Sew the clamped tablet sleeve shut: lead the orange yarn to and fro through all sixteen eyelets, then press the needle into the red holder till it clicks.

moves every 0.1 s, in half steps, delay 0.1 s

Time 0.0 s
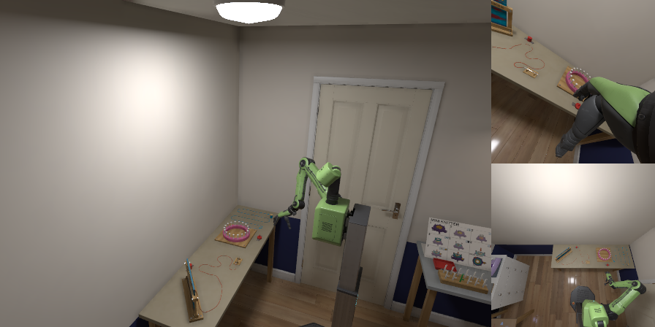C520 R570796724500600500411500545096t515488623i521606624m504606625r487607622e609682741

hold
R500494500e500494500
R500480500e500480500
R500462500e501464501
R500450500e506454500
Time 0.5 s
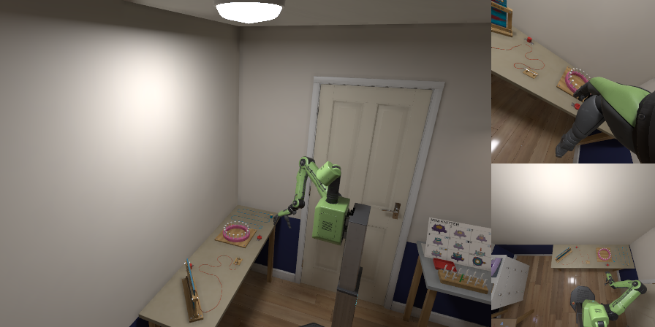C520 R570793724500600500411500545096t515488623i521606624m504606625r487607622e609681741

R501446499e507450502
R501452499e500452500
R500466500e496464498
R499484501e496482498
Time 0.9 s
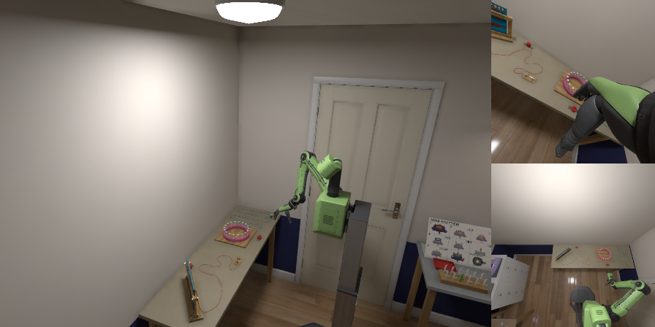C520 R570784724499600500411500545096t515488623i521606624m504606625r487607622e610671742

hold
hold
hold
hold
hold
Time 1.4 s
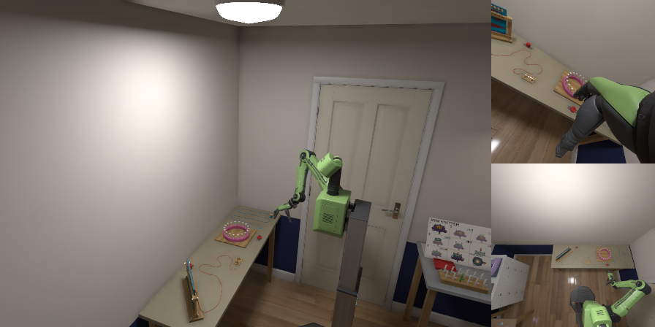C520 R570782724500600500411500545096t515488623i521606624m504606625r487607622e609668741

B500500504
B500500510
B500500519
B500500527
R497500497 B500500534
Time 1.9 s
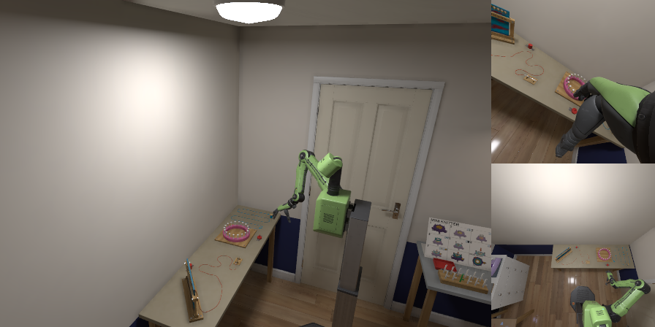C520 R568782723500600500410500543096t515488623i521606624m504606625r487607622e606668741

B500500541
B500500548
B500500555
B500500561
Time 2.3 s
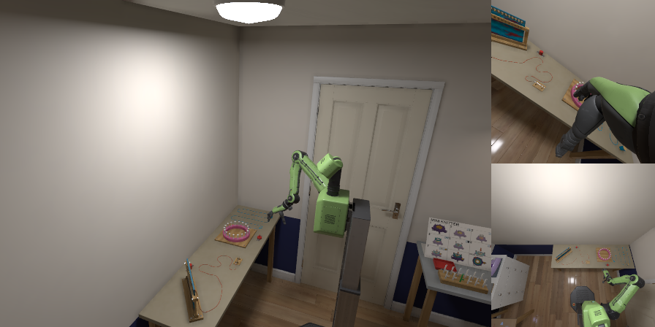C520 R557782714500600500405500532096t515488623i521606624m504606625r487607622e592668736

R499500499 B500500566
B500500571
B500500575
B500500579
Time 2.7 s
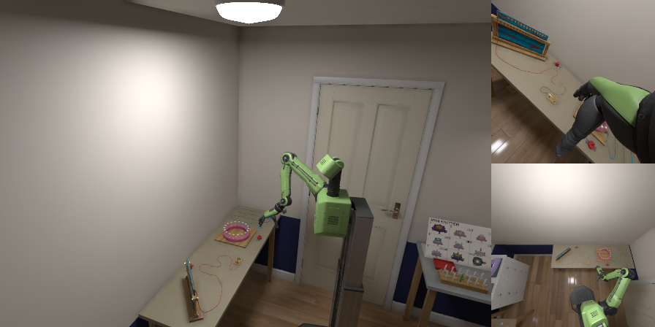C520 R541782698500600500401500514096t515488623i521606624m504606625r487607622e572668726

B500500582
B500500586
B500500588
B500500589
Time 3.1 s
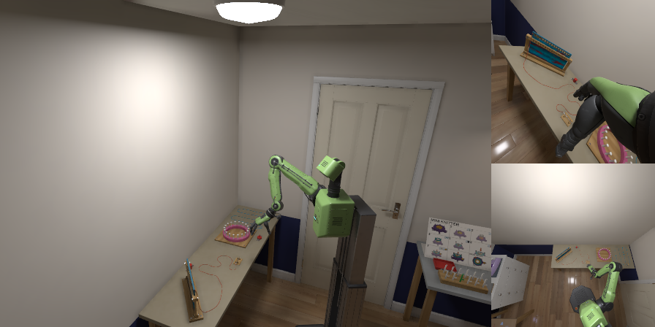C520 R526782675500600500400500491096t515488623i521606624m504606625r487607622e550668709

R500498497 B500500589
B500500588
B500500587
B500500586
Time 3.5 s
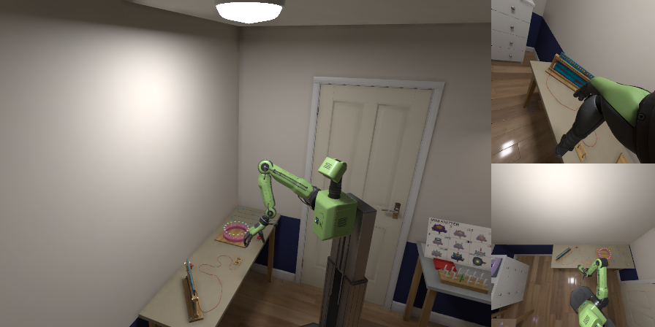C520 R518782649500600500405500469096t515488623i521606624m504606625r487607622e531668684

B500500584
B500500581
R500500500 B500500577
B500500573
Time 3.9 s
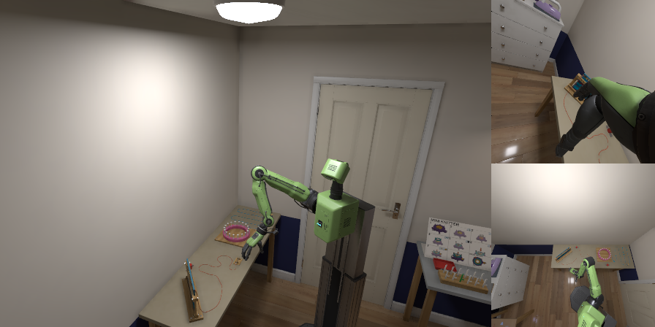C520 R515782617500600500417500445096t515488623i521606624m504606625r487607622e519668658

B500500568
B500500562
B500500556
R500500503 B500500549
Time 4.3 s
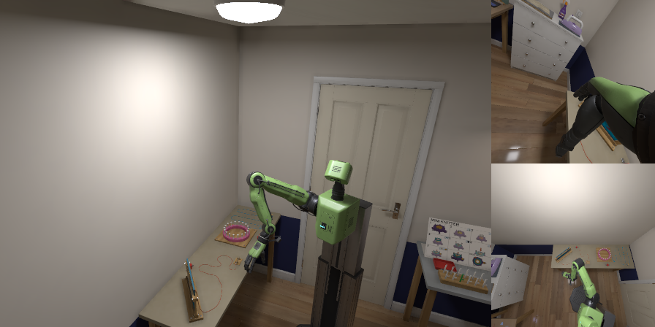C520 R518782595500600500428500431096t515488623i521606624m504606625r487607622e515668634

B500500543
B500500536
B500500529
B500500521
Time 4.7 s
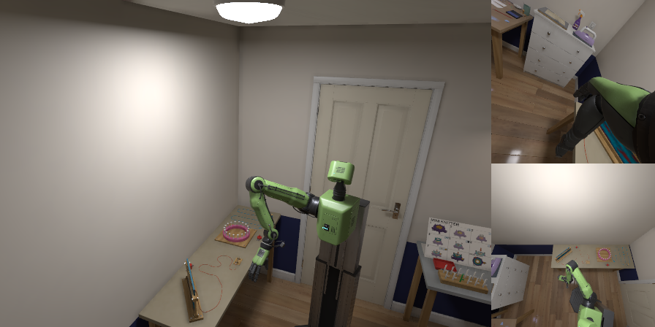C520 R523782579500600500439500421096t515488623i521606624m504606625r487607622e514668620

B500500513
R500500503
B505500495
B515500483
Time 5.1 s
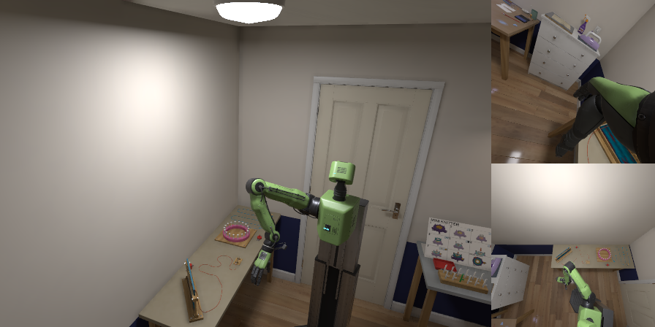C520 R525782574500600500442500418096t515488623i521606624m504606625r487607622e514668615

R499500499 B526499469
B536499457
R495504497 B546498448
B554497439
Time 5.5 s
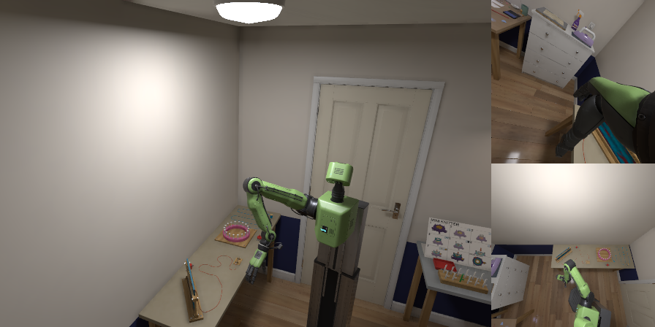C520 R517782576500600500436500423096t515488623i521606624m504606625r487607622e508668617

B561496429
B566495425
B569495422
B571495420
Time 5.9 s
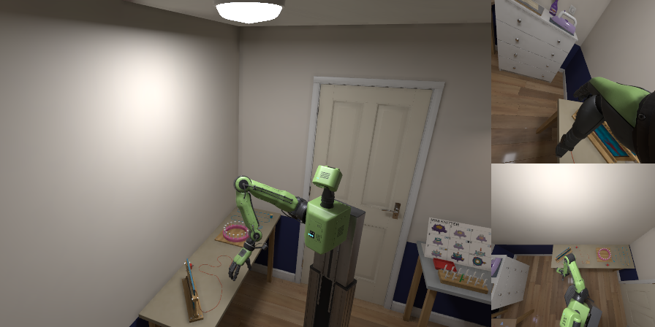C520 R494782581500600500423500436096t515488623i521606624m504606625r487607622e494669624

B571495419
B570495421
B567495424
B561495430
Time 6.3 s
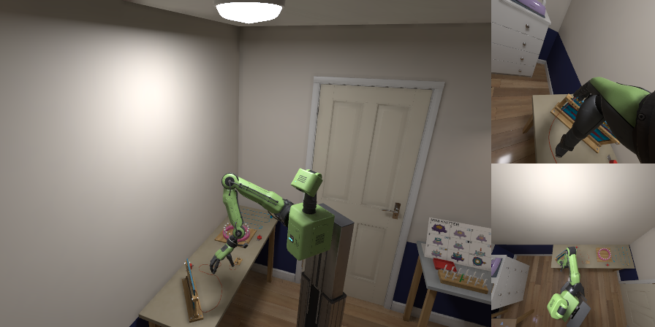C520 R468782592500600500410500456096t515488623i521606624m504606625r487607622e478669634

B554496438
B546497449
B537498461
B527498471
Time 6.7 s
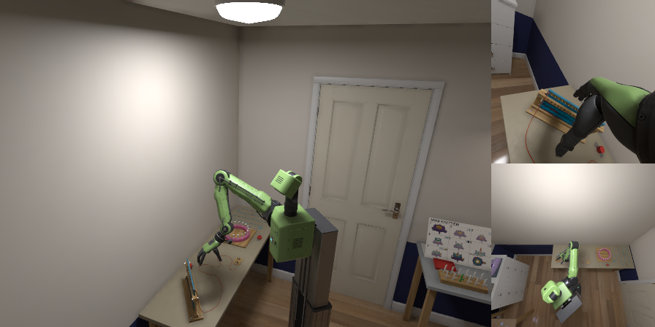C520 R452782605500600500404500472096t515488623i521606624m504606625r487607622e468669646

R503498497 B516499483
hold
hold
hold
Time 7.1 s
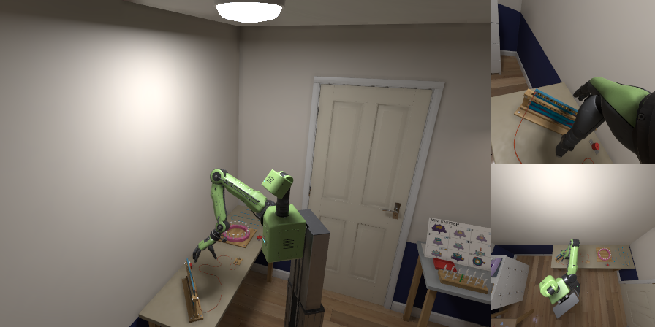C520 R444782611500600500402500479096t515488623i521606624m504606625r487607622e464668648

hold
hold
hold
hold
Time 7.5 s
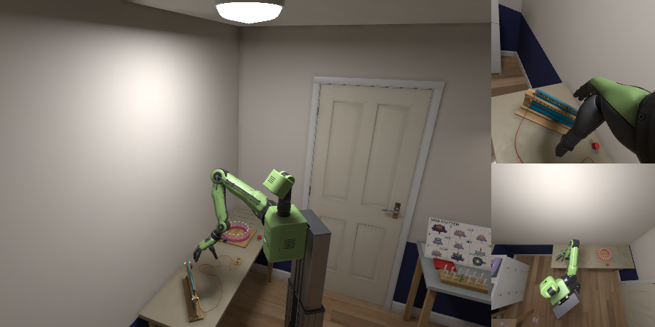C520 R445782611500600500402500479096t515488623i521606624m504606625r487607622e464668648

R501498499
hold
hold
hold
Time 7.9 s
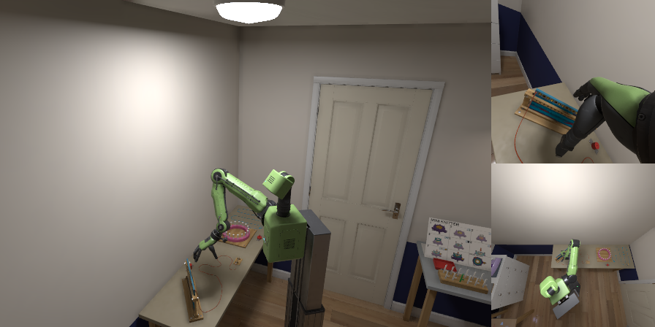C520 R445782611500600500402500479096t515488623i521606624m504606625r487607622e464668649

Rm500497500
Ri498500500m500480498r500487501
Ri496500500m500453483r500460494
Ri495500500m502443459r502439468
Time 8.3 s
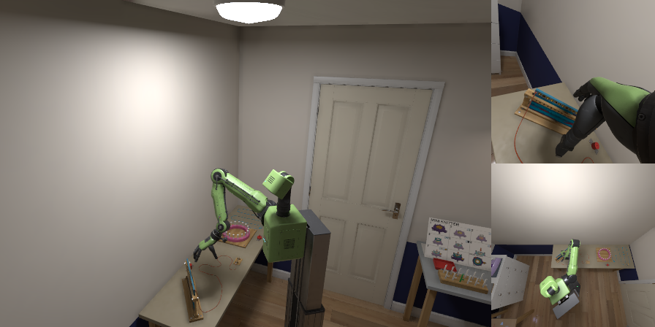C520 R445782611500600500402500479096t515488623i521606624m504601625r487604622e464668649

Ri496500500m502459454r503448450
Rm502483466r503474452
hold
Rm500499495
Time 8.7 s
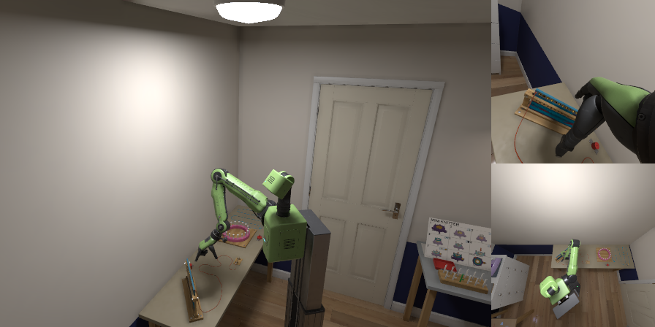C520 R445782611500600500402500479072t515488623i516605624m506544579r490540576e464668649

R500500500t500501500i500495501m500500498r500500497
R493512517499500499500t500510501i500485501
R485530540498502494500t500512502i500484498
R480548568493504493500t500514499i500487493
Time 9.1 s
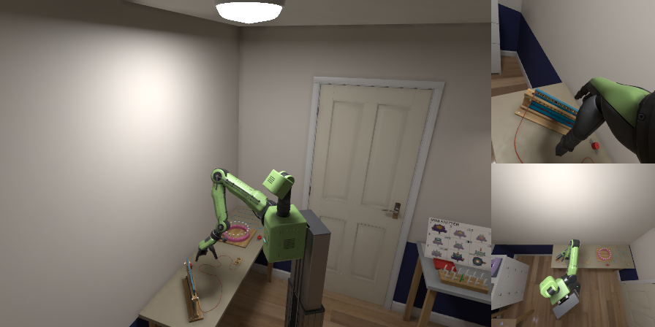C520 R445783612500600500402500479066t515490624i515599625m506544574r490540566e465669651

R482558585492506491500t500512494i501486483
R487562594491508492500t500511489i501489485
R494560596490508495500t501512484i501490490
R503558594490508495500t501511487i501490497
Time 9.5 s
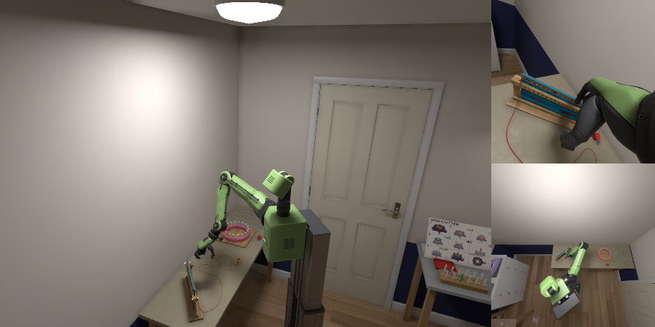C520 R441792625506600495402505482041t515506621i516580614m506544574r490540566e477683672

R510558596489510497500t501513492i501488500
R517558597490512498500t501510497i501489500
R524556596490512498500t501511499i500495500
R531556593492512499500i500497500
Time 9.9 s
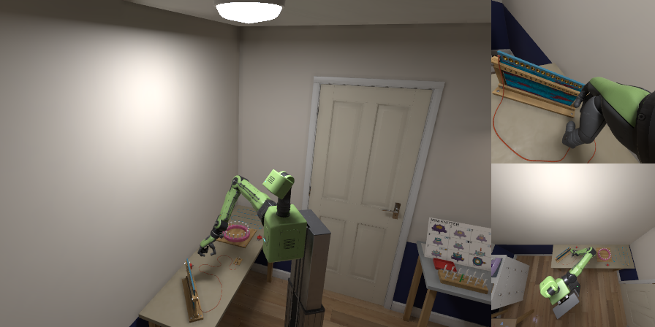C520 R443806647508599486401506489018t517522607i517566608m506544574r490540566e495698687

R537554590492514499500t500506500
R544554589492514499500t499498500i500498499
R549552588493514501500t500500498i501493497m500500499r500500498
R554552585494514502500t500501500i500499500m500500501r500499500
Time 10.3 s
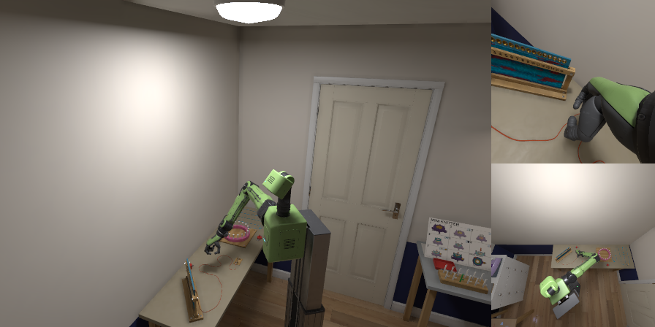C520 R450817666507597478400506498009t517530606i518563608m506544574r490540566e512710693

R557550583494516502500t501504499i501496499m500500499r500500499
R563548580496516501500t500499501i499503501m500500501r500500501
R565546576497516503500t500500501
R568546576499516501500t500501501
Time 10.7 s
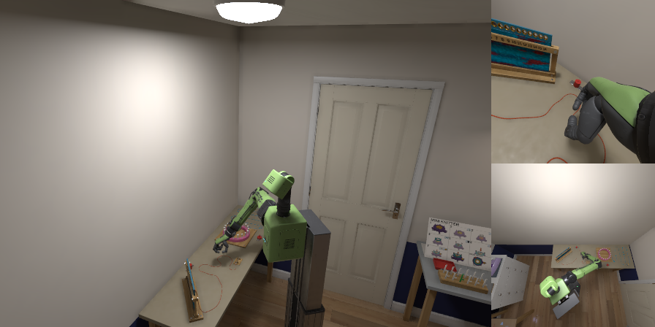C520 R461826681503596474400505507006t517531606i518560607m506543574r490540565e528722694

R571544576501516501500
R572542575504516502500
R574544571506516500500
R571542565508516501500
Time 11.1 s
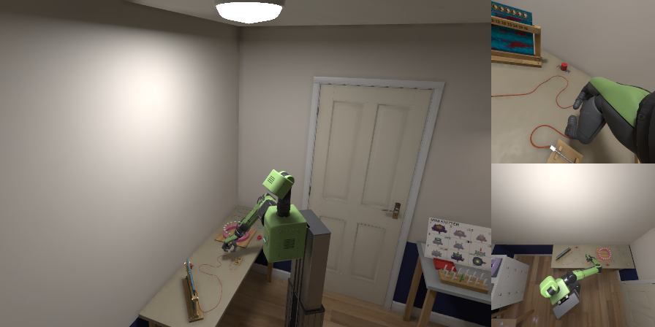C520 R477837699498596473402504519006t517532607i518563607m506543574r490540566e539731691

R566540559511514501500
R556536552513512499500
R548532543511510498500
R531520526507506499500
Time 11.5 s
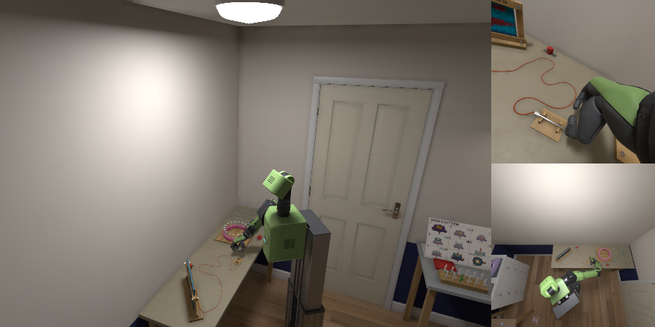C520 R490845711496598480404502529006t517532607i518563607m506543574r490540566e546740686

R513508512
hold
R500500500501500499500
hold
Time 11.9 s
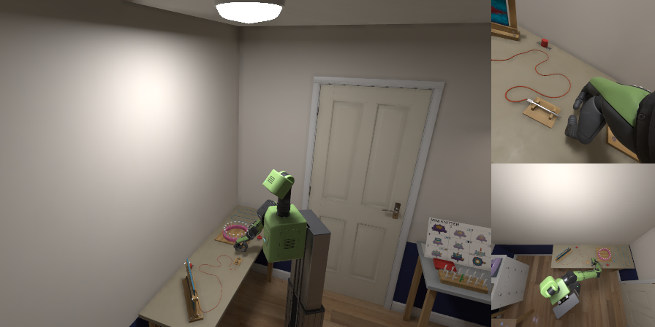C520 R494848715495598483405501532006t517532607i518563607m506543574r490540566e548743685

hold
R493500483499500499500
R485502462497500497500
R480508448
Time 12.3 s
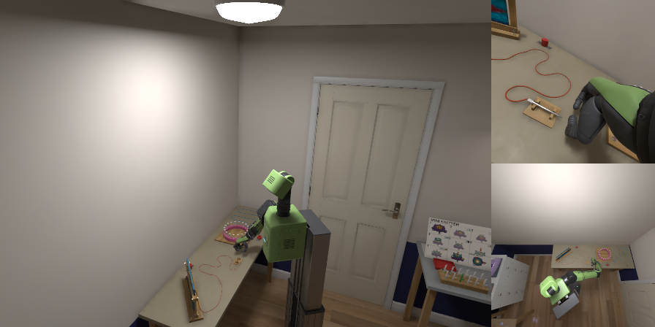C520 R494848714496599483405502532006t517532607i518563607m506543574r490540566e548742685

R479512444500500497500
R483514448500500500500
R487516455501498501500
R492520470501500504500
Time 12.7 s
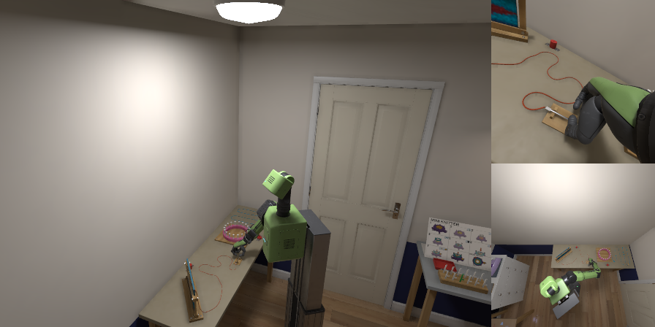C520 R490850703498598483405503532006t517532607i518563607m506543574r490540566e549742685

R495522483501500504500
R501520492501500504500
R499516496501500504500
R500512497
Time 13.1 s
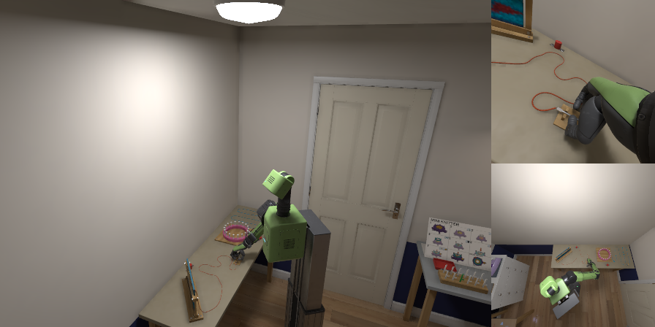C520 R489854699495599484405500532006t517532607i518563607m506543574r490540566e551747681

R499508499501500501500
hold
hold
hold
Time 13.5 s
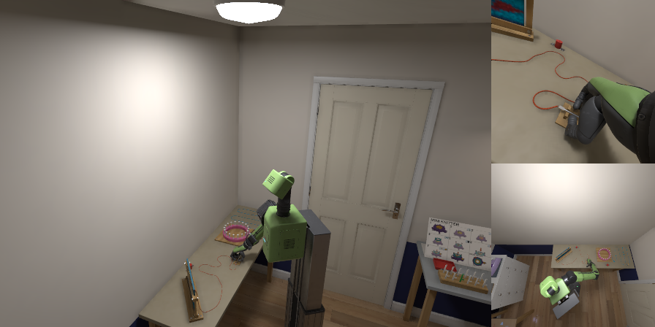C520 R489856699494599485405499532006t517532607i518563607m506543574r490540566e551750679

Rt500505500i500495501
hold
Ri501495500
Ri501494500
Ri501494500
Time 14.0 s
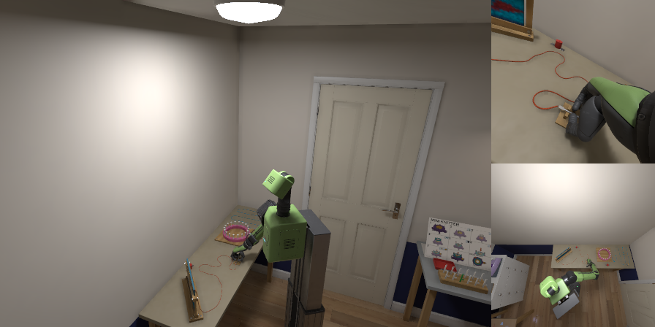C520 R489856699494599485405499532000t517536607i518559609m506543574r490540566e551750680

Rt500497500i500495500
Rt500499499i500498499
Rt501503498i501496497m500500498r500500498
Rt500504500i500498499m500501500r499500500
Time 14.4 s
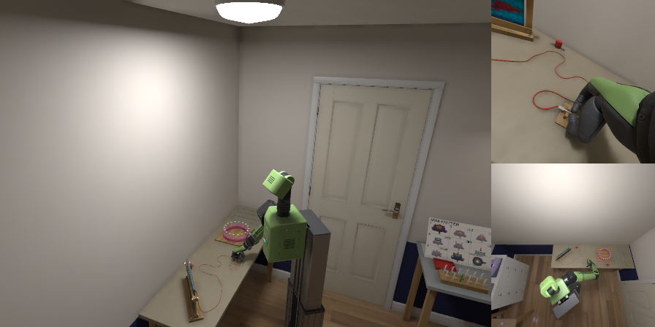C520 R489856699494599485405499532000t517535607i519553608m506543574r490540566e551750680

Rt500504500m500500501r500500501
Rt500501500m500500501r500500501
Rt500502498i500497498m500500499r500500498
Rt501503497i501496497m500500497r500500497
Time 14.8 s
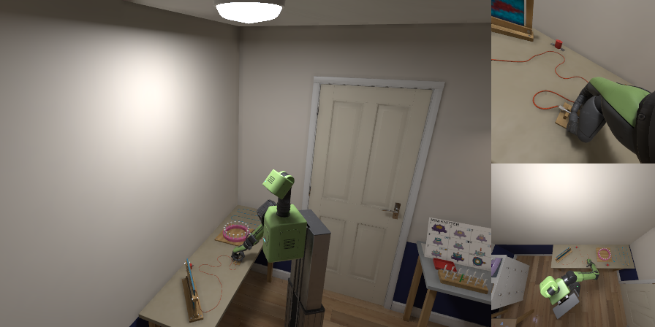C520 R489856699494599485405499532000t518538607i519552608m506543574r490540566e551750680

R500498500m500500497r500500497
R500492500499500499500t500504498i501495498m500500497r500500497
R500486500m500500497r500500497
R500478500499498496500m500500497
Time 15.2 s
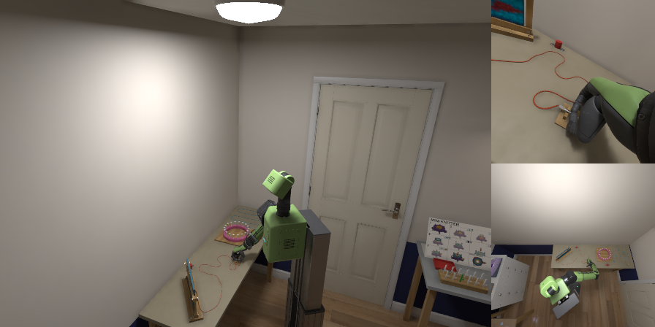C520 R489856699494599484405499532000t518537606i519552607m506543571r490540563e551749680

R497470500498498491500t500505498m500500497r500500497
R497462500496498490500
R485462489502488493500m500500497r500501497
R465468472511470498500
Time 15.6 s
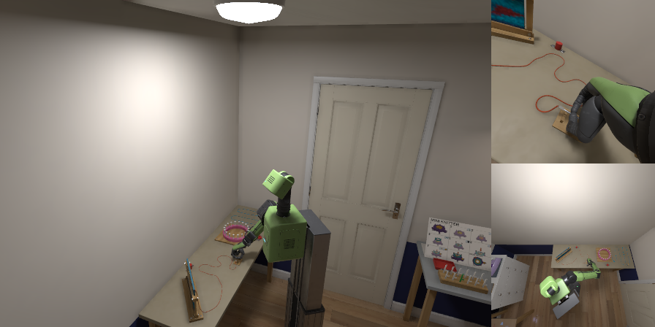C520 R489850699499599483405504531000t518537606i519551608m506544567r490540559e549741685

R447478446522454504500m500500497r500501498
R438488424532446509500
R438496406539448511500
R443502393545454511500m500501499r500501499
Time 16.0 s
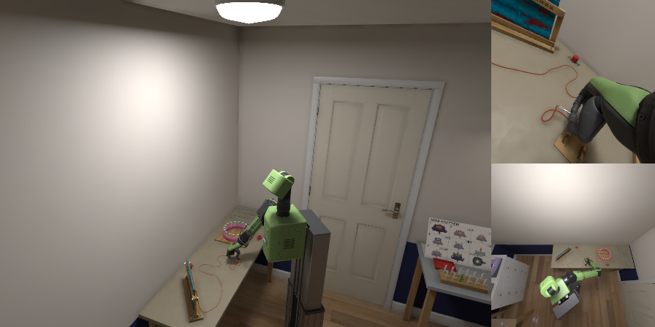C520 R479845690500600497400500503000t518537606i519551608m506544564r490541557e546738687

R451504388544462507500
R456504384541468504500
R460500383537470499500
R462494382536470495500
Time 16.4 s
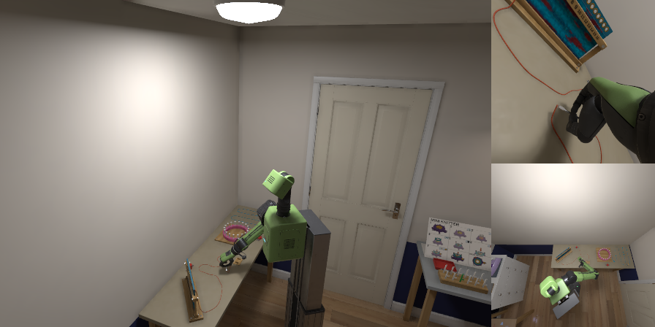C520 R469846671492597523403498478000t518537606i519551608m506544563r490542556e551753677

R464486385533468492500
R467480385532464488500
R473476385529462482500
R476472385527458479500
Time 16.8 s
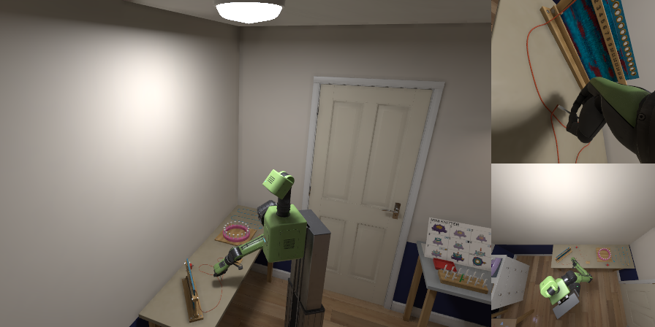C520 R460843645488588546411512455000t518537606i519551608m506545563r490542556e551771658

R478470385524452476500
R481468386521448473500
R484466386517444471500
R486464384513438472500
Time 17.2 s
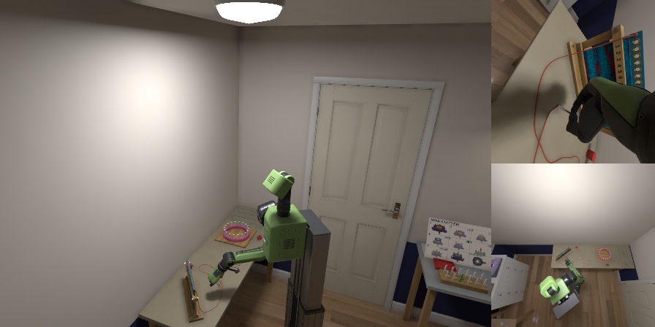C520 R455836623485581557434534434000t518537606i519551608m506545563r490542556e546784634

R485464390510436475500
R481462397507436481500
R477464408504440486500
R476468425502446493500
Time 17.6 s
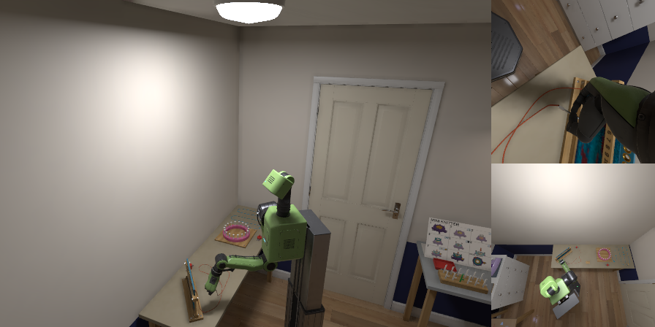C520 R451828600474580554475548416000t518537606i519551608m506545563r490542556e535788611

R478472448502460493500
R479476473504478483500
R484478491505492482500
R489484499505496485500
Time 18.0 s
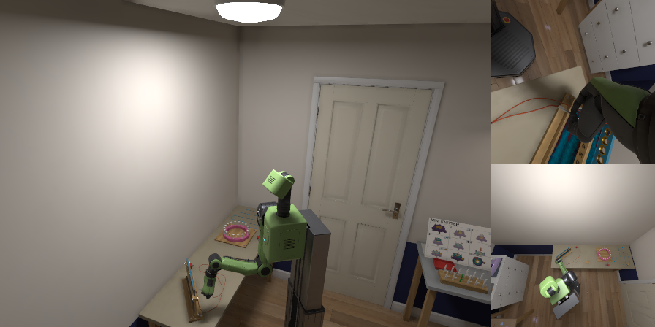C520 R446823589466582546504550414000t518537606i519551608m506545563r490542556e526788601

R496490501
R500496500502500496500
hold
R500500500
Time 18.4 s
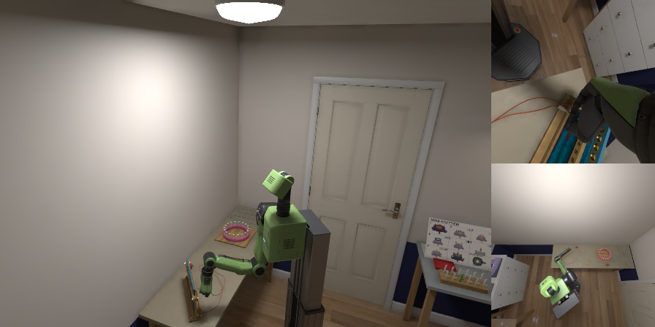C520 R445820589470583547509552415000t518537606i519551608m506545563r490542556e520787600

hold
hold
R495496497500498500500
R491494492500496497500
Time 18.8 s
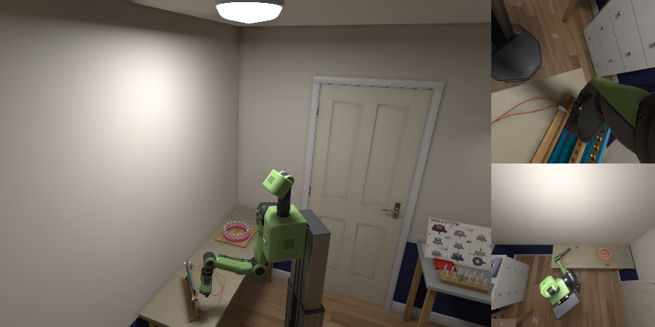C520 R445820589471583547509552415000t518537606i519551608m506545563r490542556e520787600

R488494492500496497500
R488496495
R489496497
R492496497
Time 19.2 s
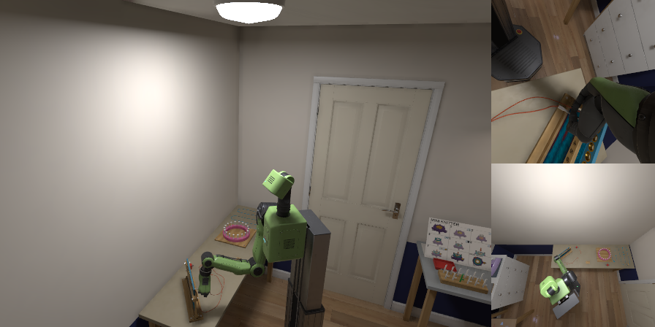C520 R442819588471583547512552415000t518537606i519551608m506545563r490542556e517786599

R495498497
hold
hold
hold
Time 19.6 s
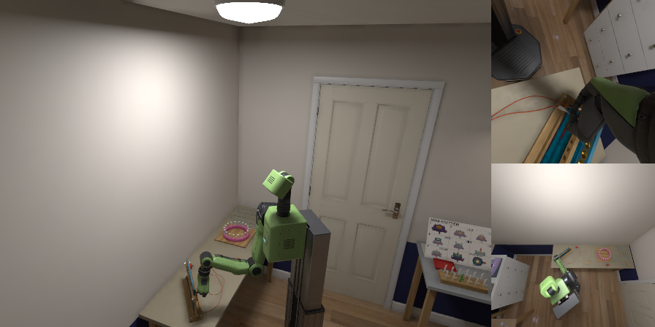C520 R441819587471583547512552415000t518537606i519551608m506545563r490542556e515786599

R496500498500500503500
R490498498498498504500
R485498495498500507500
R481496493497502511500
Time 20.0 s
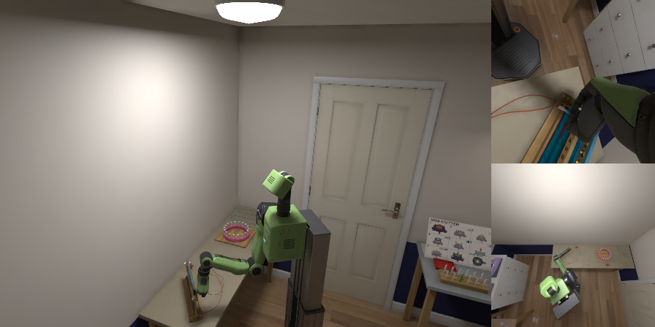C520 R440819587470583547511552415000t518537606i519551608m506545563r490542556e515786598

R478496493495504518500
R479494492493504519500
R481494493493504519500
R479494495495506518500
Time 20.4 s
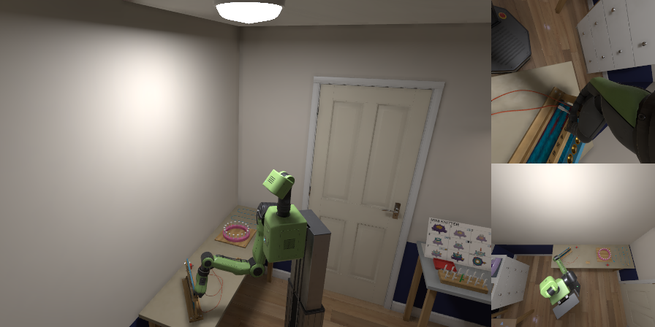C520 R436818585462581545504550413000t518537606i519551608m506545563r490543556e517786598

R486498496495504518500
R493498498495504515500
R499500499498502510500
hold
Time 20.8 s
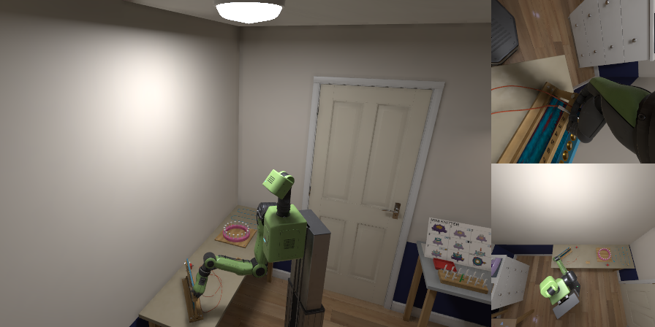C520 R433817584453577543495546411000t518537606i519551608m506545563r490543556e520787599

hold
R500500500500500500500
hold
hold
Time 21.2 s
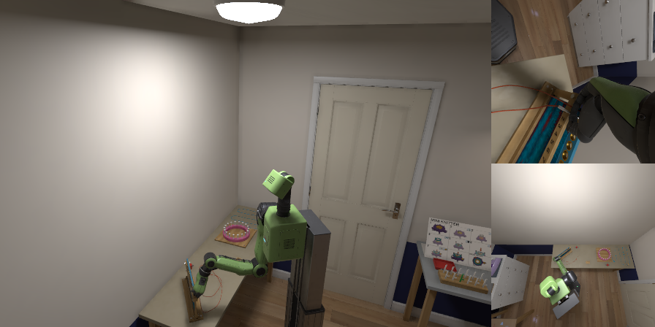C520 R433817584452577543494546411000t518537606i519551608m506545563r490543556e521787599

hold
hold
hold
hold
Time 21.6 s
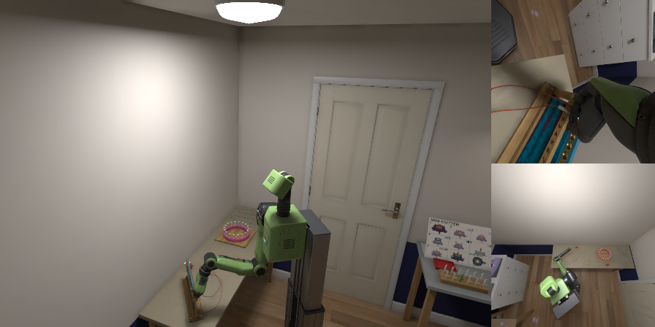C520 R433817584452577543494546411000t518537606i519551608m506545563r490543556e521787599

hold
hold
hold
Rr500500501
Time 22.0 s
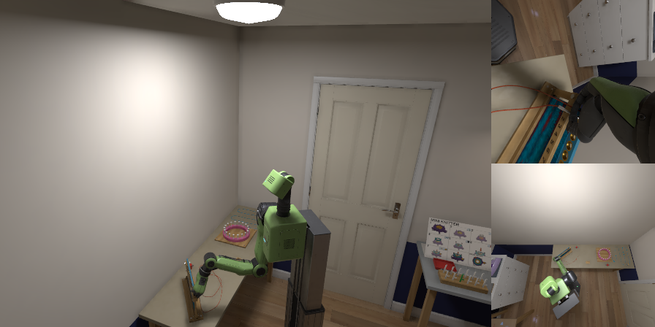C520 R433817584452577543494546411000t518537606i519551608m506545563r490543556e521787599

Rt500501499i500502499m500499504r500499504
Rt500497500i499508500m500500506r500499505
Rt500496500i499510500m500499510r500499505
Rm500500509r500499506
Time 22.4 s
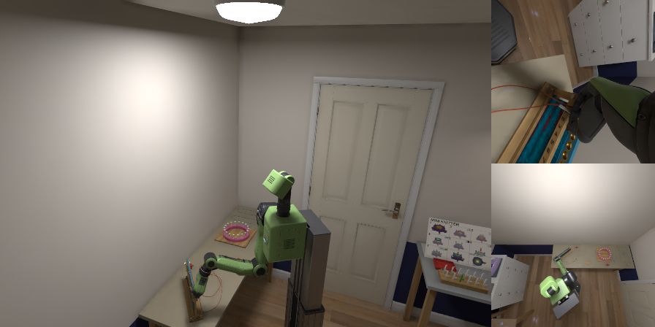C520 R433817584452577543494546411000t518537606i519555607m507544567r490541560e521787599

R497502500i499506500m499500508r500499505
Ri499504501r500499504
Ri499504501m499501505
R496500498
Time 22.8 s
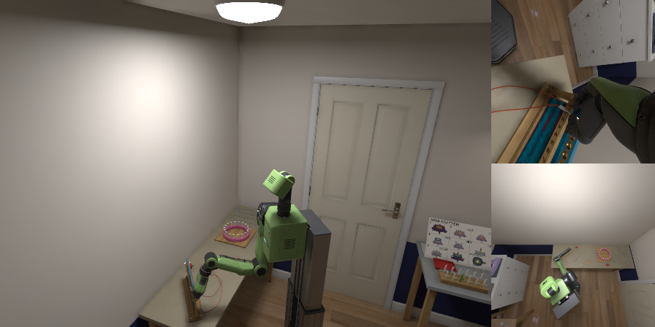C520 R433816584452577542494546411003t518534606i518561607m506543574r490540566e521787599

R499494496499500499500
R506484492i500501501
R514472485496498498500i500498500m500501501
R512460487496498501500m501500500
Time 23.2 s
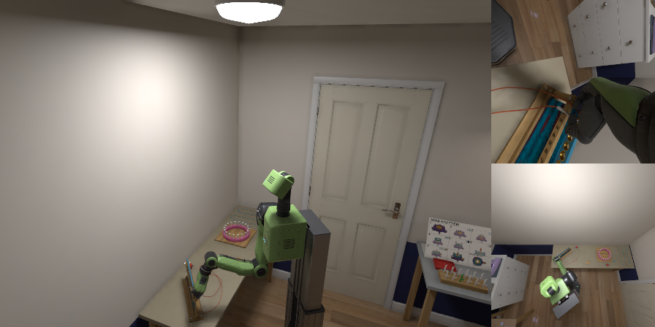C520 R434814583452578541495545411005t518533606i518564608m506544577r490540566e522787598

R496448493497500505500m500500498
R475458498497502508500
R456486496499502508500m500500498
R455512497501502507500
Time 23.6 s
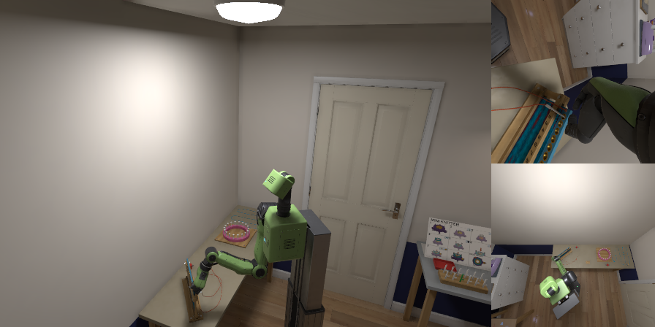C520 R432806581449577539493542409004t518533606i518561608m506544576r490540566e520786595

R466520504m500500499
R483520507503502503500
R491516508
R493512507503502500500
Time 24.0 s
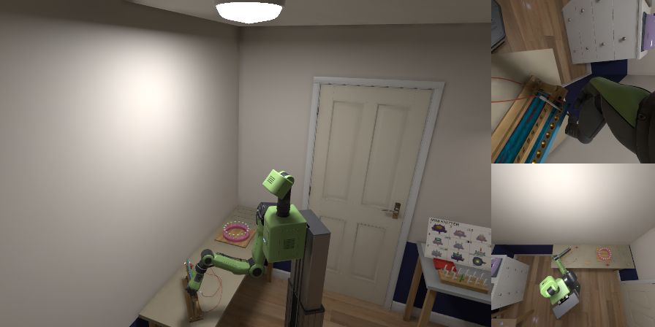C520 R426809582447575541491543410004t518533606i518561608m506544575r490540566e516786597

R494508505
R496504501
hold
hold
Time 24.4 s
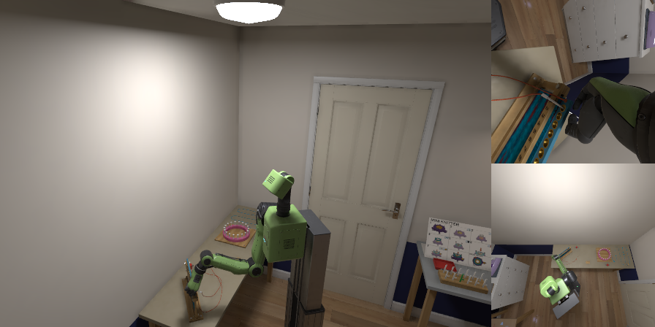C520 R424811583448574542491544411004t518533606i518561608m506544575r490540566e515786598

R500500500
hold
Rt500504500i501495500
hold
Ri501495500
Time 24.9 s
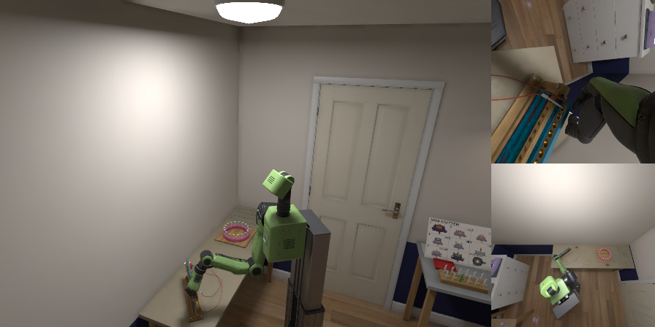C520 R424811583448574542490544411003t518534606i518560608m506544574r490540566e515786598

Ri500495500
Ri500495500
Rt499501500i500495500
Rt500502500
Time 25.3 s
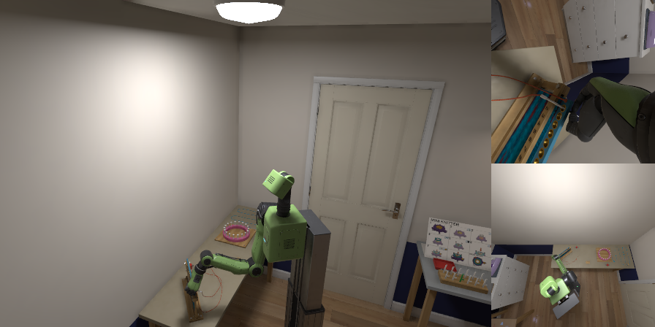C520 R424811583448574542490544411000t518537606i519554608m506544574r490540566e515786598

Rt500504500
Rt500500499i500498498
Rt500502498i501496497m500500499r500500499
Rt501504497i502494496m500500497r500500497
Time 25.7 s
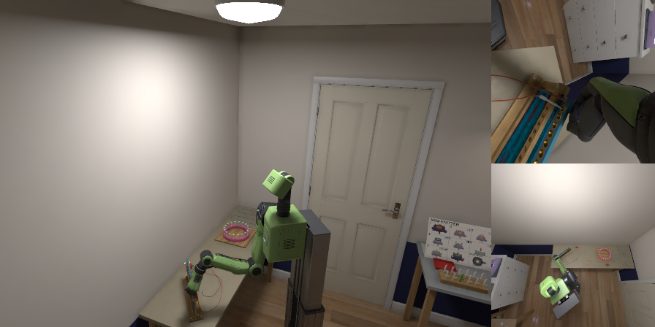C520 R424811583448574542490544411000t517538607i519553609m506543574r490540566e515786598

Ri501495497
Rm500500497r500500497
Ri500495497m500500497r500500497
Rm500500497
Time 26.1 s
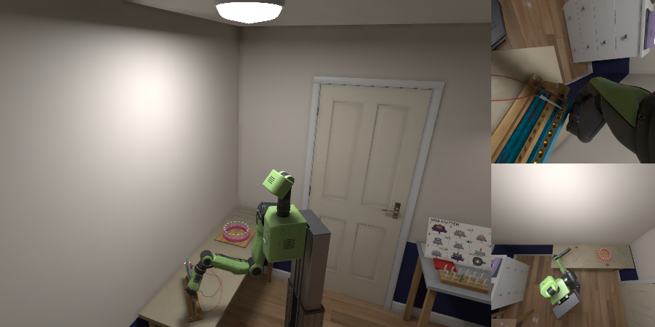C520 R424811583448574542490544411000t518538606i519552608m506544571r490540563e515786598

Rm500500497r500500497
hold
Rm500500497r500501497
hold
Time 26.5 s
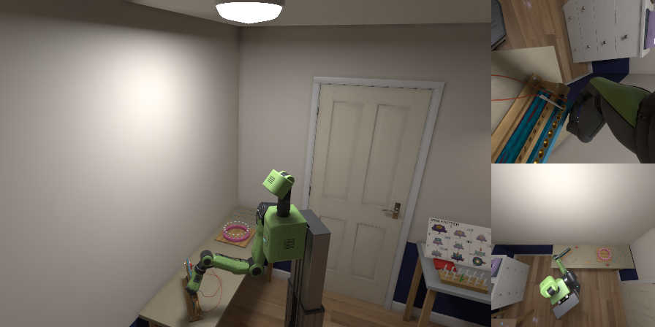C520 R424811583448574542490544411000t518538606i519552608m506544567r490540559e515786598

Rm500500497r500501498
hold
Rm500501498r500501498
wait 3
R500500500501500499500
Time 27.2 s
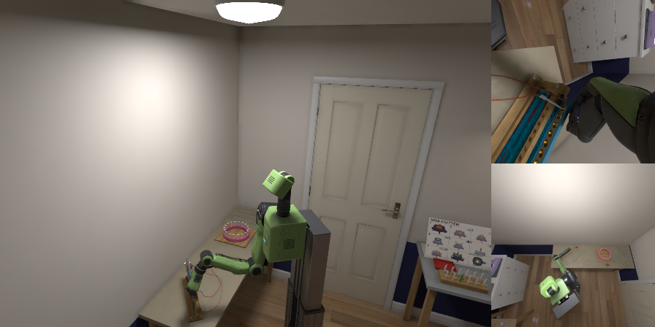C520 R424811583448574542490544411000t518538606i519552608m506545563r490542556e515786598

R499502499502500490500
R496504496505498479500
R489504494509496471500
R483502493512492465500
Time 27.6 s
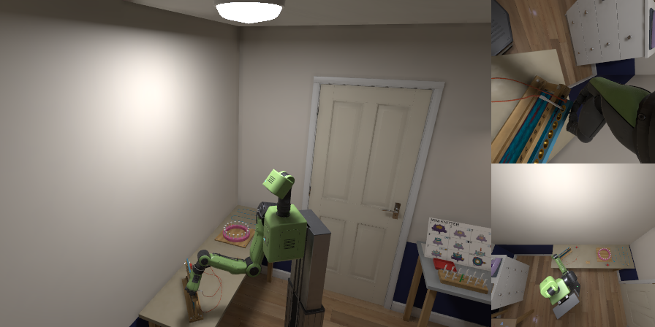C520 R424812583455578543496547412000t518538606i519552608m506545563r490542556e511785597

R475500490512492462500
R470500487512492462500
R467502487510494467500
R467504487509496474500
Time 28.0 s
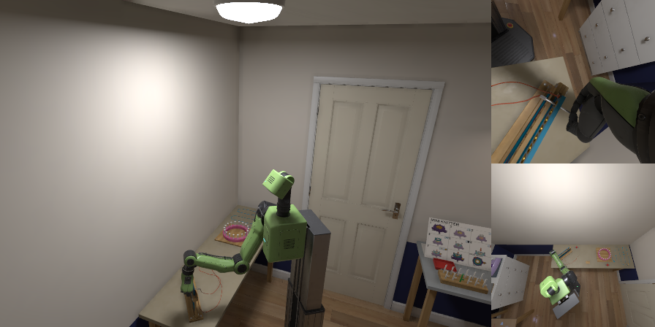C520 R420812581473583548514553416000t518538606i519552608m506545563r490542556e495778594

R470502487505498485500
R470496487
R472494487
R471496488
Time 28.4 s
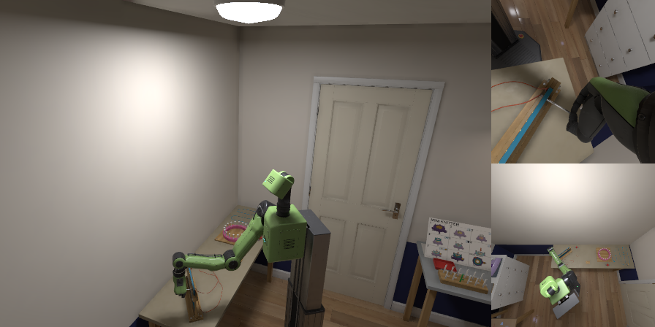C520 R413812579481584551520554418000t518538606i519552608m506545563r490542556e483770592

R473498494
R476498500501500501500
R484498509
R491498516503500500500
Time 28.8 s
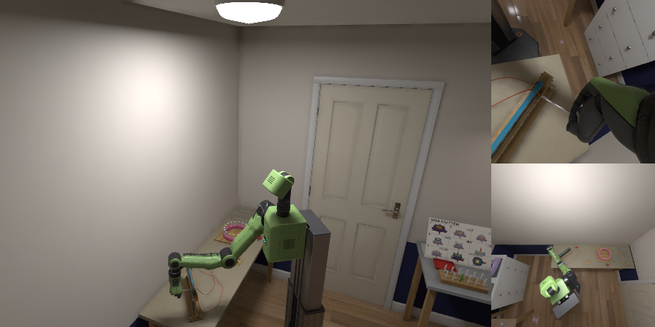C520 R408812578480584551520555419000t518538606i519552608m506545563r490542556e478766591

R499500517
R502500511501500501500
R504502504
hold
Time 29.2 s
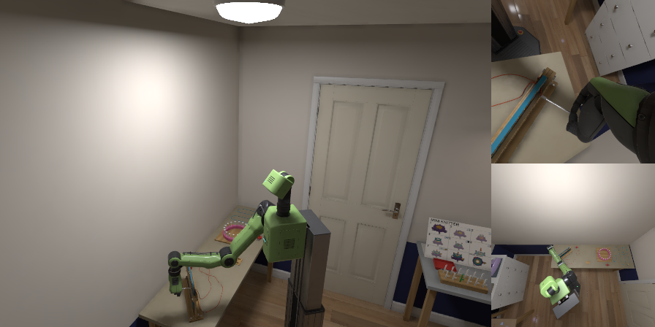C520 R408812581480583552519556419000t518538606i519552608m506545563r490542556e477765593

hold
hold
hold
hold
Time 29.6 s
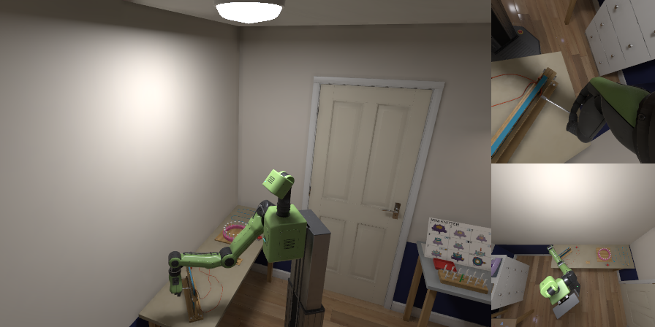C520 R408812581480583552519556419000t518538606i519552608m506545563r490542556e478766593

hold
hold
hold
hold
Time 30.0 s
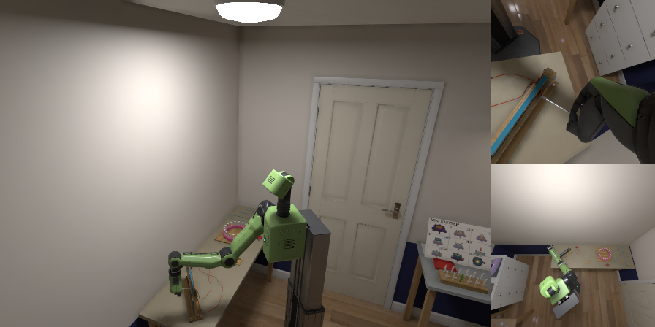C520 R408812581480583552519556419000t518538606i519552608m506545563r490542556e478766593

hold
hold
hold
R500500500502500493500
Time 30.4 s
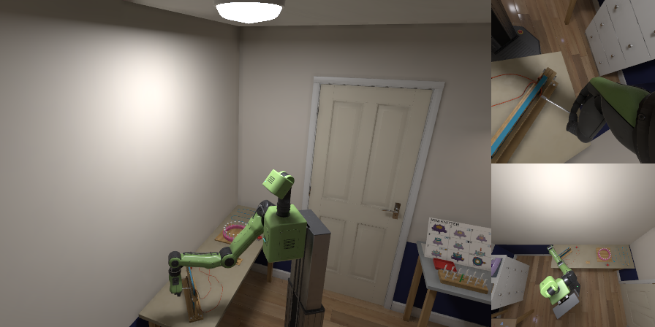C520 R408812581480583552519556419000t518538606i519552608m506545563r490542556e477766593

R499500499503502489500
R497498500504502486500
R499498499504502486500
R500498500503500492500
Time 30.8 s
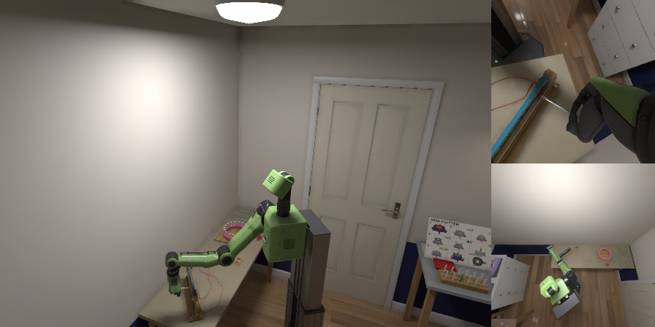C520 R408812581487583554523556420000t518538606i519552608m506545563r490542556e474763592

hold
R507500502
R511502503500500500500
R513502502
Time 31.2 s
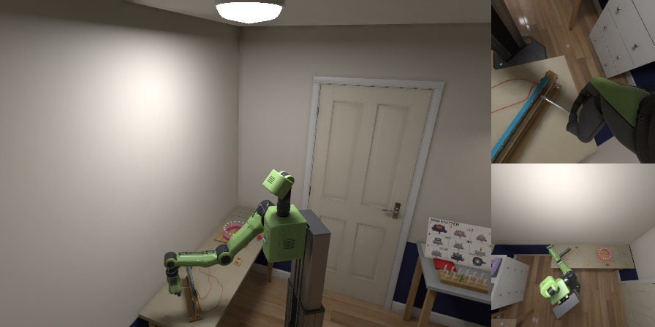C520 R409811581489583555525556421000t518538606i519552608m506545563r490542556e473761592

R510502502
hold
hold
hold
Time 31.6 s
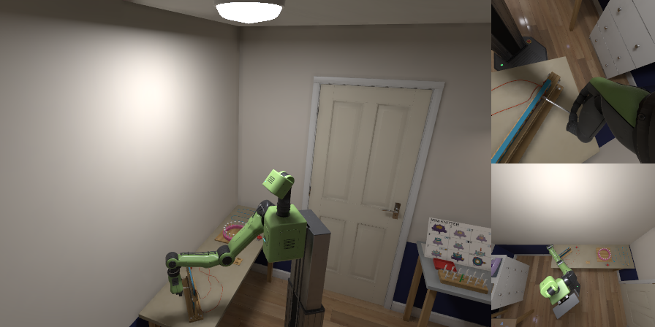C520 R410812582489583555525556421000t518538606i519552608m506545563r490542556e474763592

R505500503498500504500
R512500505498500507500
R519502507498500507500
R522500507497500505500
R526500509497500508500
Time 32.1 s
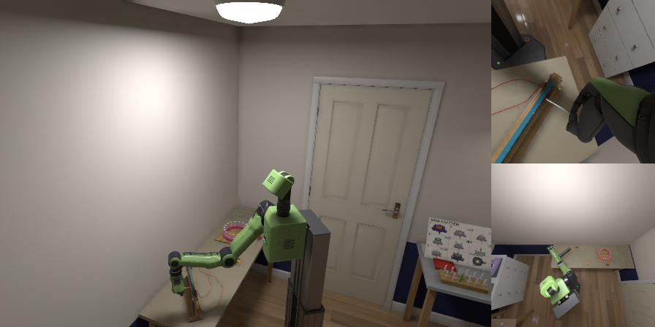C520 R412812582486583554523556420000t518538606i519552608m506545563r490542556e478767593

R528498510496500514500
R528498510495502521500
R528496510491502526500
R528496510491504529500
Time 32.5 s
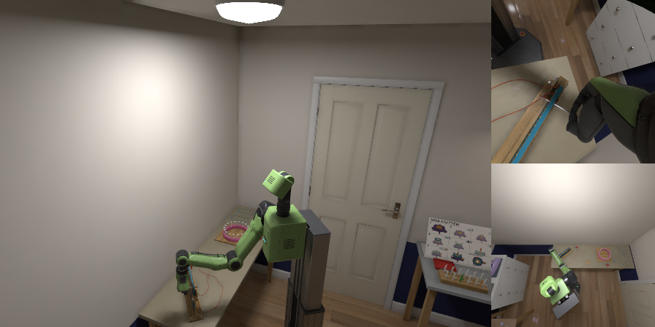C520 R417812584478583551517555418000t518538606i519552608m506545563r490542556e487774595

R525498510491506529500
R519500510491508529500
R515500508493508528500
R511498506493506525500
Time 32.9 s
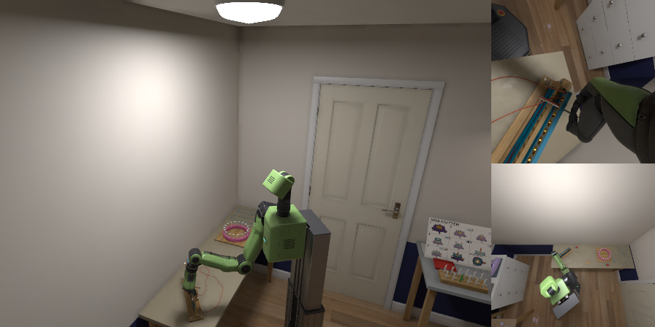C520 R422811586463580547502552415000t518538606i519552608m506545563r490542556e502782598

R507498505495504521500
R503500503496504514500
R500500500498502504500
R499500499500500500500
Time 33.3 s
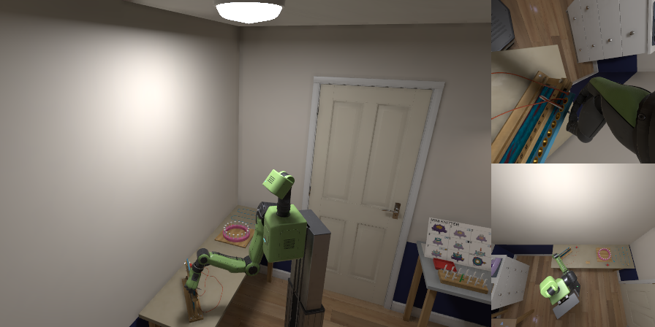C520 R423811586453575546491548412000t518538606i519552608m506545563r490542556e510785600

hold
hold
hold
Rt500503498i500498499
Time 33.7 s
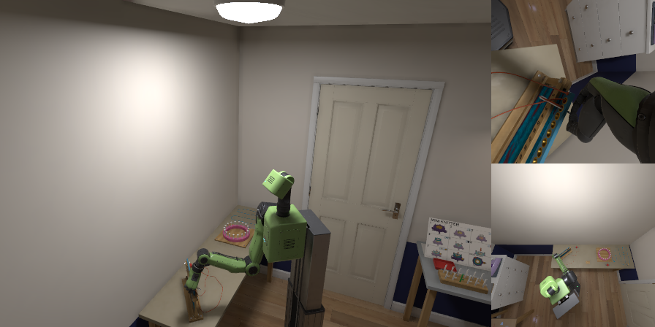C520 R423811586453575545491547412000t518538606i519552608m506545563r490542556e510785600

Rt500499500i500499500
Rt500498500i500502500
Rt500497500i500503500
Rt500495500i499507500m500500501r500500501
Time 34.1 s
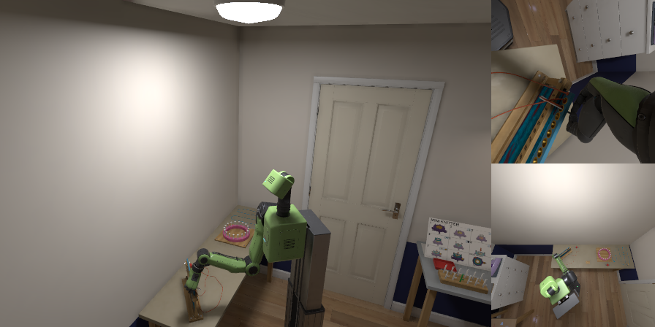C520 R423811586453576545492547412000t518537606i519552608m506545563r490542556e510785600

Ri499508500m500499505r500499505
Rt500498500m500500506r500498506
Rm500500506r500498506
R501496499m500500506r500499506
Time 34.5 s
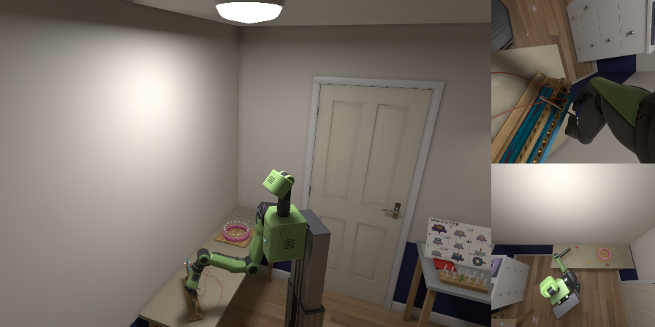C520 R423811586453576545492547412004t518533606i518560608m506544567r490541560e510785600

R506490495m500500502
R512482489497498500500m500500502
R518472484494498500500m500500502
R523472487489514497500m500500502
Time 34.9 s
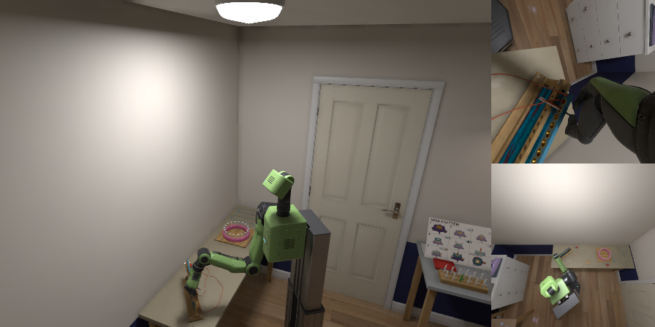C520 R424809585453576544492547412004t518533606i518561608m506544572r490540565e511785599

R530480498478544493500
R535494509469570490500m500500501
R537506518464586489500
R537514521459592491500
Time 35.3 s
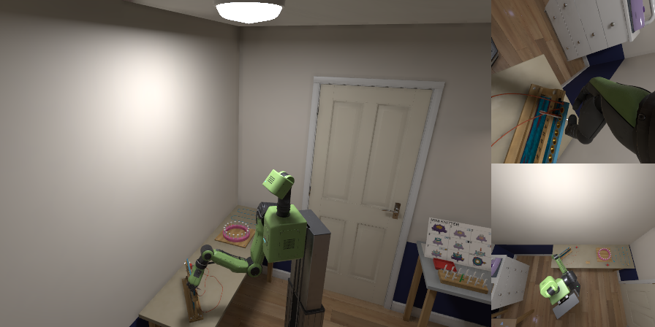C520 R430805584468584544470535411004t518533606i518561608m506544574r490540566e514785598

R536518519456596493500
R532518517455596494500
R527518516452596497500
R522516515449594497500
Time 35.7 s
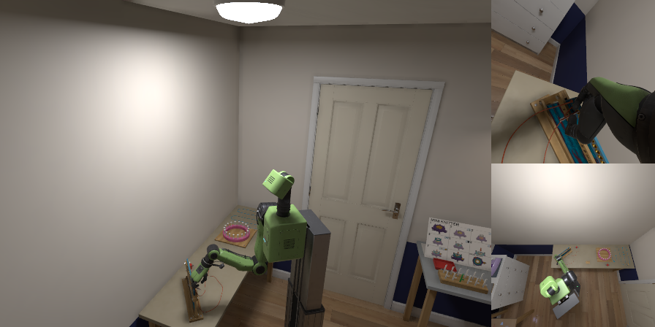C520 R439809588498596527420514441004t518533606i518561608m506544574r490540566e522788605

R518516514448592498500
R512514513446592500500
R510512515442590501500
R505508514440588502500
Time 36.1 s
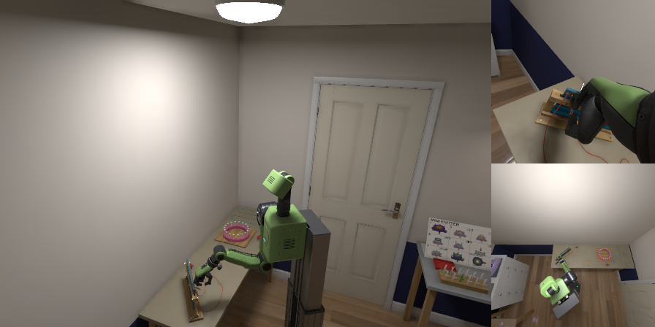C520 R443812589505600494400505492004t518533606i518561608m506544574r490540566e532788614

R500508516438586502500
R496508517438584502500
R489510518436580500500
R481512514441572499500
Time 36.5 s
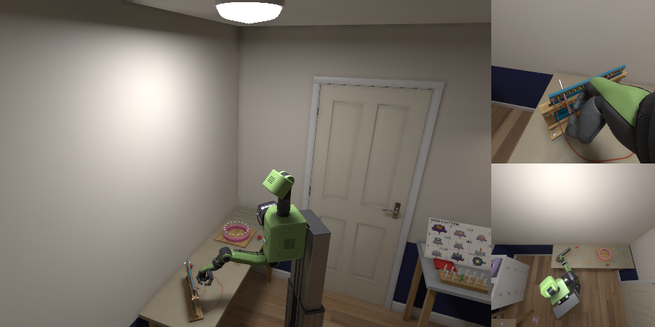C520 R443813590487588454413513548004t518533606i518561608m506544574r490540566e541787621

R475518511448564498500
R476520503460544498500
R479520492479522497500
R485516486492506499500
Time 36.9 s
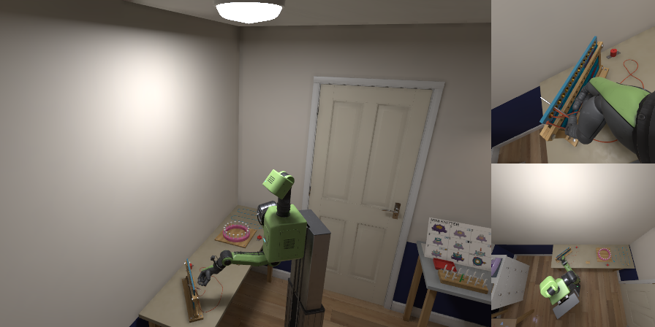C520 R438816592459564435446540574004t518533606i518561608m506544574r490540566e543787623

R491512487
R494510490500498500500
R496506493
R497504497
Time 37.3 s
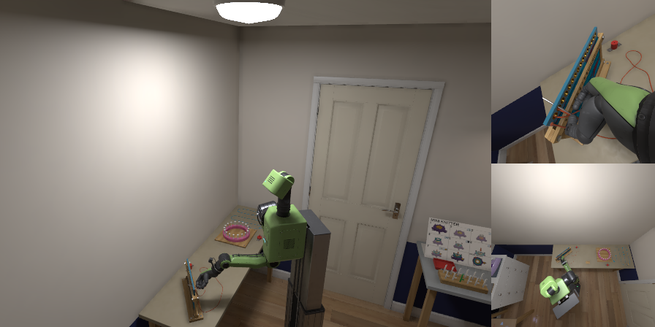C520 R435819589458561433448543573004t518533606i518561608m506544574r490540566e541787620

R499502499500500500500
hold
hold
Rt500504500i500495500
Rt500505500
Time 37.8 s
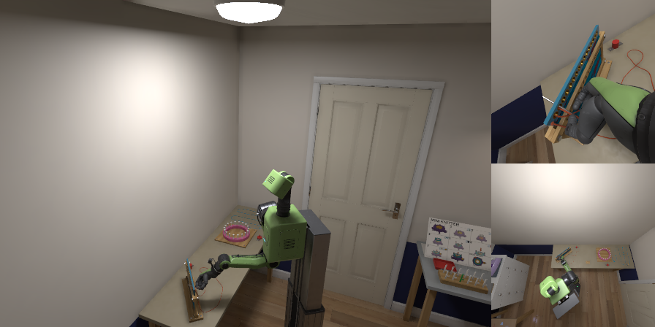C520 R435819589458561433447544573004t518533606i518561608m506544574r490540566e541787619

Ri501494500
Ri501494499
Ri501494499
Rt500501500i501495499
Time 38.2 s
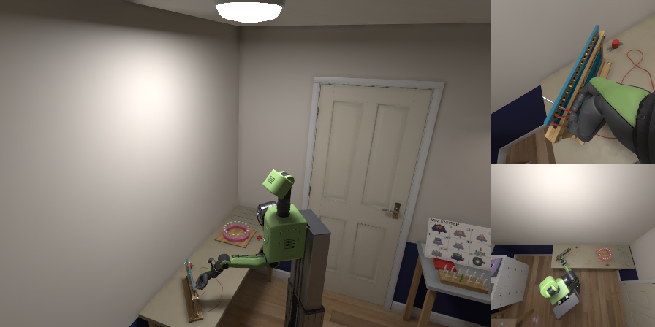C520 R435819589458561433447544573000t518537606i519555608m506544574r490540566e541787619

Rt500502500i501495499
Rt500504500
Rt500502498i500497498
Rt500505497i500495496m500500497r500501498
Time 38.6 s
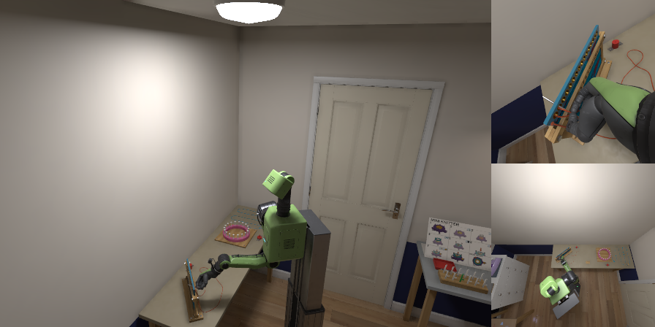C520 R435819589458561433447544573000t518537607i520551609m506544574r490540566e541787619

Rr500500497
Rm500500497
Rt500506497i501494496m500500497r500500497
Rm500500497r500500497
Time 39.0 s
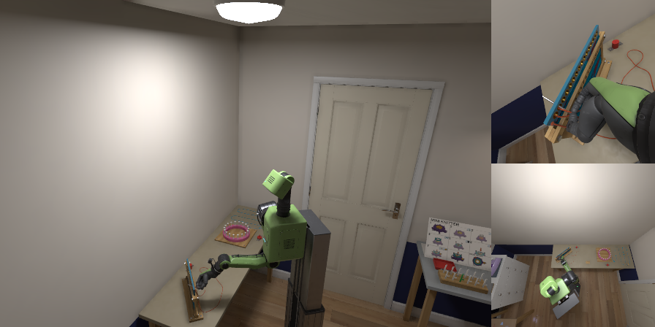C520 R435819589458561433447544573000t517537607i519551608m506544571r490540563e541787619

Rm500500497
Rm500500497r500501497
R500498500500500497500
R503496500505500485500m500500497r500501497
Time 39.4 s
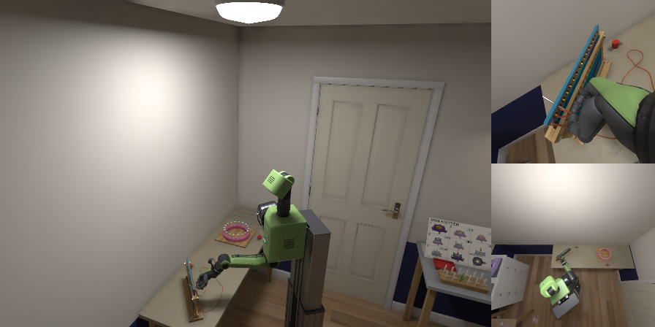C520 R435819589458561433448544573000t517537607i519551608m507544568r490541559e541787619

R504492502510498472500
R508488503513496467500m500500497r500501498
R512490505515494465500
R521494508515492468500
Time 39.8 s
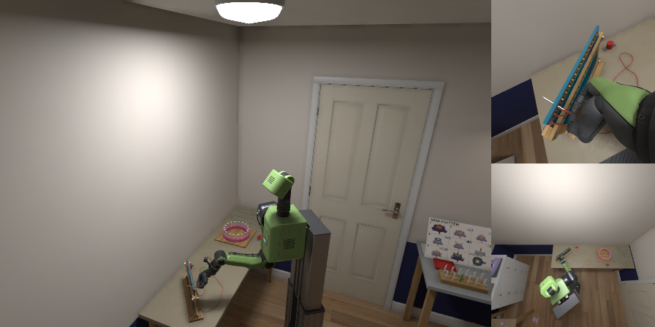C520 R437818589471572437455548576000t517537607i519551608m507544564r490542557e534788618

R528498510511492474500m500501499r500501499
R531504510
R531508510503498497500
R536512513
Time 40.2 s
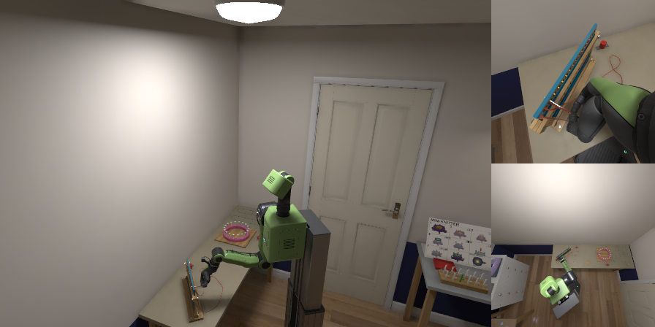C520 R443818592485580441459549577000t517537607i519551608m507545563r490543556e530788617

R542510517503498500500
R544510520504498499500
R541510522504500499500
R530510522503502500500
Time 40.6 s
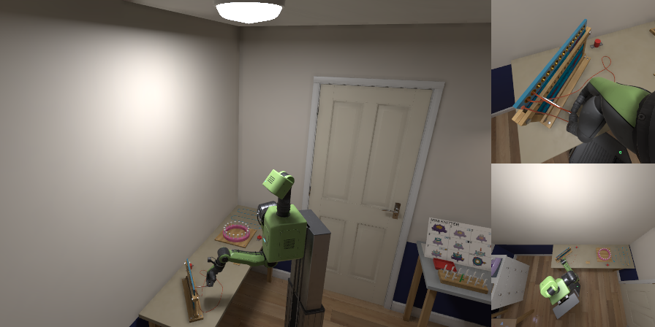C520 R451821595486581443458547578000t517537607i519551608m507545563r490543556e538788621

R513506518504502502500
R487498509
R467492499
R459488493
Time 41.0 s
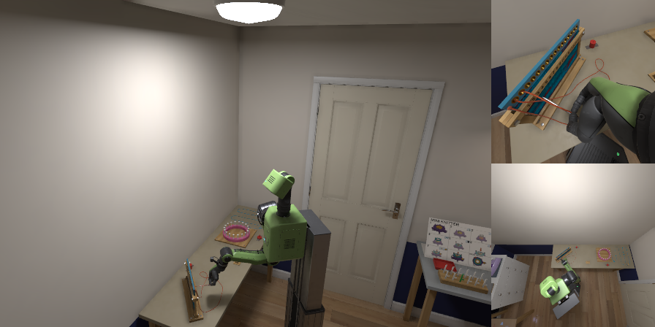C520 R453821599485582445458545579000t517537607i519551608m507545563r490543556e542787624

R464490492
R479492495
R493496498
hold
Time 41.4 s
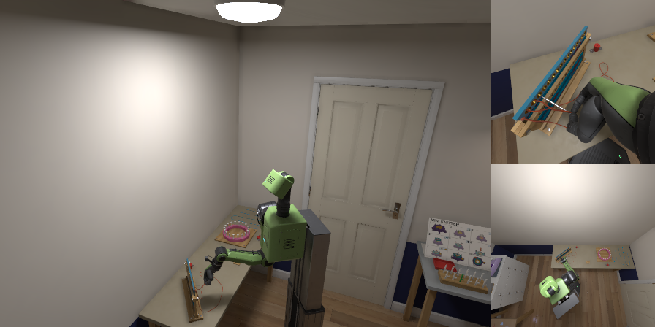C520 R446819597485582445459545579000t517537607i519551608m507545563r490543556e534787622

hold
R499500499498500504500
R499500499498502507500
R496500498
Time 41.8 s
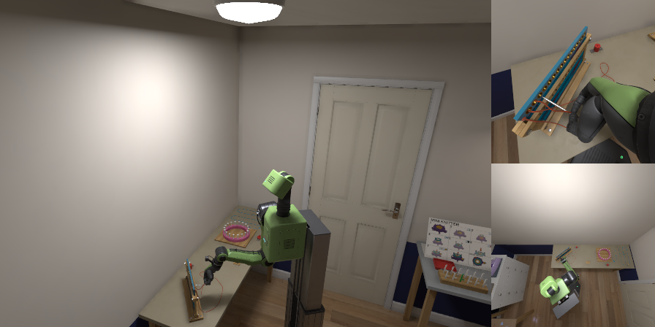C520 R446819597483582445458545579000t517537607i519551608m507545563r490543556e535787622

R490498498
R488498495500500500500
R488498495
R488498495499500501500
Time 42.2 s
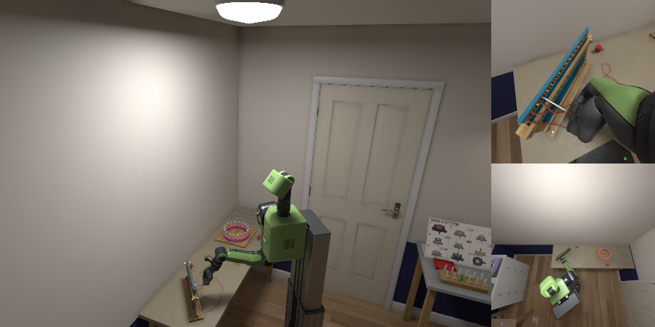C520 R444819597482581444458545579000t517537607i519551608m507545563r490543556e534788622

R488498495498500504500
R483500493497502508500
R479502492494502514500
R478504490490504522500
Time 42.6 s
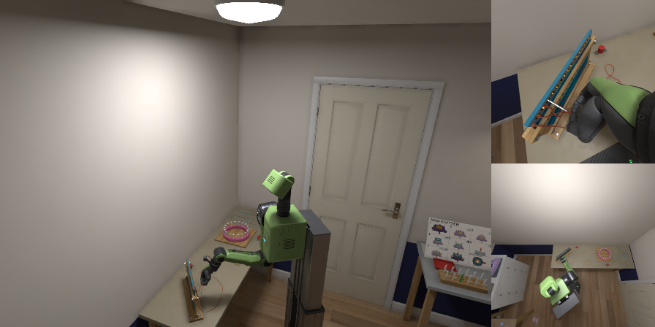C520 R440819595478579443456545578000t517537607i519551608m507545563r490543556e533788621

R478504490489506526500
R479502492487506528500
R481500493489504526500
R486502494489504523500
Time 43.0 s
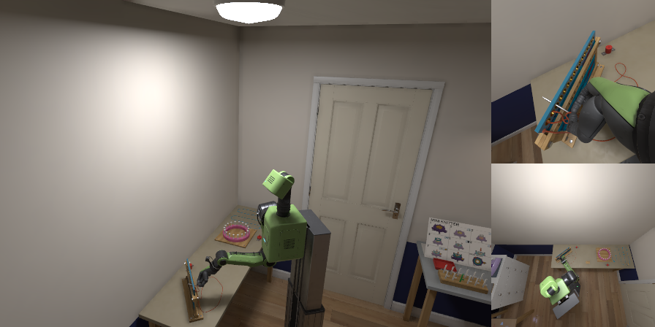C520 R435819593463569437451543576000t517537607i519551608m507545563r490543556e537787622

R490502495490502519500
R496502498494502514500
hold
hold
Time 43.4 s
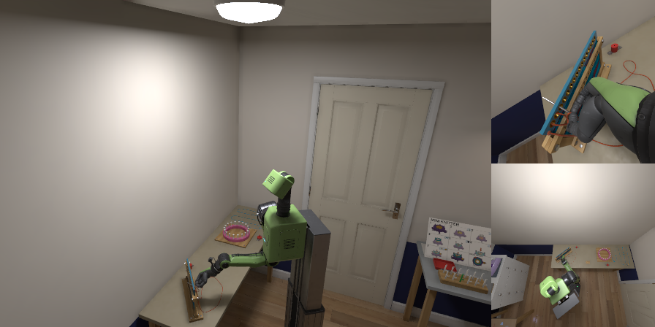C520 R433819592454560434447541574000t517537607i519551608m507545563r490543556e541787623

hold
hold
hold
Rt501504498i501498498m500500502r500499502
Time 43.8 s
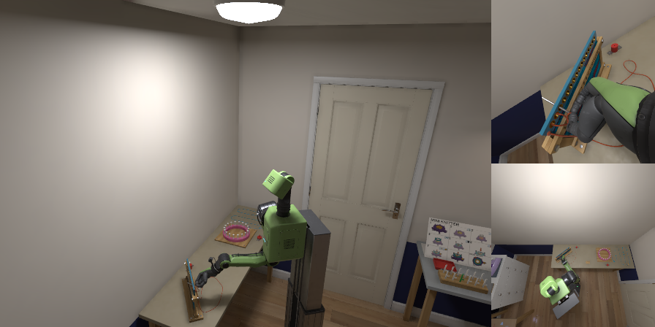C520 R433819592454560434447541574000t517537607i519551608m507545563r490543556e541787623

Rt500499499i499505499m500497505r500499505
Rt500496500i499509500m500499509r500498509
Rt500495500i499509500r500498508
Rm500501505r500499506
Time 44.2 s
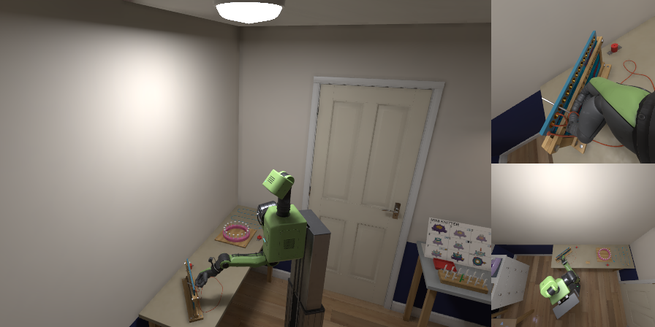C520 R433819592454560434447541574000t517536606i518557608m507543570r490541562e541787623

hold
Rm499500502r500500501
hold
R504494504
R508488512501502499500
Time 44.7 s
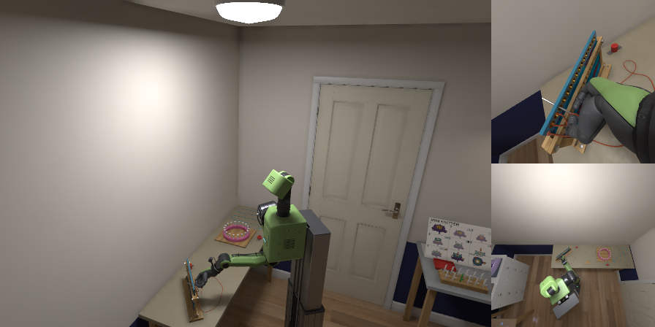C520 R433819592454560434447541574004t518533606i518561608m506544574r490541566e541787623

R516480521503502500500
R518476524507498502500
R519482512525478502500
R516490494544454501500
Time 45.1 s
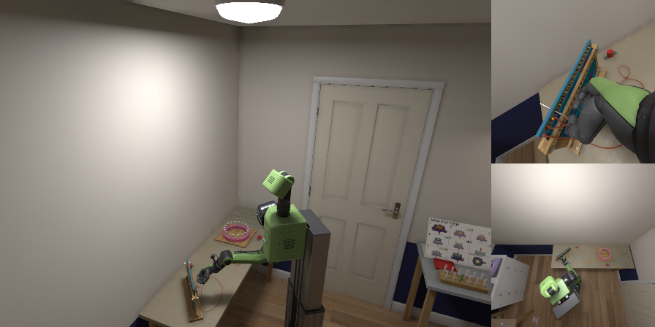C520 R436815597455562436446538575004t518533606i518561608m506544574r490540566e543786627

R512494481559434501500
R508492476565424498500
R503492476568420498500
R500490479567418497500
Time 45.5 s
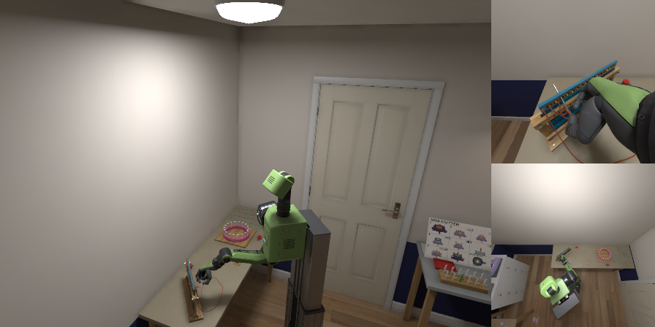C520 R440815594478584450419513558004t518533606i518561608m506544574r490540566e541787625

R498488480565416498500
R497486481564412497500
R495484483562412498500
R491482484558410499500
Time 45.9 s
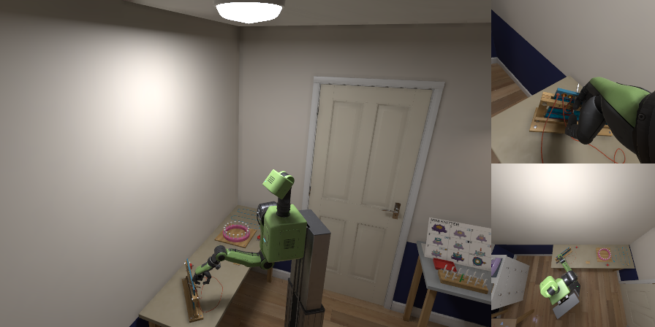C520 R440813592499599487400499505004t518533606i518561608m506544574r490540566e532788617

R487480485557408501500
R481480488555408502500
R477480486554406503500
R471480486552406505500
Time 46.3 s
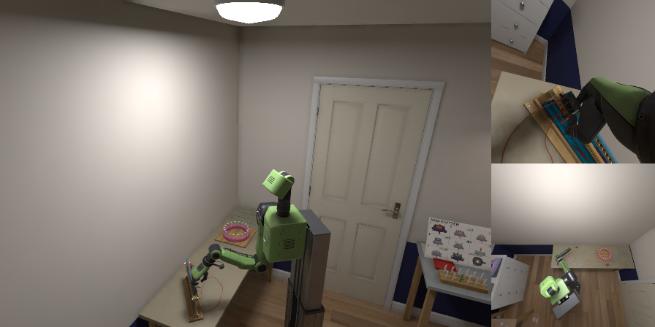C520 R436808591491595531422512439004t518533606i518561608m506544574r490540566e523788609

R468484485549410507500
R465492485545414508500
R465504488541422509500
R465512494535436509500
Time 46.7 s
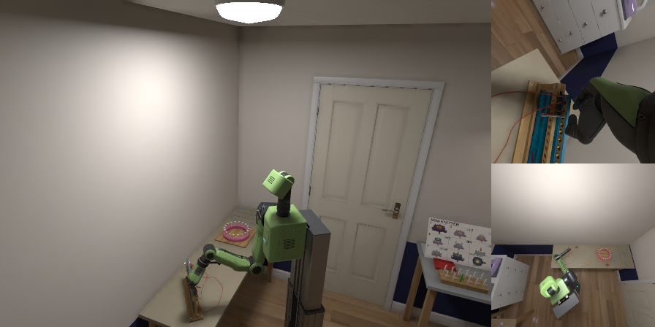C520 R428805588461580546469536412004t518533606i518561608m506544574r490540566e516786602

R472518501524462506500
R480520507
R488518511
R492514509501502501500
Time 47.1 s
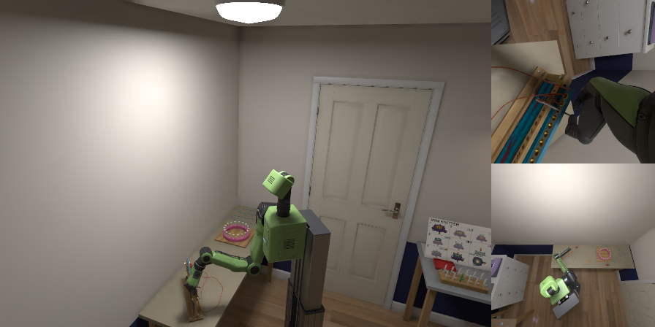C520 R423809589448572546488548413004t518533606i518561608m506544574r490540566e513786602

R494508505
R496508504
hold
R499502501500500500500
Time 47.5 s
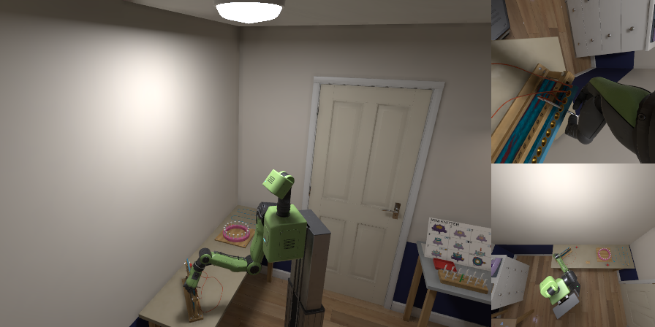C520 R421810590448571547487548413004t518533606i518561608m506544574r490540566e512786603

hold
hold
R504498499t500504500i500496500
R507500499t500505500i500495500
Ri500495500
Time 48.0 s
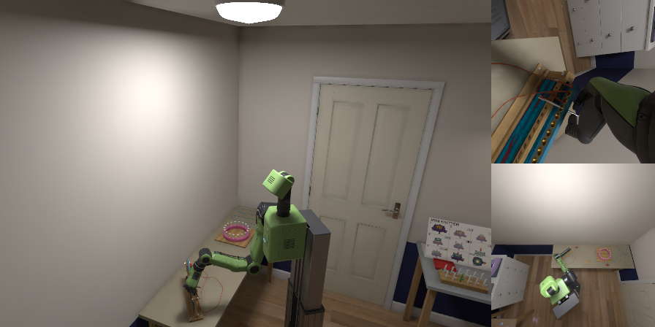C520 R422810590448571547487548413002t518534606i518560608m506544574r490540566e513786603

Ri501495500
Ri501495500
R500500500i501495499
Rt500501500i500496499
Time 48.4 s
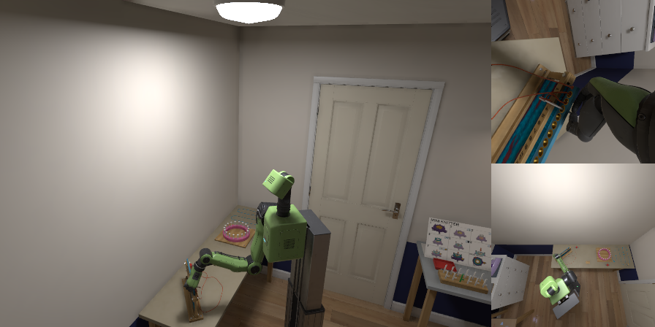C520 R422811590448571547487548413000t518538606i519554608m506544574r490540566e513786603

Rt500503500
Rt500501500i499500500
Rt500501499i500498499r500500499
Rt501503497i501495497m500500497r500500497
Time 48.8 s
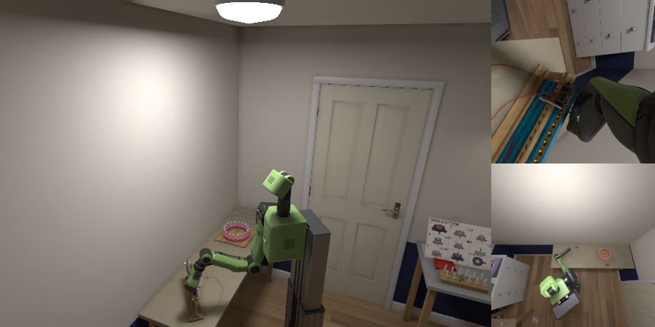C520 R422810590448571547487548413000t517539607i519553608m506544574r490540566e513786603

hold
Rt500504498i501495497m500500497r500500497
Rm500500497r500500497
Rm500500497
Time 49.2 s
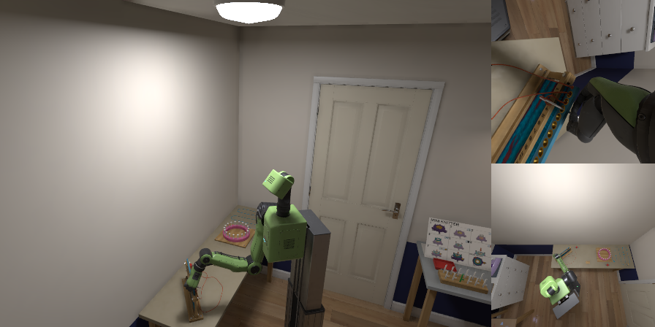C520 R422811590448571547487548413000t518538606i519552608m506544571r490541563e513786603

R500500500500500497500m500500497r500500497
R497502500504498486500m500500497r500501497
R493504498507498472500
R488502495509496465500m500500497r500501497
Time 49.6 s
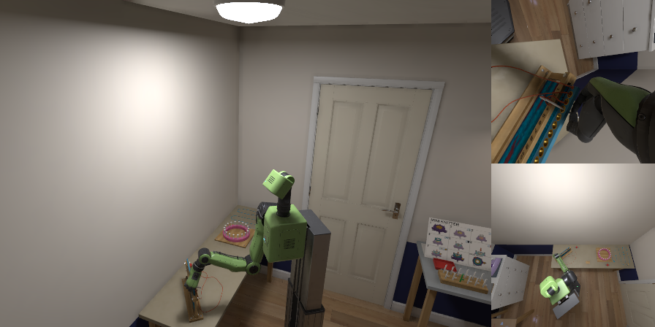C520 R422811590452574548491550414000t518538606i519552608m506544567r490541559e511785603

R483502493509494462500
R478502490509494462500m500500497r500501498
R471502488509494462500
R468502488508496466500
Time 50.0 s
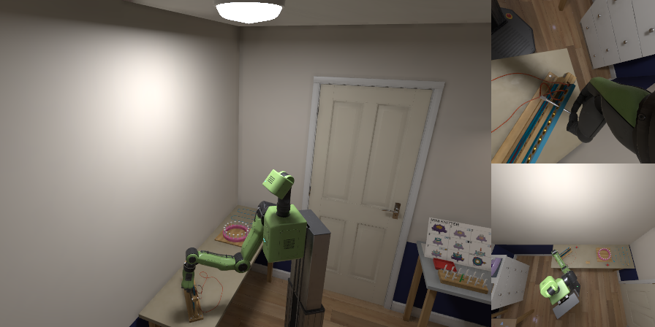C520 R419812589471580552508556418000t518538606i519552608m506544564r490542556e496779599

R467502487507500472500m500501499r500501499
R468502488504502483500
R470498487
R471496488
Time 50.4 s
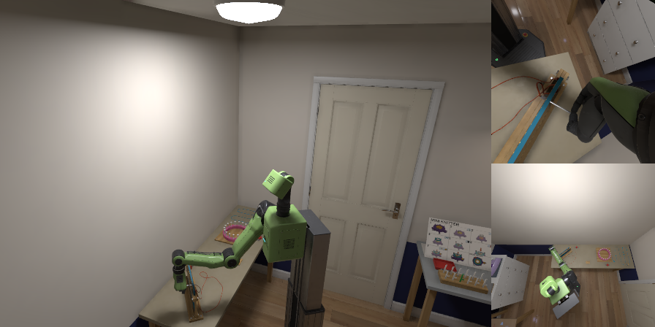C520 R413812587484582555518557420000t518538606i519552608m506545563r490543556e481770596

R472494490
R473496494
R476498500501500501500
R484498509
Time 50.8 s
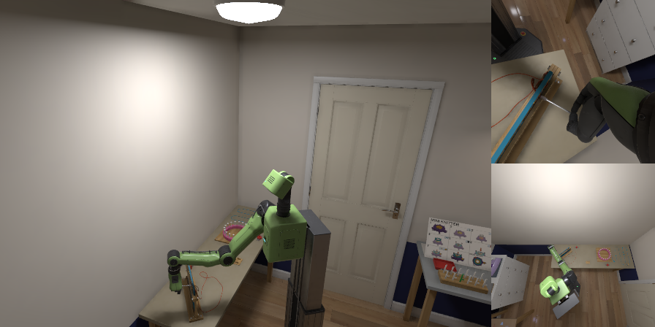C520 R407812586485582556518558420000t518538606i519552608m506545562r490543555e476765595

R491498516501500501500
R498500515
R502500511
R504502504500500500500
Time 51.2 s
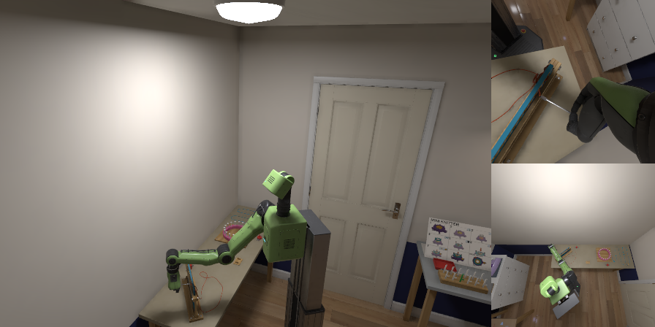C520 R405811588484581557518559421000t518538606i519552608m506545562r490543555e474763596

hold
hold
hold
R501498501502500496500
R501498501502498490500
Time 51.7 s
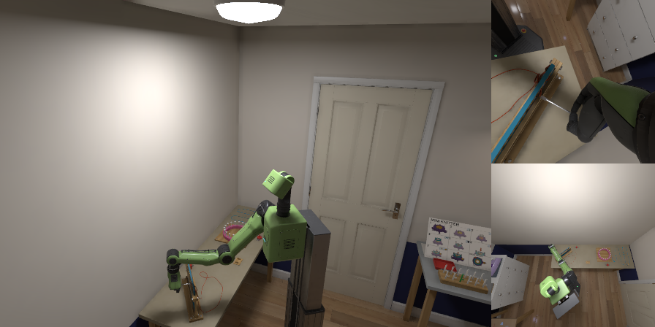C520 R406812589484581557518559421000t518538606i519552608m506545562r490543555e474764596

R504500502
R508502503
R511502503
R510500502
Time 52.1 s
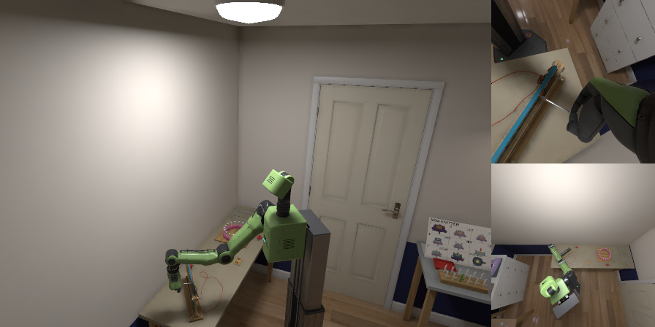C520 R407812589487581557521559422000t518538606i519552608m506545562r490543555e473763596

R507500502
hold
hold
hold
R504500502500500503500
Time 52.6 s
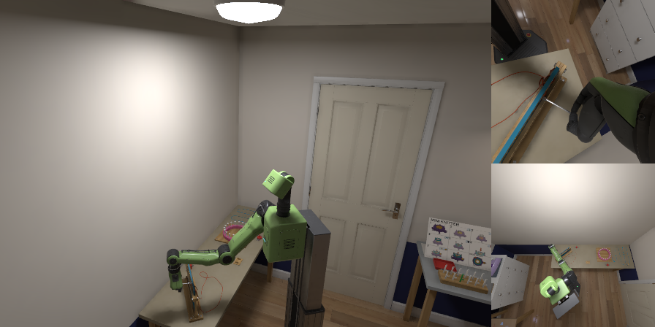C520 R408812590487581557521559422000t518538606i519552608m506545562r490543555e475764597

R511500503
R519502507500500503500
R524502508498500504500
R526500509498500510500
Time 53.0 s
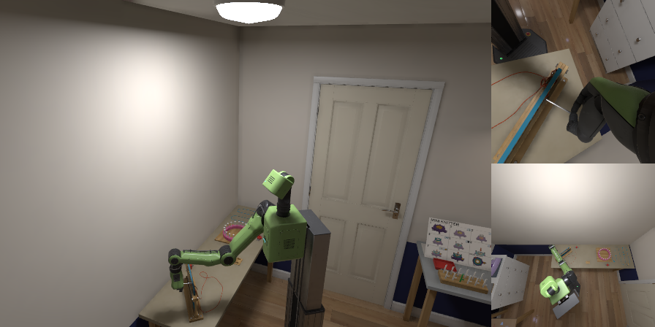C520 R410812590485581557520559422000t518538606i519552608m506545562r490543555e477767597

R528498510496500514500
R528498510495502521500
R528496510494504527500
R528498510494506529500
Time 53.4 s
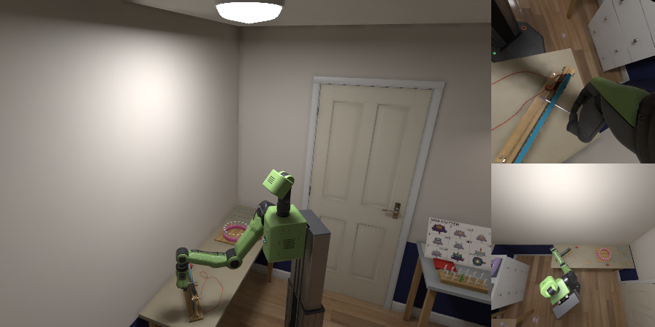C520 R415812592478580555514559420000t517538606i519552608m506545562r490543555e487774600

R523498511493506531500
R519500510493508531500
R515500508493508528500
R512500505493506525500
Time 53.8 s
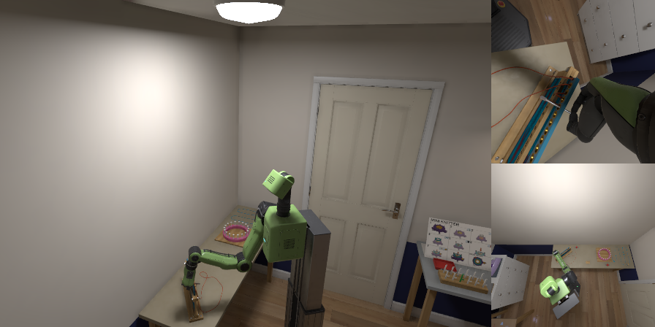C520 R419811594463576553497556417000t517538606i519552608m506545562r490543555e500782603

R508498503495504521500
R504498502495502512500
R503500500498502504500
hold
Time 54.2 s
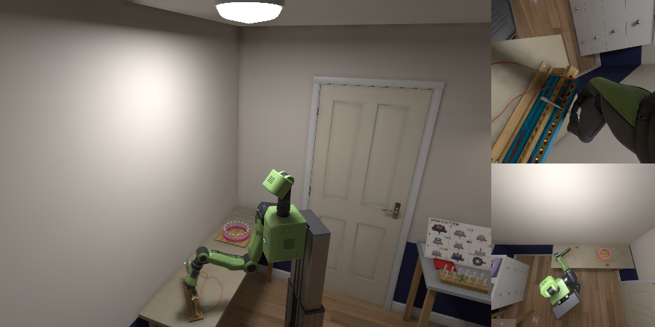C520 R421811594454573551487551415000t517538606i519552608m506545562r490543555e509785605

hold
hold
hold
hold
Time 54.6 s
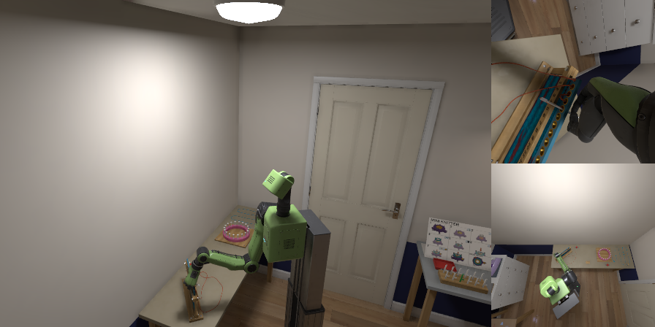C520 R421811594454573551486551415000t517538606i519552608m506545562r490543555e509785605

hold
hold
Rt501502499i501498499
Rt499500500i500499500
Rt500498500i500502500
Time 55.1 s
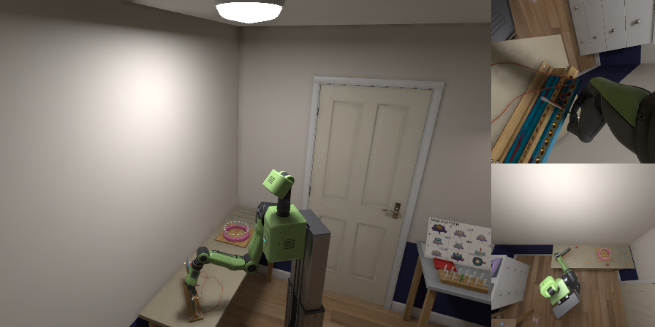C520 R421811594454573551486551415000t517538606i519552608m506545562r490543555e509785605

Rt500497500i499503500
Rt500495500i499506500m500500501r500500501
Ri499507500m500499505r500498505
Rt500498500m500500505r500499505
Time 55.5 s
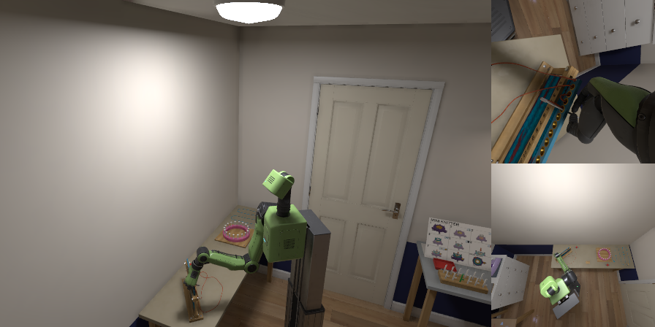C520 R421811594454573551486551415000t517535606i519555608m506545563r490543555e509785605

Rt501499500m500500506r500499505
R501496499m500500504r500499505
R506490495m500500504r500499505
R511482488497498500500r500499504
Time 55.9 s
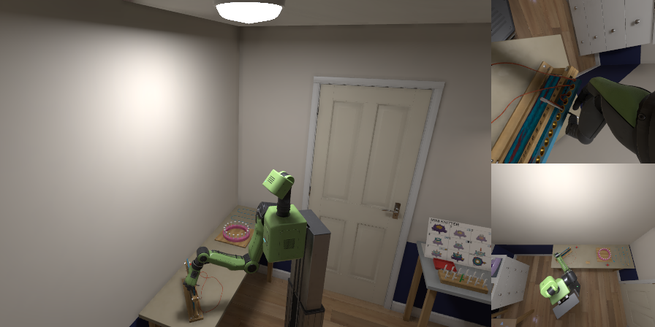C520 R421810594454573551486551415004t517533606i518561608m506544569r490542562e509785605

R518474481496498498500m500500502
R524470484489514499500m500500502
R531476496478542496500m500500502
R536488511468568494500m500500502
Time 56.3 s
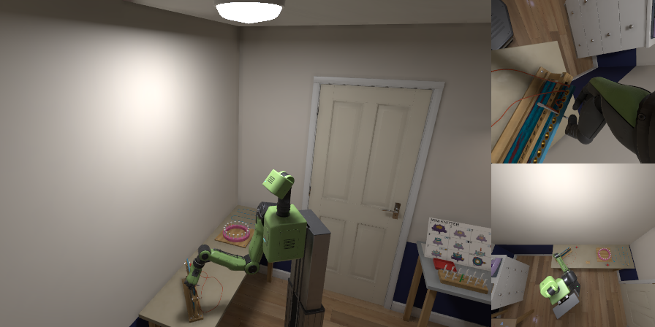C520 R424806591455575549484547413004t518533606i518561608m506544572r490541566e510785603

R537500518461586495500
R536510519456592496500m500500501
R533516519455594497500
R529520517453594501500
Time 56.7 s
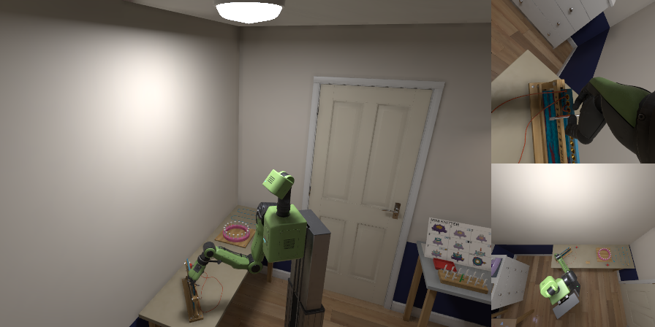C520 R433806594485589544440527425004t518533606i518561608m506544574r490541566e515787607

R525520516450594504500
R520520514447592504500
R515518514446590505500
R509518513443590505500
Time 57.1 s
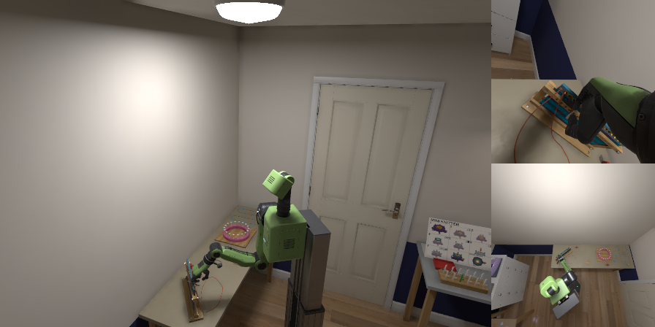C520 R439810596503599513404507473004t518533606i518561608m506544574r490541566e525788616

R505514514442588506500
R503512516440586508500
R499510517437584508500
R495510518436582506500
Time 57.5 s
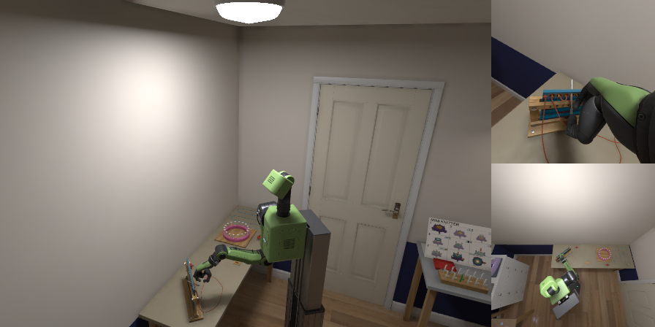C520 R440813597494596472406504533004t518533606i518561608m506544574r490541566e534787624

R492510518436578506500
R488512516440570505500
R481514512446562502500
R477514504460544500500
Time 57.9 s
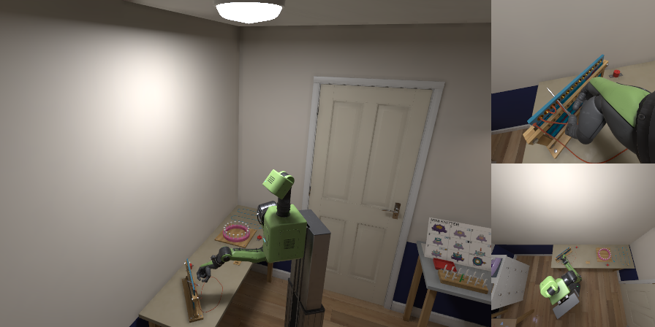C520 R438814599467575443434525571004t518533606i518561608m506544574r490541566e541786630

R481516493479522500500
R485516486492506499500
R489514488
R492510491500498500500
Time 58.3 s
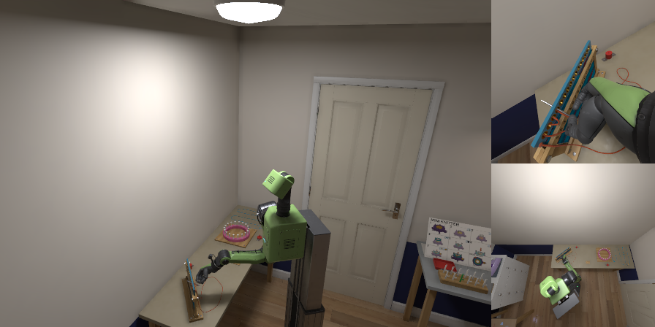C520 R433817598455564438449539577004t518533606i518561608m506544574r490541566e540786628

R495506494
R497504497
R499502499
hold
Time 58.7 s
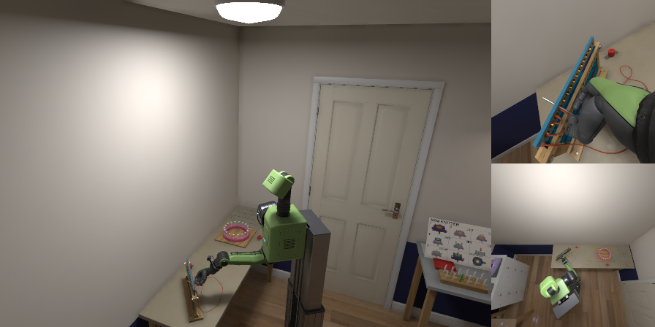C520 R432819597455564437449539576004t518533606i518561608m506544574r490541566e539787626

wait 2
R501500499t500505500i501495500
R503500500
Ri501495500
Ri500495500
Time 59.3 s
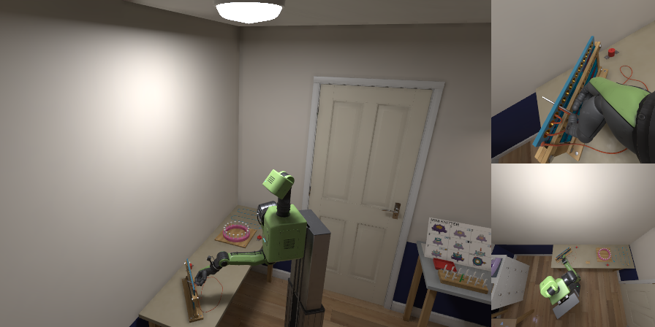C520 R432819597456564437449539576000t518536606i519557608m506544574r490541566e539787626

Ri500495500
Rt500501500
Rt500503500
Rt500504500
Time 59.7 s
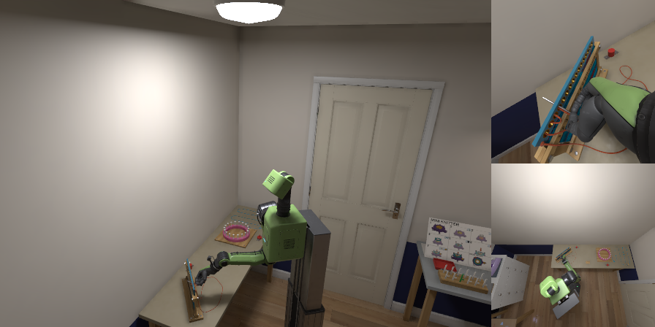C520 R432819597456564437449539576000t517538606i519552609m506544574r490541566e539787626

Rt500501499i500497498
Rt500503497i501494496m500500497r500500498
Rt501503497r500500497
Rt500505497i501494496m500500497
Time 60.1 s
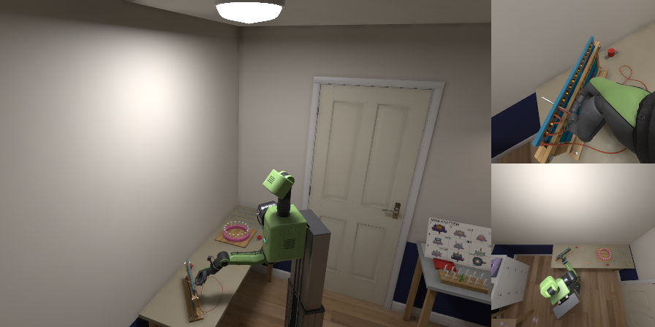C520 R432819597456564437449539576000t517538607i519552609m506544573r490541565e539787626

Rm500500497r500500497
Rm500500497r500500497
R501500499500500497500m500500497
R501496499505500488500m500500497r500501497
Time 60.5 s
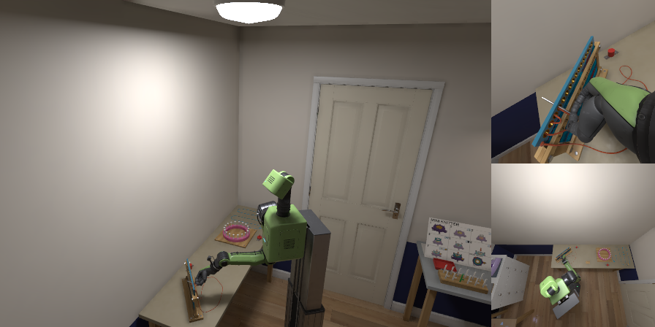C520 R432819597456564437449539576000t517538606i519552608m506544569r490541561e539787626

R504492499510500475500
R510492502512500471500m500500497r500501497
R518496505510498472500
R526504509510498481500m500500497r500501498
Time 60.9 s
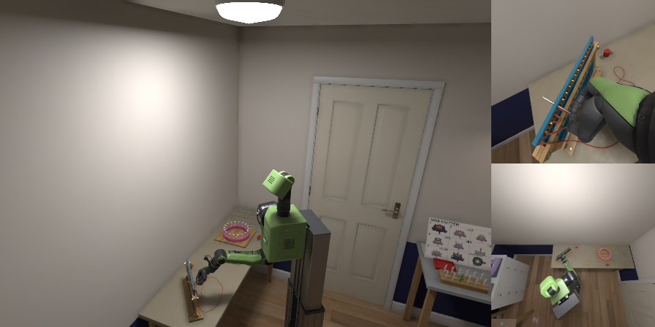C520 R434818597465573441454542578000t518538606i519552608m507544566r490542558e534787624

R533510510
R539518511499502501500
R539526508495504510500
R535534506489504518500
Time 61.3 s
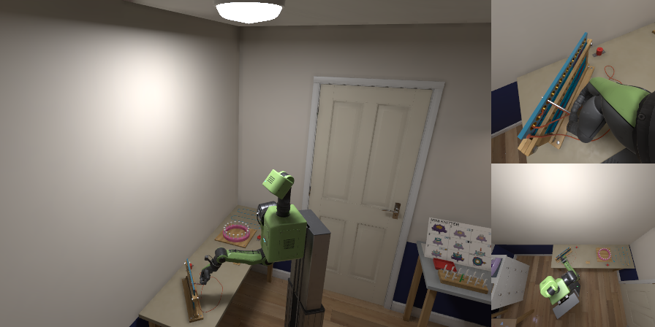C520 R440820599471577443457543580000t517538606i519552608m507544563r490543556e536787625

R528532507490502522500
R512500519502494517500
R491460535518486508500
R477430550532478503500
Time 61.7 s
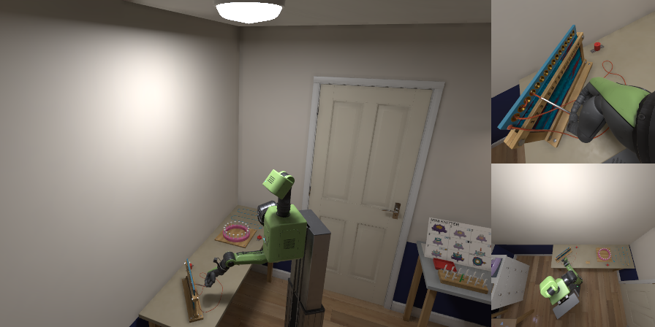C520 R446825601462570440452541578000t517538606i519552608m507544563r490543556e548785630

R475420559542474503500
R476406572554470500500
R475396581561468499500
R471388582561472499500
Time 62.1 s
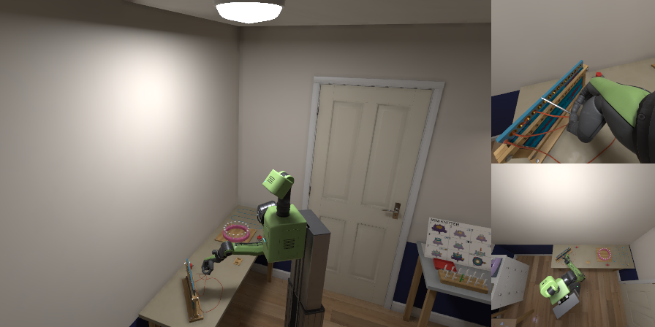C520 R441809614470585456438517576000t517538606i519552608m507544563r490543556e539781644

R468386579559476501500
R465382572555480502500
R463378567551484506500
R464374559543490510500
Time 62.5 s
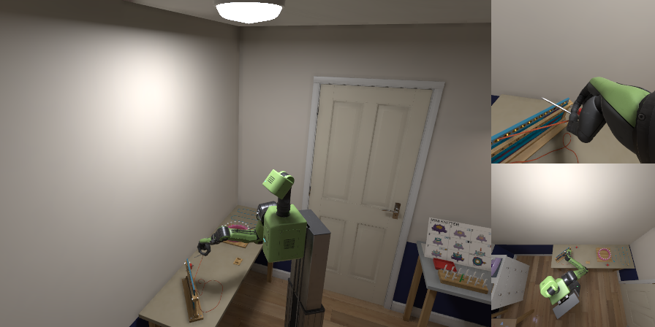C520 R436789629475596486426490566000t517538606i519552608m507544563r490543556e523772659

R466370552539494514500
R469368543533498516500
R472366538530500519500
R475364533524502521500
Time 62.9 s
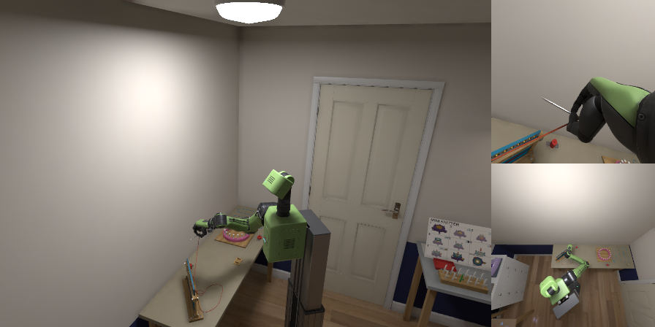C520 R428760643467593516424463554000t517538606i519552608m507544563r490543556e508761669

R480362529520502525500
R486360523514504531500
R492358521509506535500
R496358517503506537500
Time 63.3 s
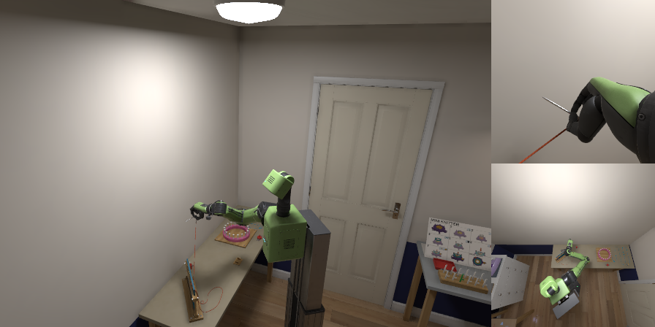C520 R423731649452582529433444548000t518538606i519552608m507544563r490543556e497749673

R499358511498504540500
R502360509490504543500
R505358506486502547500
R508358503479500551500
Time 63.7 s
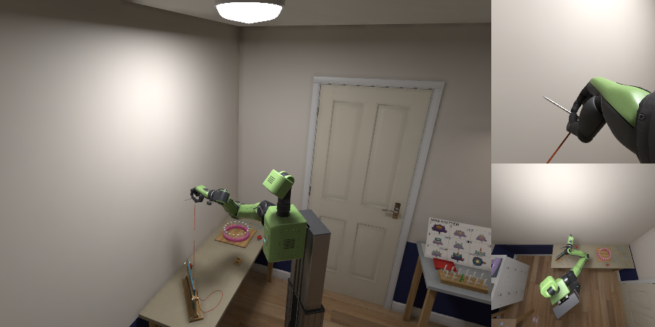C520 R422702652432567530453429551000t518538607i519552608m507544563r490543556e488738674

R511360503471496552500
R511362501466494555500
R510362502460490554500
R508362503454486554500
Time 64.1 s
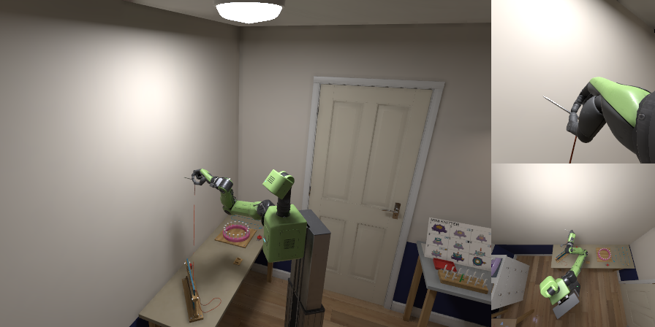C520 R423672652411543518478427565000t518538607i519552608m507544563r490543556e478729671

R507362507449484554500
R504362510446480551500
R499362511442476546500
R495362512442474540500
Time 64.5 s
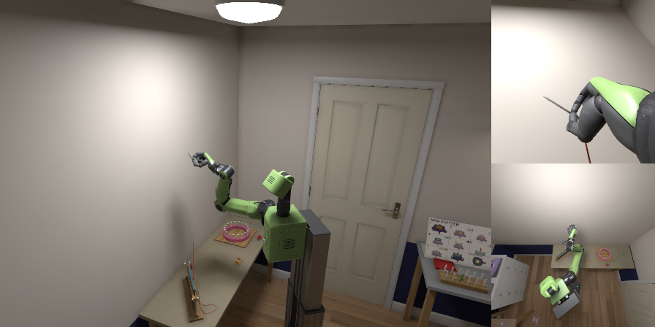C520 R424642652401510498493450586000t518538607i519552608m507544563r490543556e466718662

R495362512443472535500
R494362511445470528500
R497360505449468521500
R506358500457468512500
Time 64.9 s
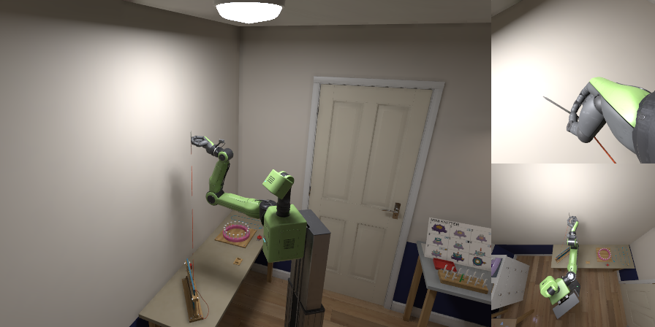C520 R422612654404481480482486597000t518538607i519552608m507544563r490543556e456697648

R516358494466468506500
R532362488474470501500
R550366485482472500500
R570374483490474498500
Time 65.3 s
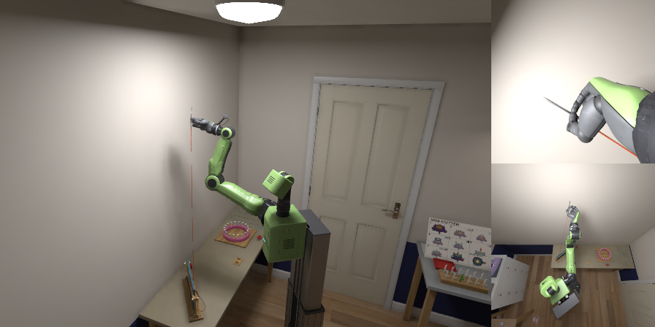C520 R425583652412469465461509591000t517538607i519552608m507544563r490543556e459667636

R585384484497476497500
R597394486503478500500
R607404488505482503500t501506496i501495497m500501499
R607418494507486507500
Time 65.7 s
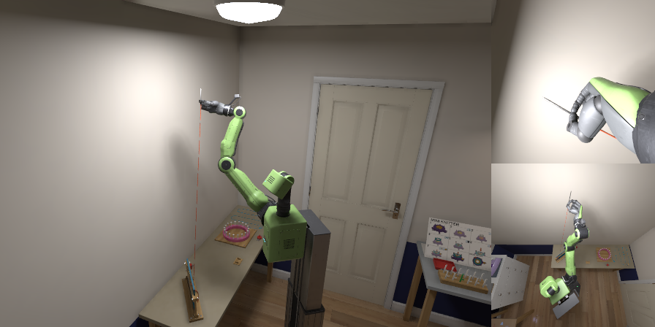C520 R441559648419469450445513582000t517538607i519552608m507544563r490543556e478641631

R601432496506490510500
R589442498505494512500
R577450499503496513500
R565454498502498514500
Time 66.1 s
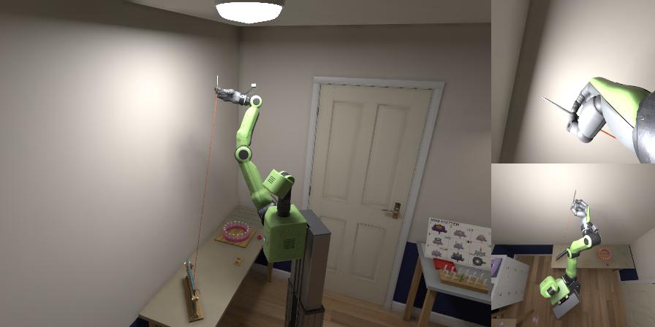C520 R462544646425467443438506578000t518538606i519552608m507545562r490543556e498628632

R557458498500498516500
R551462497498500515500
R544466498498500515500
R537470497498500513500
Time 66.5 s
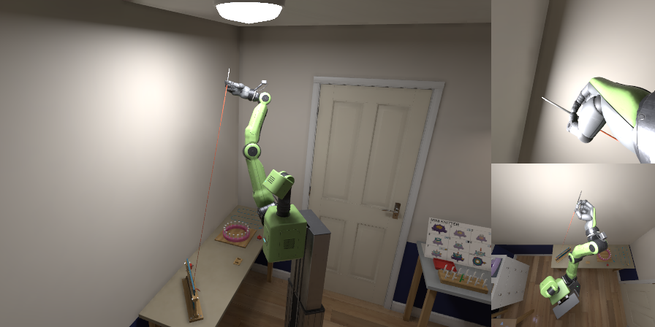C520 R475535646430460441436499577000t518538606i519552608m507545562r490543556e508624632

R530474498498500513500
R520484498
R507494499498500504500
hold
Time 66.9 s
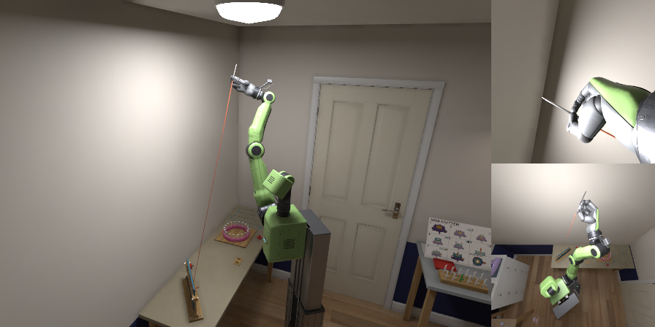C520 R482530646433454442436494577000t518538606i519552608m507545562r490543556e512623631

hold
hold
hold
hold
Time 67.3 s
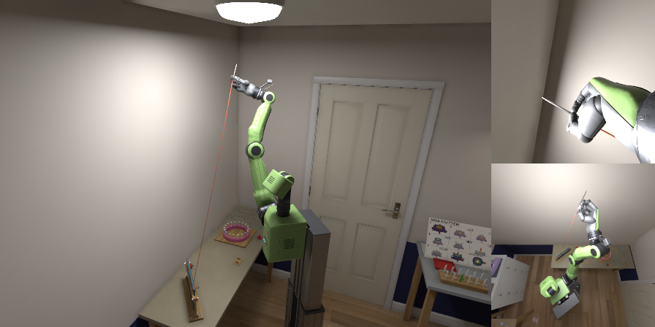C520 R481529646434453442437495577000t518538606i519552608m507545562r490543556e512623631

hold
hold
hold
hold
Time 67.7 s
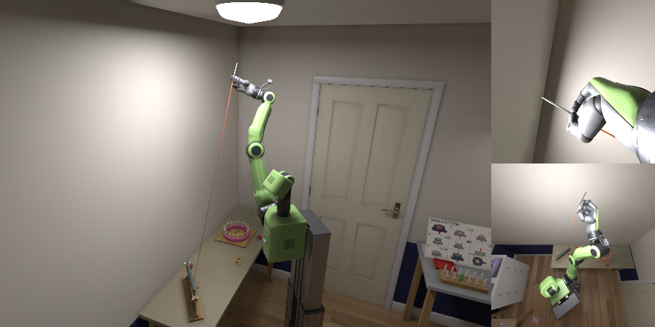C520 R482529645434453442437495577000t518538606i519552608m507545562r490543556e512623631

hold
R501498499
hold
R500496500
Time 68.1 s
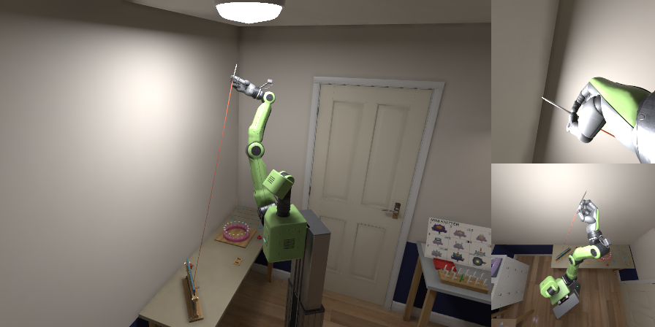C520 R481529645434453442436495577000t518538606i519552608m507545562r490543556e512623631

R500496500e500494500
R500494500e497492500
R500494500e497492500
R500492500e500492500
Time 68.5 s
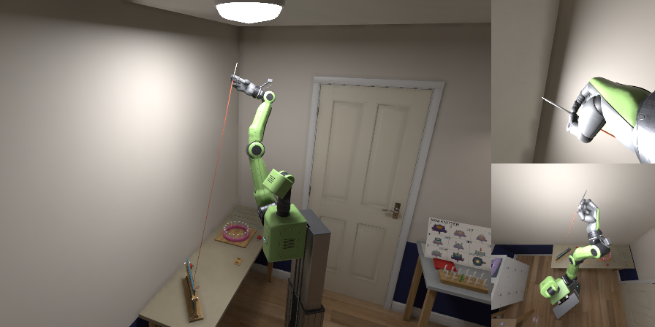C520 R482528646434453442436495577000t518538606i519552608m507545562r490543556e512622631

R501492499e500492500
R501492499e500490500
R501492499e500490500
R499490499e500490500
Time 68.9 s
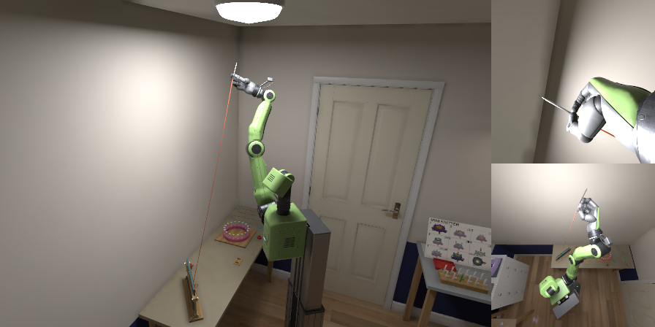C520 R482527646434453442436495577000t518538606i519552608m507545562r490543556e512621631

R499488499e500488500
R500488500e500488500
R501488499e500488500
R501490499e500488500
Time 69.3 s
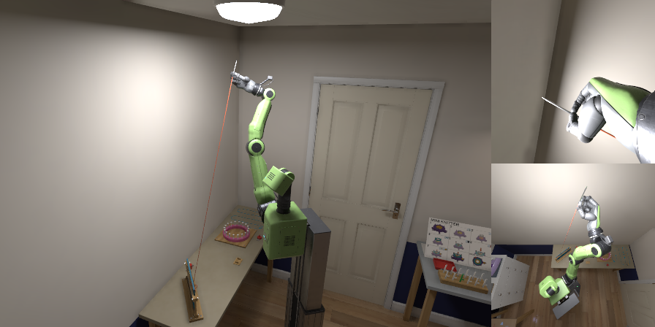C520 R481525646434453442436495577000t518538606i519552608m507545562r490543556e512618631

R501490499e500488500
R500490500e500488500
R500488500e500488500
R500490500e500488500
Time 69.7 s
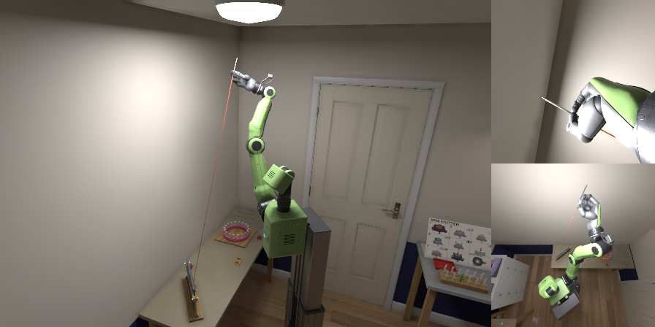C520 R482523645434453442436495577000t518538606i519552608m507545562r490543556e512616631

R500490500e500490500
R500490500e500490500
R500490500e500490500
R501492499e500490500
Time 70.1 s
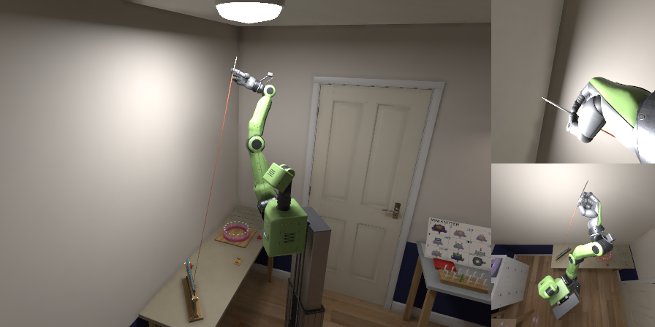C520 R482521646434453442436495577000t518538606i519552608m507545562r490543556e512614631

R501492499e500492500
R499494499e500492500
R499494499e500494500
Re497496500
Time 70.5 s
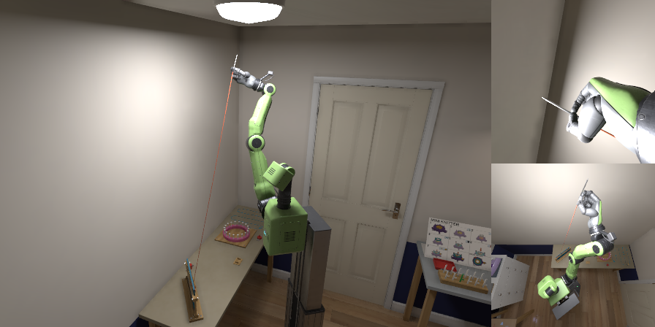C520 R482519646434453442436495577000t518538606i519552608m507545562r490543556e512613631

R501496499
hold
hold
hold
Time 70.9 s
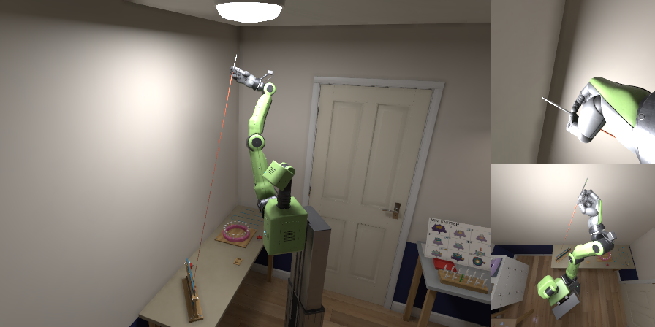C520 R482518645434453442436495577000t518538606i519552608m507545562r490543556e513612631

hold
hold
hold
hold
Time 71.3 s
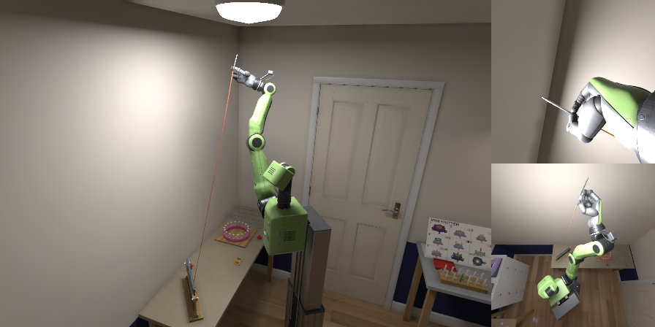C520 R482518646434453442436494577000t518538606i519552608m507545562r490543556e513612631

hold
hold
hold
hold
hold
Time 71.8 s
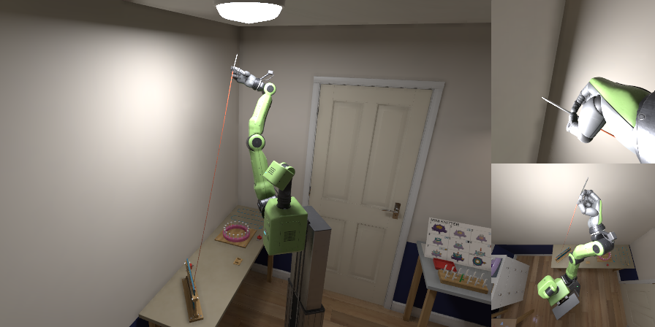C520 R482518646434453442436494577000t518538606i519552608m507545562r490543556e513612631

hold
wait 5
R500498500
Re497496500
R500496500
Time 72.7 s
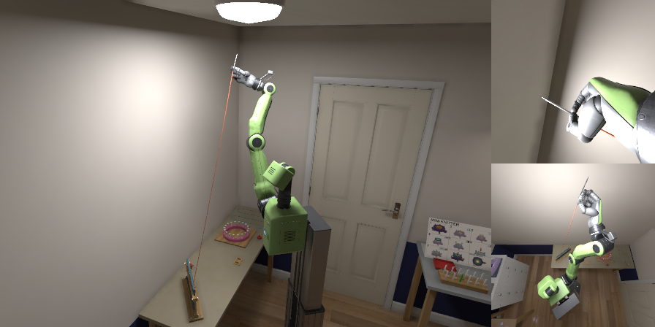C520 R482518646434453442436494577000t518538606i519552608m507545562r490543556e513612631

R499494499e497492500
R499492499e499490499
R500490497e497490500
R501490499e500490500
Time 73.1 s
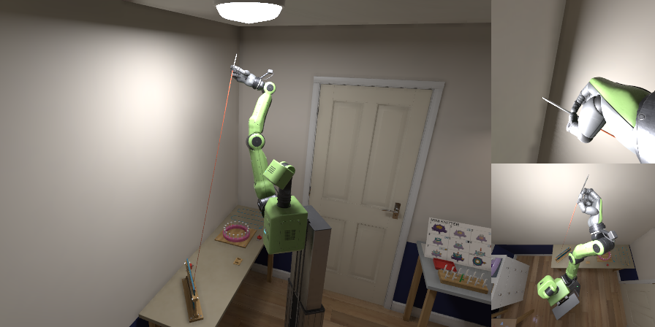C520 R481517646434453442436495577000t518538606i519552608m507545562r490543556e512611631

R501490499e500490500
R500490500e500490500
R500492500e500490500
R500492500e500492500
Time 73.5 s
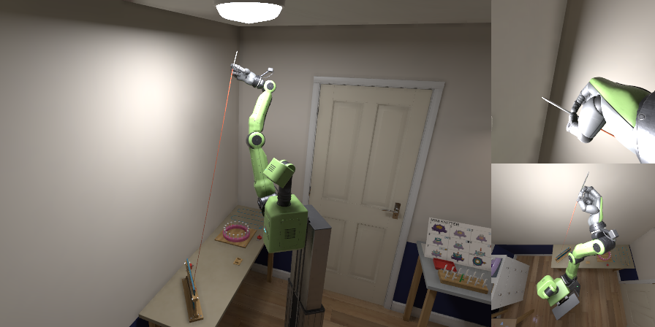C520 R482515645434453442436495577000t518538606i519552608m507545562r490543556e512609631

R500494500e500492500
R500494500e500494500
hold
hold
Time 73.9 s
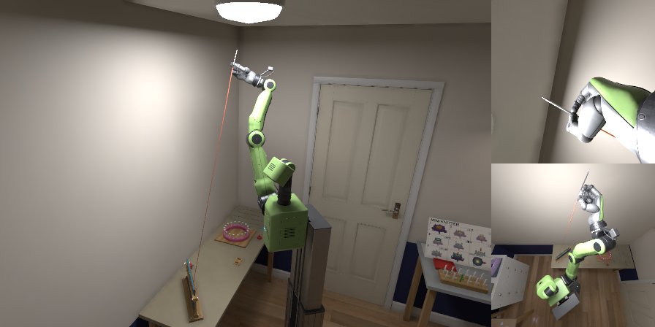C520 R482514646434453442436495577000t518538606i519552608m507545562r490543556e512607631

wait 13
R501496499
R503490500500498500500
R501488501501498501500
R501488501
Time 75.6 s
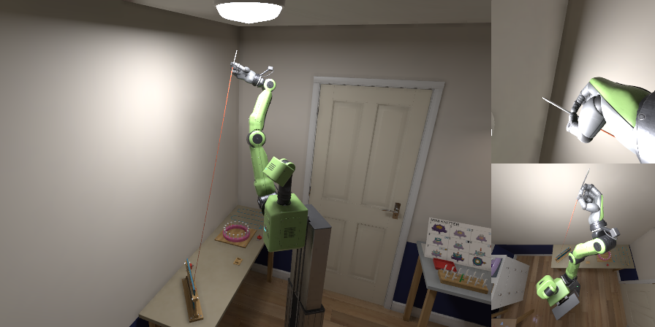C520 R481513646434453441436495577000t518538606i519552608m507545562r490543556e514607632

R496490501
R492492499500498500500
hold
R499498499
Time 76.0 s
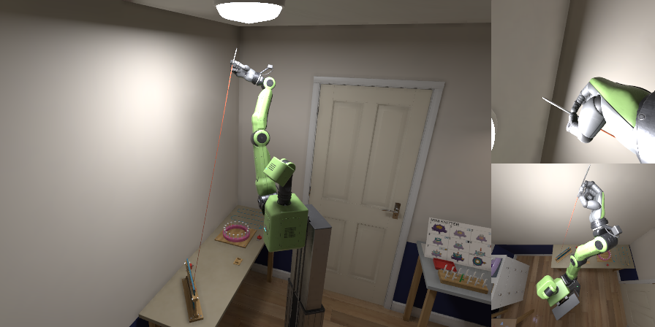C520 R481511646435453440435493576000t518538606i519552608m507545562r490543556e519606633

hold
hold
hold
hold
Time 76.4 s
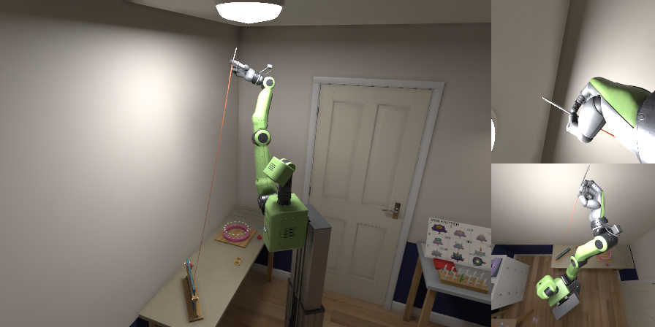C520 R481510646435453440435494576000t518538606i519552608m507545562r490543556e520606633

hold
hold
hold
hold
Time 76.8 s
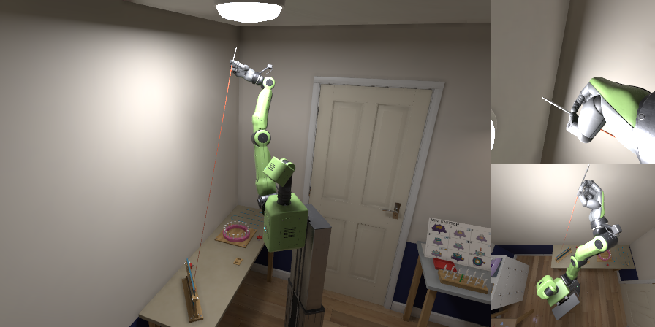C520 R481511646435453440435494576000t518538606i519552608m507545562r490543556e520606633

hold
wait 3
R496502498
R472514498503502495500
R445528498506504489500
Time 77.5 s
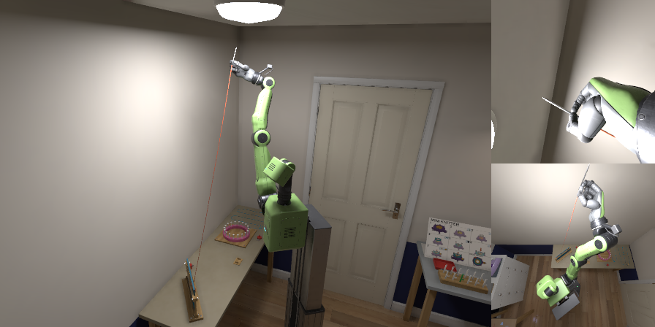C520 R480511646435453441435494576000t518538606i519552608m507545562r490543556e519606633

R424540498508506485500
R414546496507506483500
R405556499504508483500
R401564500504510483500
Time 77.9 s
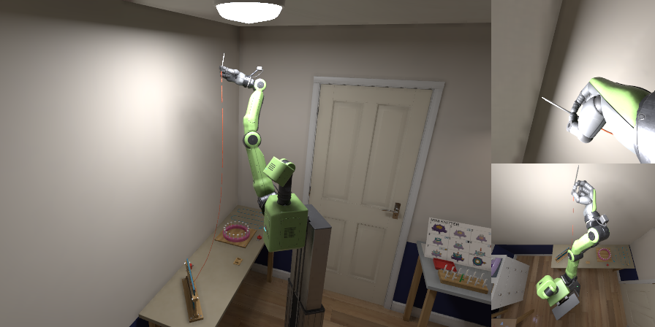C520 R464520645428463441438497578000t518538606i519552608m507545562r490543556e508609632

R397576501504512486500
R395586505502514487500
R400598511503516489500
R408606514505518490500
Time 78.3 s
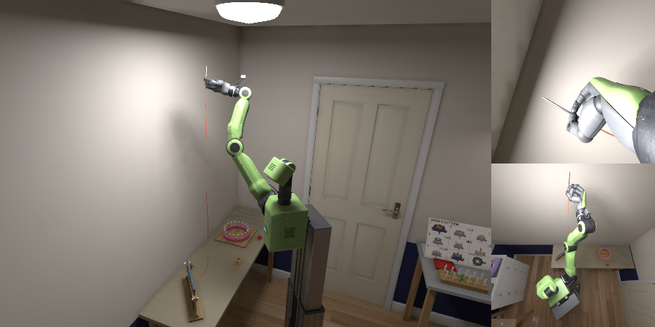C520 R446534646421470447444501583000t518538606i519552608m507545562r490543556e486619631

R424612520507522493500
R438618520509524495500
R452626521513526494500
R463630519517526493500
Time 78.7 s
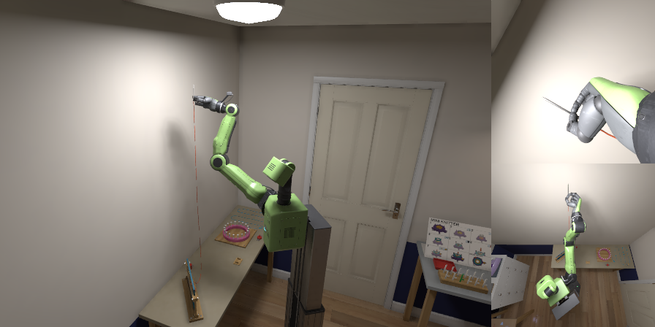C520 R427560651411478460459499591000t518538606i519552608m507545562r490543556e465640634

R474632515523528490500
R484634512529528488500
R493634507536528484500
R500634503541528483500
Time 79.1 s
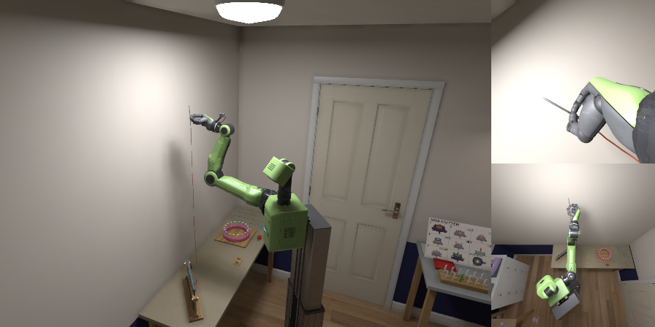C520 R422589655403490476478484596000t518538606i519552608m507545562r490543556e456667642

R503636497544528477500
R503636492548526473500
R502636487550522466500
R501634483550520463500t501507496i501496498
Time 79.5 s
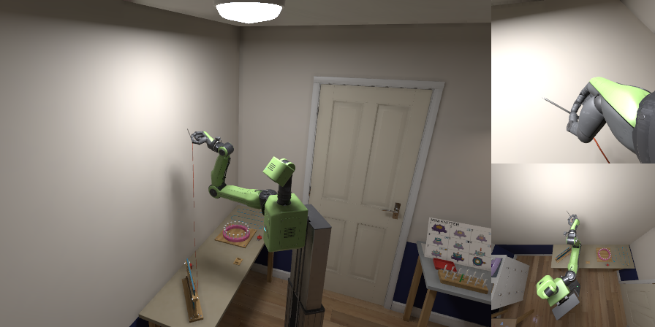C520 R422618655401510495491456589000t518538606i519552608m507545562r490543556e460692656

R500634482549516459500
R498634483549512456500
R494636484545510455500
R492636485540506451500
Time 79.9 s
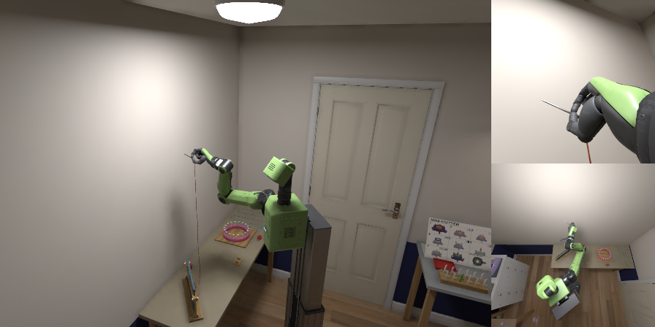C520 R423646653408536515484430570000t518538606i519552609m507545562r490543556e472708667

R492636488534504451500
R492638488530502452500
R494638490523500453500
R495638491517498456500
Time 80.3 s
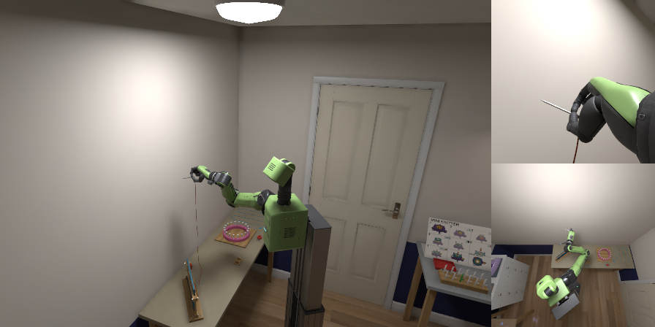C520 R422676652425559529461425553000t518538606i519552609m507545562r490543556e484718674

R496638490508498458500
R499638490502498460500
R503638489497498463500
R508638488494498466500
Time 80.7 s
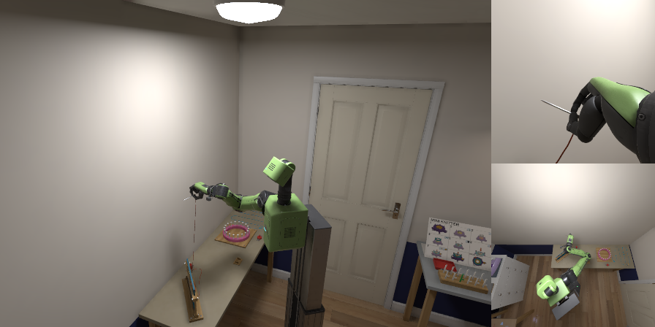C520 R422701651442575532442434548000t518538606i519552609m507545562r490543556e493727675

R514636485488500468500
R517636483482502471500
R520636480477504475500
R523636474474506477500
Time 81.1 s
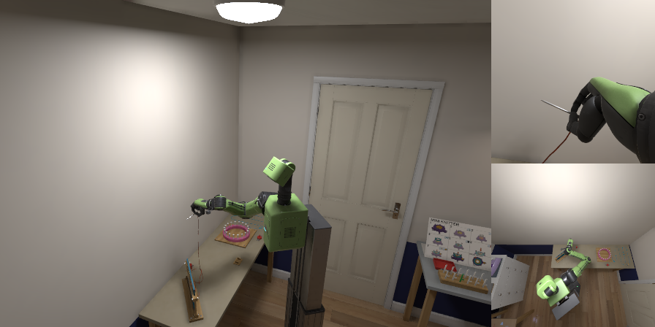C520 R426733648462590524428456554000t518538606i519552609m507545562r490543556e503738673

R527632470470508478500
R529630466467512481500
R532630461464514484500
R532628455462516488500
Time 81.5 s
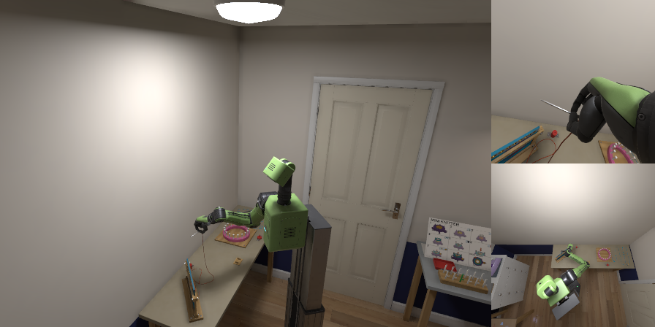C520 R432761641477597505428479566000t518538606i519552609m507545562r490543556e513750666

R531624448459520491500
R532622440455524492500
R529618434455526494500
R530614431456526496500
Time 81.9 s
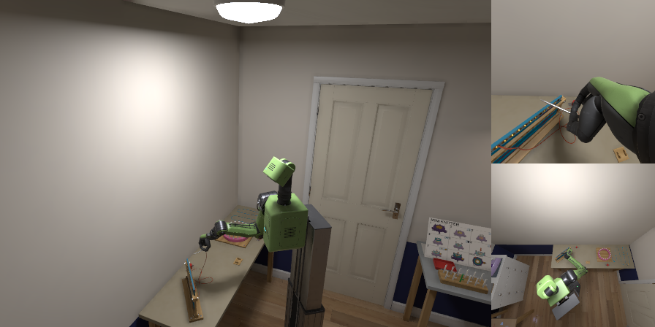C520 R439787629482596479438505578000t518538606i519552609m507545562r490543556e526761654

R525606432459524496500
R521598433463522498500
R518588439469518498500
R517580447475516498500
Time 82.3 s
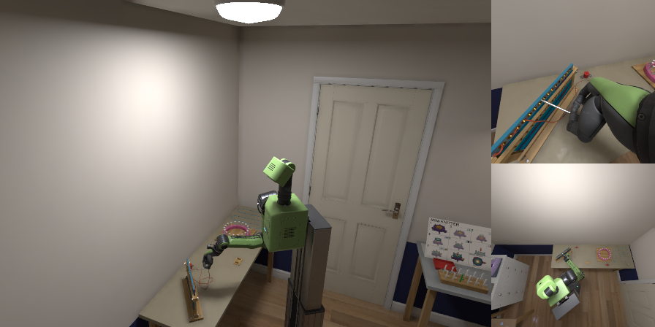C520 R443808615479587457452529583000t518538606i519552609m507545562r490543556e536768640

R520570456479512497500
R516560464485508498500
R503528476495504491500
R488496489504500483500t502506497i501494497
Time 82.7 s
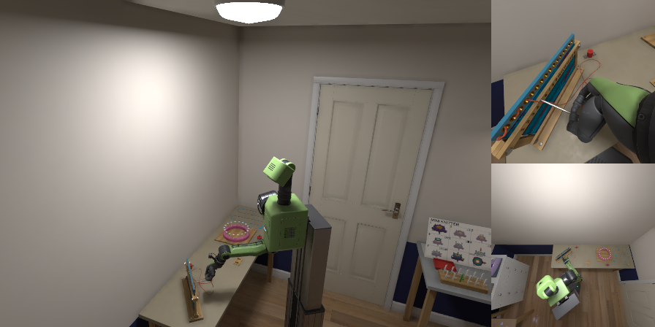C520 R447822606477581447459542581000t518538606i519552609m507545562r490543556e541770630

R483480496507498483500
R490486498505498488500
R496492498
R500496500500500497500
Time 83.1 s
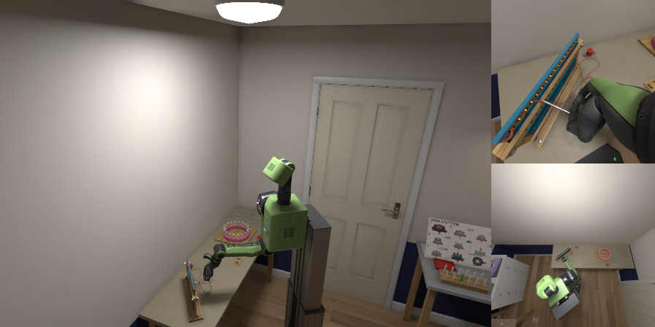C520 R444819605485585449463543582000t518538606i520552609m507545562r490543556e535771627

hold
hold
hold
hold
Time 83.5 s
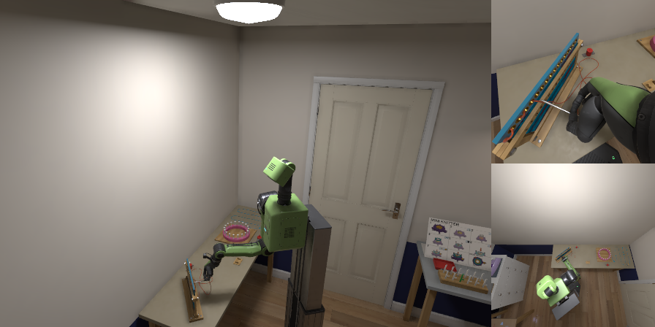C520 R445819605486585450463543583000t518538606i520552609m507545562r490543556e534771627

hold
hold
R499498499495508507500
R497498497491514511500
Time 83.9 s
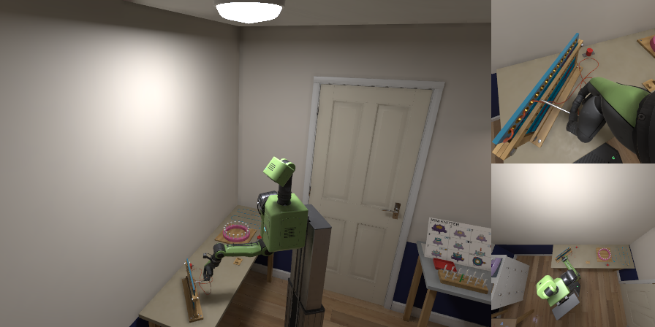C520 R445819605485585449463543583000t518538606i520552609m507545562r490543556e534771627

R499498499494512508500
hold
R493498498499500501500
R488498495
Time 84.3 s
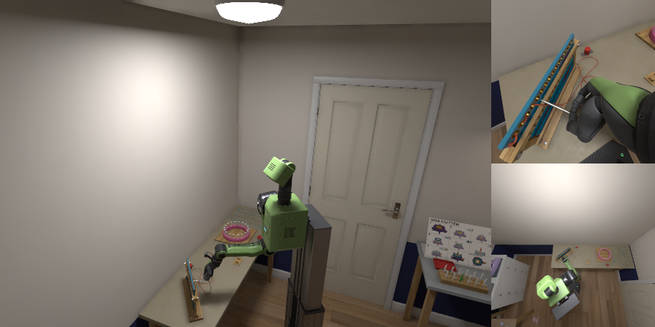C520 R444818605478582447467545583000t518538606i520552609m507545562r490543556e536771627

R488498495
R492498497
R496500498
hold
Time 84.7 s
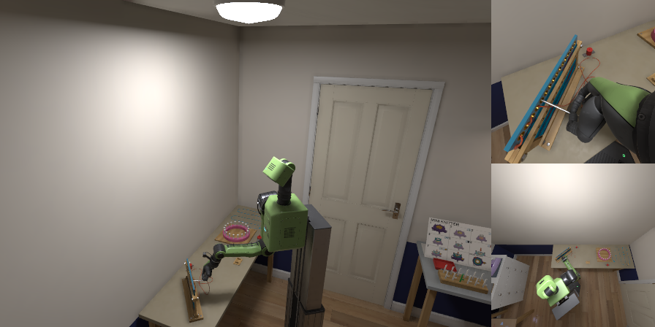C520 R442818604478582447466545583000t518538606i520552609m507545562r490543556e534771626

hold
hold
R493500498
R489500497498500504500
R482502495497500511500
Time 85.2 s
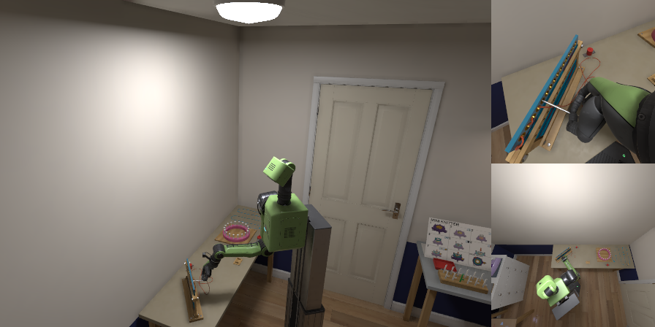C520 R441818604478582447466545583000t518538606i520552609m507545562r490543556e533771626

R479504492492502518500
R475506490489504526500
R477508489486506529500
R478506490484506530500
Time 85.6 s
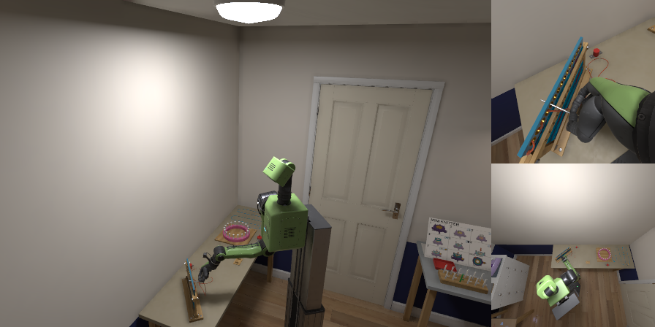C520 R436819602466574442461545581000t518538606i520552609m507545562r490543556e535771626

R481502493486504529500
R485502495487502528500
R492504497489502523500
R496504498492502515500
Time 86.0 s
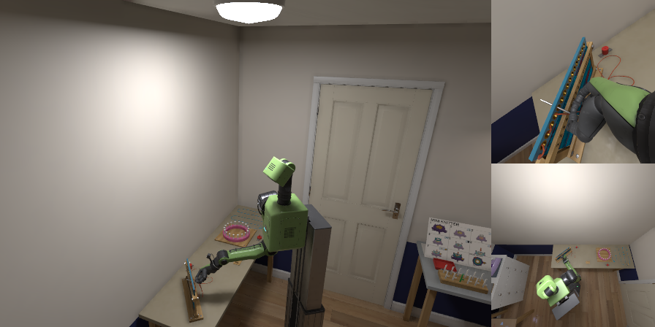C520 R431819600451560437454544577000t518538606i520552609m507545562r490543556e539771626

hold
hold
hold
R500500500
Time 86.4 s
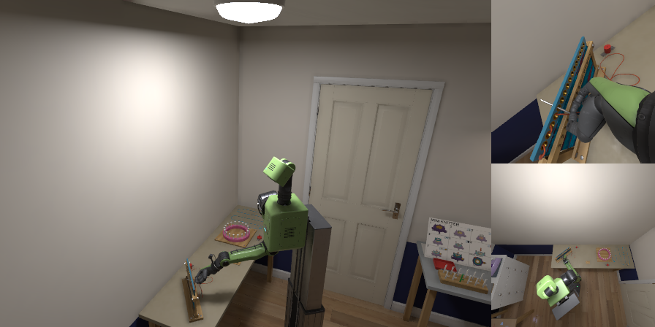C520 R431819600448556435453544576000t518538606i520551609m507545562r490543556e540771627

hold
hold
Rt501504498i500496497
Rt500501499i500499499
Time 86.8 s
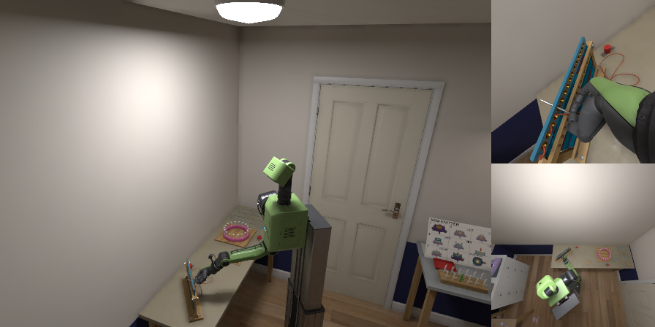C520 R431819600448556435453544576000t518538606i520551609m507545562r490543556e540771627

Rt500499500i500501500
Rt500498500i500502501
Rt500496500i500504500
Rt500494500i500509500m500499502r500499501
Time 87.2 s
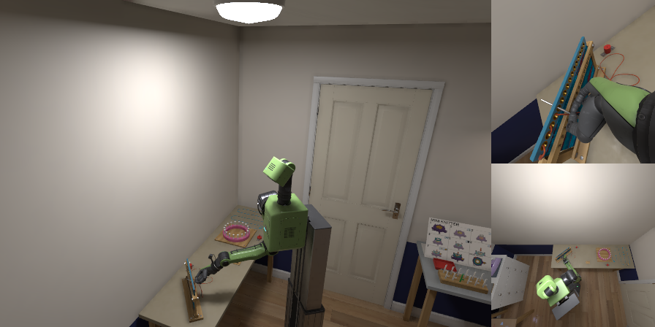C520 R431819600448556436453544576000t518537606i520552609m507545562r490543556e540771627

Rt500496500i499508499m500499506r500499505
Rt500499500r500498506
Rm500500506r500498506
R504496504t499501500i499500500m500500506r500499505
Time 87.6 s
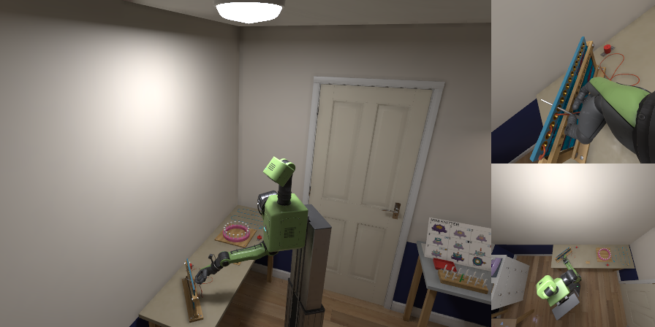C520 R431819600448556436453544576005t518533606i519561608m507544568r490541561e540771627

R509490510m500500506
R517482519501502499500r500500502
R521476524506498500500r500500501
R523478511524478500500r500500501
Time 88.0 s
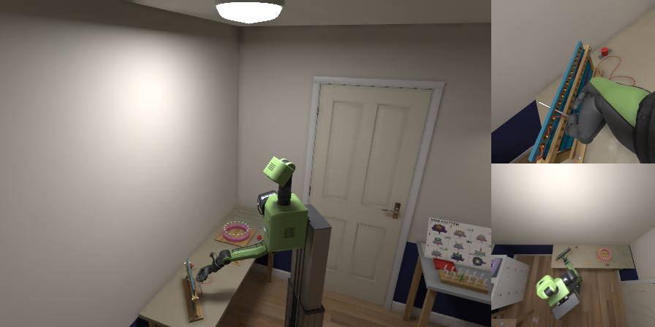C520 R433817603448557436454544577004t517533606i518561608m507544574r490540565e542770629

R522484494545454500500
R517490480562434498500
R511492474570424497500
R506490473574420496500
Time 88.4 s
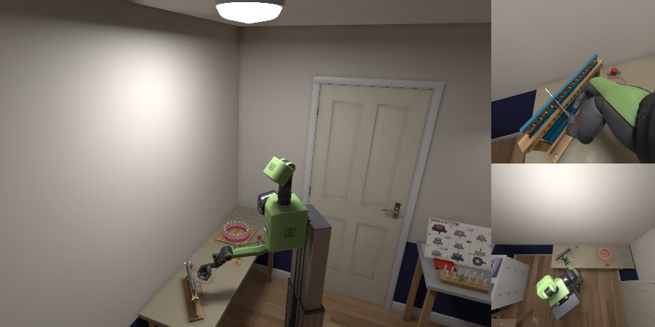C520 R438814602469578445428519567004t517533606i518561608m507544574r490540566e544769631

R500490476573416494500
R497490479571414496500
R494488481568414496500
R493486483567412494500
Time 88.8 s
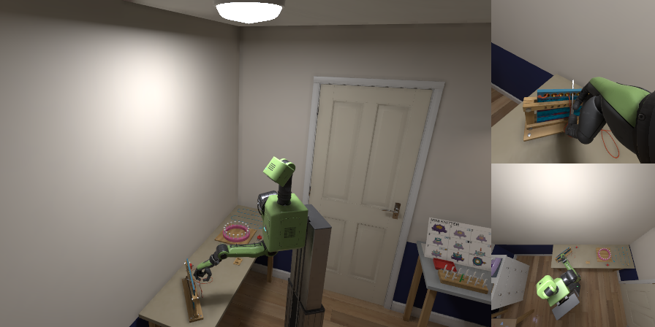C520 R439813599494598481402498519004t517533606i518561608m507544574r490540566e538771625

R488484484564410494500
R484482485563408495500
R478482487561408497500
R472482487558406499500
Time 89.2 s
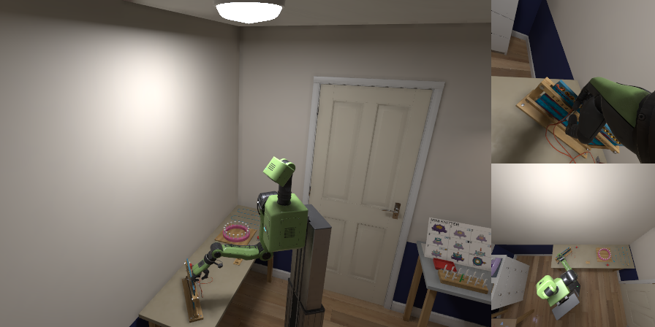C520 R437810598496597524410507458004t517533606i518561608m507544574r490540566e530772618

R468482485555406499500
R465486485554408500500
R462490488549410502500
R462502491545420503500
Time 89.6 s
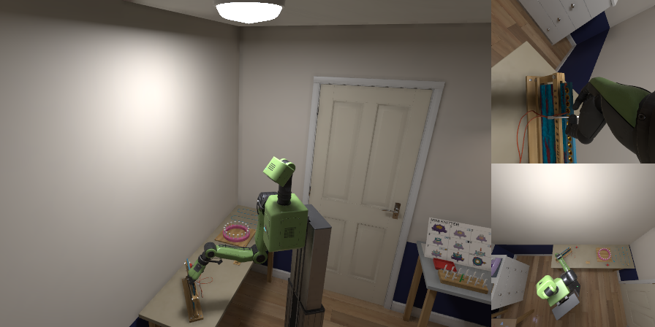C520 R429806596471582549453533418004t517533606i518561608m507544574r490540566e521772610

R462512496537434505500
R470520502524460503500
R481520509511486501500
R487516512
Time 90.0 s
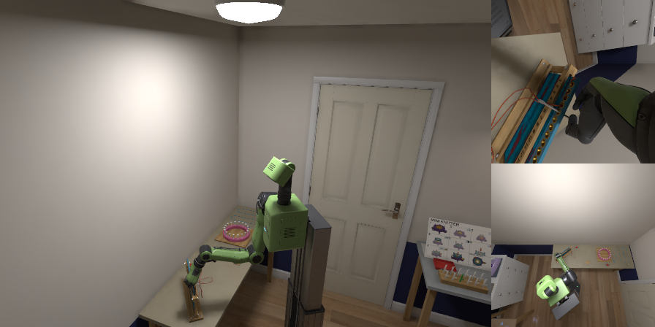C520 R421808596450570551485551415004t517533606i518561608m507544574r490540566e516771607

R491512511501502501500
R494508508
R496506504
R499504501
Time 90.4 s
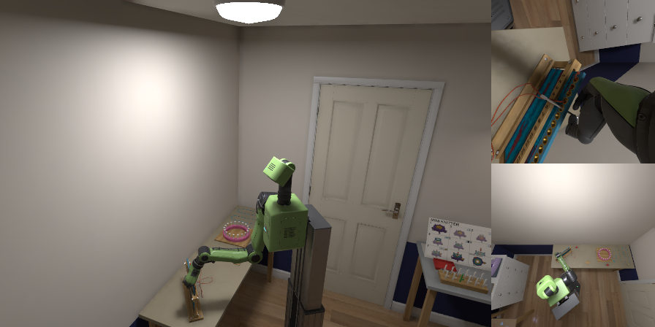C520 R419810598450569552484552416004t517533606i518561608m507544574r490540566e514771609

R500502500500500500500
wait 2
R501498501t500504500i500495500
hold
Rt500504500i501495500
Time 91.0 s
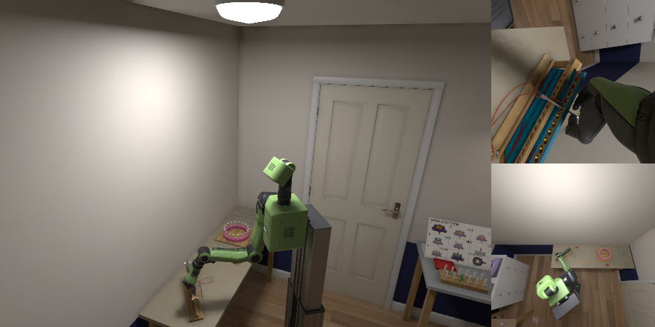C520 R419811598450569552484552416004t517533606i518561608m507544574r490540566e514771609

Ri501494499
hold
Rt500501500i500496500
Rt500502500i500498500
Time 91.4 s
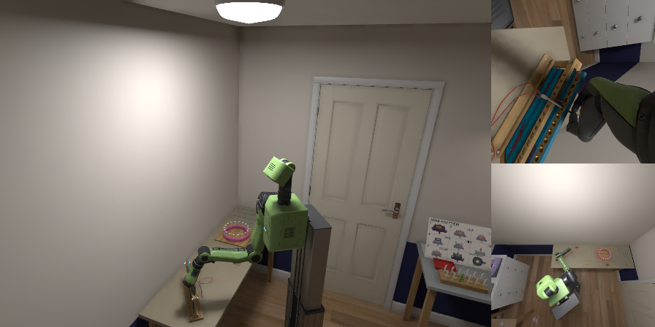C520 R419810598450569553484552416000t517538606i519554608m507544574r490540566e514771609

Rt500499500i500499500
Rt501502498i501497498m500500499r500500499
Rt501504497i501496497m500500497r500500497
hold
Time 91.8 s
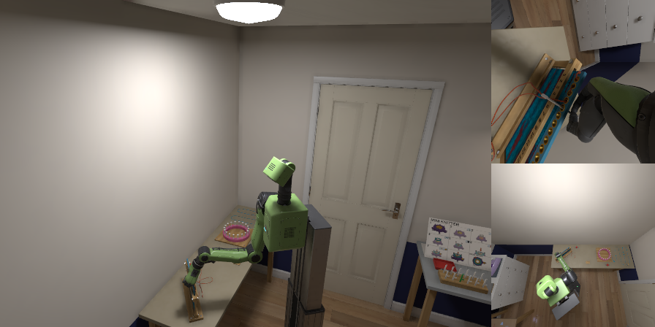C520 R419810598450569553484552416000t517537607i519552608m507544574r490540566e514771609

Ri501495498m500500497r500500497
Rm500500497r500500497
Rt500505498m500500497
Rm500500497r500500497
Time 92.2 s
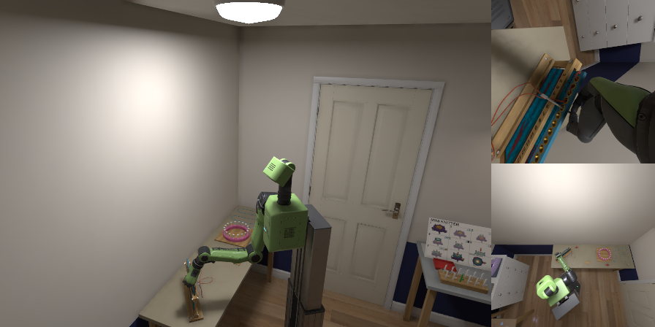C520 R419810598450569553484552416000t518538606i520552608m507544570r490540562e514771609

hold
Rm500500497r500501497
R499500499502500490500
R495502497504498480500
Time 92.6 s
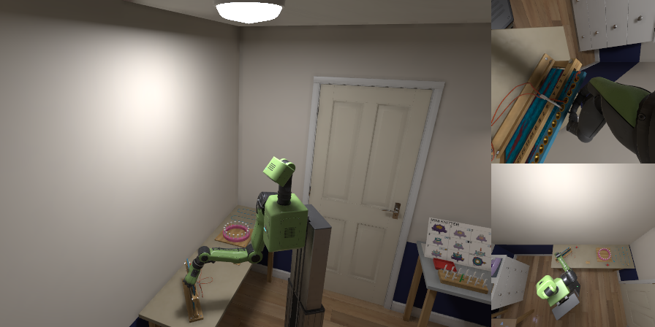C520 R419810598450569553483552416000t518538607i520552608m507544567r490540559e514771609

R489502494509494471500i500495496m500500497r500501498
R485504492510490467500
R478504490511490464500
R474504489509490462500
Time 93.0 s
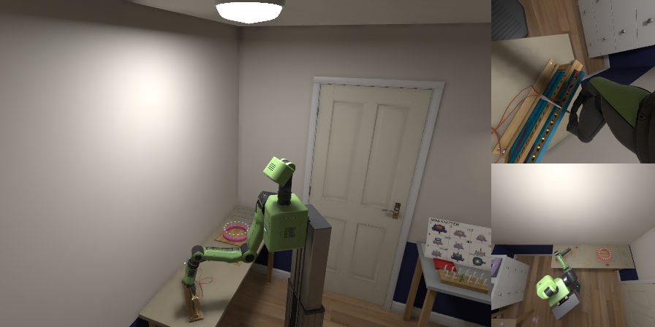C520 R418811598461574555497558419000t517538607i519552608m507544564r490542557e504768606

R468504488508492464500
R467506487506496465500
R467506487504498472500
R468504485503498482500
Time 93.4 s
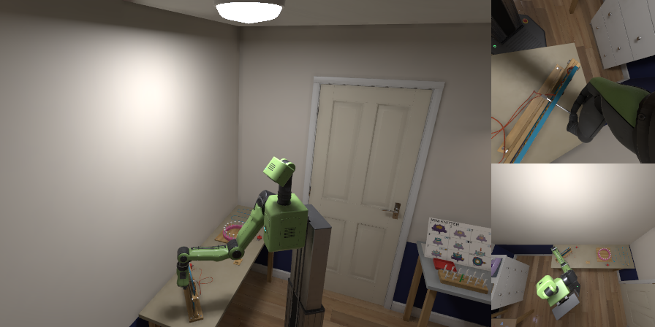C520 R412813596477579557517561423000t517538607i519552608m507544563r490542556e485758602

R471502486501498492500
R472498487
R475498493
R476500500
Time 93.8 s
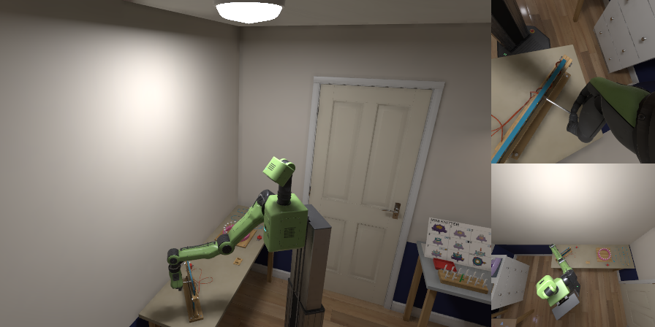C520 R406813593484580558523560424000t517538607i519552608m507544563r490542556e474748599

R481500509501500501500
R489500515
R499500514
R505500512
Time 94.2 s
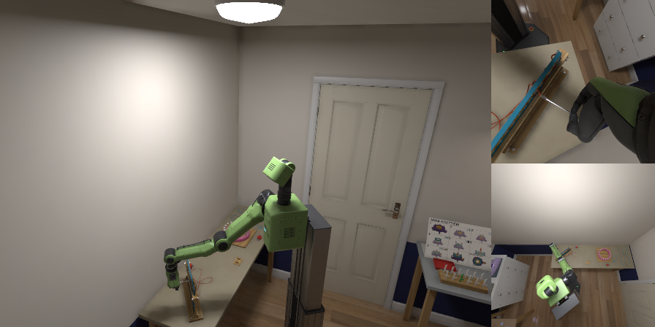C520 R402813595483579559522561424000t517538607i519552608m507544563r490542556e469744599

R505500506500500500500
hold
R500500500500500500500
R500500500
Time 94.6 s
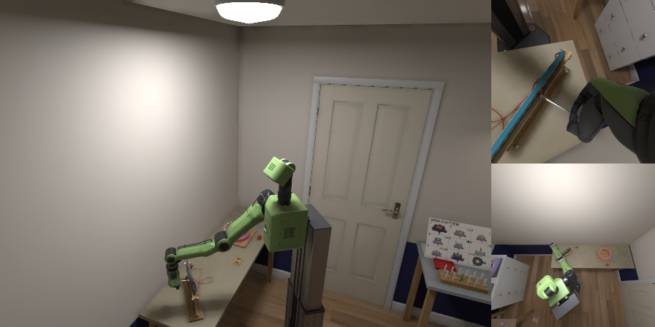C520 R403813596483579559522562424000t517538607i519552608m507544563r490542556e470745599

hold
hold
R497500500501502492500
R497500500502502485500
R497498500502502487500
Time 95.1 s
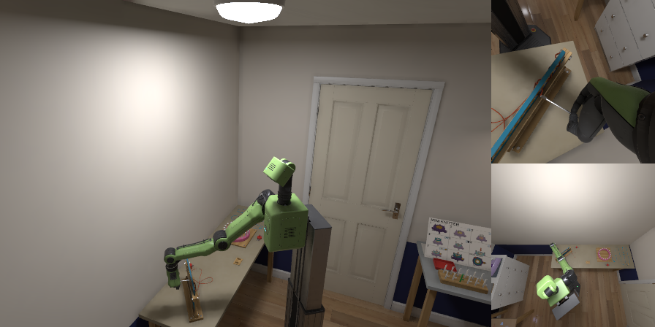C520 R403813596485579560523561425000t517538607i519552608m507544563r490542556e469743599

R501502499
R508500501
R513500502
R514500504
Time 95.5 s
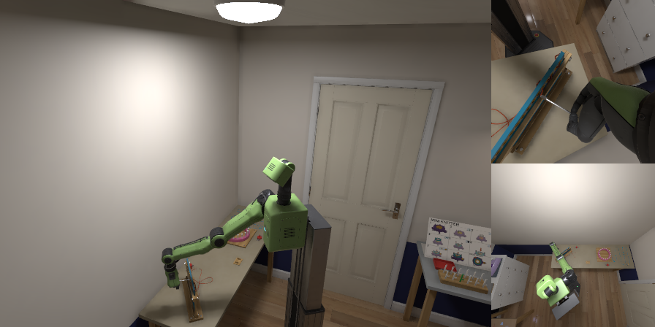C520 R404813597490579561526561425000t517538607i519552608m507544563r490542556e465738598

R510500502
hold
hold
hold
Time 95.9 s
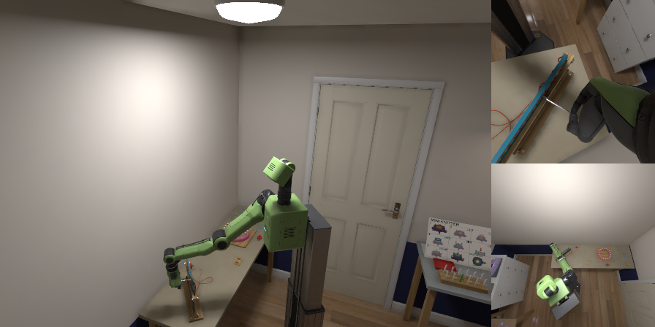C520 R405813597490579561526561425000t517538607i519552608m507544563r490542556e468742599

R505500503500500503500
R512500505500500506500
R519502507500500506500
R524500508500500506500
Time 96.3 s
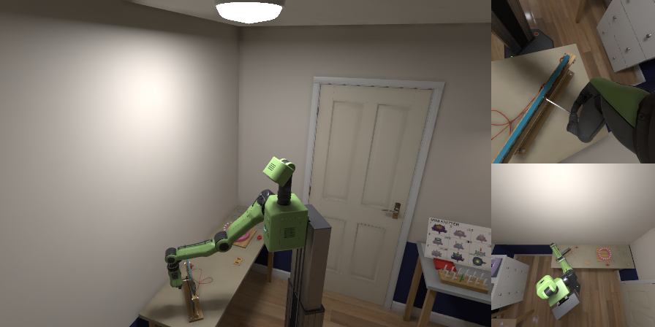C520 R407813597488579560525561425000t517538607i519552608m507544563r490542556e471745600

R525498510499500508500
R528496510499500517500
R529492512497502527500
R531492510495502534500
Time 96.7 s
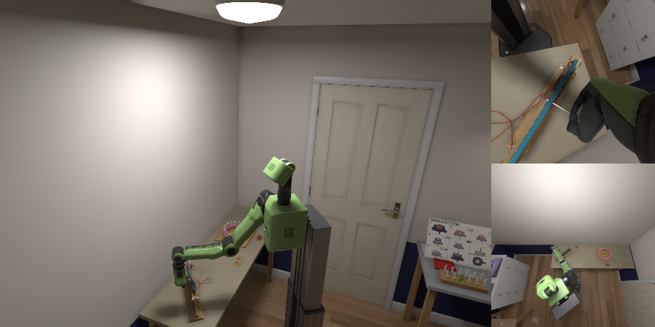C520 R411813599483578560520562424000t517538607i519552608m507544563r490542556e480755602

R528494510494504535500
R523496511494508535500
R518498511492510534500
R515498508492508534500
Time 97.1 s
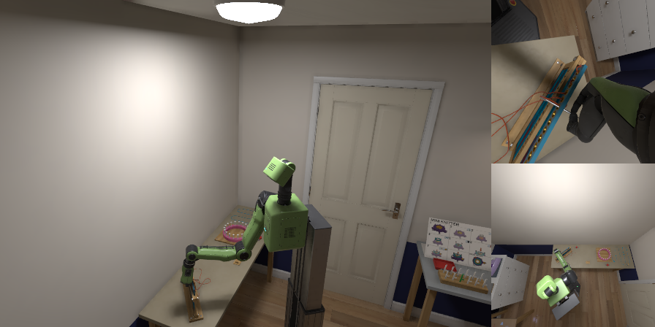C520 R416811601466575557503562421000t517538607i519552608m507544563r490542556e498765607

R511498506493506531500
R508496503493506525500
R504498502495504515500
hold
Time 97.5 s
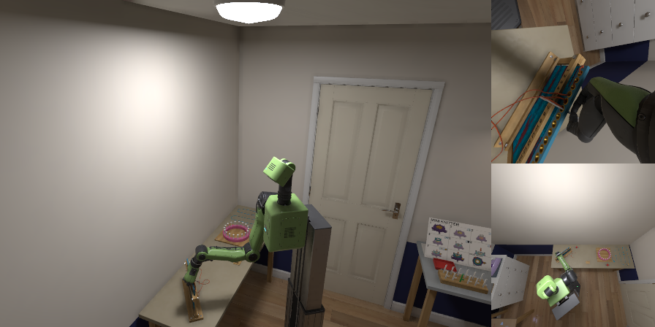C520 R418811602453569555485555418000t517538607i519552608m507544563r490542556e510770610

hold
hold
hold
hold
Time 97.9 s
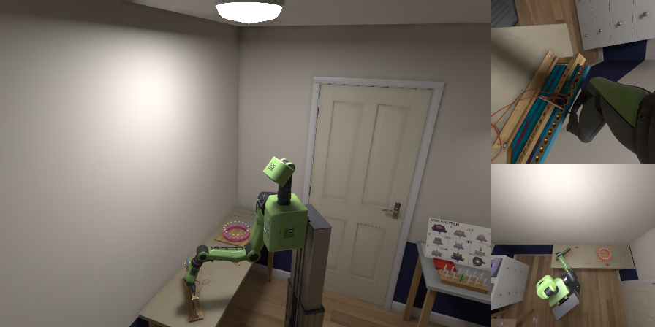C520 R418811602452569555484555418000t517538607i519552608m507544563r490542556e512770611

Rt501504498i501496498m500501500r500501500
Rt500501499i500499499
Rt500499500i500501500m500499500r500499500
Rt500498500i500502500m500499500r500499500
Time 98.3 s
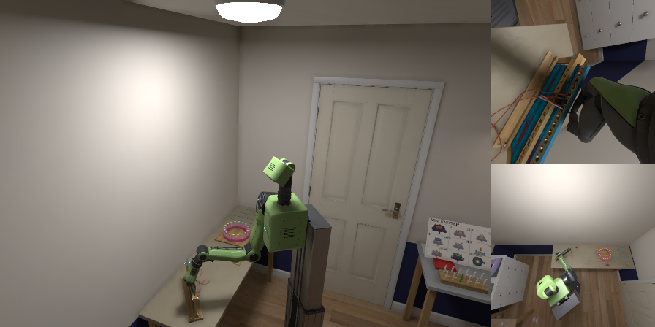C520 R418811602452569555484555418000t517538607i519552608m507545563r490543556e512770611

Rt500496500i500504500
Rt500494501i499509500m500500503r500499503
Rt500497500m500500506r500499505
Ri499505500m499501507r500499507
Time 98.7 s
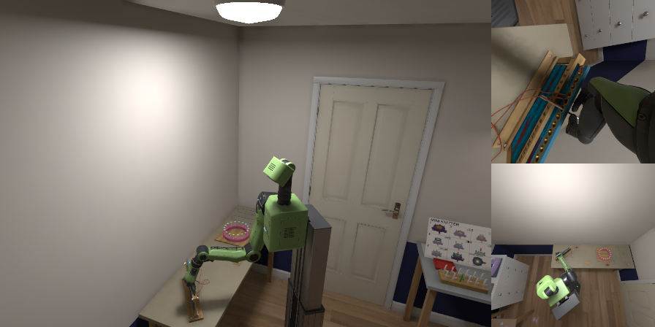C520 R418811602452569555484555418003t517533607i519558608m507544564r490541558e512770611

R500498500m499500506r500499506
R504494496m500500505r500500505
R508488491497500500500m500500502r500500503
R517480483497498500500m500500502
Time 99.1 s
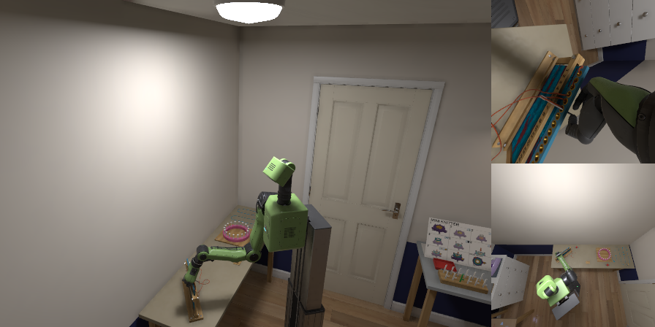C520 R419810601452569555484555418004t517533606i518561608m506543572r490540565e512770611

R520472480494502500500m500500502
R529474488483528499500
R535480501470558497500
R540494512460578498500
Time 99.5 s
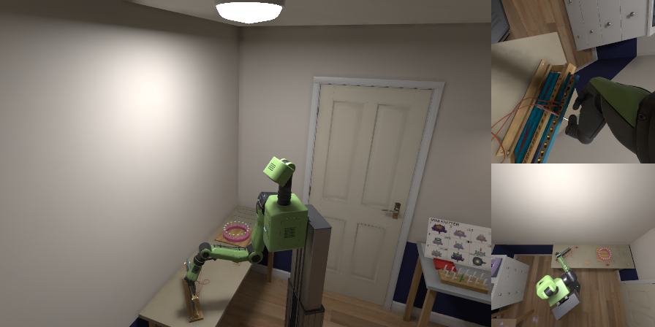C520 R424805598459574554474547416004t517533606i518561608m506543574r490540566e515771609

R539504516455588500500
R537514518452594503500
R532518517450594504500
R527520516449594505500
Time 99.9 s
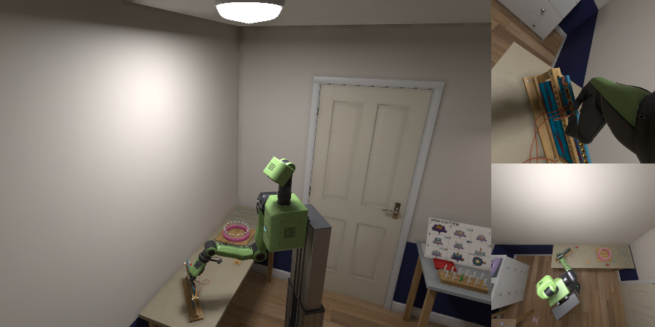C520 R432806601487588546432525431004t517533606i518561608m506543574r490540566e521772614

R523520514446592505500
R518518514443590508500
R513518515441590509500
R509514516439588509500
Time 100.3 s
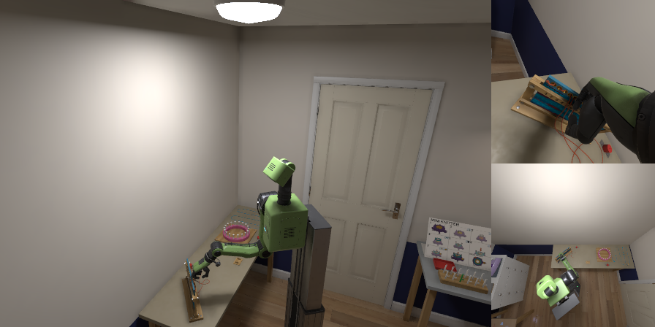C520 R437811603502599512402504482004t517533606i518561608m506543574r490540566e530772622

R506512516439586509500
R502510517436584509500
R497510518433584509500
R492510521434580507500
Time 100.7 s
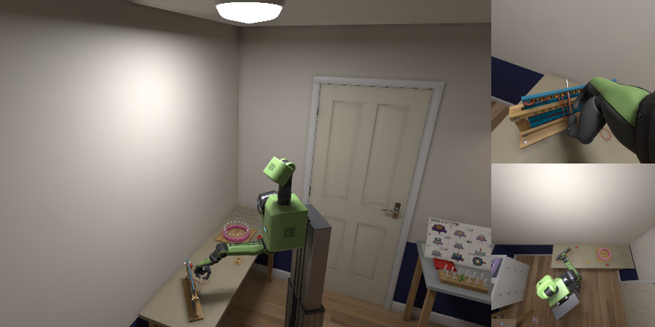C520 R438814604487593465412506547004t517533606i518561608m506543574r490540566e537770630

R488512519436574506500
R482512516443566505500
R478514511452554503500
R479514500469534501500
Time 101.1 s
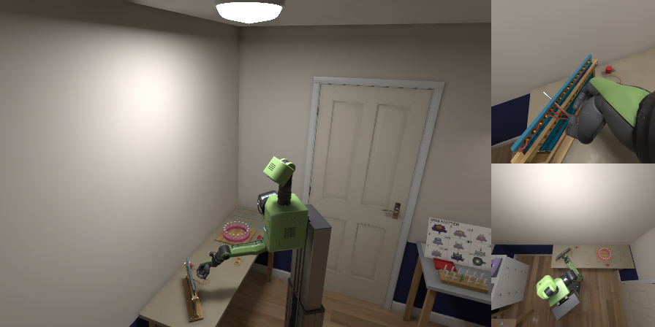C520 R434815607459571442443530577004t517533606i518561608m506543574r490540566e541769633

R484516491
R488514487497500500500
R491512490
R493510493
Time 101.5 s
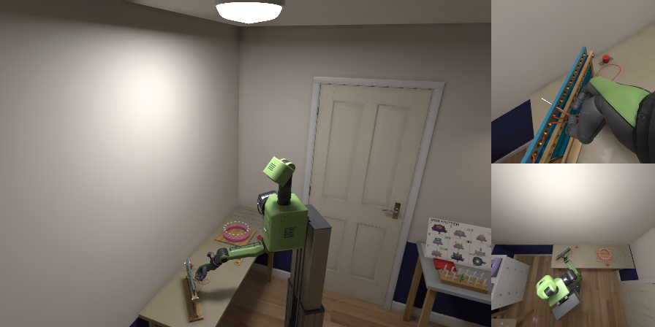C520 R431818605454565440451538578004t517533606i518561608m506543574r490540566e538770631

R496506496
R497502497
hold
hold
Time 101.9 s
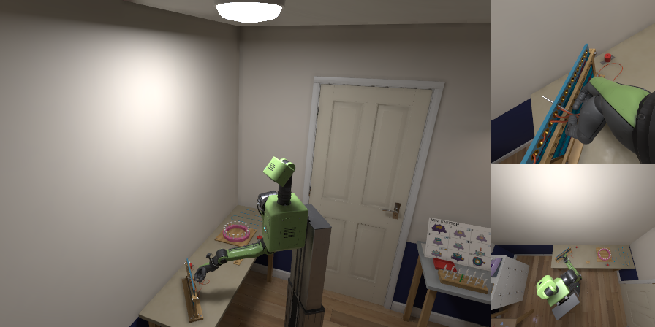C520 R430819604454565439450538578004t517533606i518561608m506543574r490540566e537770629

hold
Rt500505500i500495500
hold
Ri501495500
Ri501494500
hold
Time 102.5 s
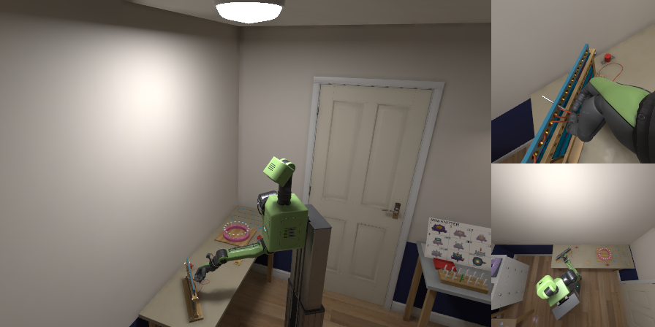C520 R430819604454565439450538578000t517537606i518557608m506543574r490540566e537770629

Rt500501500i500495499
Rt500502500i500495499
Rt500504500i501495498
Rt500501499i500498499
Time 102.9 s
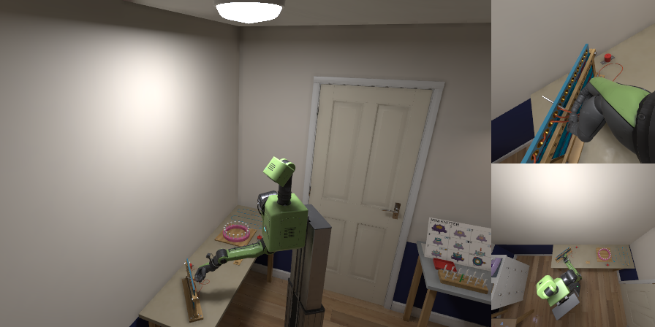C520 R430819604454565439450538578000t517538607i519553608m506543574r490540566e537770629

Rt501504497i501496497m500500499r500500499
Rt501506496i501494496m500500497r500500497
hold
Rm500500497r500500497
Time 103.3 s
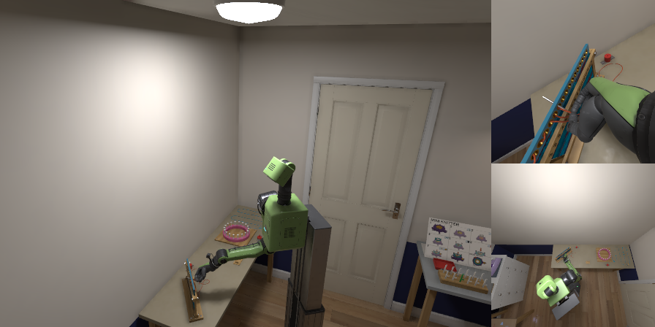C520 R430819604454565439450538578000t517538607i519552609m507543573r490540565e537770629

Rm500500497r500500497
Rm500500497
Rm500500497r500500497
hold
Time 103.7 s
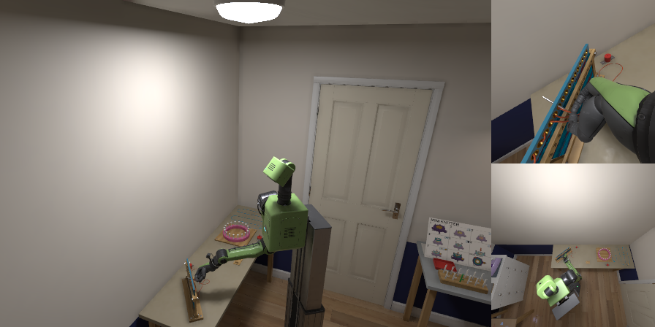C520 R430819604454565439450538578000t517538607i519552609m507544569r490540561e537770629

R501498499502500493500m500500497r500501497
R503494500508502479500
R507488502513500470500
R511490503518496466500m500500497r500501498
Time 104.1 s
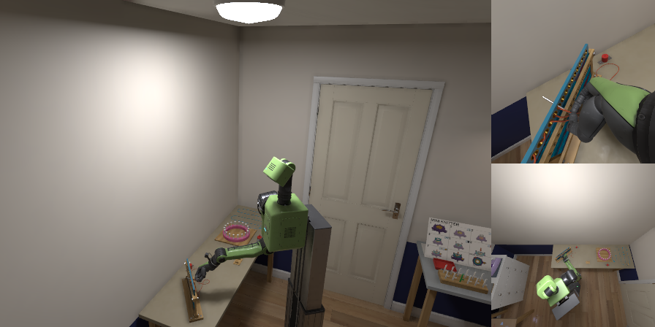C520 R431819604460571442454539580000t517538607i519552609m507544566r490541558e535771629

R517492507516494467500
R522496510514494471500
R528498510510494478500m500501499r500501499
R531500510506496486500
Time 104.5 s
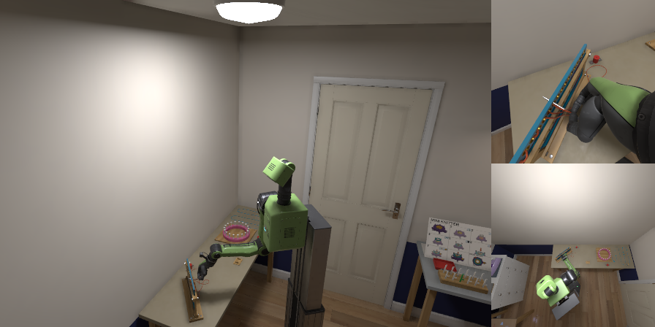C520 R435818606479583449460540582000t517538607i519552609m507544563r490542556e529771627

R535504512505498490500
R540506515505500493500
R543506518
R545510521503500500500
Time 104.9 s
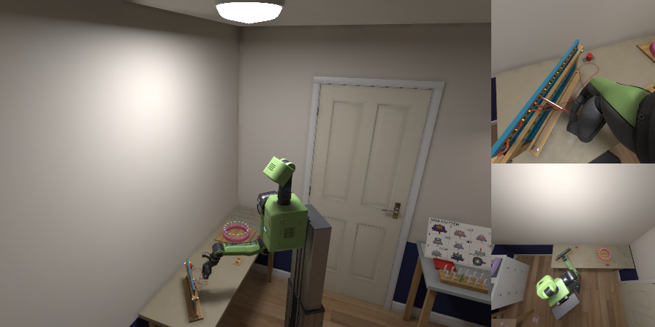C520 R443819609485586452462540583000t517538607i519552609m507545563r490543555e532771629

R537508521503500500500
R523506520503500500500
R499500514503500500500
R476496506
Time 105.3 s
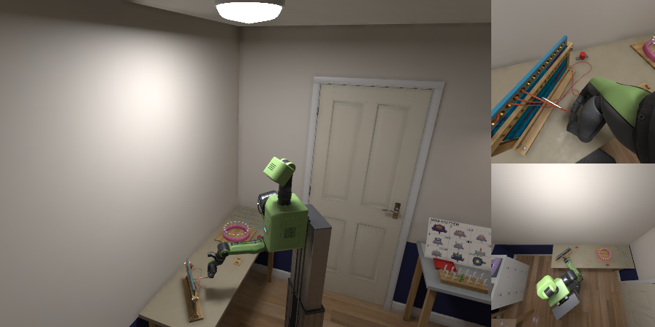C520 R450820613484587454462538584000t517538607i519552609m507545563r490543555e539769633

R461492495
R459492491
R469492493
hold
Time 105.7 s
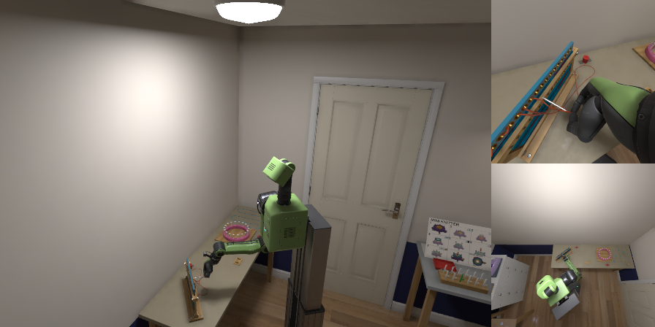C520 R443819613484588454462537585000t517538607i519552609m507545563r490543555e533770632

hold
hold
hold
hold
hold
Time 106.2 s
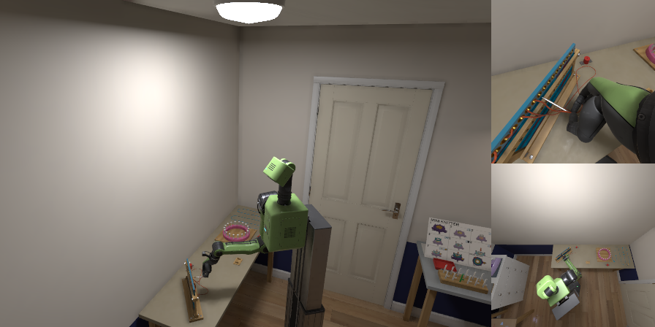C520 R441818613484588454462537585000t517538607i519552609m507545563r490543555e532770632

R500500500499502501500
R499500501499504501500
R493498498
R489496497
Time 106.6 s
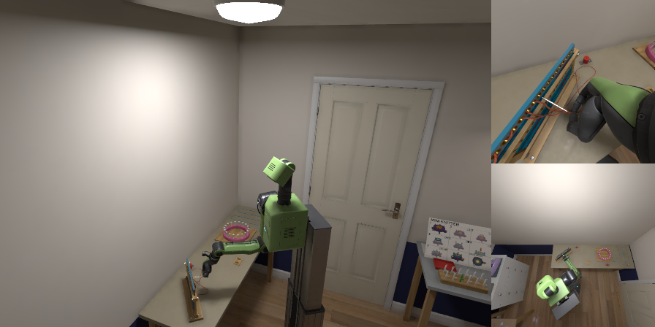C520 R441818613483587454463537585000t517538607i519552609m507545563r490543555e532770632

R488498495
R490498495
R489498497
R486498496497500503500
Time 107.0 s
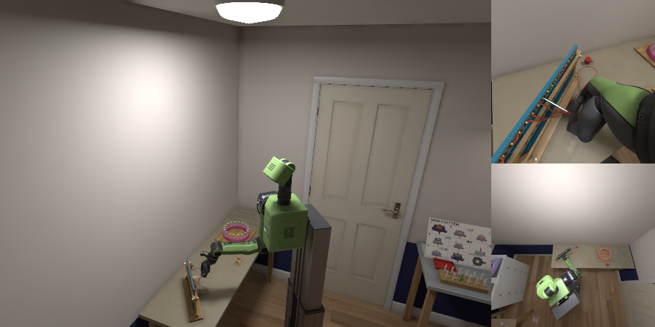C520 R439818612483587454463538585000t517538607i519552609m507545563r490543555e530770631

R481502493495502510500
R479506492492502518500
R478508490489504526500
R478506490486504529500
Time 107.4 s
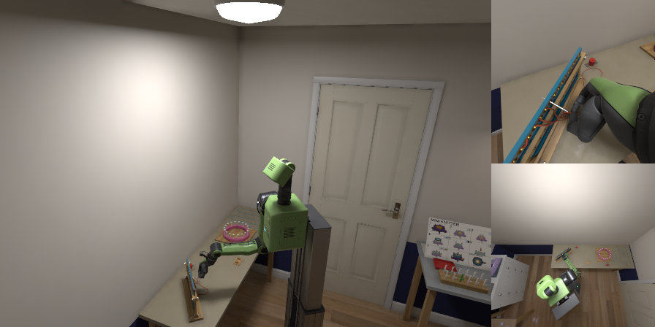C520 R435818610475584451461538584000t517538607i519552609m507545563r490543555e529770630

R478502490484504530500
R481502493486504529500
R485502495486504526500
R492504497487502522500
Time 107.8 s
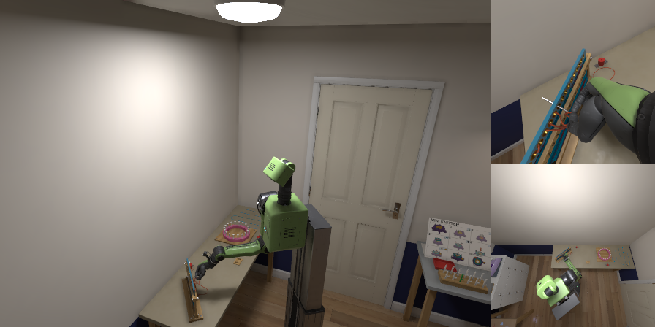C520 R429819608458571444455538581000t517538607i519552609m507545563r490543555e533770631

R496504498492502515500
hold
hold
R500500500500500500500
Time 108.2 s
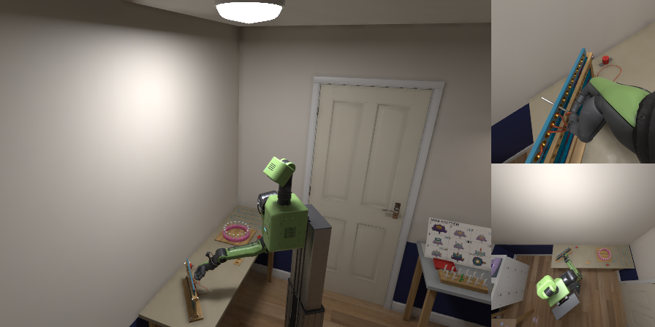C520 R428819608451564441453538580000t517538607i519552609m507545563r490543555e536770632

Rt501506497
Rt501503498i501498498m500500502r500499503
Rt501499499i500504499m500499507r500499505
Rt500495500i499508499m499499510r500496508
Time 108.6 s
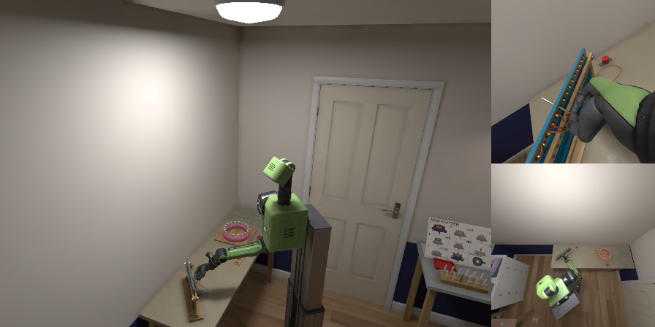C520 R428819608451564441453538580000t517538607i519552608m507545564r490542557e536770632

Ri499509500m499501507r500497507
Rm500500503r500499506
Rm500500502
Rm500500502
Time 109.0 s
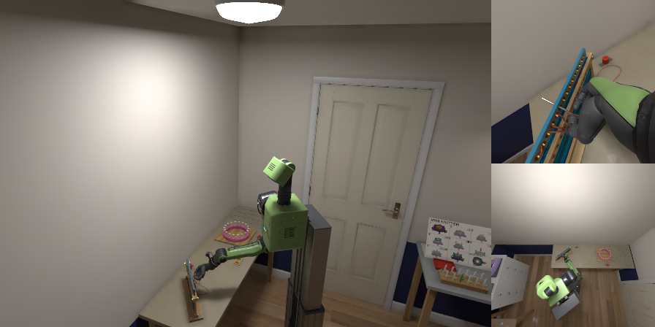C520 R428819608451564441453538580004t517533607i518561608m506544572r490540565e536770632

R501498501m500500502
R504494504
R509488510
R515480516503502500500
R520474520506498500500
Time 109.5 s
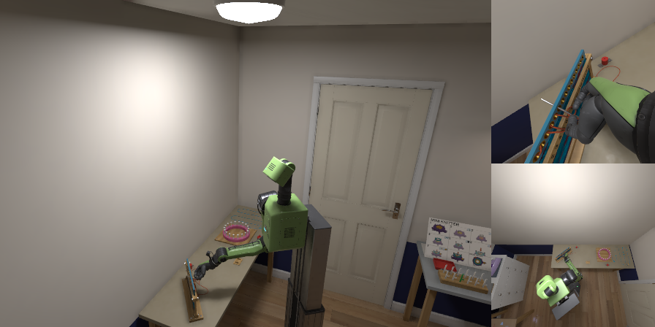C520 R429818609451564441453537580005t517533607i518562608m506544574r490540566e537770633

R522478510523478499500
R523484493543454497500
R518488481558434494500
R513492475567424491500
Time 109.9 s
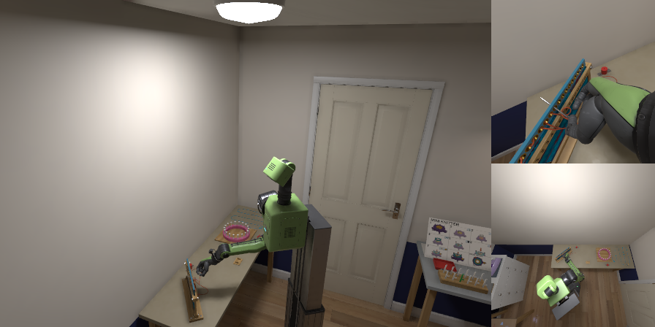C520 R434814611460574445441525577005t517533607i518562608m506544574r490540566e540768637

R507492475569420490500
R503492476567418491500
R500490479566416490500
R497490481566414490500
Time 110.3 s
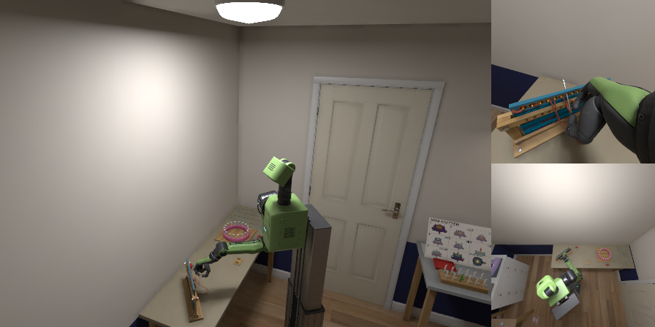C520 R437813608489596473408501540005t517533607i518562608m506544574r490540566e536770632

R493486483563412490500
R488486484561412491500
R484484485559412491500
R480484486557408492500
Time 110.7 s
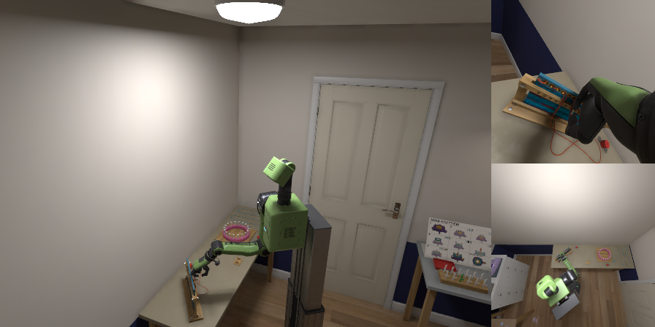C520 R436810606500599515402503481005t517533607i518562608m506544574r490540566e529771625

R473482484556408493500
R468484485554408495500
R463488485553410496500
R460494488548414497500
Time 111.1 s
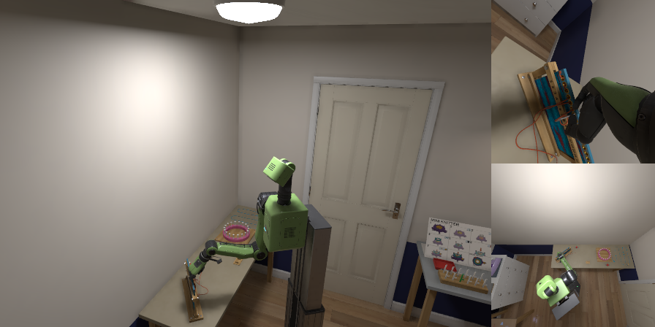C520 R430806604483586548433526431005t517533607i518562608m506544574r490540566e521772617

R459504491543422500500
R463514498537434502500
R473520505524460503500
R481518512511486501500
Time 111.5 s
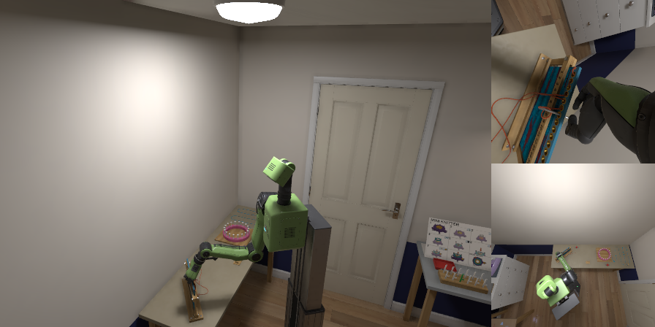C520 R421806603454569556476551417005t517533607i518562608m506544574r490540566e515771612

R487516512
R490512509501502501500
R495510507
R497504505
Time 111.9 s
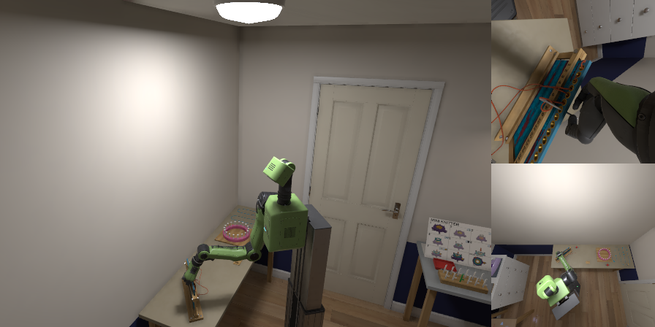C520 R417810605450566556481555419005t517533607i518562608m506544574r490540566e513770613

hold
R499500501
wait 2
Rt500504500i500496500
Rt500505500i500495500
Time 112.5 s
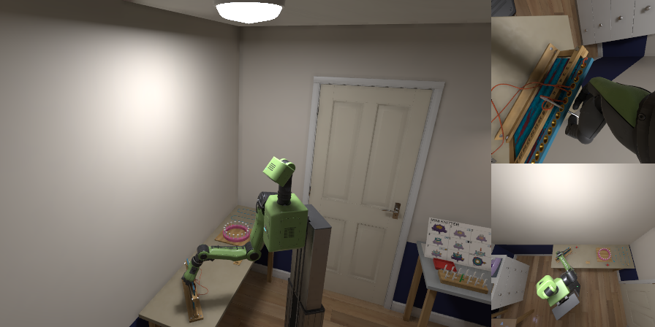C520 R417810606450566557480555419005t517533607i518562608m506544574r490540566e512770614

Ri500495500
Ri500495500
Ri501495500
Rt500501500i501495500
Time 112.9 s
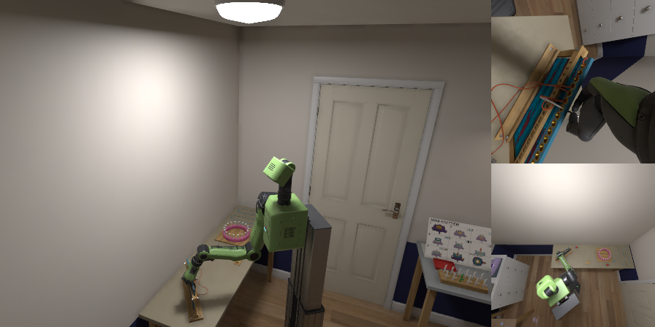C520 R417810606450566557480555419000t517538607i519556608m506544574r490540566e512770614

Rt500502499
Rt500504499
Rt500500499i500499499
Rt501502498i501496497m500500499r500500499
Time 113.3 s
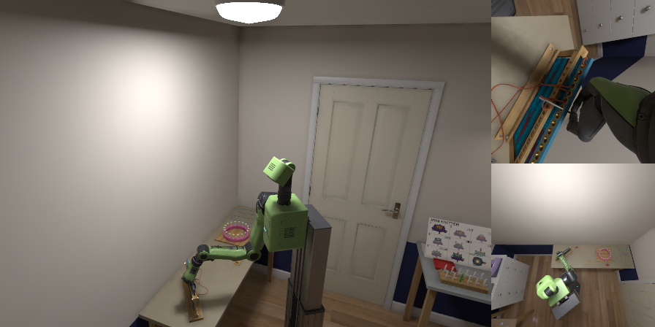C520 R417810606450566557480555419000t517539607i519553609m506544574r490540566e512770614

Rt501504497i501494496m500500497r500500497
hold
Rm500500497r500500497
Rm500500497r500500497
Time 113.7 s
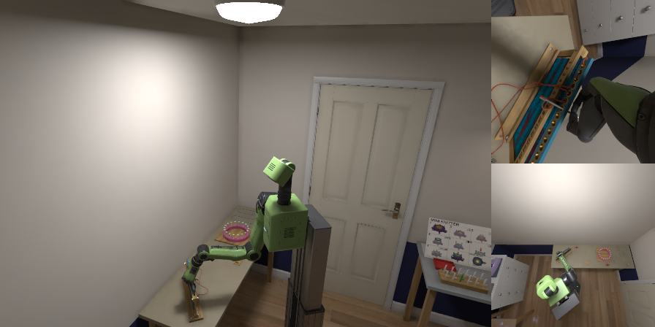C520 R417810606450566557480555419000t518538606i520552608m506544572r490540564e512770614

Rm500500497
R500500500500500497500m500500497r500500497
R499502499502500490500
R496502496504498480500m500500497r500501497
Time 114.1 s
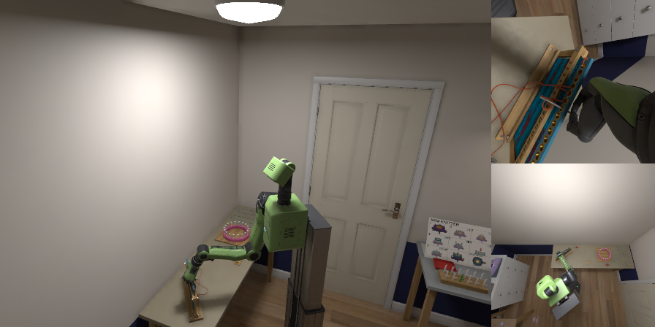C520 R417810606451566557480555419000t517538606i519552608m506544568r490540561e512770613

R489502494507496472500
R485504492509492465500
R479504492509492462500m500500497r500501498
R475504490508492461500
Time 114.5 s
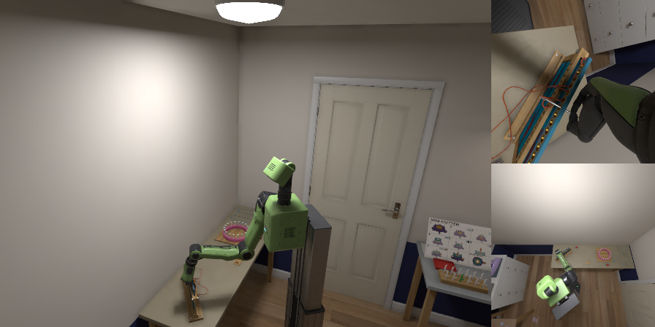C520 R415811605461571559493562421000t518538606i519552608m506544565r490541558e502767610

R471504488506494462500
R468506488504496465500m500501499r500501499
R467506487503500473500
R467504487501500480500
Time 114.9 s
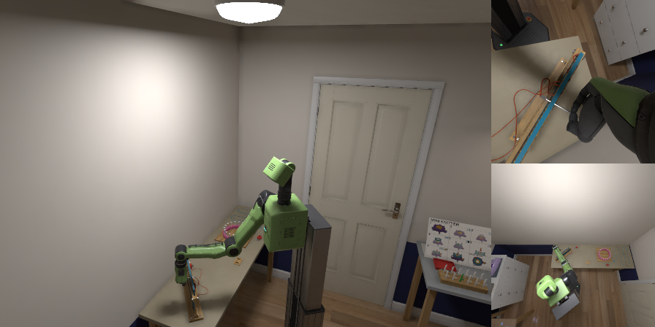C520 R409813603480577561516564425000t518538606i519552608m506545563r490542556e484757605

R470502487
R471500488
R475500493
R477498499
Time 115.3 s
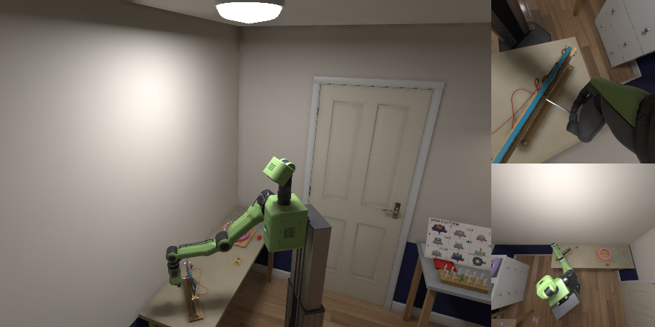C520 R404813601485578561520563425000t518538606i519552608m506545562r490543556e472747602

R484500509
R491500516
R498500515501500501500
R504500510
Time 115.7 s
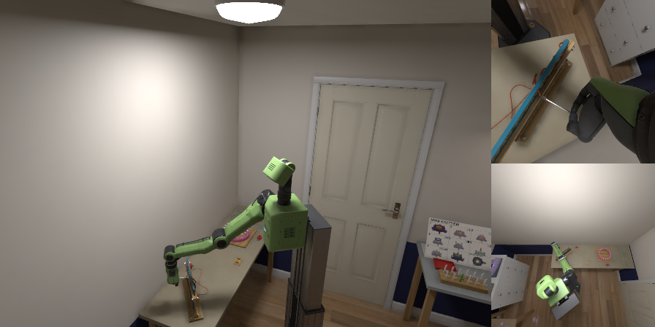C520 R400813603485577562519564425000t518538606i519552608m506545562r490543556e468742602

hold
hold
hold
hold
R499500501500500494500
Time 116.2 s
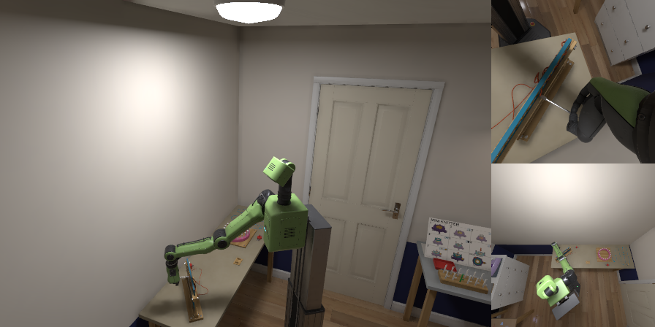C520 R401813604485577562519564426000t518538606i519552608m506545562r490543556e468743603

R500500500501498492500
R504498502
R510502502
R514502504
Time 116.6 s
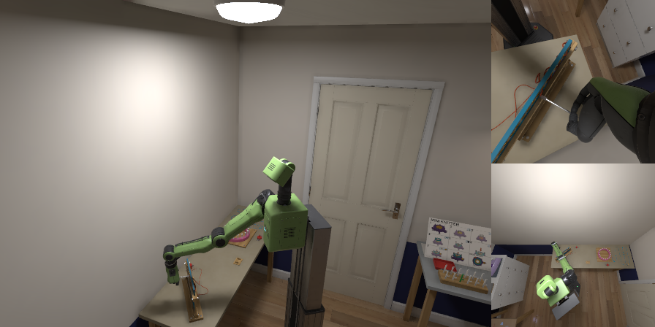C520 R401813604487577562522564426000t518538606i519552608m506545562r490543556e466740602

R511498503
hold
R501500501500500500500
hold
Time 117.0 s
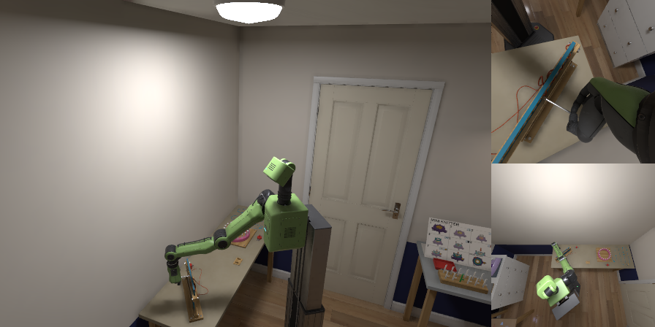C520 R403813605487577563522564426000t518538606i519552608m506545562r490543556e469744603

R500500500
hold
hold
R504500502
R511500503
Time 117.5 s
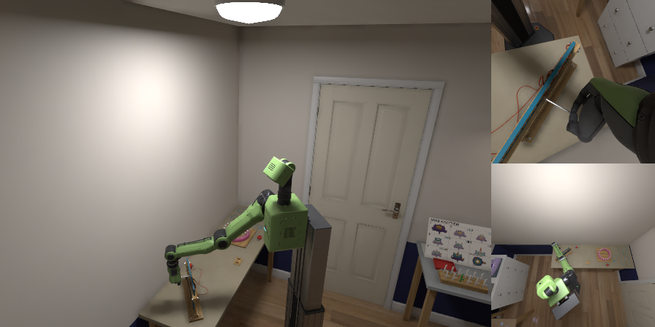C520 R403813605487577563522564426000t518538606i519552608m506545562r490543556e469744603

R518500505501502501500
R522500507501502504500
R526498509501500510500
R528496510500500518500
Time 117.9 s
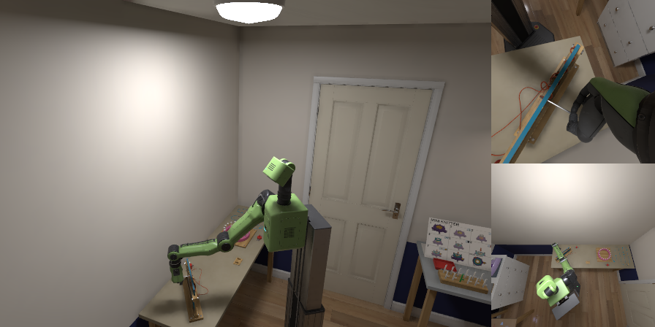C520 R407813606486576563520565426000t518538606i519552608m506545562r490543556e473749604

R531494510497500527500
R529492512497502532500
R526494511495506537500
R523494511495508537500
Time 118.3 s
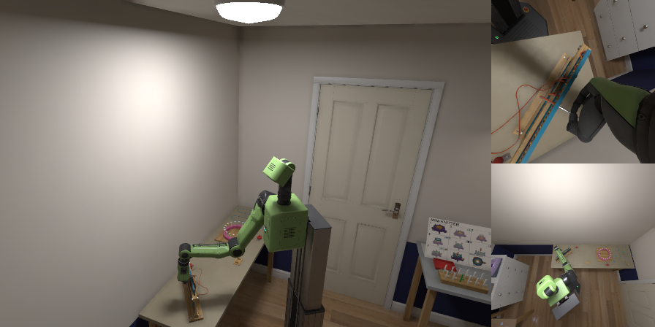C520 R412812608471573562507566425000t518538606i519552608m506545562r490543556e489761608

R521498508494508535500
R517498507492508534500
R511498506491508529500
R507496505493506525500
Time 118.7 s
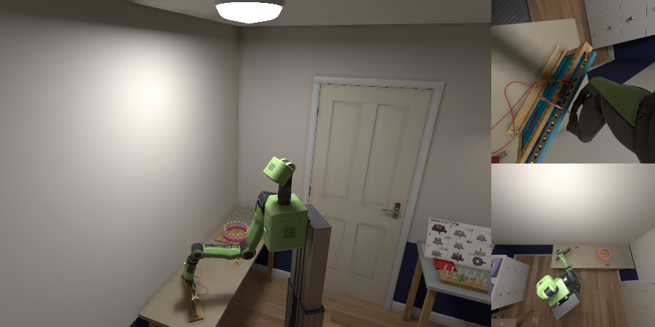C520 R415811609458568560486561422000t518538606i519552608m506545562r490543556e504768613

R503498503495504515500
hold
hold
hold
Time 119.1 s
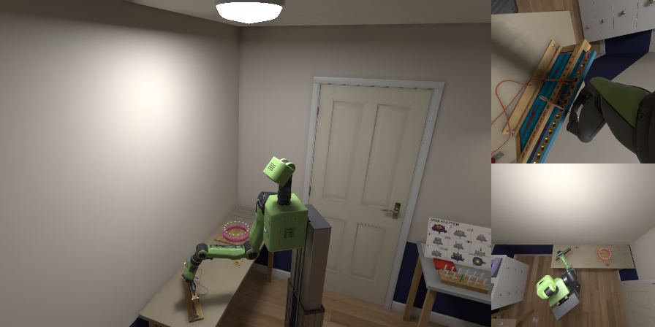C520 R416810610453565559479557421000t518538606i519552608m506545562r490543556e510770615

hold
Rt500503498i500496498
Rt500501499i500499499
Rt500499500i500501500
Rt500498500i500502500
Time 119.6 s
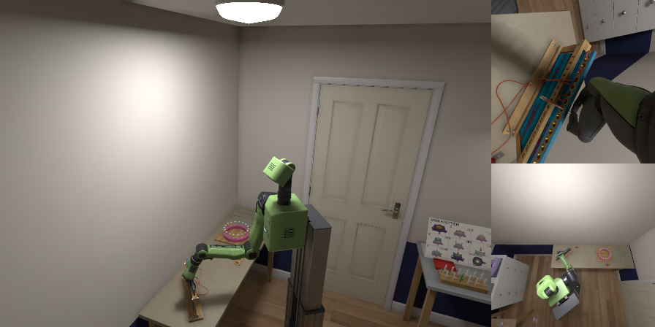C520 R416811610453565559479557421000t517538606i519552608m507545562r490543556e510770615

Rt500496500i500504500
Rt500493501i499508500m500499502r500499502
Rt500497500m500499506r500499505
Rr500497506
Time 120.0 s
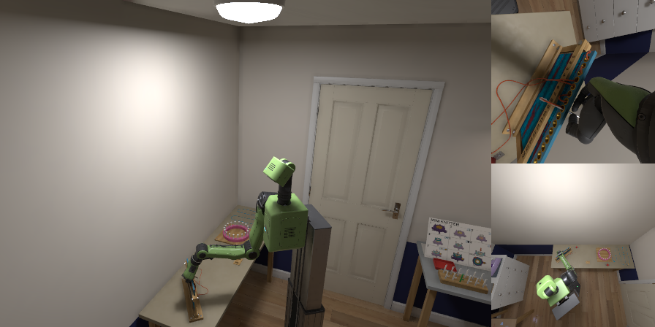C520 R416810610453565559479557421001t517534606i519556608m507545563r490543556e510770616

R500498497m500500506r500498506
R505494493m500500506r500499505
R509488489497498500500m500500505r500500504
R514480482m500499503
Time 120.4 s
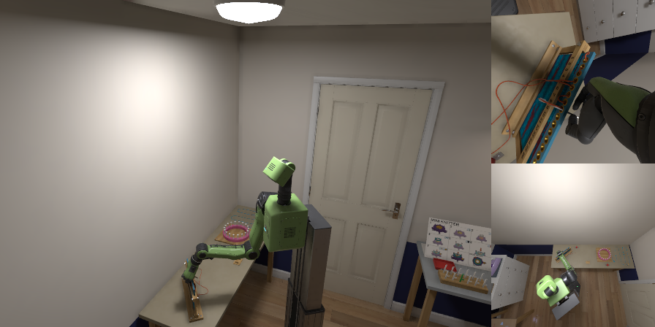C520 R416810609453566559479557420004t517533606i518561608m507544571r490540564e511770615

R520474480494502500500m500500502
R528474486482528500500
R537482499469556501500
R541494509459578502500
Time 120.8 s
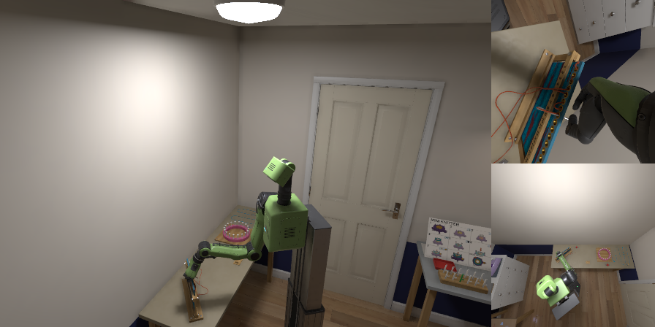C520 R421805606460571558470549419004t517533606i518561608m507543574r490540566e513770614

R540504515453586504500
R537514518450592507500
R533518519449592508500
R527520516446592511500
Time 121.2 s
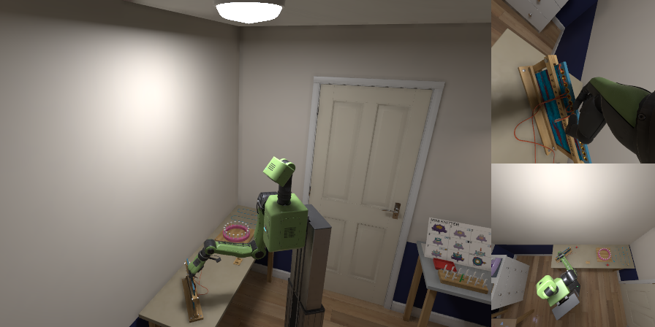C520 R431807608490588546423523440004t517533606i518561608m507544574r490540566e520771619

R523518514444590512500
R518518514441588512500
R512516513441586512500
R508514515438586512500
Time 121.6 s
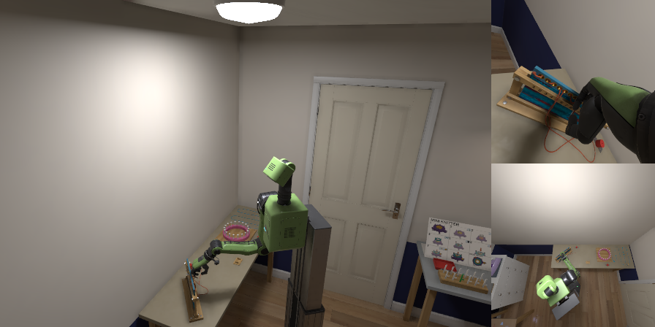C520 R435811610501600510400501493004t517533606i518561608m507544574r490540566e529771628

R505512517435586515500
R500510518435584515500
R497510518434580513500
R493510519434578513500
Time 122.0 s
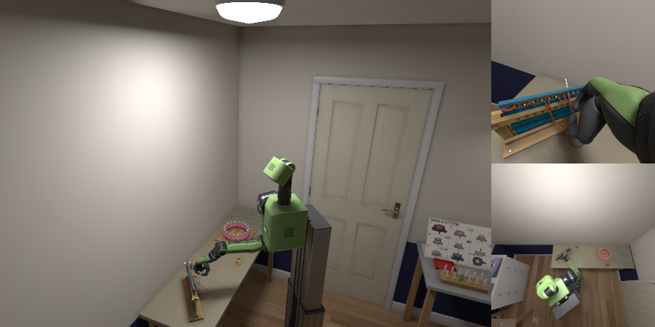C520 R436814612485594468414503550004t517533606i518561608m507544574r490540566e536769635

R488510519436574512500
R481510517443564508500
R478512511451554506500
R479516500470532502500
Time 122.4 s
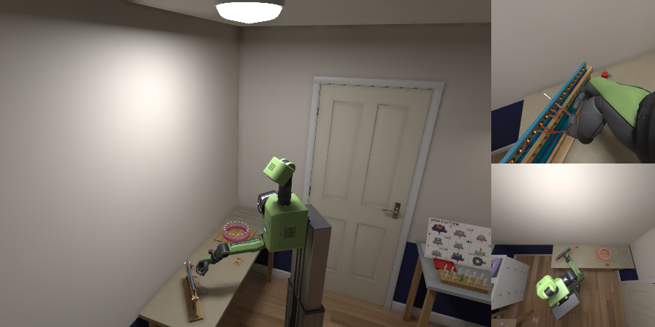C520 R432815614457572446445527579004t517533606i518561608m507544574r490540566e538768639

R484516491487512501500
R487514488
R491512490
R493510493500500500500
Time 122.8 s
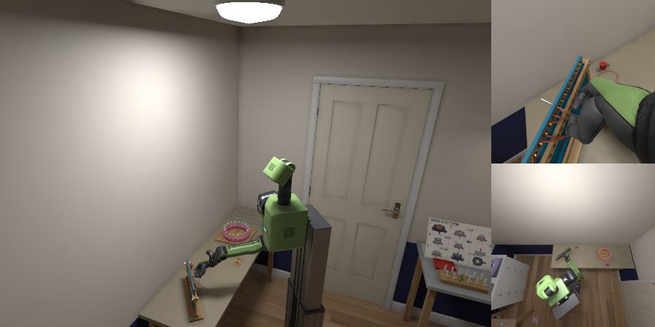C520 R429818613452566443453535581004t517533606i518561608m507544574r490540566e536769636

R496506496500500500500
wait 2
R500500500500500500500
hold
Rt500504500i500495500
R499498501
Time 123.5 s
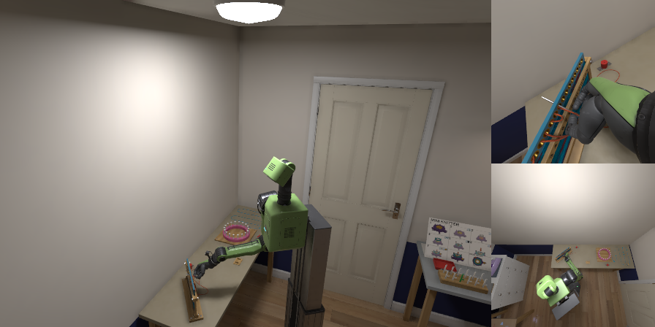C520 R428819612452566443452535581004t517533606i518561608m507544574r490540566e535769634

R498498504t500504500i500495500
Ri501494499
hold
R500500500500500500500t500501500i501495499
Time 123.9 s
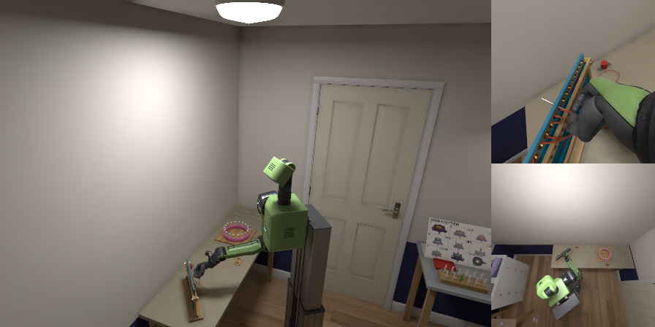C520 R427819612452566443453535581000t517537606i519555608m507544574r490540566e535769635

Rt500502500i500495499
Rt500504500
Rt500500499i500499499
Rt501503498i501496498m500500499
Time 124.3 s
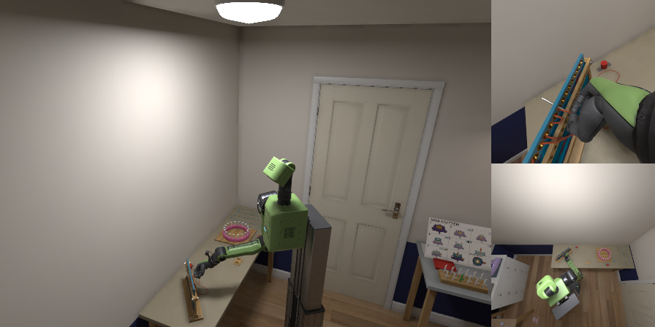C520 R427819612452566443453535581000t517538607i519552609m507544574r490540566e535769635

Rt501506496i501494496m500500497r500500497
Rt501506497
Rm500500497r500500497
Rm500500497r500500497
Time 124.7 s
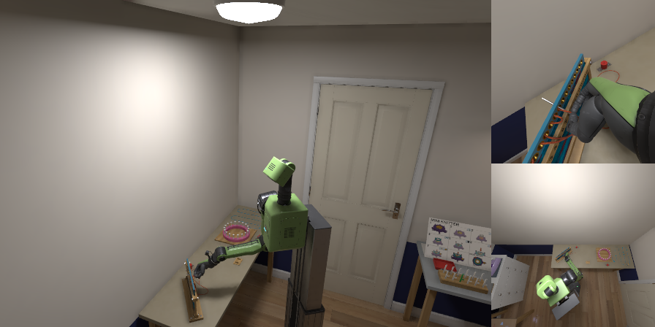C520 R427819612452566443453535581000t517537607i519552608m507544572r490540563e535769635

Rm500500497
R500500500501500499500m500500497r500500497
R501496499505500488500
R504492499511502477500m500500497r500501497
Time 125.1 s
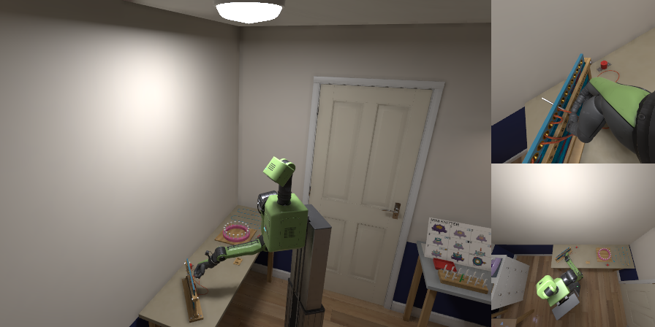C520 R427819612452567443453535581000t517537607i519552608m507544568r490540560e535769635

R511492501513500472500
R518496505513498472500m500500497r500501498
R526504509510498481500
R531510510503500492500m500501498r500501499
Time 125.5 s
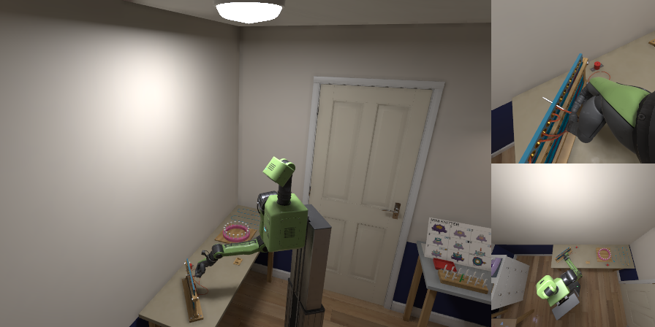C520 R430818613464578449459536584000t517537607i519552608m507544565r490541557e531770633

R538520509499502501500
R538524509492502509500
R537532505488502516500m500501499r500501499
R529532506486502520500
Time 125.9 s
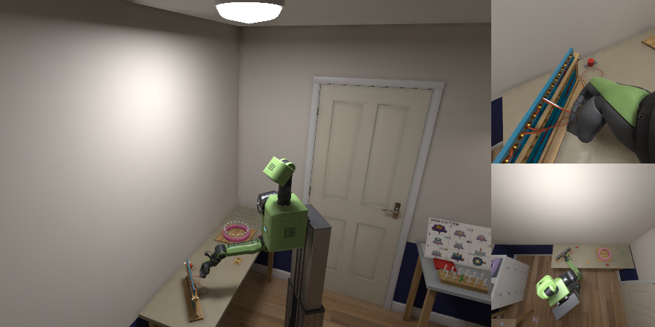C520 R437822615465579449460536584000t517537607i519552608m507545564r490542557e537769635

R513498515498496515500
R496456525512488508500
R487422536528482502500
R486408542536478498500
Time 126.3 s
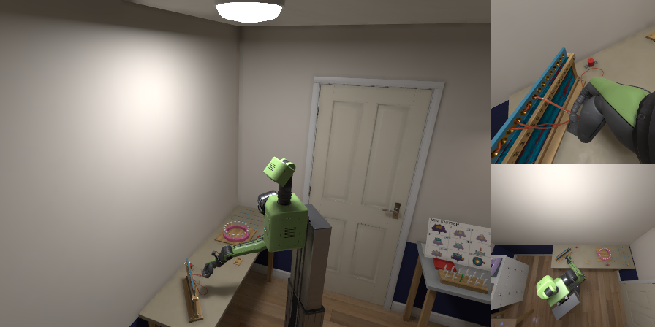C520 R440821618459574447454533582000t517537607i519552608m507546563r490543556e543766641

R489390550546474494500
R488380553554470492500
R486374553557470492500
R481372551556472493500
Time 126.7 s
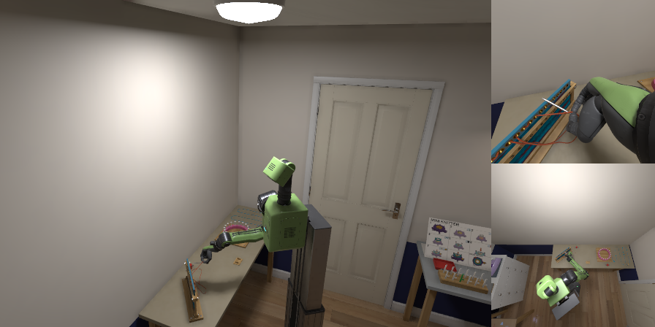C520 R438800628469589466440510579000t517538607i519551608m507546563r490543556e537761654

R477372547553476496500
R473372542550480499500
R472372538544484504500
R471370534541488507500
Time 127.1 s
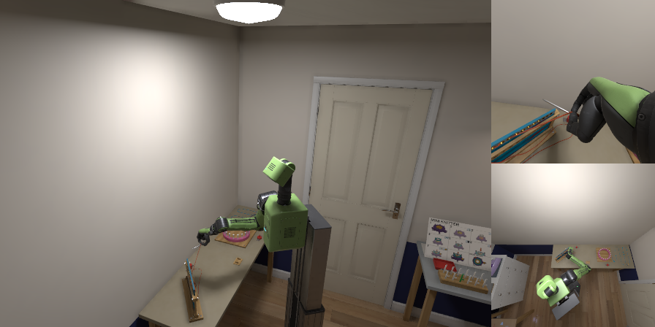C520 R434774639476597497426484566000t518538607i519551608m507546563r490543556e524752665

R473368530535490509500
R473366527532492512500
R475366523527496516500
R478366520523498520500
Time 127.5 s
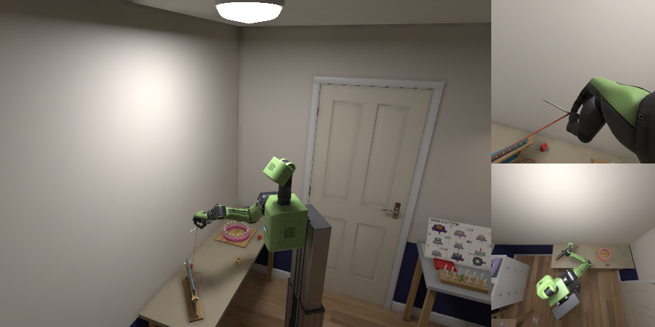C520 R428747646469593520424464553000t518538607i519551608m507546563r490543556e510743671

R483366517518500524500
R488364513514500528500
R491364511509502532500
R494364508504504534500
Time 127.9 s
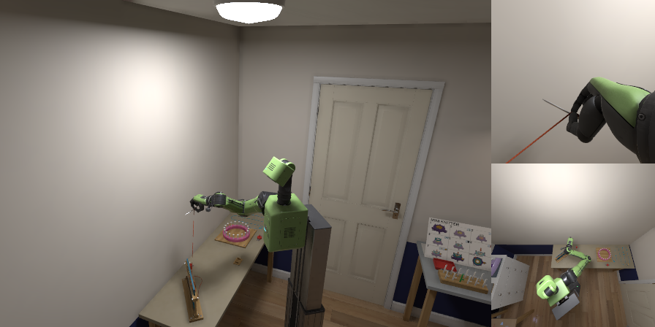C520 R424719650455584532431445546000t518538607i519551608m507546563r490543556e499733674

R498364507496504538500
R501364504492504542500
R503364503485502546500
R505364503477502550500
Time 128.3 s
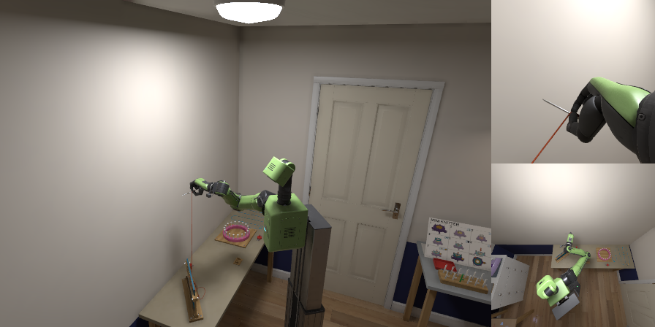C520 R422694652438572533446431548000t518538607i519551608m507546563r490543556e490724675

R508366503469500552500
R510366502461498553500
R510366502454494554500
R510368505450492555500
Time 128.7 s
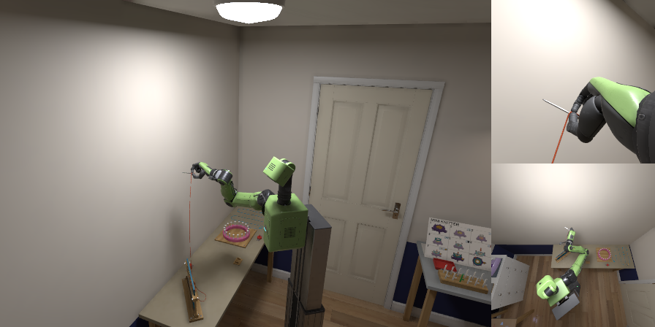C520 R423662652415548520474428565000t518538607i519551608m507546563r490543556e480715672

R508368509444490555500
R506368513440486553500
R502370514436482549500
R499368514435480544500
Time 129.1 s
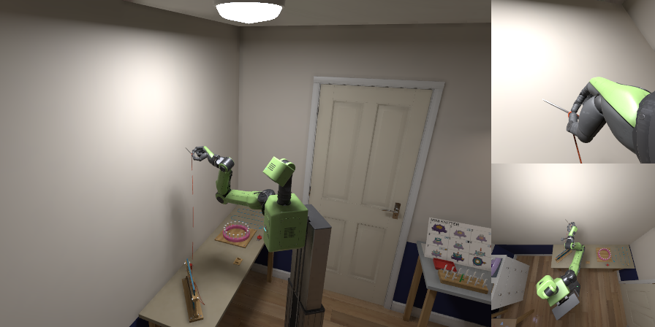C520 R424637652402521502491448585000t518538607i519551608m507546563r490543556e468705664

R496368514438478536500
R494368511443476529500
R494366505449474521500
R497364500458472513500
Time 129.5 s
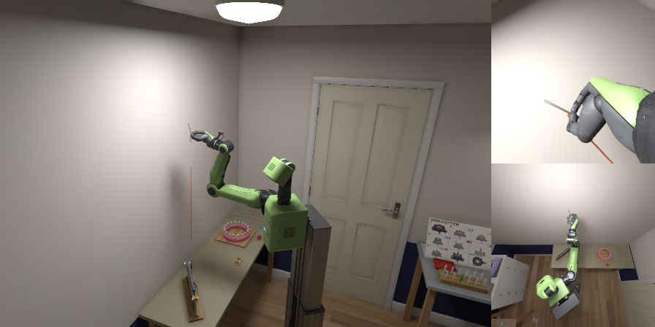C520 R422605654402486483484492598000t517538607i519551608m507546563r490543556e457686650

R506362492470472505500
R516364485480472502500
R529370482492474499500
R541380483501478501500
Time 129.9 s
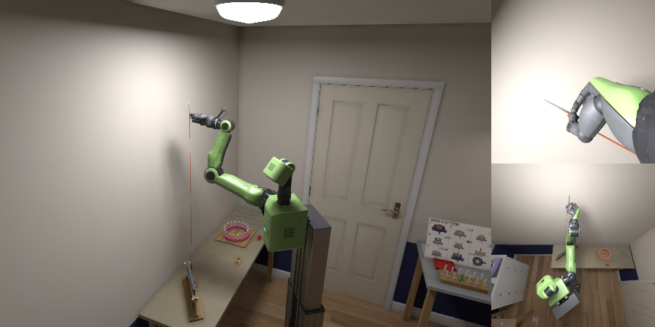C520 R423577652409476467464513592000t517538607i519551608m507546563r490543556e457657638

R548398484505484503500
R546418489507488505500
R542434493505492506500
R536446495504494507500
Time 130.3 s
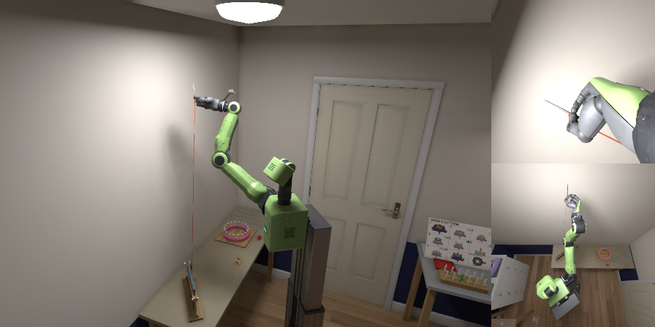C520 R432555648414476455451511587000t517538607i519551608m507546563r490543556e468636632

R530456495501496507500
R526464496498496507500
R517480498
hold
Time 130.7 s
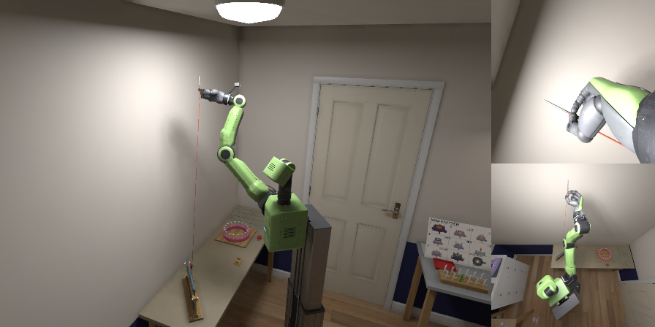C520 R439546647417473451448507585000t517538607i519551608m507546563r490543556e475628631

hold
hold
hold
hold
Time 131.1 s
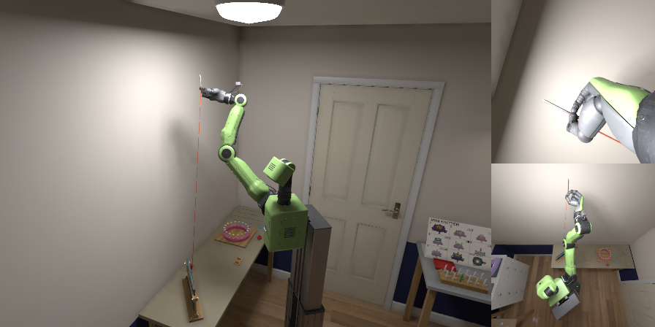C520 R440545647417472451447507585000t518538607i519551608m507546563r490543556e476627631

hold
hold
hold
hold
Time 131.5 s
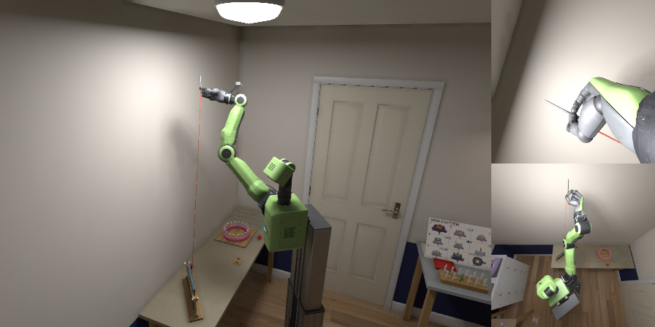C520 R440545647417472451447507585000t518538607i519551608m507546563r490543556e476627631

hold
R500502500
R501514499e497518500
R500532500e497534500
R499548499e494550500
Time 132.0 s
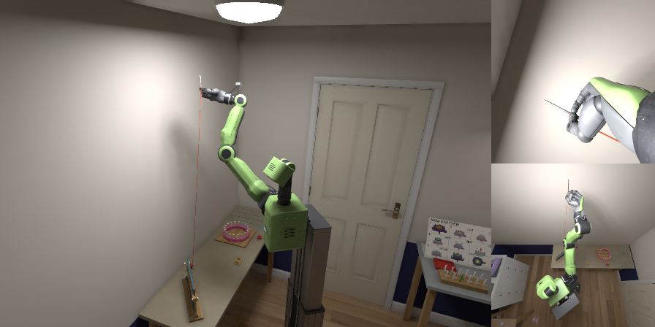C520 R440546647417472451447507585000t518538607i519551608m507546563r490543556e475628631

R499556501e493554501
R499552501e496552501
R500540500e503544500
R501522499e507526499
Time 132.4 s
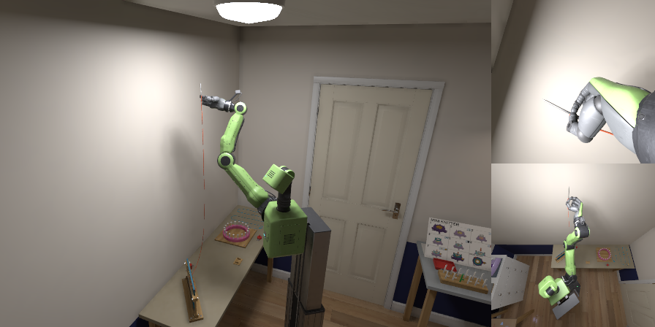C520 R439557647417472452448508585000t518538607i519551608m507546563r490543556e474639631

hold
hold
hold
hold
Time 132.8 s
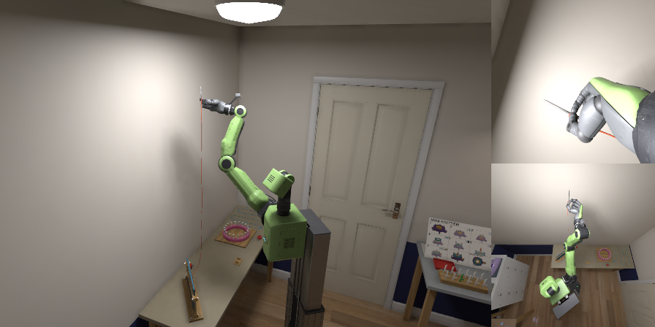C520 R440559647417472451447507585000t518538607i519551608m507546563r490543556e475642631

hold
hold
hold
hold
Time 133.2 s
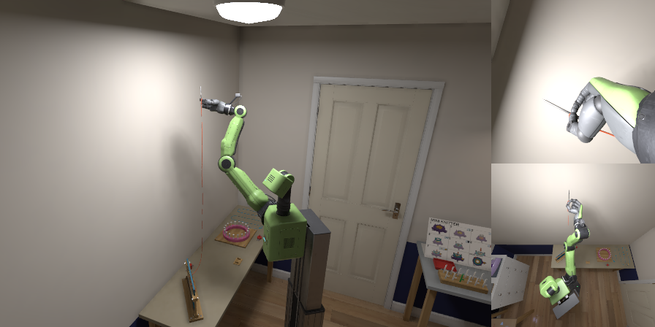C520 R439559647417472451447507585000t518538607i519551608m507546563r490543556e475642631

hold
hold
hold
hold
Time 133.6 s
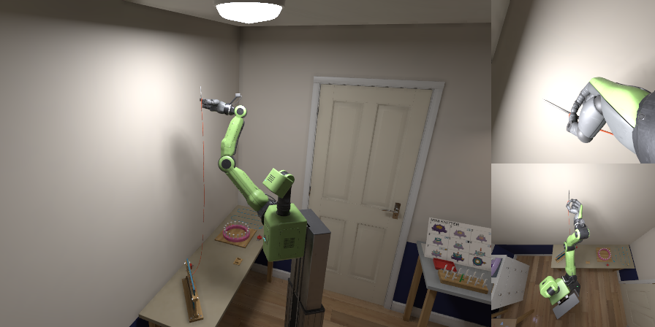C520 R440559647417472451447507585000t518538607i519551608m507546563r490543556e475642631

hold
hold
hold
hold
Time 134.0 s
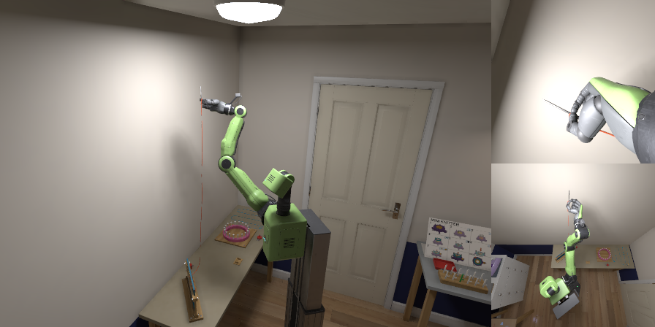C520 R440559647417472451447507585000t518538607i519551608m507546563r490543556e475642631

hold
hold
hold
hold
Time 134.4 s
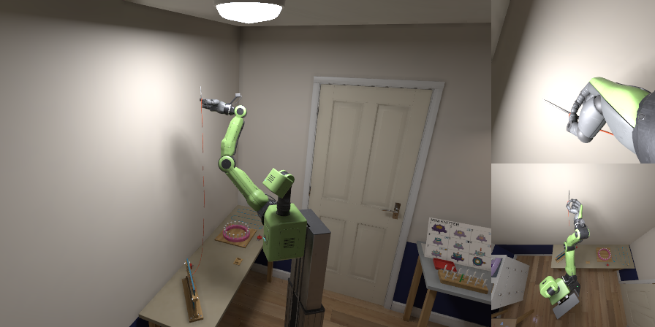C520 R440559647417472451447507585000t518538607i519551608m507546563r490543556e475642631

hold
hold
hold
hold
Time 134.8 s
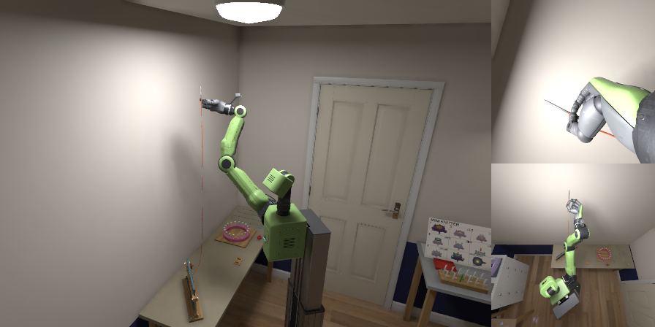C520 R440559647417472451447507585000t518538607i519551608m507546563r490543556e475642631

hold
hold
hold
hold
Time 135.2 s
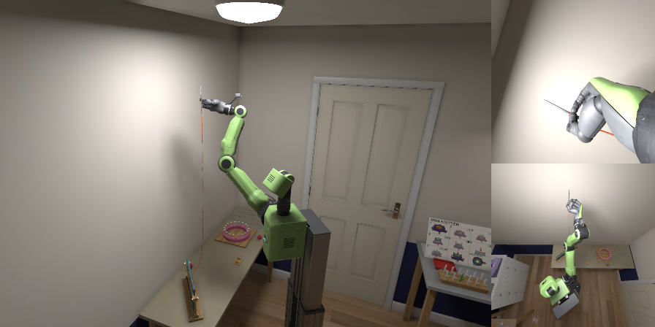C520 R440559647417472451447507585000t518538607i519551608m507546563r490543556e475642631

hold
hold
hold
R476518503503506503500
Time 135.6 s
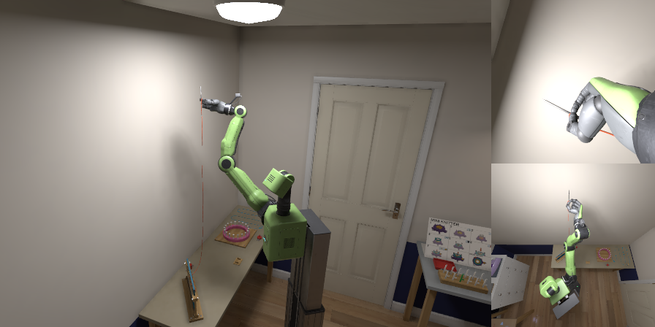C520 R440559647417472451447507585000t518538607i519551608m507546563r490543556e475642631

R453538507505512503500
R433564512508516503500
R431582516511520503500
R444604518517526504500
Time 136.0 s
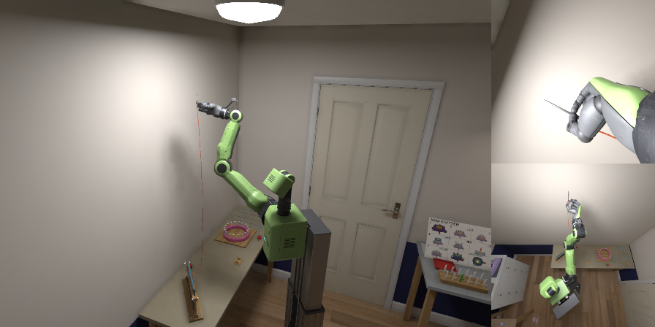C520 R432566649415472456453504588000t518538607i519551608m507546563r490543556e468650632

R461618519522530504500
R482628516530532500500
R495632510534532494500
R507634502542532487500
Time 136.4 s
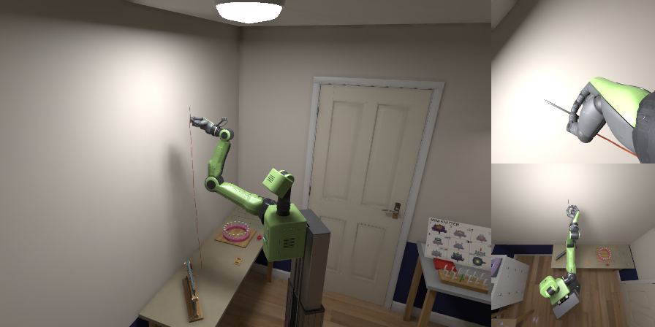C520 R423590653408475471473489596000t518538607i519551608m507546563r490543556e456678640

R512634495545532481500
R513632488548530476500
R511630485549528470500
R507630483550524463500
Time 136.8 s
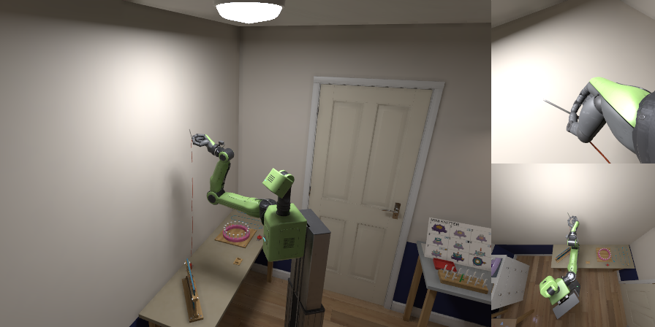C520 R424615654402490486490465593000t518538607i519551608m507546563r490543556e459703653

R500630484549522459500
R495632486547520456500
R492630488542516454500
R489630491538514453500
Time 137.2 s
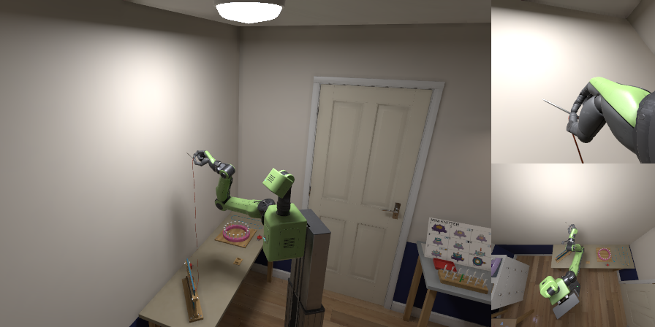C520 R425643652402517505493437577000t518538607i519551608m507546563r490543556e470719666

R489632494534510451500
R488632495530508452500
R488632495525506453500
R489632497520504453500
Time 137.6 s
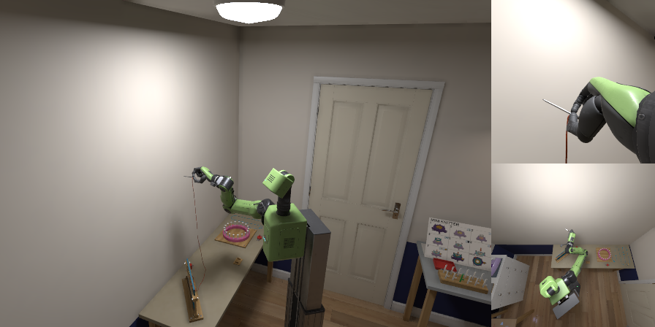C520 R423675652415548524473423557000t518538607i519551608m507546563r490543556e481728673

R490634498514502455500
R492636497508500458500
R496634496505500461500
R500634494499500463500
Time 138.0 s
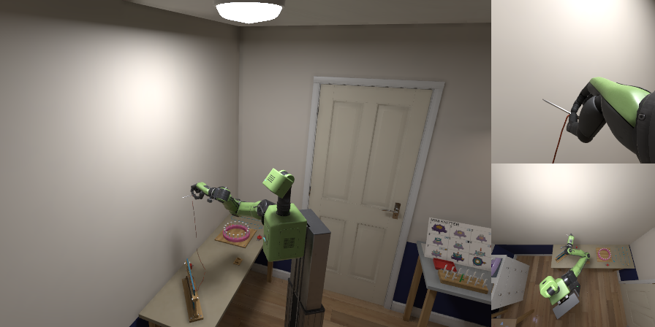C520 R422703652434568532450428549000t518538607i519551608m507546563r490543556e490737676

R505634493495500467500
R509636489489500470500
R512636487486500472500
R518632484482502476500
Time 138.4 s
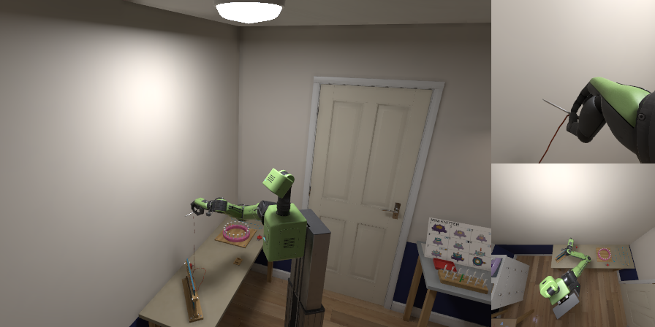C520 R424732651452583530435444551000t518538607i519551608m507546563r490543556e500746676

R521630481479502479500
R527630476474504483500
R529630472468506485500
R532630466462510491500
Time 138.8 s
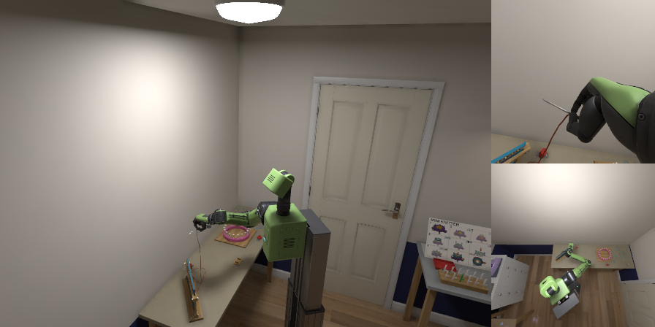C520 R428759647466592517428462559000t518538607i519551608m507546563r490543556e511756673

R532628461458512495500
R534626454452516497500
R531622448448520501500
R527620444443524505500
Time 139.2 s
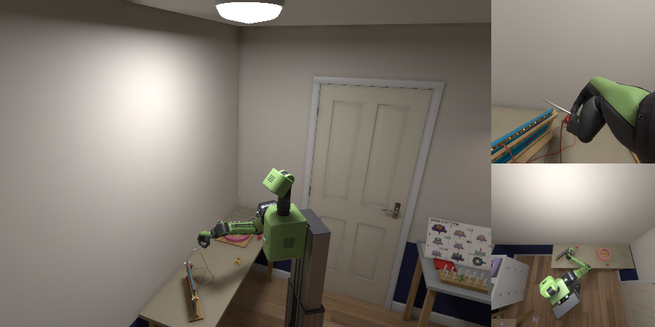C520 R435786639470595492433485573000t518538607i519551608m507546563r490543556e525765667

R522616443442526506500
R519606449447526507500
R514594455454524506500
R512582465463520503500
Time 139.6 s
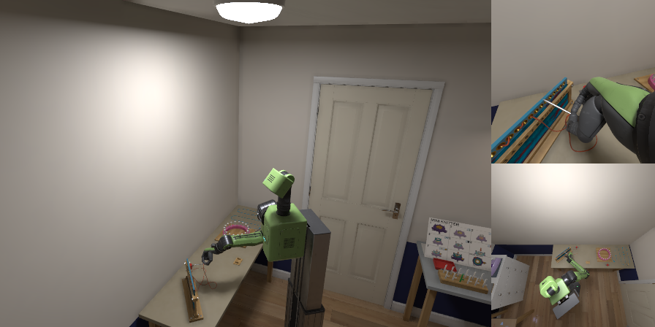C520 R440809627463584462447514584000t518538607i519551608m507546563r490543556e538774656

R511568474473516500500
R501532483491508492500
R488496492508502485500
R485480495512500484500
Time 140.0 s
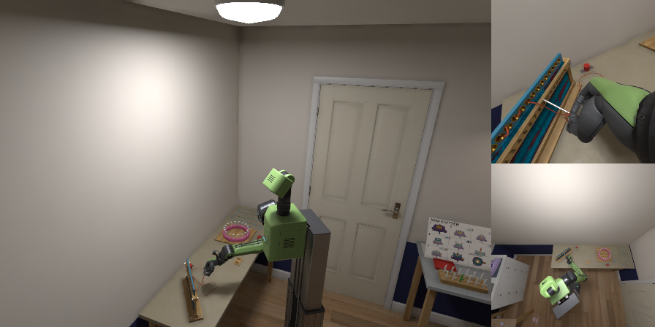C520 R441822621458576451457530585000t518538607i519551608m507546563r490543556e543778647

R490484498509498489500
R497492500
R501496501501500499500
hold
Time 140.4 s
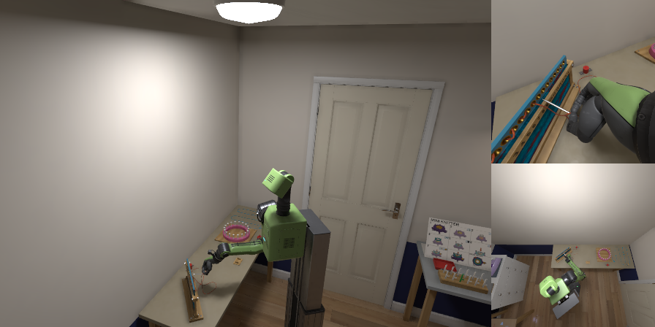C520 R439819620464582456458528586000t518538607i519551608m507546563r490543556e538780644

hold
R499500499
hold
hold
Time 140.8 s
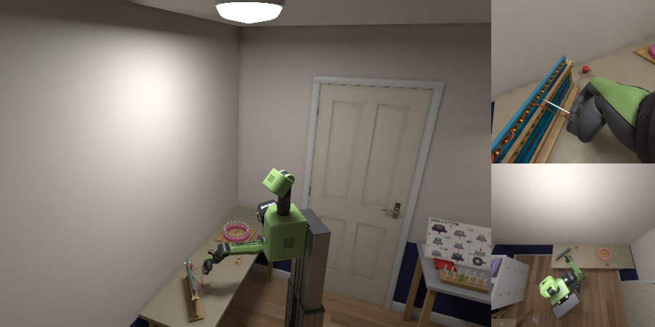C520 R439819621464582456459529587000t518538607i519551608m507546563r490543556e538780644

hold
hold
hold
hold
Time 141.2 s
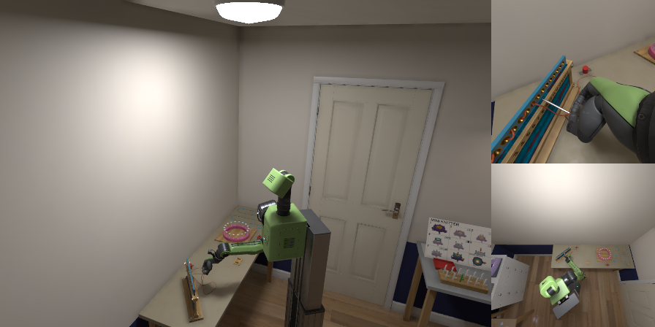C520 R439819620464582456459529587000t518538607i519551608m507546563r490543556e537780644

hold
R497500500501498501500
R493498498500498503500
R489496497
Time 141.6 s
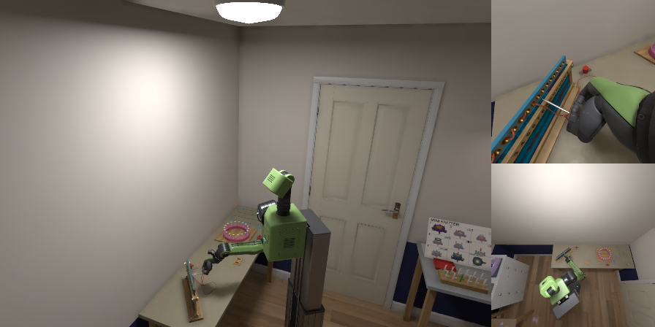C520 R439819620464582456458528586000t518538607i519551608m507546563r490543556e537780644

R486496496
R488498495
R489498497
R489498497
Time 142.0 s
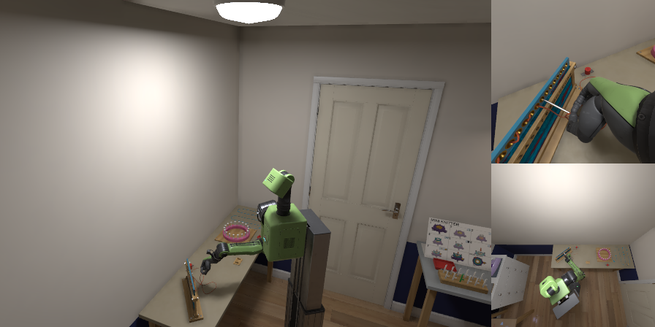C520 R437819620464582456458528586000t518538607i519551608m507546563r490543556e536780643

R486498496498500504500
R482500492495500510500
R478504490489502515500
R475504490485502522500
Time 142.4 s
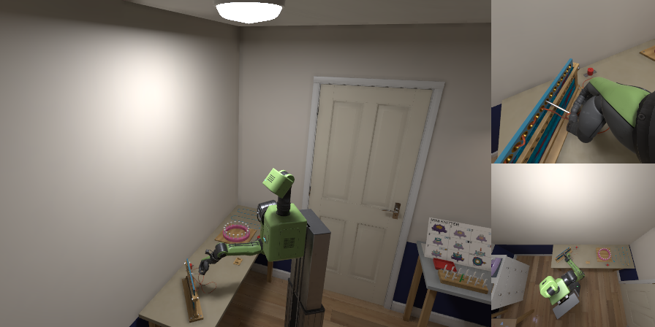C520 R434819619462580454457528586000t518538607i519551608m507546563r490543556e534781642

R476504492482502524500
R479502492480502526500
R482502495482502524500
R486502496483500523500
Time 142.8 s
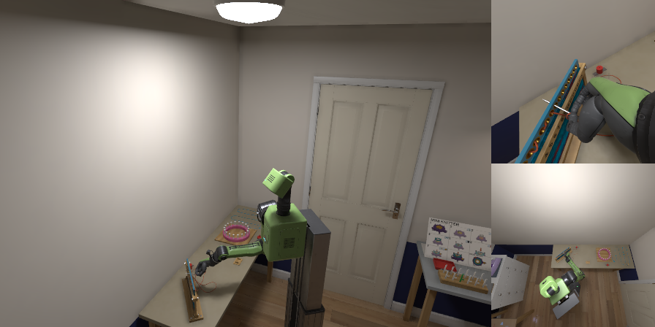C520 R428819616449567446453531583000t518538607i519551608m507546563r490543556e536781642

R490504498485500519500
R496502498489500512500
hold
hold
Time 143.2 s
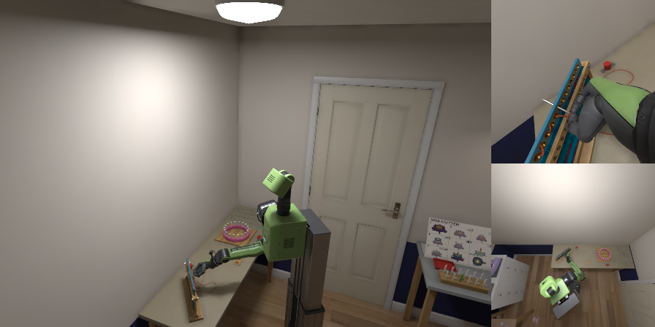C520 R426819615441553440449533579000t518538607i519551608m507546563r490543556e539780643

hold
R500500500i501496497m500499501r500500501
Rt500501498i500501498m499499504r500499504
Rt500497500i499507499m499498508r500497507
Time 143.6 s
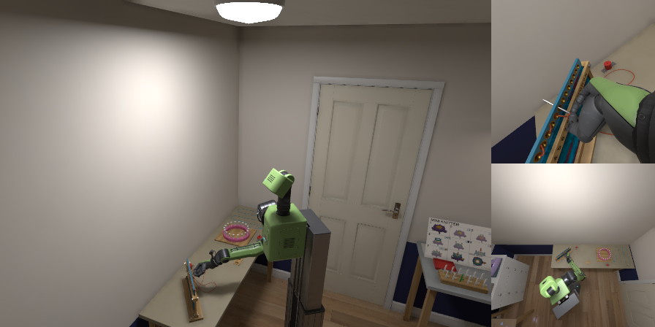C520 R426819615441553440449533579000t518538607i519551608m507545563r490543556e539780644

Rt500495501i499509500m499499509r500499506
Rt500495501i499509501r500499506
Ri499504501m500500504r500500504
Rr500499503
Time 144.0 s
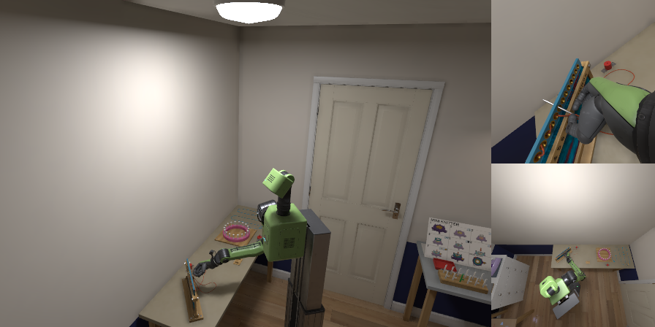C520 R426819616441553440449533579003t518534607i518560608m506544572r490541563e539780644

hold
R503498503m500500501
R507494507
R515486514
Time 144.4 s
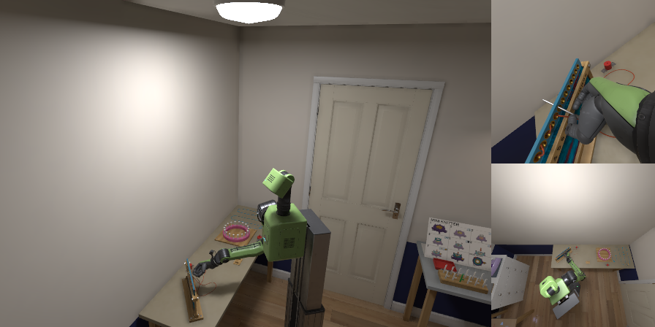C520 R426819616440553440449533579004t517533607i518561608m506543574r490540566e539780644

R521480521503500500500
R526480517516490500500
R524486503540470497500
R518490490563452495500
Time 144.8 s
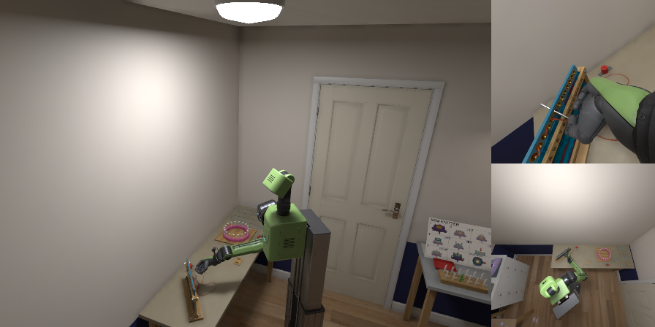C520 R430815619442556441447530580005t517533607i518561608m506543574r490540566e542777650

R510492481578442492500
R503492479583436488500
R498492480586434485500
R497490481583430482500
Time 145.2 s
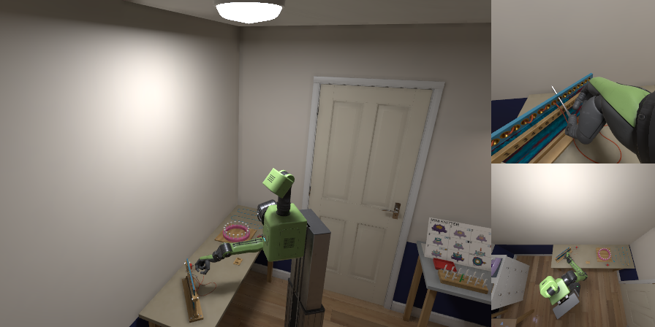C520 R433815617466585459421497561005t517533607i518561608m506543574r490540566e540778648

R495488483582428481500
R494484481578424479500
R493480483574422477500
R488478481571418477500
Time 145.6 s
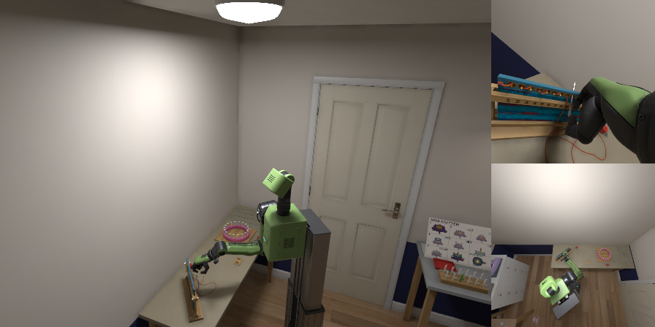C520 R433813616489599502401488509005t517533607i518561608m506543574r490540566e531782639

R484476482568414477500
R480474480565412477500
R474474480562410480500
R469482480556410482500
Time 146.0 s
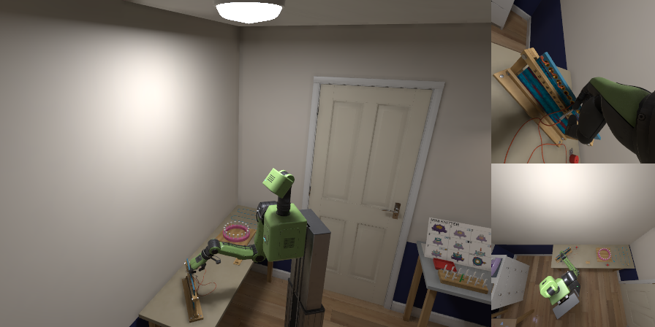C520 R430807614490589544413514452005t517533607i518561608m506543574r490540566e520784627

R463490482553412485500
R461502486549418489500
R458518492543426491500
R463526501531446496500
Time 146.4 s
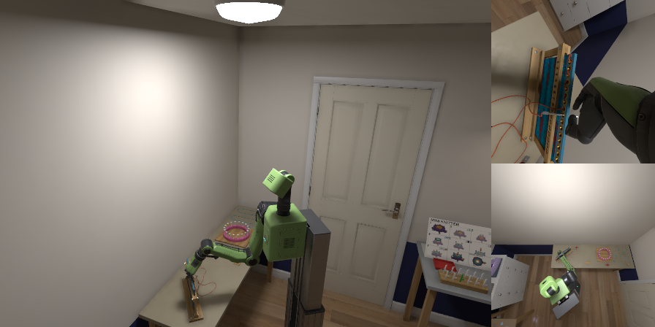C520 R422804611465571561457546422005t517533607i518561608m506543574r490540566e511784618

R474524510517474498500
R484518515506494500500
R489514512501502501500
R494510511501502501500
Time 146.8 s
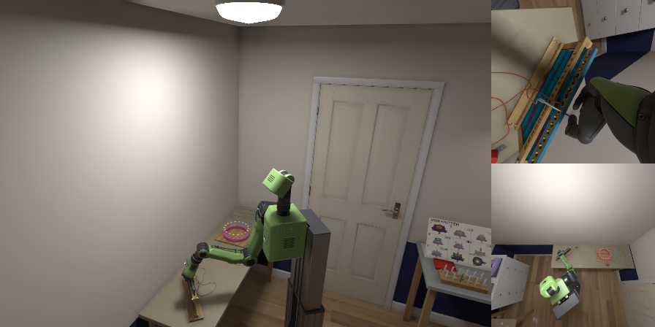C520 R415809612452563561478559422005t517533607i518561608m506543574r490540566e508783618

R495506507
R498504504
hold
hold
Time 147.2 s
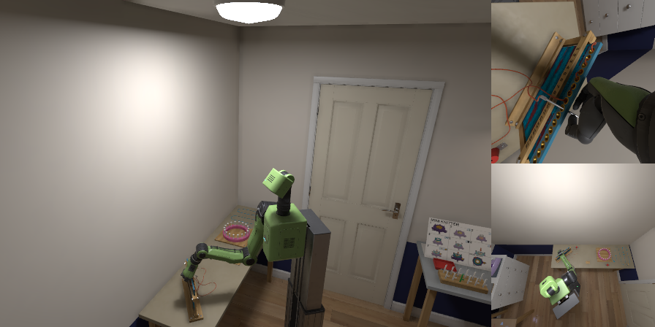C520 R414810614452562562477559423005t517533607i518561608m506543574r490540566e507783619

hold
Rt500505500i501494500
hold
hold
Ri501494500
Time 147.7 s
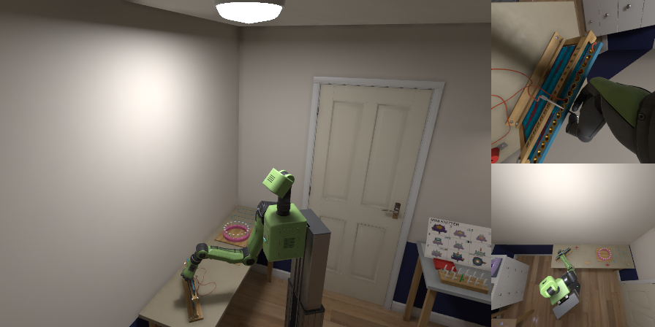C520 R414811614452562562476559423000t517536607i519557609m506543574r490540566e507783619

Ri500495500
Rt500501500i500496499
Rt500502500
Rt500504500
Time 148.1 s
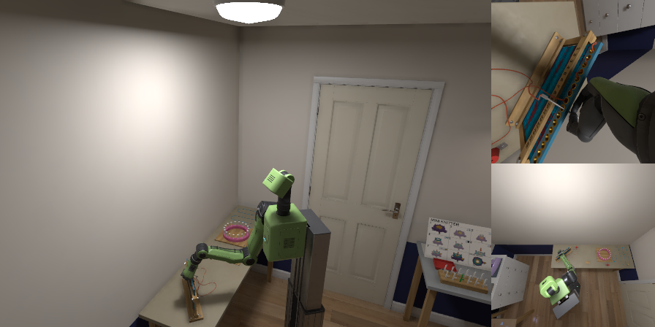C520 R414811614452562562476559423000t517538607i519552608m506543574r490540566e508783619

Rt500501499i500498499
Rt501503497i501495497m500500498r500500498
Rt501504496i501494496m500500497r500500497
Ri501494497m500500497
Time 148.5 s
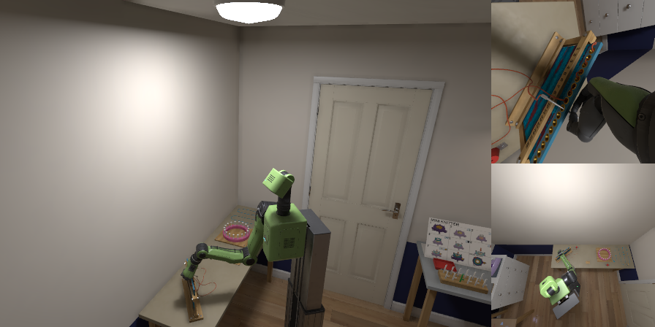C520 R414810614452562562476559423000t518538607i519552608m506543573r490540565e508783619

Rm500500497r500500497
R500500500m500500497r500500497
Rm500500497
Rm500500497r500500497
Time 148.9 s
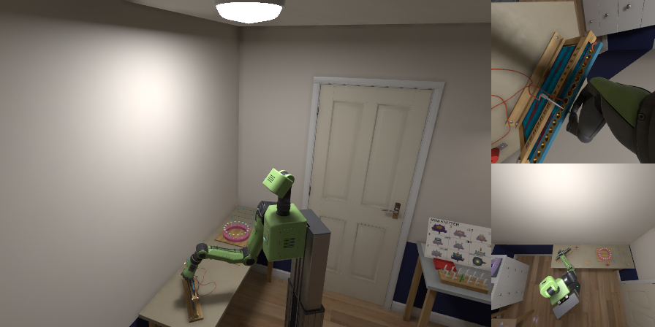C520 R414811614452562562476559423000t518537606i519551608m506543569r490540561e508783619

hold
Rm500500497r500501497
R499500499500500494500
R497502497504498486500m500500497r500501498
R493504495506496476500
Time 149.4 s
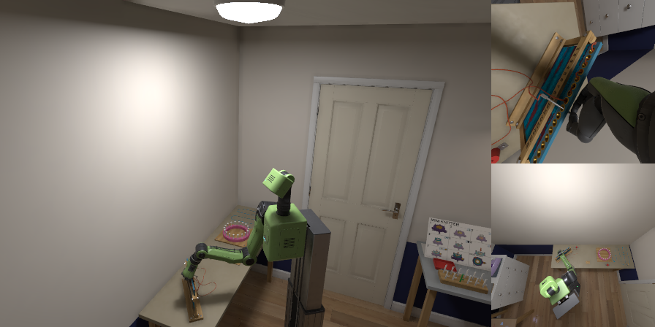C520 R414811614454563563478560423000t518537606i519551608m506544566r490541557e507783618

R489504494507492469500
R482502492509488465500m500501499r500501499
R476502492509486462500
R472502490506488462500
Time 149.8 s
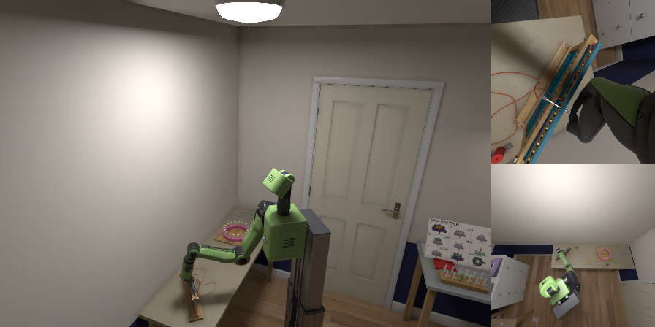C520 R412812613464568564497567426000t518537606i519551608m506544564r490542556e496779614

R470504487505490466500
R468504485502492475500
R470500487499494487500
R470496487
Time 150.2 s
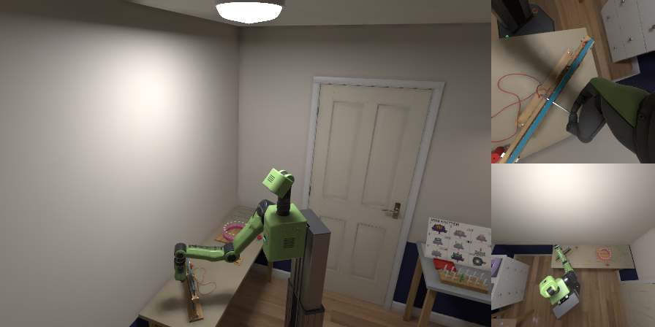C520 R406813610475573563517568429000t518537606i519551608m506544563r490542556e481770609

R471496488499498501500
R471496491
R475496496
R479498503
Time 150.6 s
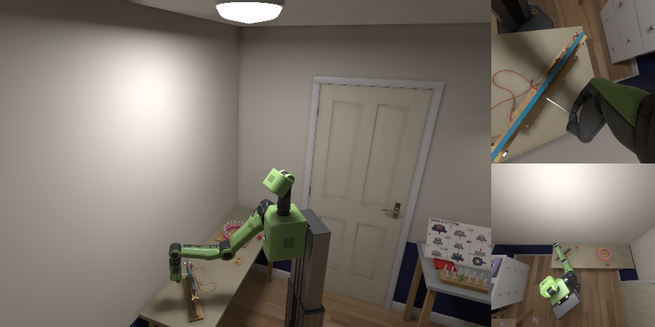C520 R400812609474574562518567428000t518537606i519551608m506544563r490542556e475765607

R485498513501500501500
R495500518
R502500514501500501500
R504500507
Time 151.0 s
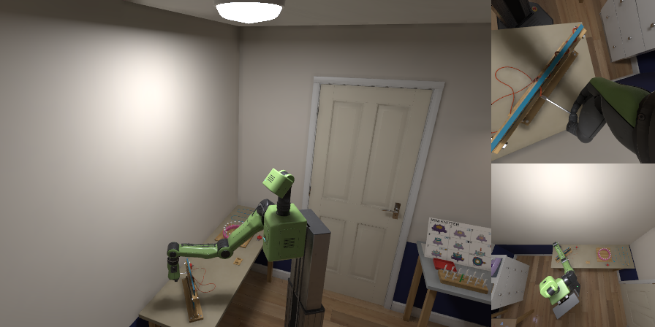C520 R398812611474573563518568429000t518537606i519551608m506544563r490542556e473763608

hold
hold
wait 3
R501500501500502497500
R500500500501506492500
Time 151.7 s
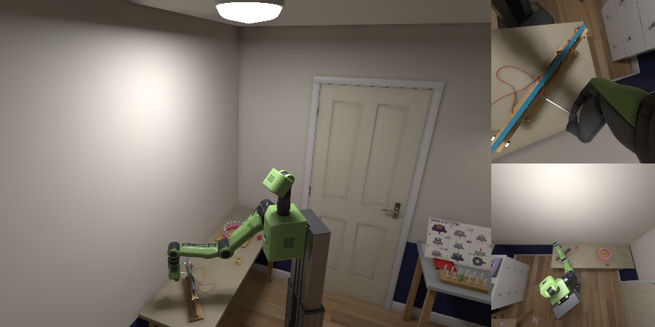C520 R398812612473573563517568429000t518537606i519551608m506544563r490542556e473763608

R499500499501508486500
R499500499501506489500
hold
R506500500
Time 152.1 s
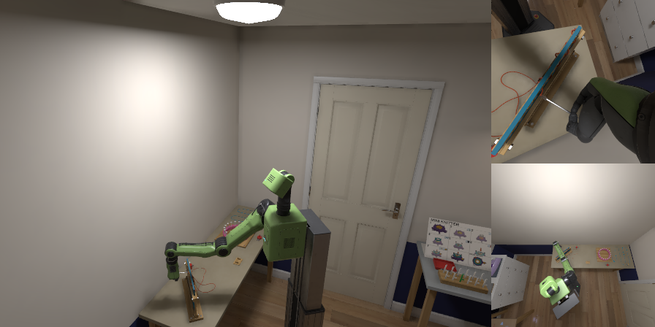C520 R398812612481574564519567428000t518537606i519551608m506544563r490542556e469759608

R511500503
R514502504
R510502502
R504500502
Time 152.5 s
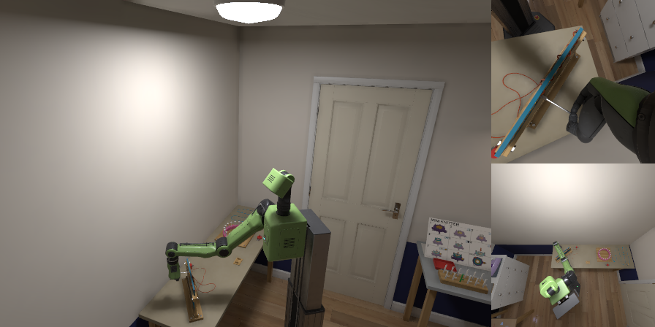C520 R400812612482574565519567429000t518537606i519551608m506544563r490542556e471761608

hold
R500500500500500500500
hold
R500500500
R507500502501500501500
R511500503500500503500
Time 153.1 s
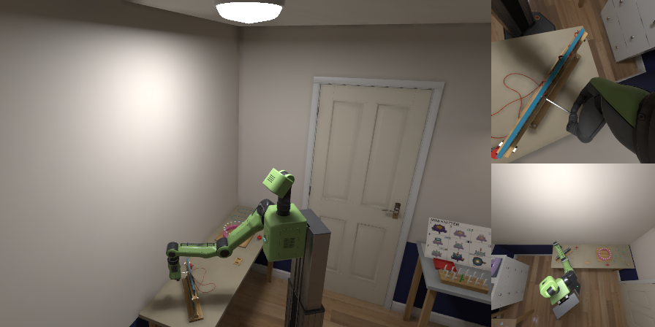C520 R401812612482574565519567429000t518537606i519551608m506544563r490542556e471761608

R518502505501500504500
R521500508501500504500
R526500509501500510500
R528498510500502516500
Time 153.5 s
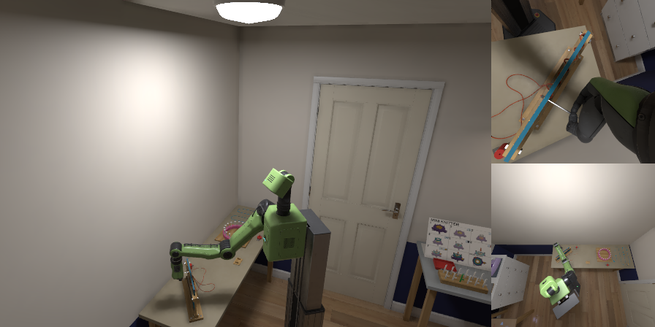C520 R404812614479573565517569429000t518537606i519551608m506544563r490542556e476765610

R531498510500502524500
R529496512498504528500
R526496511498506531500
R522498510497508532500
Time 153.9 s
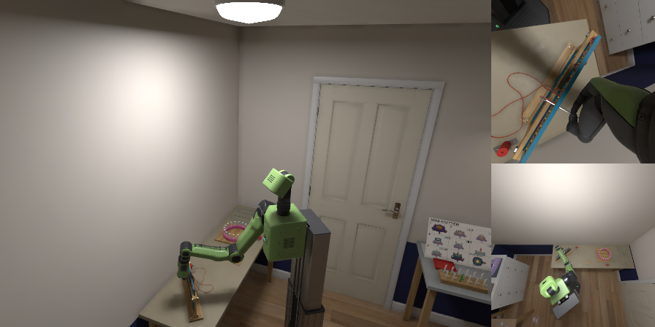C520 R410811615468569566503570428000t518537606i519551608m506544563r490542556e487774613

R519500507495508531500
R515500505494508529500
R510498505493508525500
R507498505495506521500
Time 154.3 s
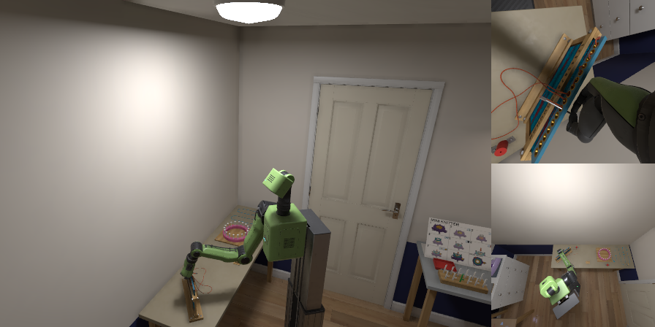C520 R413811617458563565484565426000t518537606i519551608m506544563r490542556e500780618

R503498503496504514500
hold
R500500500
hold
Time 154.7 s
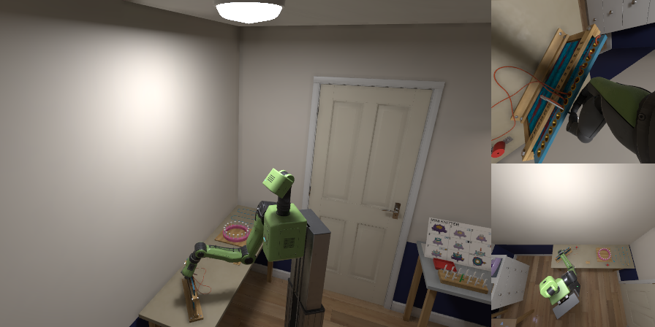C520 R413811617454561565477562425000t518537606i519551608m506544563r490542556e505782620

Rt500504498i501496498r500501500
Rt500501499i500499499
Rt500499500i500501500r500499500
Rt500498500i500502500r500499500
Rt500496500i499504500
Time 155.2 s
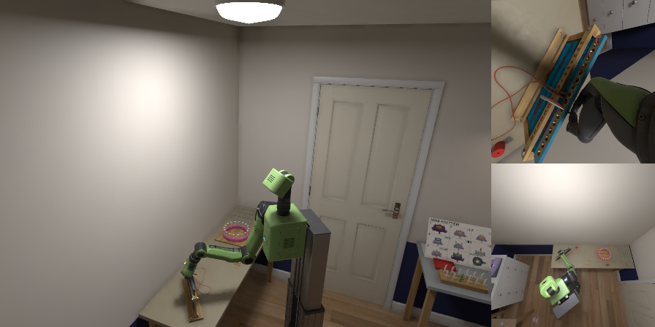C520 R413811617454561565477562425000t518537606i519552608m506544563r490542556e505782620

Rt500494501i499509500m500500502r500499503
Rt500497500m500500506r500499505
Rt500499500m500499506r500498506
R501500499m500500506r500499506
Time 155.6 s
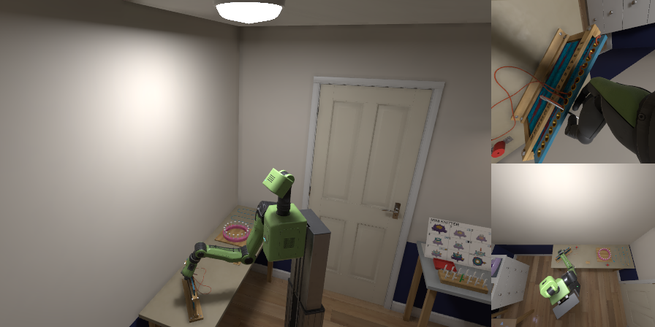C520 R413811617454561565477562425005t518532607i518560608m506544567r490541559e505782620

R505496493m500500505r500500505
R508488488499498499500m500499504
R514480480497498500500m500500502r500500502
R520474477493502501500m500500502
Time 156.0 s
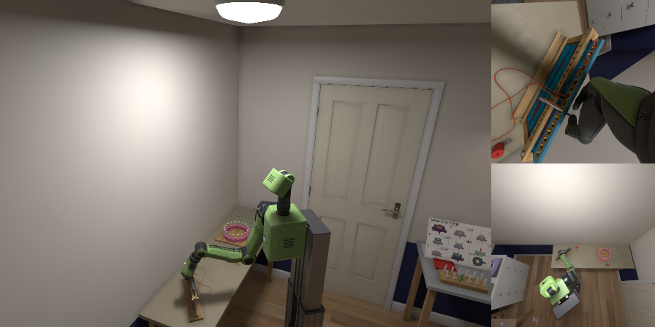C520 R414809616454562564478562424004t518533606i518561608m506543573r490540565e506782620

R531474483481528503500
R538476498469556504500
R542488511458578507500
R540502515454588511500
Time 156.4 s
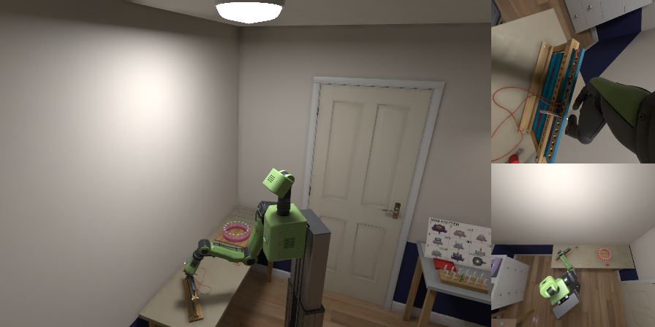C520 R421804613468571563457549424004t518533606i518561608m506544574r490540566e508783619

R536514516451592514500
R530518516450592515500
R523522517448592520500
R520522517446590521500
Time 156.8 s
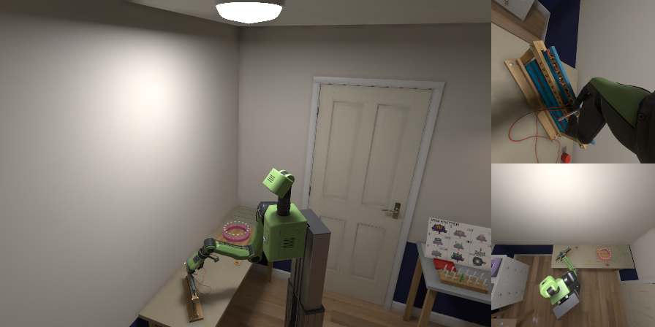C520 R430808616497589545413519455004t518533606i518561608m506544574r490540566e515784626

R515522516442588522500
R510520515441586523500
R506518516438586523500
R503514516436584522500
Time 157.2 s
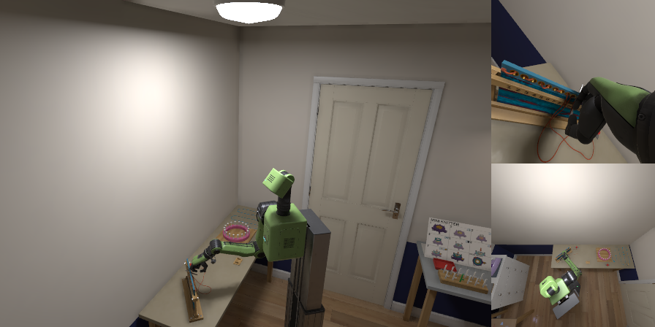C520 R432812618499599512400499505004t518533606i518561608m506544574r490540566e524783636

R499512517434582522500
R497510518432580523500
R495510521432576520500
R492508521434570519500
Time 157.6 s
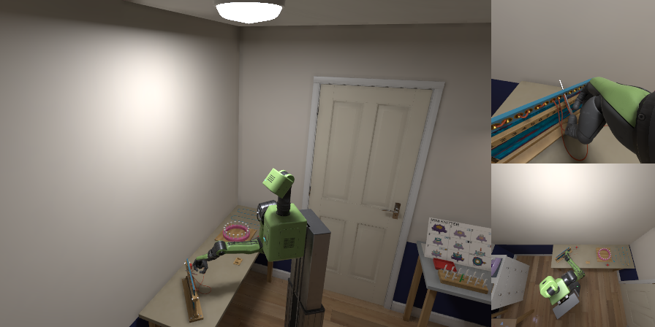C520 R432815620475591467424503565004t518533606i518561608m506544574r490540566e532780644

R488506516441564515500
R484506512448554511500
R480510502468532507500
R482516492486510502500
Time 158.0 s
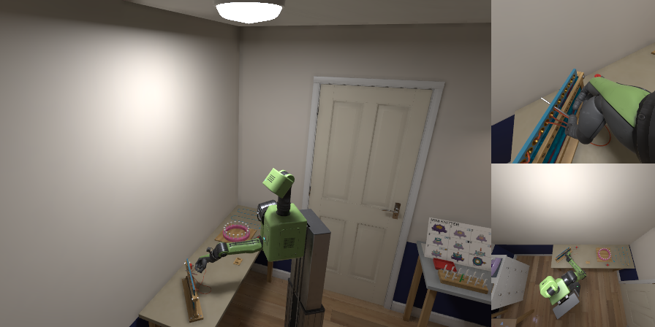C520 R428816622449571450454527585004t518533606i518561608m506544574r490540566e535779647

R487516488
R491512490
R492508494
R495506497
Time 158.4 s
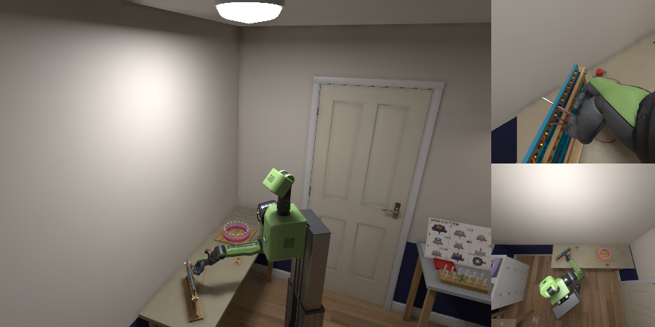C520 R425819620449569449455529584004t518533606i518561608m506544574r490540566e533780644

R499504499
hold
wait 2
Rt500504500i500495500
R503500500t500505500
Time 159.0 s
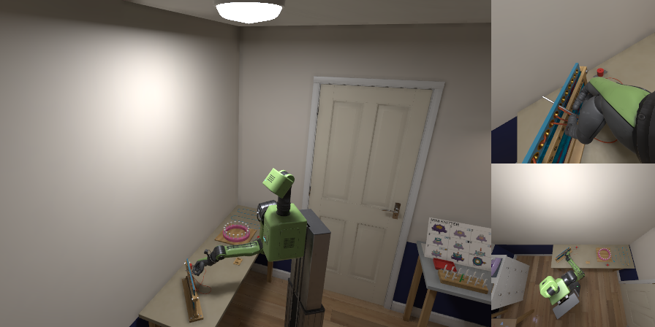C520 R425819619449569449455530584004t518533606i518561608m506544574r490540566e533781643

Ri501494500
Ri501494499
R500498500i501494499
Rt500501500
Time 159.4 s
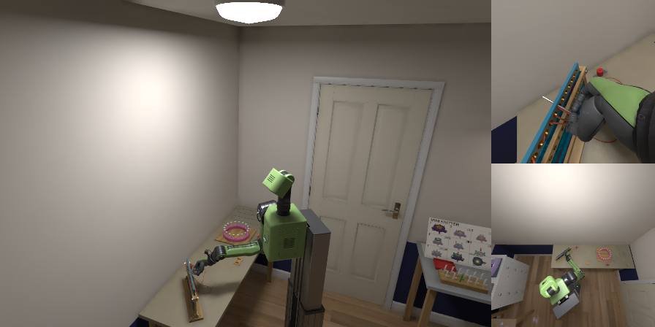C520 R425819620449569449455530584000t518537606i519555608m507544574r490540566e533781643

Rt500502500
Rt500500499i500499499
Rt500503498i500497498m500500498r500501498
Rt501504497i501496497m500500497r500500497
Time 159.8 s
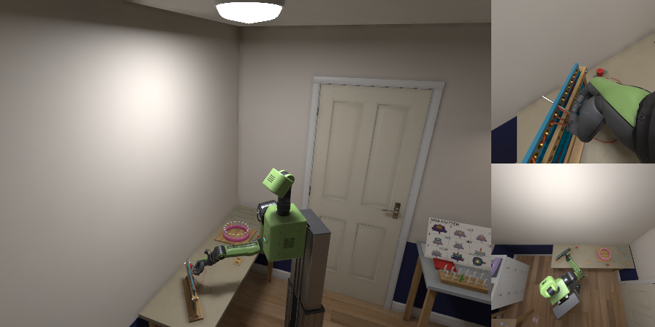C520 R425819620449569449455529584000t518538607i519552608m507544574r490540566e533780643

Ri501495498m500500497
Rm500500497r500500497
Rm500500497r500500497
Rm500500497
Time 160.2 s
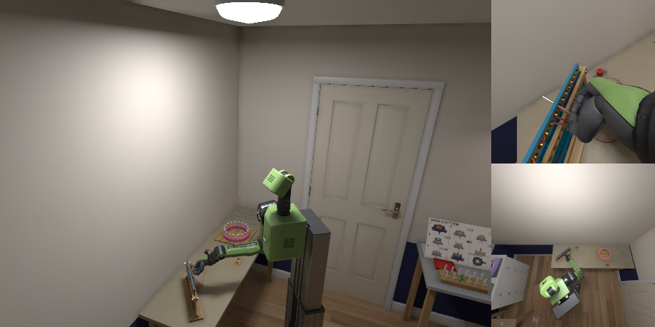C520 R425819620449569449455529584000t518537606i519551608m507544571r490540563e533780643

R500500500501500499500m500500497r500500497
R501496499506502489500
R504492499511502479500m500500497r500501497
R508490501517498471500
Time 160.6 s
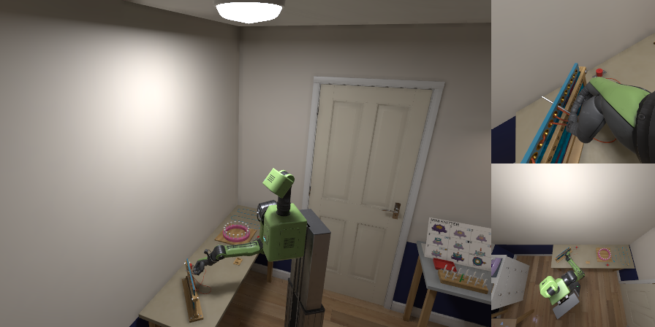C520 R425819620451571450456529585000t518537606i519551608m507544567r490540559e532781643

R514492504520496469500m500500497r500501498
R521494508519494470500
R526498511514494477500
R529502512509496486500i501496497m500501498r500501499
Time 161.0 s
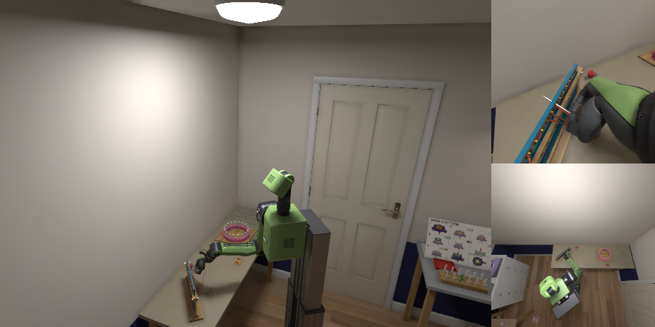C520 R429818621468585459460527588000t518537606i519551608m507544564r490542557e526782640

R532508512504498496500
R539510514
R542508517504500499500
R544510520
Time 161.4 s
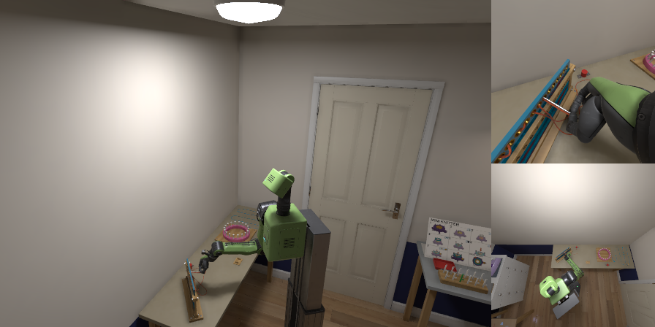C520 R436819624473589462460525588000t518537606i520551608m507545563r490542556e530781642

R540510521504500499500
R529510520503500500500
R512504516
R490498509503500500500
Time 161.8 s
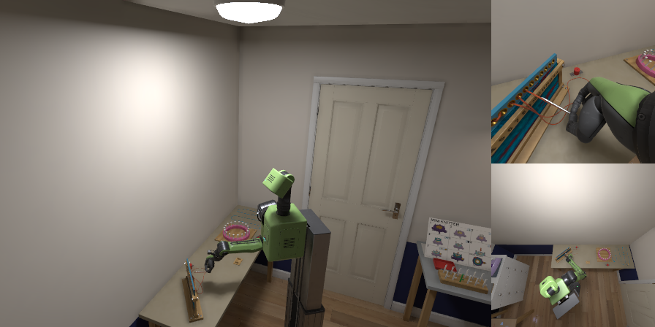C520 R444821628474590465460523589000t518537606i520551608m507545562r490543556e537778648

R469492501
R458490495
R462490491
R479492495
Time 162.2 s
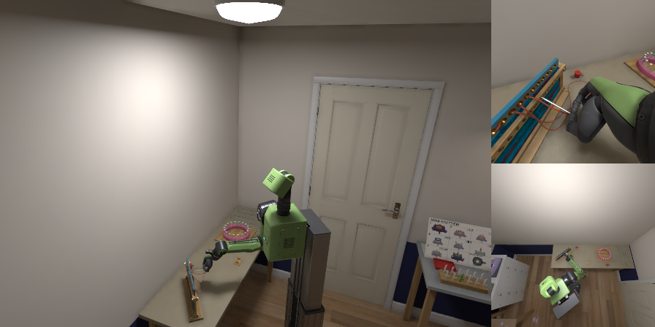C520 R439820629474590466460522589000t518537606i520551608m507545562r490543556e532779647

hold
hold
R500500500
hold
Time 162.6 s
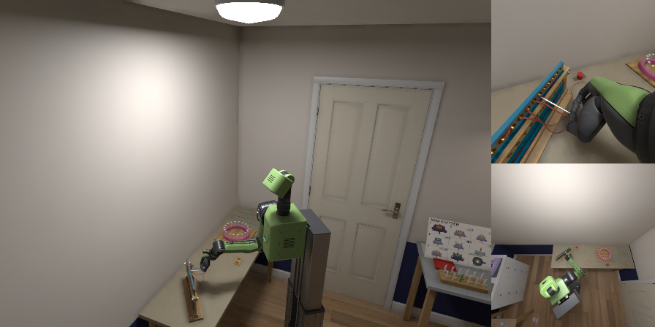C520 R436819628474590466460522589000t518537606i520551608m507545562r490543556e530779646

hold
hold
hold
hold
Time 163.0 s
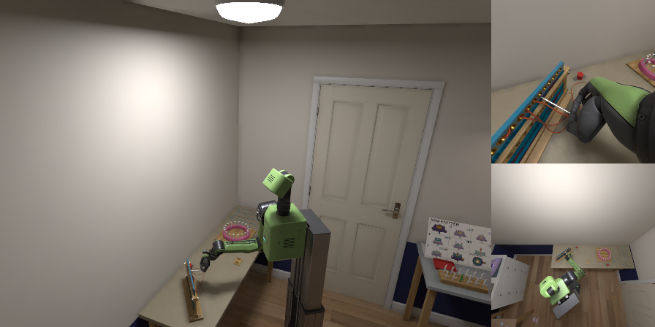C520 R436819628474590466460522589000t518537606i520551608m507545562r490543556e530779646

hold
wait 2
R501500501499504501500
R500500500497506500500
R494498500499506499500
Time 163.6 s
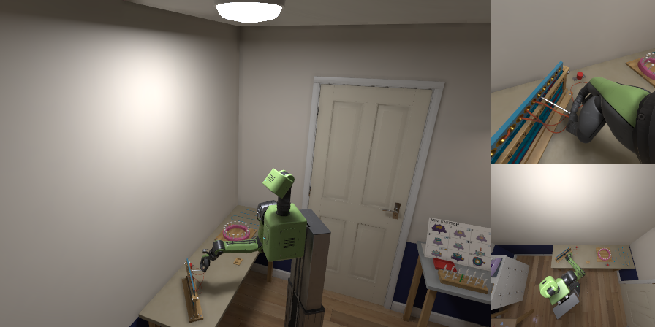C520 R436819628473590466462523590000t518537606i520551608m507545562r490543556e530779646

R489496497
R488496495
R488498495
R489498497499500501500
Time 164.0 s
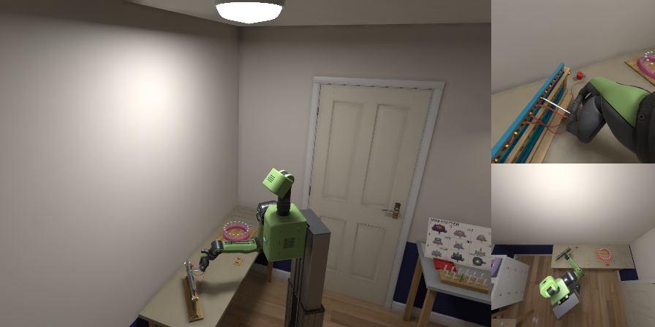C520 R435819628473590466464524590000t518537606i520551608m507545562r490543556e528780644

R488498495
R482500492495500510500
R478504490491502516500
R478506490487504522500
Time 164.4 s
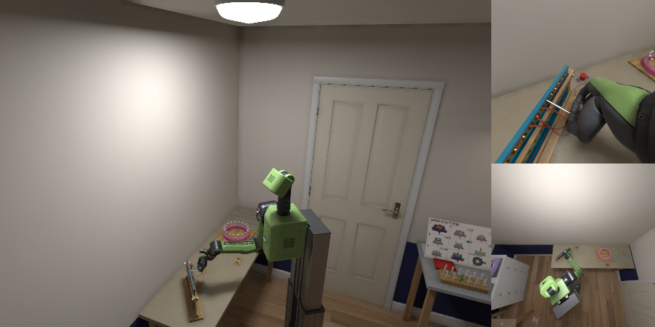C520 R431819626469588463463524589000t518537606i520551608m507545562r490543556e526780643

R478504490484504525500
R479502492484502527500
R481502493483502526500
R485502495484502525500
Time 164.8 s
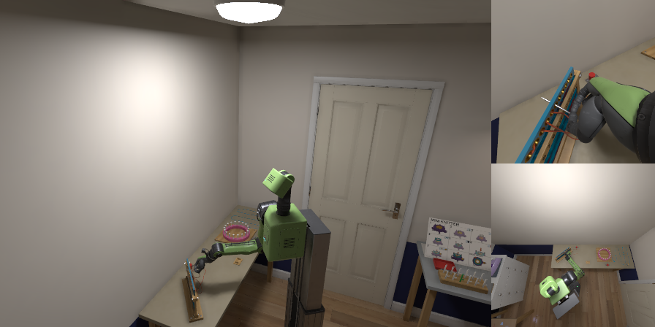C520 R426819624454577455460527587000t518537606i520551608m507545562r490543556e529780644

R492504497486500520500
R496502498492500512500
hold
hold
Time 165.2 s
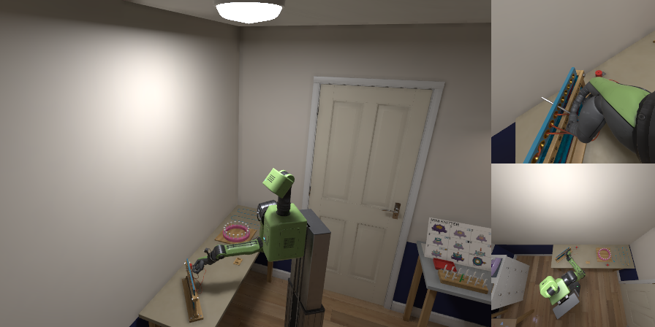C520 R424819623446567449457529585000t518537606i520551608m507545562r490543556e533779646

hold
hold
Rt500502499i500498499
Rt500500501i500499500
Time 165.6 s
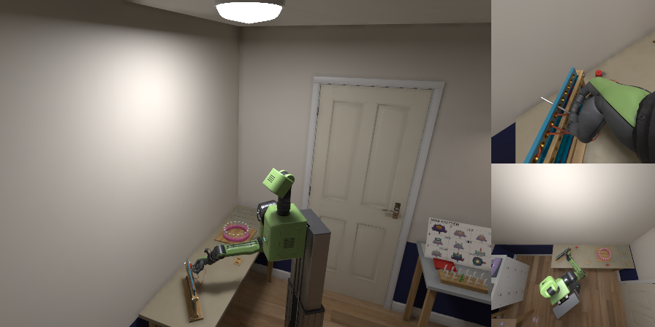C520 R424819623446567450457529585000t518537606i520551608m507545562r490543556e533779646

Rt500498500i500502500
Rt500497500i500503500
Rt500495501i500505500
Rt500495500i499508500m500499504r500499503
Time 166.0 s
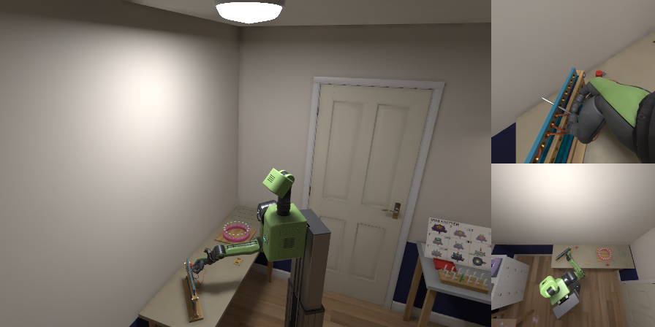C520 R423819623446567450457529585000t518535606i520553608m507545562r490543556e532779646

Rt500499500m500498507r500498506
Ri499505500m500498508r500497507
Rt500501500i499502500m500500506r500499506
Rm500501505r500500504
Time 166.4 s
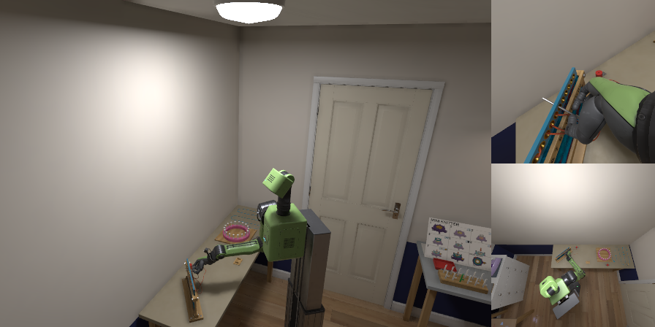C520 R424819623446567450457529585003t518533606i519560608m507543569r490540561e532779646

R503496503r500501503
R508490506r500500502
R513482512501502501500
R520476517503502500500
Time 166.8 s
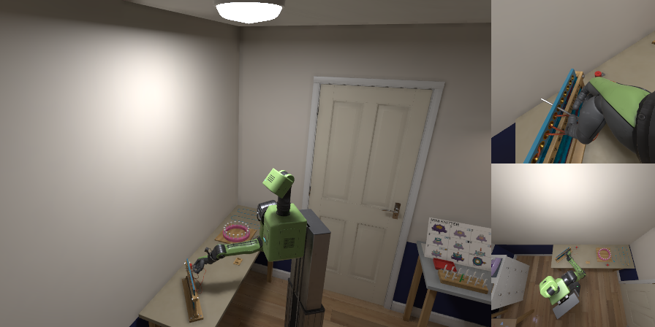C520 R425818624445567450457529586004t518533607i518561608m507544573r490540566e533779647

R523476511514490498500
R523482499536468492500
R519488486555446486500
R515490478566434481500
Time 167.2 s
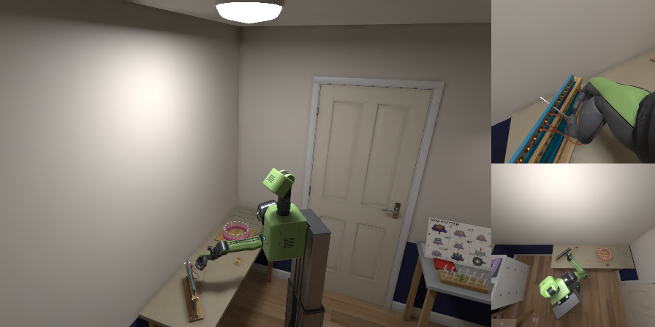C520 R429814626451574453450520584004t518533607i518561608m507544574r490540566e535776652

R510492475571428480500
R506492476571424477500
R501492480571422477500
R500490482568420477500
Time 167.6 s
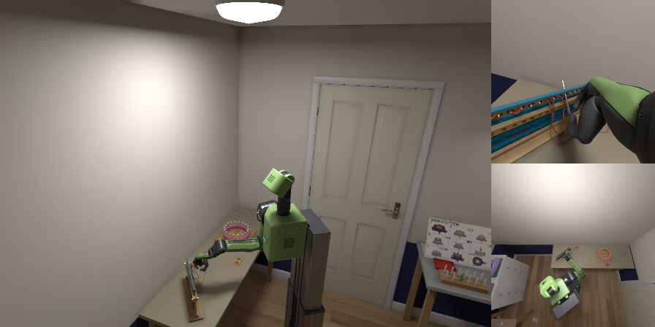C520 R432813622484597483412494547004t518533607i518561608m507544574r490540566e532779647

R495488483567418476500
R490484482565416474500
R485482484564414475500
R480482483559412477500
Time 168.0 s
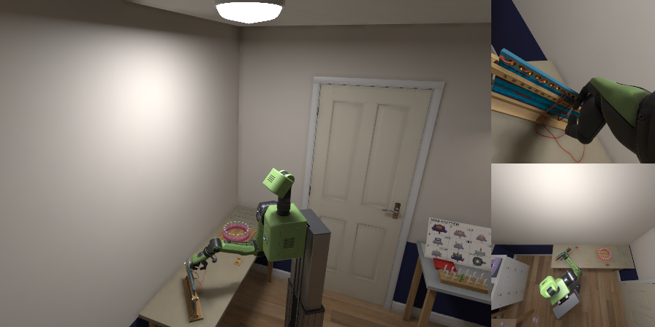C520 R432810621499597526401502489004t518533607i518561608m507544574r490540566e524782638

R477482483558412478500
R470482484556410479500
R465486485553410482500
R460492485550412485500
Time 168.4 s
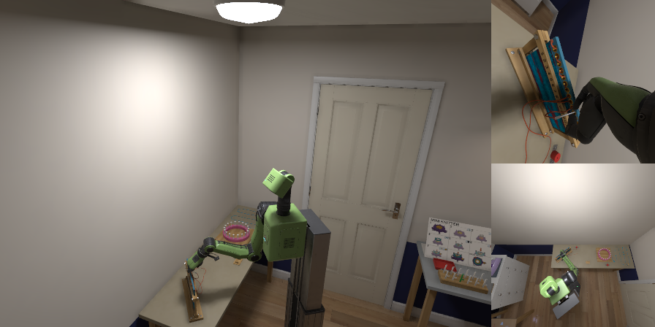C520 R427806619488583555422527444004t518533607i518561608m507544574r490540566e514783628

R458502489548418487500
R456514496542428490500
R463522503532448493500
R475522511517474498500
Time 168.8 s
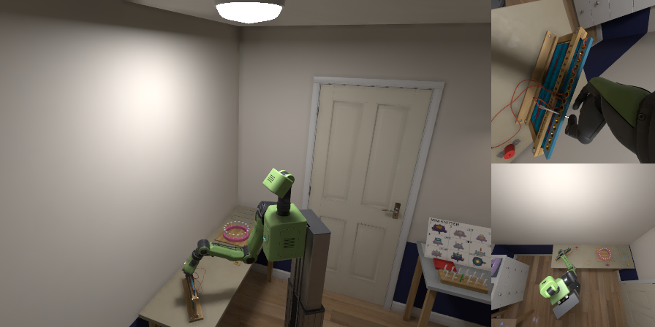C520 R416807618457562565469558425004t518533607i518561608m507544574r490540566e508783622

R485516516506494500500
R489512515503502500500
R494510511
R495508507
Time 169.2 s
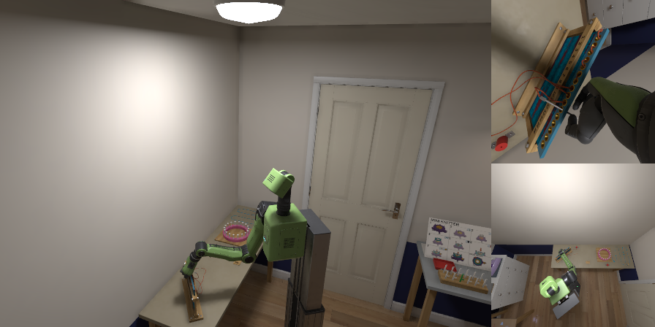C520 R413809620454559566474562426004t518533607i518561608m507544574r490540566e506782623

hold
hold
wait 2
R500500500t500504500i500496500
Rt500505500i501495500
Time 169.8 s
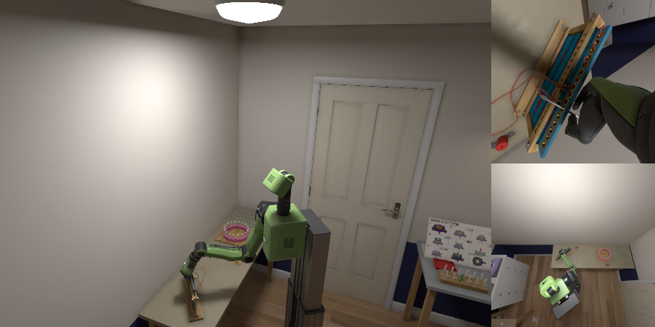C520 R412810621454559566473562426004t518533607i518561608m507544574r490540566e506782623

hold
Ri501495500m499500501
Ri500495500
Rt500501500i500495500
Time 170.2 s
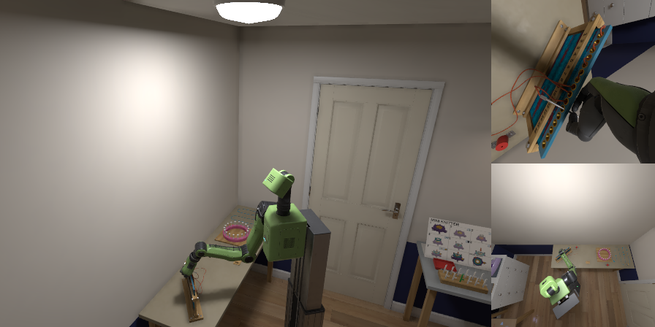C520 R412811621454559566473562426000t518538607i519555608m506544574r490540566e506782623

Rt500502500
Rt500504500
Rt500501499i500498499
Rt500503497i501495497m500500497r500500498
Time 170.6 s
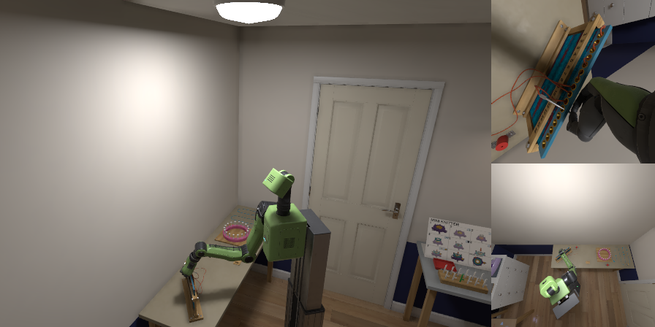C520 R412811621454559566473562426000t518539607i519553609m506544574r490540566e506782623

Rt500503496r500500497
Rt500505497i501494497m500500497
Rm500500497r500500497
Rm500500497r500500497
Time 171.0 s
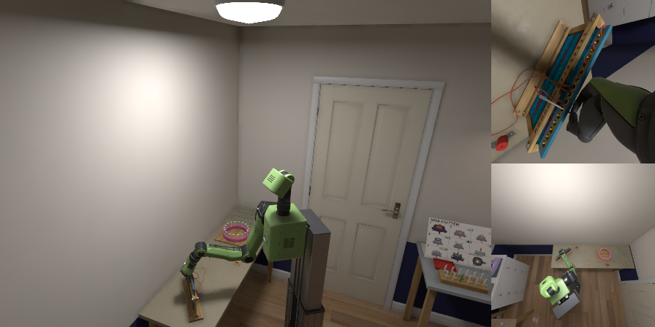C520 R412811621454559566473562426000t518538606i519552608m506544571r490540563e506782623

Rm500500497
Rm500500497r500500497
R499502499502500493500
R496502498504498486500m500500497r500501497
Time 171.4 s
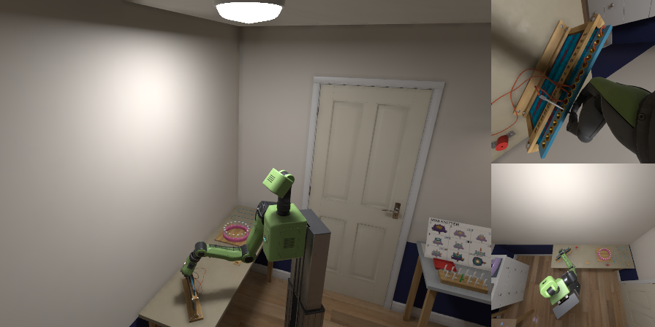C520 R412811621454559567473562426000t518538607i519552608m506544567r490540560e506782623

R490502495506494476500
R485502492509490468500m500500497r500501498
R478502490508488464500
R471502488505490461500
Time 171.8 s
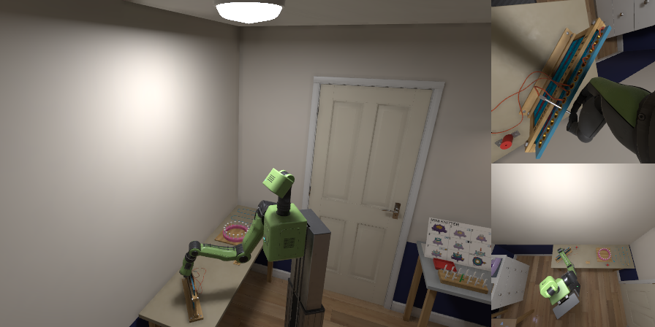C520 R410811621462563567489569429000t518538607i519552608m506544564r490541557e498779620

R468502488502492463500m500501499r500501499
R465502488502494469500
R468502488500496482500
R470498487499498493500
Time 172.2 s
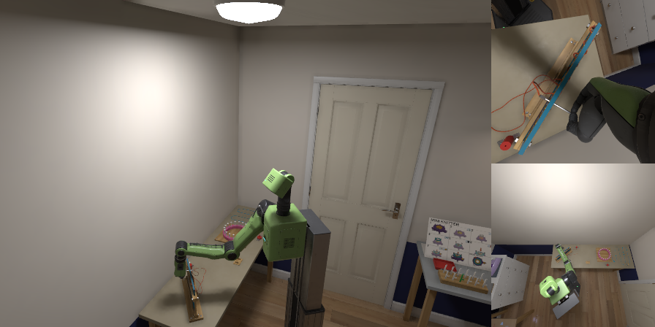C520 R404812618474570567510571430000t518538607i519552608m506545563r490542556e482770614

R471496486499498499500
R471494488497498500500
R472496493
R476498500
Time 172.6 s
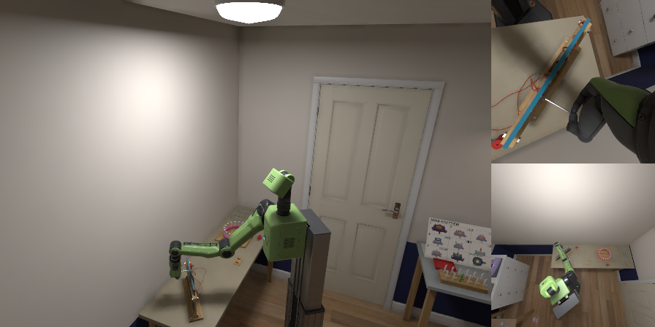C520 R399811616475571566512570429000t518538607i519552608m506545563r490542556e475764611

R481498509
R491498516501502501500
R498500515
R504502510501500501500
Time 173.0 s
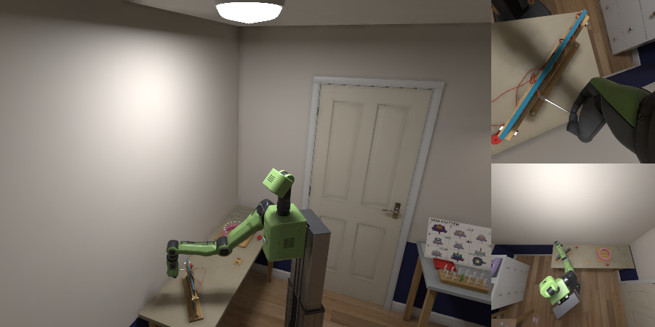C520 R395811618475571566512570430000t518538607i519552608m506545563r490542556e471761611

R504500504
hold
hold
hold
R499502501500502494500
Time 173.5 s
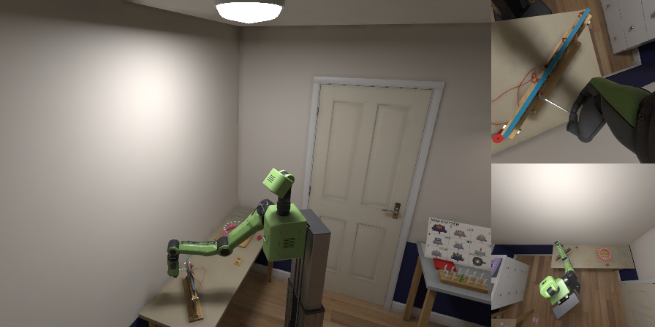C520 R395811619475570567511571430000t518538607i519552608m506545563r490542556e472762612

R499502501501504489500
R499500501499504490500
hold
R506500500
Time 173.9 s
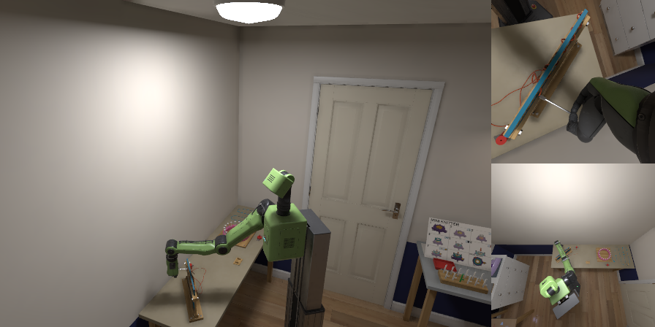C520 R395812620480571567514570430000t518538607i519552608m506545563r490542556e469759611

R513500502501500501500
R514500504
R510500502
R504500502
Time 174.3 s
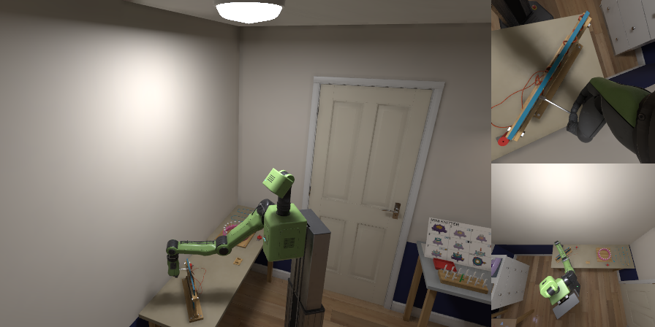C520 R397812620480571567514570430000t518538607i519552608m506545563r490542556e471761612

R501502501
hold
hold
R506500500501500501500
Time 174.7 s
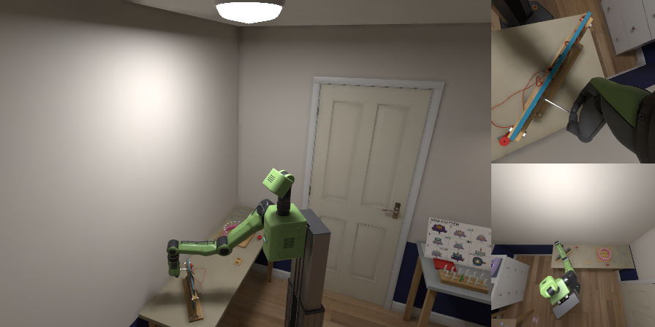C520 R398812620480571568514570430000t518538607i519552608m506545563r490542556e471761612

R513500502501500504500
R518502505
R522500507501500504500
R525500510502502509500
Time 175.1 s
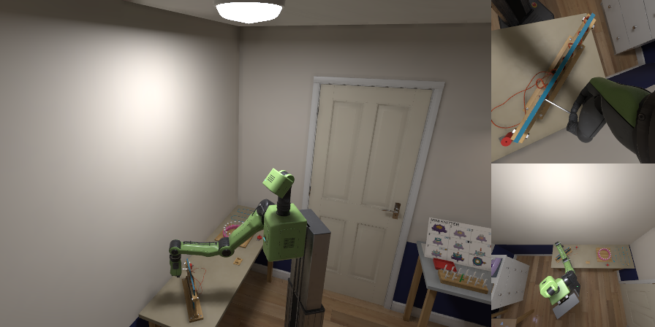C520 R400812621478570568512571431000t518538607i519552608m506545563r490542556e474764613

R528498510502502517500
R531496510500502524500
R531496510500504530500
R528496510497506532500
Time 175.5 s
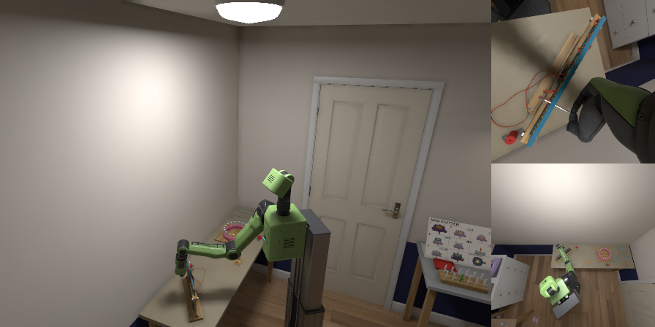C520 R406811623470566569501573431000t517538607i519552609m506545563r490542556e484771616

R522498510497508532500
R518500508495508531500
R514500506494508529500
R511500503493508525500
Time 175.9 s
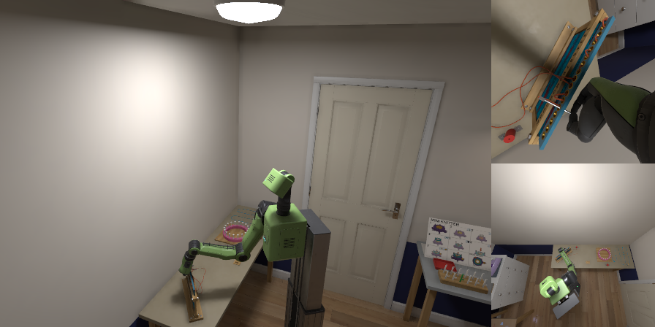C520 R410811624460560569482569430000t517538607i519552609m506545563r490542556e497779622

R508498503493506522500
hold
hold
R499500501500500500500
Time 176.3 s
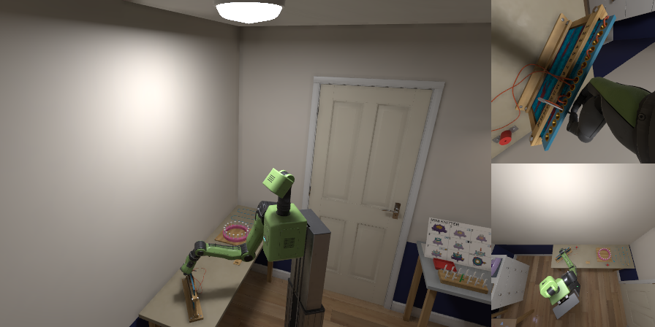C520 R411810625455557568471563428000t517538607i519552609m506545563r490542556e505781625

hold
Rt501504498i501496497r500501500
Rt500501499i500499499r500501500
Rt500499500i500501500r500499500
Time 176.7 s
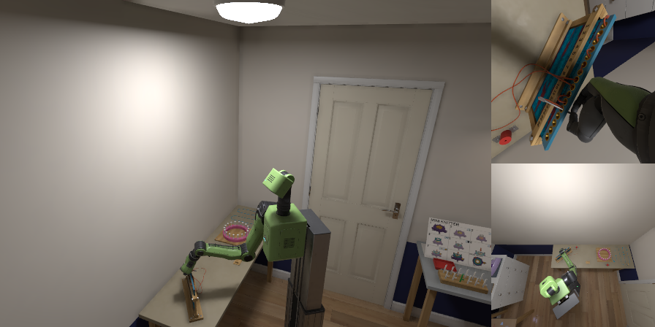C520 R411810625455557568471563428000t517538607i519552609m506545563r490543556e505781625

Rt500497500i500502500r500499500
Rt500496500i500504500
Rt500493501i499509500m500500502r500499502
Rt500497500m500500506r500499505
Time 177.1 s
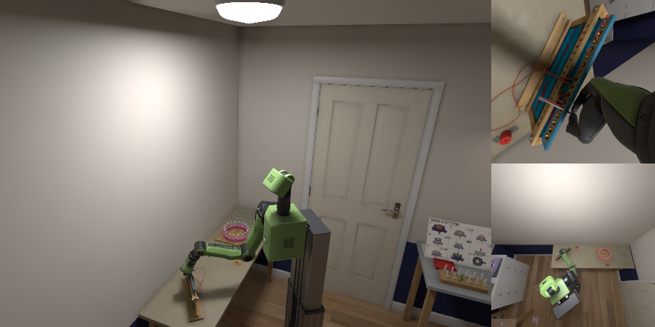C520 R411810625455557568471563428000t517535606i519555608m506545563r490542556e505781625

Rr500500507
R500498497m500500506r500499506
R505494493m500500505r500499505
R509490486499498501500i500499499m500500502
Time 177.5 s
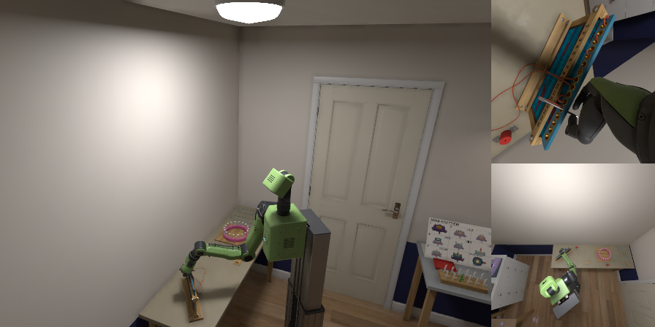C520 R411810625455557568471563428005t517533606i518562609m506544570r490541563e505781625

R515482478497498500500m500500502r500500502
R521476476494502500500m500500502
R531474483481526503500m500499503r500500501
R540478497467554508500m500500502
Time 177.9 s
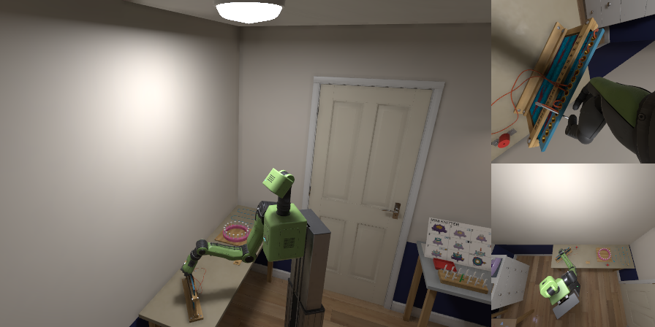C520 R414806621455560567470560426005t517533606i518561608m506544573r490540566e506782624

R543488510455576513500m500500501
R544502517451584517500
R541512519449588518500
R536516519446588521500
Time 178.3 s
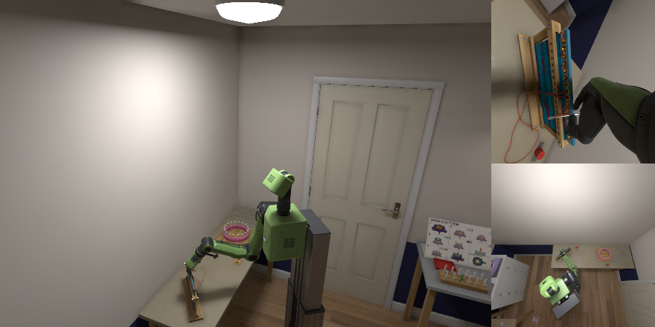C520 R423805622480575563433537435004t517533606i518561608m506544574r490540566e512782628

R527518519445588522500
R523520517443586524500
R517518517440584526500
R513518518439582528500
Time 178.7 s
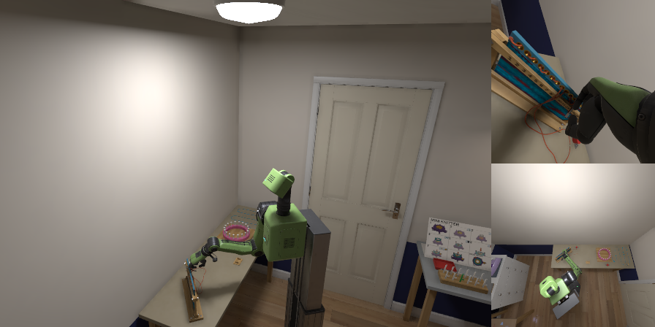C520 R430810625499595531401503486004t517533606i518561608m506544574r490540566e520782638

R507516517436582527500
R503512516433580527500
R499510517432578526500
R496510520431576524500
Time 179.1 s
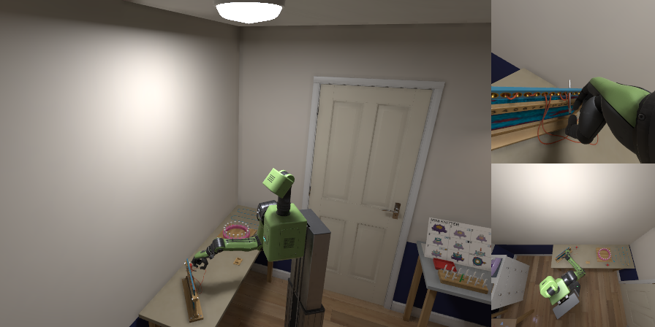C520 R431813626486598489411492544004t517533606i518561608m506544574r490540566e529778647

R490510519432572523500
R488510519434566522500
R482510516441560518500
R478510511451550514500
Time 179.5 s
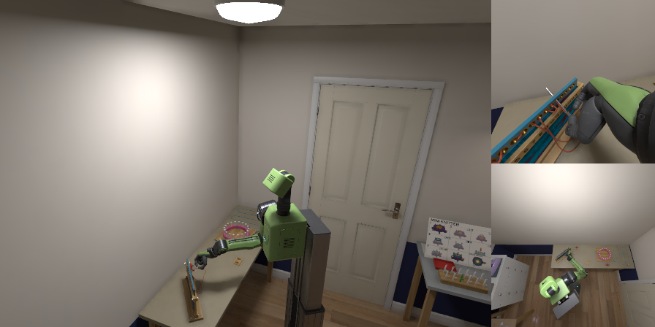C520 R428815629458581459442510581004t517533606i518561608m506544574r490540566e533776653

R477514501470530508500
R481518493486512502500
R485516489
R491512492
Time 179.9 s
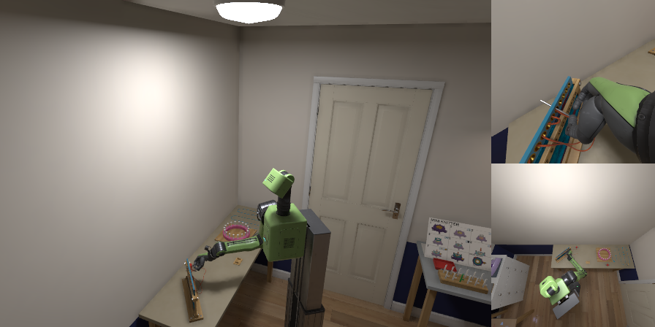C520 R424818629446570453457525587004t517533606i518561608m506544574r490540566e532777651

R493508495500498500500
R496506496
hold
hold
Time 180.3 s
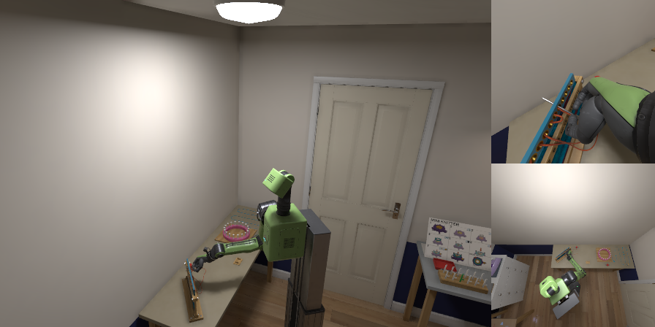C520 R423819628447570453456525586004t517533606i518561608m506544574r490540566e531778648

R500500500
hold
Rt500504500i500496500
Rt500505500i500495500
hold
Ri500495500
Ri500495500
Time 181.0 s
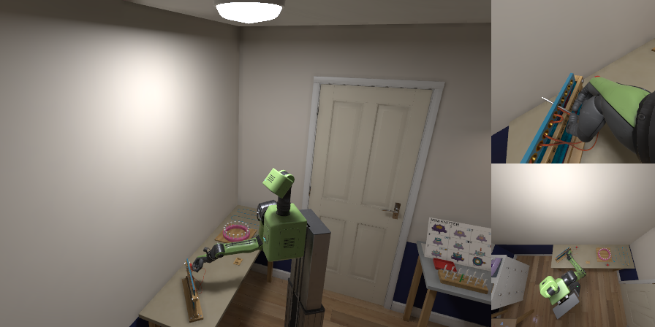C520 R422819628447570453456525586000t517537606i518557608m506544574r490540566e531778648

Rt500501500i501495500
Rt500502500
Rt500504500
Rt500501499i500498499
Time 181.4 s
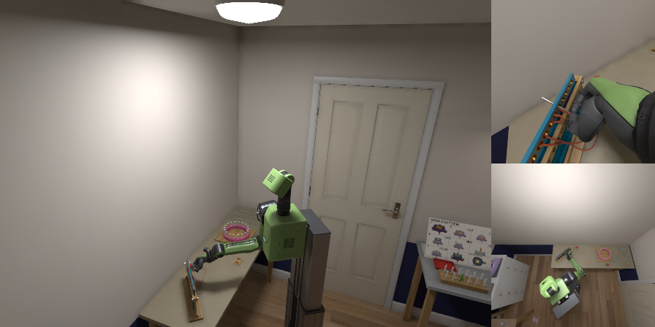C520 R422819628447570453456525586000t517538607i519552608m506544574r490540566e531778648

Rt501502497i501496497m500500498r500500498
Rt501503497i501494496m500500497r500500497
Rt501505497m500500497
Rm500500497r500500497
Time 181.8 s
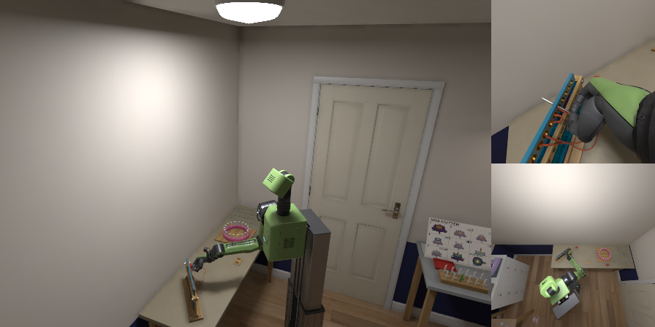C520 R423819628447570453456525586000t518538606i520552608m506544573r490540564e531778648

Rm500500497r500500497
Rm500500497
R500500500501500499500m500500497r500500497
R501496499506502489500
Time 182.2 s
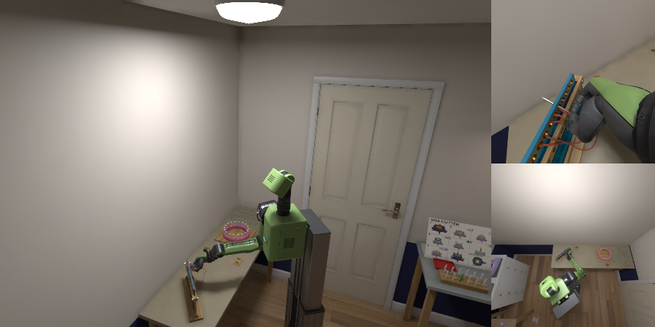C520 R423819628447570453456525586000t518538606i519552608m506544569r490540561e531778648

R504492499513504478500m500500497r500501497
R511492501516502473500
R517496504516500475500
R525504507509500484500m500500497r500501498
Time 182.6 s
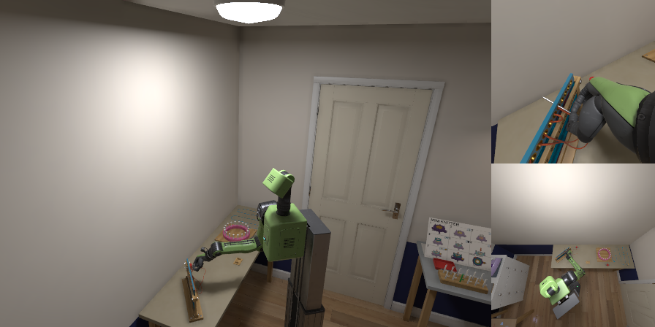C520 R424819628456580459461524589000t518538606i519552608m507544566r490541558e527779646

R532510509505500490500
R538518509499502501500
R538524509492502509500m500501499r499501499
R535534506485502516500
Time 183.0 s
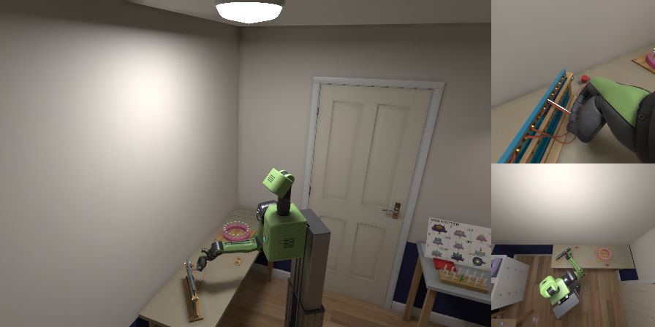C520 R430820630461584462463523590000t518538606i519552608m507544563r490542556e530779647

R528532504483500520500
R515496508496494514500
R501450513515486505500
R493412519533478498500
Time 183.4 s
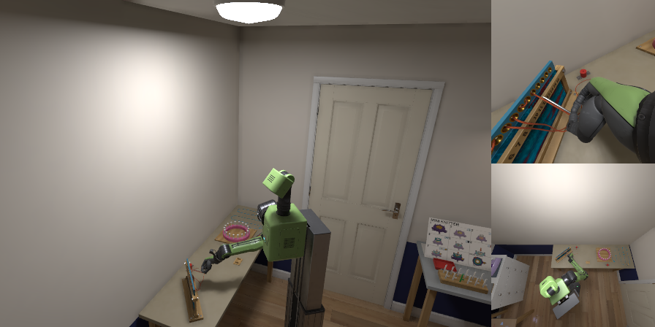C520 R436825631453576455459526587000t518538606i519552608m507545562r489543555e539775653

R494394524544474493500
R494378529553472490500
R491370532560472489500
R484366533560472492500
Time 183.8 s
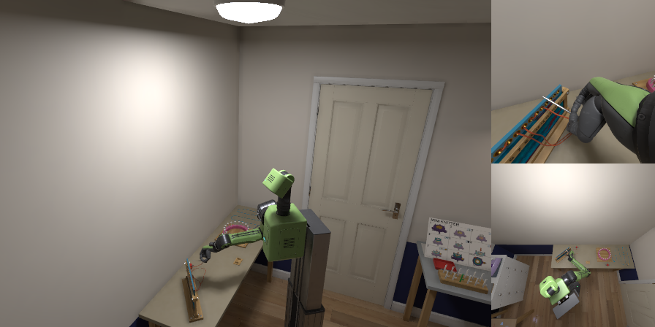C520 R435804637462588472445503583000t518538606i519552608m507545562r489543555e533769663

R478368533556476493500
R476368530550482499500
R473366527545484503500
R473366524539488508500
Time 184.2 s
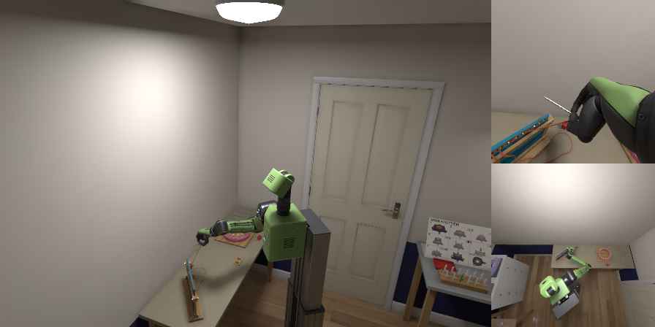C520 R431777644469595503431475568000t518538606i519552608m507545562r489543555e519761671

R475368520533490510500
R476366516529494514500
R479364513526496517500
R484364512520498522500
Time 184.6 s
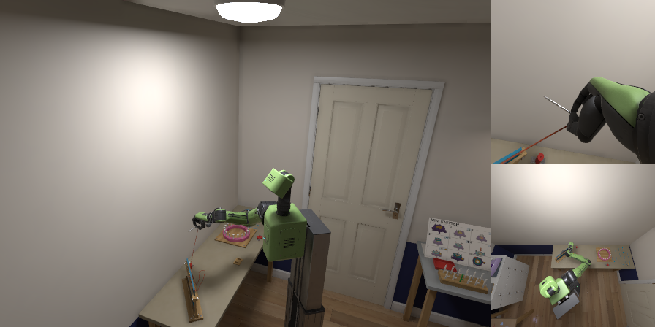C520 R426750649461589524429455554000t518538606i519552608m507545562r489543555e506752674

R488366511514500525500
R494364508508500530500
R497364505504502534500
R500364503498502537500
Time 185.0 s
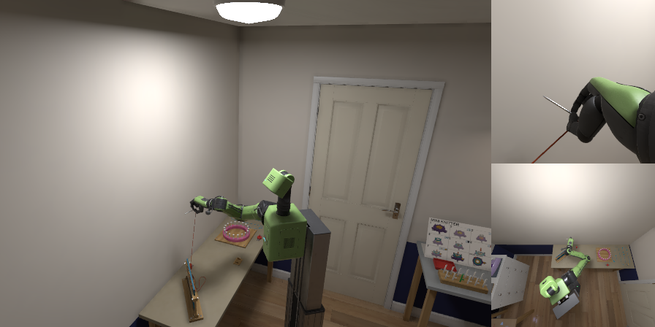C520 R422721652447578532438438548000t518538606i519551608m507545562r489543555e495743675

R504366502491502541500
R507366499485500546500
R510366499479498548500
R511366501470498551500
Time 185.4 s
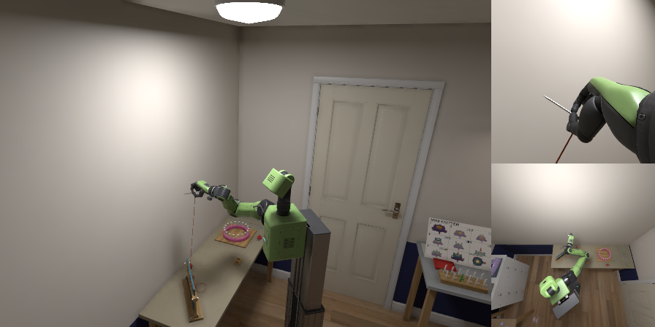C520 R422693652427562529458426553000t518538606i519551608m507545562r489543555e486734674

R513368499463494554500
R513368499456492555500
R513368502448488556500
R511370506443484556500
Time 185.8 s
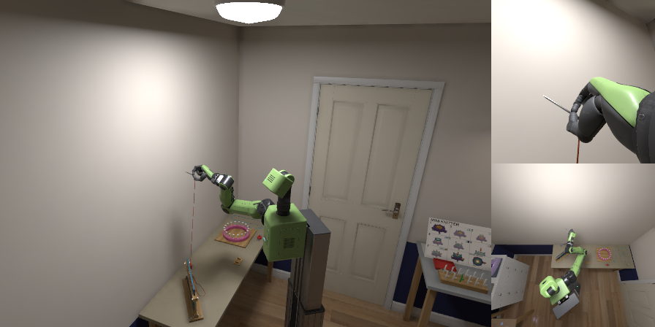C520 R424665651408536513483431570000t518538606i519551608m507545562r489543555e475726669

R508372509440482553500
R503372513438478547500
R499370514437476543500
R492370512437474535500
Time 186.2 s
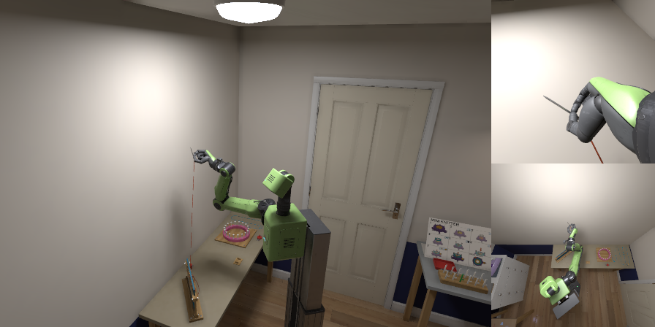C520 R425640651400506495493458590000t518538606i519551608m507545562r489543555e464714660

R490368509443472526500
R493366504455472516500
R499364499467472508500
R512364492482472500500
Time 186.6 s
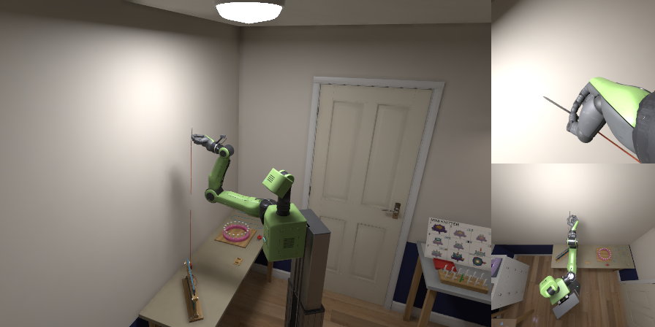C520 R423608653405477477477499597000t518538606i519551608m507545562r489543555e455692645

R523368487493474495500
R536386487503480497500
R542404487507484499500
R542424490507488502500
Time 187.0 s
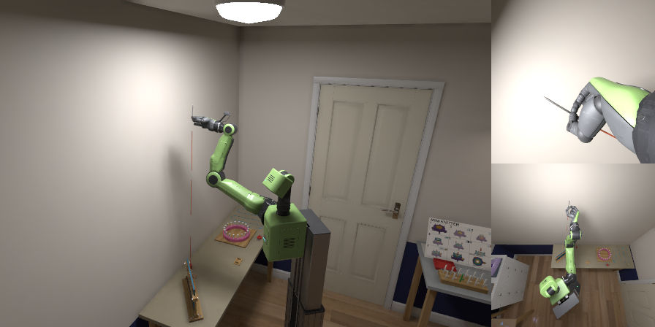C520 R427582650411476462460507591000t518538606i519552608m507545562r489543555e460663635

R537440494504490504500
R532456493501494504500
R526464496500496506500
R516480497
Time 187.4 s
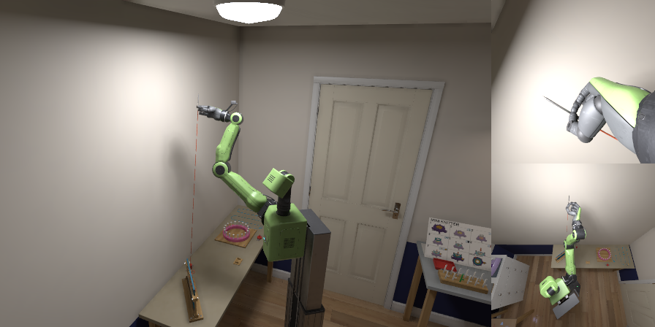C520 R434569648414477455453503588000t518538606i519552608m507545562r489543555e468650632

R506492498
hold
hold
hold
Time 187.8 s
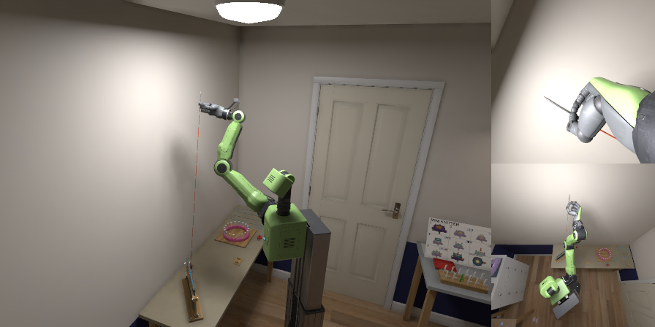C520 R437566647415475454452502588000t518538606i519552608m507545562r489543555e470648632

R501500499500500500500
hold
hold
R501500499
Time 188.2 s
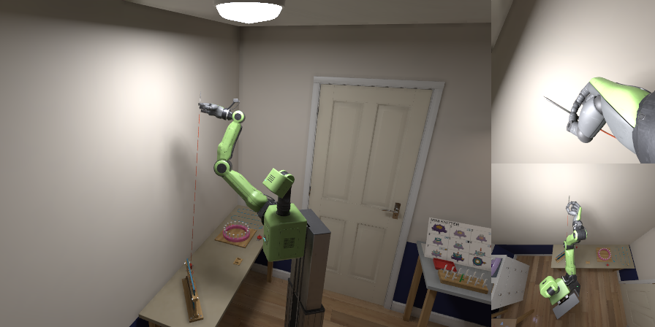C520 R437566647415475454452502588000t518538606i519552608m507545562r489543555e470648632

hold
hold
hold
hold
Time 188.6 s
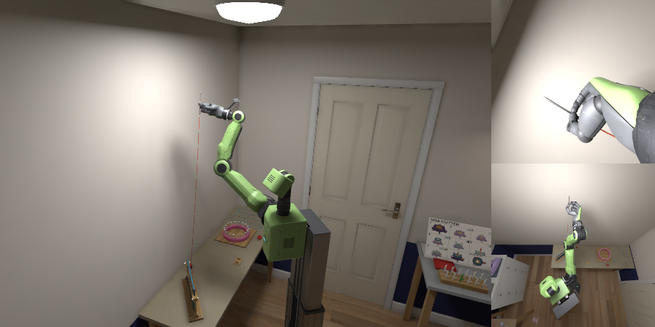C520 R437566647415475454452503588000t518538606i519552608m507545562r489543555e470648632

hold
hold
hold
hold
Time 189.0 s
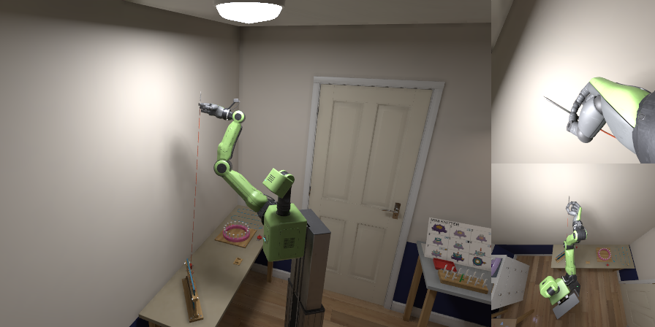C520 R437566647415475454452502588000t518538606i519552608m507545562r489543555e470648632

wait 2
R500498500
R500492500500498500500
R500488500
R503488500
R503488500
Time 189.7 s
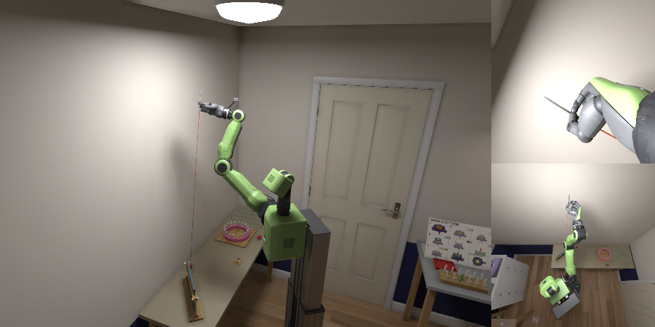C520 R437565647415475453451503587000t518538606i519552608m507545562r489543555e471647632

R503488500501498501500
R501488501
R501488501
R501488501
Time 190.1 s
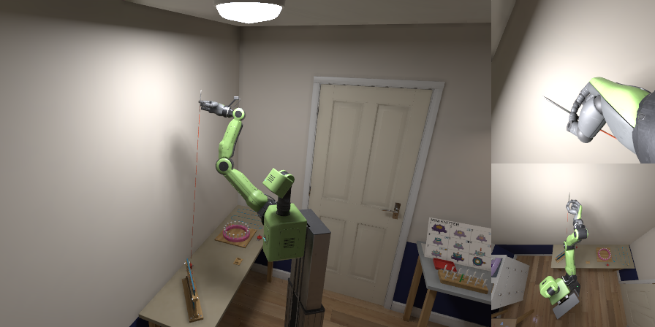C520 R437562648416475452450502587000t518538606i519552608m507545562r489543555e472645631

R503486500499498501500
R503486500
R503488500501498501500
R501488501
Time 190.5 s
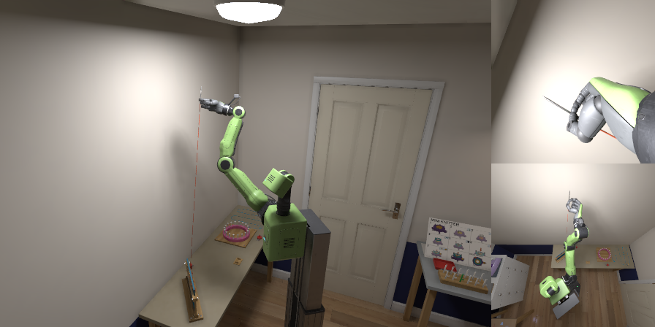C520 R438560648417474452449502586000t518538606i519552608m507545562r489543555e474643631

R500488500
R500488500
R501488501499498501500
R501488501
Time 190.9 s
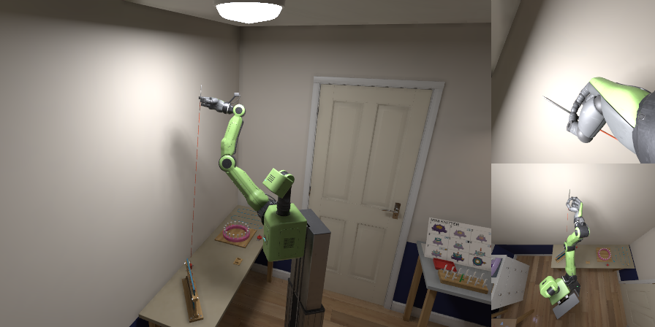C520 R438557648417474451449501586000t518538606i519552608m507545562r489543555e476641631

R503488500
R503488500501500501500
R503488500501500501500
R500488500501498501500
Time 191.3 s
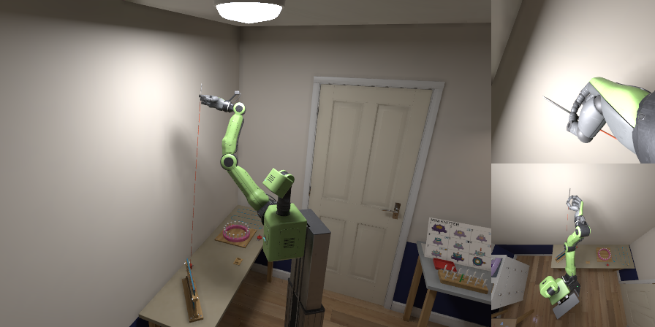C520 R438555648418473450448501585000t518538606i519552608m507545562r489543555e478639631

R500488500
R500488500
R503488500
R503486500500498503500
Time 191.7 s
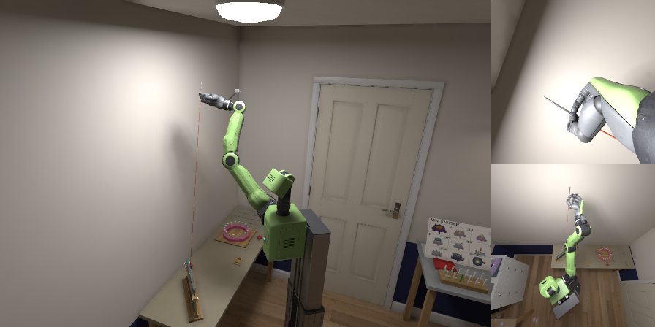C520 R438552648418473449447500585000t518538606i519552608m507545562r489543555e481637631

R503486500
R503490500
hold
hold
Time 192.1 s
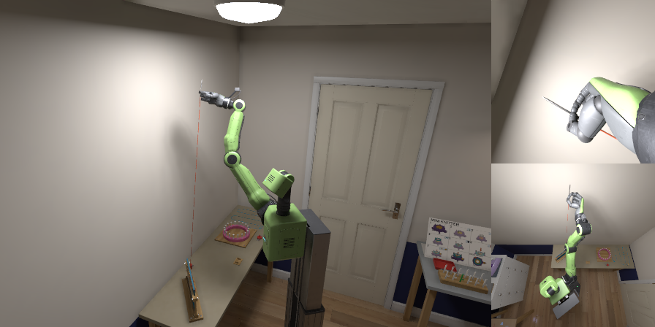C520 R438550649419472448446499584000t517538606i519552608m507545562r489543555e483636631

hold
hold
hold
hold
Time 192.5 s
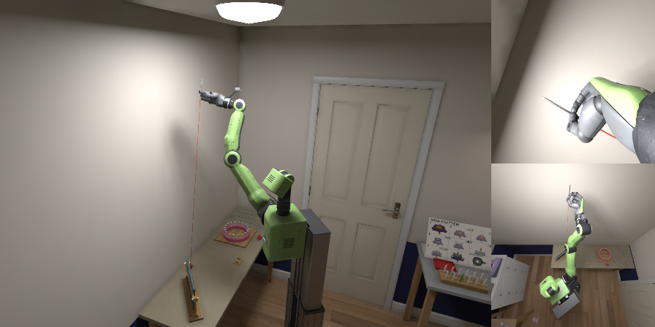C520 R439550649419472448446499584000t517538606i519552608m507545562r489543555e483635631

hold
hold
hold
R482526497504506499500
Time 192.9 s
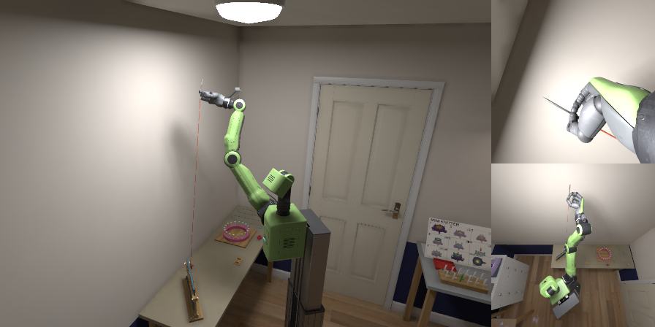C520 R439550649419472448446499584000t517538606i519552608m507545562r489543555e483635631

R462556496507510496500
R445588498510516496500
R440608502512520495500
R449628508513524497500
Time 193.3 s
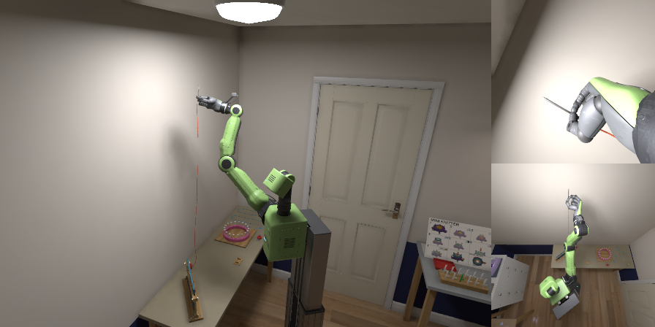C520 R433560649415475453452496588000t517538606i519552608m507545562r489543555e472645632

R464634513516526497500
R482638513520528496500
R494638511526530493500
R501640507533530489500
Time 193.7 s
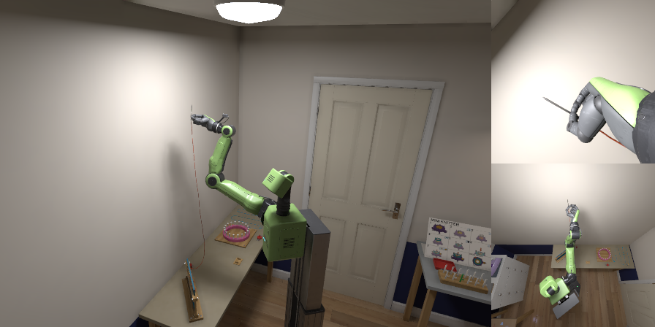C520 R424587652407482467469487594000t517538606i519552608m507545562r489543555e457672638

R503640503538530485500
R503640497542528478500
R505640493546528473500
R505638490549526467500
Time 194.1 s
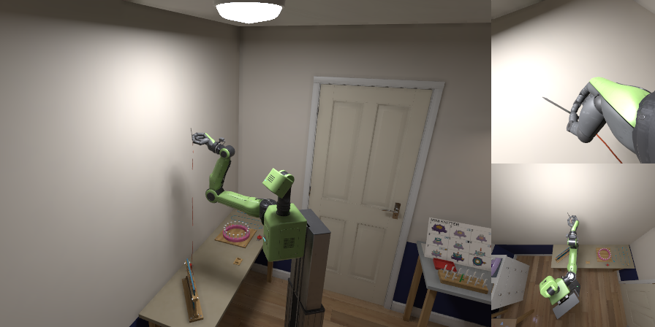C520 R424617653401497486488465593000t517538606i519552608m507545562r489543555e457699651

R502638487552522462500
R497638487549520456500
R492638488547516453500
R489638491544512453500
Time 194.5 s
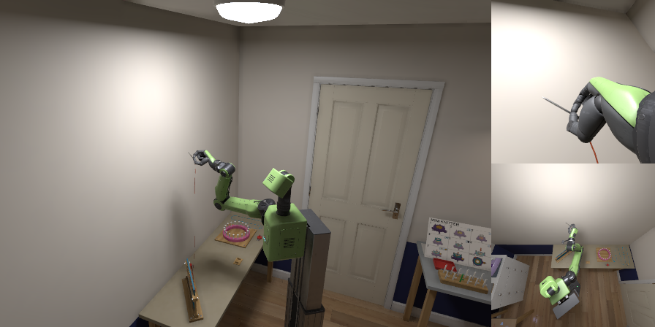C520 R425647653403523507490437577000t517538606i519552608m507545562r489543555e468718664

R489638491541510450500
R488640492536506450500
R488640492528504451500
R489640494521502452500
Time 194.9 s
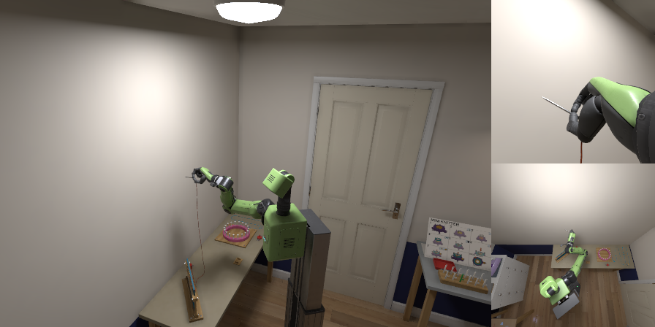C520 R423677652417550525471423557000t517538606i519552608m507545562r489543555e481729673

R493640495515500454500
R496640496510500457500
R499642496505498461500
R503642495499498463500
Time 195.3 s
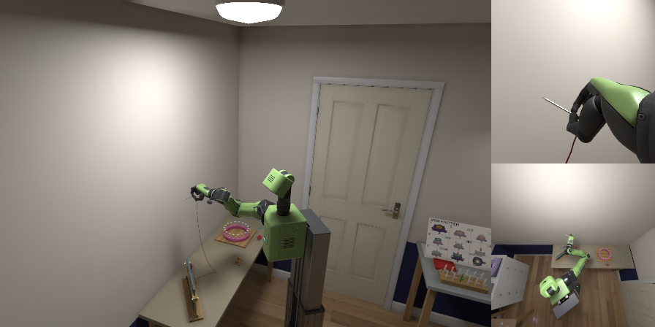C520 R422703652434568532450428549000t517538606i519552608m507545562r489543555e491738676

R507640493492500467500
R510640491486502469500
R515642490482504473500
R521640487477506477500
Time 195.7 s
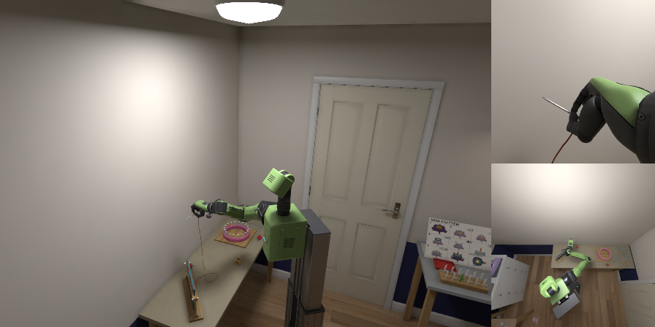C520 R425736651455584530433446551000t517538606i519552608m507545562r489543555e501747676

R525640486473510481500
R525638483467512487500
R527640479462516491500
R526640475456520493500
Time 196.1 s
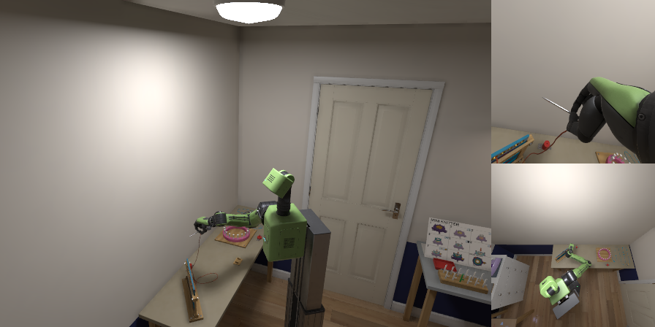C520 R430765648468594515430466563000t517538606i519552608m507545562r489543555e513757673

R524640473452524497500
R522638470449528503500
R517634471447530507500
R513624472453528507500
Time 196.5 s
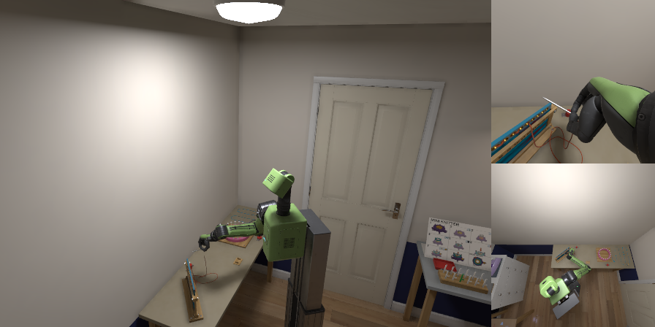C520 R434791643471595492439488579000t517538606i519552608m507545562r489543555e526766666

R510612478460522506500
R509596484470518505500
R506576489479512503500
R496536493495506494500
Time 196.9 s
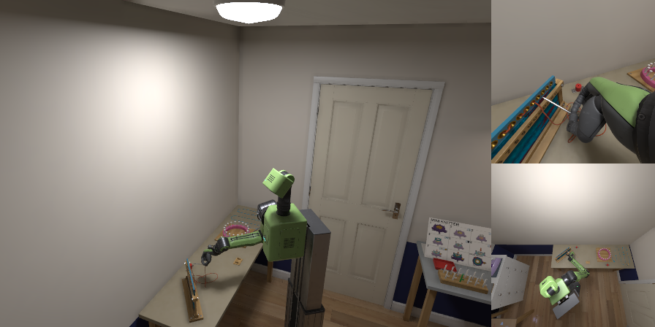C520 R436815637463587468455513588000t517538606i519552608m507545562r489543555e536773657

R488498495508502485500
R486480496511500485500
R490484498509498489500
R497492500
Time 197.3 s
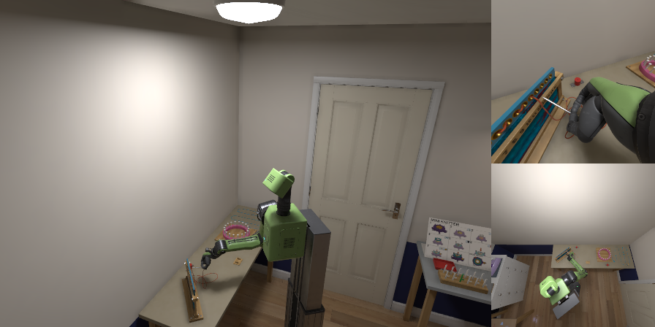C520 R436821636466588468459517590000t517538606i519552608m507545562r489543555e532776652

R500496500501500499500
hold
hold
hold
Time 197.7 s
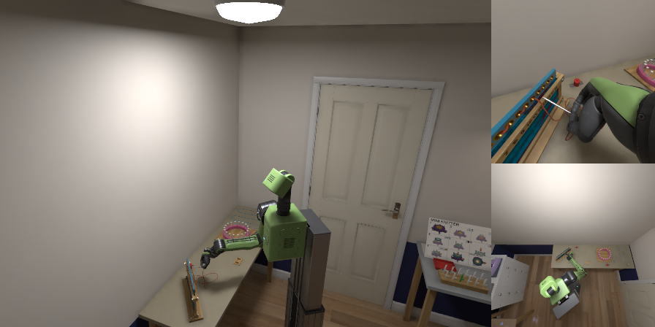C520 R435820636470590470459516590000t517538606i519552608m507545562r489543555e531776652

hold
hold
R499500501
hold
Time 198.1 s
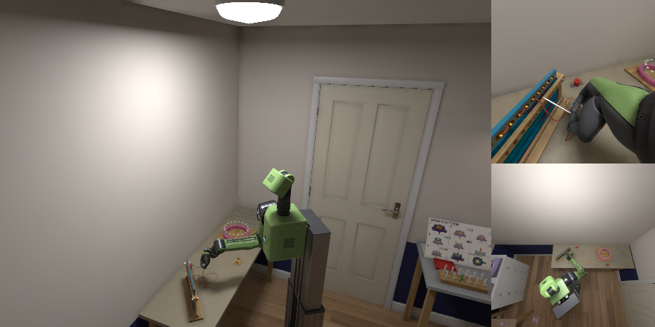C520 R435820636470590470459516590000t517538606i519552608m507545562r489543555e531776652

hold
hold
R496496498500504494500
R492494497501508492500
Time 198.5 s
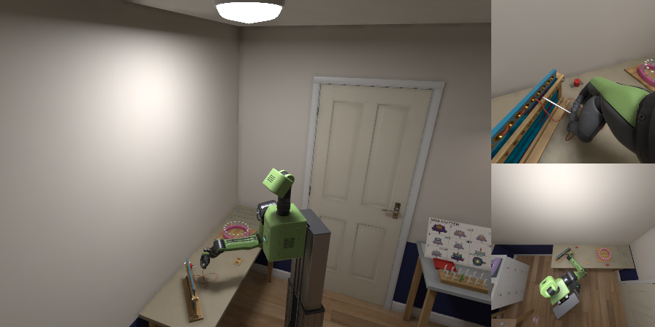C520 R435820636470590470459516590000t517538606i519552608m507545562r489543555e531776652

R486494494
R485496495500502497500
R488496495
R490498498
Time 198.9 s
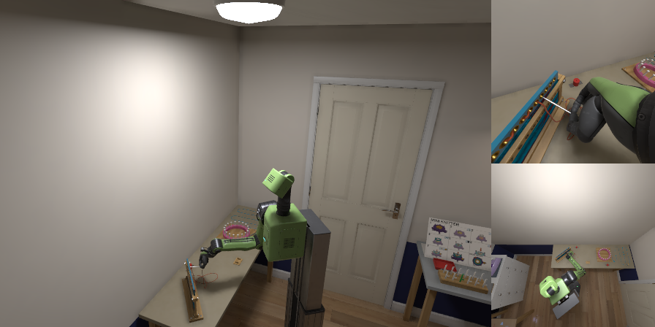C520 R432819635472592471463518591000t517538606i519552608m507545562r489543555e526778649

R489498497
R485498495499500501500
R482500492494502508500
R479504492491502516500
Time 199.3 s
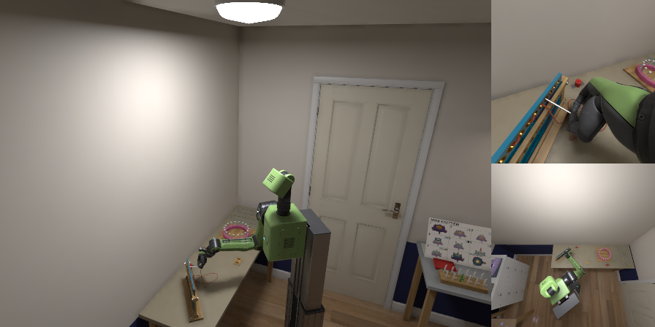C520 R430818634472591470463518591000t517538606i519552608m507545562r489543555e524778647

R479504492487502522500
R478504490484504525500
R478502490483504526500
R479502492483502526500
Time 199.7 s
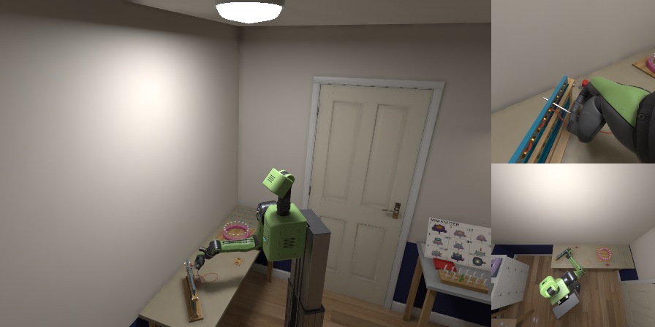C520 R425819632460584464462521590000t517538606i519552608m507545562r489543555e526778648

R486502496484500525500
R493502498486500520500
R497502500491500514500
hold
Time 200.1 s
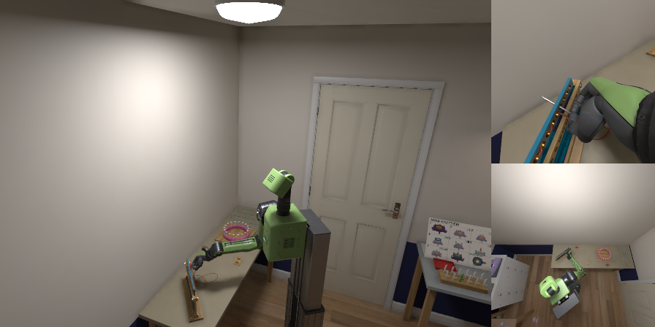C520 R421819631446571455459525588000t517538606i519552608m507545562r489543555e529777650

hold
hold
hold
hold
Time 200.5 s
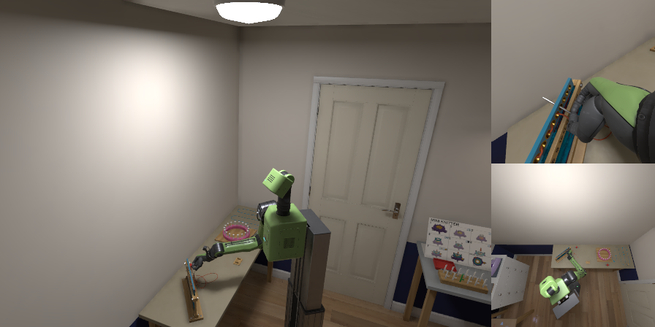C520 R421819631444569454459525587000t517538606i519552608m507545562r489543555e530777650

hold
hold
hold
Rt501503499i501497499
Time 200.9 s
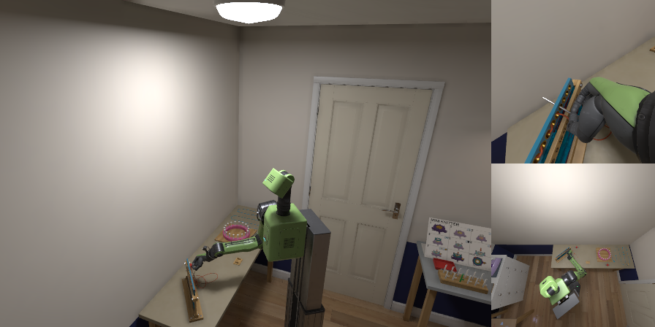C520 R421819631445569454459525587000t517538606i519552608m507545562r489543555e530777650

Rt500501500i500499500
Rt500499500i500501500
Rt500497500i500503500
Rt500495501i499505500
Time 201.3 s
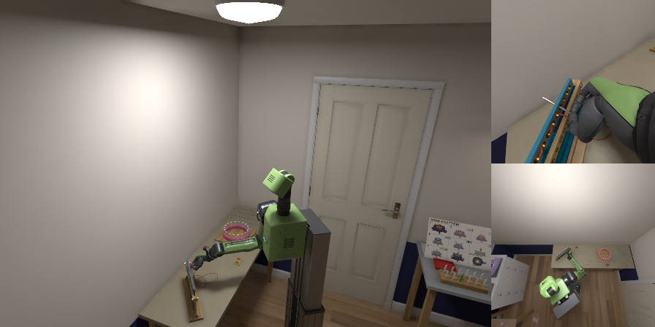C520 R421819631444569454459525587000t518537606i519552608m507545562r489543555e530777650

Rt500494500i499508500m500499502r500499502
Rt500498500m500499507r500499505
Rm500498507r501499505
Rm500499507r501499505
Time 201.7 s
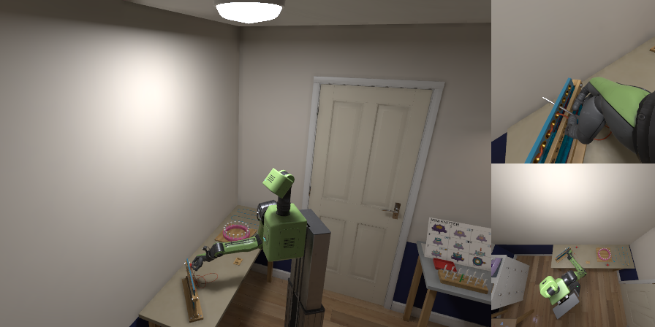C520 R421819631445569454459525587004t518532607i519559608m507544565r489542557e530777650

Rm500500506r501499505
R503496500r500499505
R507492505
R514484509503502500500
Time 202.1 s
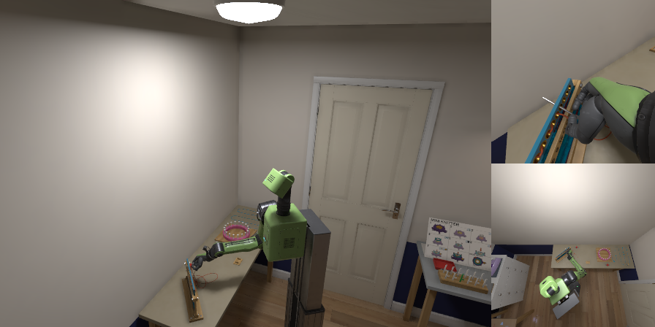C520 R421818631444569454459525588003t518533607i518560608m507543573r490540565e530777650

R519476515r500500501
R522474513513492497500
R521482500533470492500
R515492484552450483500
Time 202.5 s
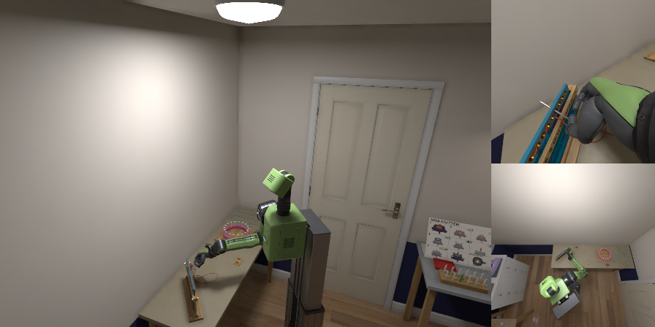C520 R425815633445571456458522588003t518533607i518560608m507544574r490540566e532774655

R511494477564436478500
R506492473569430476500
R504492475571424472500
R501490477571422472500
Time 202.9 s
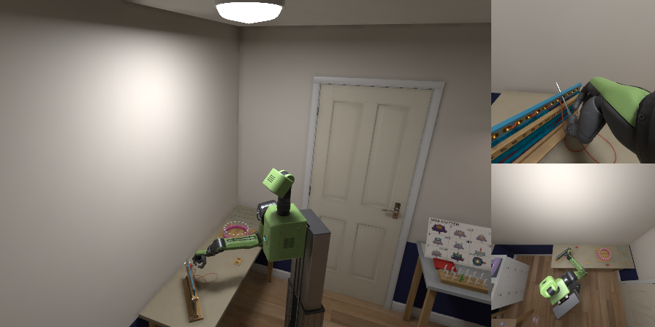C520 R428813630476594478422494562003t518533607i518560608m507544574r490540566e530776653

R500488479568422471500
R498484480565420471500
R494480481564418470500
R490480482563416471500
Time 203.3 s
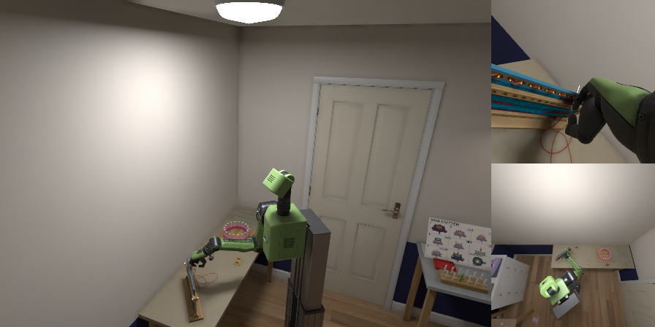C520 R429811628497598519400496507003t518533607i518560608m507544574r490540566e523779645

R483480483560414471500
R478480485558414472500
R473480484557412474500
R467486487554412476500
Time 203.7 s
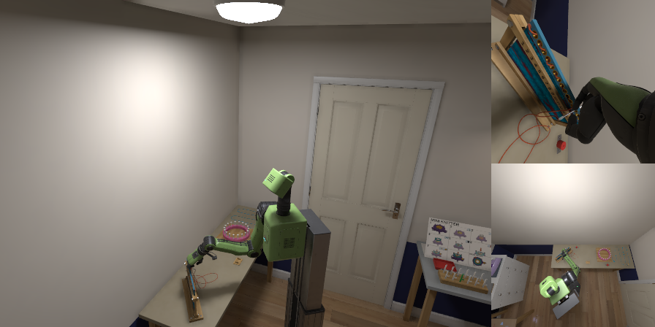C520 R425806626493583555415524453003t518533607i518561608m507544574r490540566e514781635

R461492489551414479500
R458504495548420482500
R456520499543428486500
R461528508532446491500
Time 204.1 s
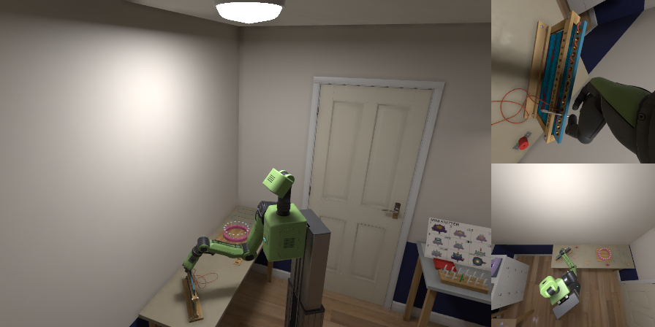C520 R416805625465563570457555429003t518533607i518561608m507544574r490540566e507781627

R472524514517474495500
R485516516507494499500
R491512514
R494510511501500501500
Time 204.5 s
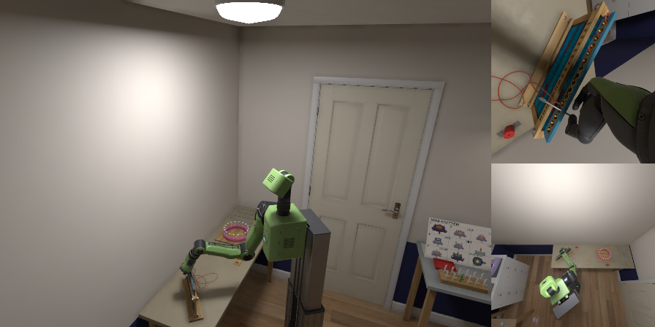C520 R410809627455556570471565430003t518533607i518561608m507544574r490540566e504781626

R494506508
R497504505
hold
R501500501500500500500
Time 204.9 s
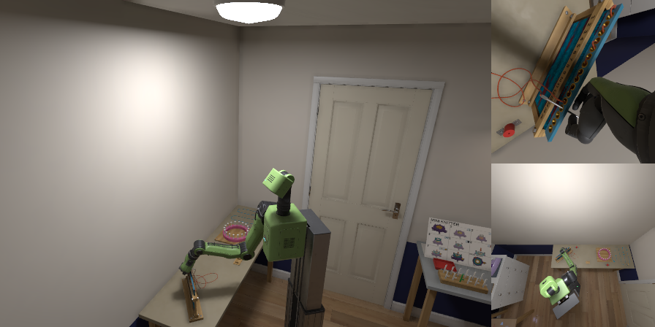C520 R409810629455555570471565430003t518533607i518561608m507544574r490540566e504780627

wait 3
R499500499t500503500i500496500
Rt500505500i500495500
R497500497t500504500i500495500
R499500499i501495500
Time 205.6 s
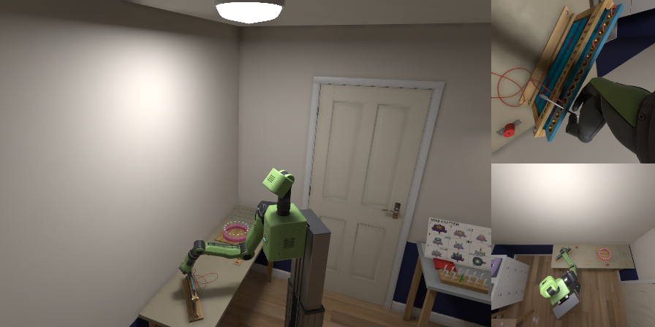C520 R409810629455555570471565430000t518537607i518557608m507544574r490540566e504780627

Rt500501500i501495500
Rt500501500
Rt500503500
Rt500500499i500499499
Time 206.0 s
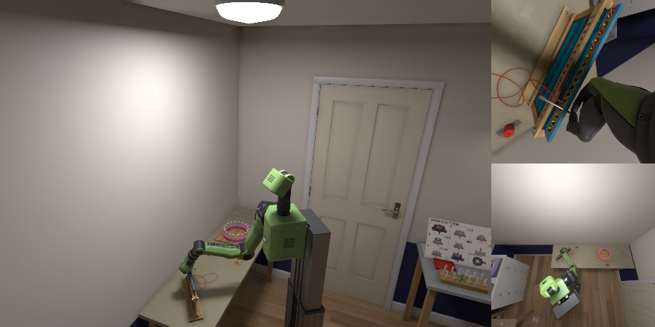C520 R409810629455555570471565430000t518538607i519552609m507544574r490540566e503780627

Rt500502498i500496498m500500499r500500499
Rt501504497i501494496m500500497r500500497
Ri501495497
Ri501495497m500500497r500500497
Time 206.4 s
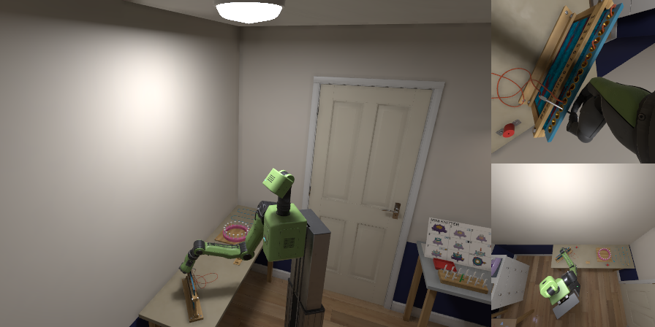C520 R409810629455555570471565430000t517538606i519552608m507544573r490540565e503780627

Rm500500497r500500497
Rm500500497
Rm500500497r500500497
R499500499501500492500
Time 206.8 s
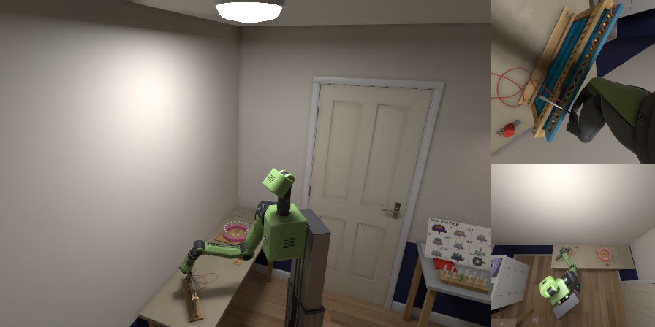C520 R409810629455555570471565430000t518538607i519552608m507544569r490540561e503780627

R496502496504498483500m500500497r500501497
R491504492506494473500
R485504492506492465500
R479502492506490462500t500505497m500501498r500501498
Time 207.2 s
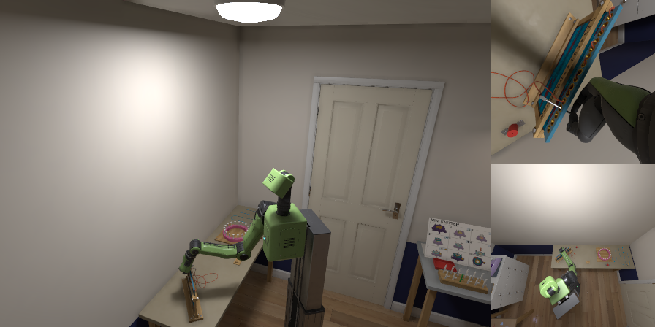C520 R409811628460558571479570431000t518538607i519552608m507544566r490541558e498779625

R476504492505490461500
R472506490502494463500
R470504487499496469500
R470500487498498480500
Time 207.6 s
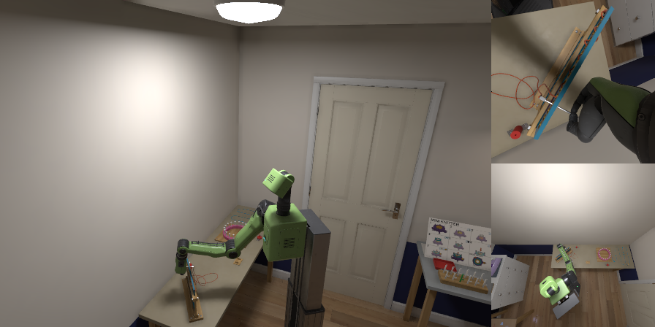C520 R403812627474566571505574433000t517538606i519552608m507545564r490542556e483771619

R470496487498498491500
R469496490
R469494490497500500500
R472496493
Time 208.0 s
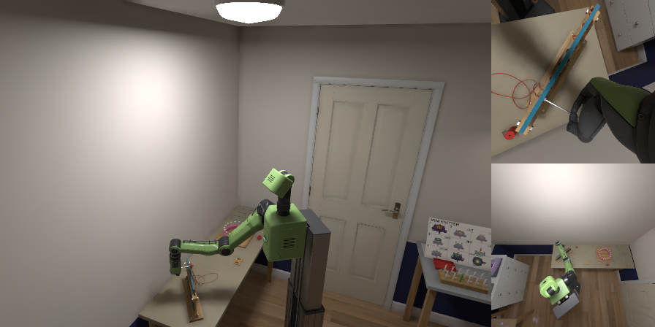C520 R397812625478569569511572432000t517538606i519552608m507545564r490542556e473763615

R475498498
R483500507
R489498515501500501500
R498500515
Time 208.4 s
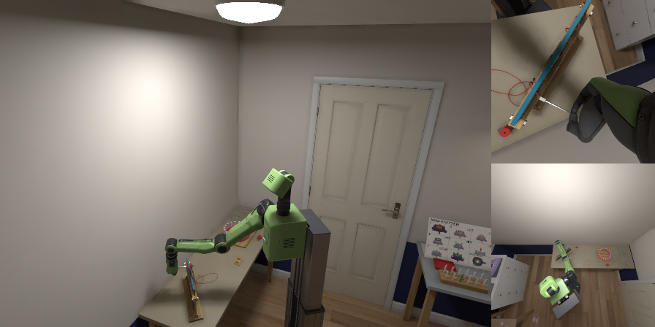C520 R393811625478569569511572431000t517538606i519552608m507545564r490542556e469758614

R503500513501500501500
hold
hold
hold
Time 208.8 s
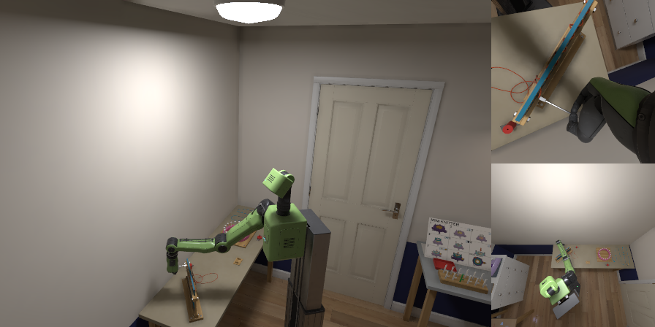C520 R393811627477568569510573432000t517538606i519552608m507545564r490542556e469758615

hold
R500500500499504499500
R501500501500506497500
R506500500
R510502502
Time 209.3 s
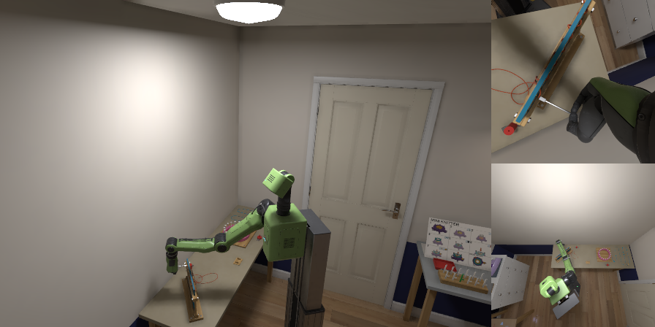C520 R393811627479569570510572432000t517538606i519552608m507545564r490542556e468758615

R513502502
R510500505501502501500
hold
hold
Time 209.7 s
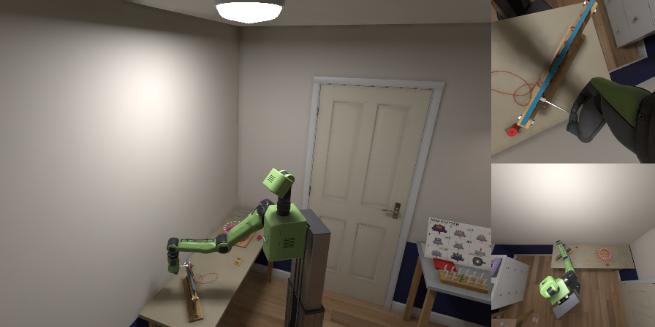C520 R395812628480568570508573432000t517538606i519552608m507545564r490542556e470760616

hold
R506500500
R513500502501500501500
R519502507503500503500
R522502507501500504500
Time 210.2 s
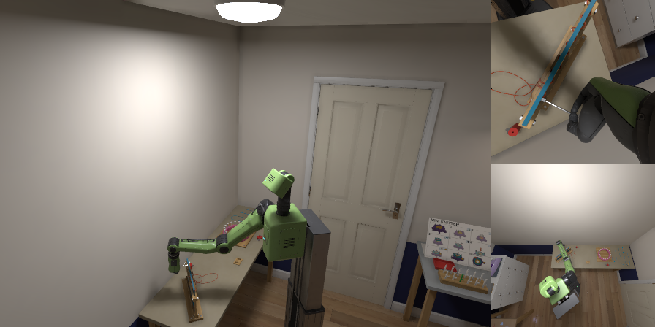C520 R396812628480568571508573432000t517538606i519552608m507545564r490542556e472761616

R526500509504500510500
R529498509503502516500
R531498510503504524500
R528496510501504531500
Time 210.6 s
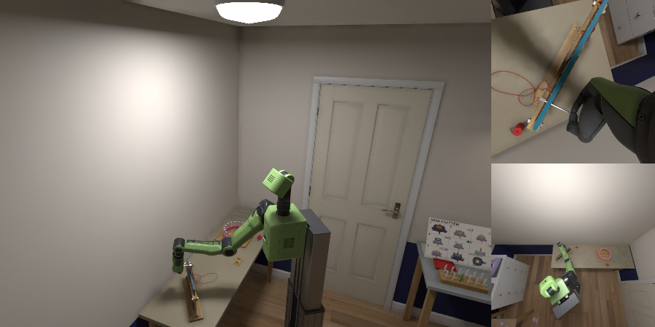C520 R401812629477566572504574433000t517538606i519552608m507545564r490542556e479768619

R526498511499506533500
R522498510497508532500
R518500508495510531500
R515498505494508529500
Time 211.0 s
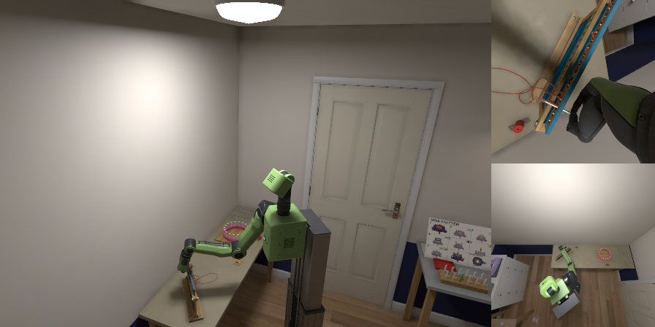C520 R406811632465559573483573433000t517538606i519552608m507545564r490542556e493776625

R511498503493506525500
R507498502495506521500
R503500503495504512500
hold
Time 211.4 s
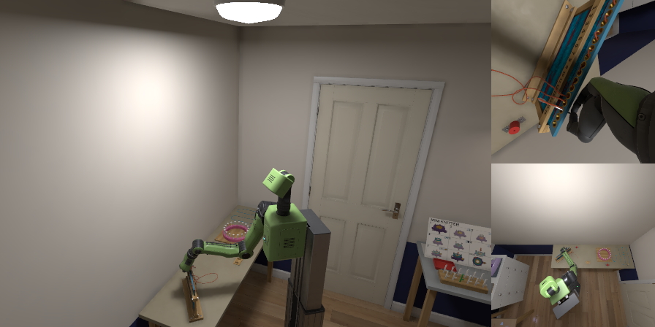C520 R408811632459555572469566432000t517538606i519552608m507545564r490542556e502779629

hold
hold
hold
Rt500502499i500497498
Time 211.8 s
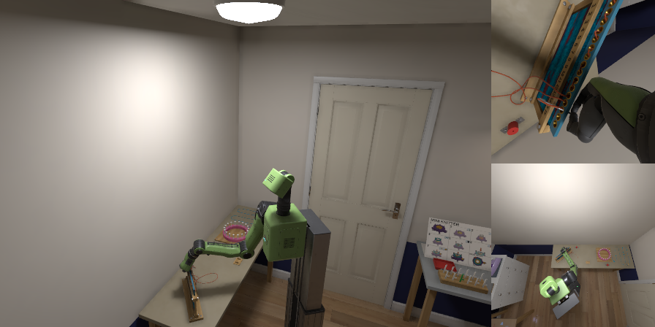C520 R408811633458555572465564431000t517538606i519552608m507545564r490542556e503780630

Rt500500501i500499500
Rt500498500i500502500
Rt500497500i500503500
Rt500495500i499505500
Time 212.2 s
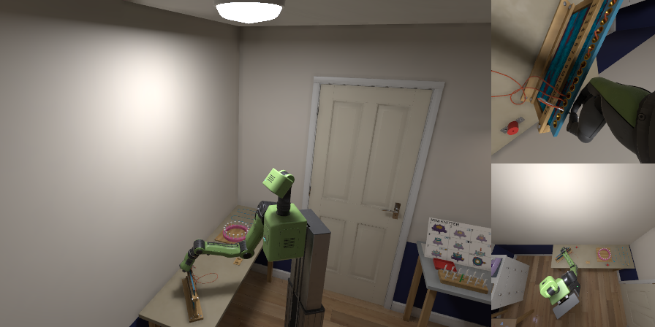C520 R408811633458555572465564431000t517537607i519552609m507545564r490542556e503780630

Rt500495500i499508500m500499504r500499504
Rt500498500m500500506r500498506
Rr500498508
Rm499500506
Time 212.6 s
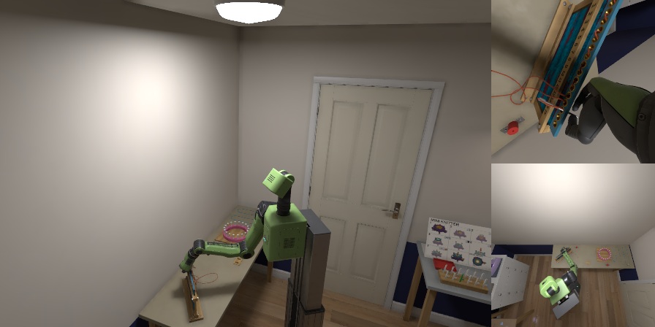C520 R408811633458555572465564431004t517532606i518560608m507544567r490541559e503780630

Rm499499505r500500504
R502496496
R508492491m500500502
R511486482497498500500
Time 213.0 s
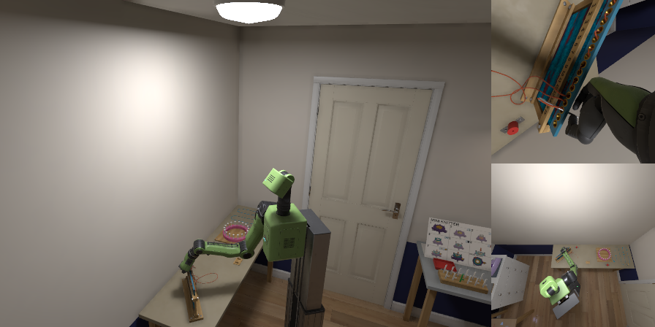C520 R408810633458555572465564431004t517533606i518561608m506543573r490540565e503780630

R517480474497498500500
R526474475487514503500
R541470485471544510500
R550476499455572516500
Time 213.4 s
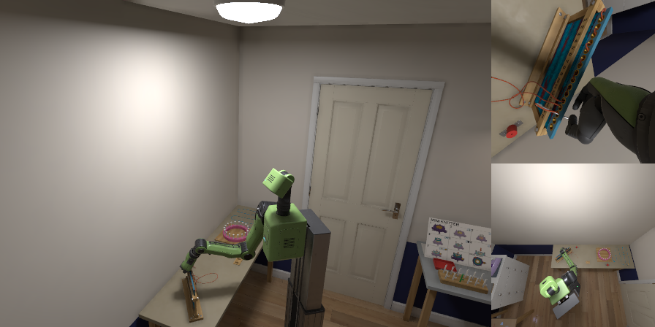C520 R412807628459558571463560429004t517533606i518561608m506544574r490540566e505781628

R550492511446588521500
R544510517440596526500
R536518519439596530500
R527524519436596530500
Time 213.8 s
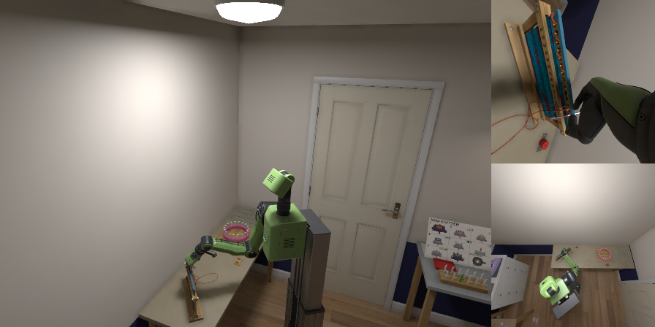C520 R423805629488578561420529448004t517533606i518561608m506544574r490540566e512781635

R520524520434592532500
R514524519433592533500
R510522520429590534500
R503520521427586535500
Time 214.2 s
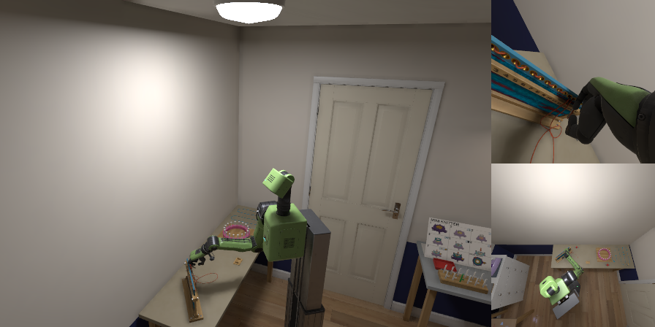C520 R428811631497597523400496505004t517533606i518561608m506544574r490540566e521779645

R499518523426584534500
R496514525424582532500
R493510525423580531500
R489508523428572527500
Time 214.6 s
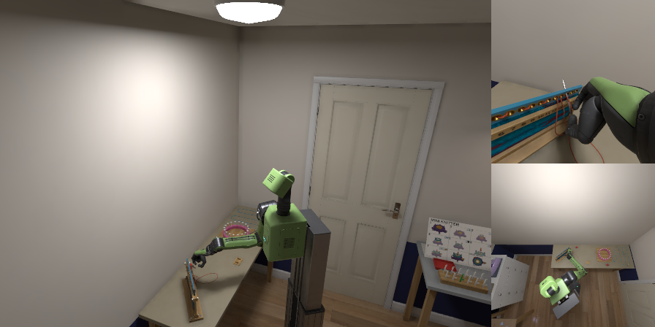C520 R427815634474594479423493564004t517533606i518561608m506544574r490540566e529775654

R482508519436564522500
R481510512454546514500
R480514499474522507500
R485516492
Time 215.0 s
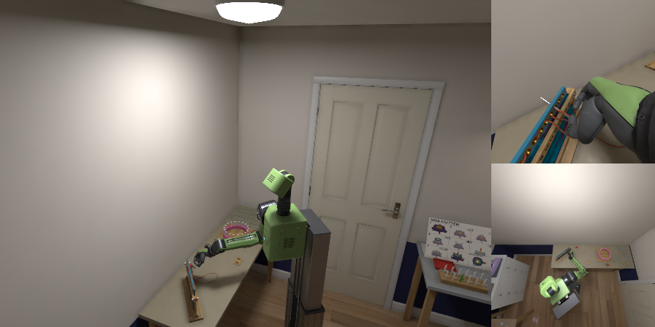C520 R423816637446574459457518588004t517533606i518561608m506544574r490540566e531774656

R486514491
R491510492
R493508495
R497504497500500500500
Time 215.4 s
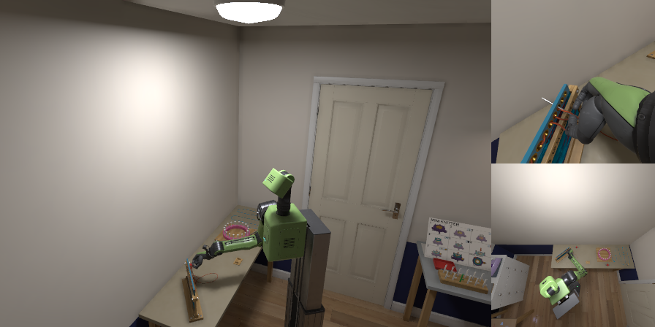C520 R421819635445571457459522589004t517533606i518561608m506544574r490540566e529776653

hold
hold
Rt500504500i500495500
R501498501t500505500i500494500
hold
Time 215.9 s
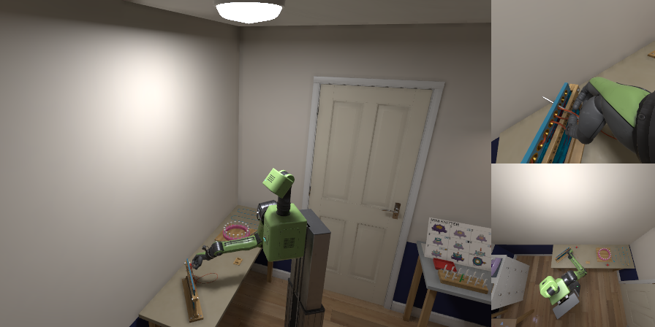C520 R420819635445571457459522588004t517533606i518561608m506544574r490540566e529776652

Ri501494499
Ri501494499
Rt500501500
Rt500502500i500495499
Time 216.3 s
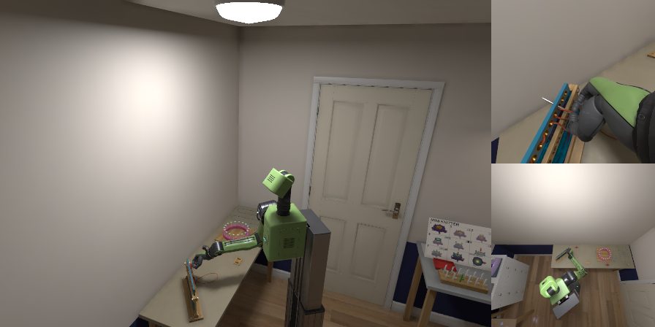C520 R420819635445571457459522589000t517538607i519554608m506544574r490540566e529776653

Rt501504499i501495498
Rt500502500i500498499
Rt501503498i501497498
Rt501505497i501495497m500500497r500500497
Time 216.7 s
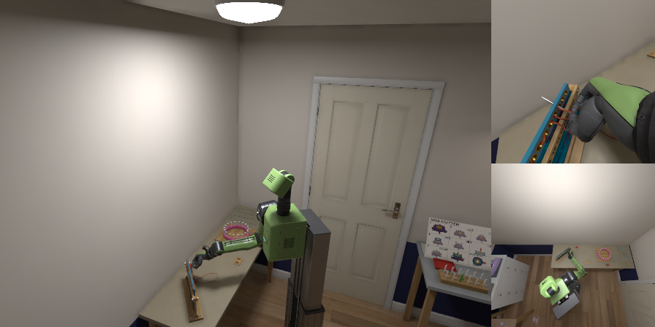C520 R420819635445571457459522589000t517538607i519552609m506544574r490540566e529776653

hold
Ri501494496m500500497r500500497
Rm500500497r500500497
R500500497501500499500m500500497
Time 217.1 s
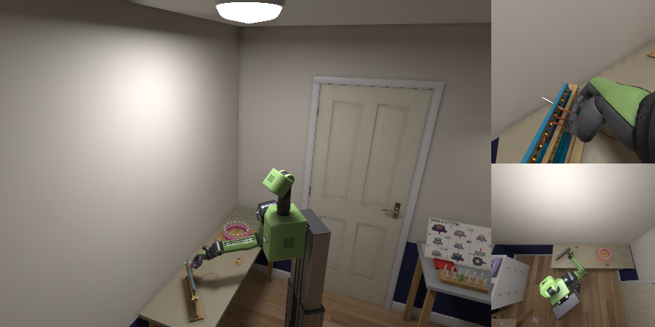C520 R420819635445572457459522589000t518538607i519552608m506544571r490540563e529776653

R501496499508502488500m500500497r500500497
R504490499516504475500m500500497r500501497
R508488501520502469500m500500497
R514492504520498466500
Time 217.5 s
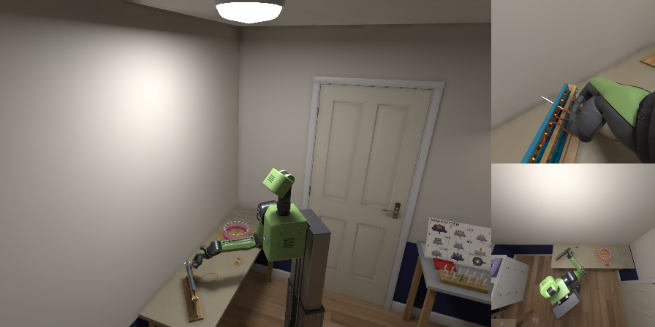C520 R421818635453580463463520591000t518538607i519551608m506544567r490541559e526777651

R521494508519498470500m500500497r500501498
R528496510514498477500
R531502510508498488500
R532508509503500495500m500501498r500501499
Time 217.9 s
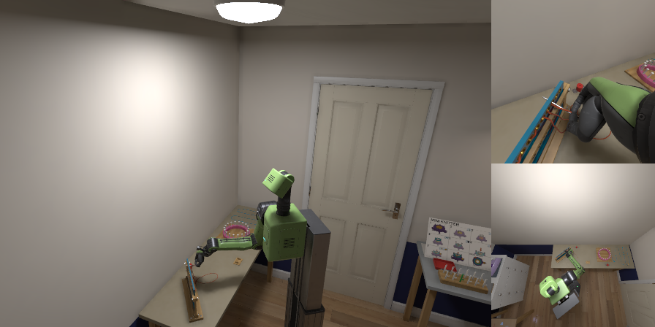C520 R426818637470591472465517592000t518538607i519551608m506544564r490542557e522777648

R536508511501502499500
R542508514503502497500
R544510520
R541512522503502500500
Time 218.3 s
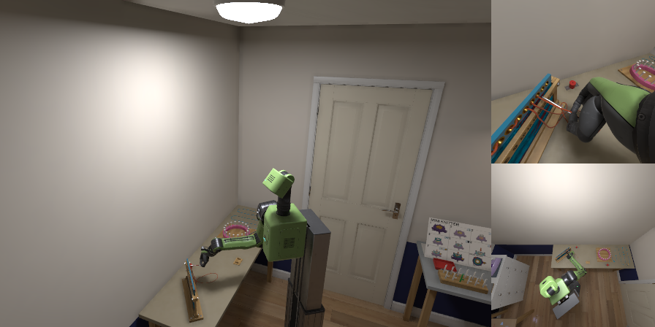C520 R434820640471592474466515593000t518538607i519551608m506545562r490543556e527776652

R530510522503500500500
R513504518503500500500
R485498508
R467492499
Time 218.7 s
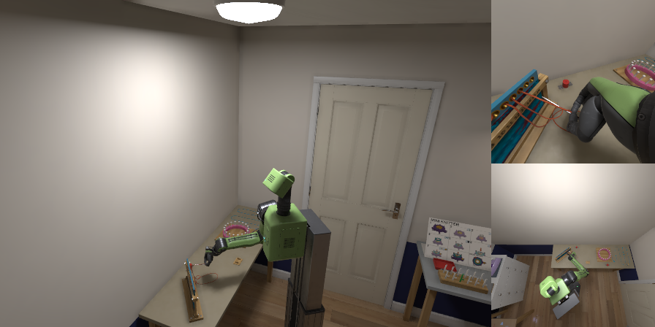C520 R439821644471593476466513593000t518538607i519551608m506545562r490543556e533773657

R459490493
R464488492500500500500
R479492495
R493496498
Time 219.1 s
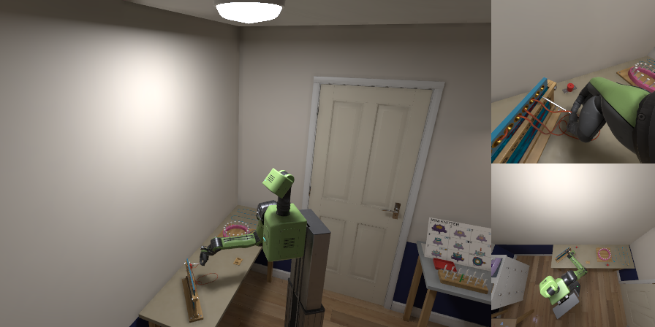C520 R431819643471593476466513593000t518538607i519551608m506545562r490543556e526775654

hold
hold
hold
R500500500501496501500
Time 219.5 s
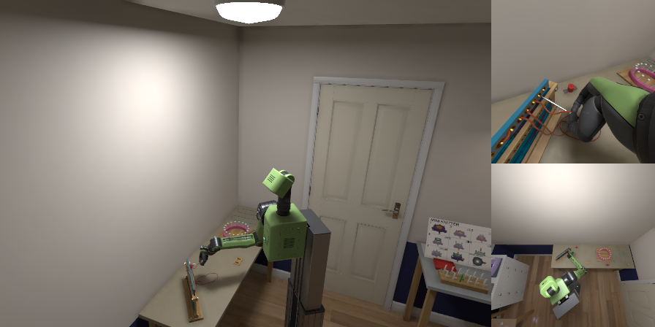C520 R431819643471593476466513593000t518538607i519551608m506545562r490543556e526775654

R499500501503494503500
R494498500501494504500
R489498497
R489498497500500500500
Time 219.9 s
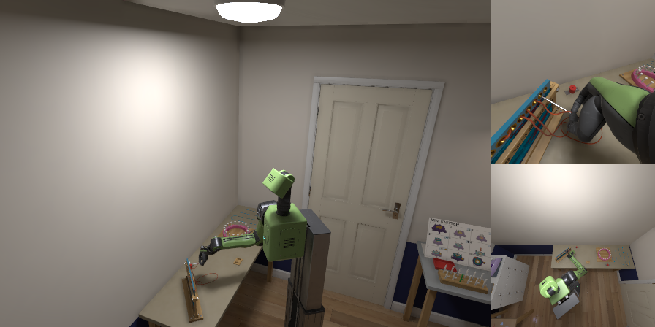C520 R431819643470592476463512592000t518538607i519551608m506545562r490543556e526775654

R489498497
R489498497500500500500
R488498495499500501500
R482500492494500508500
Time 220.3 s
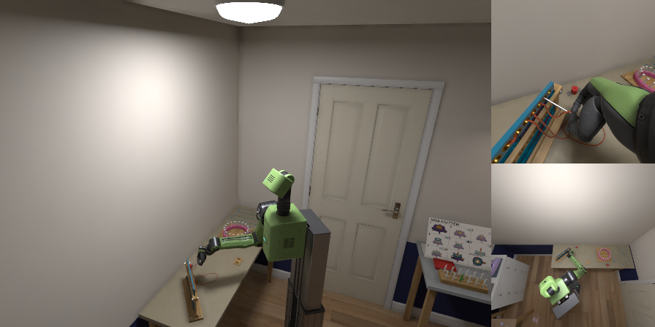C520 R428819643470592476463512592000t518538607i519551608m506545562r490543556e524775653

R478504490491502516500
R476506492486502523500
R476504492483504526500
R479502492483502526500
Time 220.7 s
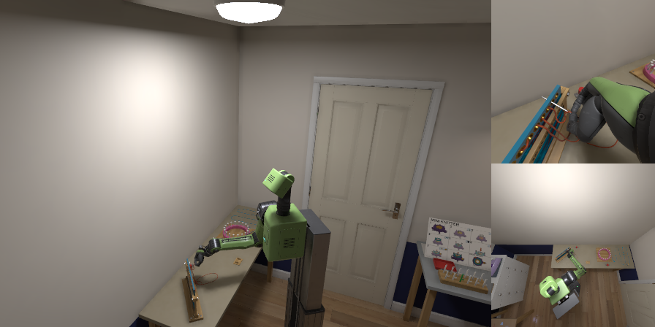C520 R423819640459586469462515591000t518538607i519551608m506545562r490543556e524776652

R481502493482502524500
R485502495483500523500
R492502497485500519500
R499502499491500511500
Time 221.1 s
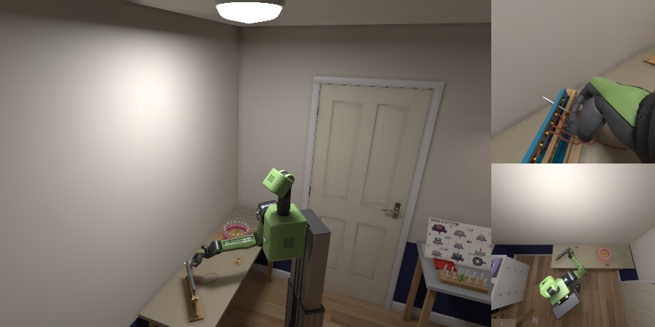C520 R419819639445573459460520590000t518538607i519551608m506545562r490543556e527775654

R499500499497500505500
hold
hold
hold
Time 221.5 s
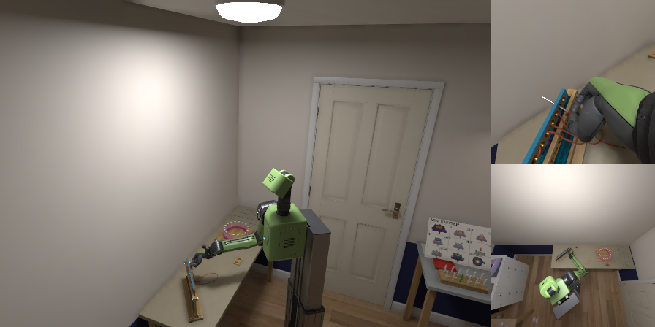C520 R419819639443570457459521589000t518538607i519551608m506545562r490543556e529775655

R500500500500500500500t500503498i500498498m500499503r500499502
Rt500499499i499505499m500498507r500498506
Rt500495500i499509499m500499511r500498506
Ri499509500r500499506
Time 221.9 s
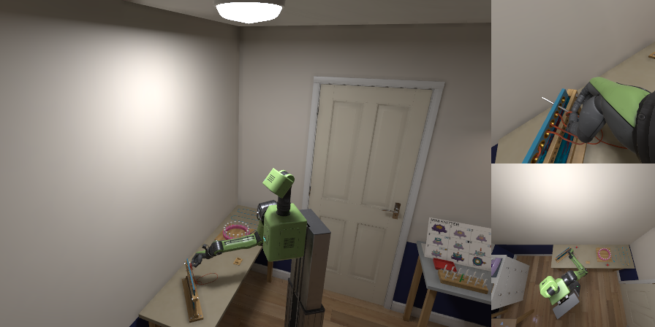C520 R419819639443570457459521589000t517538606i519554608m506543567r490541560e529775655

Rr500499505
R500498500m500500502
R505494503
R509486508r500500501
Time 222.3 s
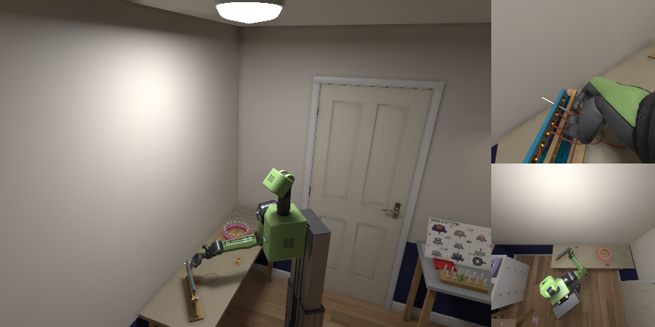C520 R419819639443570457459521589004t517533607i518561608m507543574r490540565e529775655

R519478512503502500500i500499500
R523474514507498499500
R522480504526480493500
R518490490545460484500
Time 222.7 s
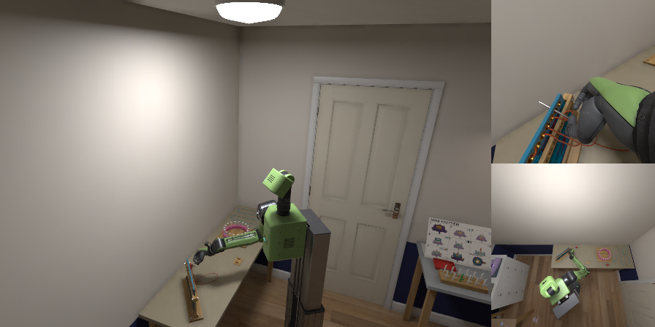C520 R423815641444572459458517589004t517533607i518561608m507543574r490540566e531772660

R511496479561442478500
R507496475570434473500
R504492475573430470500
R503492476573428467500
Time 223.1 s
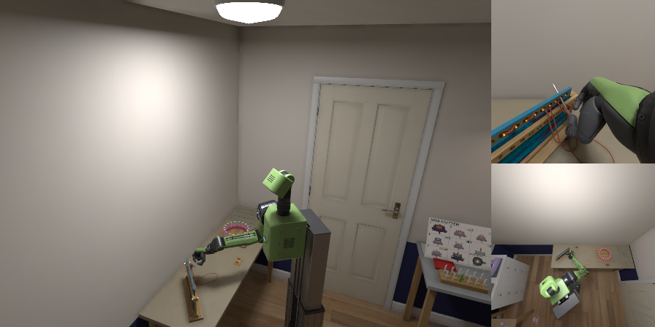C520 R426814638471593479426492567004t518533607i518561608m507543574r490540566e530772659

R500490476571426466500
R499486477569424466500
R496482480566422466500
R491482481563420465500
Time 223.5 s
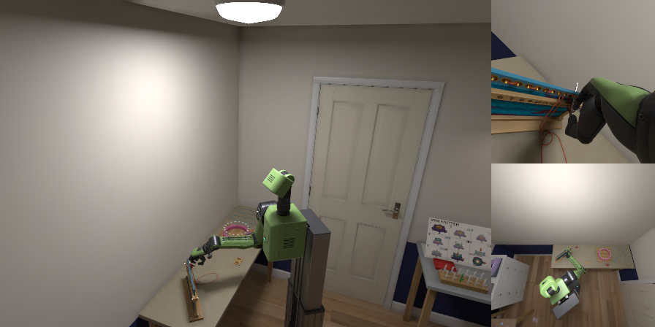C520 R427812636495598519401492515004t518533607i518561608m507543574r490540566e523777650

R485480484561420467500
R480478483560416465500
R474480483559414467500
R470482484556414469500
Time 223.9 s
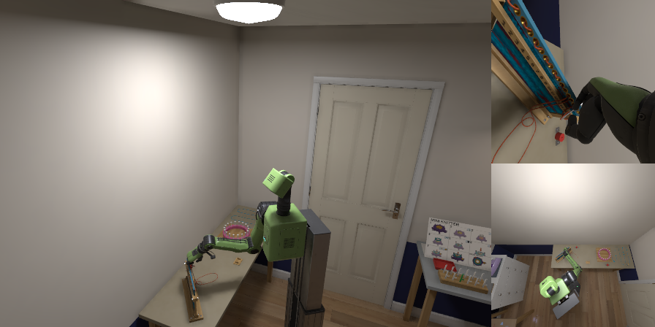C520 R423807634495582557410521461004t518533607i518561608m507543574r490540566e514779641

R464490487553416472500
R458498492550418475500
R456514499544428480500
R457524506538438485500
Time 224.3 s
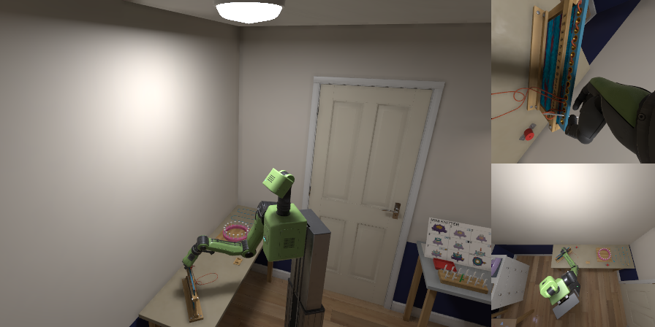C520 R415805632469561573450555433004t518533607i518561608m507543574r490540566e506780632

R468524512525464492500
R481518517
R489512518
R494510514501500501500
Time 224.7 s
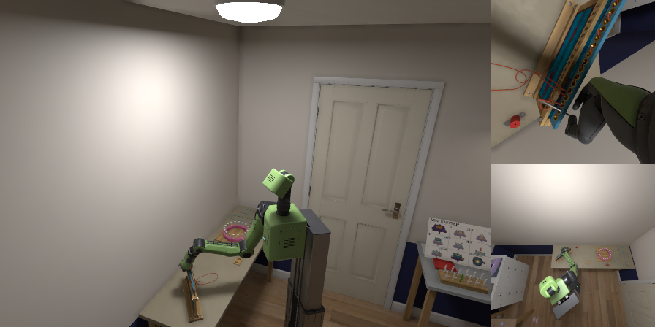C520 R408809635457553573468567433004t518533607i518561608m507543574r490540566e503779631

R495508510
R497506505500500500500
hold
R500500500500500500500
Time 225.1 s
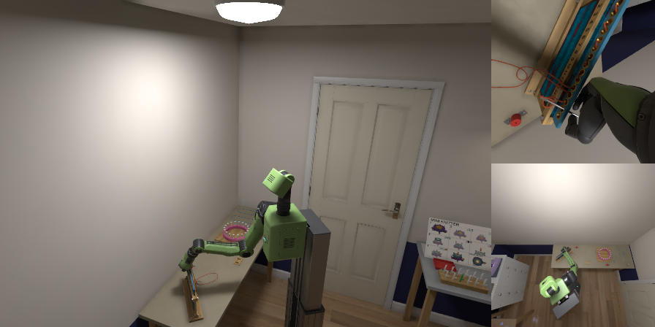C520 R407810637457552574468567434004t518533607i518561608m507543574r490540566e502779631

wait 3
R499498499t500504500i500496500
R499496499t500505500i501495500
Ri501495500
Ri501495500
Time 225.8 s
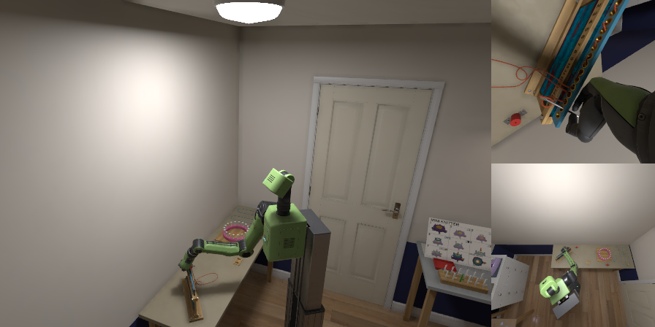C520 R407810637457552574468568434000t518536607i519557608m507543574r490540566e502779631

Ri500495500
Rt500501500
Rt500502500
Rt500504500i500499500
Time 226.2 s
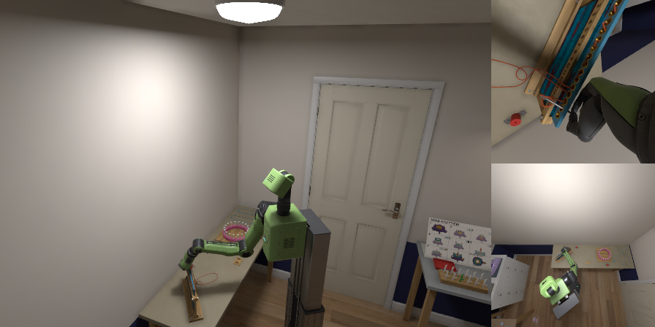C520 R407810637457552574468568434000t518538607i519553608m507543574r490540566e502779631

Rt500500499i500499499
Rt500502498i501496498m500500499r500500499
Rt501504497i502494496m500500497r500500497
hold
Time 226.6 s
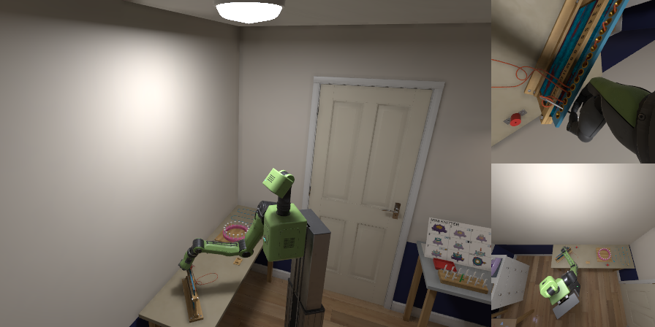C520 R407810637457552574468568434000t517538607i519552608m507543573r490540566e502779631

Ri501495497m500500497r500500497
Rt500505497m500500497r500500497
Rm500500497
R501500499500500497500m500500497r500500497
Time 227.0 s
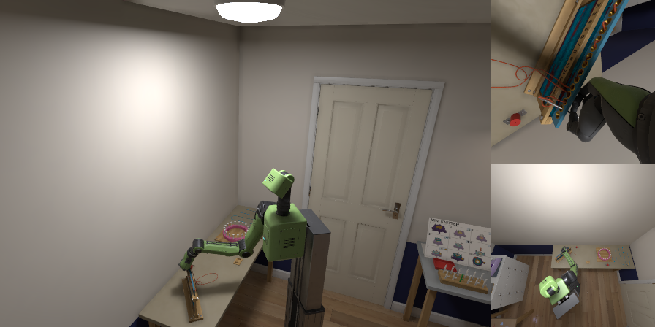C520 R407810637457552574468567434000t518539607i520552608m507543570r490540562e502779631

R499500499502500490500
R496502496504498483500m500500497r500501497
R490502495506496473500
R485502492506492465500
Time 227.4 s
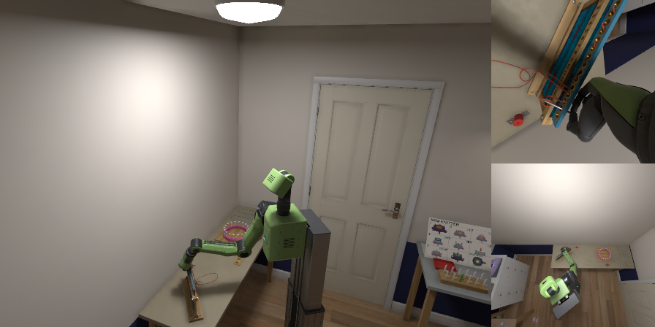C520 R407810636460554574474571435000t518539607i520552608m507543566r490541558e499778630

R479502492505492461500m500501498r500501498
R475504490502492460500
R471504488499494463500
R468504488496498469500m500501498r500501499
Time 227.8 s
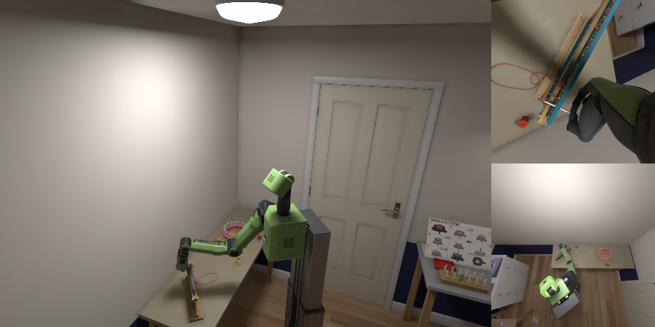C520 R403812635472561574498577436000t518539606i520552608m507544564r490542556e486772624

R468500488496500480500
R468498488495500491500
R468496488
R469494490497500500500
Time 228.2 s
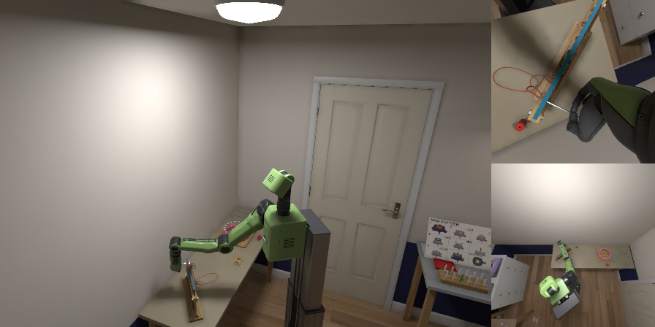C520 R396812633480566572508575434000t518539606i520552608m507545562r490543556e473762619

R472496493497500500500
R475498498
R481498509
R491498516
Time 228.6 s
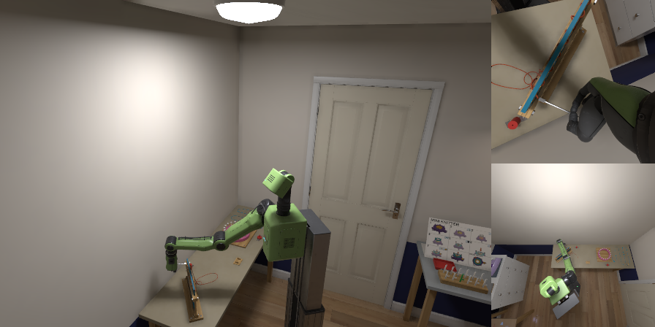C520 R391811632480568571508573432000t518539606i520552608m507545562r490543556e467756617

R499500517501500501500
R504502510
R504500504
hold
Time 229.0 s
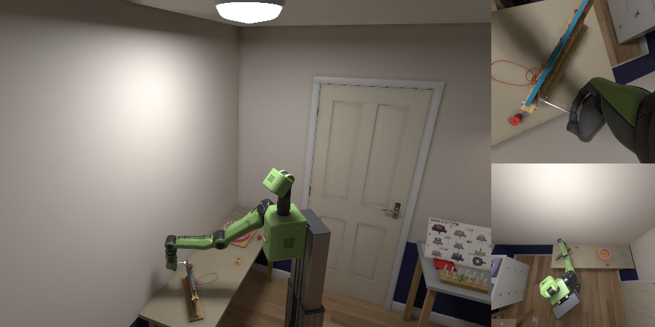C520 R391811635480567572508574433000t518539606i520552608m507545562r490543556e466755618

R500500500500500500500t502505498
hold
hold
R500500500499504499500
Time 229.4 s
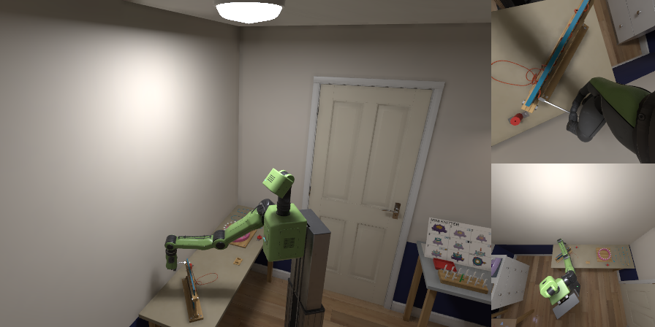C520 R391811635480567572508574433000t518539607i520552608m507545562r490543556e466755618

R500500500499508499500
R504500502
R511500503501502499500
R514500504
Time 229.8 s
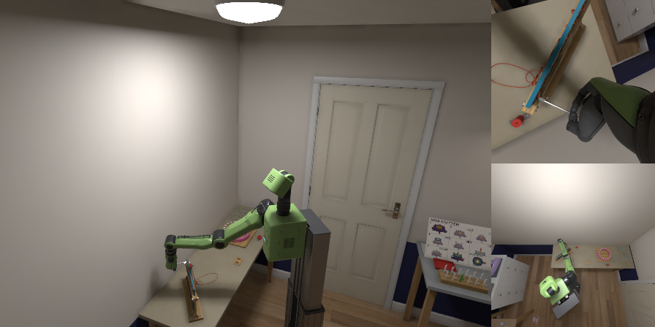C520 R391811635483567572506574433000t518539607i520552608m507545562r490543556e465754618

R511502503
hold
hold
hold
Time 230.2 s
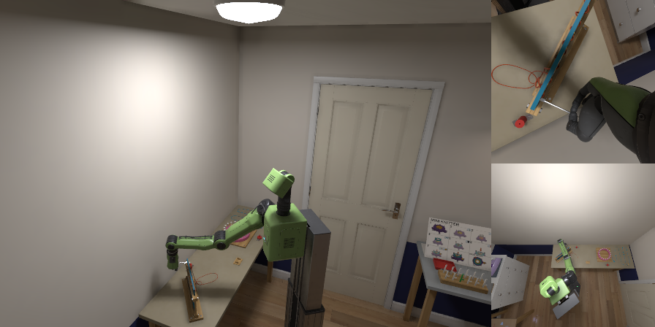C520 R393812636483567573506574433000t518539607i520552608m507545562r490543556e467756619

hold
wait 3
R504500502
R511500503501500501500
R518502505
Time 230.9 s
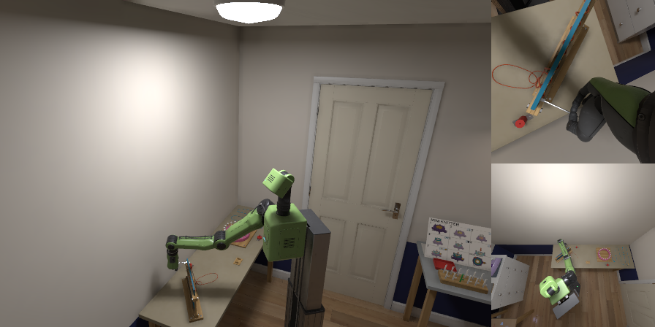C520 R393812636483566573506574434000t518539607i520552608m507545562r490543556e467756619

R522502507503502503500
R528500510504502510500
R528498510505502517500
R531496510504504526500
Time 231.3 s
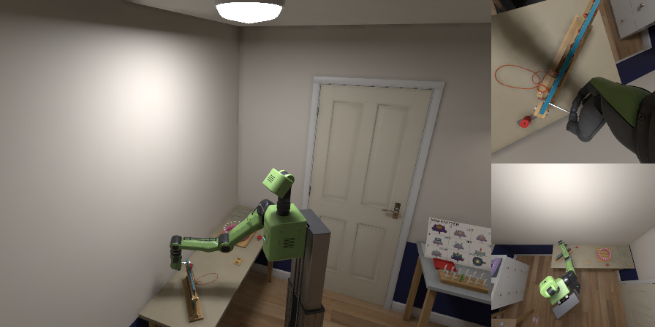C520 R397812637481564574503576435000t518539607i520552608m507545562r490543556e473762621

R529494512504506531500
R528496510501506534500
R524498508499508533500
R518500508497510530500
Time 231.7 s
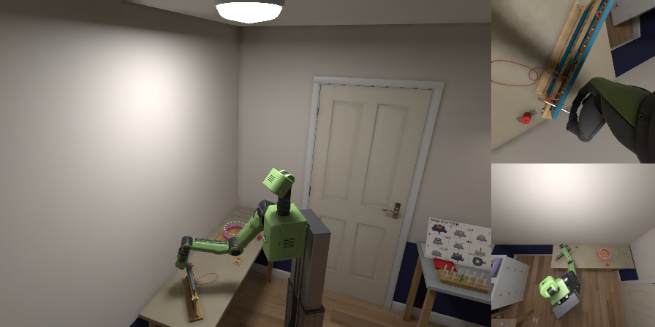C520 R403811639470557576483575437000t518539607i520552608m507545562r490543556e487772627

R514500506496510528500
R511498503494508527500
R508498503496506522500
R504498502496502514500
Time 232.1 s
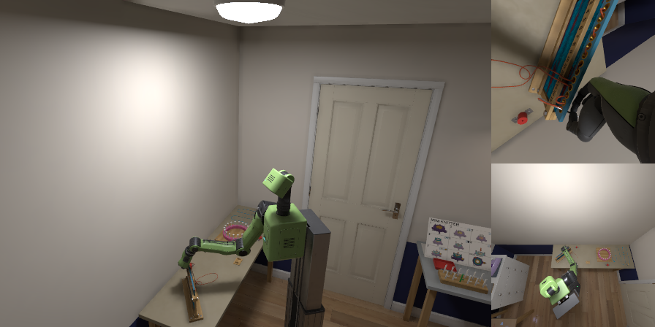C520 R406810640465554576466569436000t518539607i520552608m507545562r490543556e498777632

hold
R500500500500500500500
hold
Rt501504498i500496498
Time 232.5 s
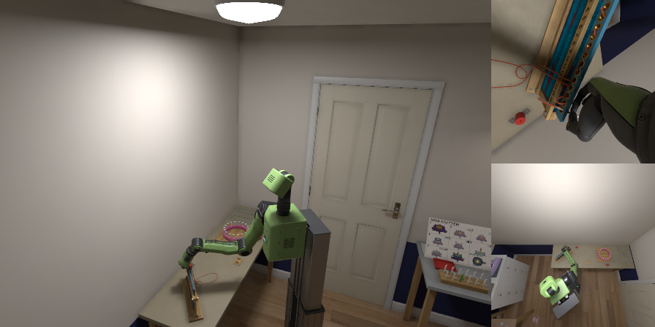C520 R406810640462553576461566435000t519539607i520552608m507545562r490543556e501778633

Rt500501499i500499499
Rt500499500i500501500
Rt500497500i500502500
Rt500496500i500504500
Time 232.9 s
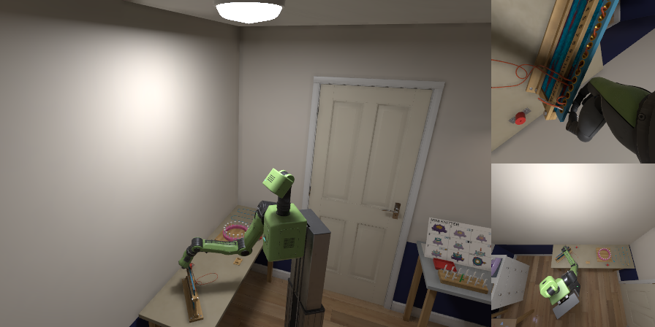C520 R406810641462553576461566435000t519538607i520553608m507545562r490543556e500777633

Rt500493501i500508500m500499503r500499502
Rt499496500i499507500m500499506r500499505
Ri498505500r500499505
Rt499500499m500500506r500499505
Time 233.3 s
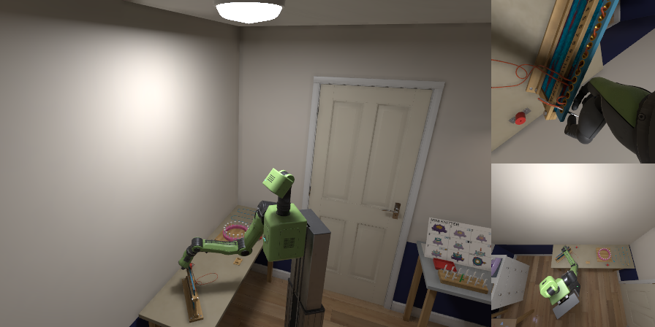C520 R406810641462553576461566435005t518532607i520560608m507544566r490542559e500777633

Rm500500506r500499505
Rm500500505r500499505
R503496495m500500504
R506490486497500500500
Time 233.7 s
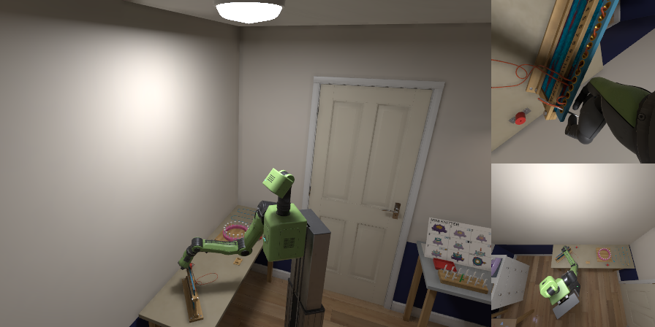C520 R406810641462553576461566435005t518533607i518561608m507544572r490540564e500777633

R513482475497498500500
R519476470493502501500
R533472476478528509500
R545472490464560516500
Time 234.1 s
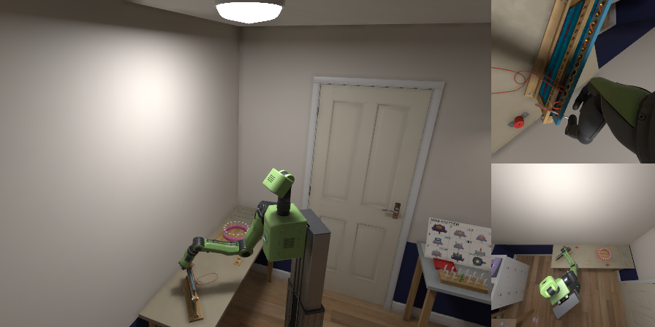C520 R409806635463556575460563433005t518532606i518561608m507544574r490540566e502778632

R551486506452582524500
R547502514447592531500
R540516518443594535500
R533520519440594538500
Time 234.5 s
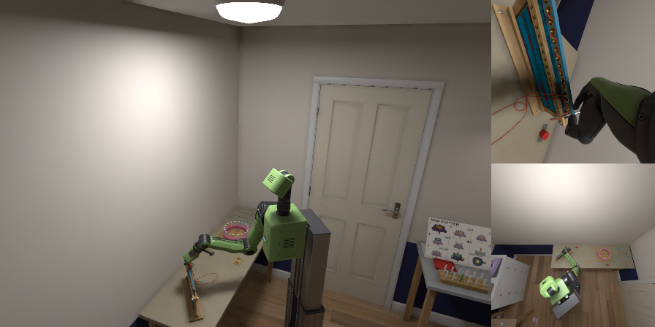C520 R420805636492576564417531454005t518532606i518561608m507544574r490540566e508779637

R526524520438592539500
R519526521434590540500
R512524519432588541500
R507520520430586541500
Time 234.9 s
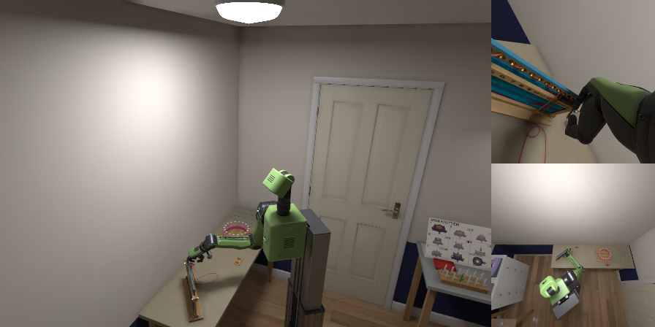C520 R425811639498596526401495510005t518532606i518561608m507544574r490540566e518777648

R503518521427584541500
R500516524425580539500
R496512525424578538500
R492508524426574534500
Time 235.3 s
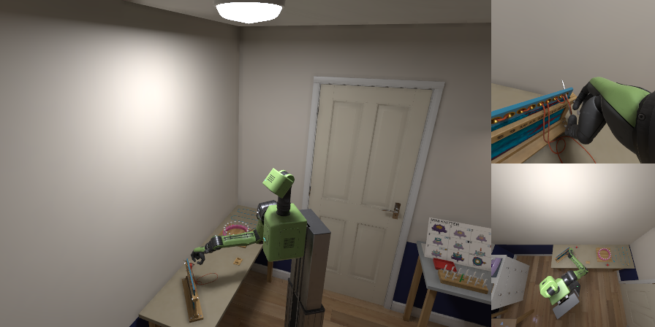C520 R425815641473595483426491567005t518532606i518561608m507544574r490540566e526773657

R486506520432566529500
R482506516443554524500
R481512506465532512500
R483516496486512505500
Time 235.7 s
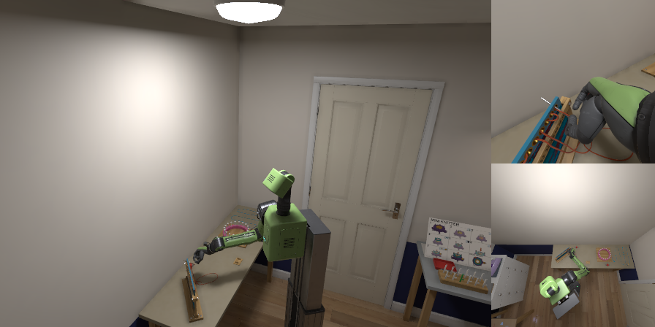C520 R421816644444574462460516590005t518532606i518561608m507544574r490540566e529771660

R485516492
R489512491499500499500
R492508494
R495506497500500500500
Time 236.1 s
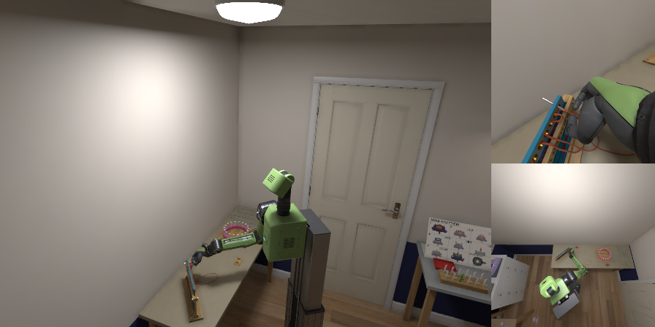C520 R418819643443572461462519591005t518532606i518561608m507544574r490540566e527773657

hold
hold
hold
Rt500505500i501494500
hold
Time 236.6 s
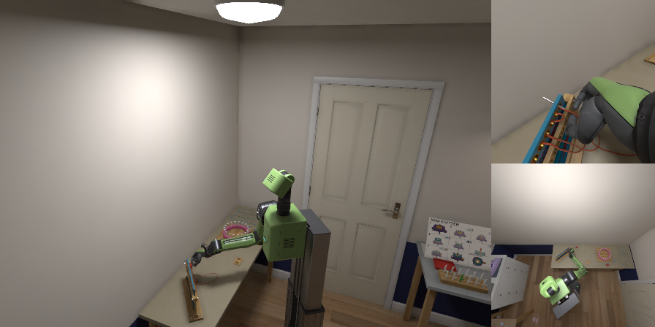C520 R418819643443572461462519590005t518533606i518561608m507544574r490540566e527774656

hold
Ri500494499
Ri500495499
Rt500496500i501495499
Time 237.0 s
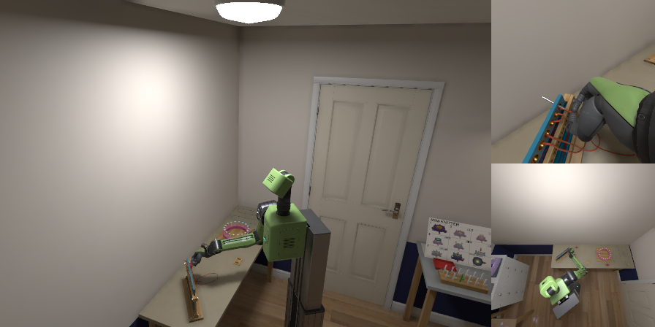C520 R418819643443572461462519590000t518537606i519554608m507544574r490540566e527774656

Ri501495499
hold
Rt500504499i500499499m500500499
Rt500508498i500498498m500500497r500500497
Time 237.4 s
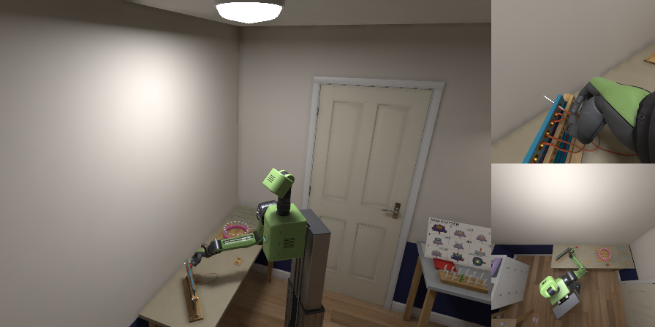C520 R418819643443572461462519590000t518533607i520549608m507544574r490540566e527774656

Ri500497497
Rm500500497r500500497
Rt501506497m500500497r500500497
Rm500500497
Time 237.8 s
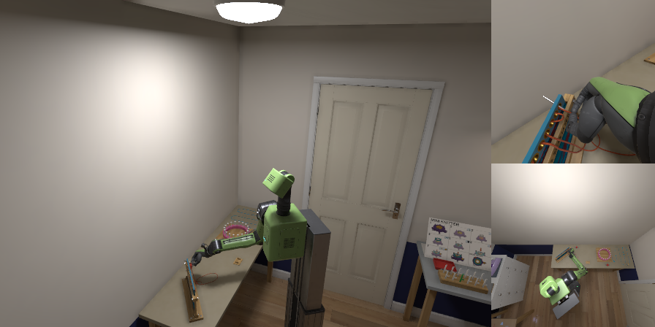C520 R418819643443572461462519590000t517537607i519551608m507544571r490540563e527774656

Rm500500497r500500497
R501498499503502495500i501495497m500500497r500500497
R503494500511504482500
R507490499517502474500m500500497r500501497
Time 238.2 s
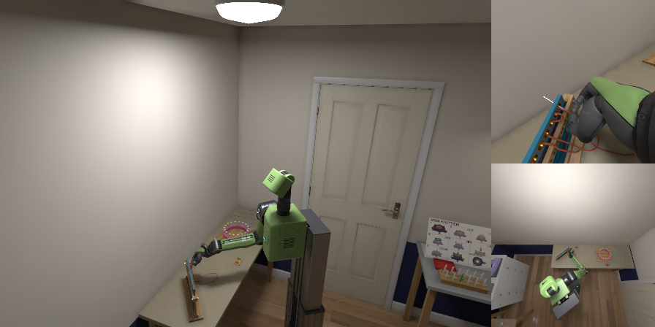C520 R418819643445575462463519591000t517537607i519551608m507544567r490540559e527774655

R513492502519498473500
R519500507515496478500m500500497
R528506510511496488500r500501499
R535514512504496496500
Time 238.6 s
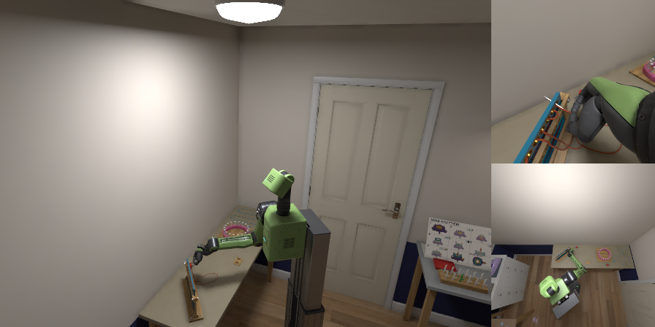C520 R421819644459587472465514593000t518537607i519551608m507544564r490541557e523775653

R536520511497496505500m499501499r500502499
R535530509491496514500
R532538506483496520500
R524514506491492516500
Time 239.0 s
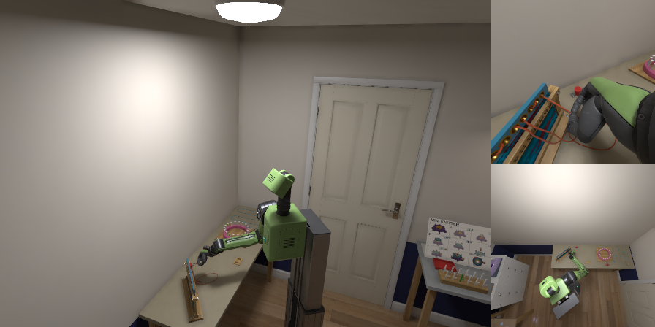C520 R429824646455583468462515591000t518537607i519551608m506545563r490543556e530773658

R513468502508484506500
R504424496527478497500
R505398490540474491500
R506380489548472487500
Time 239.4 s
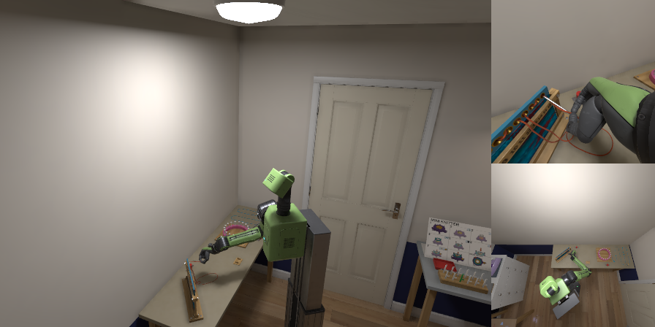C520 R431815646456585469451506587000t518537607i519551608m506545563r490544555e535768665

R508368491553472488500
R503362495552474489500
R494360500551476492500
R486362505547480496500
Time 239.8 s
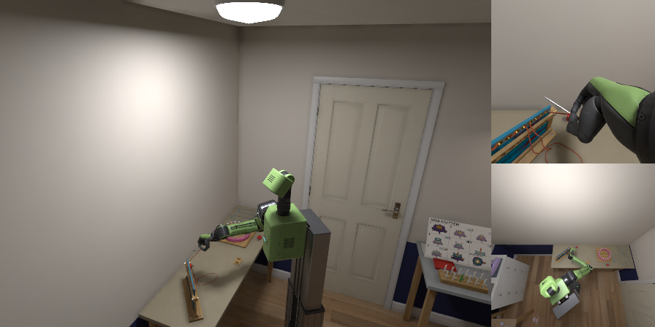C520 R433788646467594495434481573000t518537607i519551608m506545563r490544555e527761672

R478364509544484501500
R475366511538488506500
R477364513533490510500
R478366514528494513500
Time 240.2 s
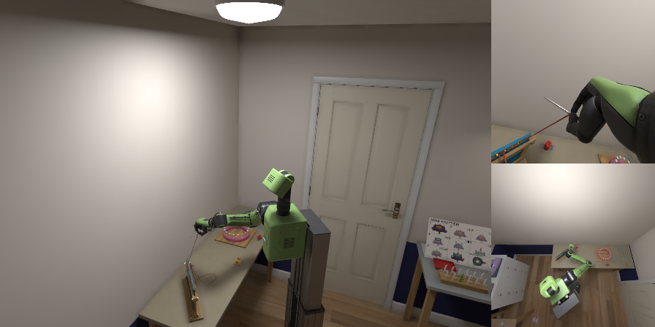C520 R428760648465592519428461557000t518537607i519551608m506545563r490544555e513755675

R479366513523496517500
R481364512517500522500
R484364509513500526500
R488364508507502532500
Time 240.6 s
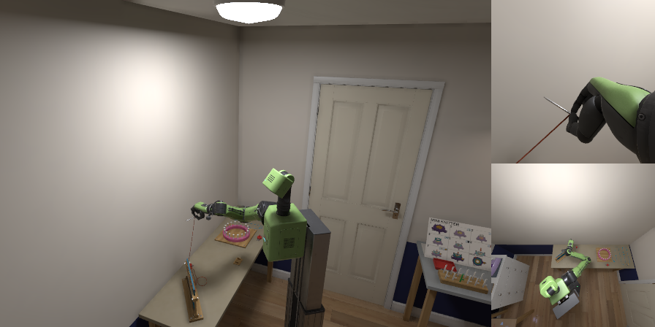C520 R424732651454583531433444549000t518537607i519551608m506545563r490544555e501747676

R495364507501504534500
R500364506495504539500
R503364503488502543500
R506366500479502548500
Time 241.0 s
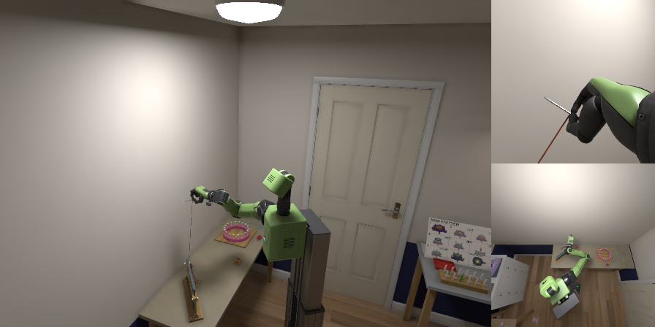C520 R422704652435569532450430550000t518537607i519551608m506545563r490544555e490738675

R511366498473500554500
R516368497467496556500
R519368497461494559500
R520370496454490560500
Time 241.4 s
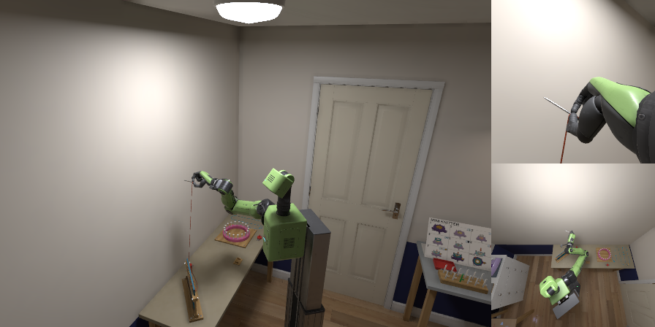C520 R423676651413546519476428565000t518537607i519551608m506545563r490544555e482730673

R522372494448486559500
R521376497444482558500
R520380498443480556500
R514380504442476552500
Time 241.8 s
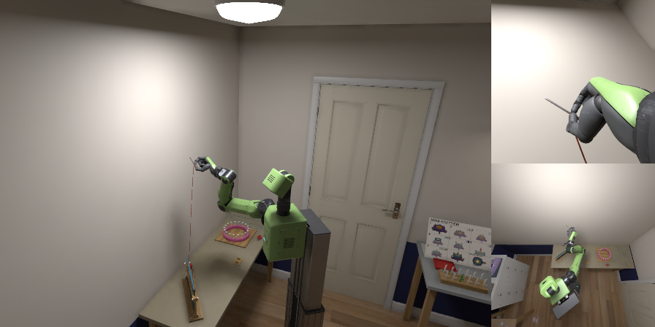C520 R427648650400510498494452587000t517537607i519551608m506545563r490544555e472721667

R505376506441474545500
R492370509446474532500
R482368510458474516500
R478370509473478503500
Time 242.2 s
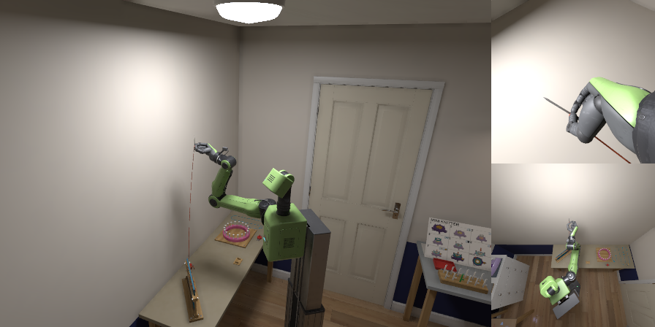C520 R427621651404479482485487598000t517537607i519551608m506545563r490544555e460708655

R484376506489480494500
R496394504499484490500
R507414502503486492500
R511434501502490496500
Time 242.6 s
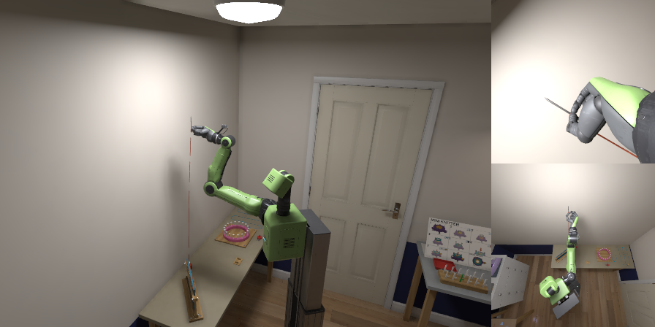C520 R424597651406482470471495595000t517537607i519551608m506545563r490544555e455682641

R514448498500492500500
R511466498500494500500
hold
hold
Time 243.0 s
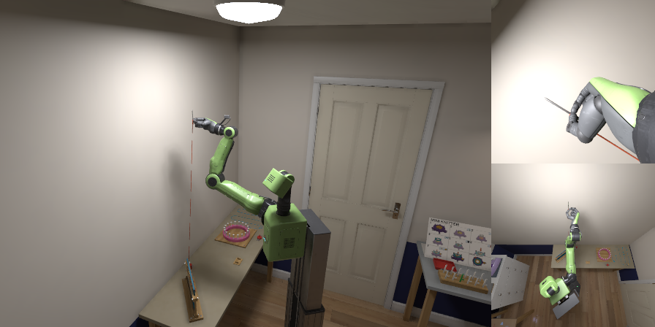C520 R427588650408483465466495594000t517537607i519551608m506545563r490544555e458669637

hold
hold
hold
hold
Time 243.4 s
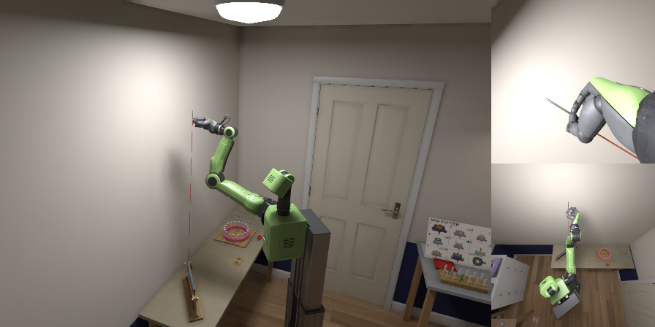C520 R427588651408483465465495594000t517537607i519551608m506545563r490544555e458669637

hold
hold
hold
hold
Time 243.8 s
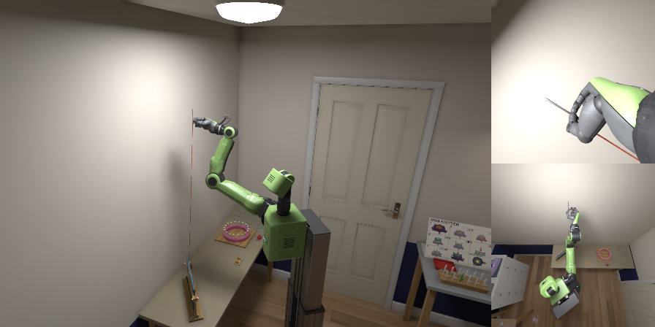C520 R427588650408483465465495594000t517537607i519551608m506545563r490544555e458669637

hold
hold
hold
hold
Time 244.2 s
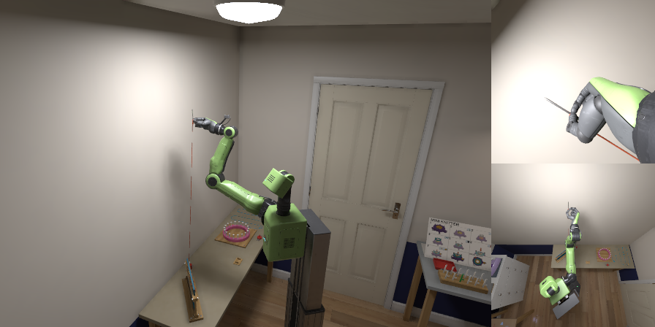C520 R427588650408483465465495594000t517537607i519551608m506545563r490544555e458669637

hold
hold
hold
hold
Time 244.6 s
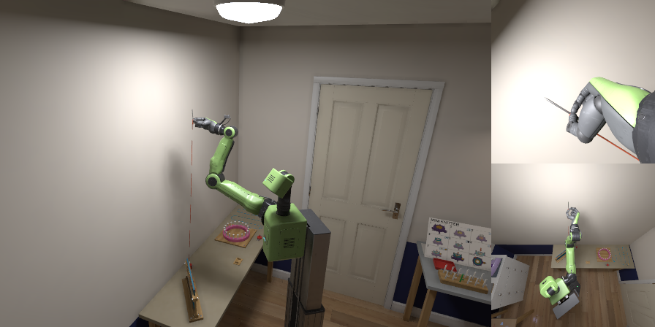C520 R427588651408483465465495594000t517537607i519551608m506545563r490544555e458669637

hold
hold
hold
hold
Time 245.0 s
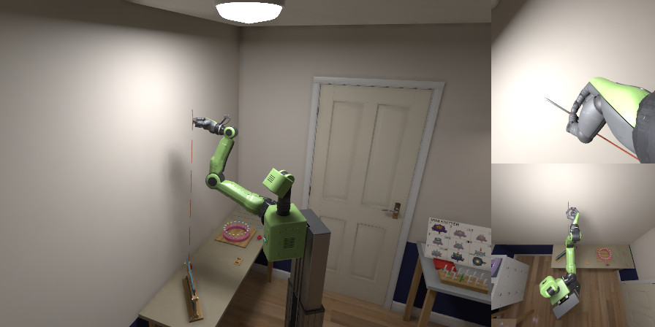C520 R427588650408483465465495594000t517537607i519551608m506545563r490544555e458669637

hold
hold
hold
hold
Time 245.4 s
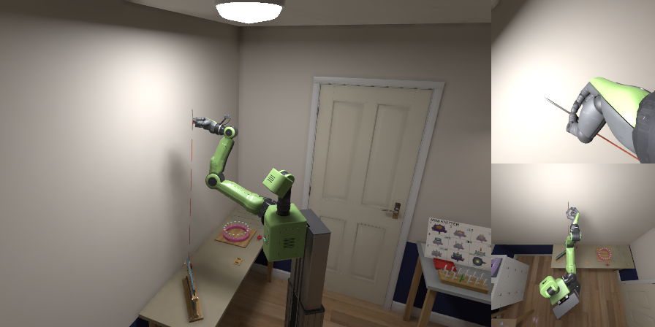C520 R427588650408483465465495594000t517537607i519551608m506545563r490544555e458669637

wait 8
R500504500
R494528500504506504500
R487558501509514508500
R489586502519522507500
R496602501528524504500
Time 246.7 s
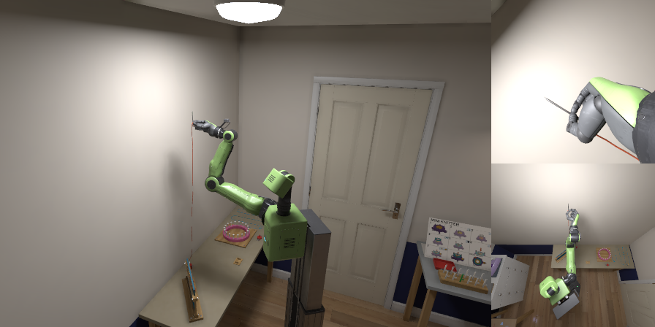C520 R426593651407481469470492595000t518537607i519551608m506545563r490544555e456676639

R507616499540528497500
R514626495549530486500
R515630492552530475500
R507630493552528465500
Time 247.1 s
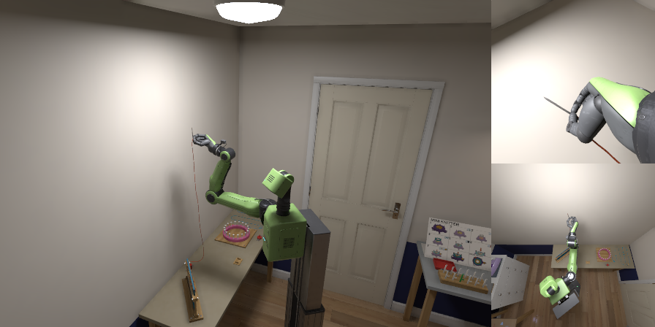C520 R426617651402489484489467594000t518537607i519551608m506545563r490544555e457701651

R498630494549526459500
R490630495547522453500
R486632496544518450500
R482632497543516449500
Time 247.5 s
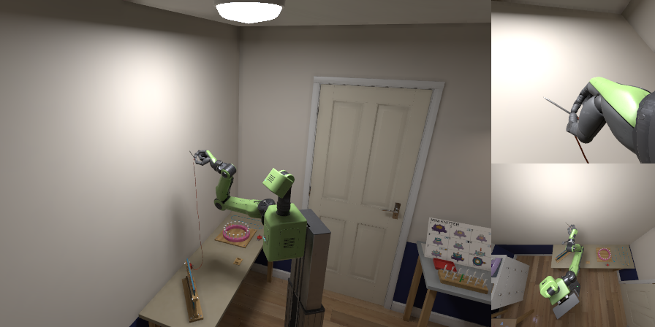C520 R426645651402518505492438578000t518537607i519551608m506545563r490544555e468718664

R482632497540512449500
R482632497537508448500
R483632496537504448500
R485634495537502448500
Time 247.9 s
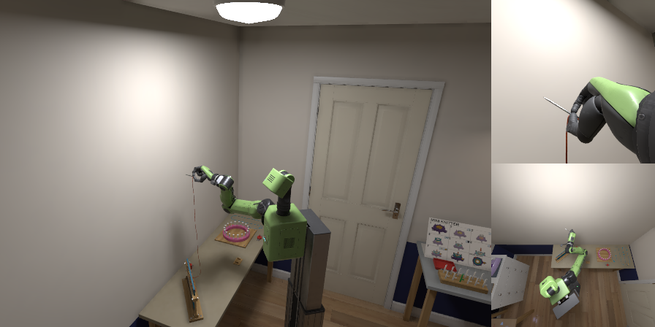C520 R423674652415547523474424559000t518537607i519551608m506545563r490544555e480728672

R489636494534498448500
R492636494534494448500
R493634493533490450500
R498636491533486450500
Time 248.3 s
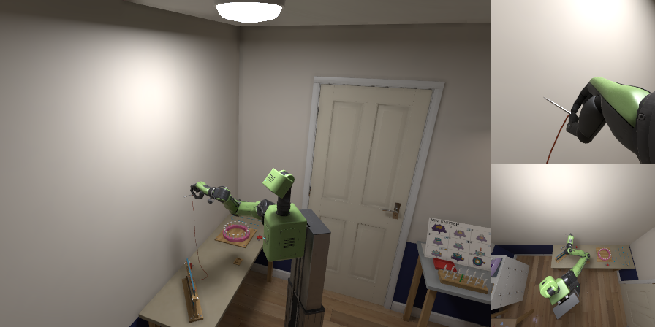C520 R422702652436567538446426539000t518537607i519551608m506545563r490544555e490736676

R502638490531484451500
R506638492533480452500
R509638492531476454500
R512638492530472455500
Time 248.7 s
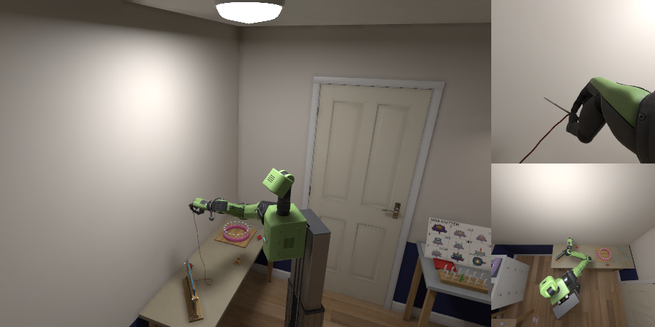C520 R423731652456575549419443515000t518537607i519551608m506545563r490544555e502743678

R513640494529468458500
R516640497531466459500
R516642500529462461500
R514642504528458465500
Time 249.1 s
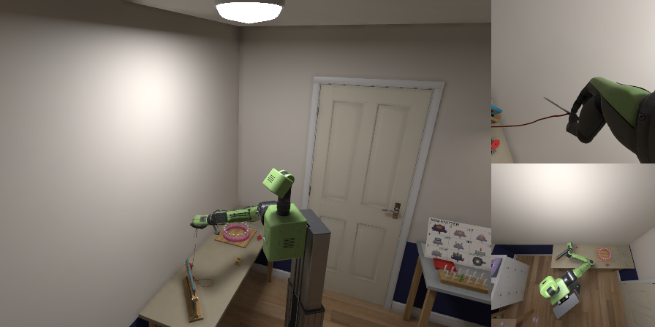C520 R426756652467575557406466490000t518537607i519551608m506545563r490544555e514749679

R508642512530454471500
R503640521531450475500
R491636535531448483500
R482626548530450492500
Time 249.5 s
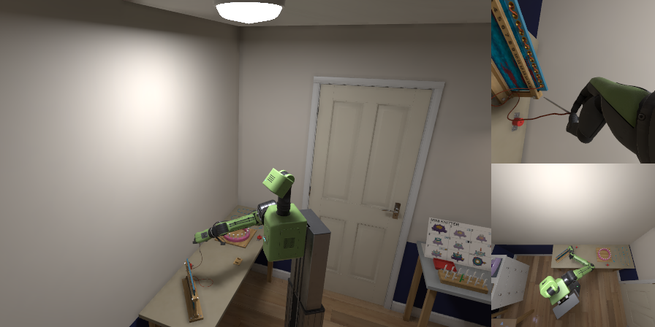C520 R427788655465569564412498453000t518537607i519551608m506545563r490544555e526754678

R471612566530454500500
R461594577528458510500
R455574585526464517500
R452558585523472523500
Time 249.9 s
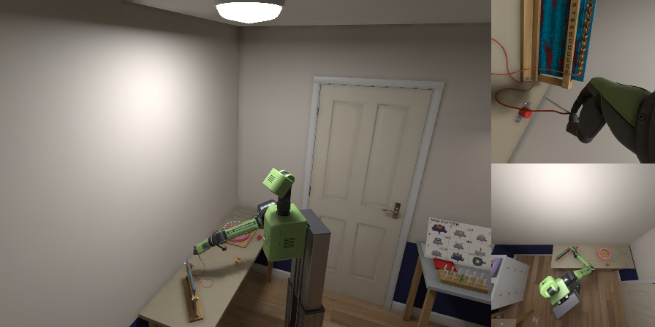C520 R421811667445555562431512428000t518537607i519551608m506545563r490544555e530758675

R450540574521478527500
R450528555518482529500
R449516524516484534500
R453508496515484532500
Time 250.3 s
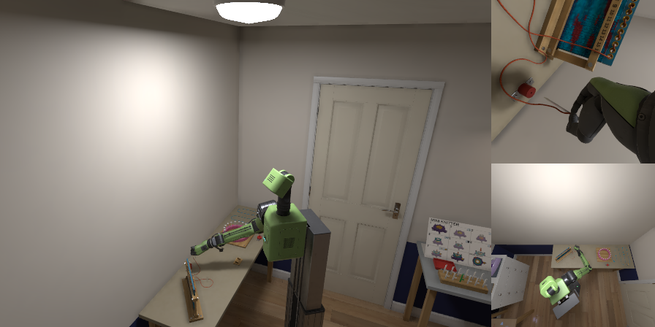C520 R411820683426535558442513419000t518537607i519551608m506545563r490544555e524764669

R470500487510490520500
R488498492
hold
hold
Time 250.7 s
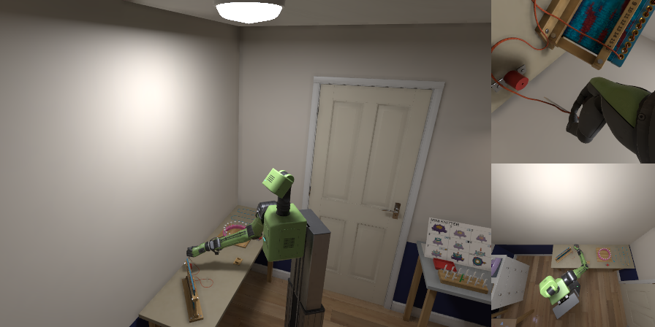C520 R404820682418519555446511416000t518537607i519551608m506545563r490544555e517768662

hold
hold
hold
hold
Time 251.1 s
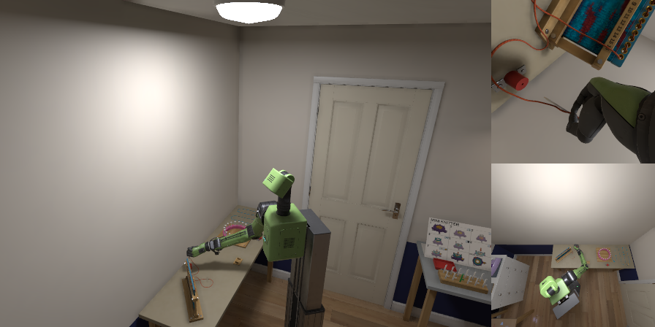C520 R404820682418519555446511416000t518537607i519551608m506545563r490544555e517768662

R500504500
R500516500e500518500
R500532500e501534501
R499544501e501544501
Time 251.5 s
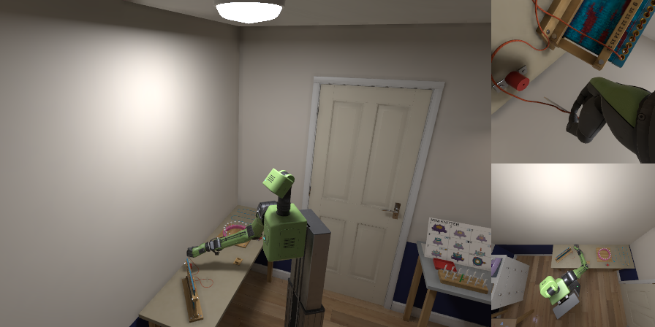C520 R404821682418519555446511416000t518537607i519551608m506545563r490544555e517769662

R499542501e499544501
R500532500e500534500
R500514500
hold
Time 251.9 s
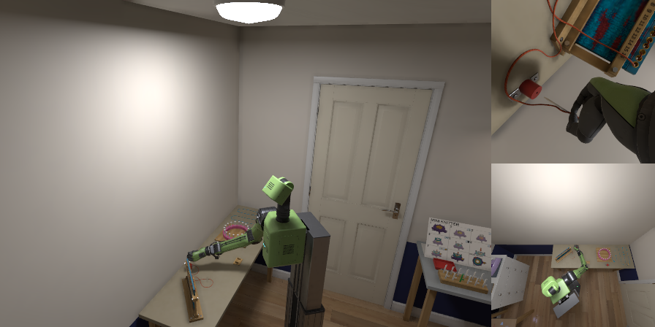C520 R404829682418519555446510416000t518537607i519551608m506545563r490544555e517778662

hold
hold
hold
hold
R497504497501502499500
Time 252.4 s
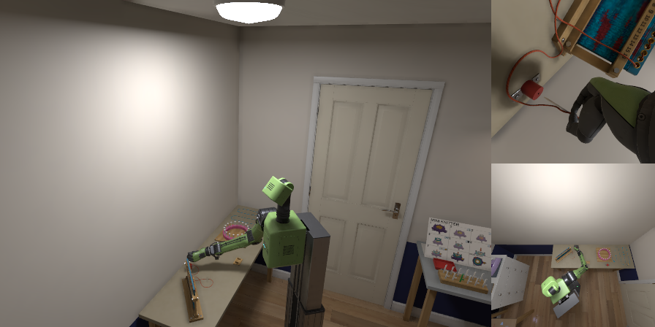C520 R404830682418519555446511416000t518537607i519551608m506545563r490544555e517778662

R495508497503502500500
R495512497503502500500
R499512499
R500512500
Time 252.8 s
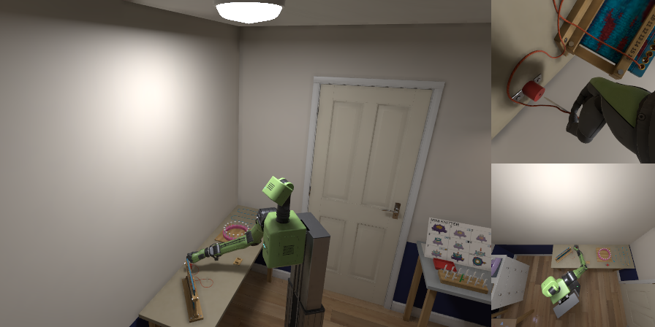C520 R404831681419518556445512417000t518537607i519551608m506545563r490544555e515779660

R500508500500502500500
R500508500
R500508500
hold
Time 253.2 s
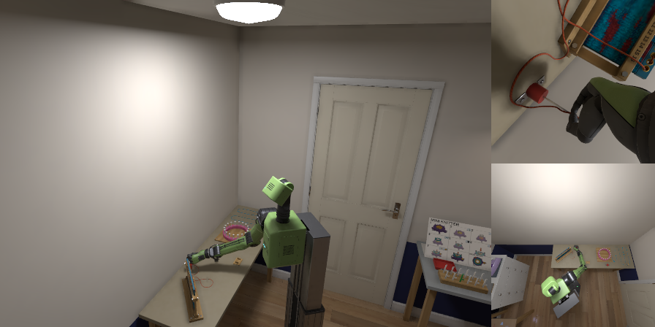C520 R404834682420518557444512418000t518537607i519551608m506545563r490544555e514780659

hold
hold
R501506499t501507496i502494496
R501510499499502501500t501511494i502490494m500500501r500499501
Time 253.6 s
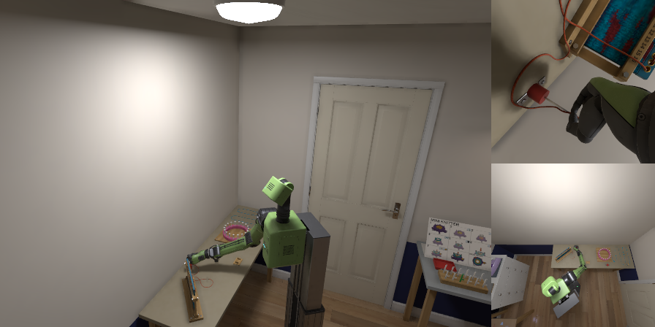C520 R404834682420518557444512418000t518537607i519551608m506545563r490544555e514780658

R499514499496502501500t501513493i502489492
R500514500496502501500m501500500
R500514500493502501500
R500510500491502502500i503488492m500500499r500501499
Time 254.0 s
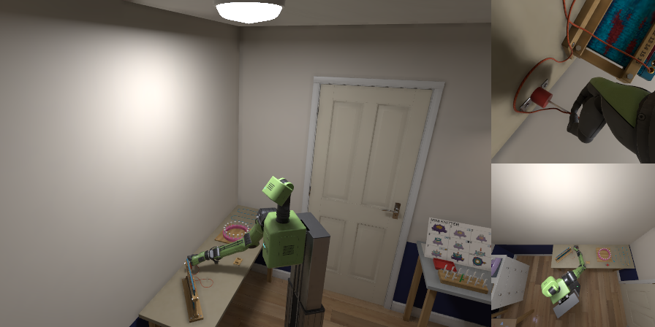C520 R404837681420519558443509418000t517537607i519551608m507545563r490543556e512781656

R500508500491502502500
R500508500493502501500
R500508500496502501500
R501508499
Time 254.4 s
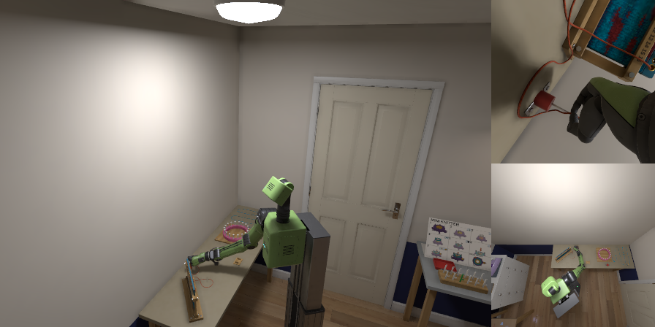C520 R404839682421521558442504419000t516537607i519551608m506545563r490544555e510781655

R503510500
R506512500
R507518502
R508522503499502499500
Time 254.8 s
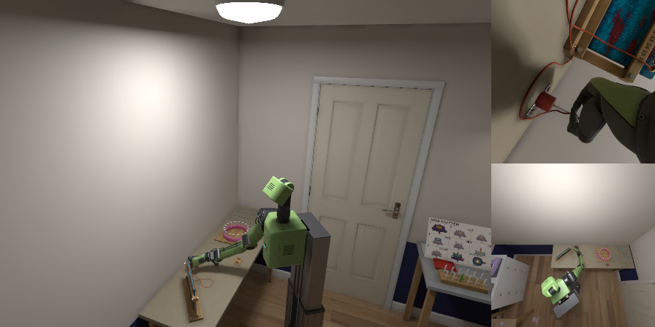C520 R404840681421520558442503419000t516537607i519551608m506545563r490544555e509781654

R505522503
hold
hold
hold
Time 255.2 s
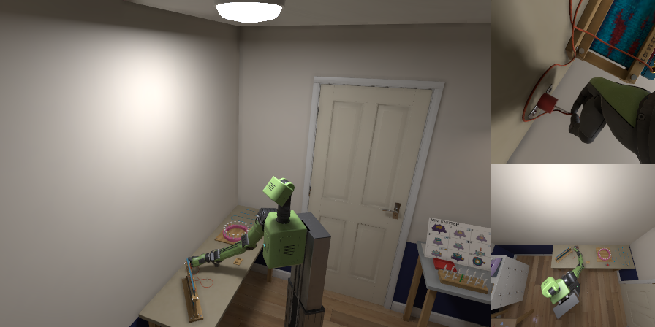C520 R404841681421520558441503419000t514537607i519551609m506545563r490544555e507782652

R505514503
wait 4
R503508503t505513493
R501504501t505508496i502493494m500500501r500499502
R500500500500500497500t502495502i499509500m500500502r500498506
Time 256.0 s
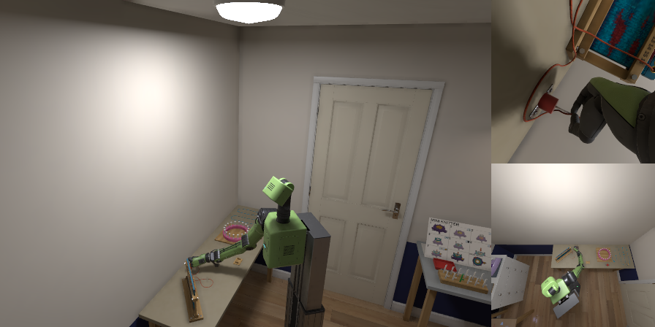C520 R404841682421521558441503419000t514537607i519551609m506545563r490544555e508782653

R500498500t501482504i497525502m500499506r500498506
R500498500t500478504m500499510r500499505
R500496500t500480501i497522501r500499505
R506496495500498500500i499510500m500500506r500499505
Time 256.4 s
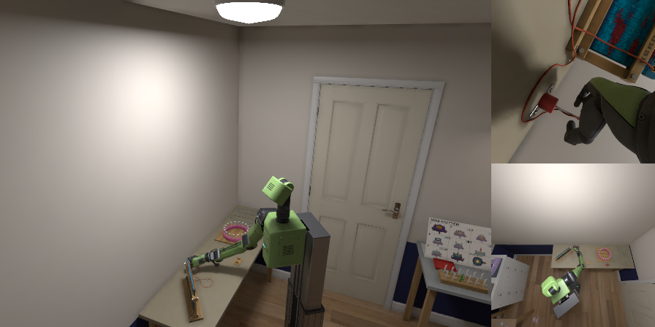C520 R404841682422522558441503419023t515520611i516573611m506544570r490541562e509782653

R513496491500496500500
R522492486501490501500
R529488482502486506500
R535480477505480512500
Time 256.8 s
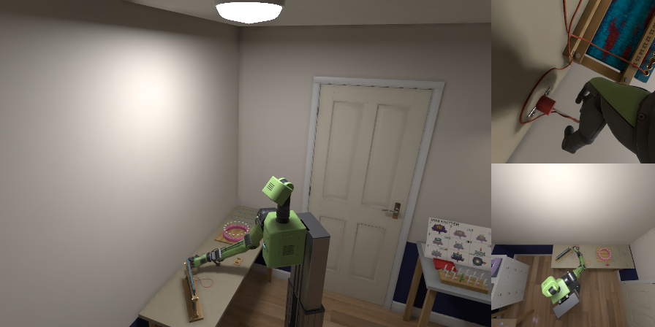C520 R407840679419521554445503417034t516513609i516580610m506544574r490540566e513782655

R540470475506474516500
R543452476506470519500
R540438478507466520500
R534428481511466522500
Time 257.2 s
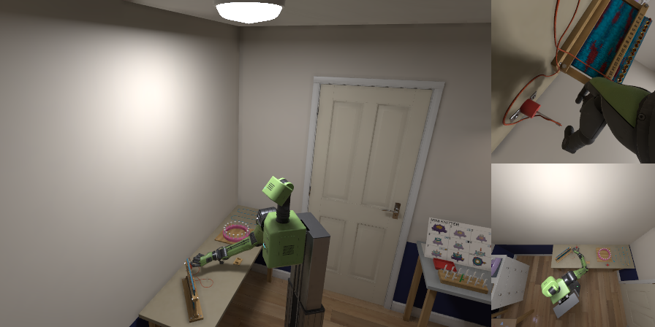C520 R415832674408509539461502408034t516513609i516580610m506544574r490540566e522780660

R526422485513466521500
R520426490512470519500
R513436494510474518500
R507454496508482512500
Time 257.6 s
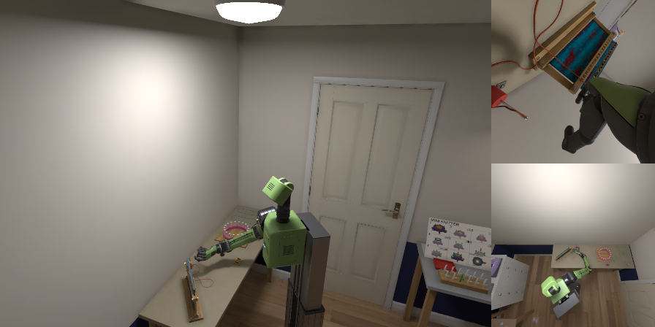C520 R420816670402494518482506402034t516513609i516580610m506544574r490540566e528773670

R506468498507488507500
R504484499
R501494499
R500498500500500500500
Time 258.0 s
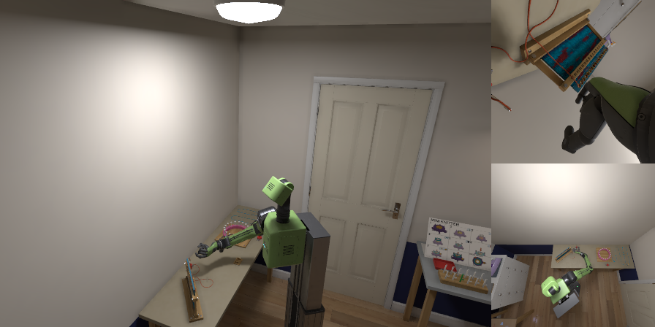C520 R421810670401488510489509401034t516513609i516580610m506544574r490540566e528769674

hold
hold
hold
hold
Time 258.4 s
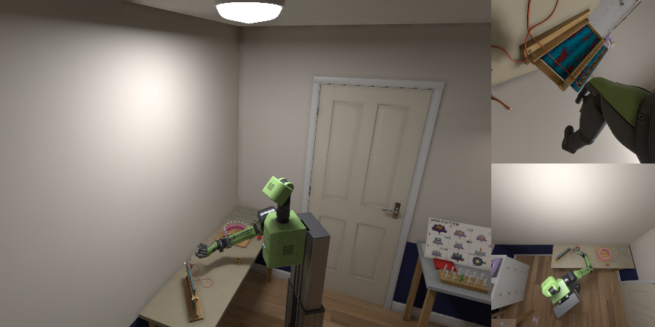C520 R421810670401488510489509401034t516513609i516580610m506544574r490540566e528769674

hold
hold
hold
hold
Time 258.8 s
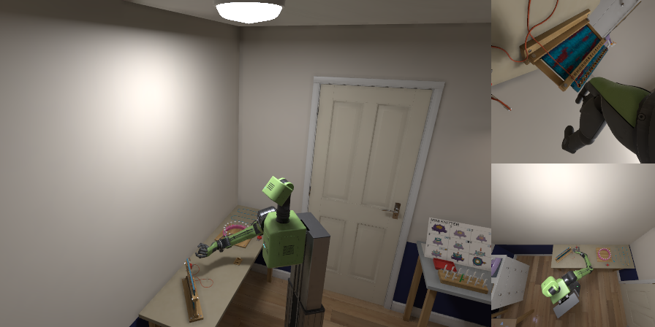C520 R421810670401488510489509401034t516513609i516580610m506544574r490540566e528769674

done
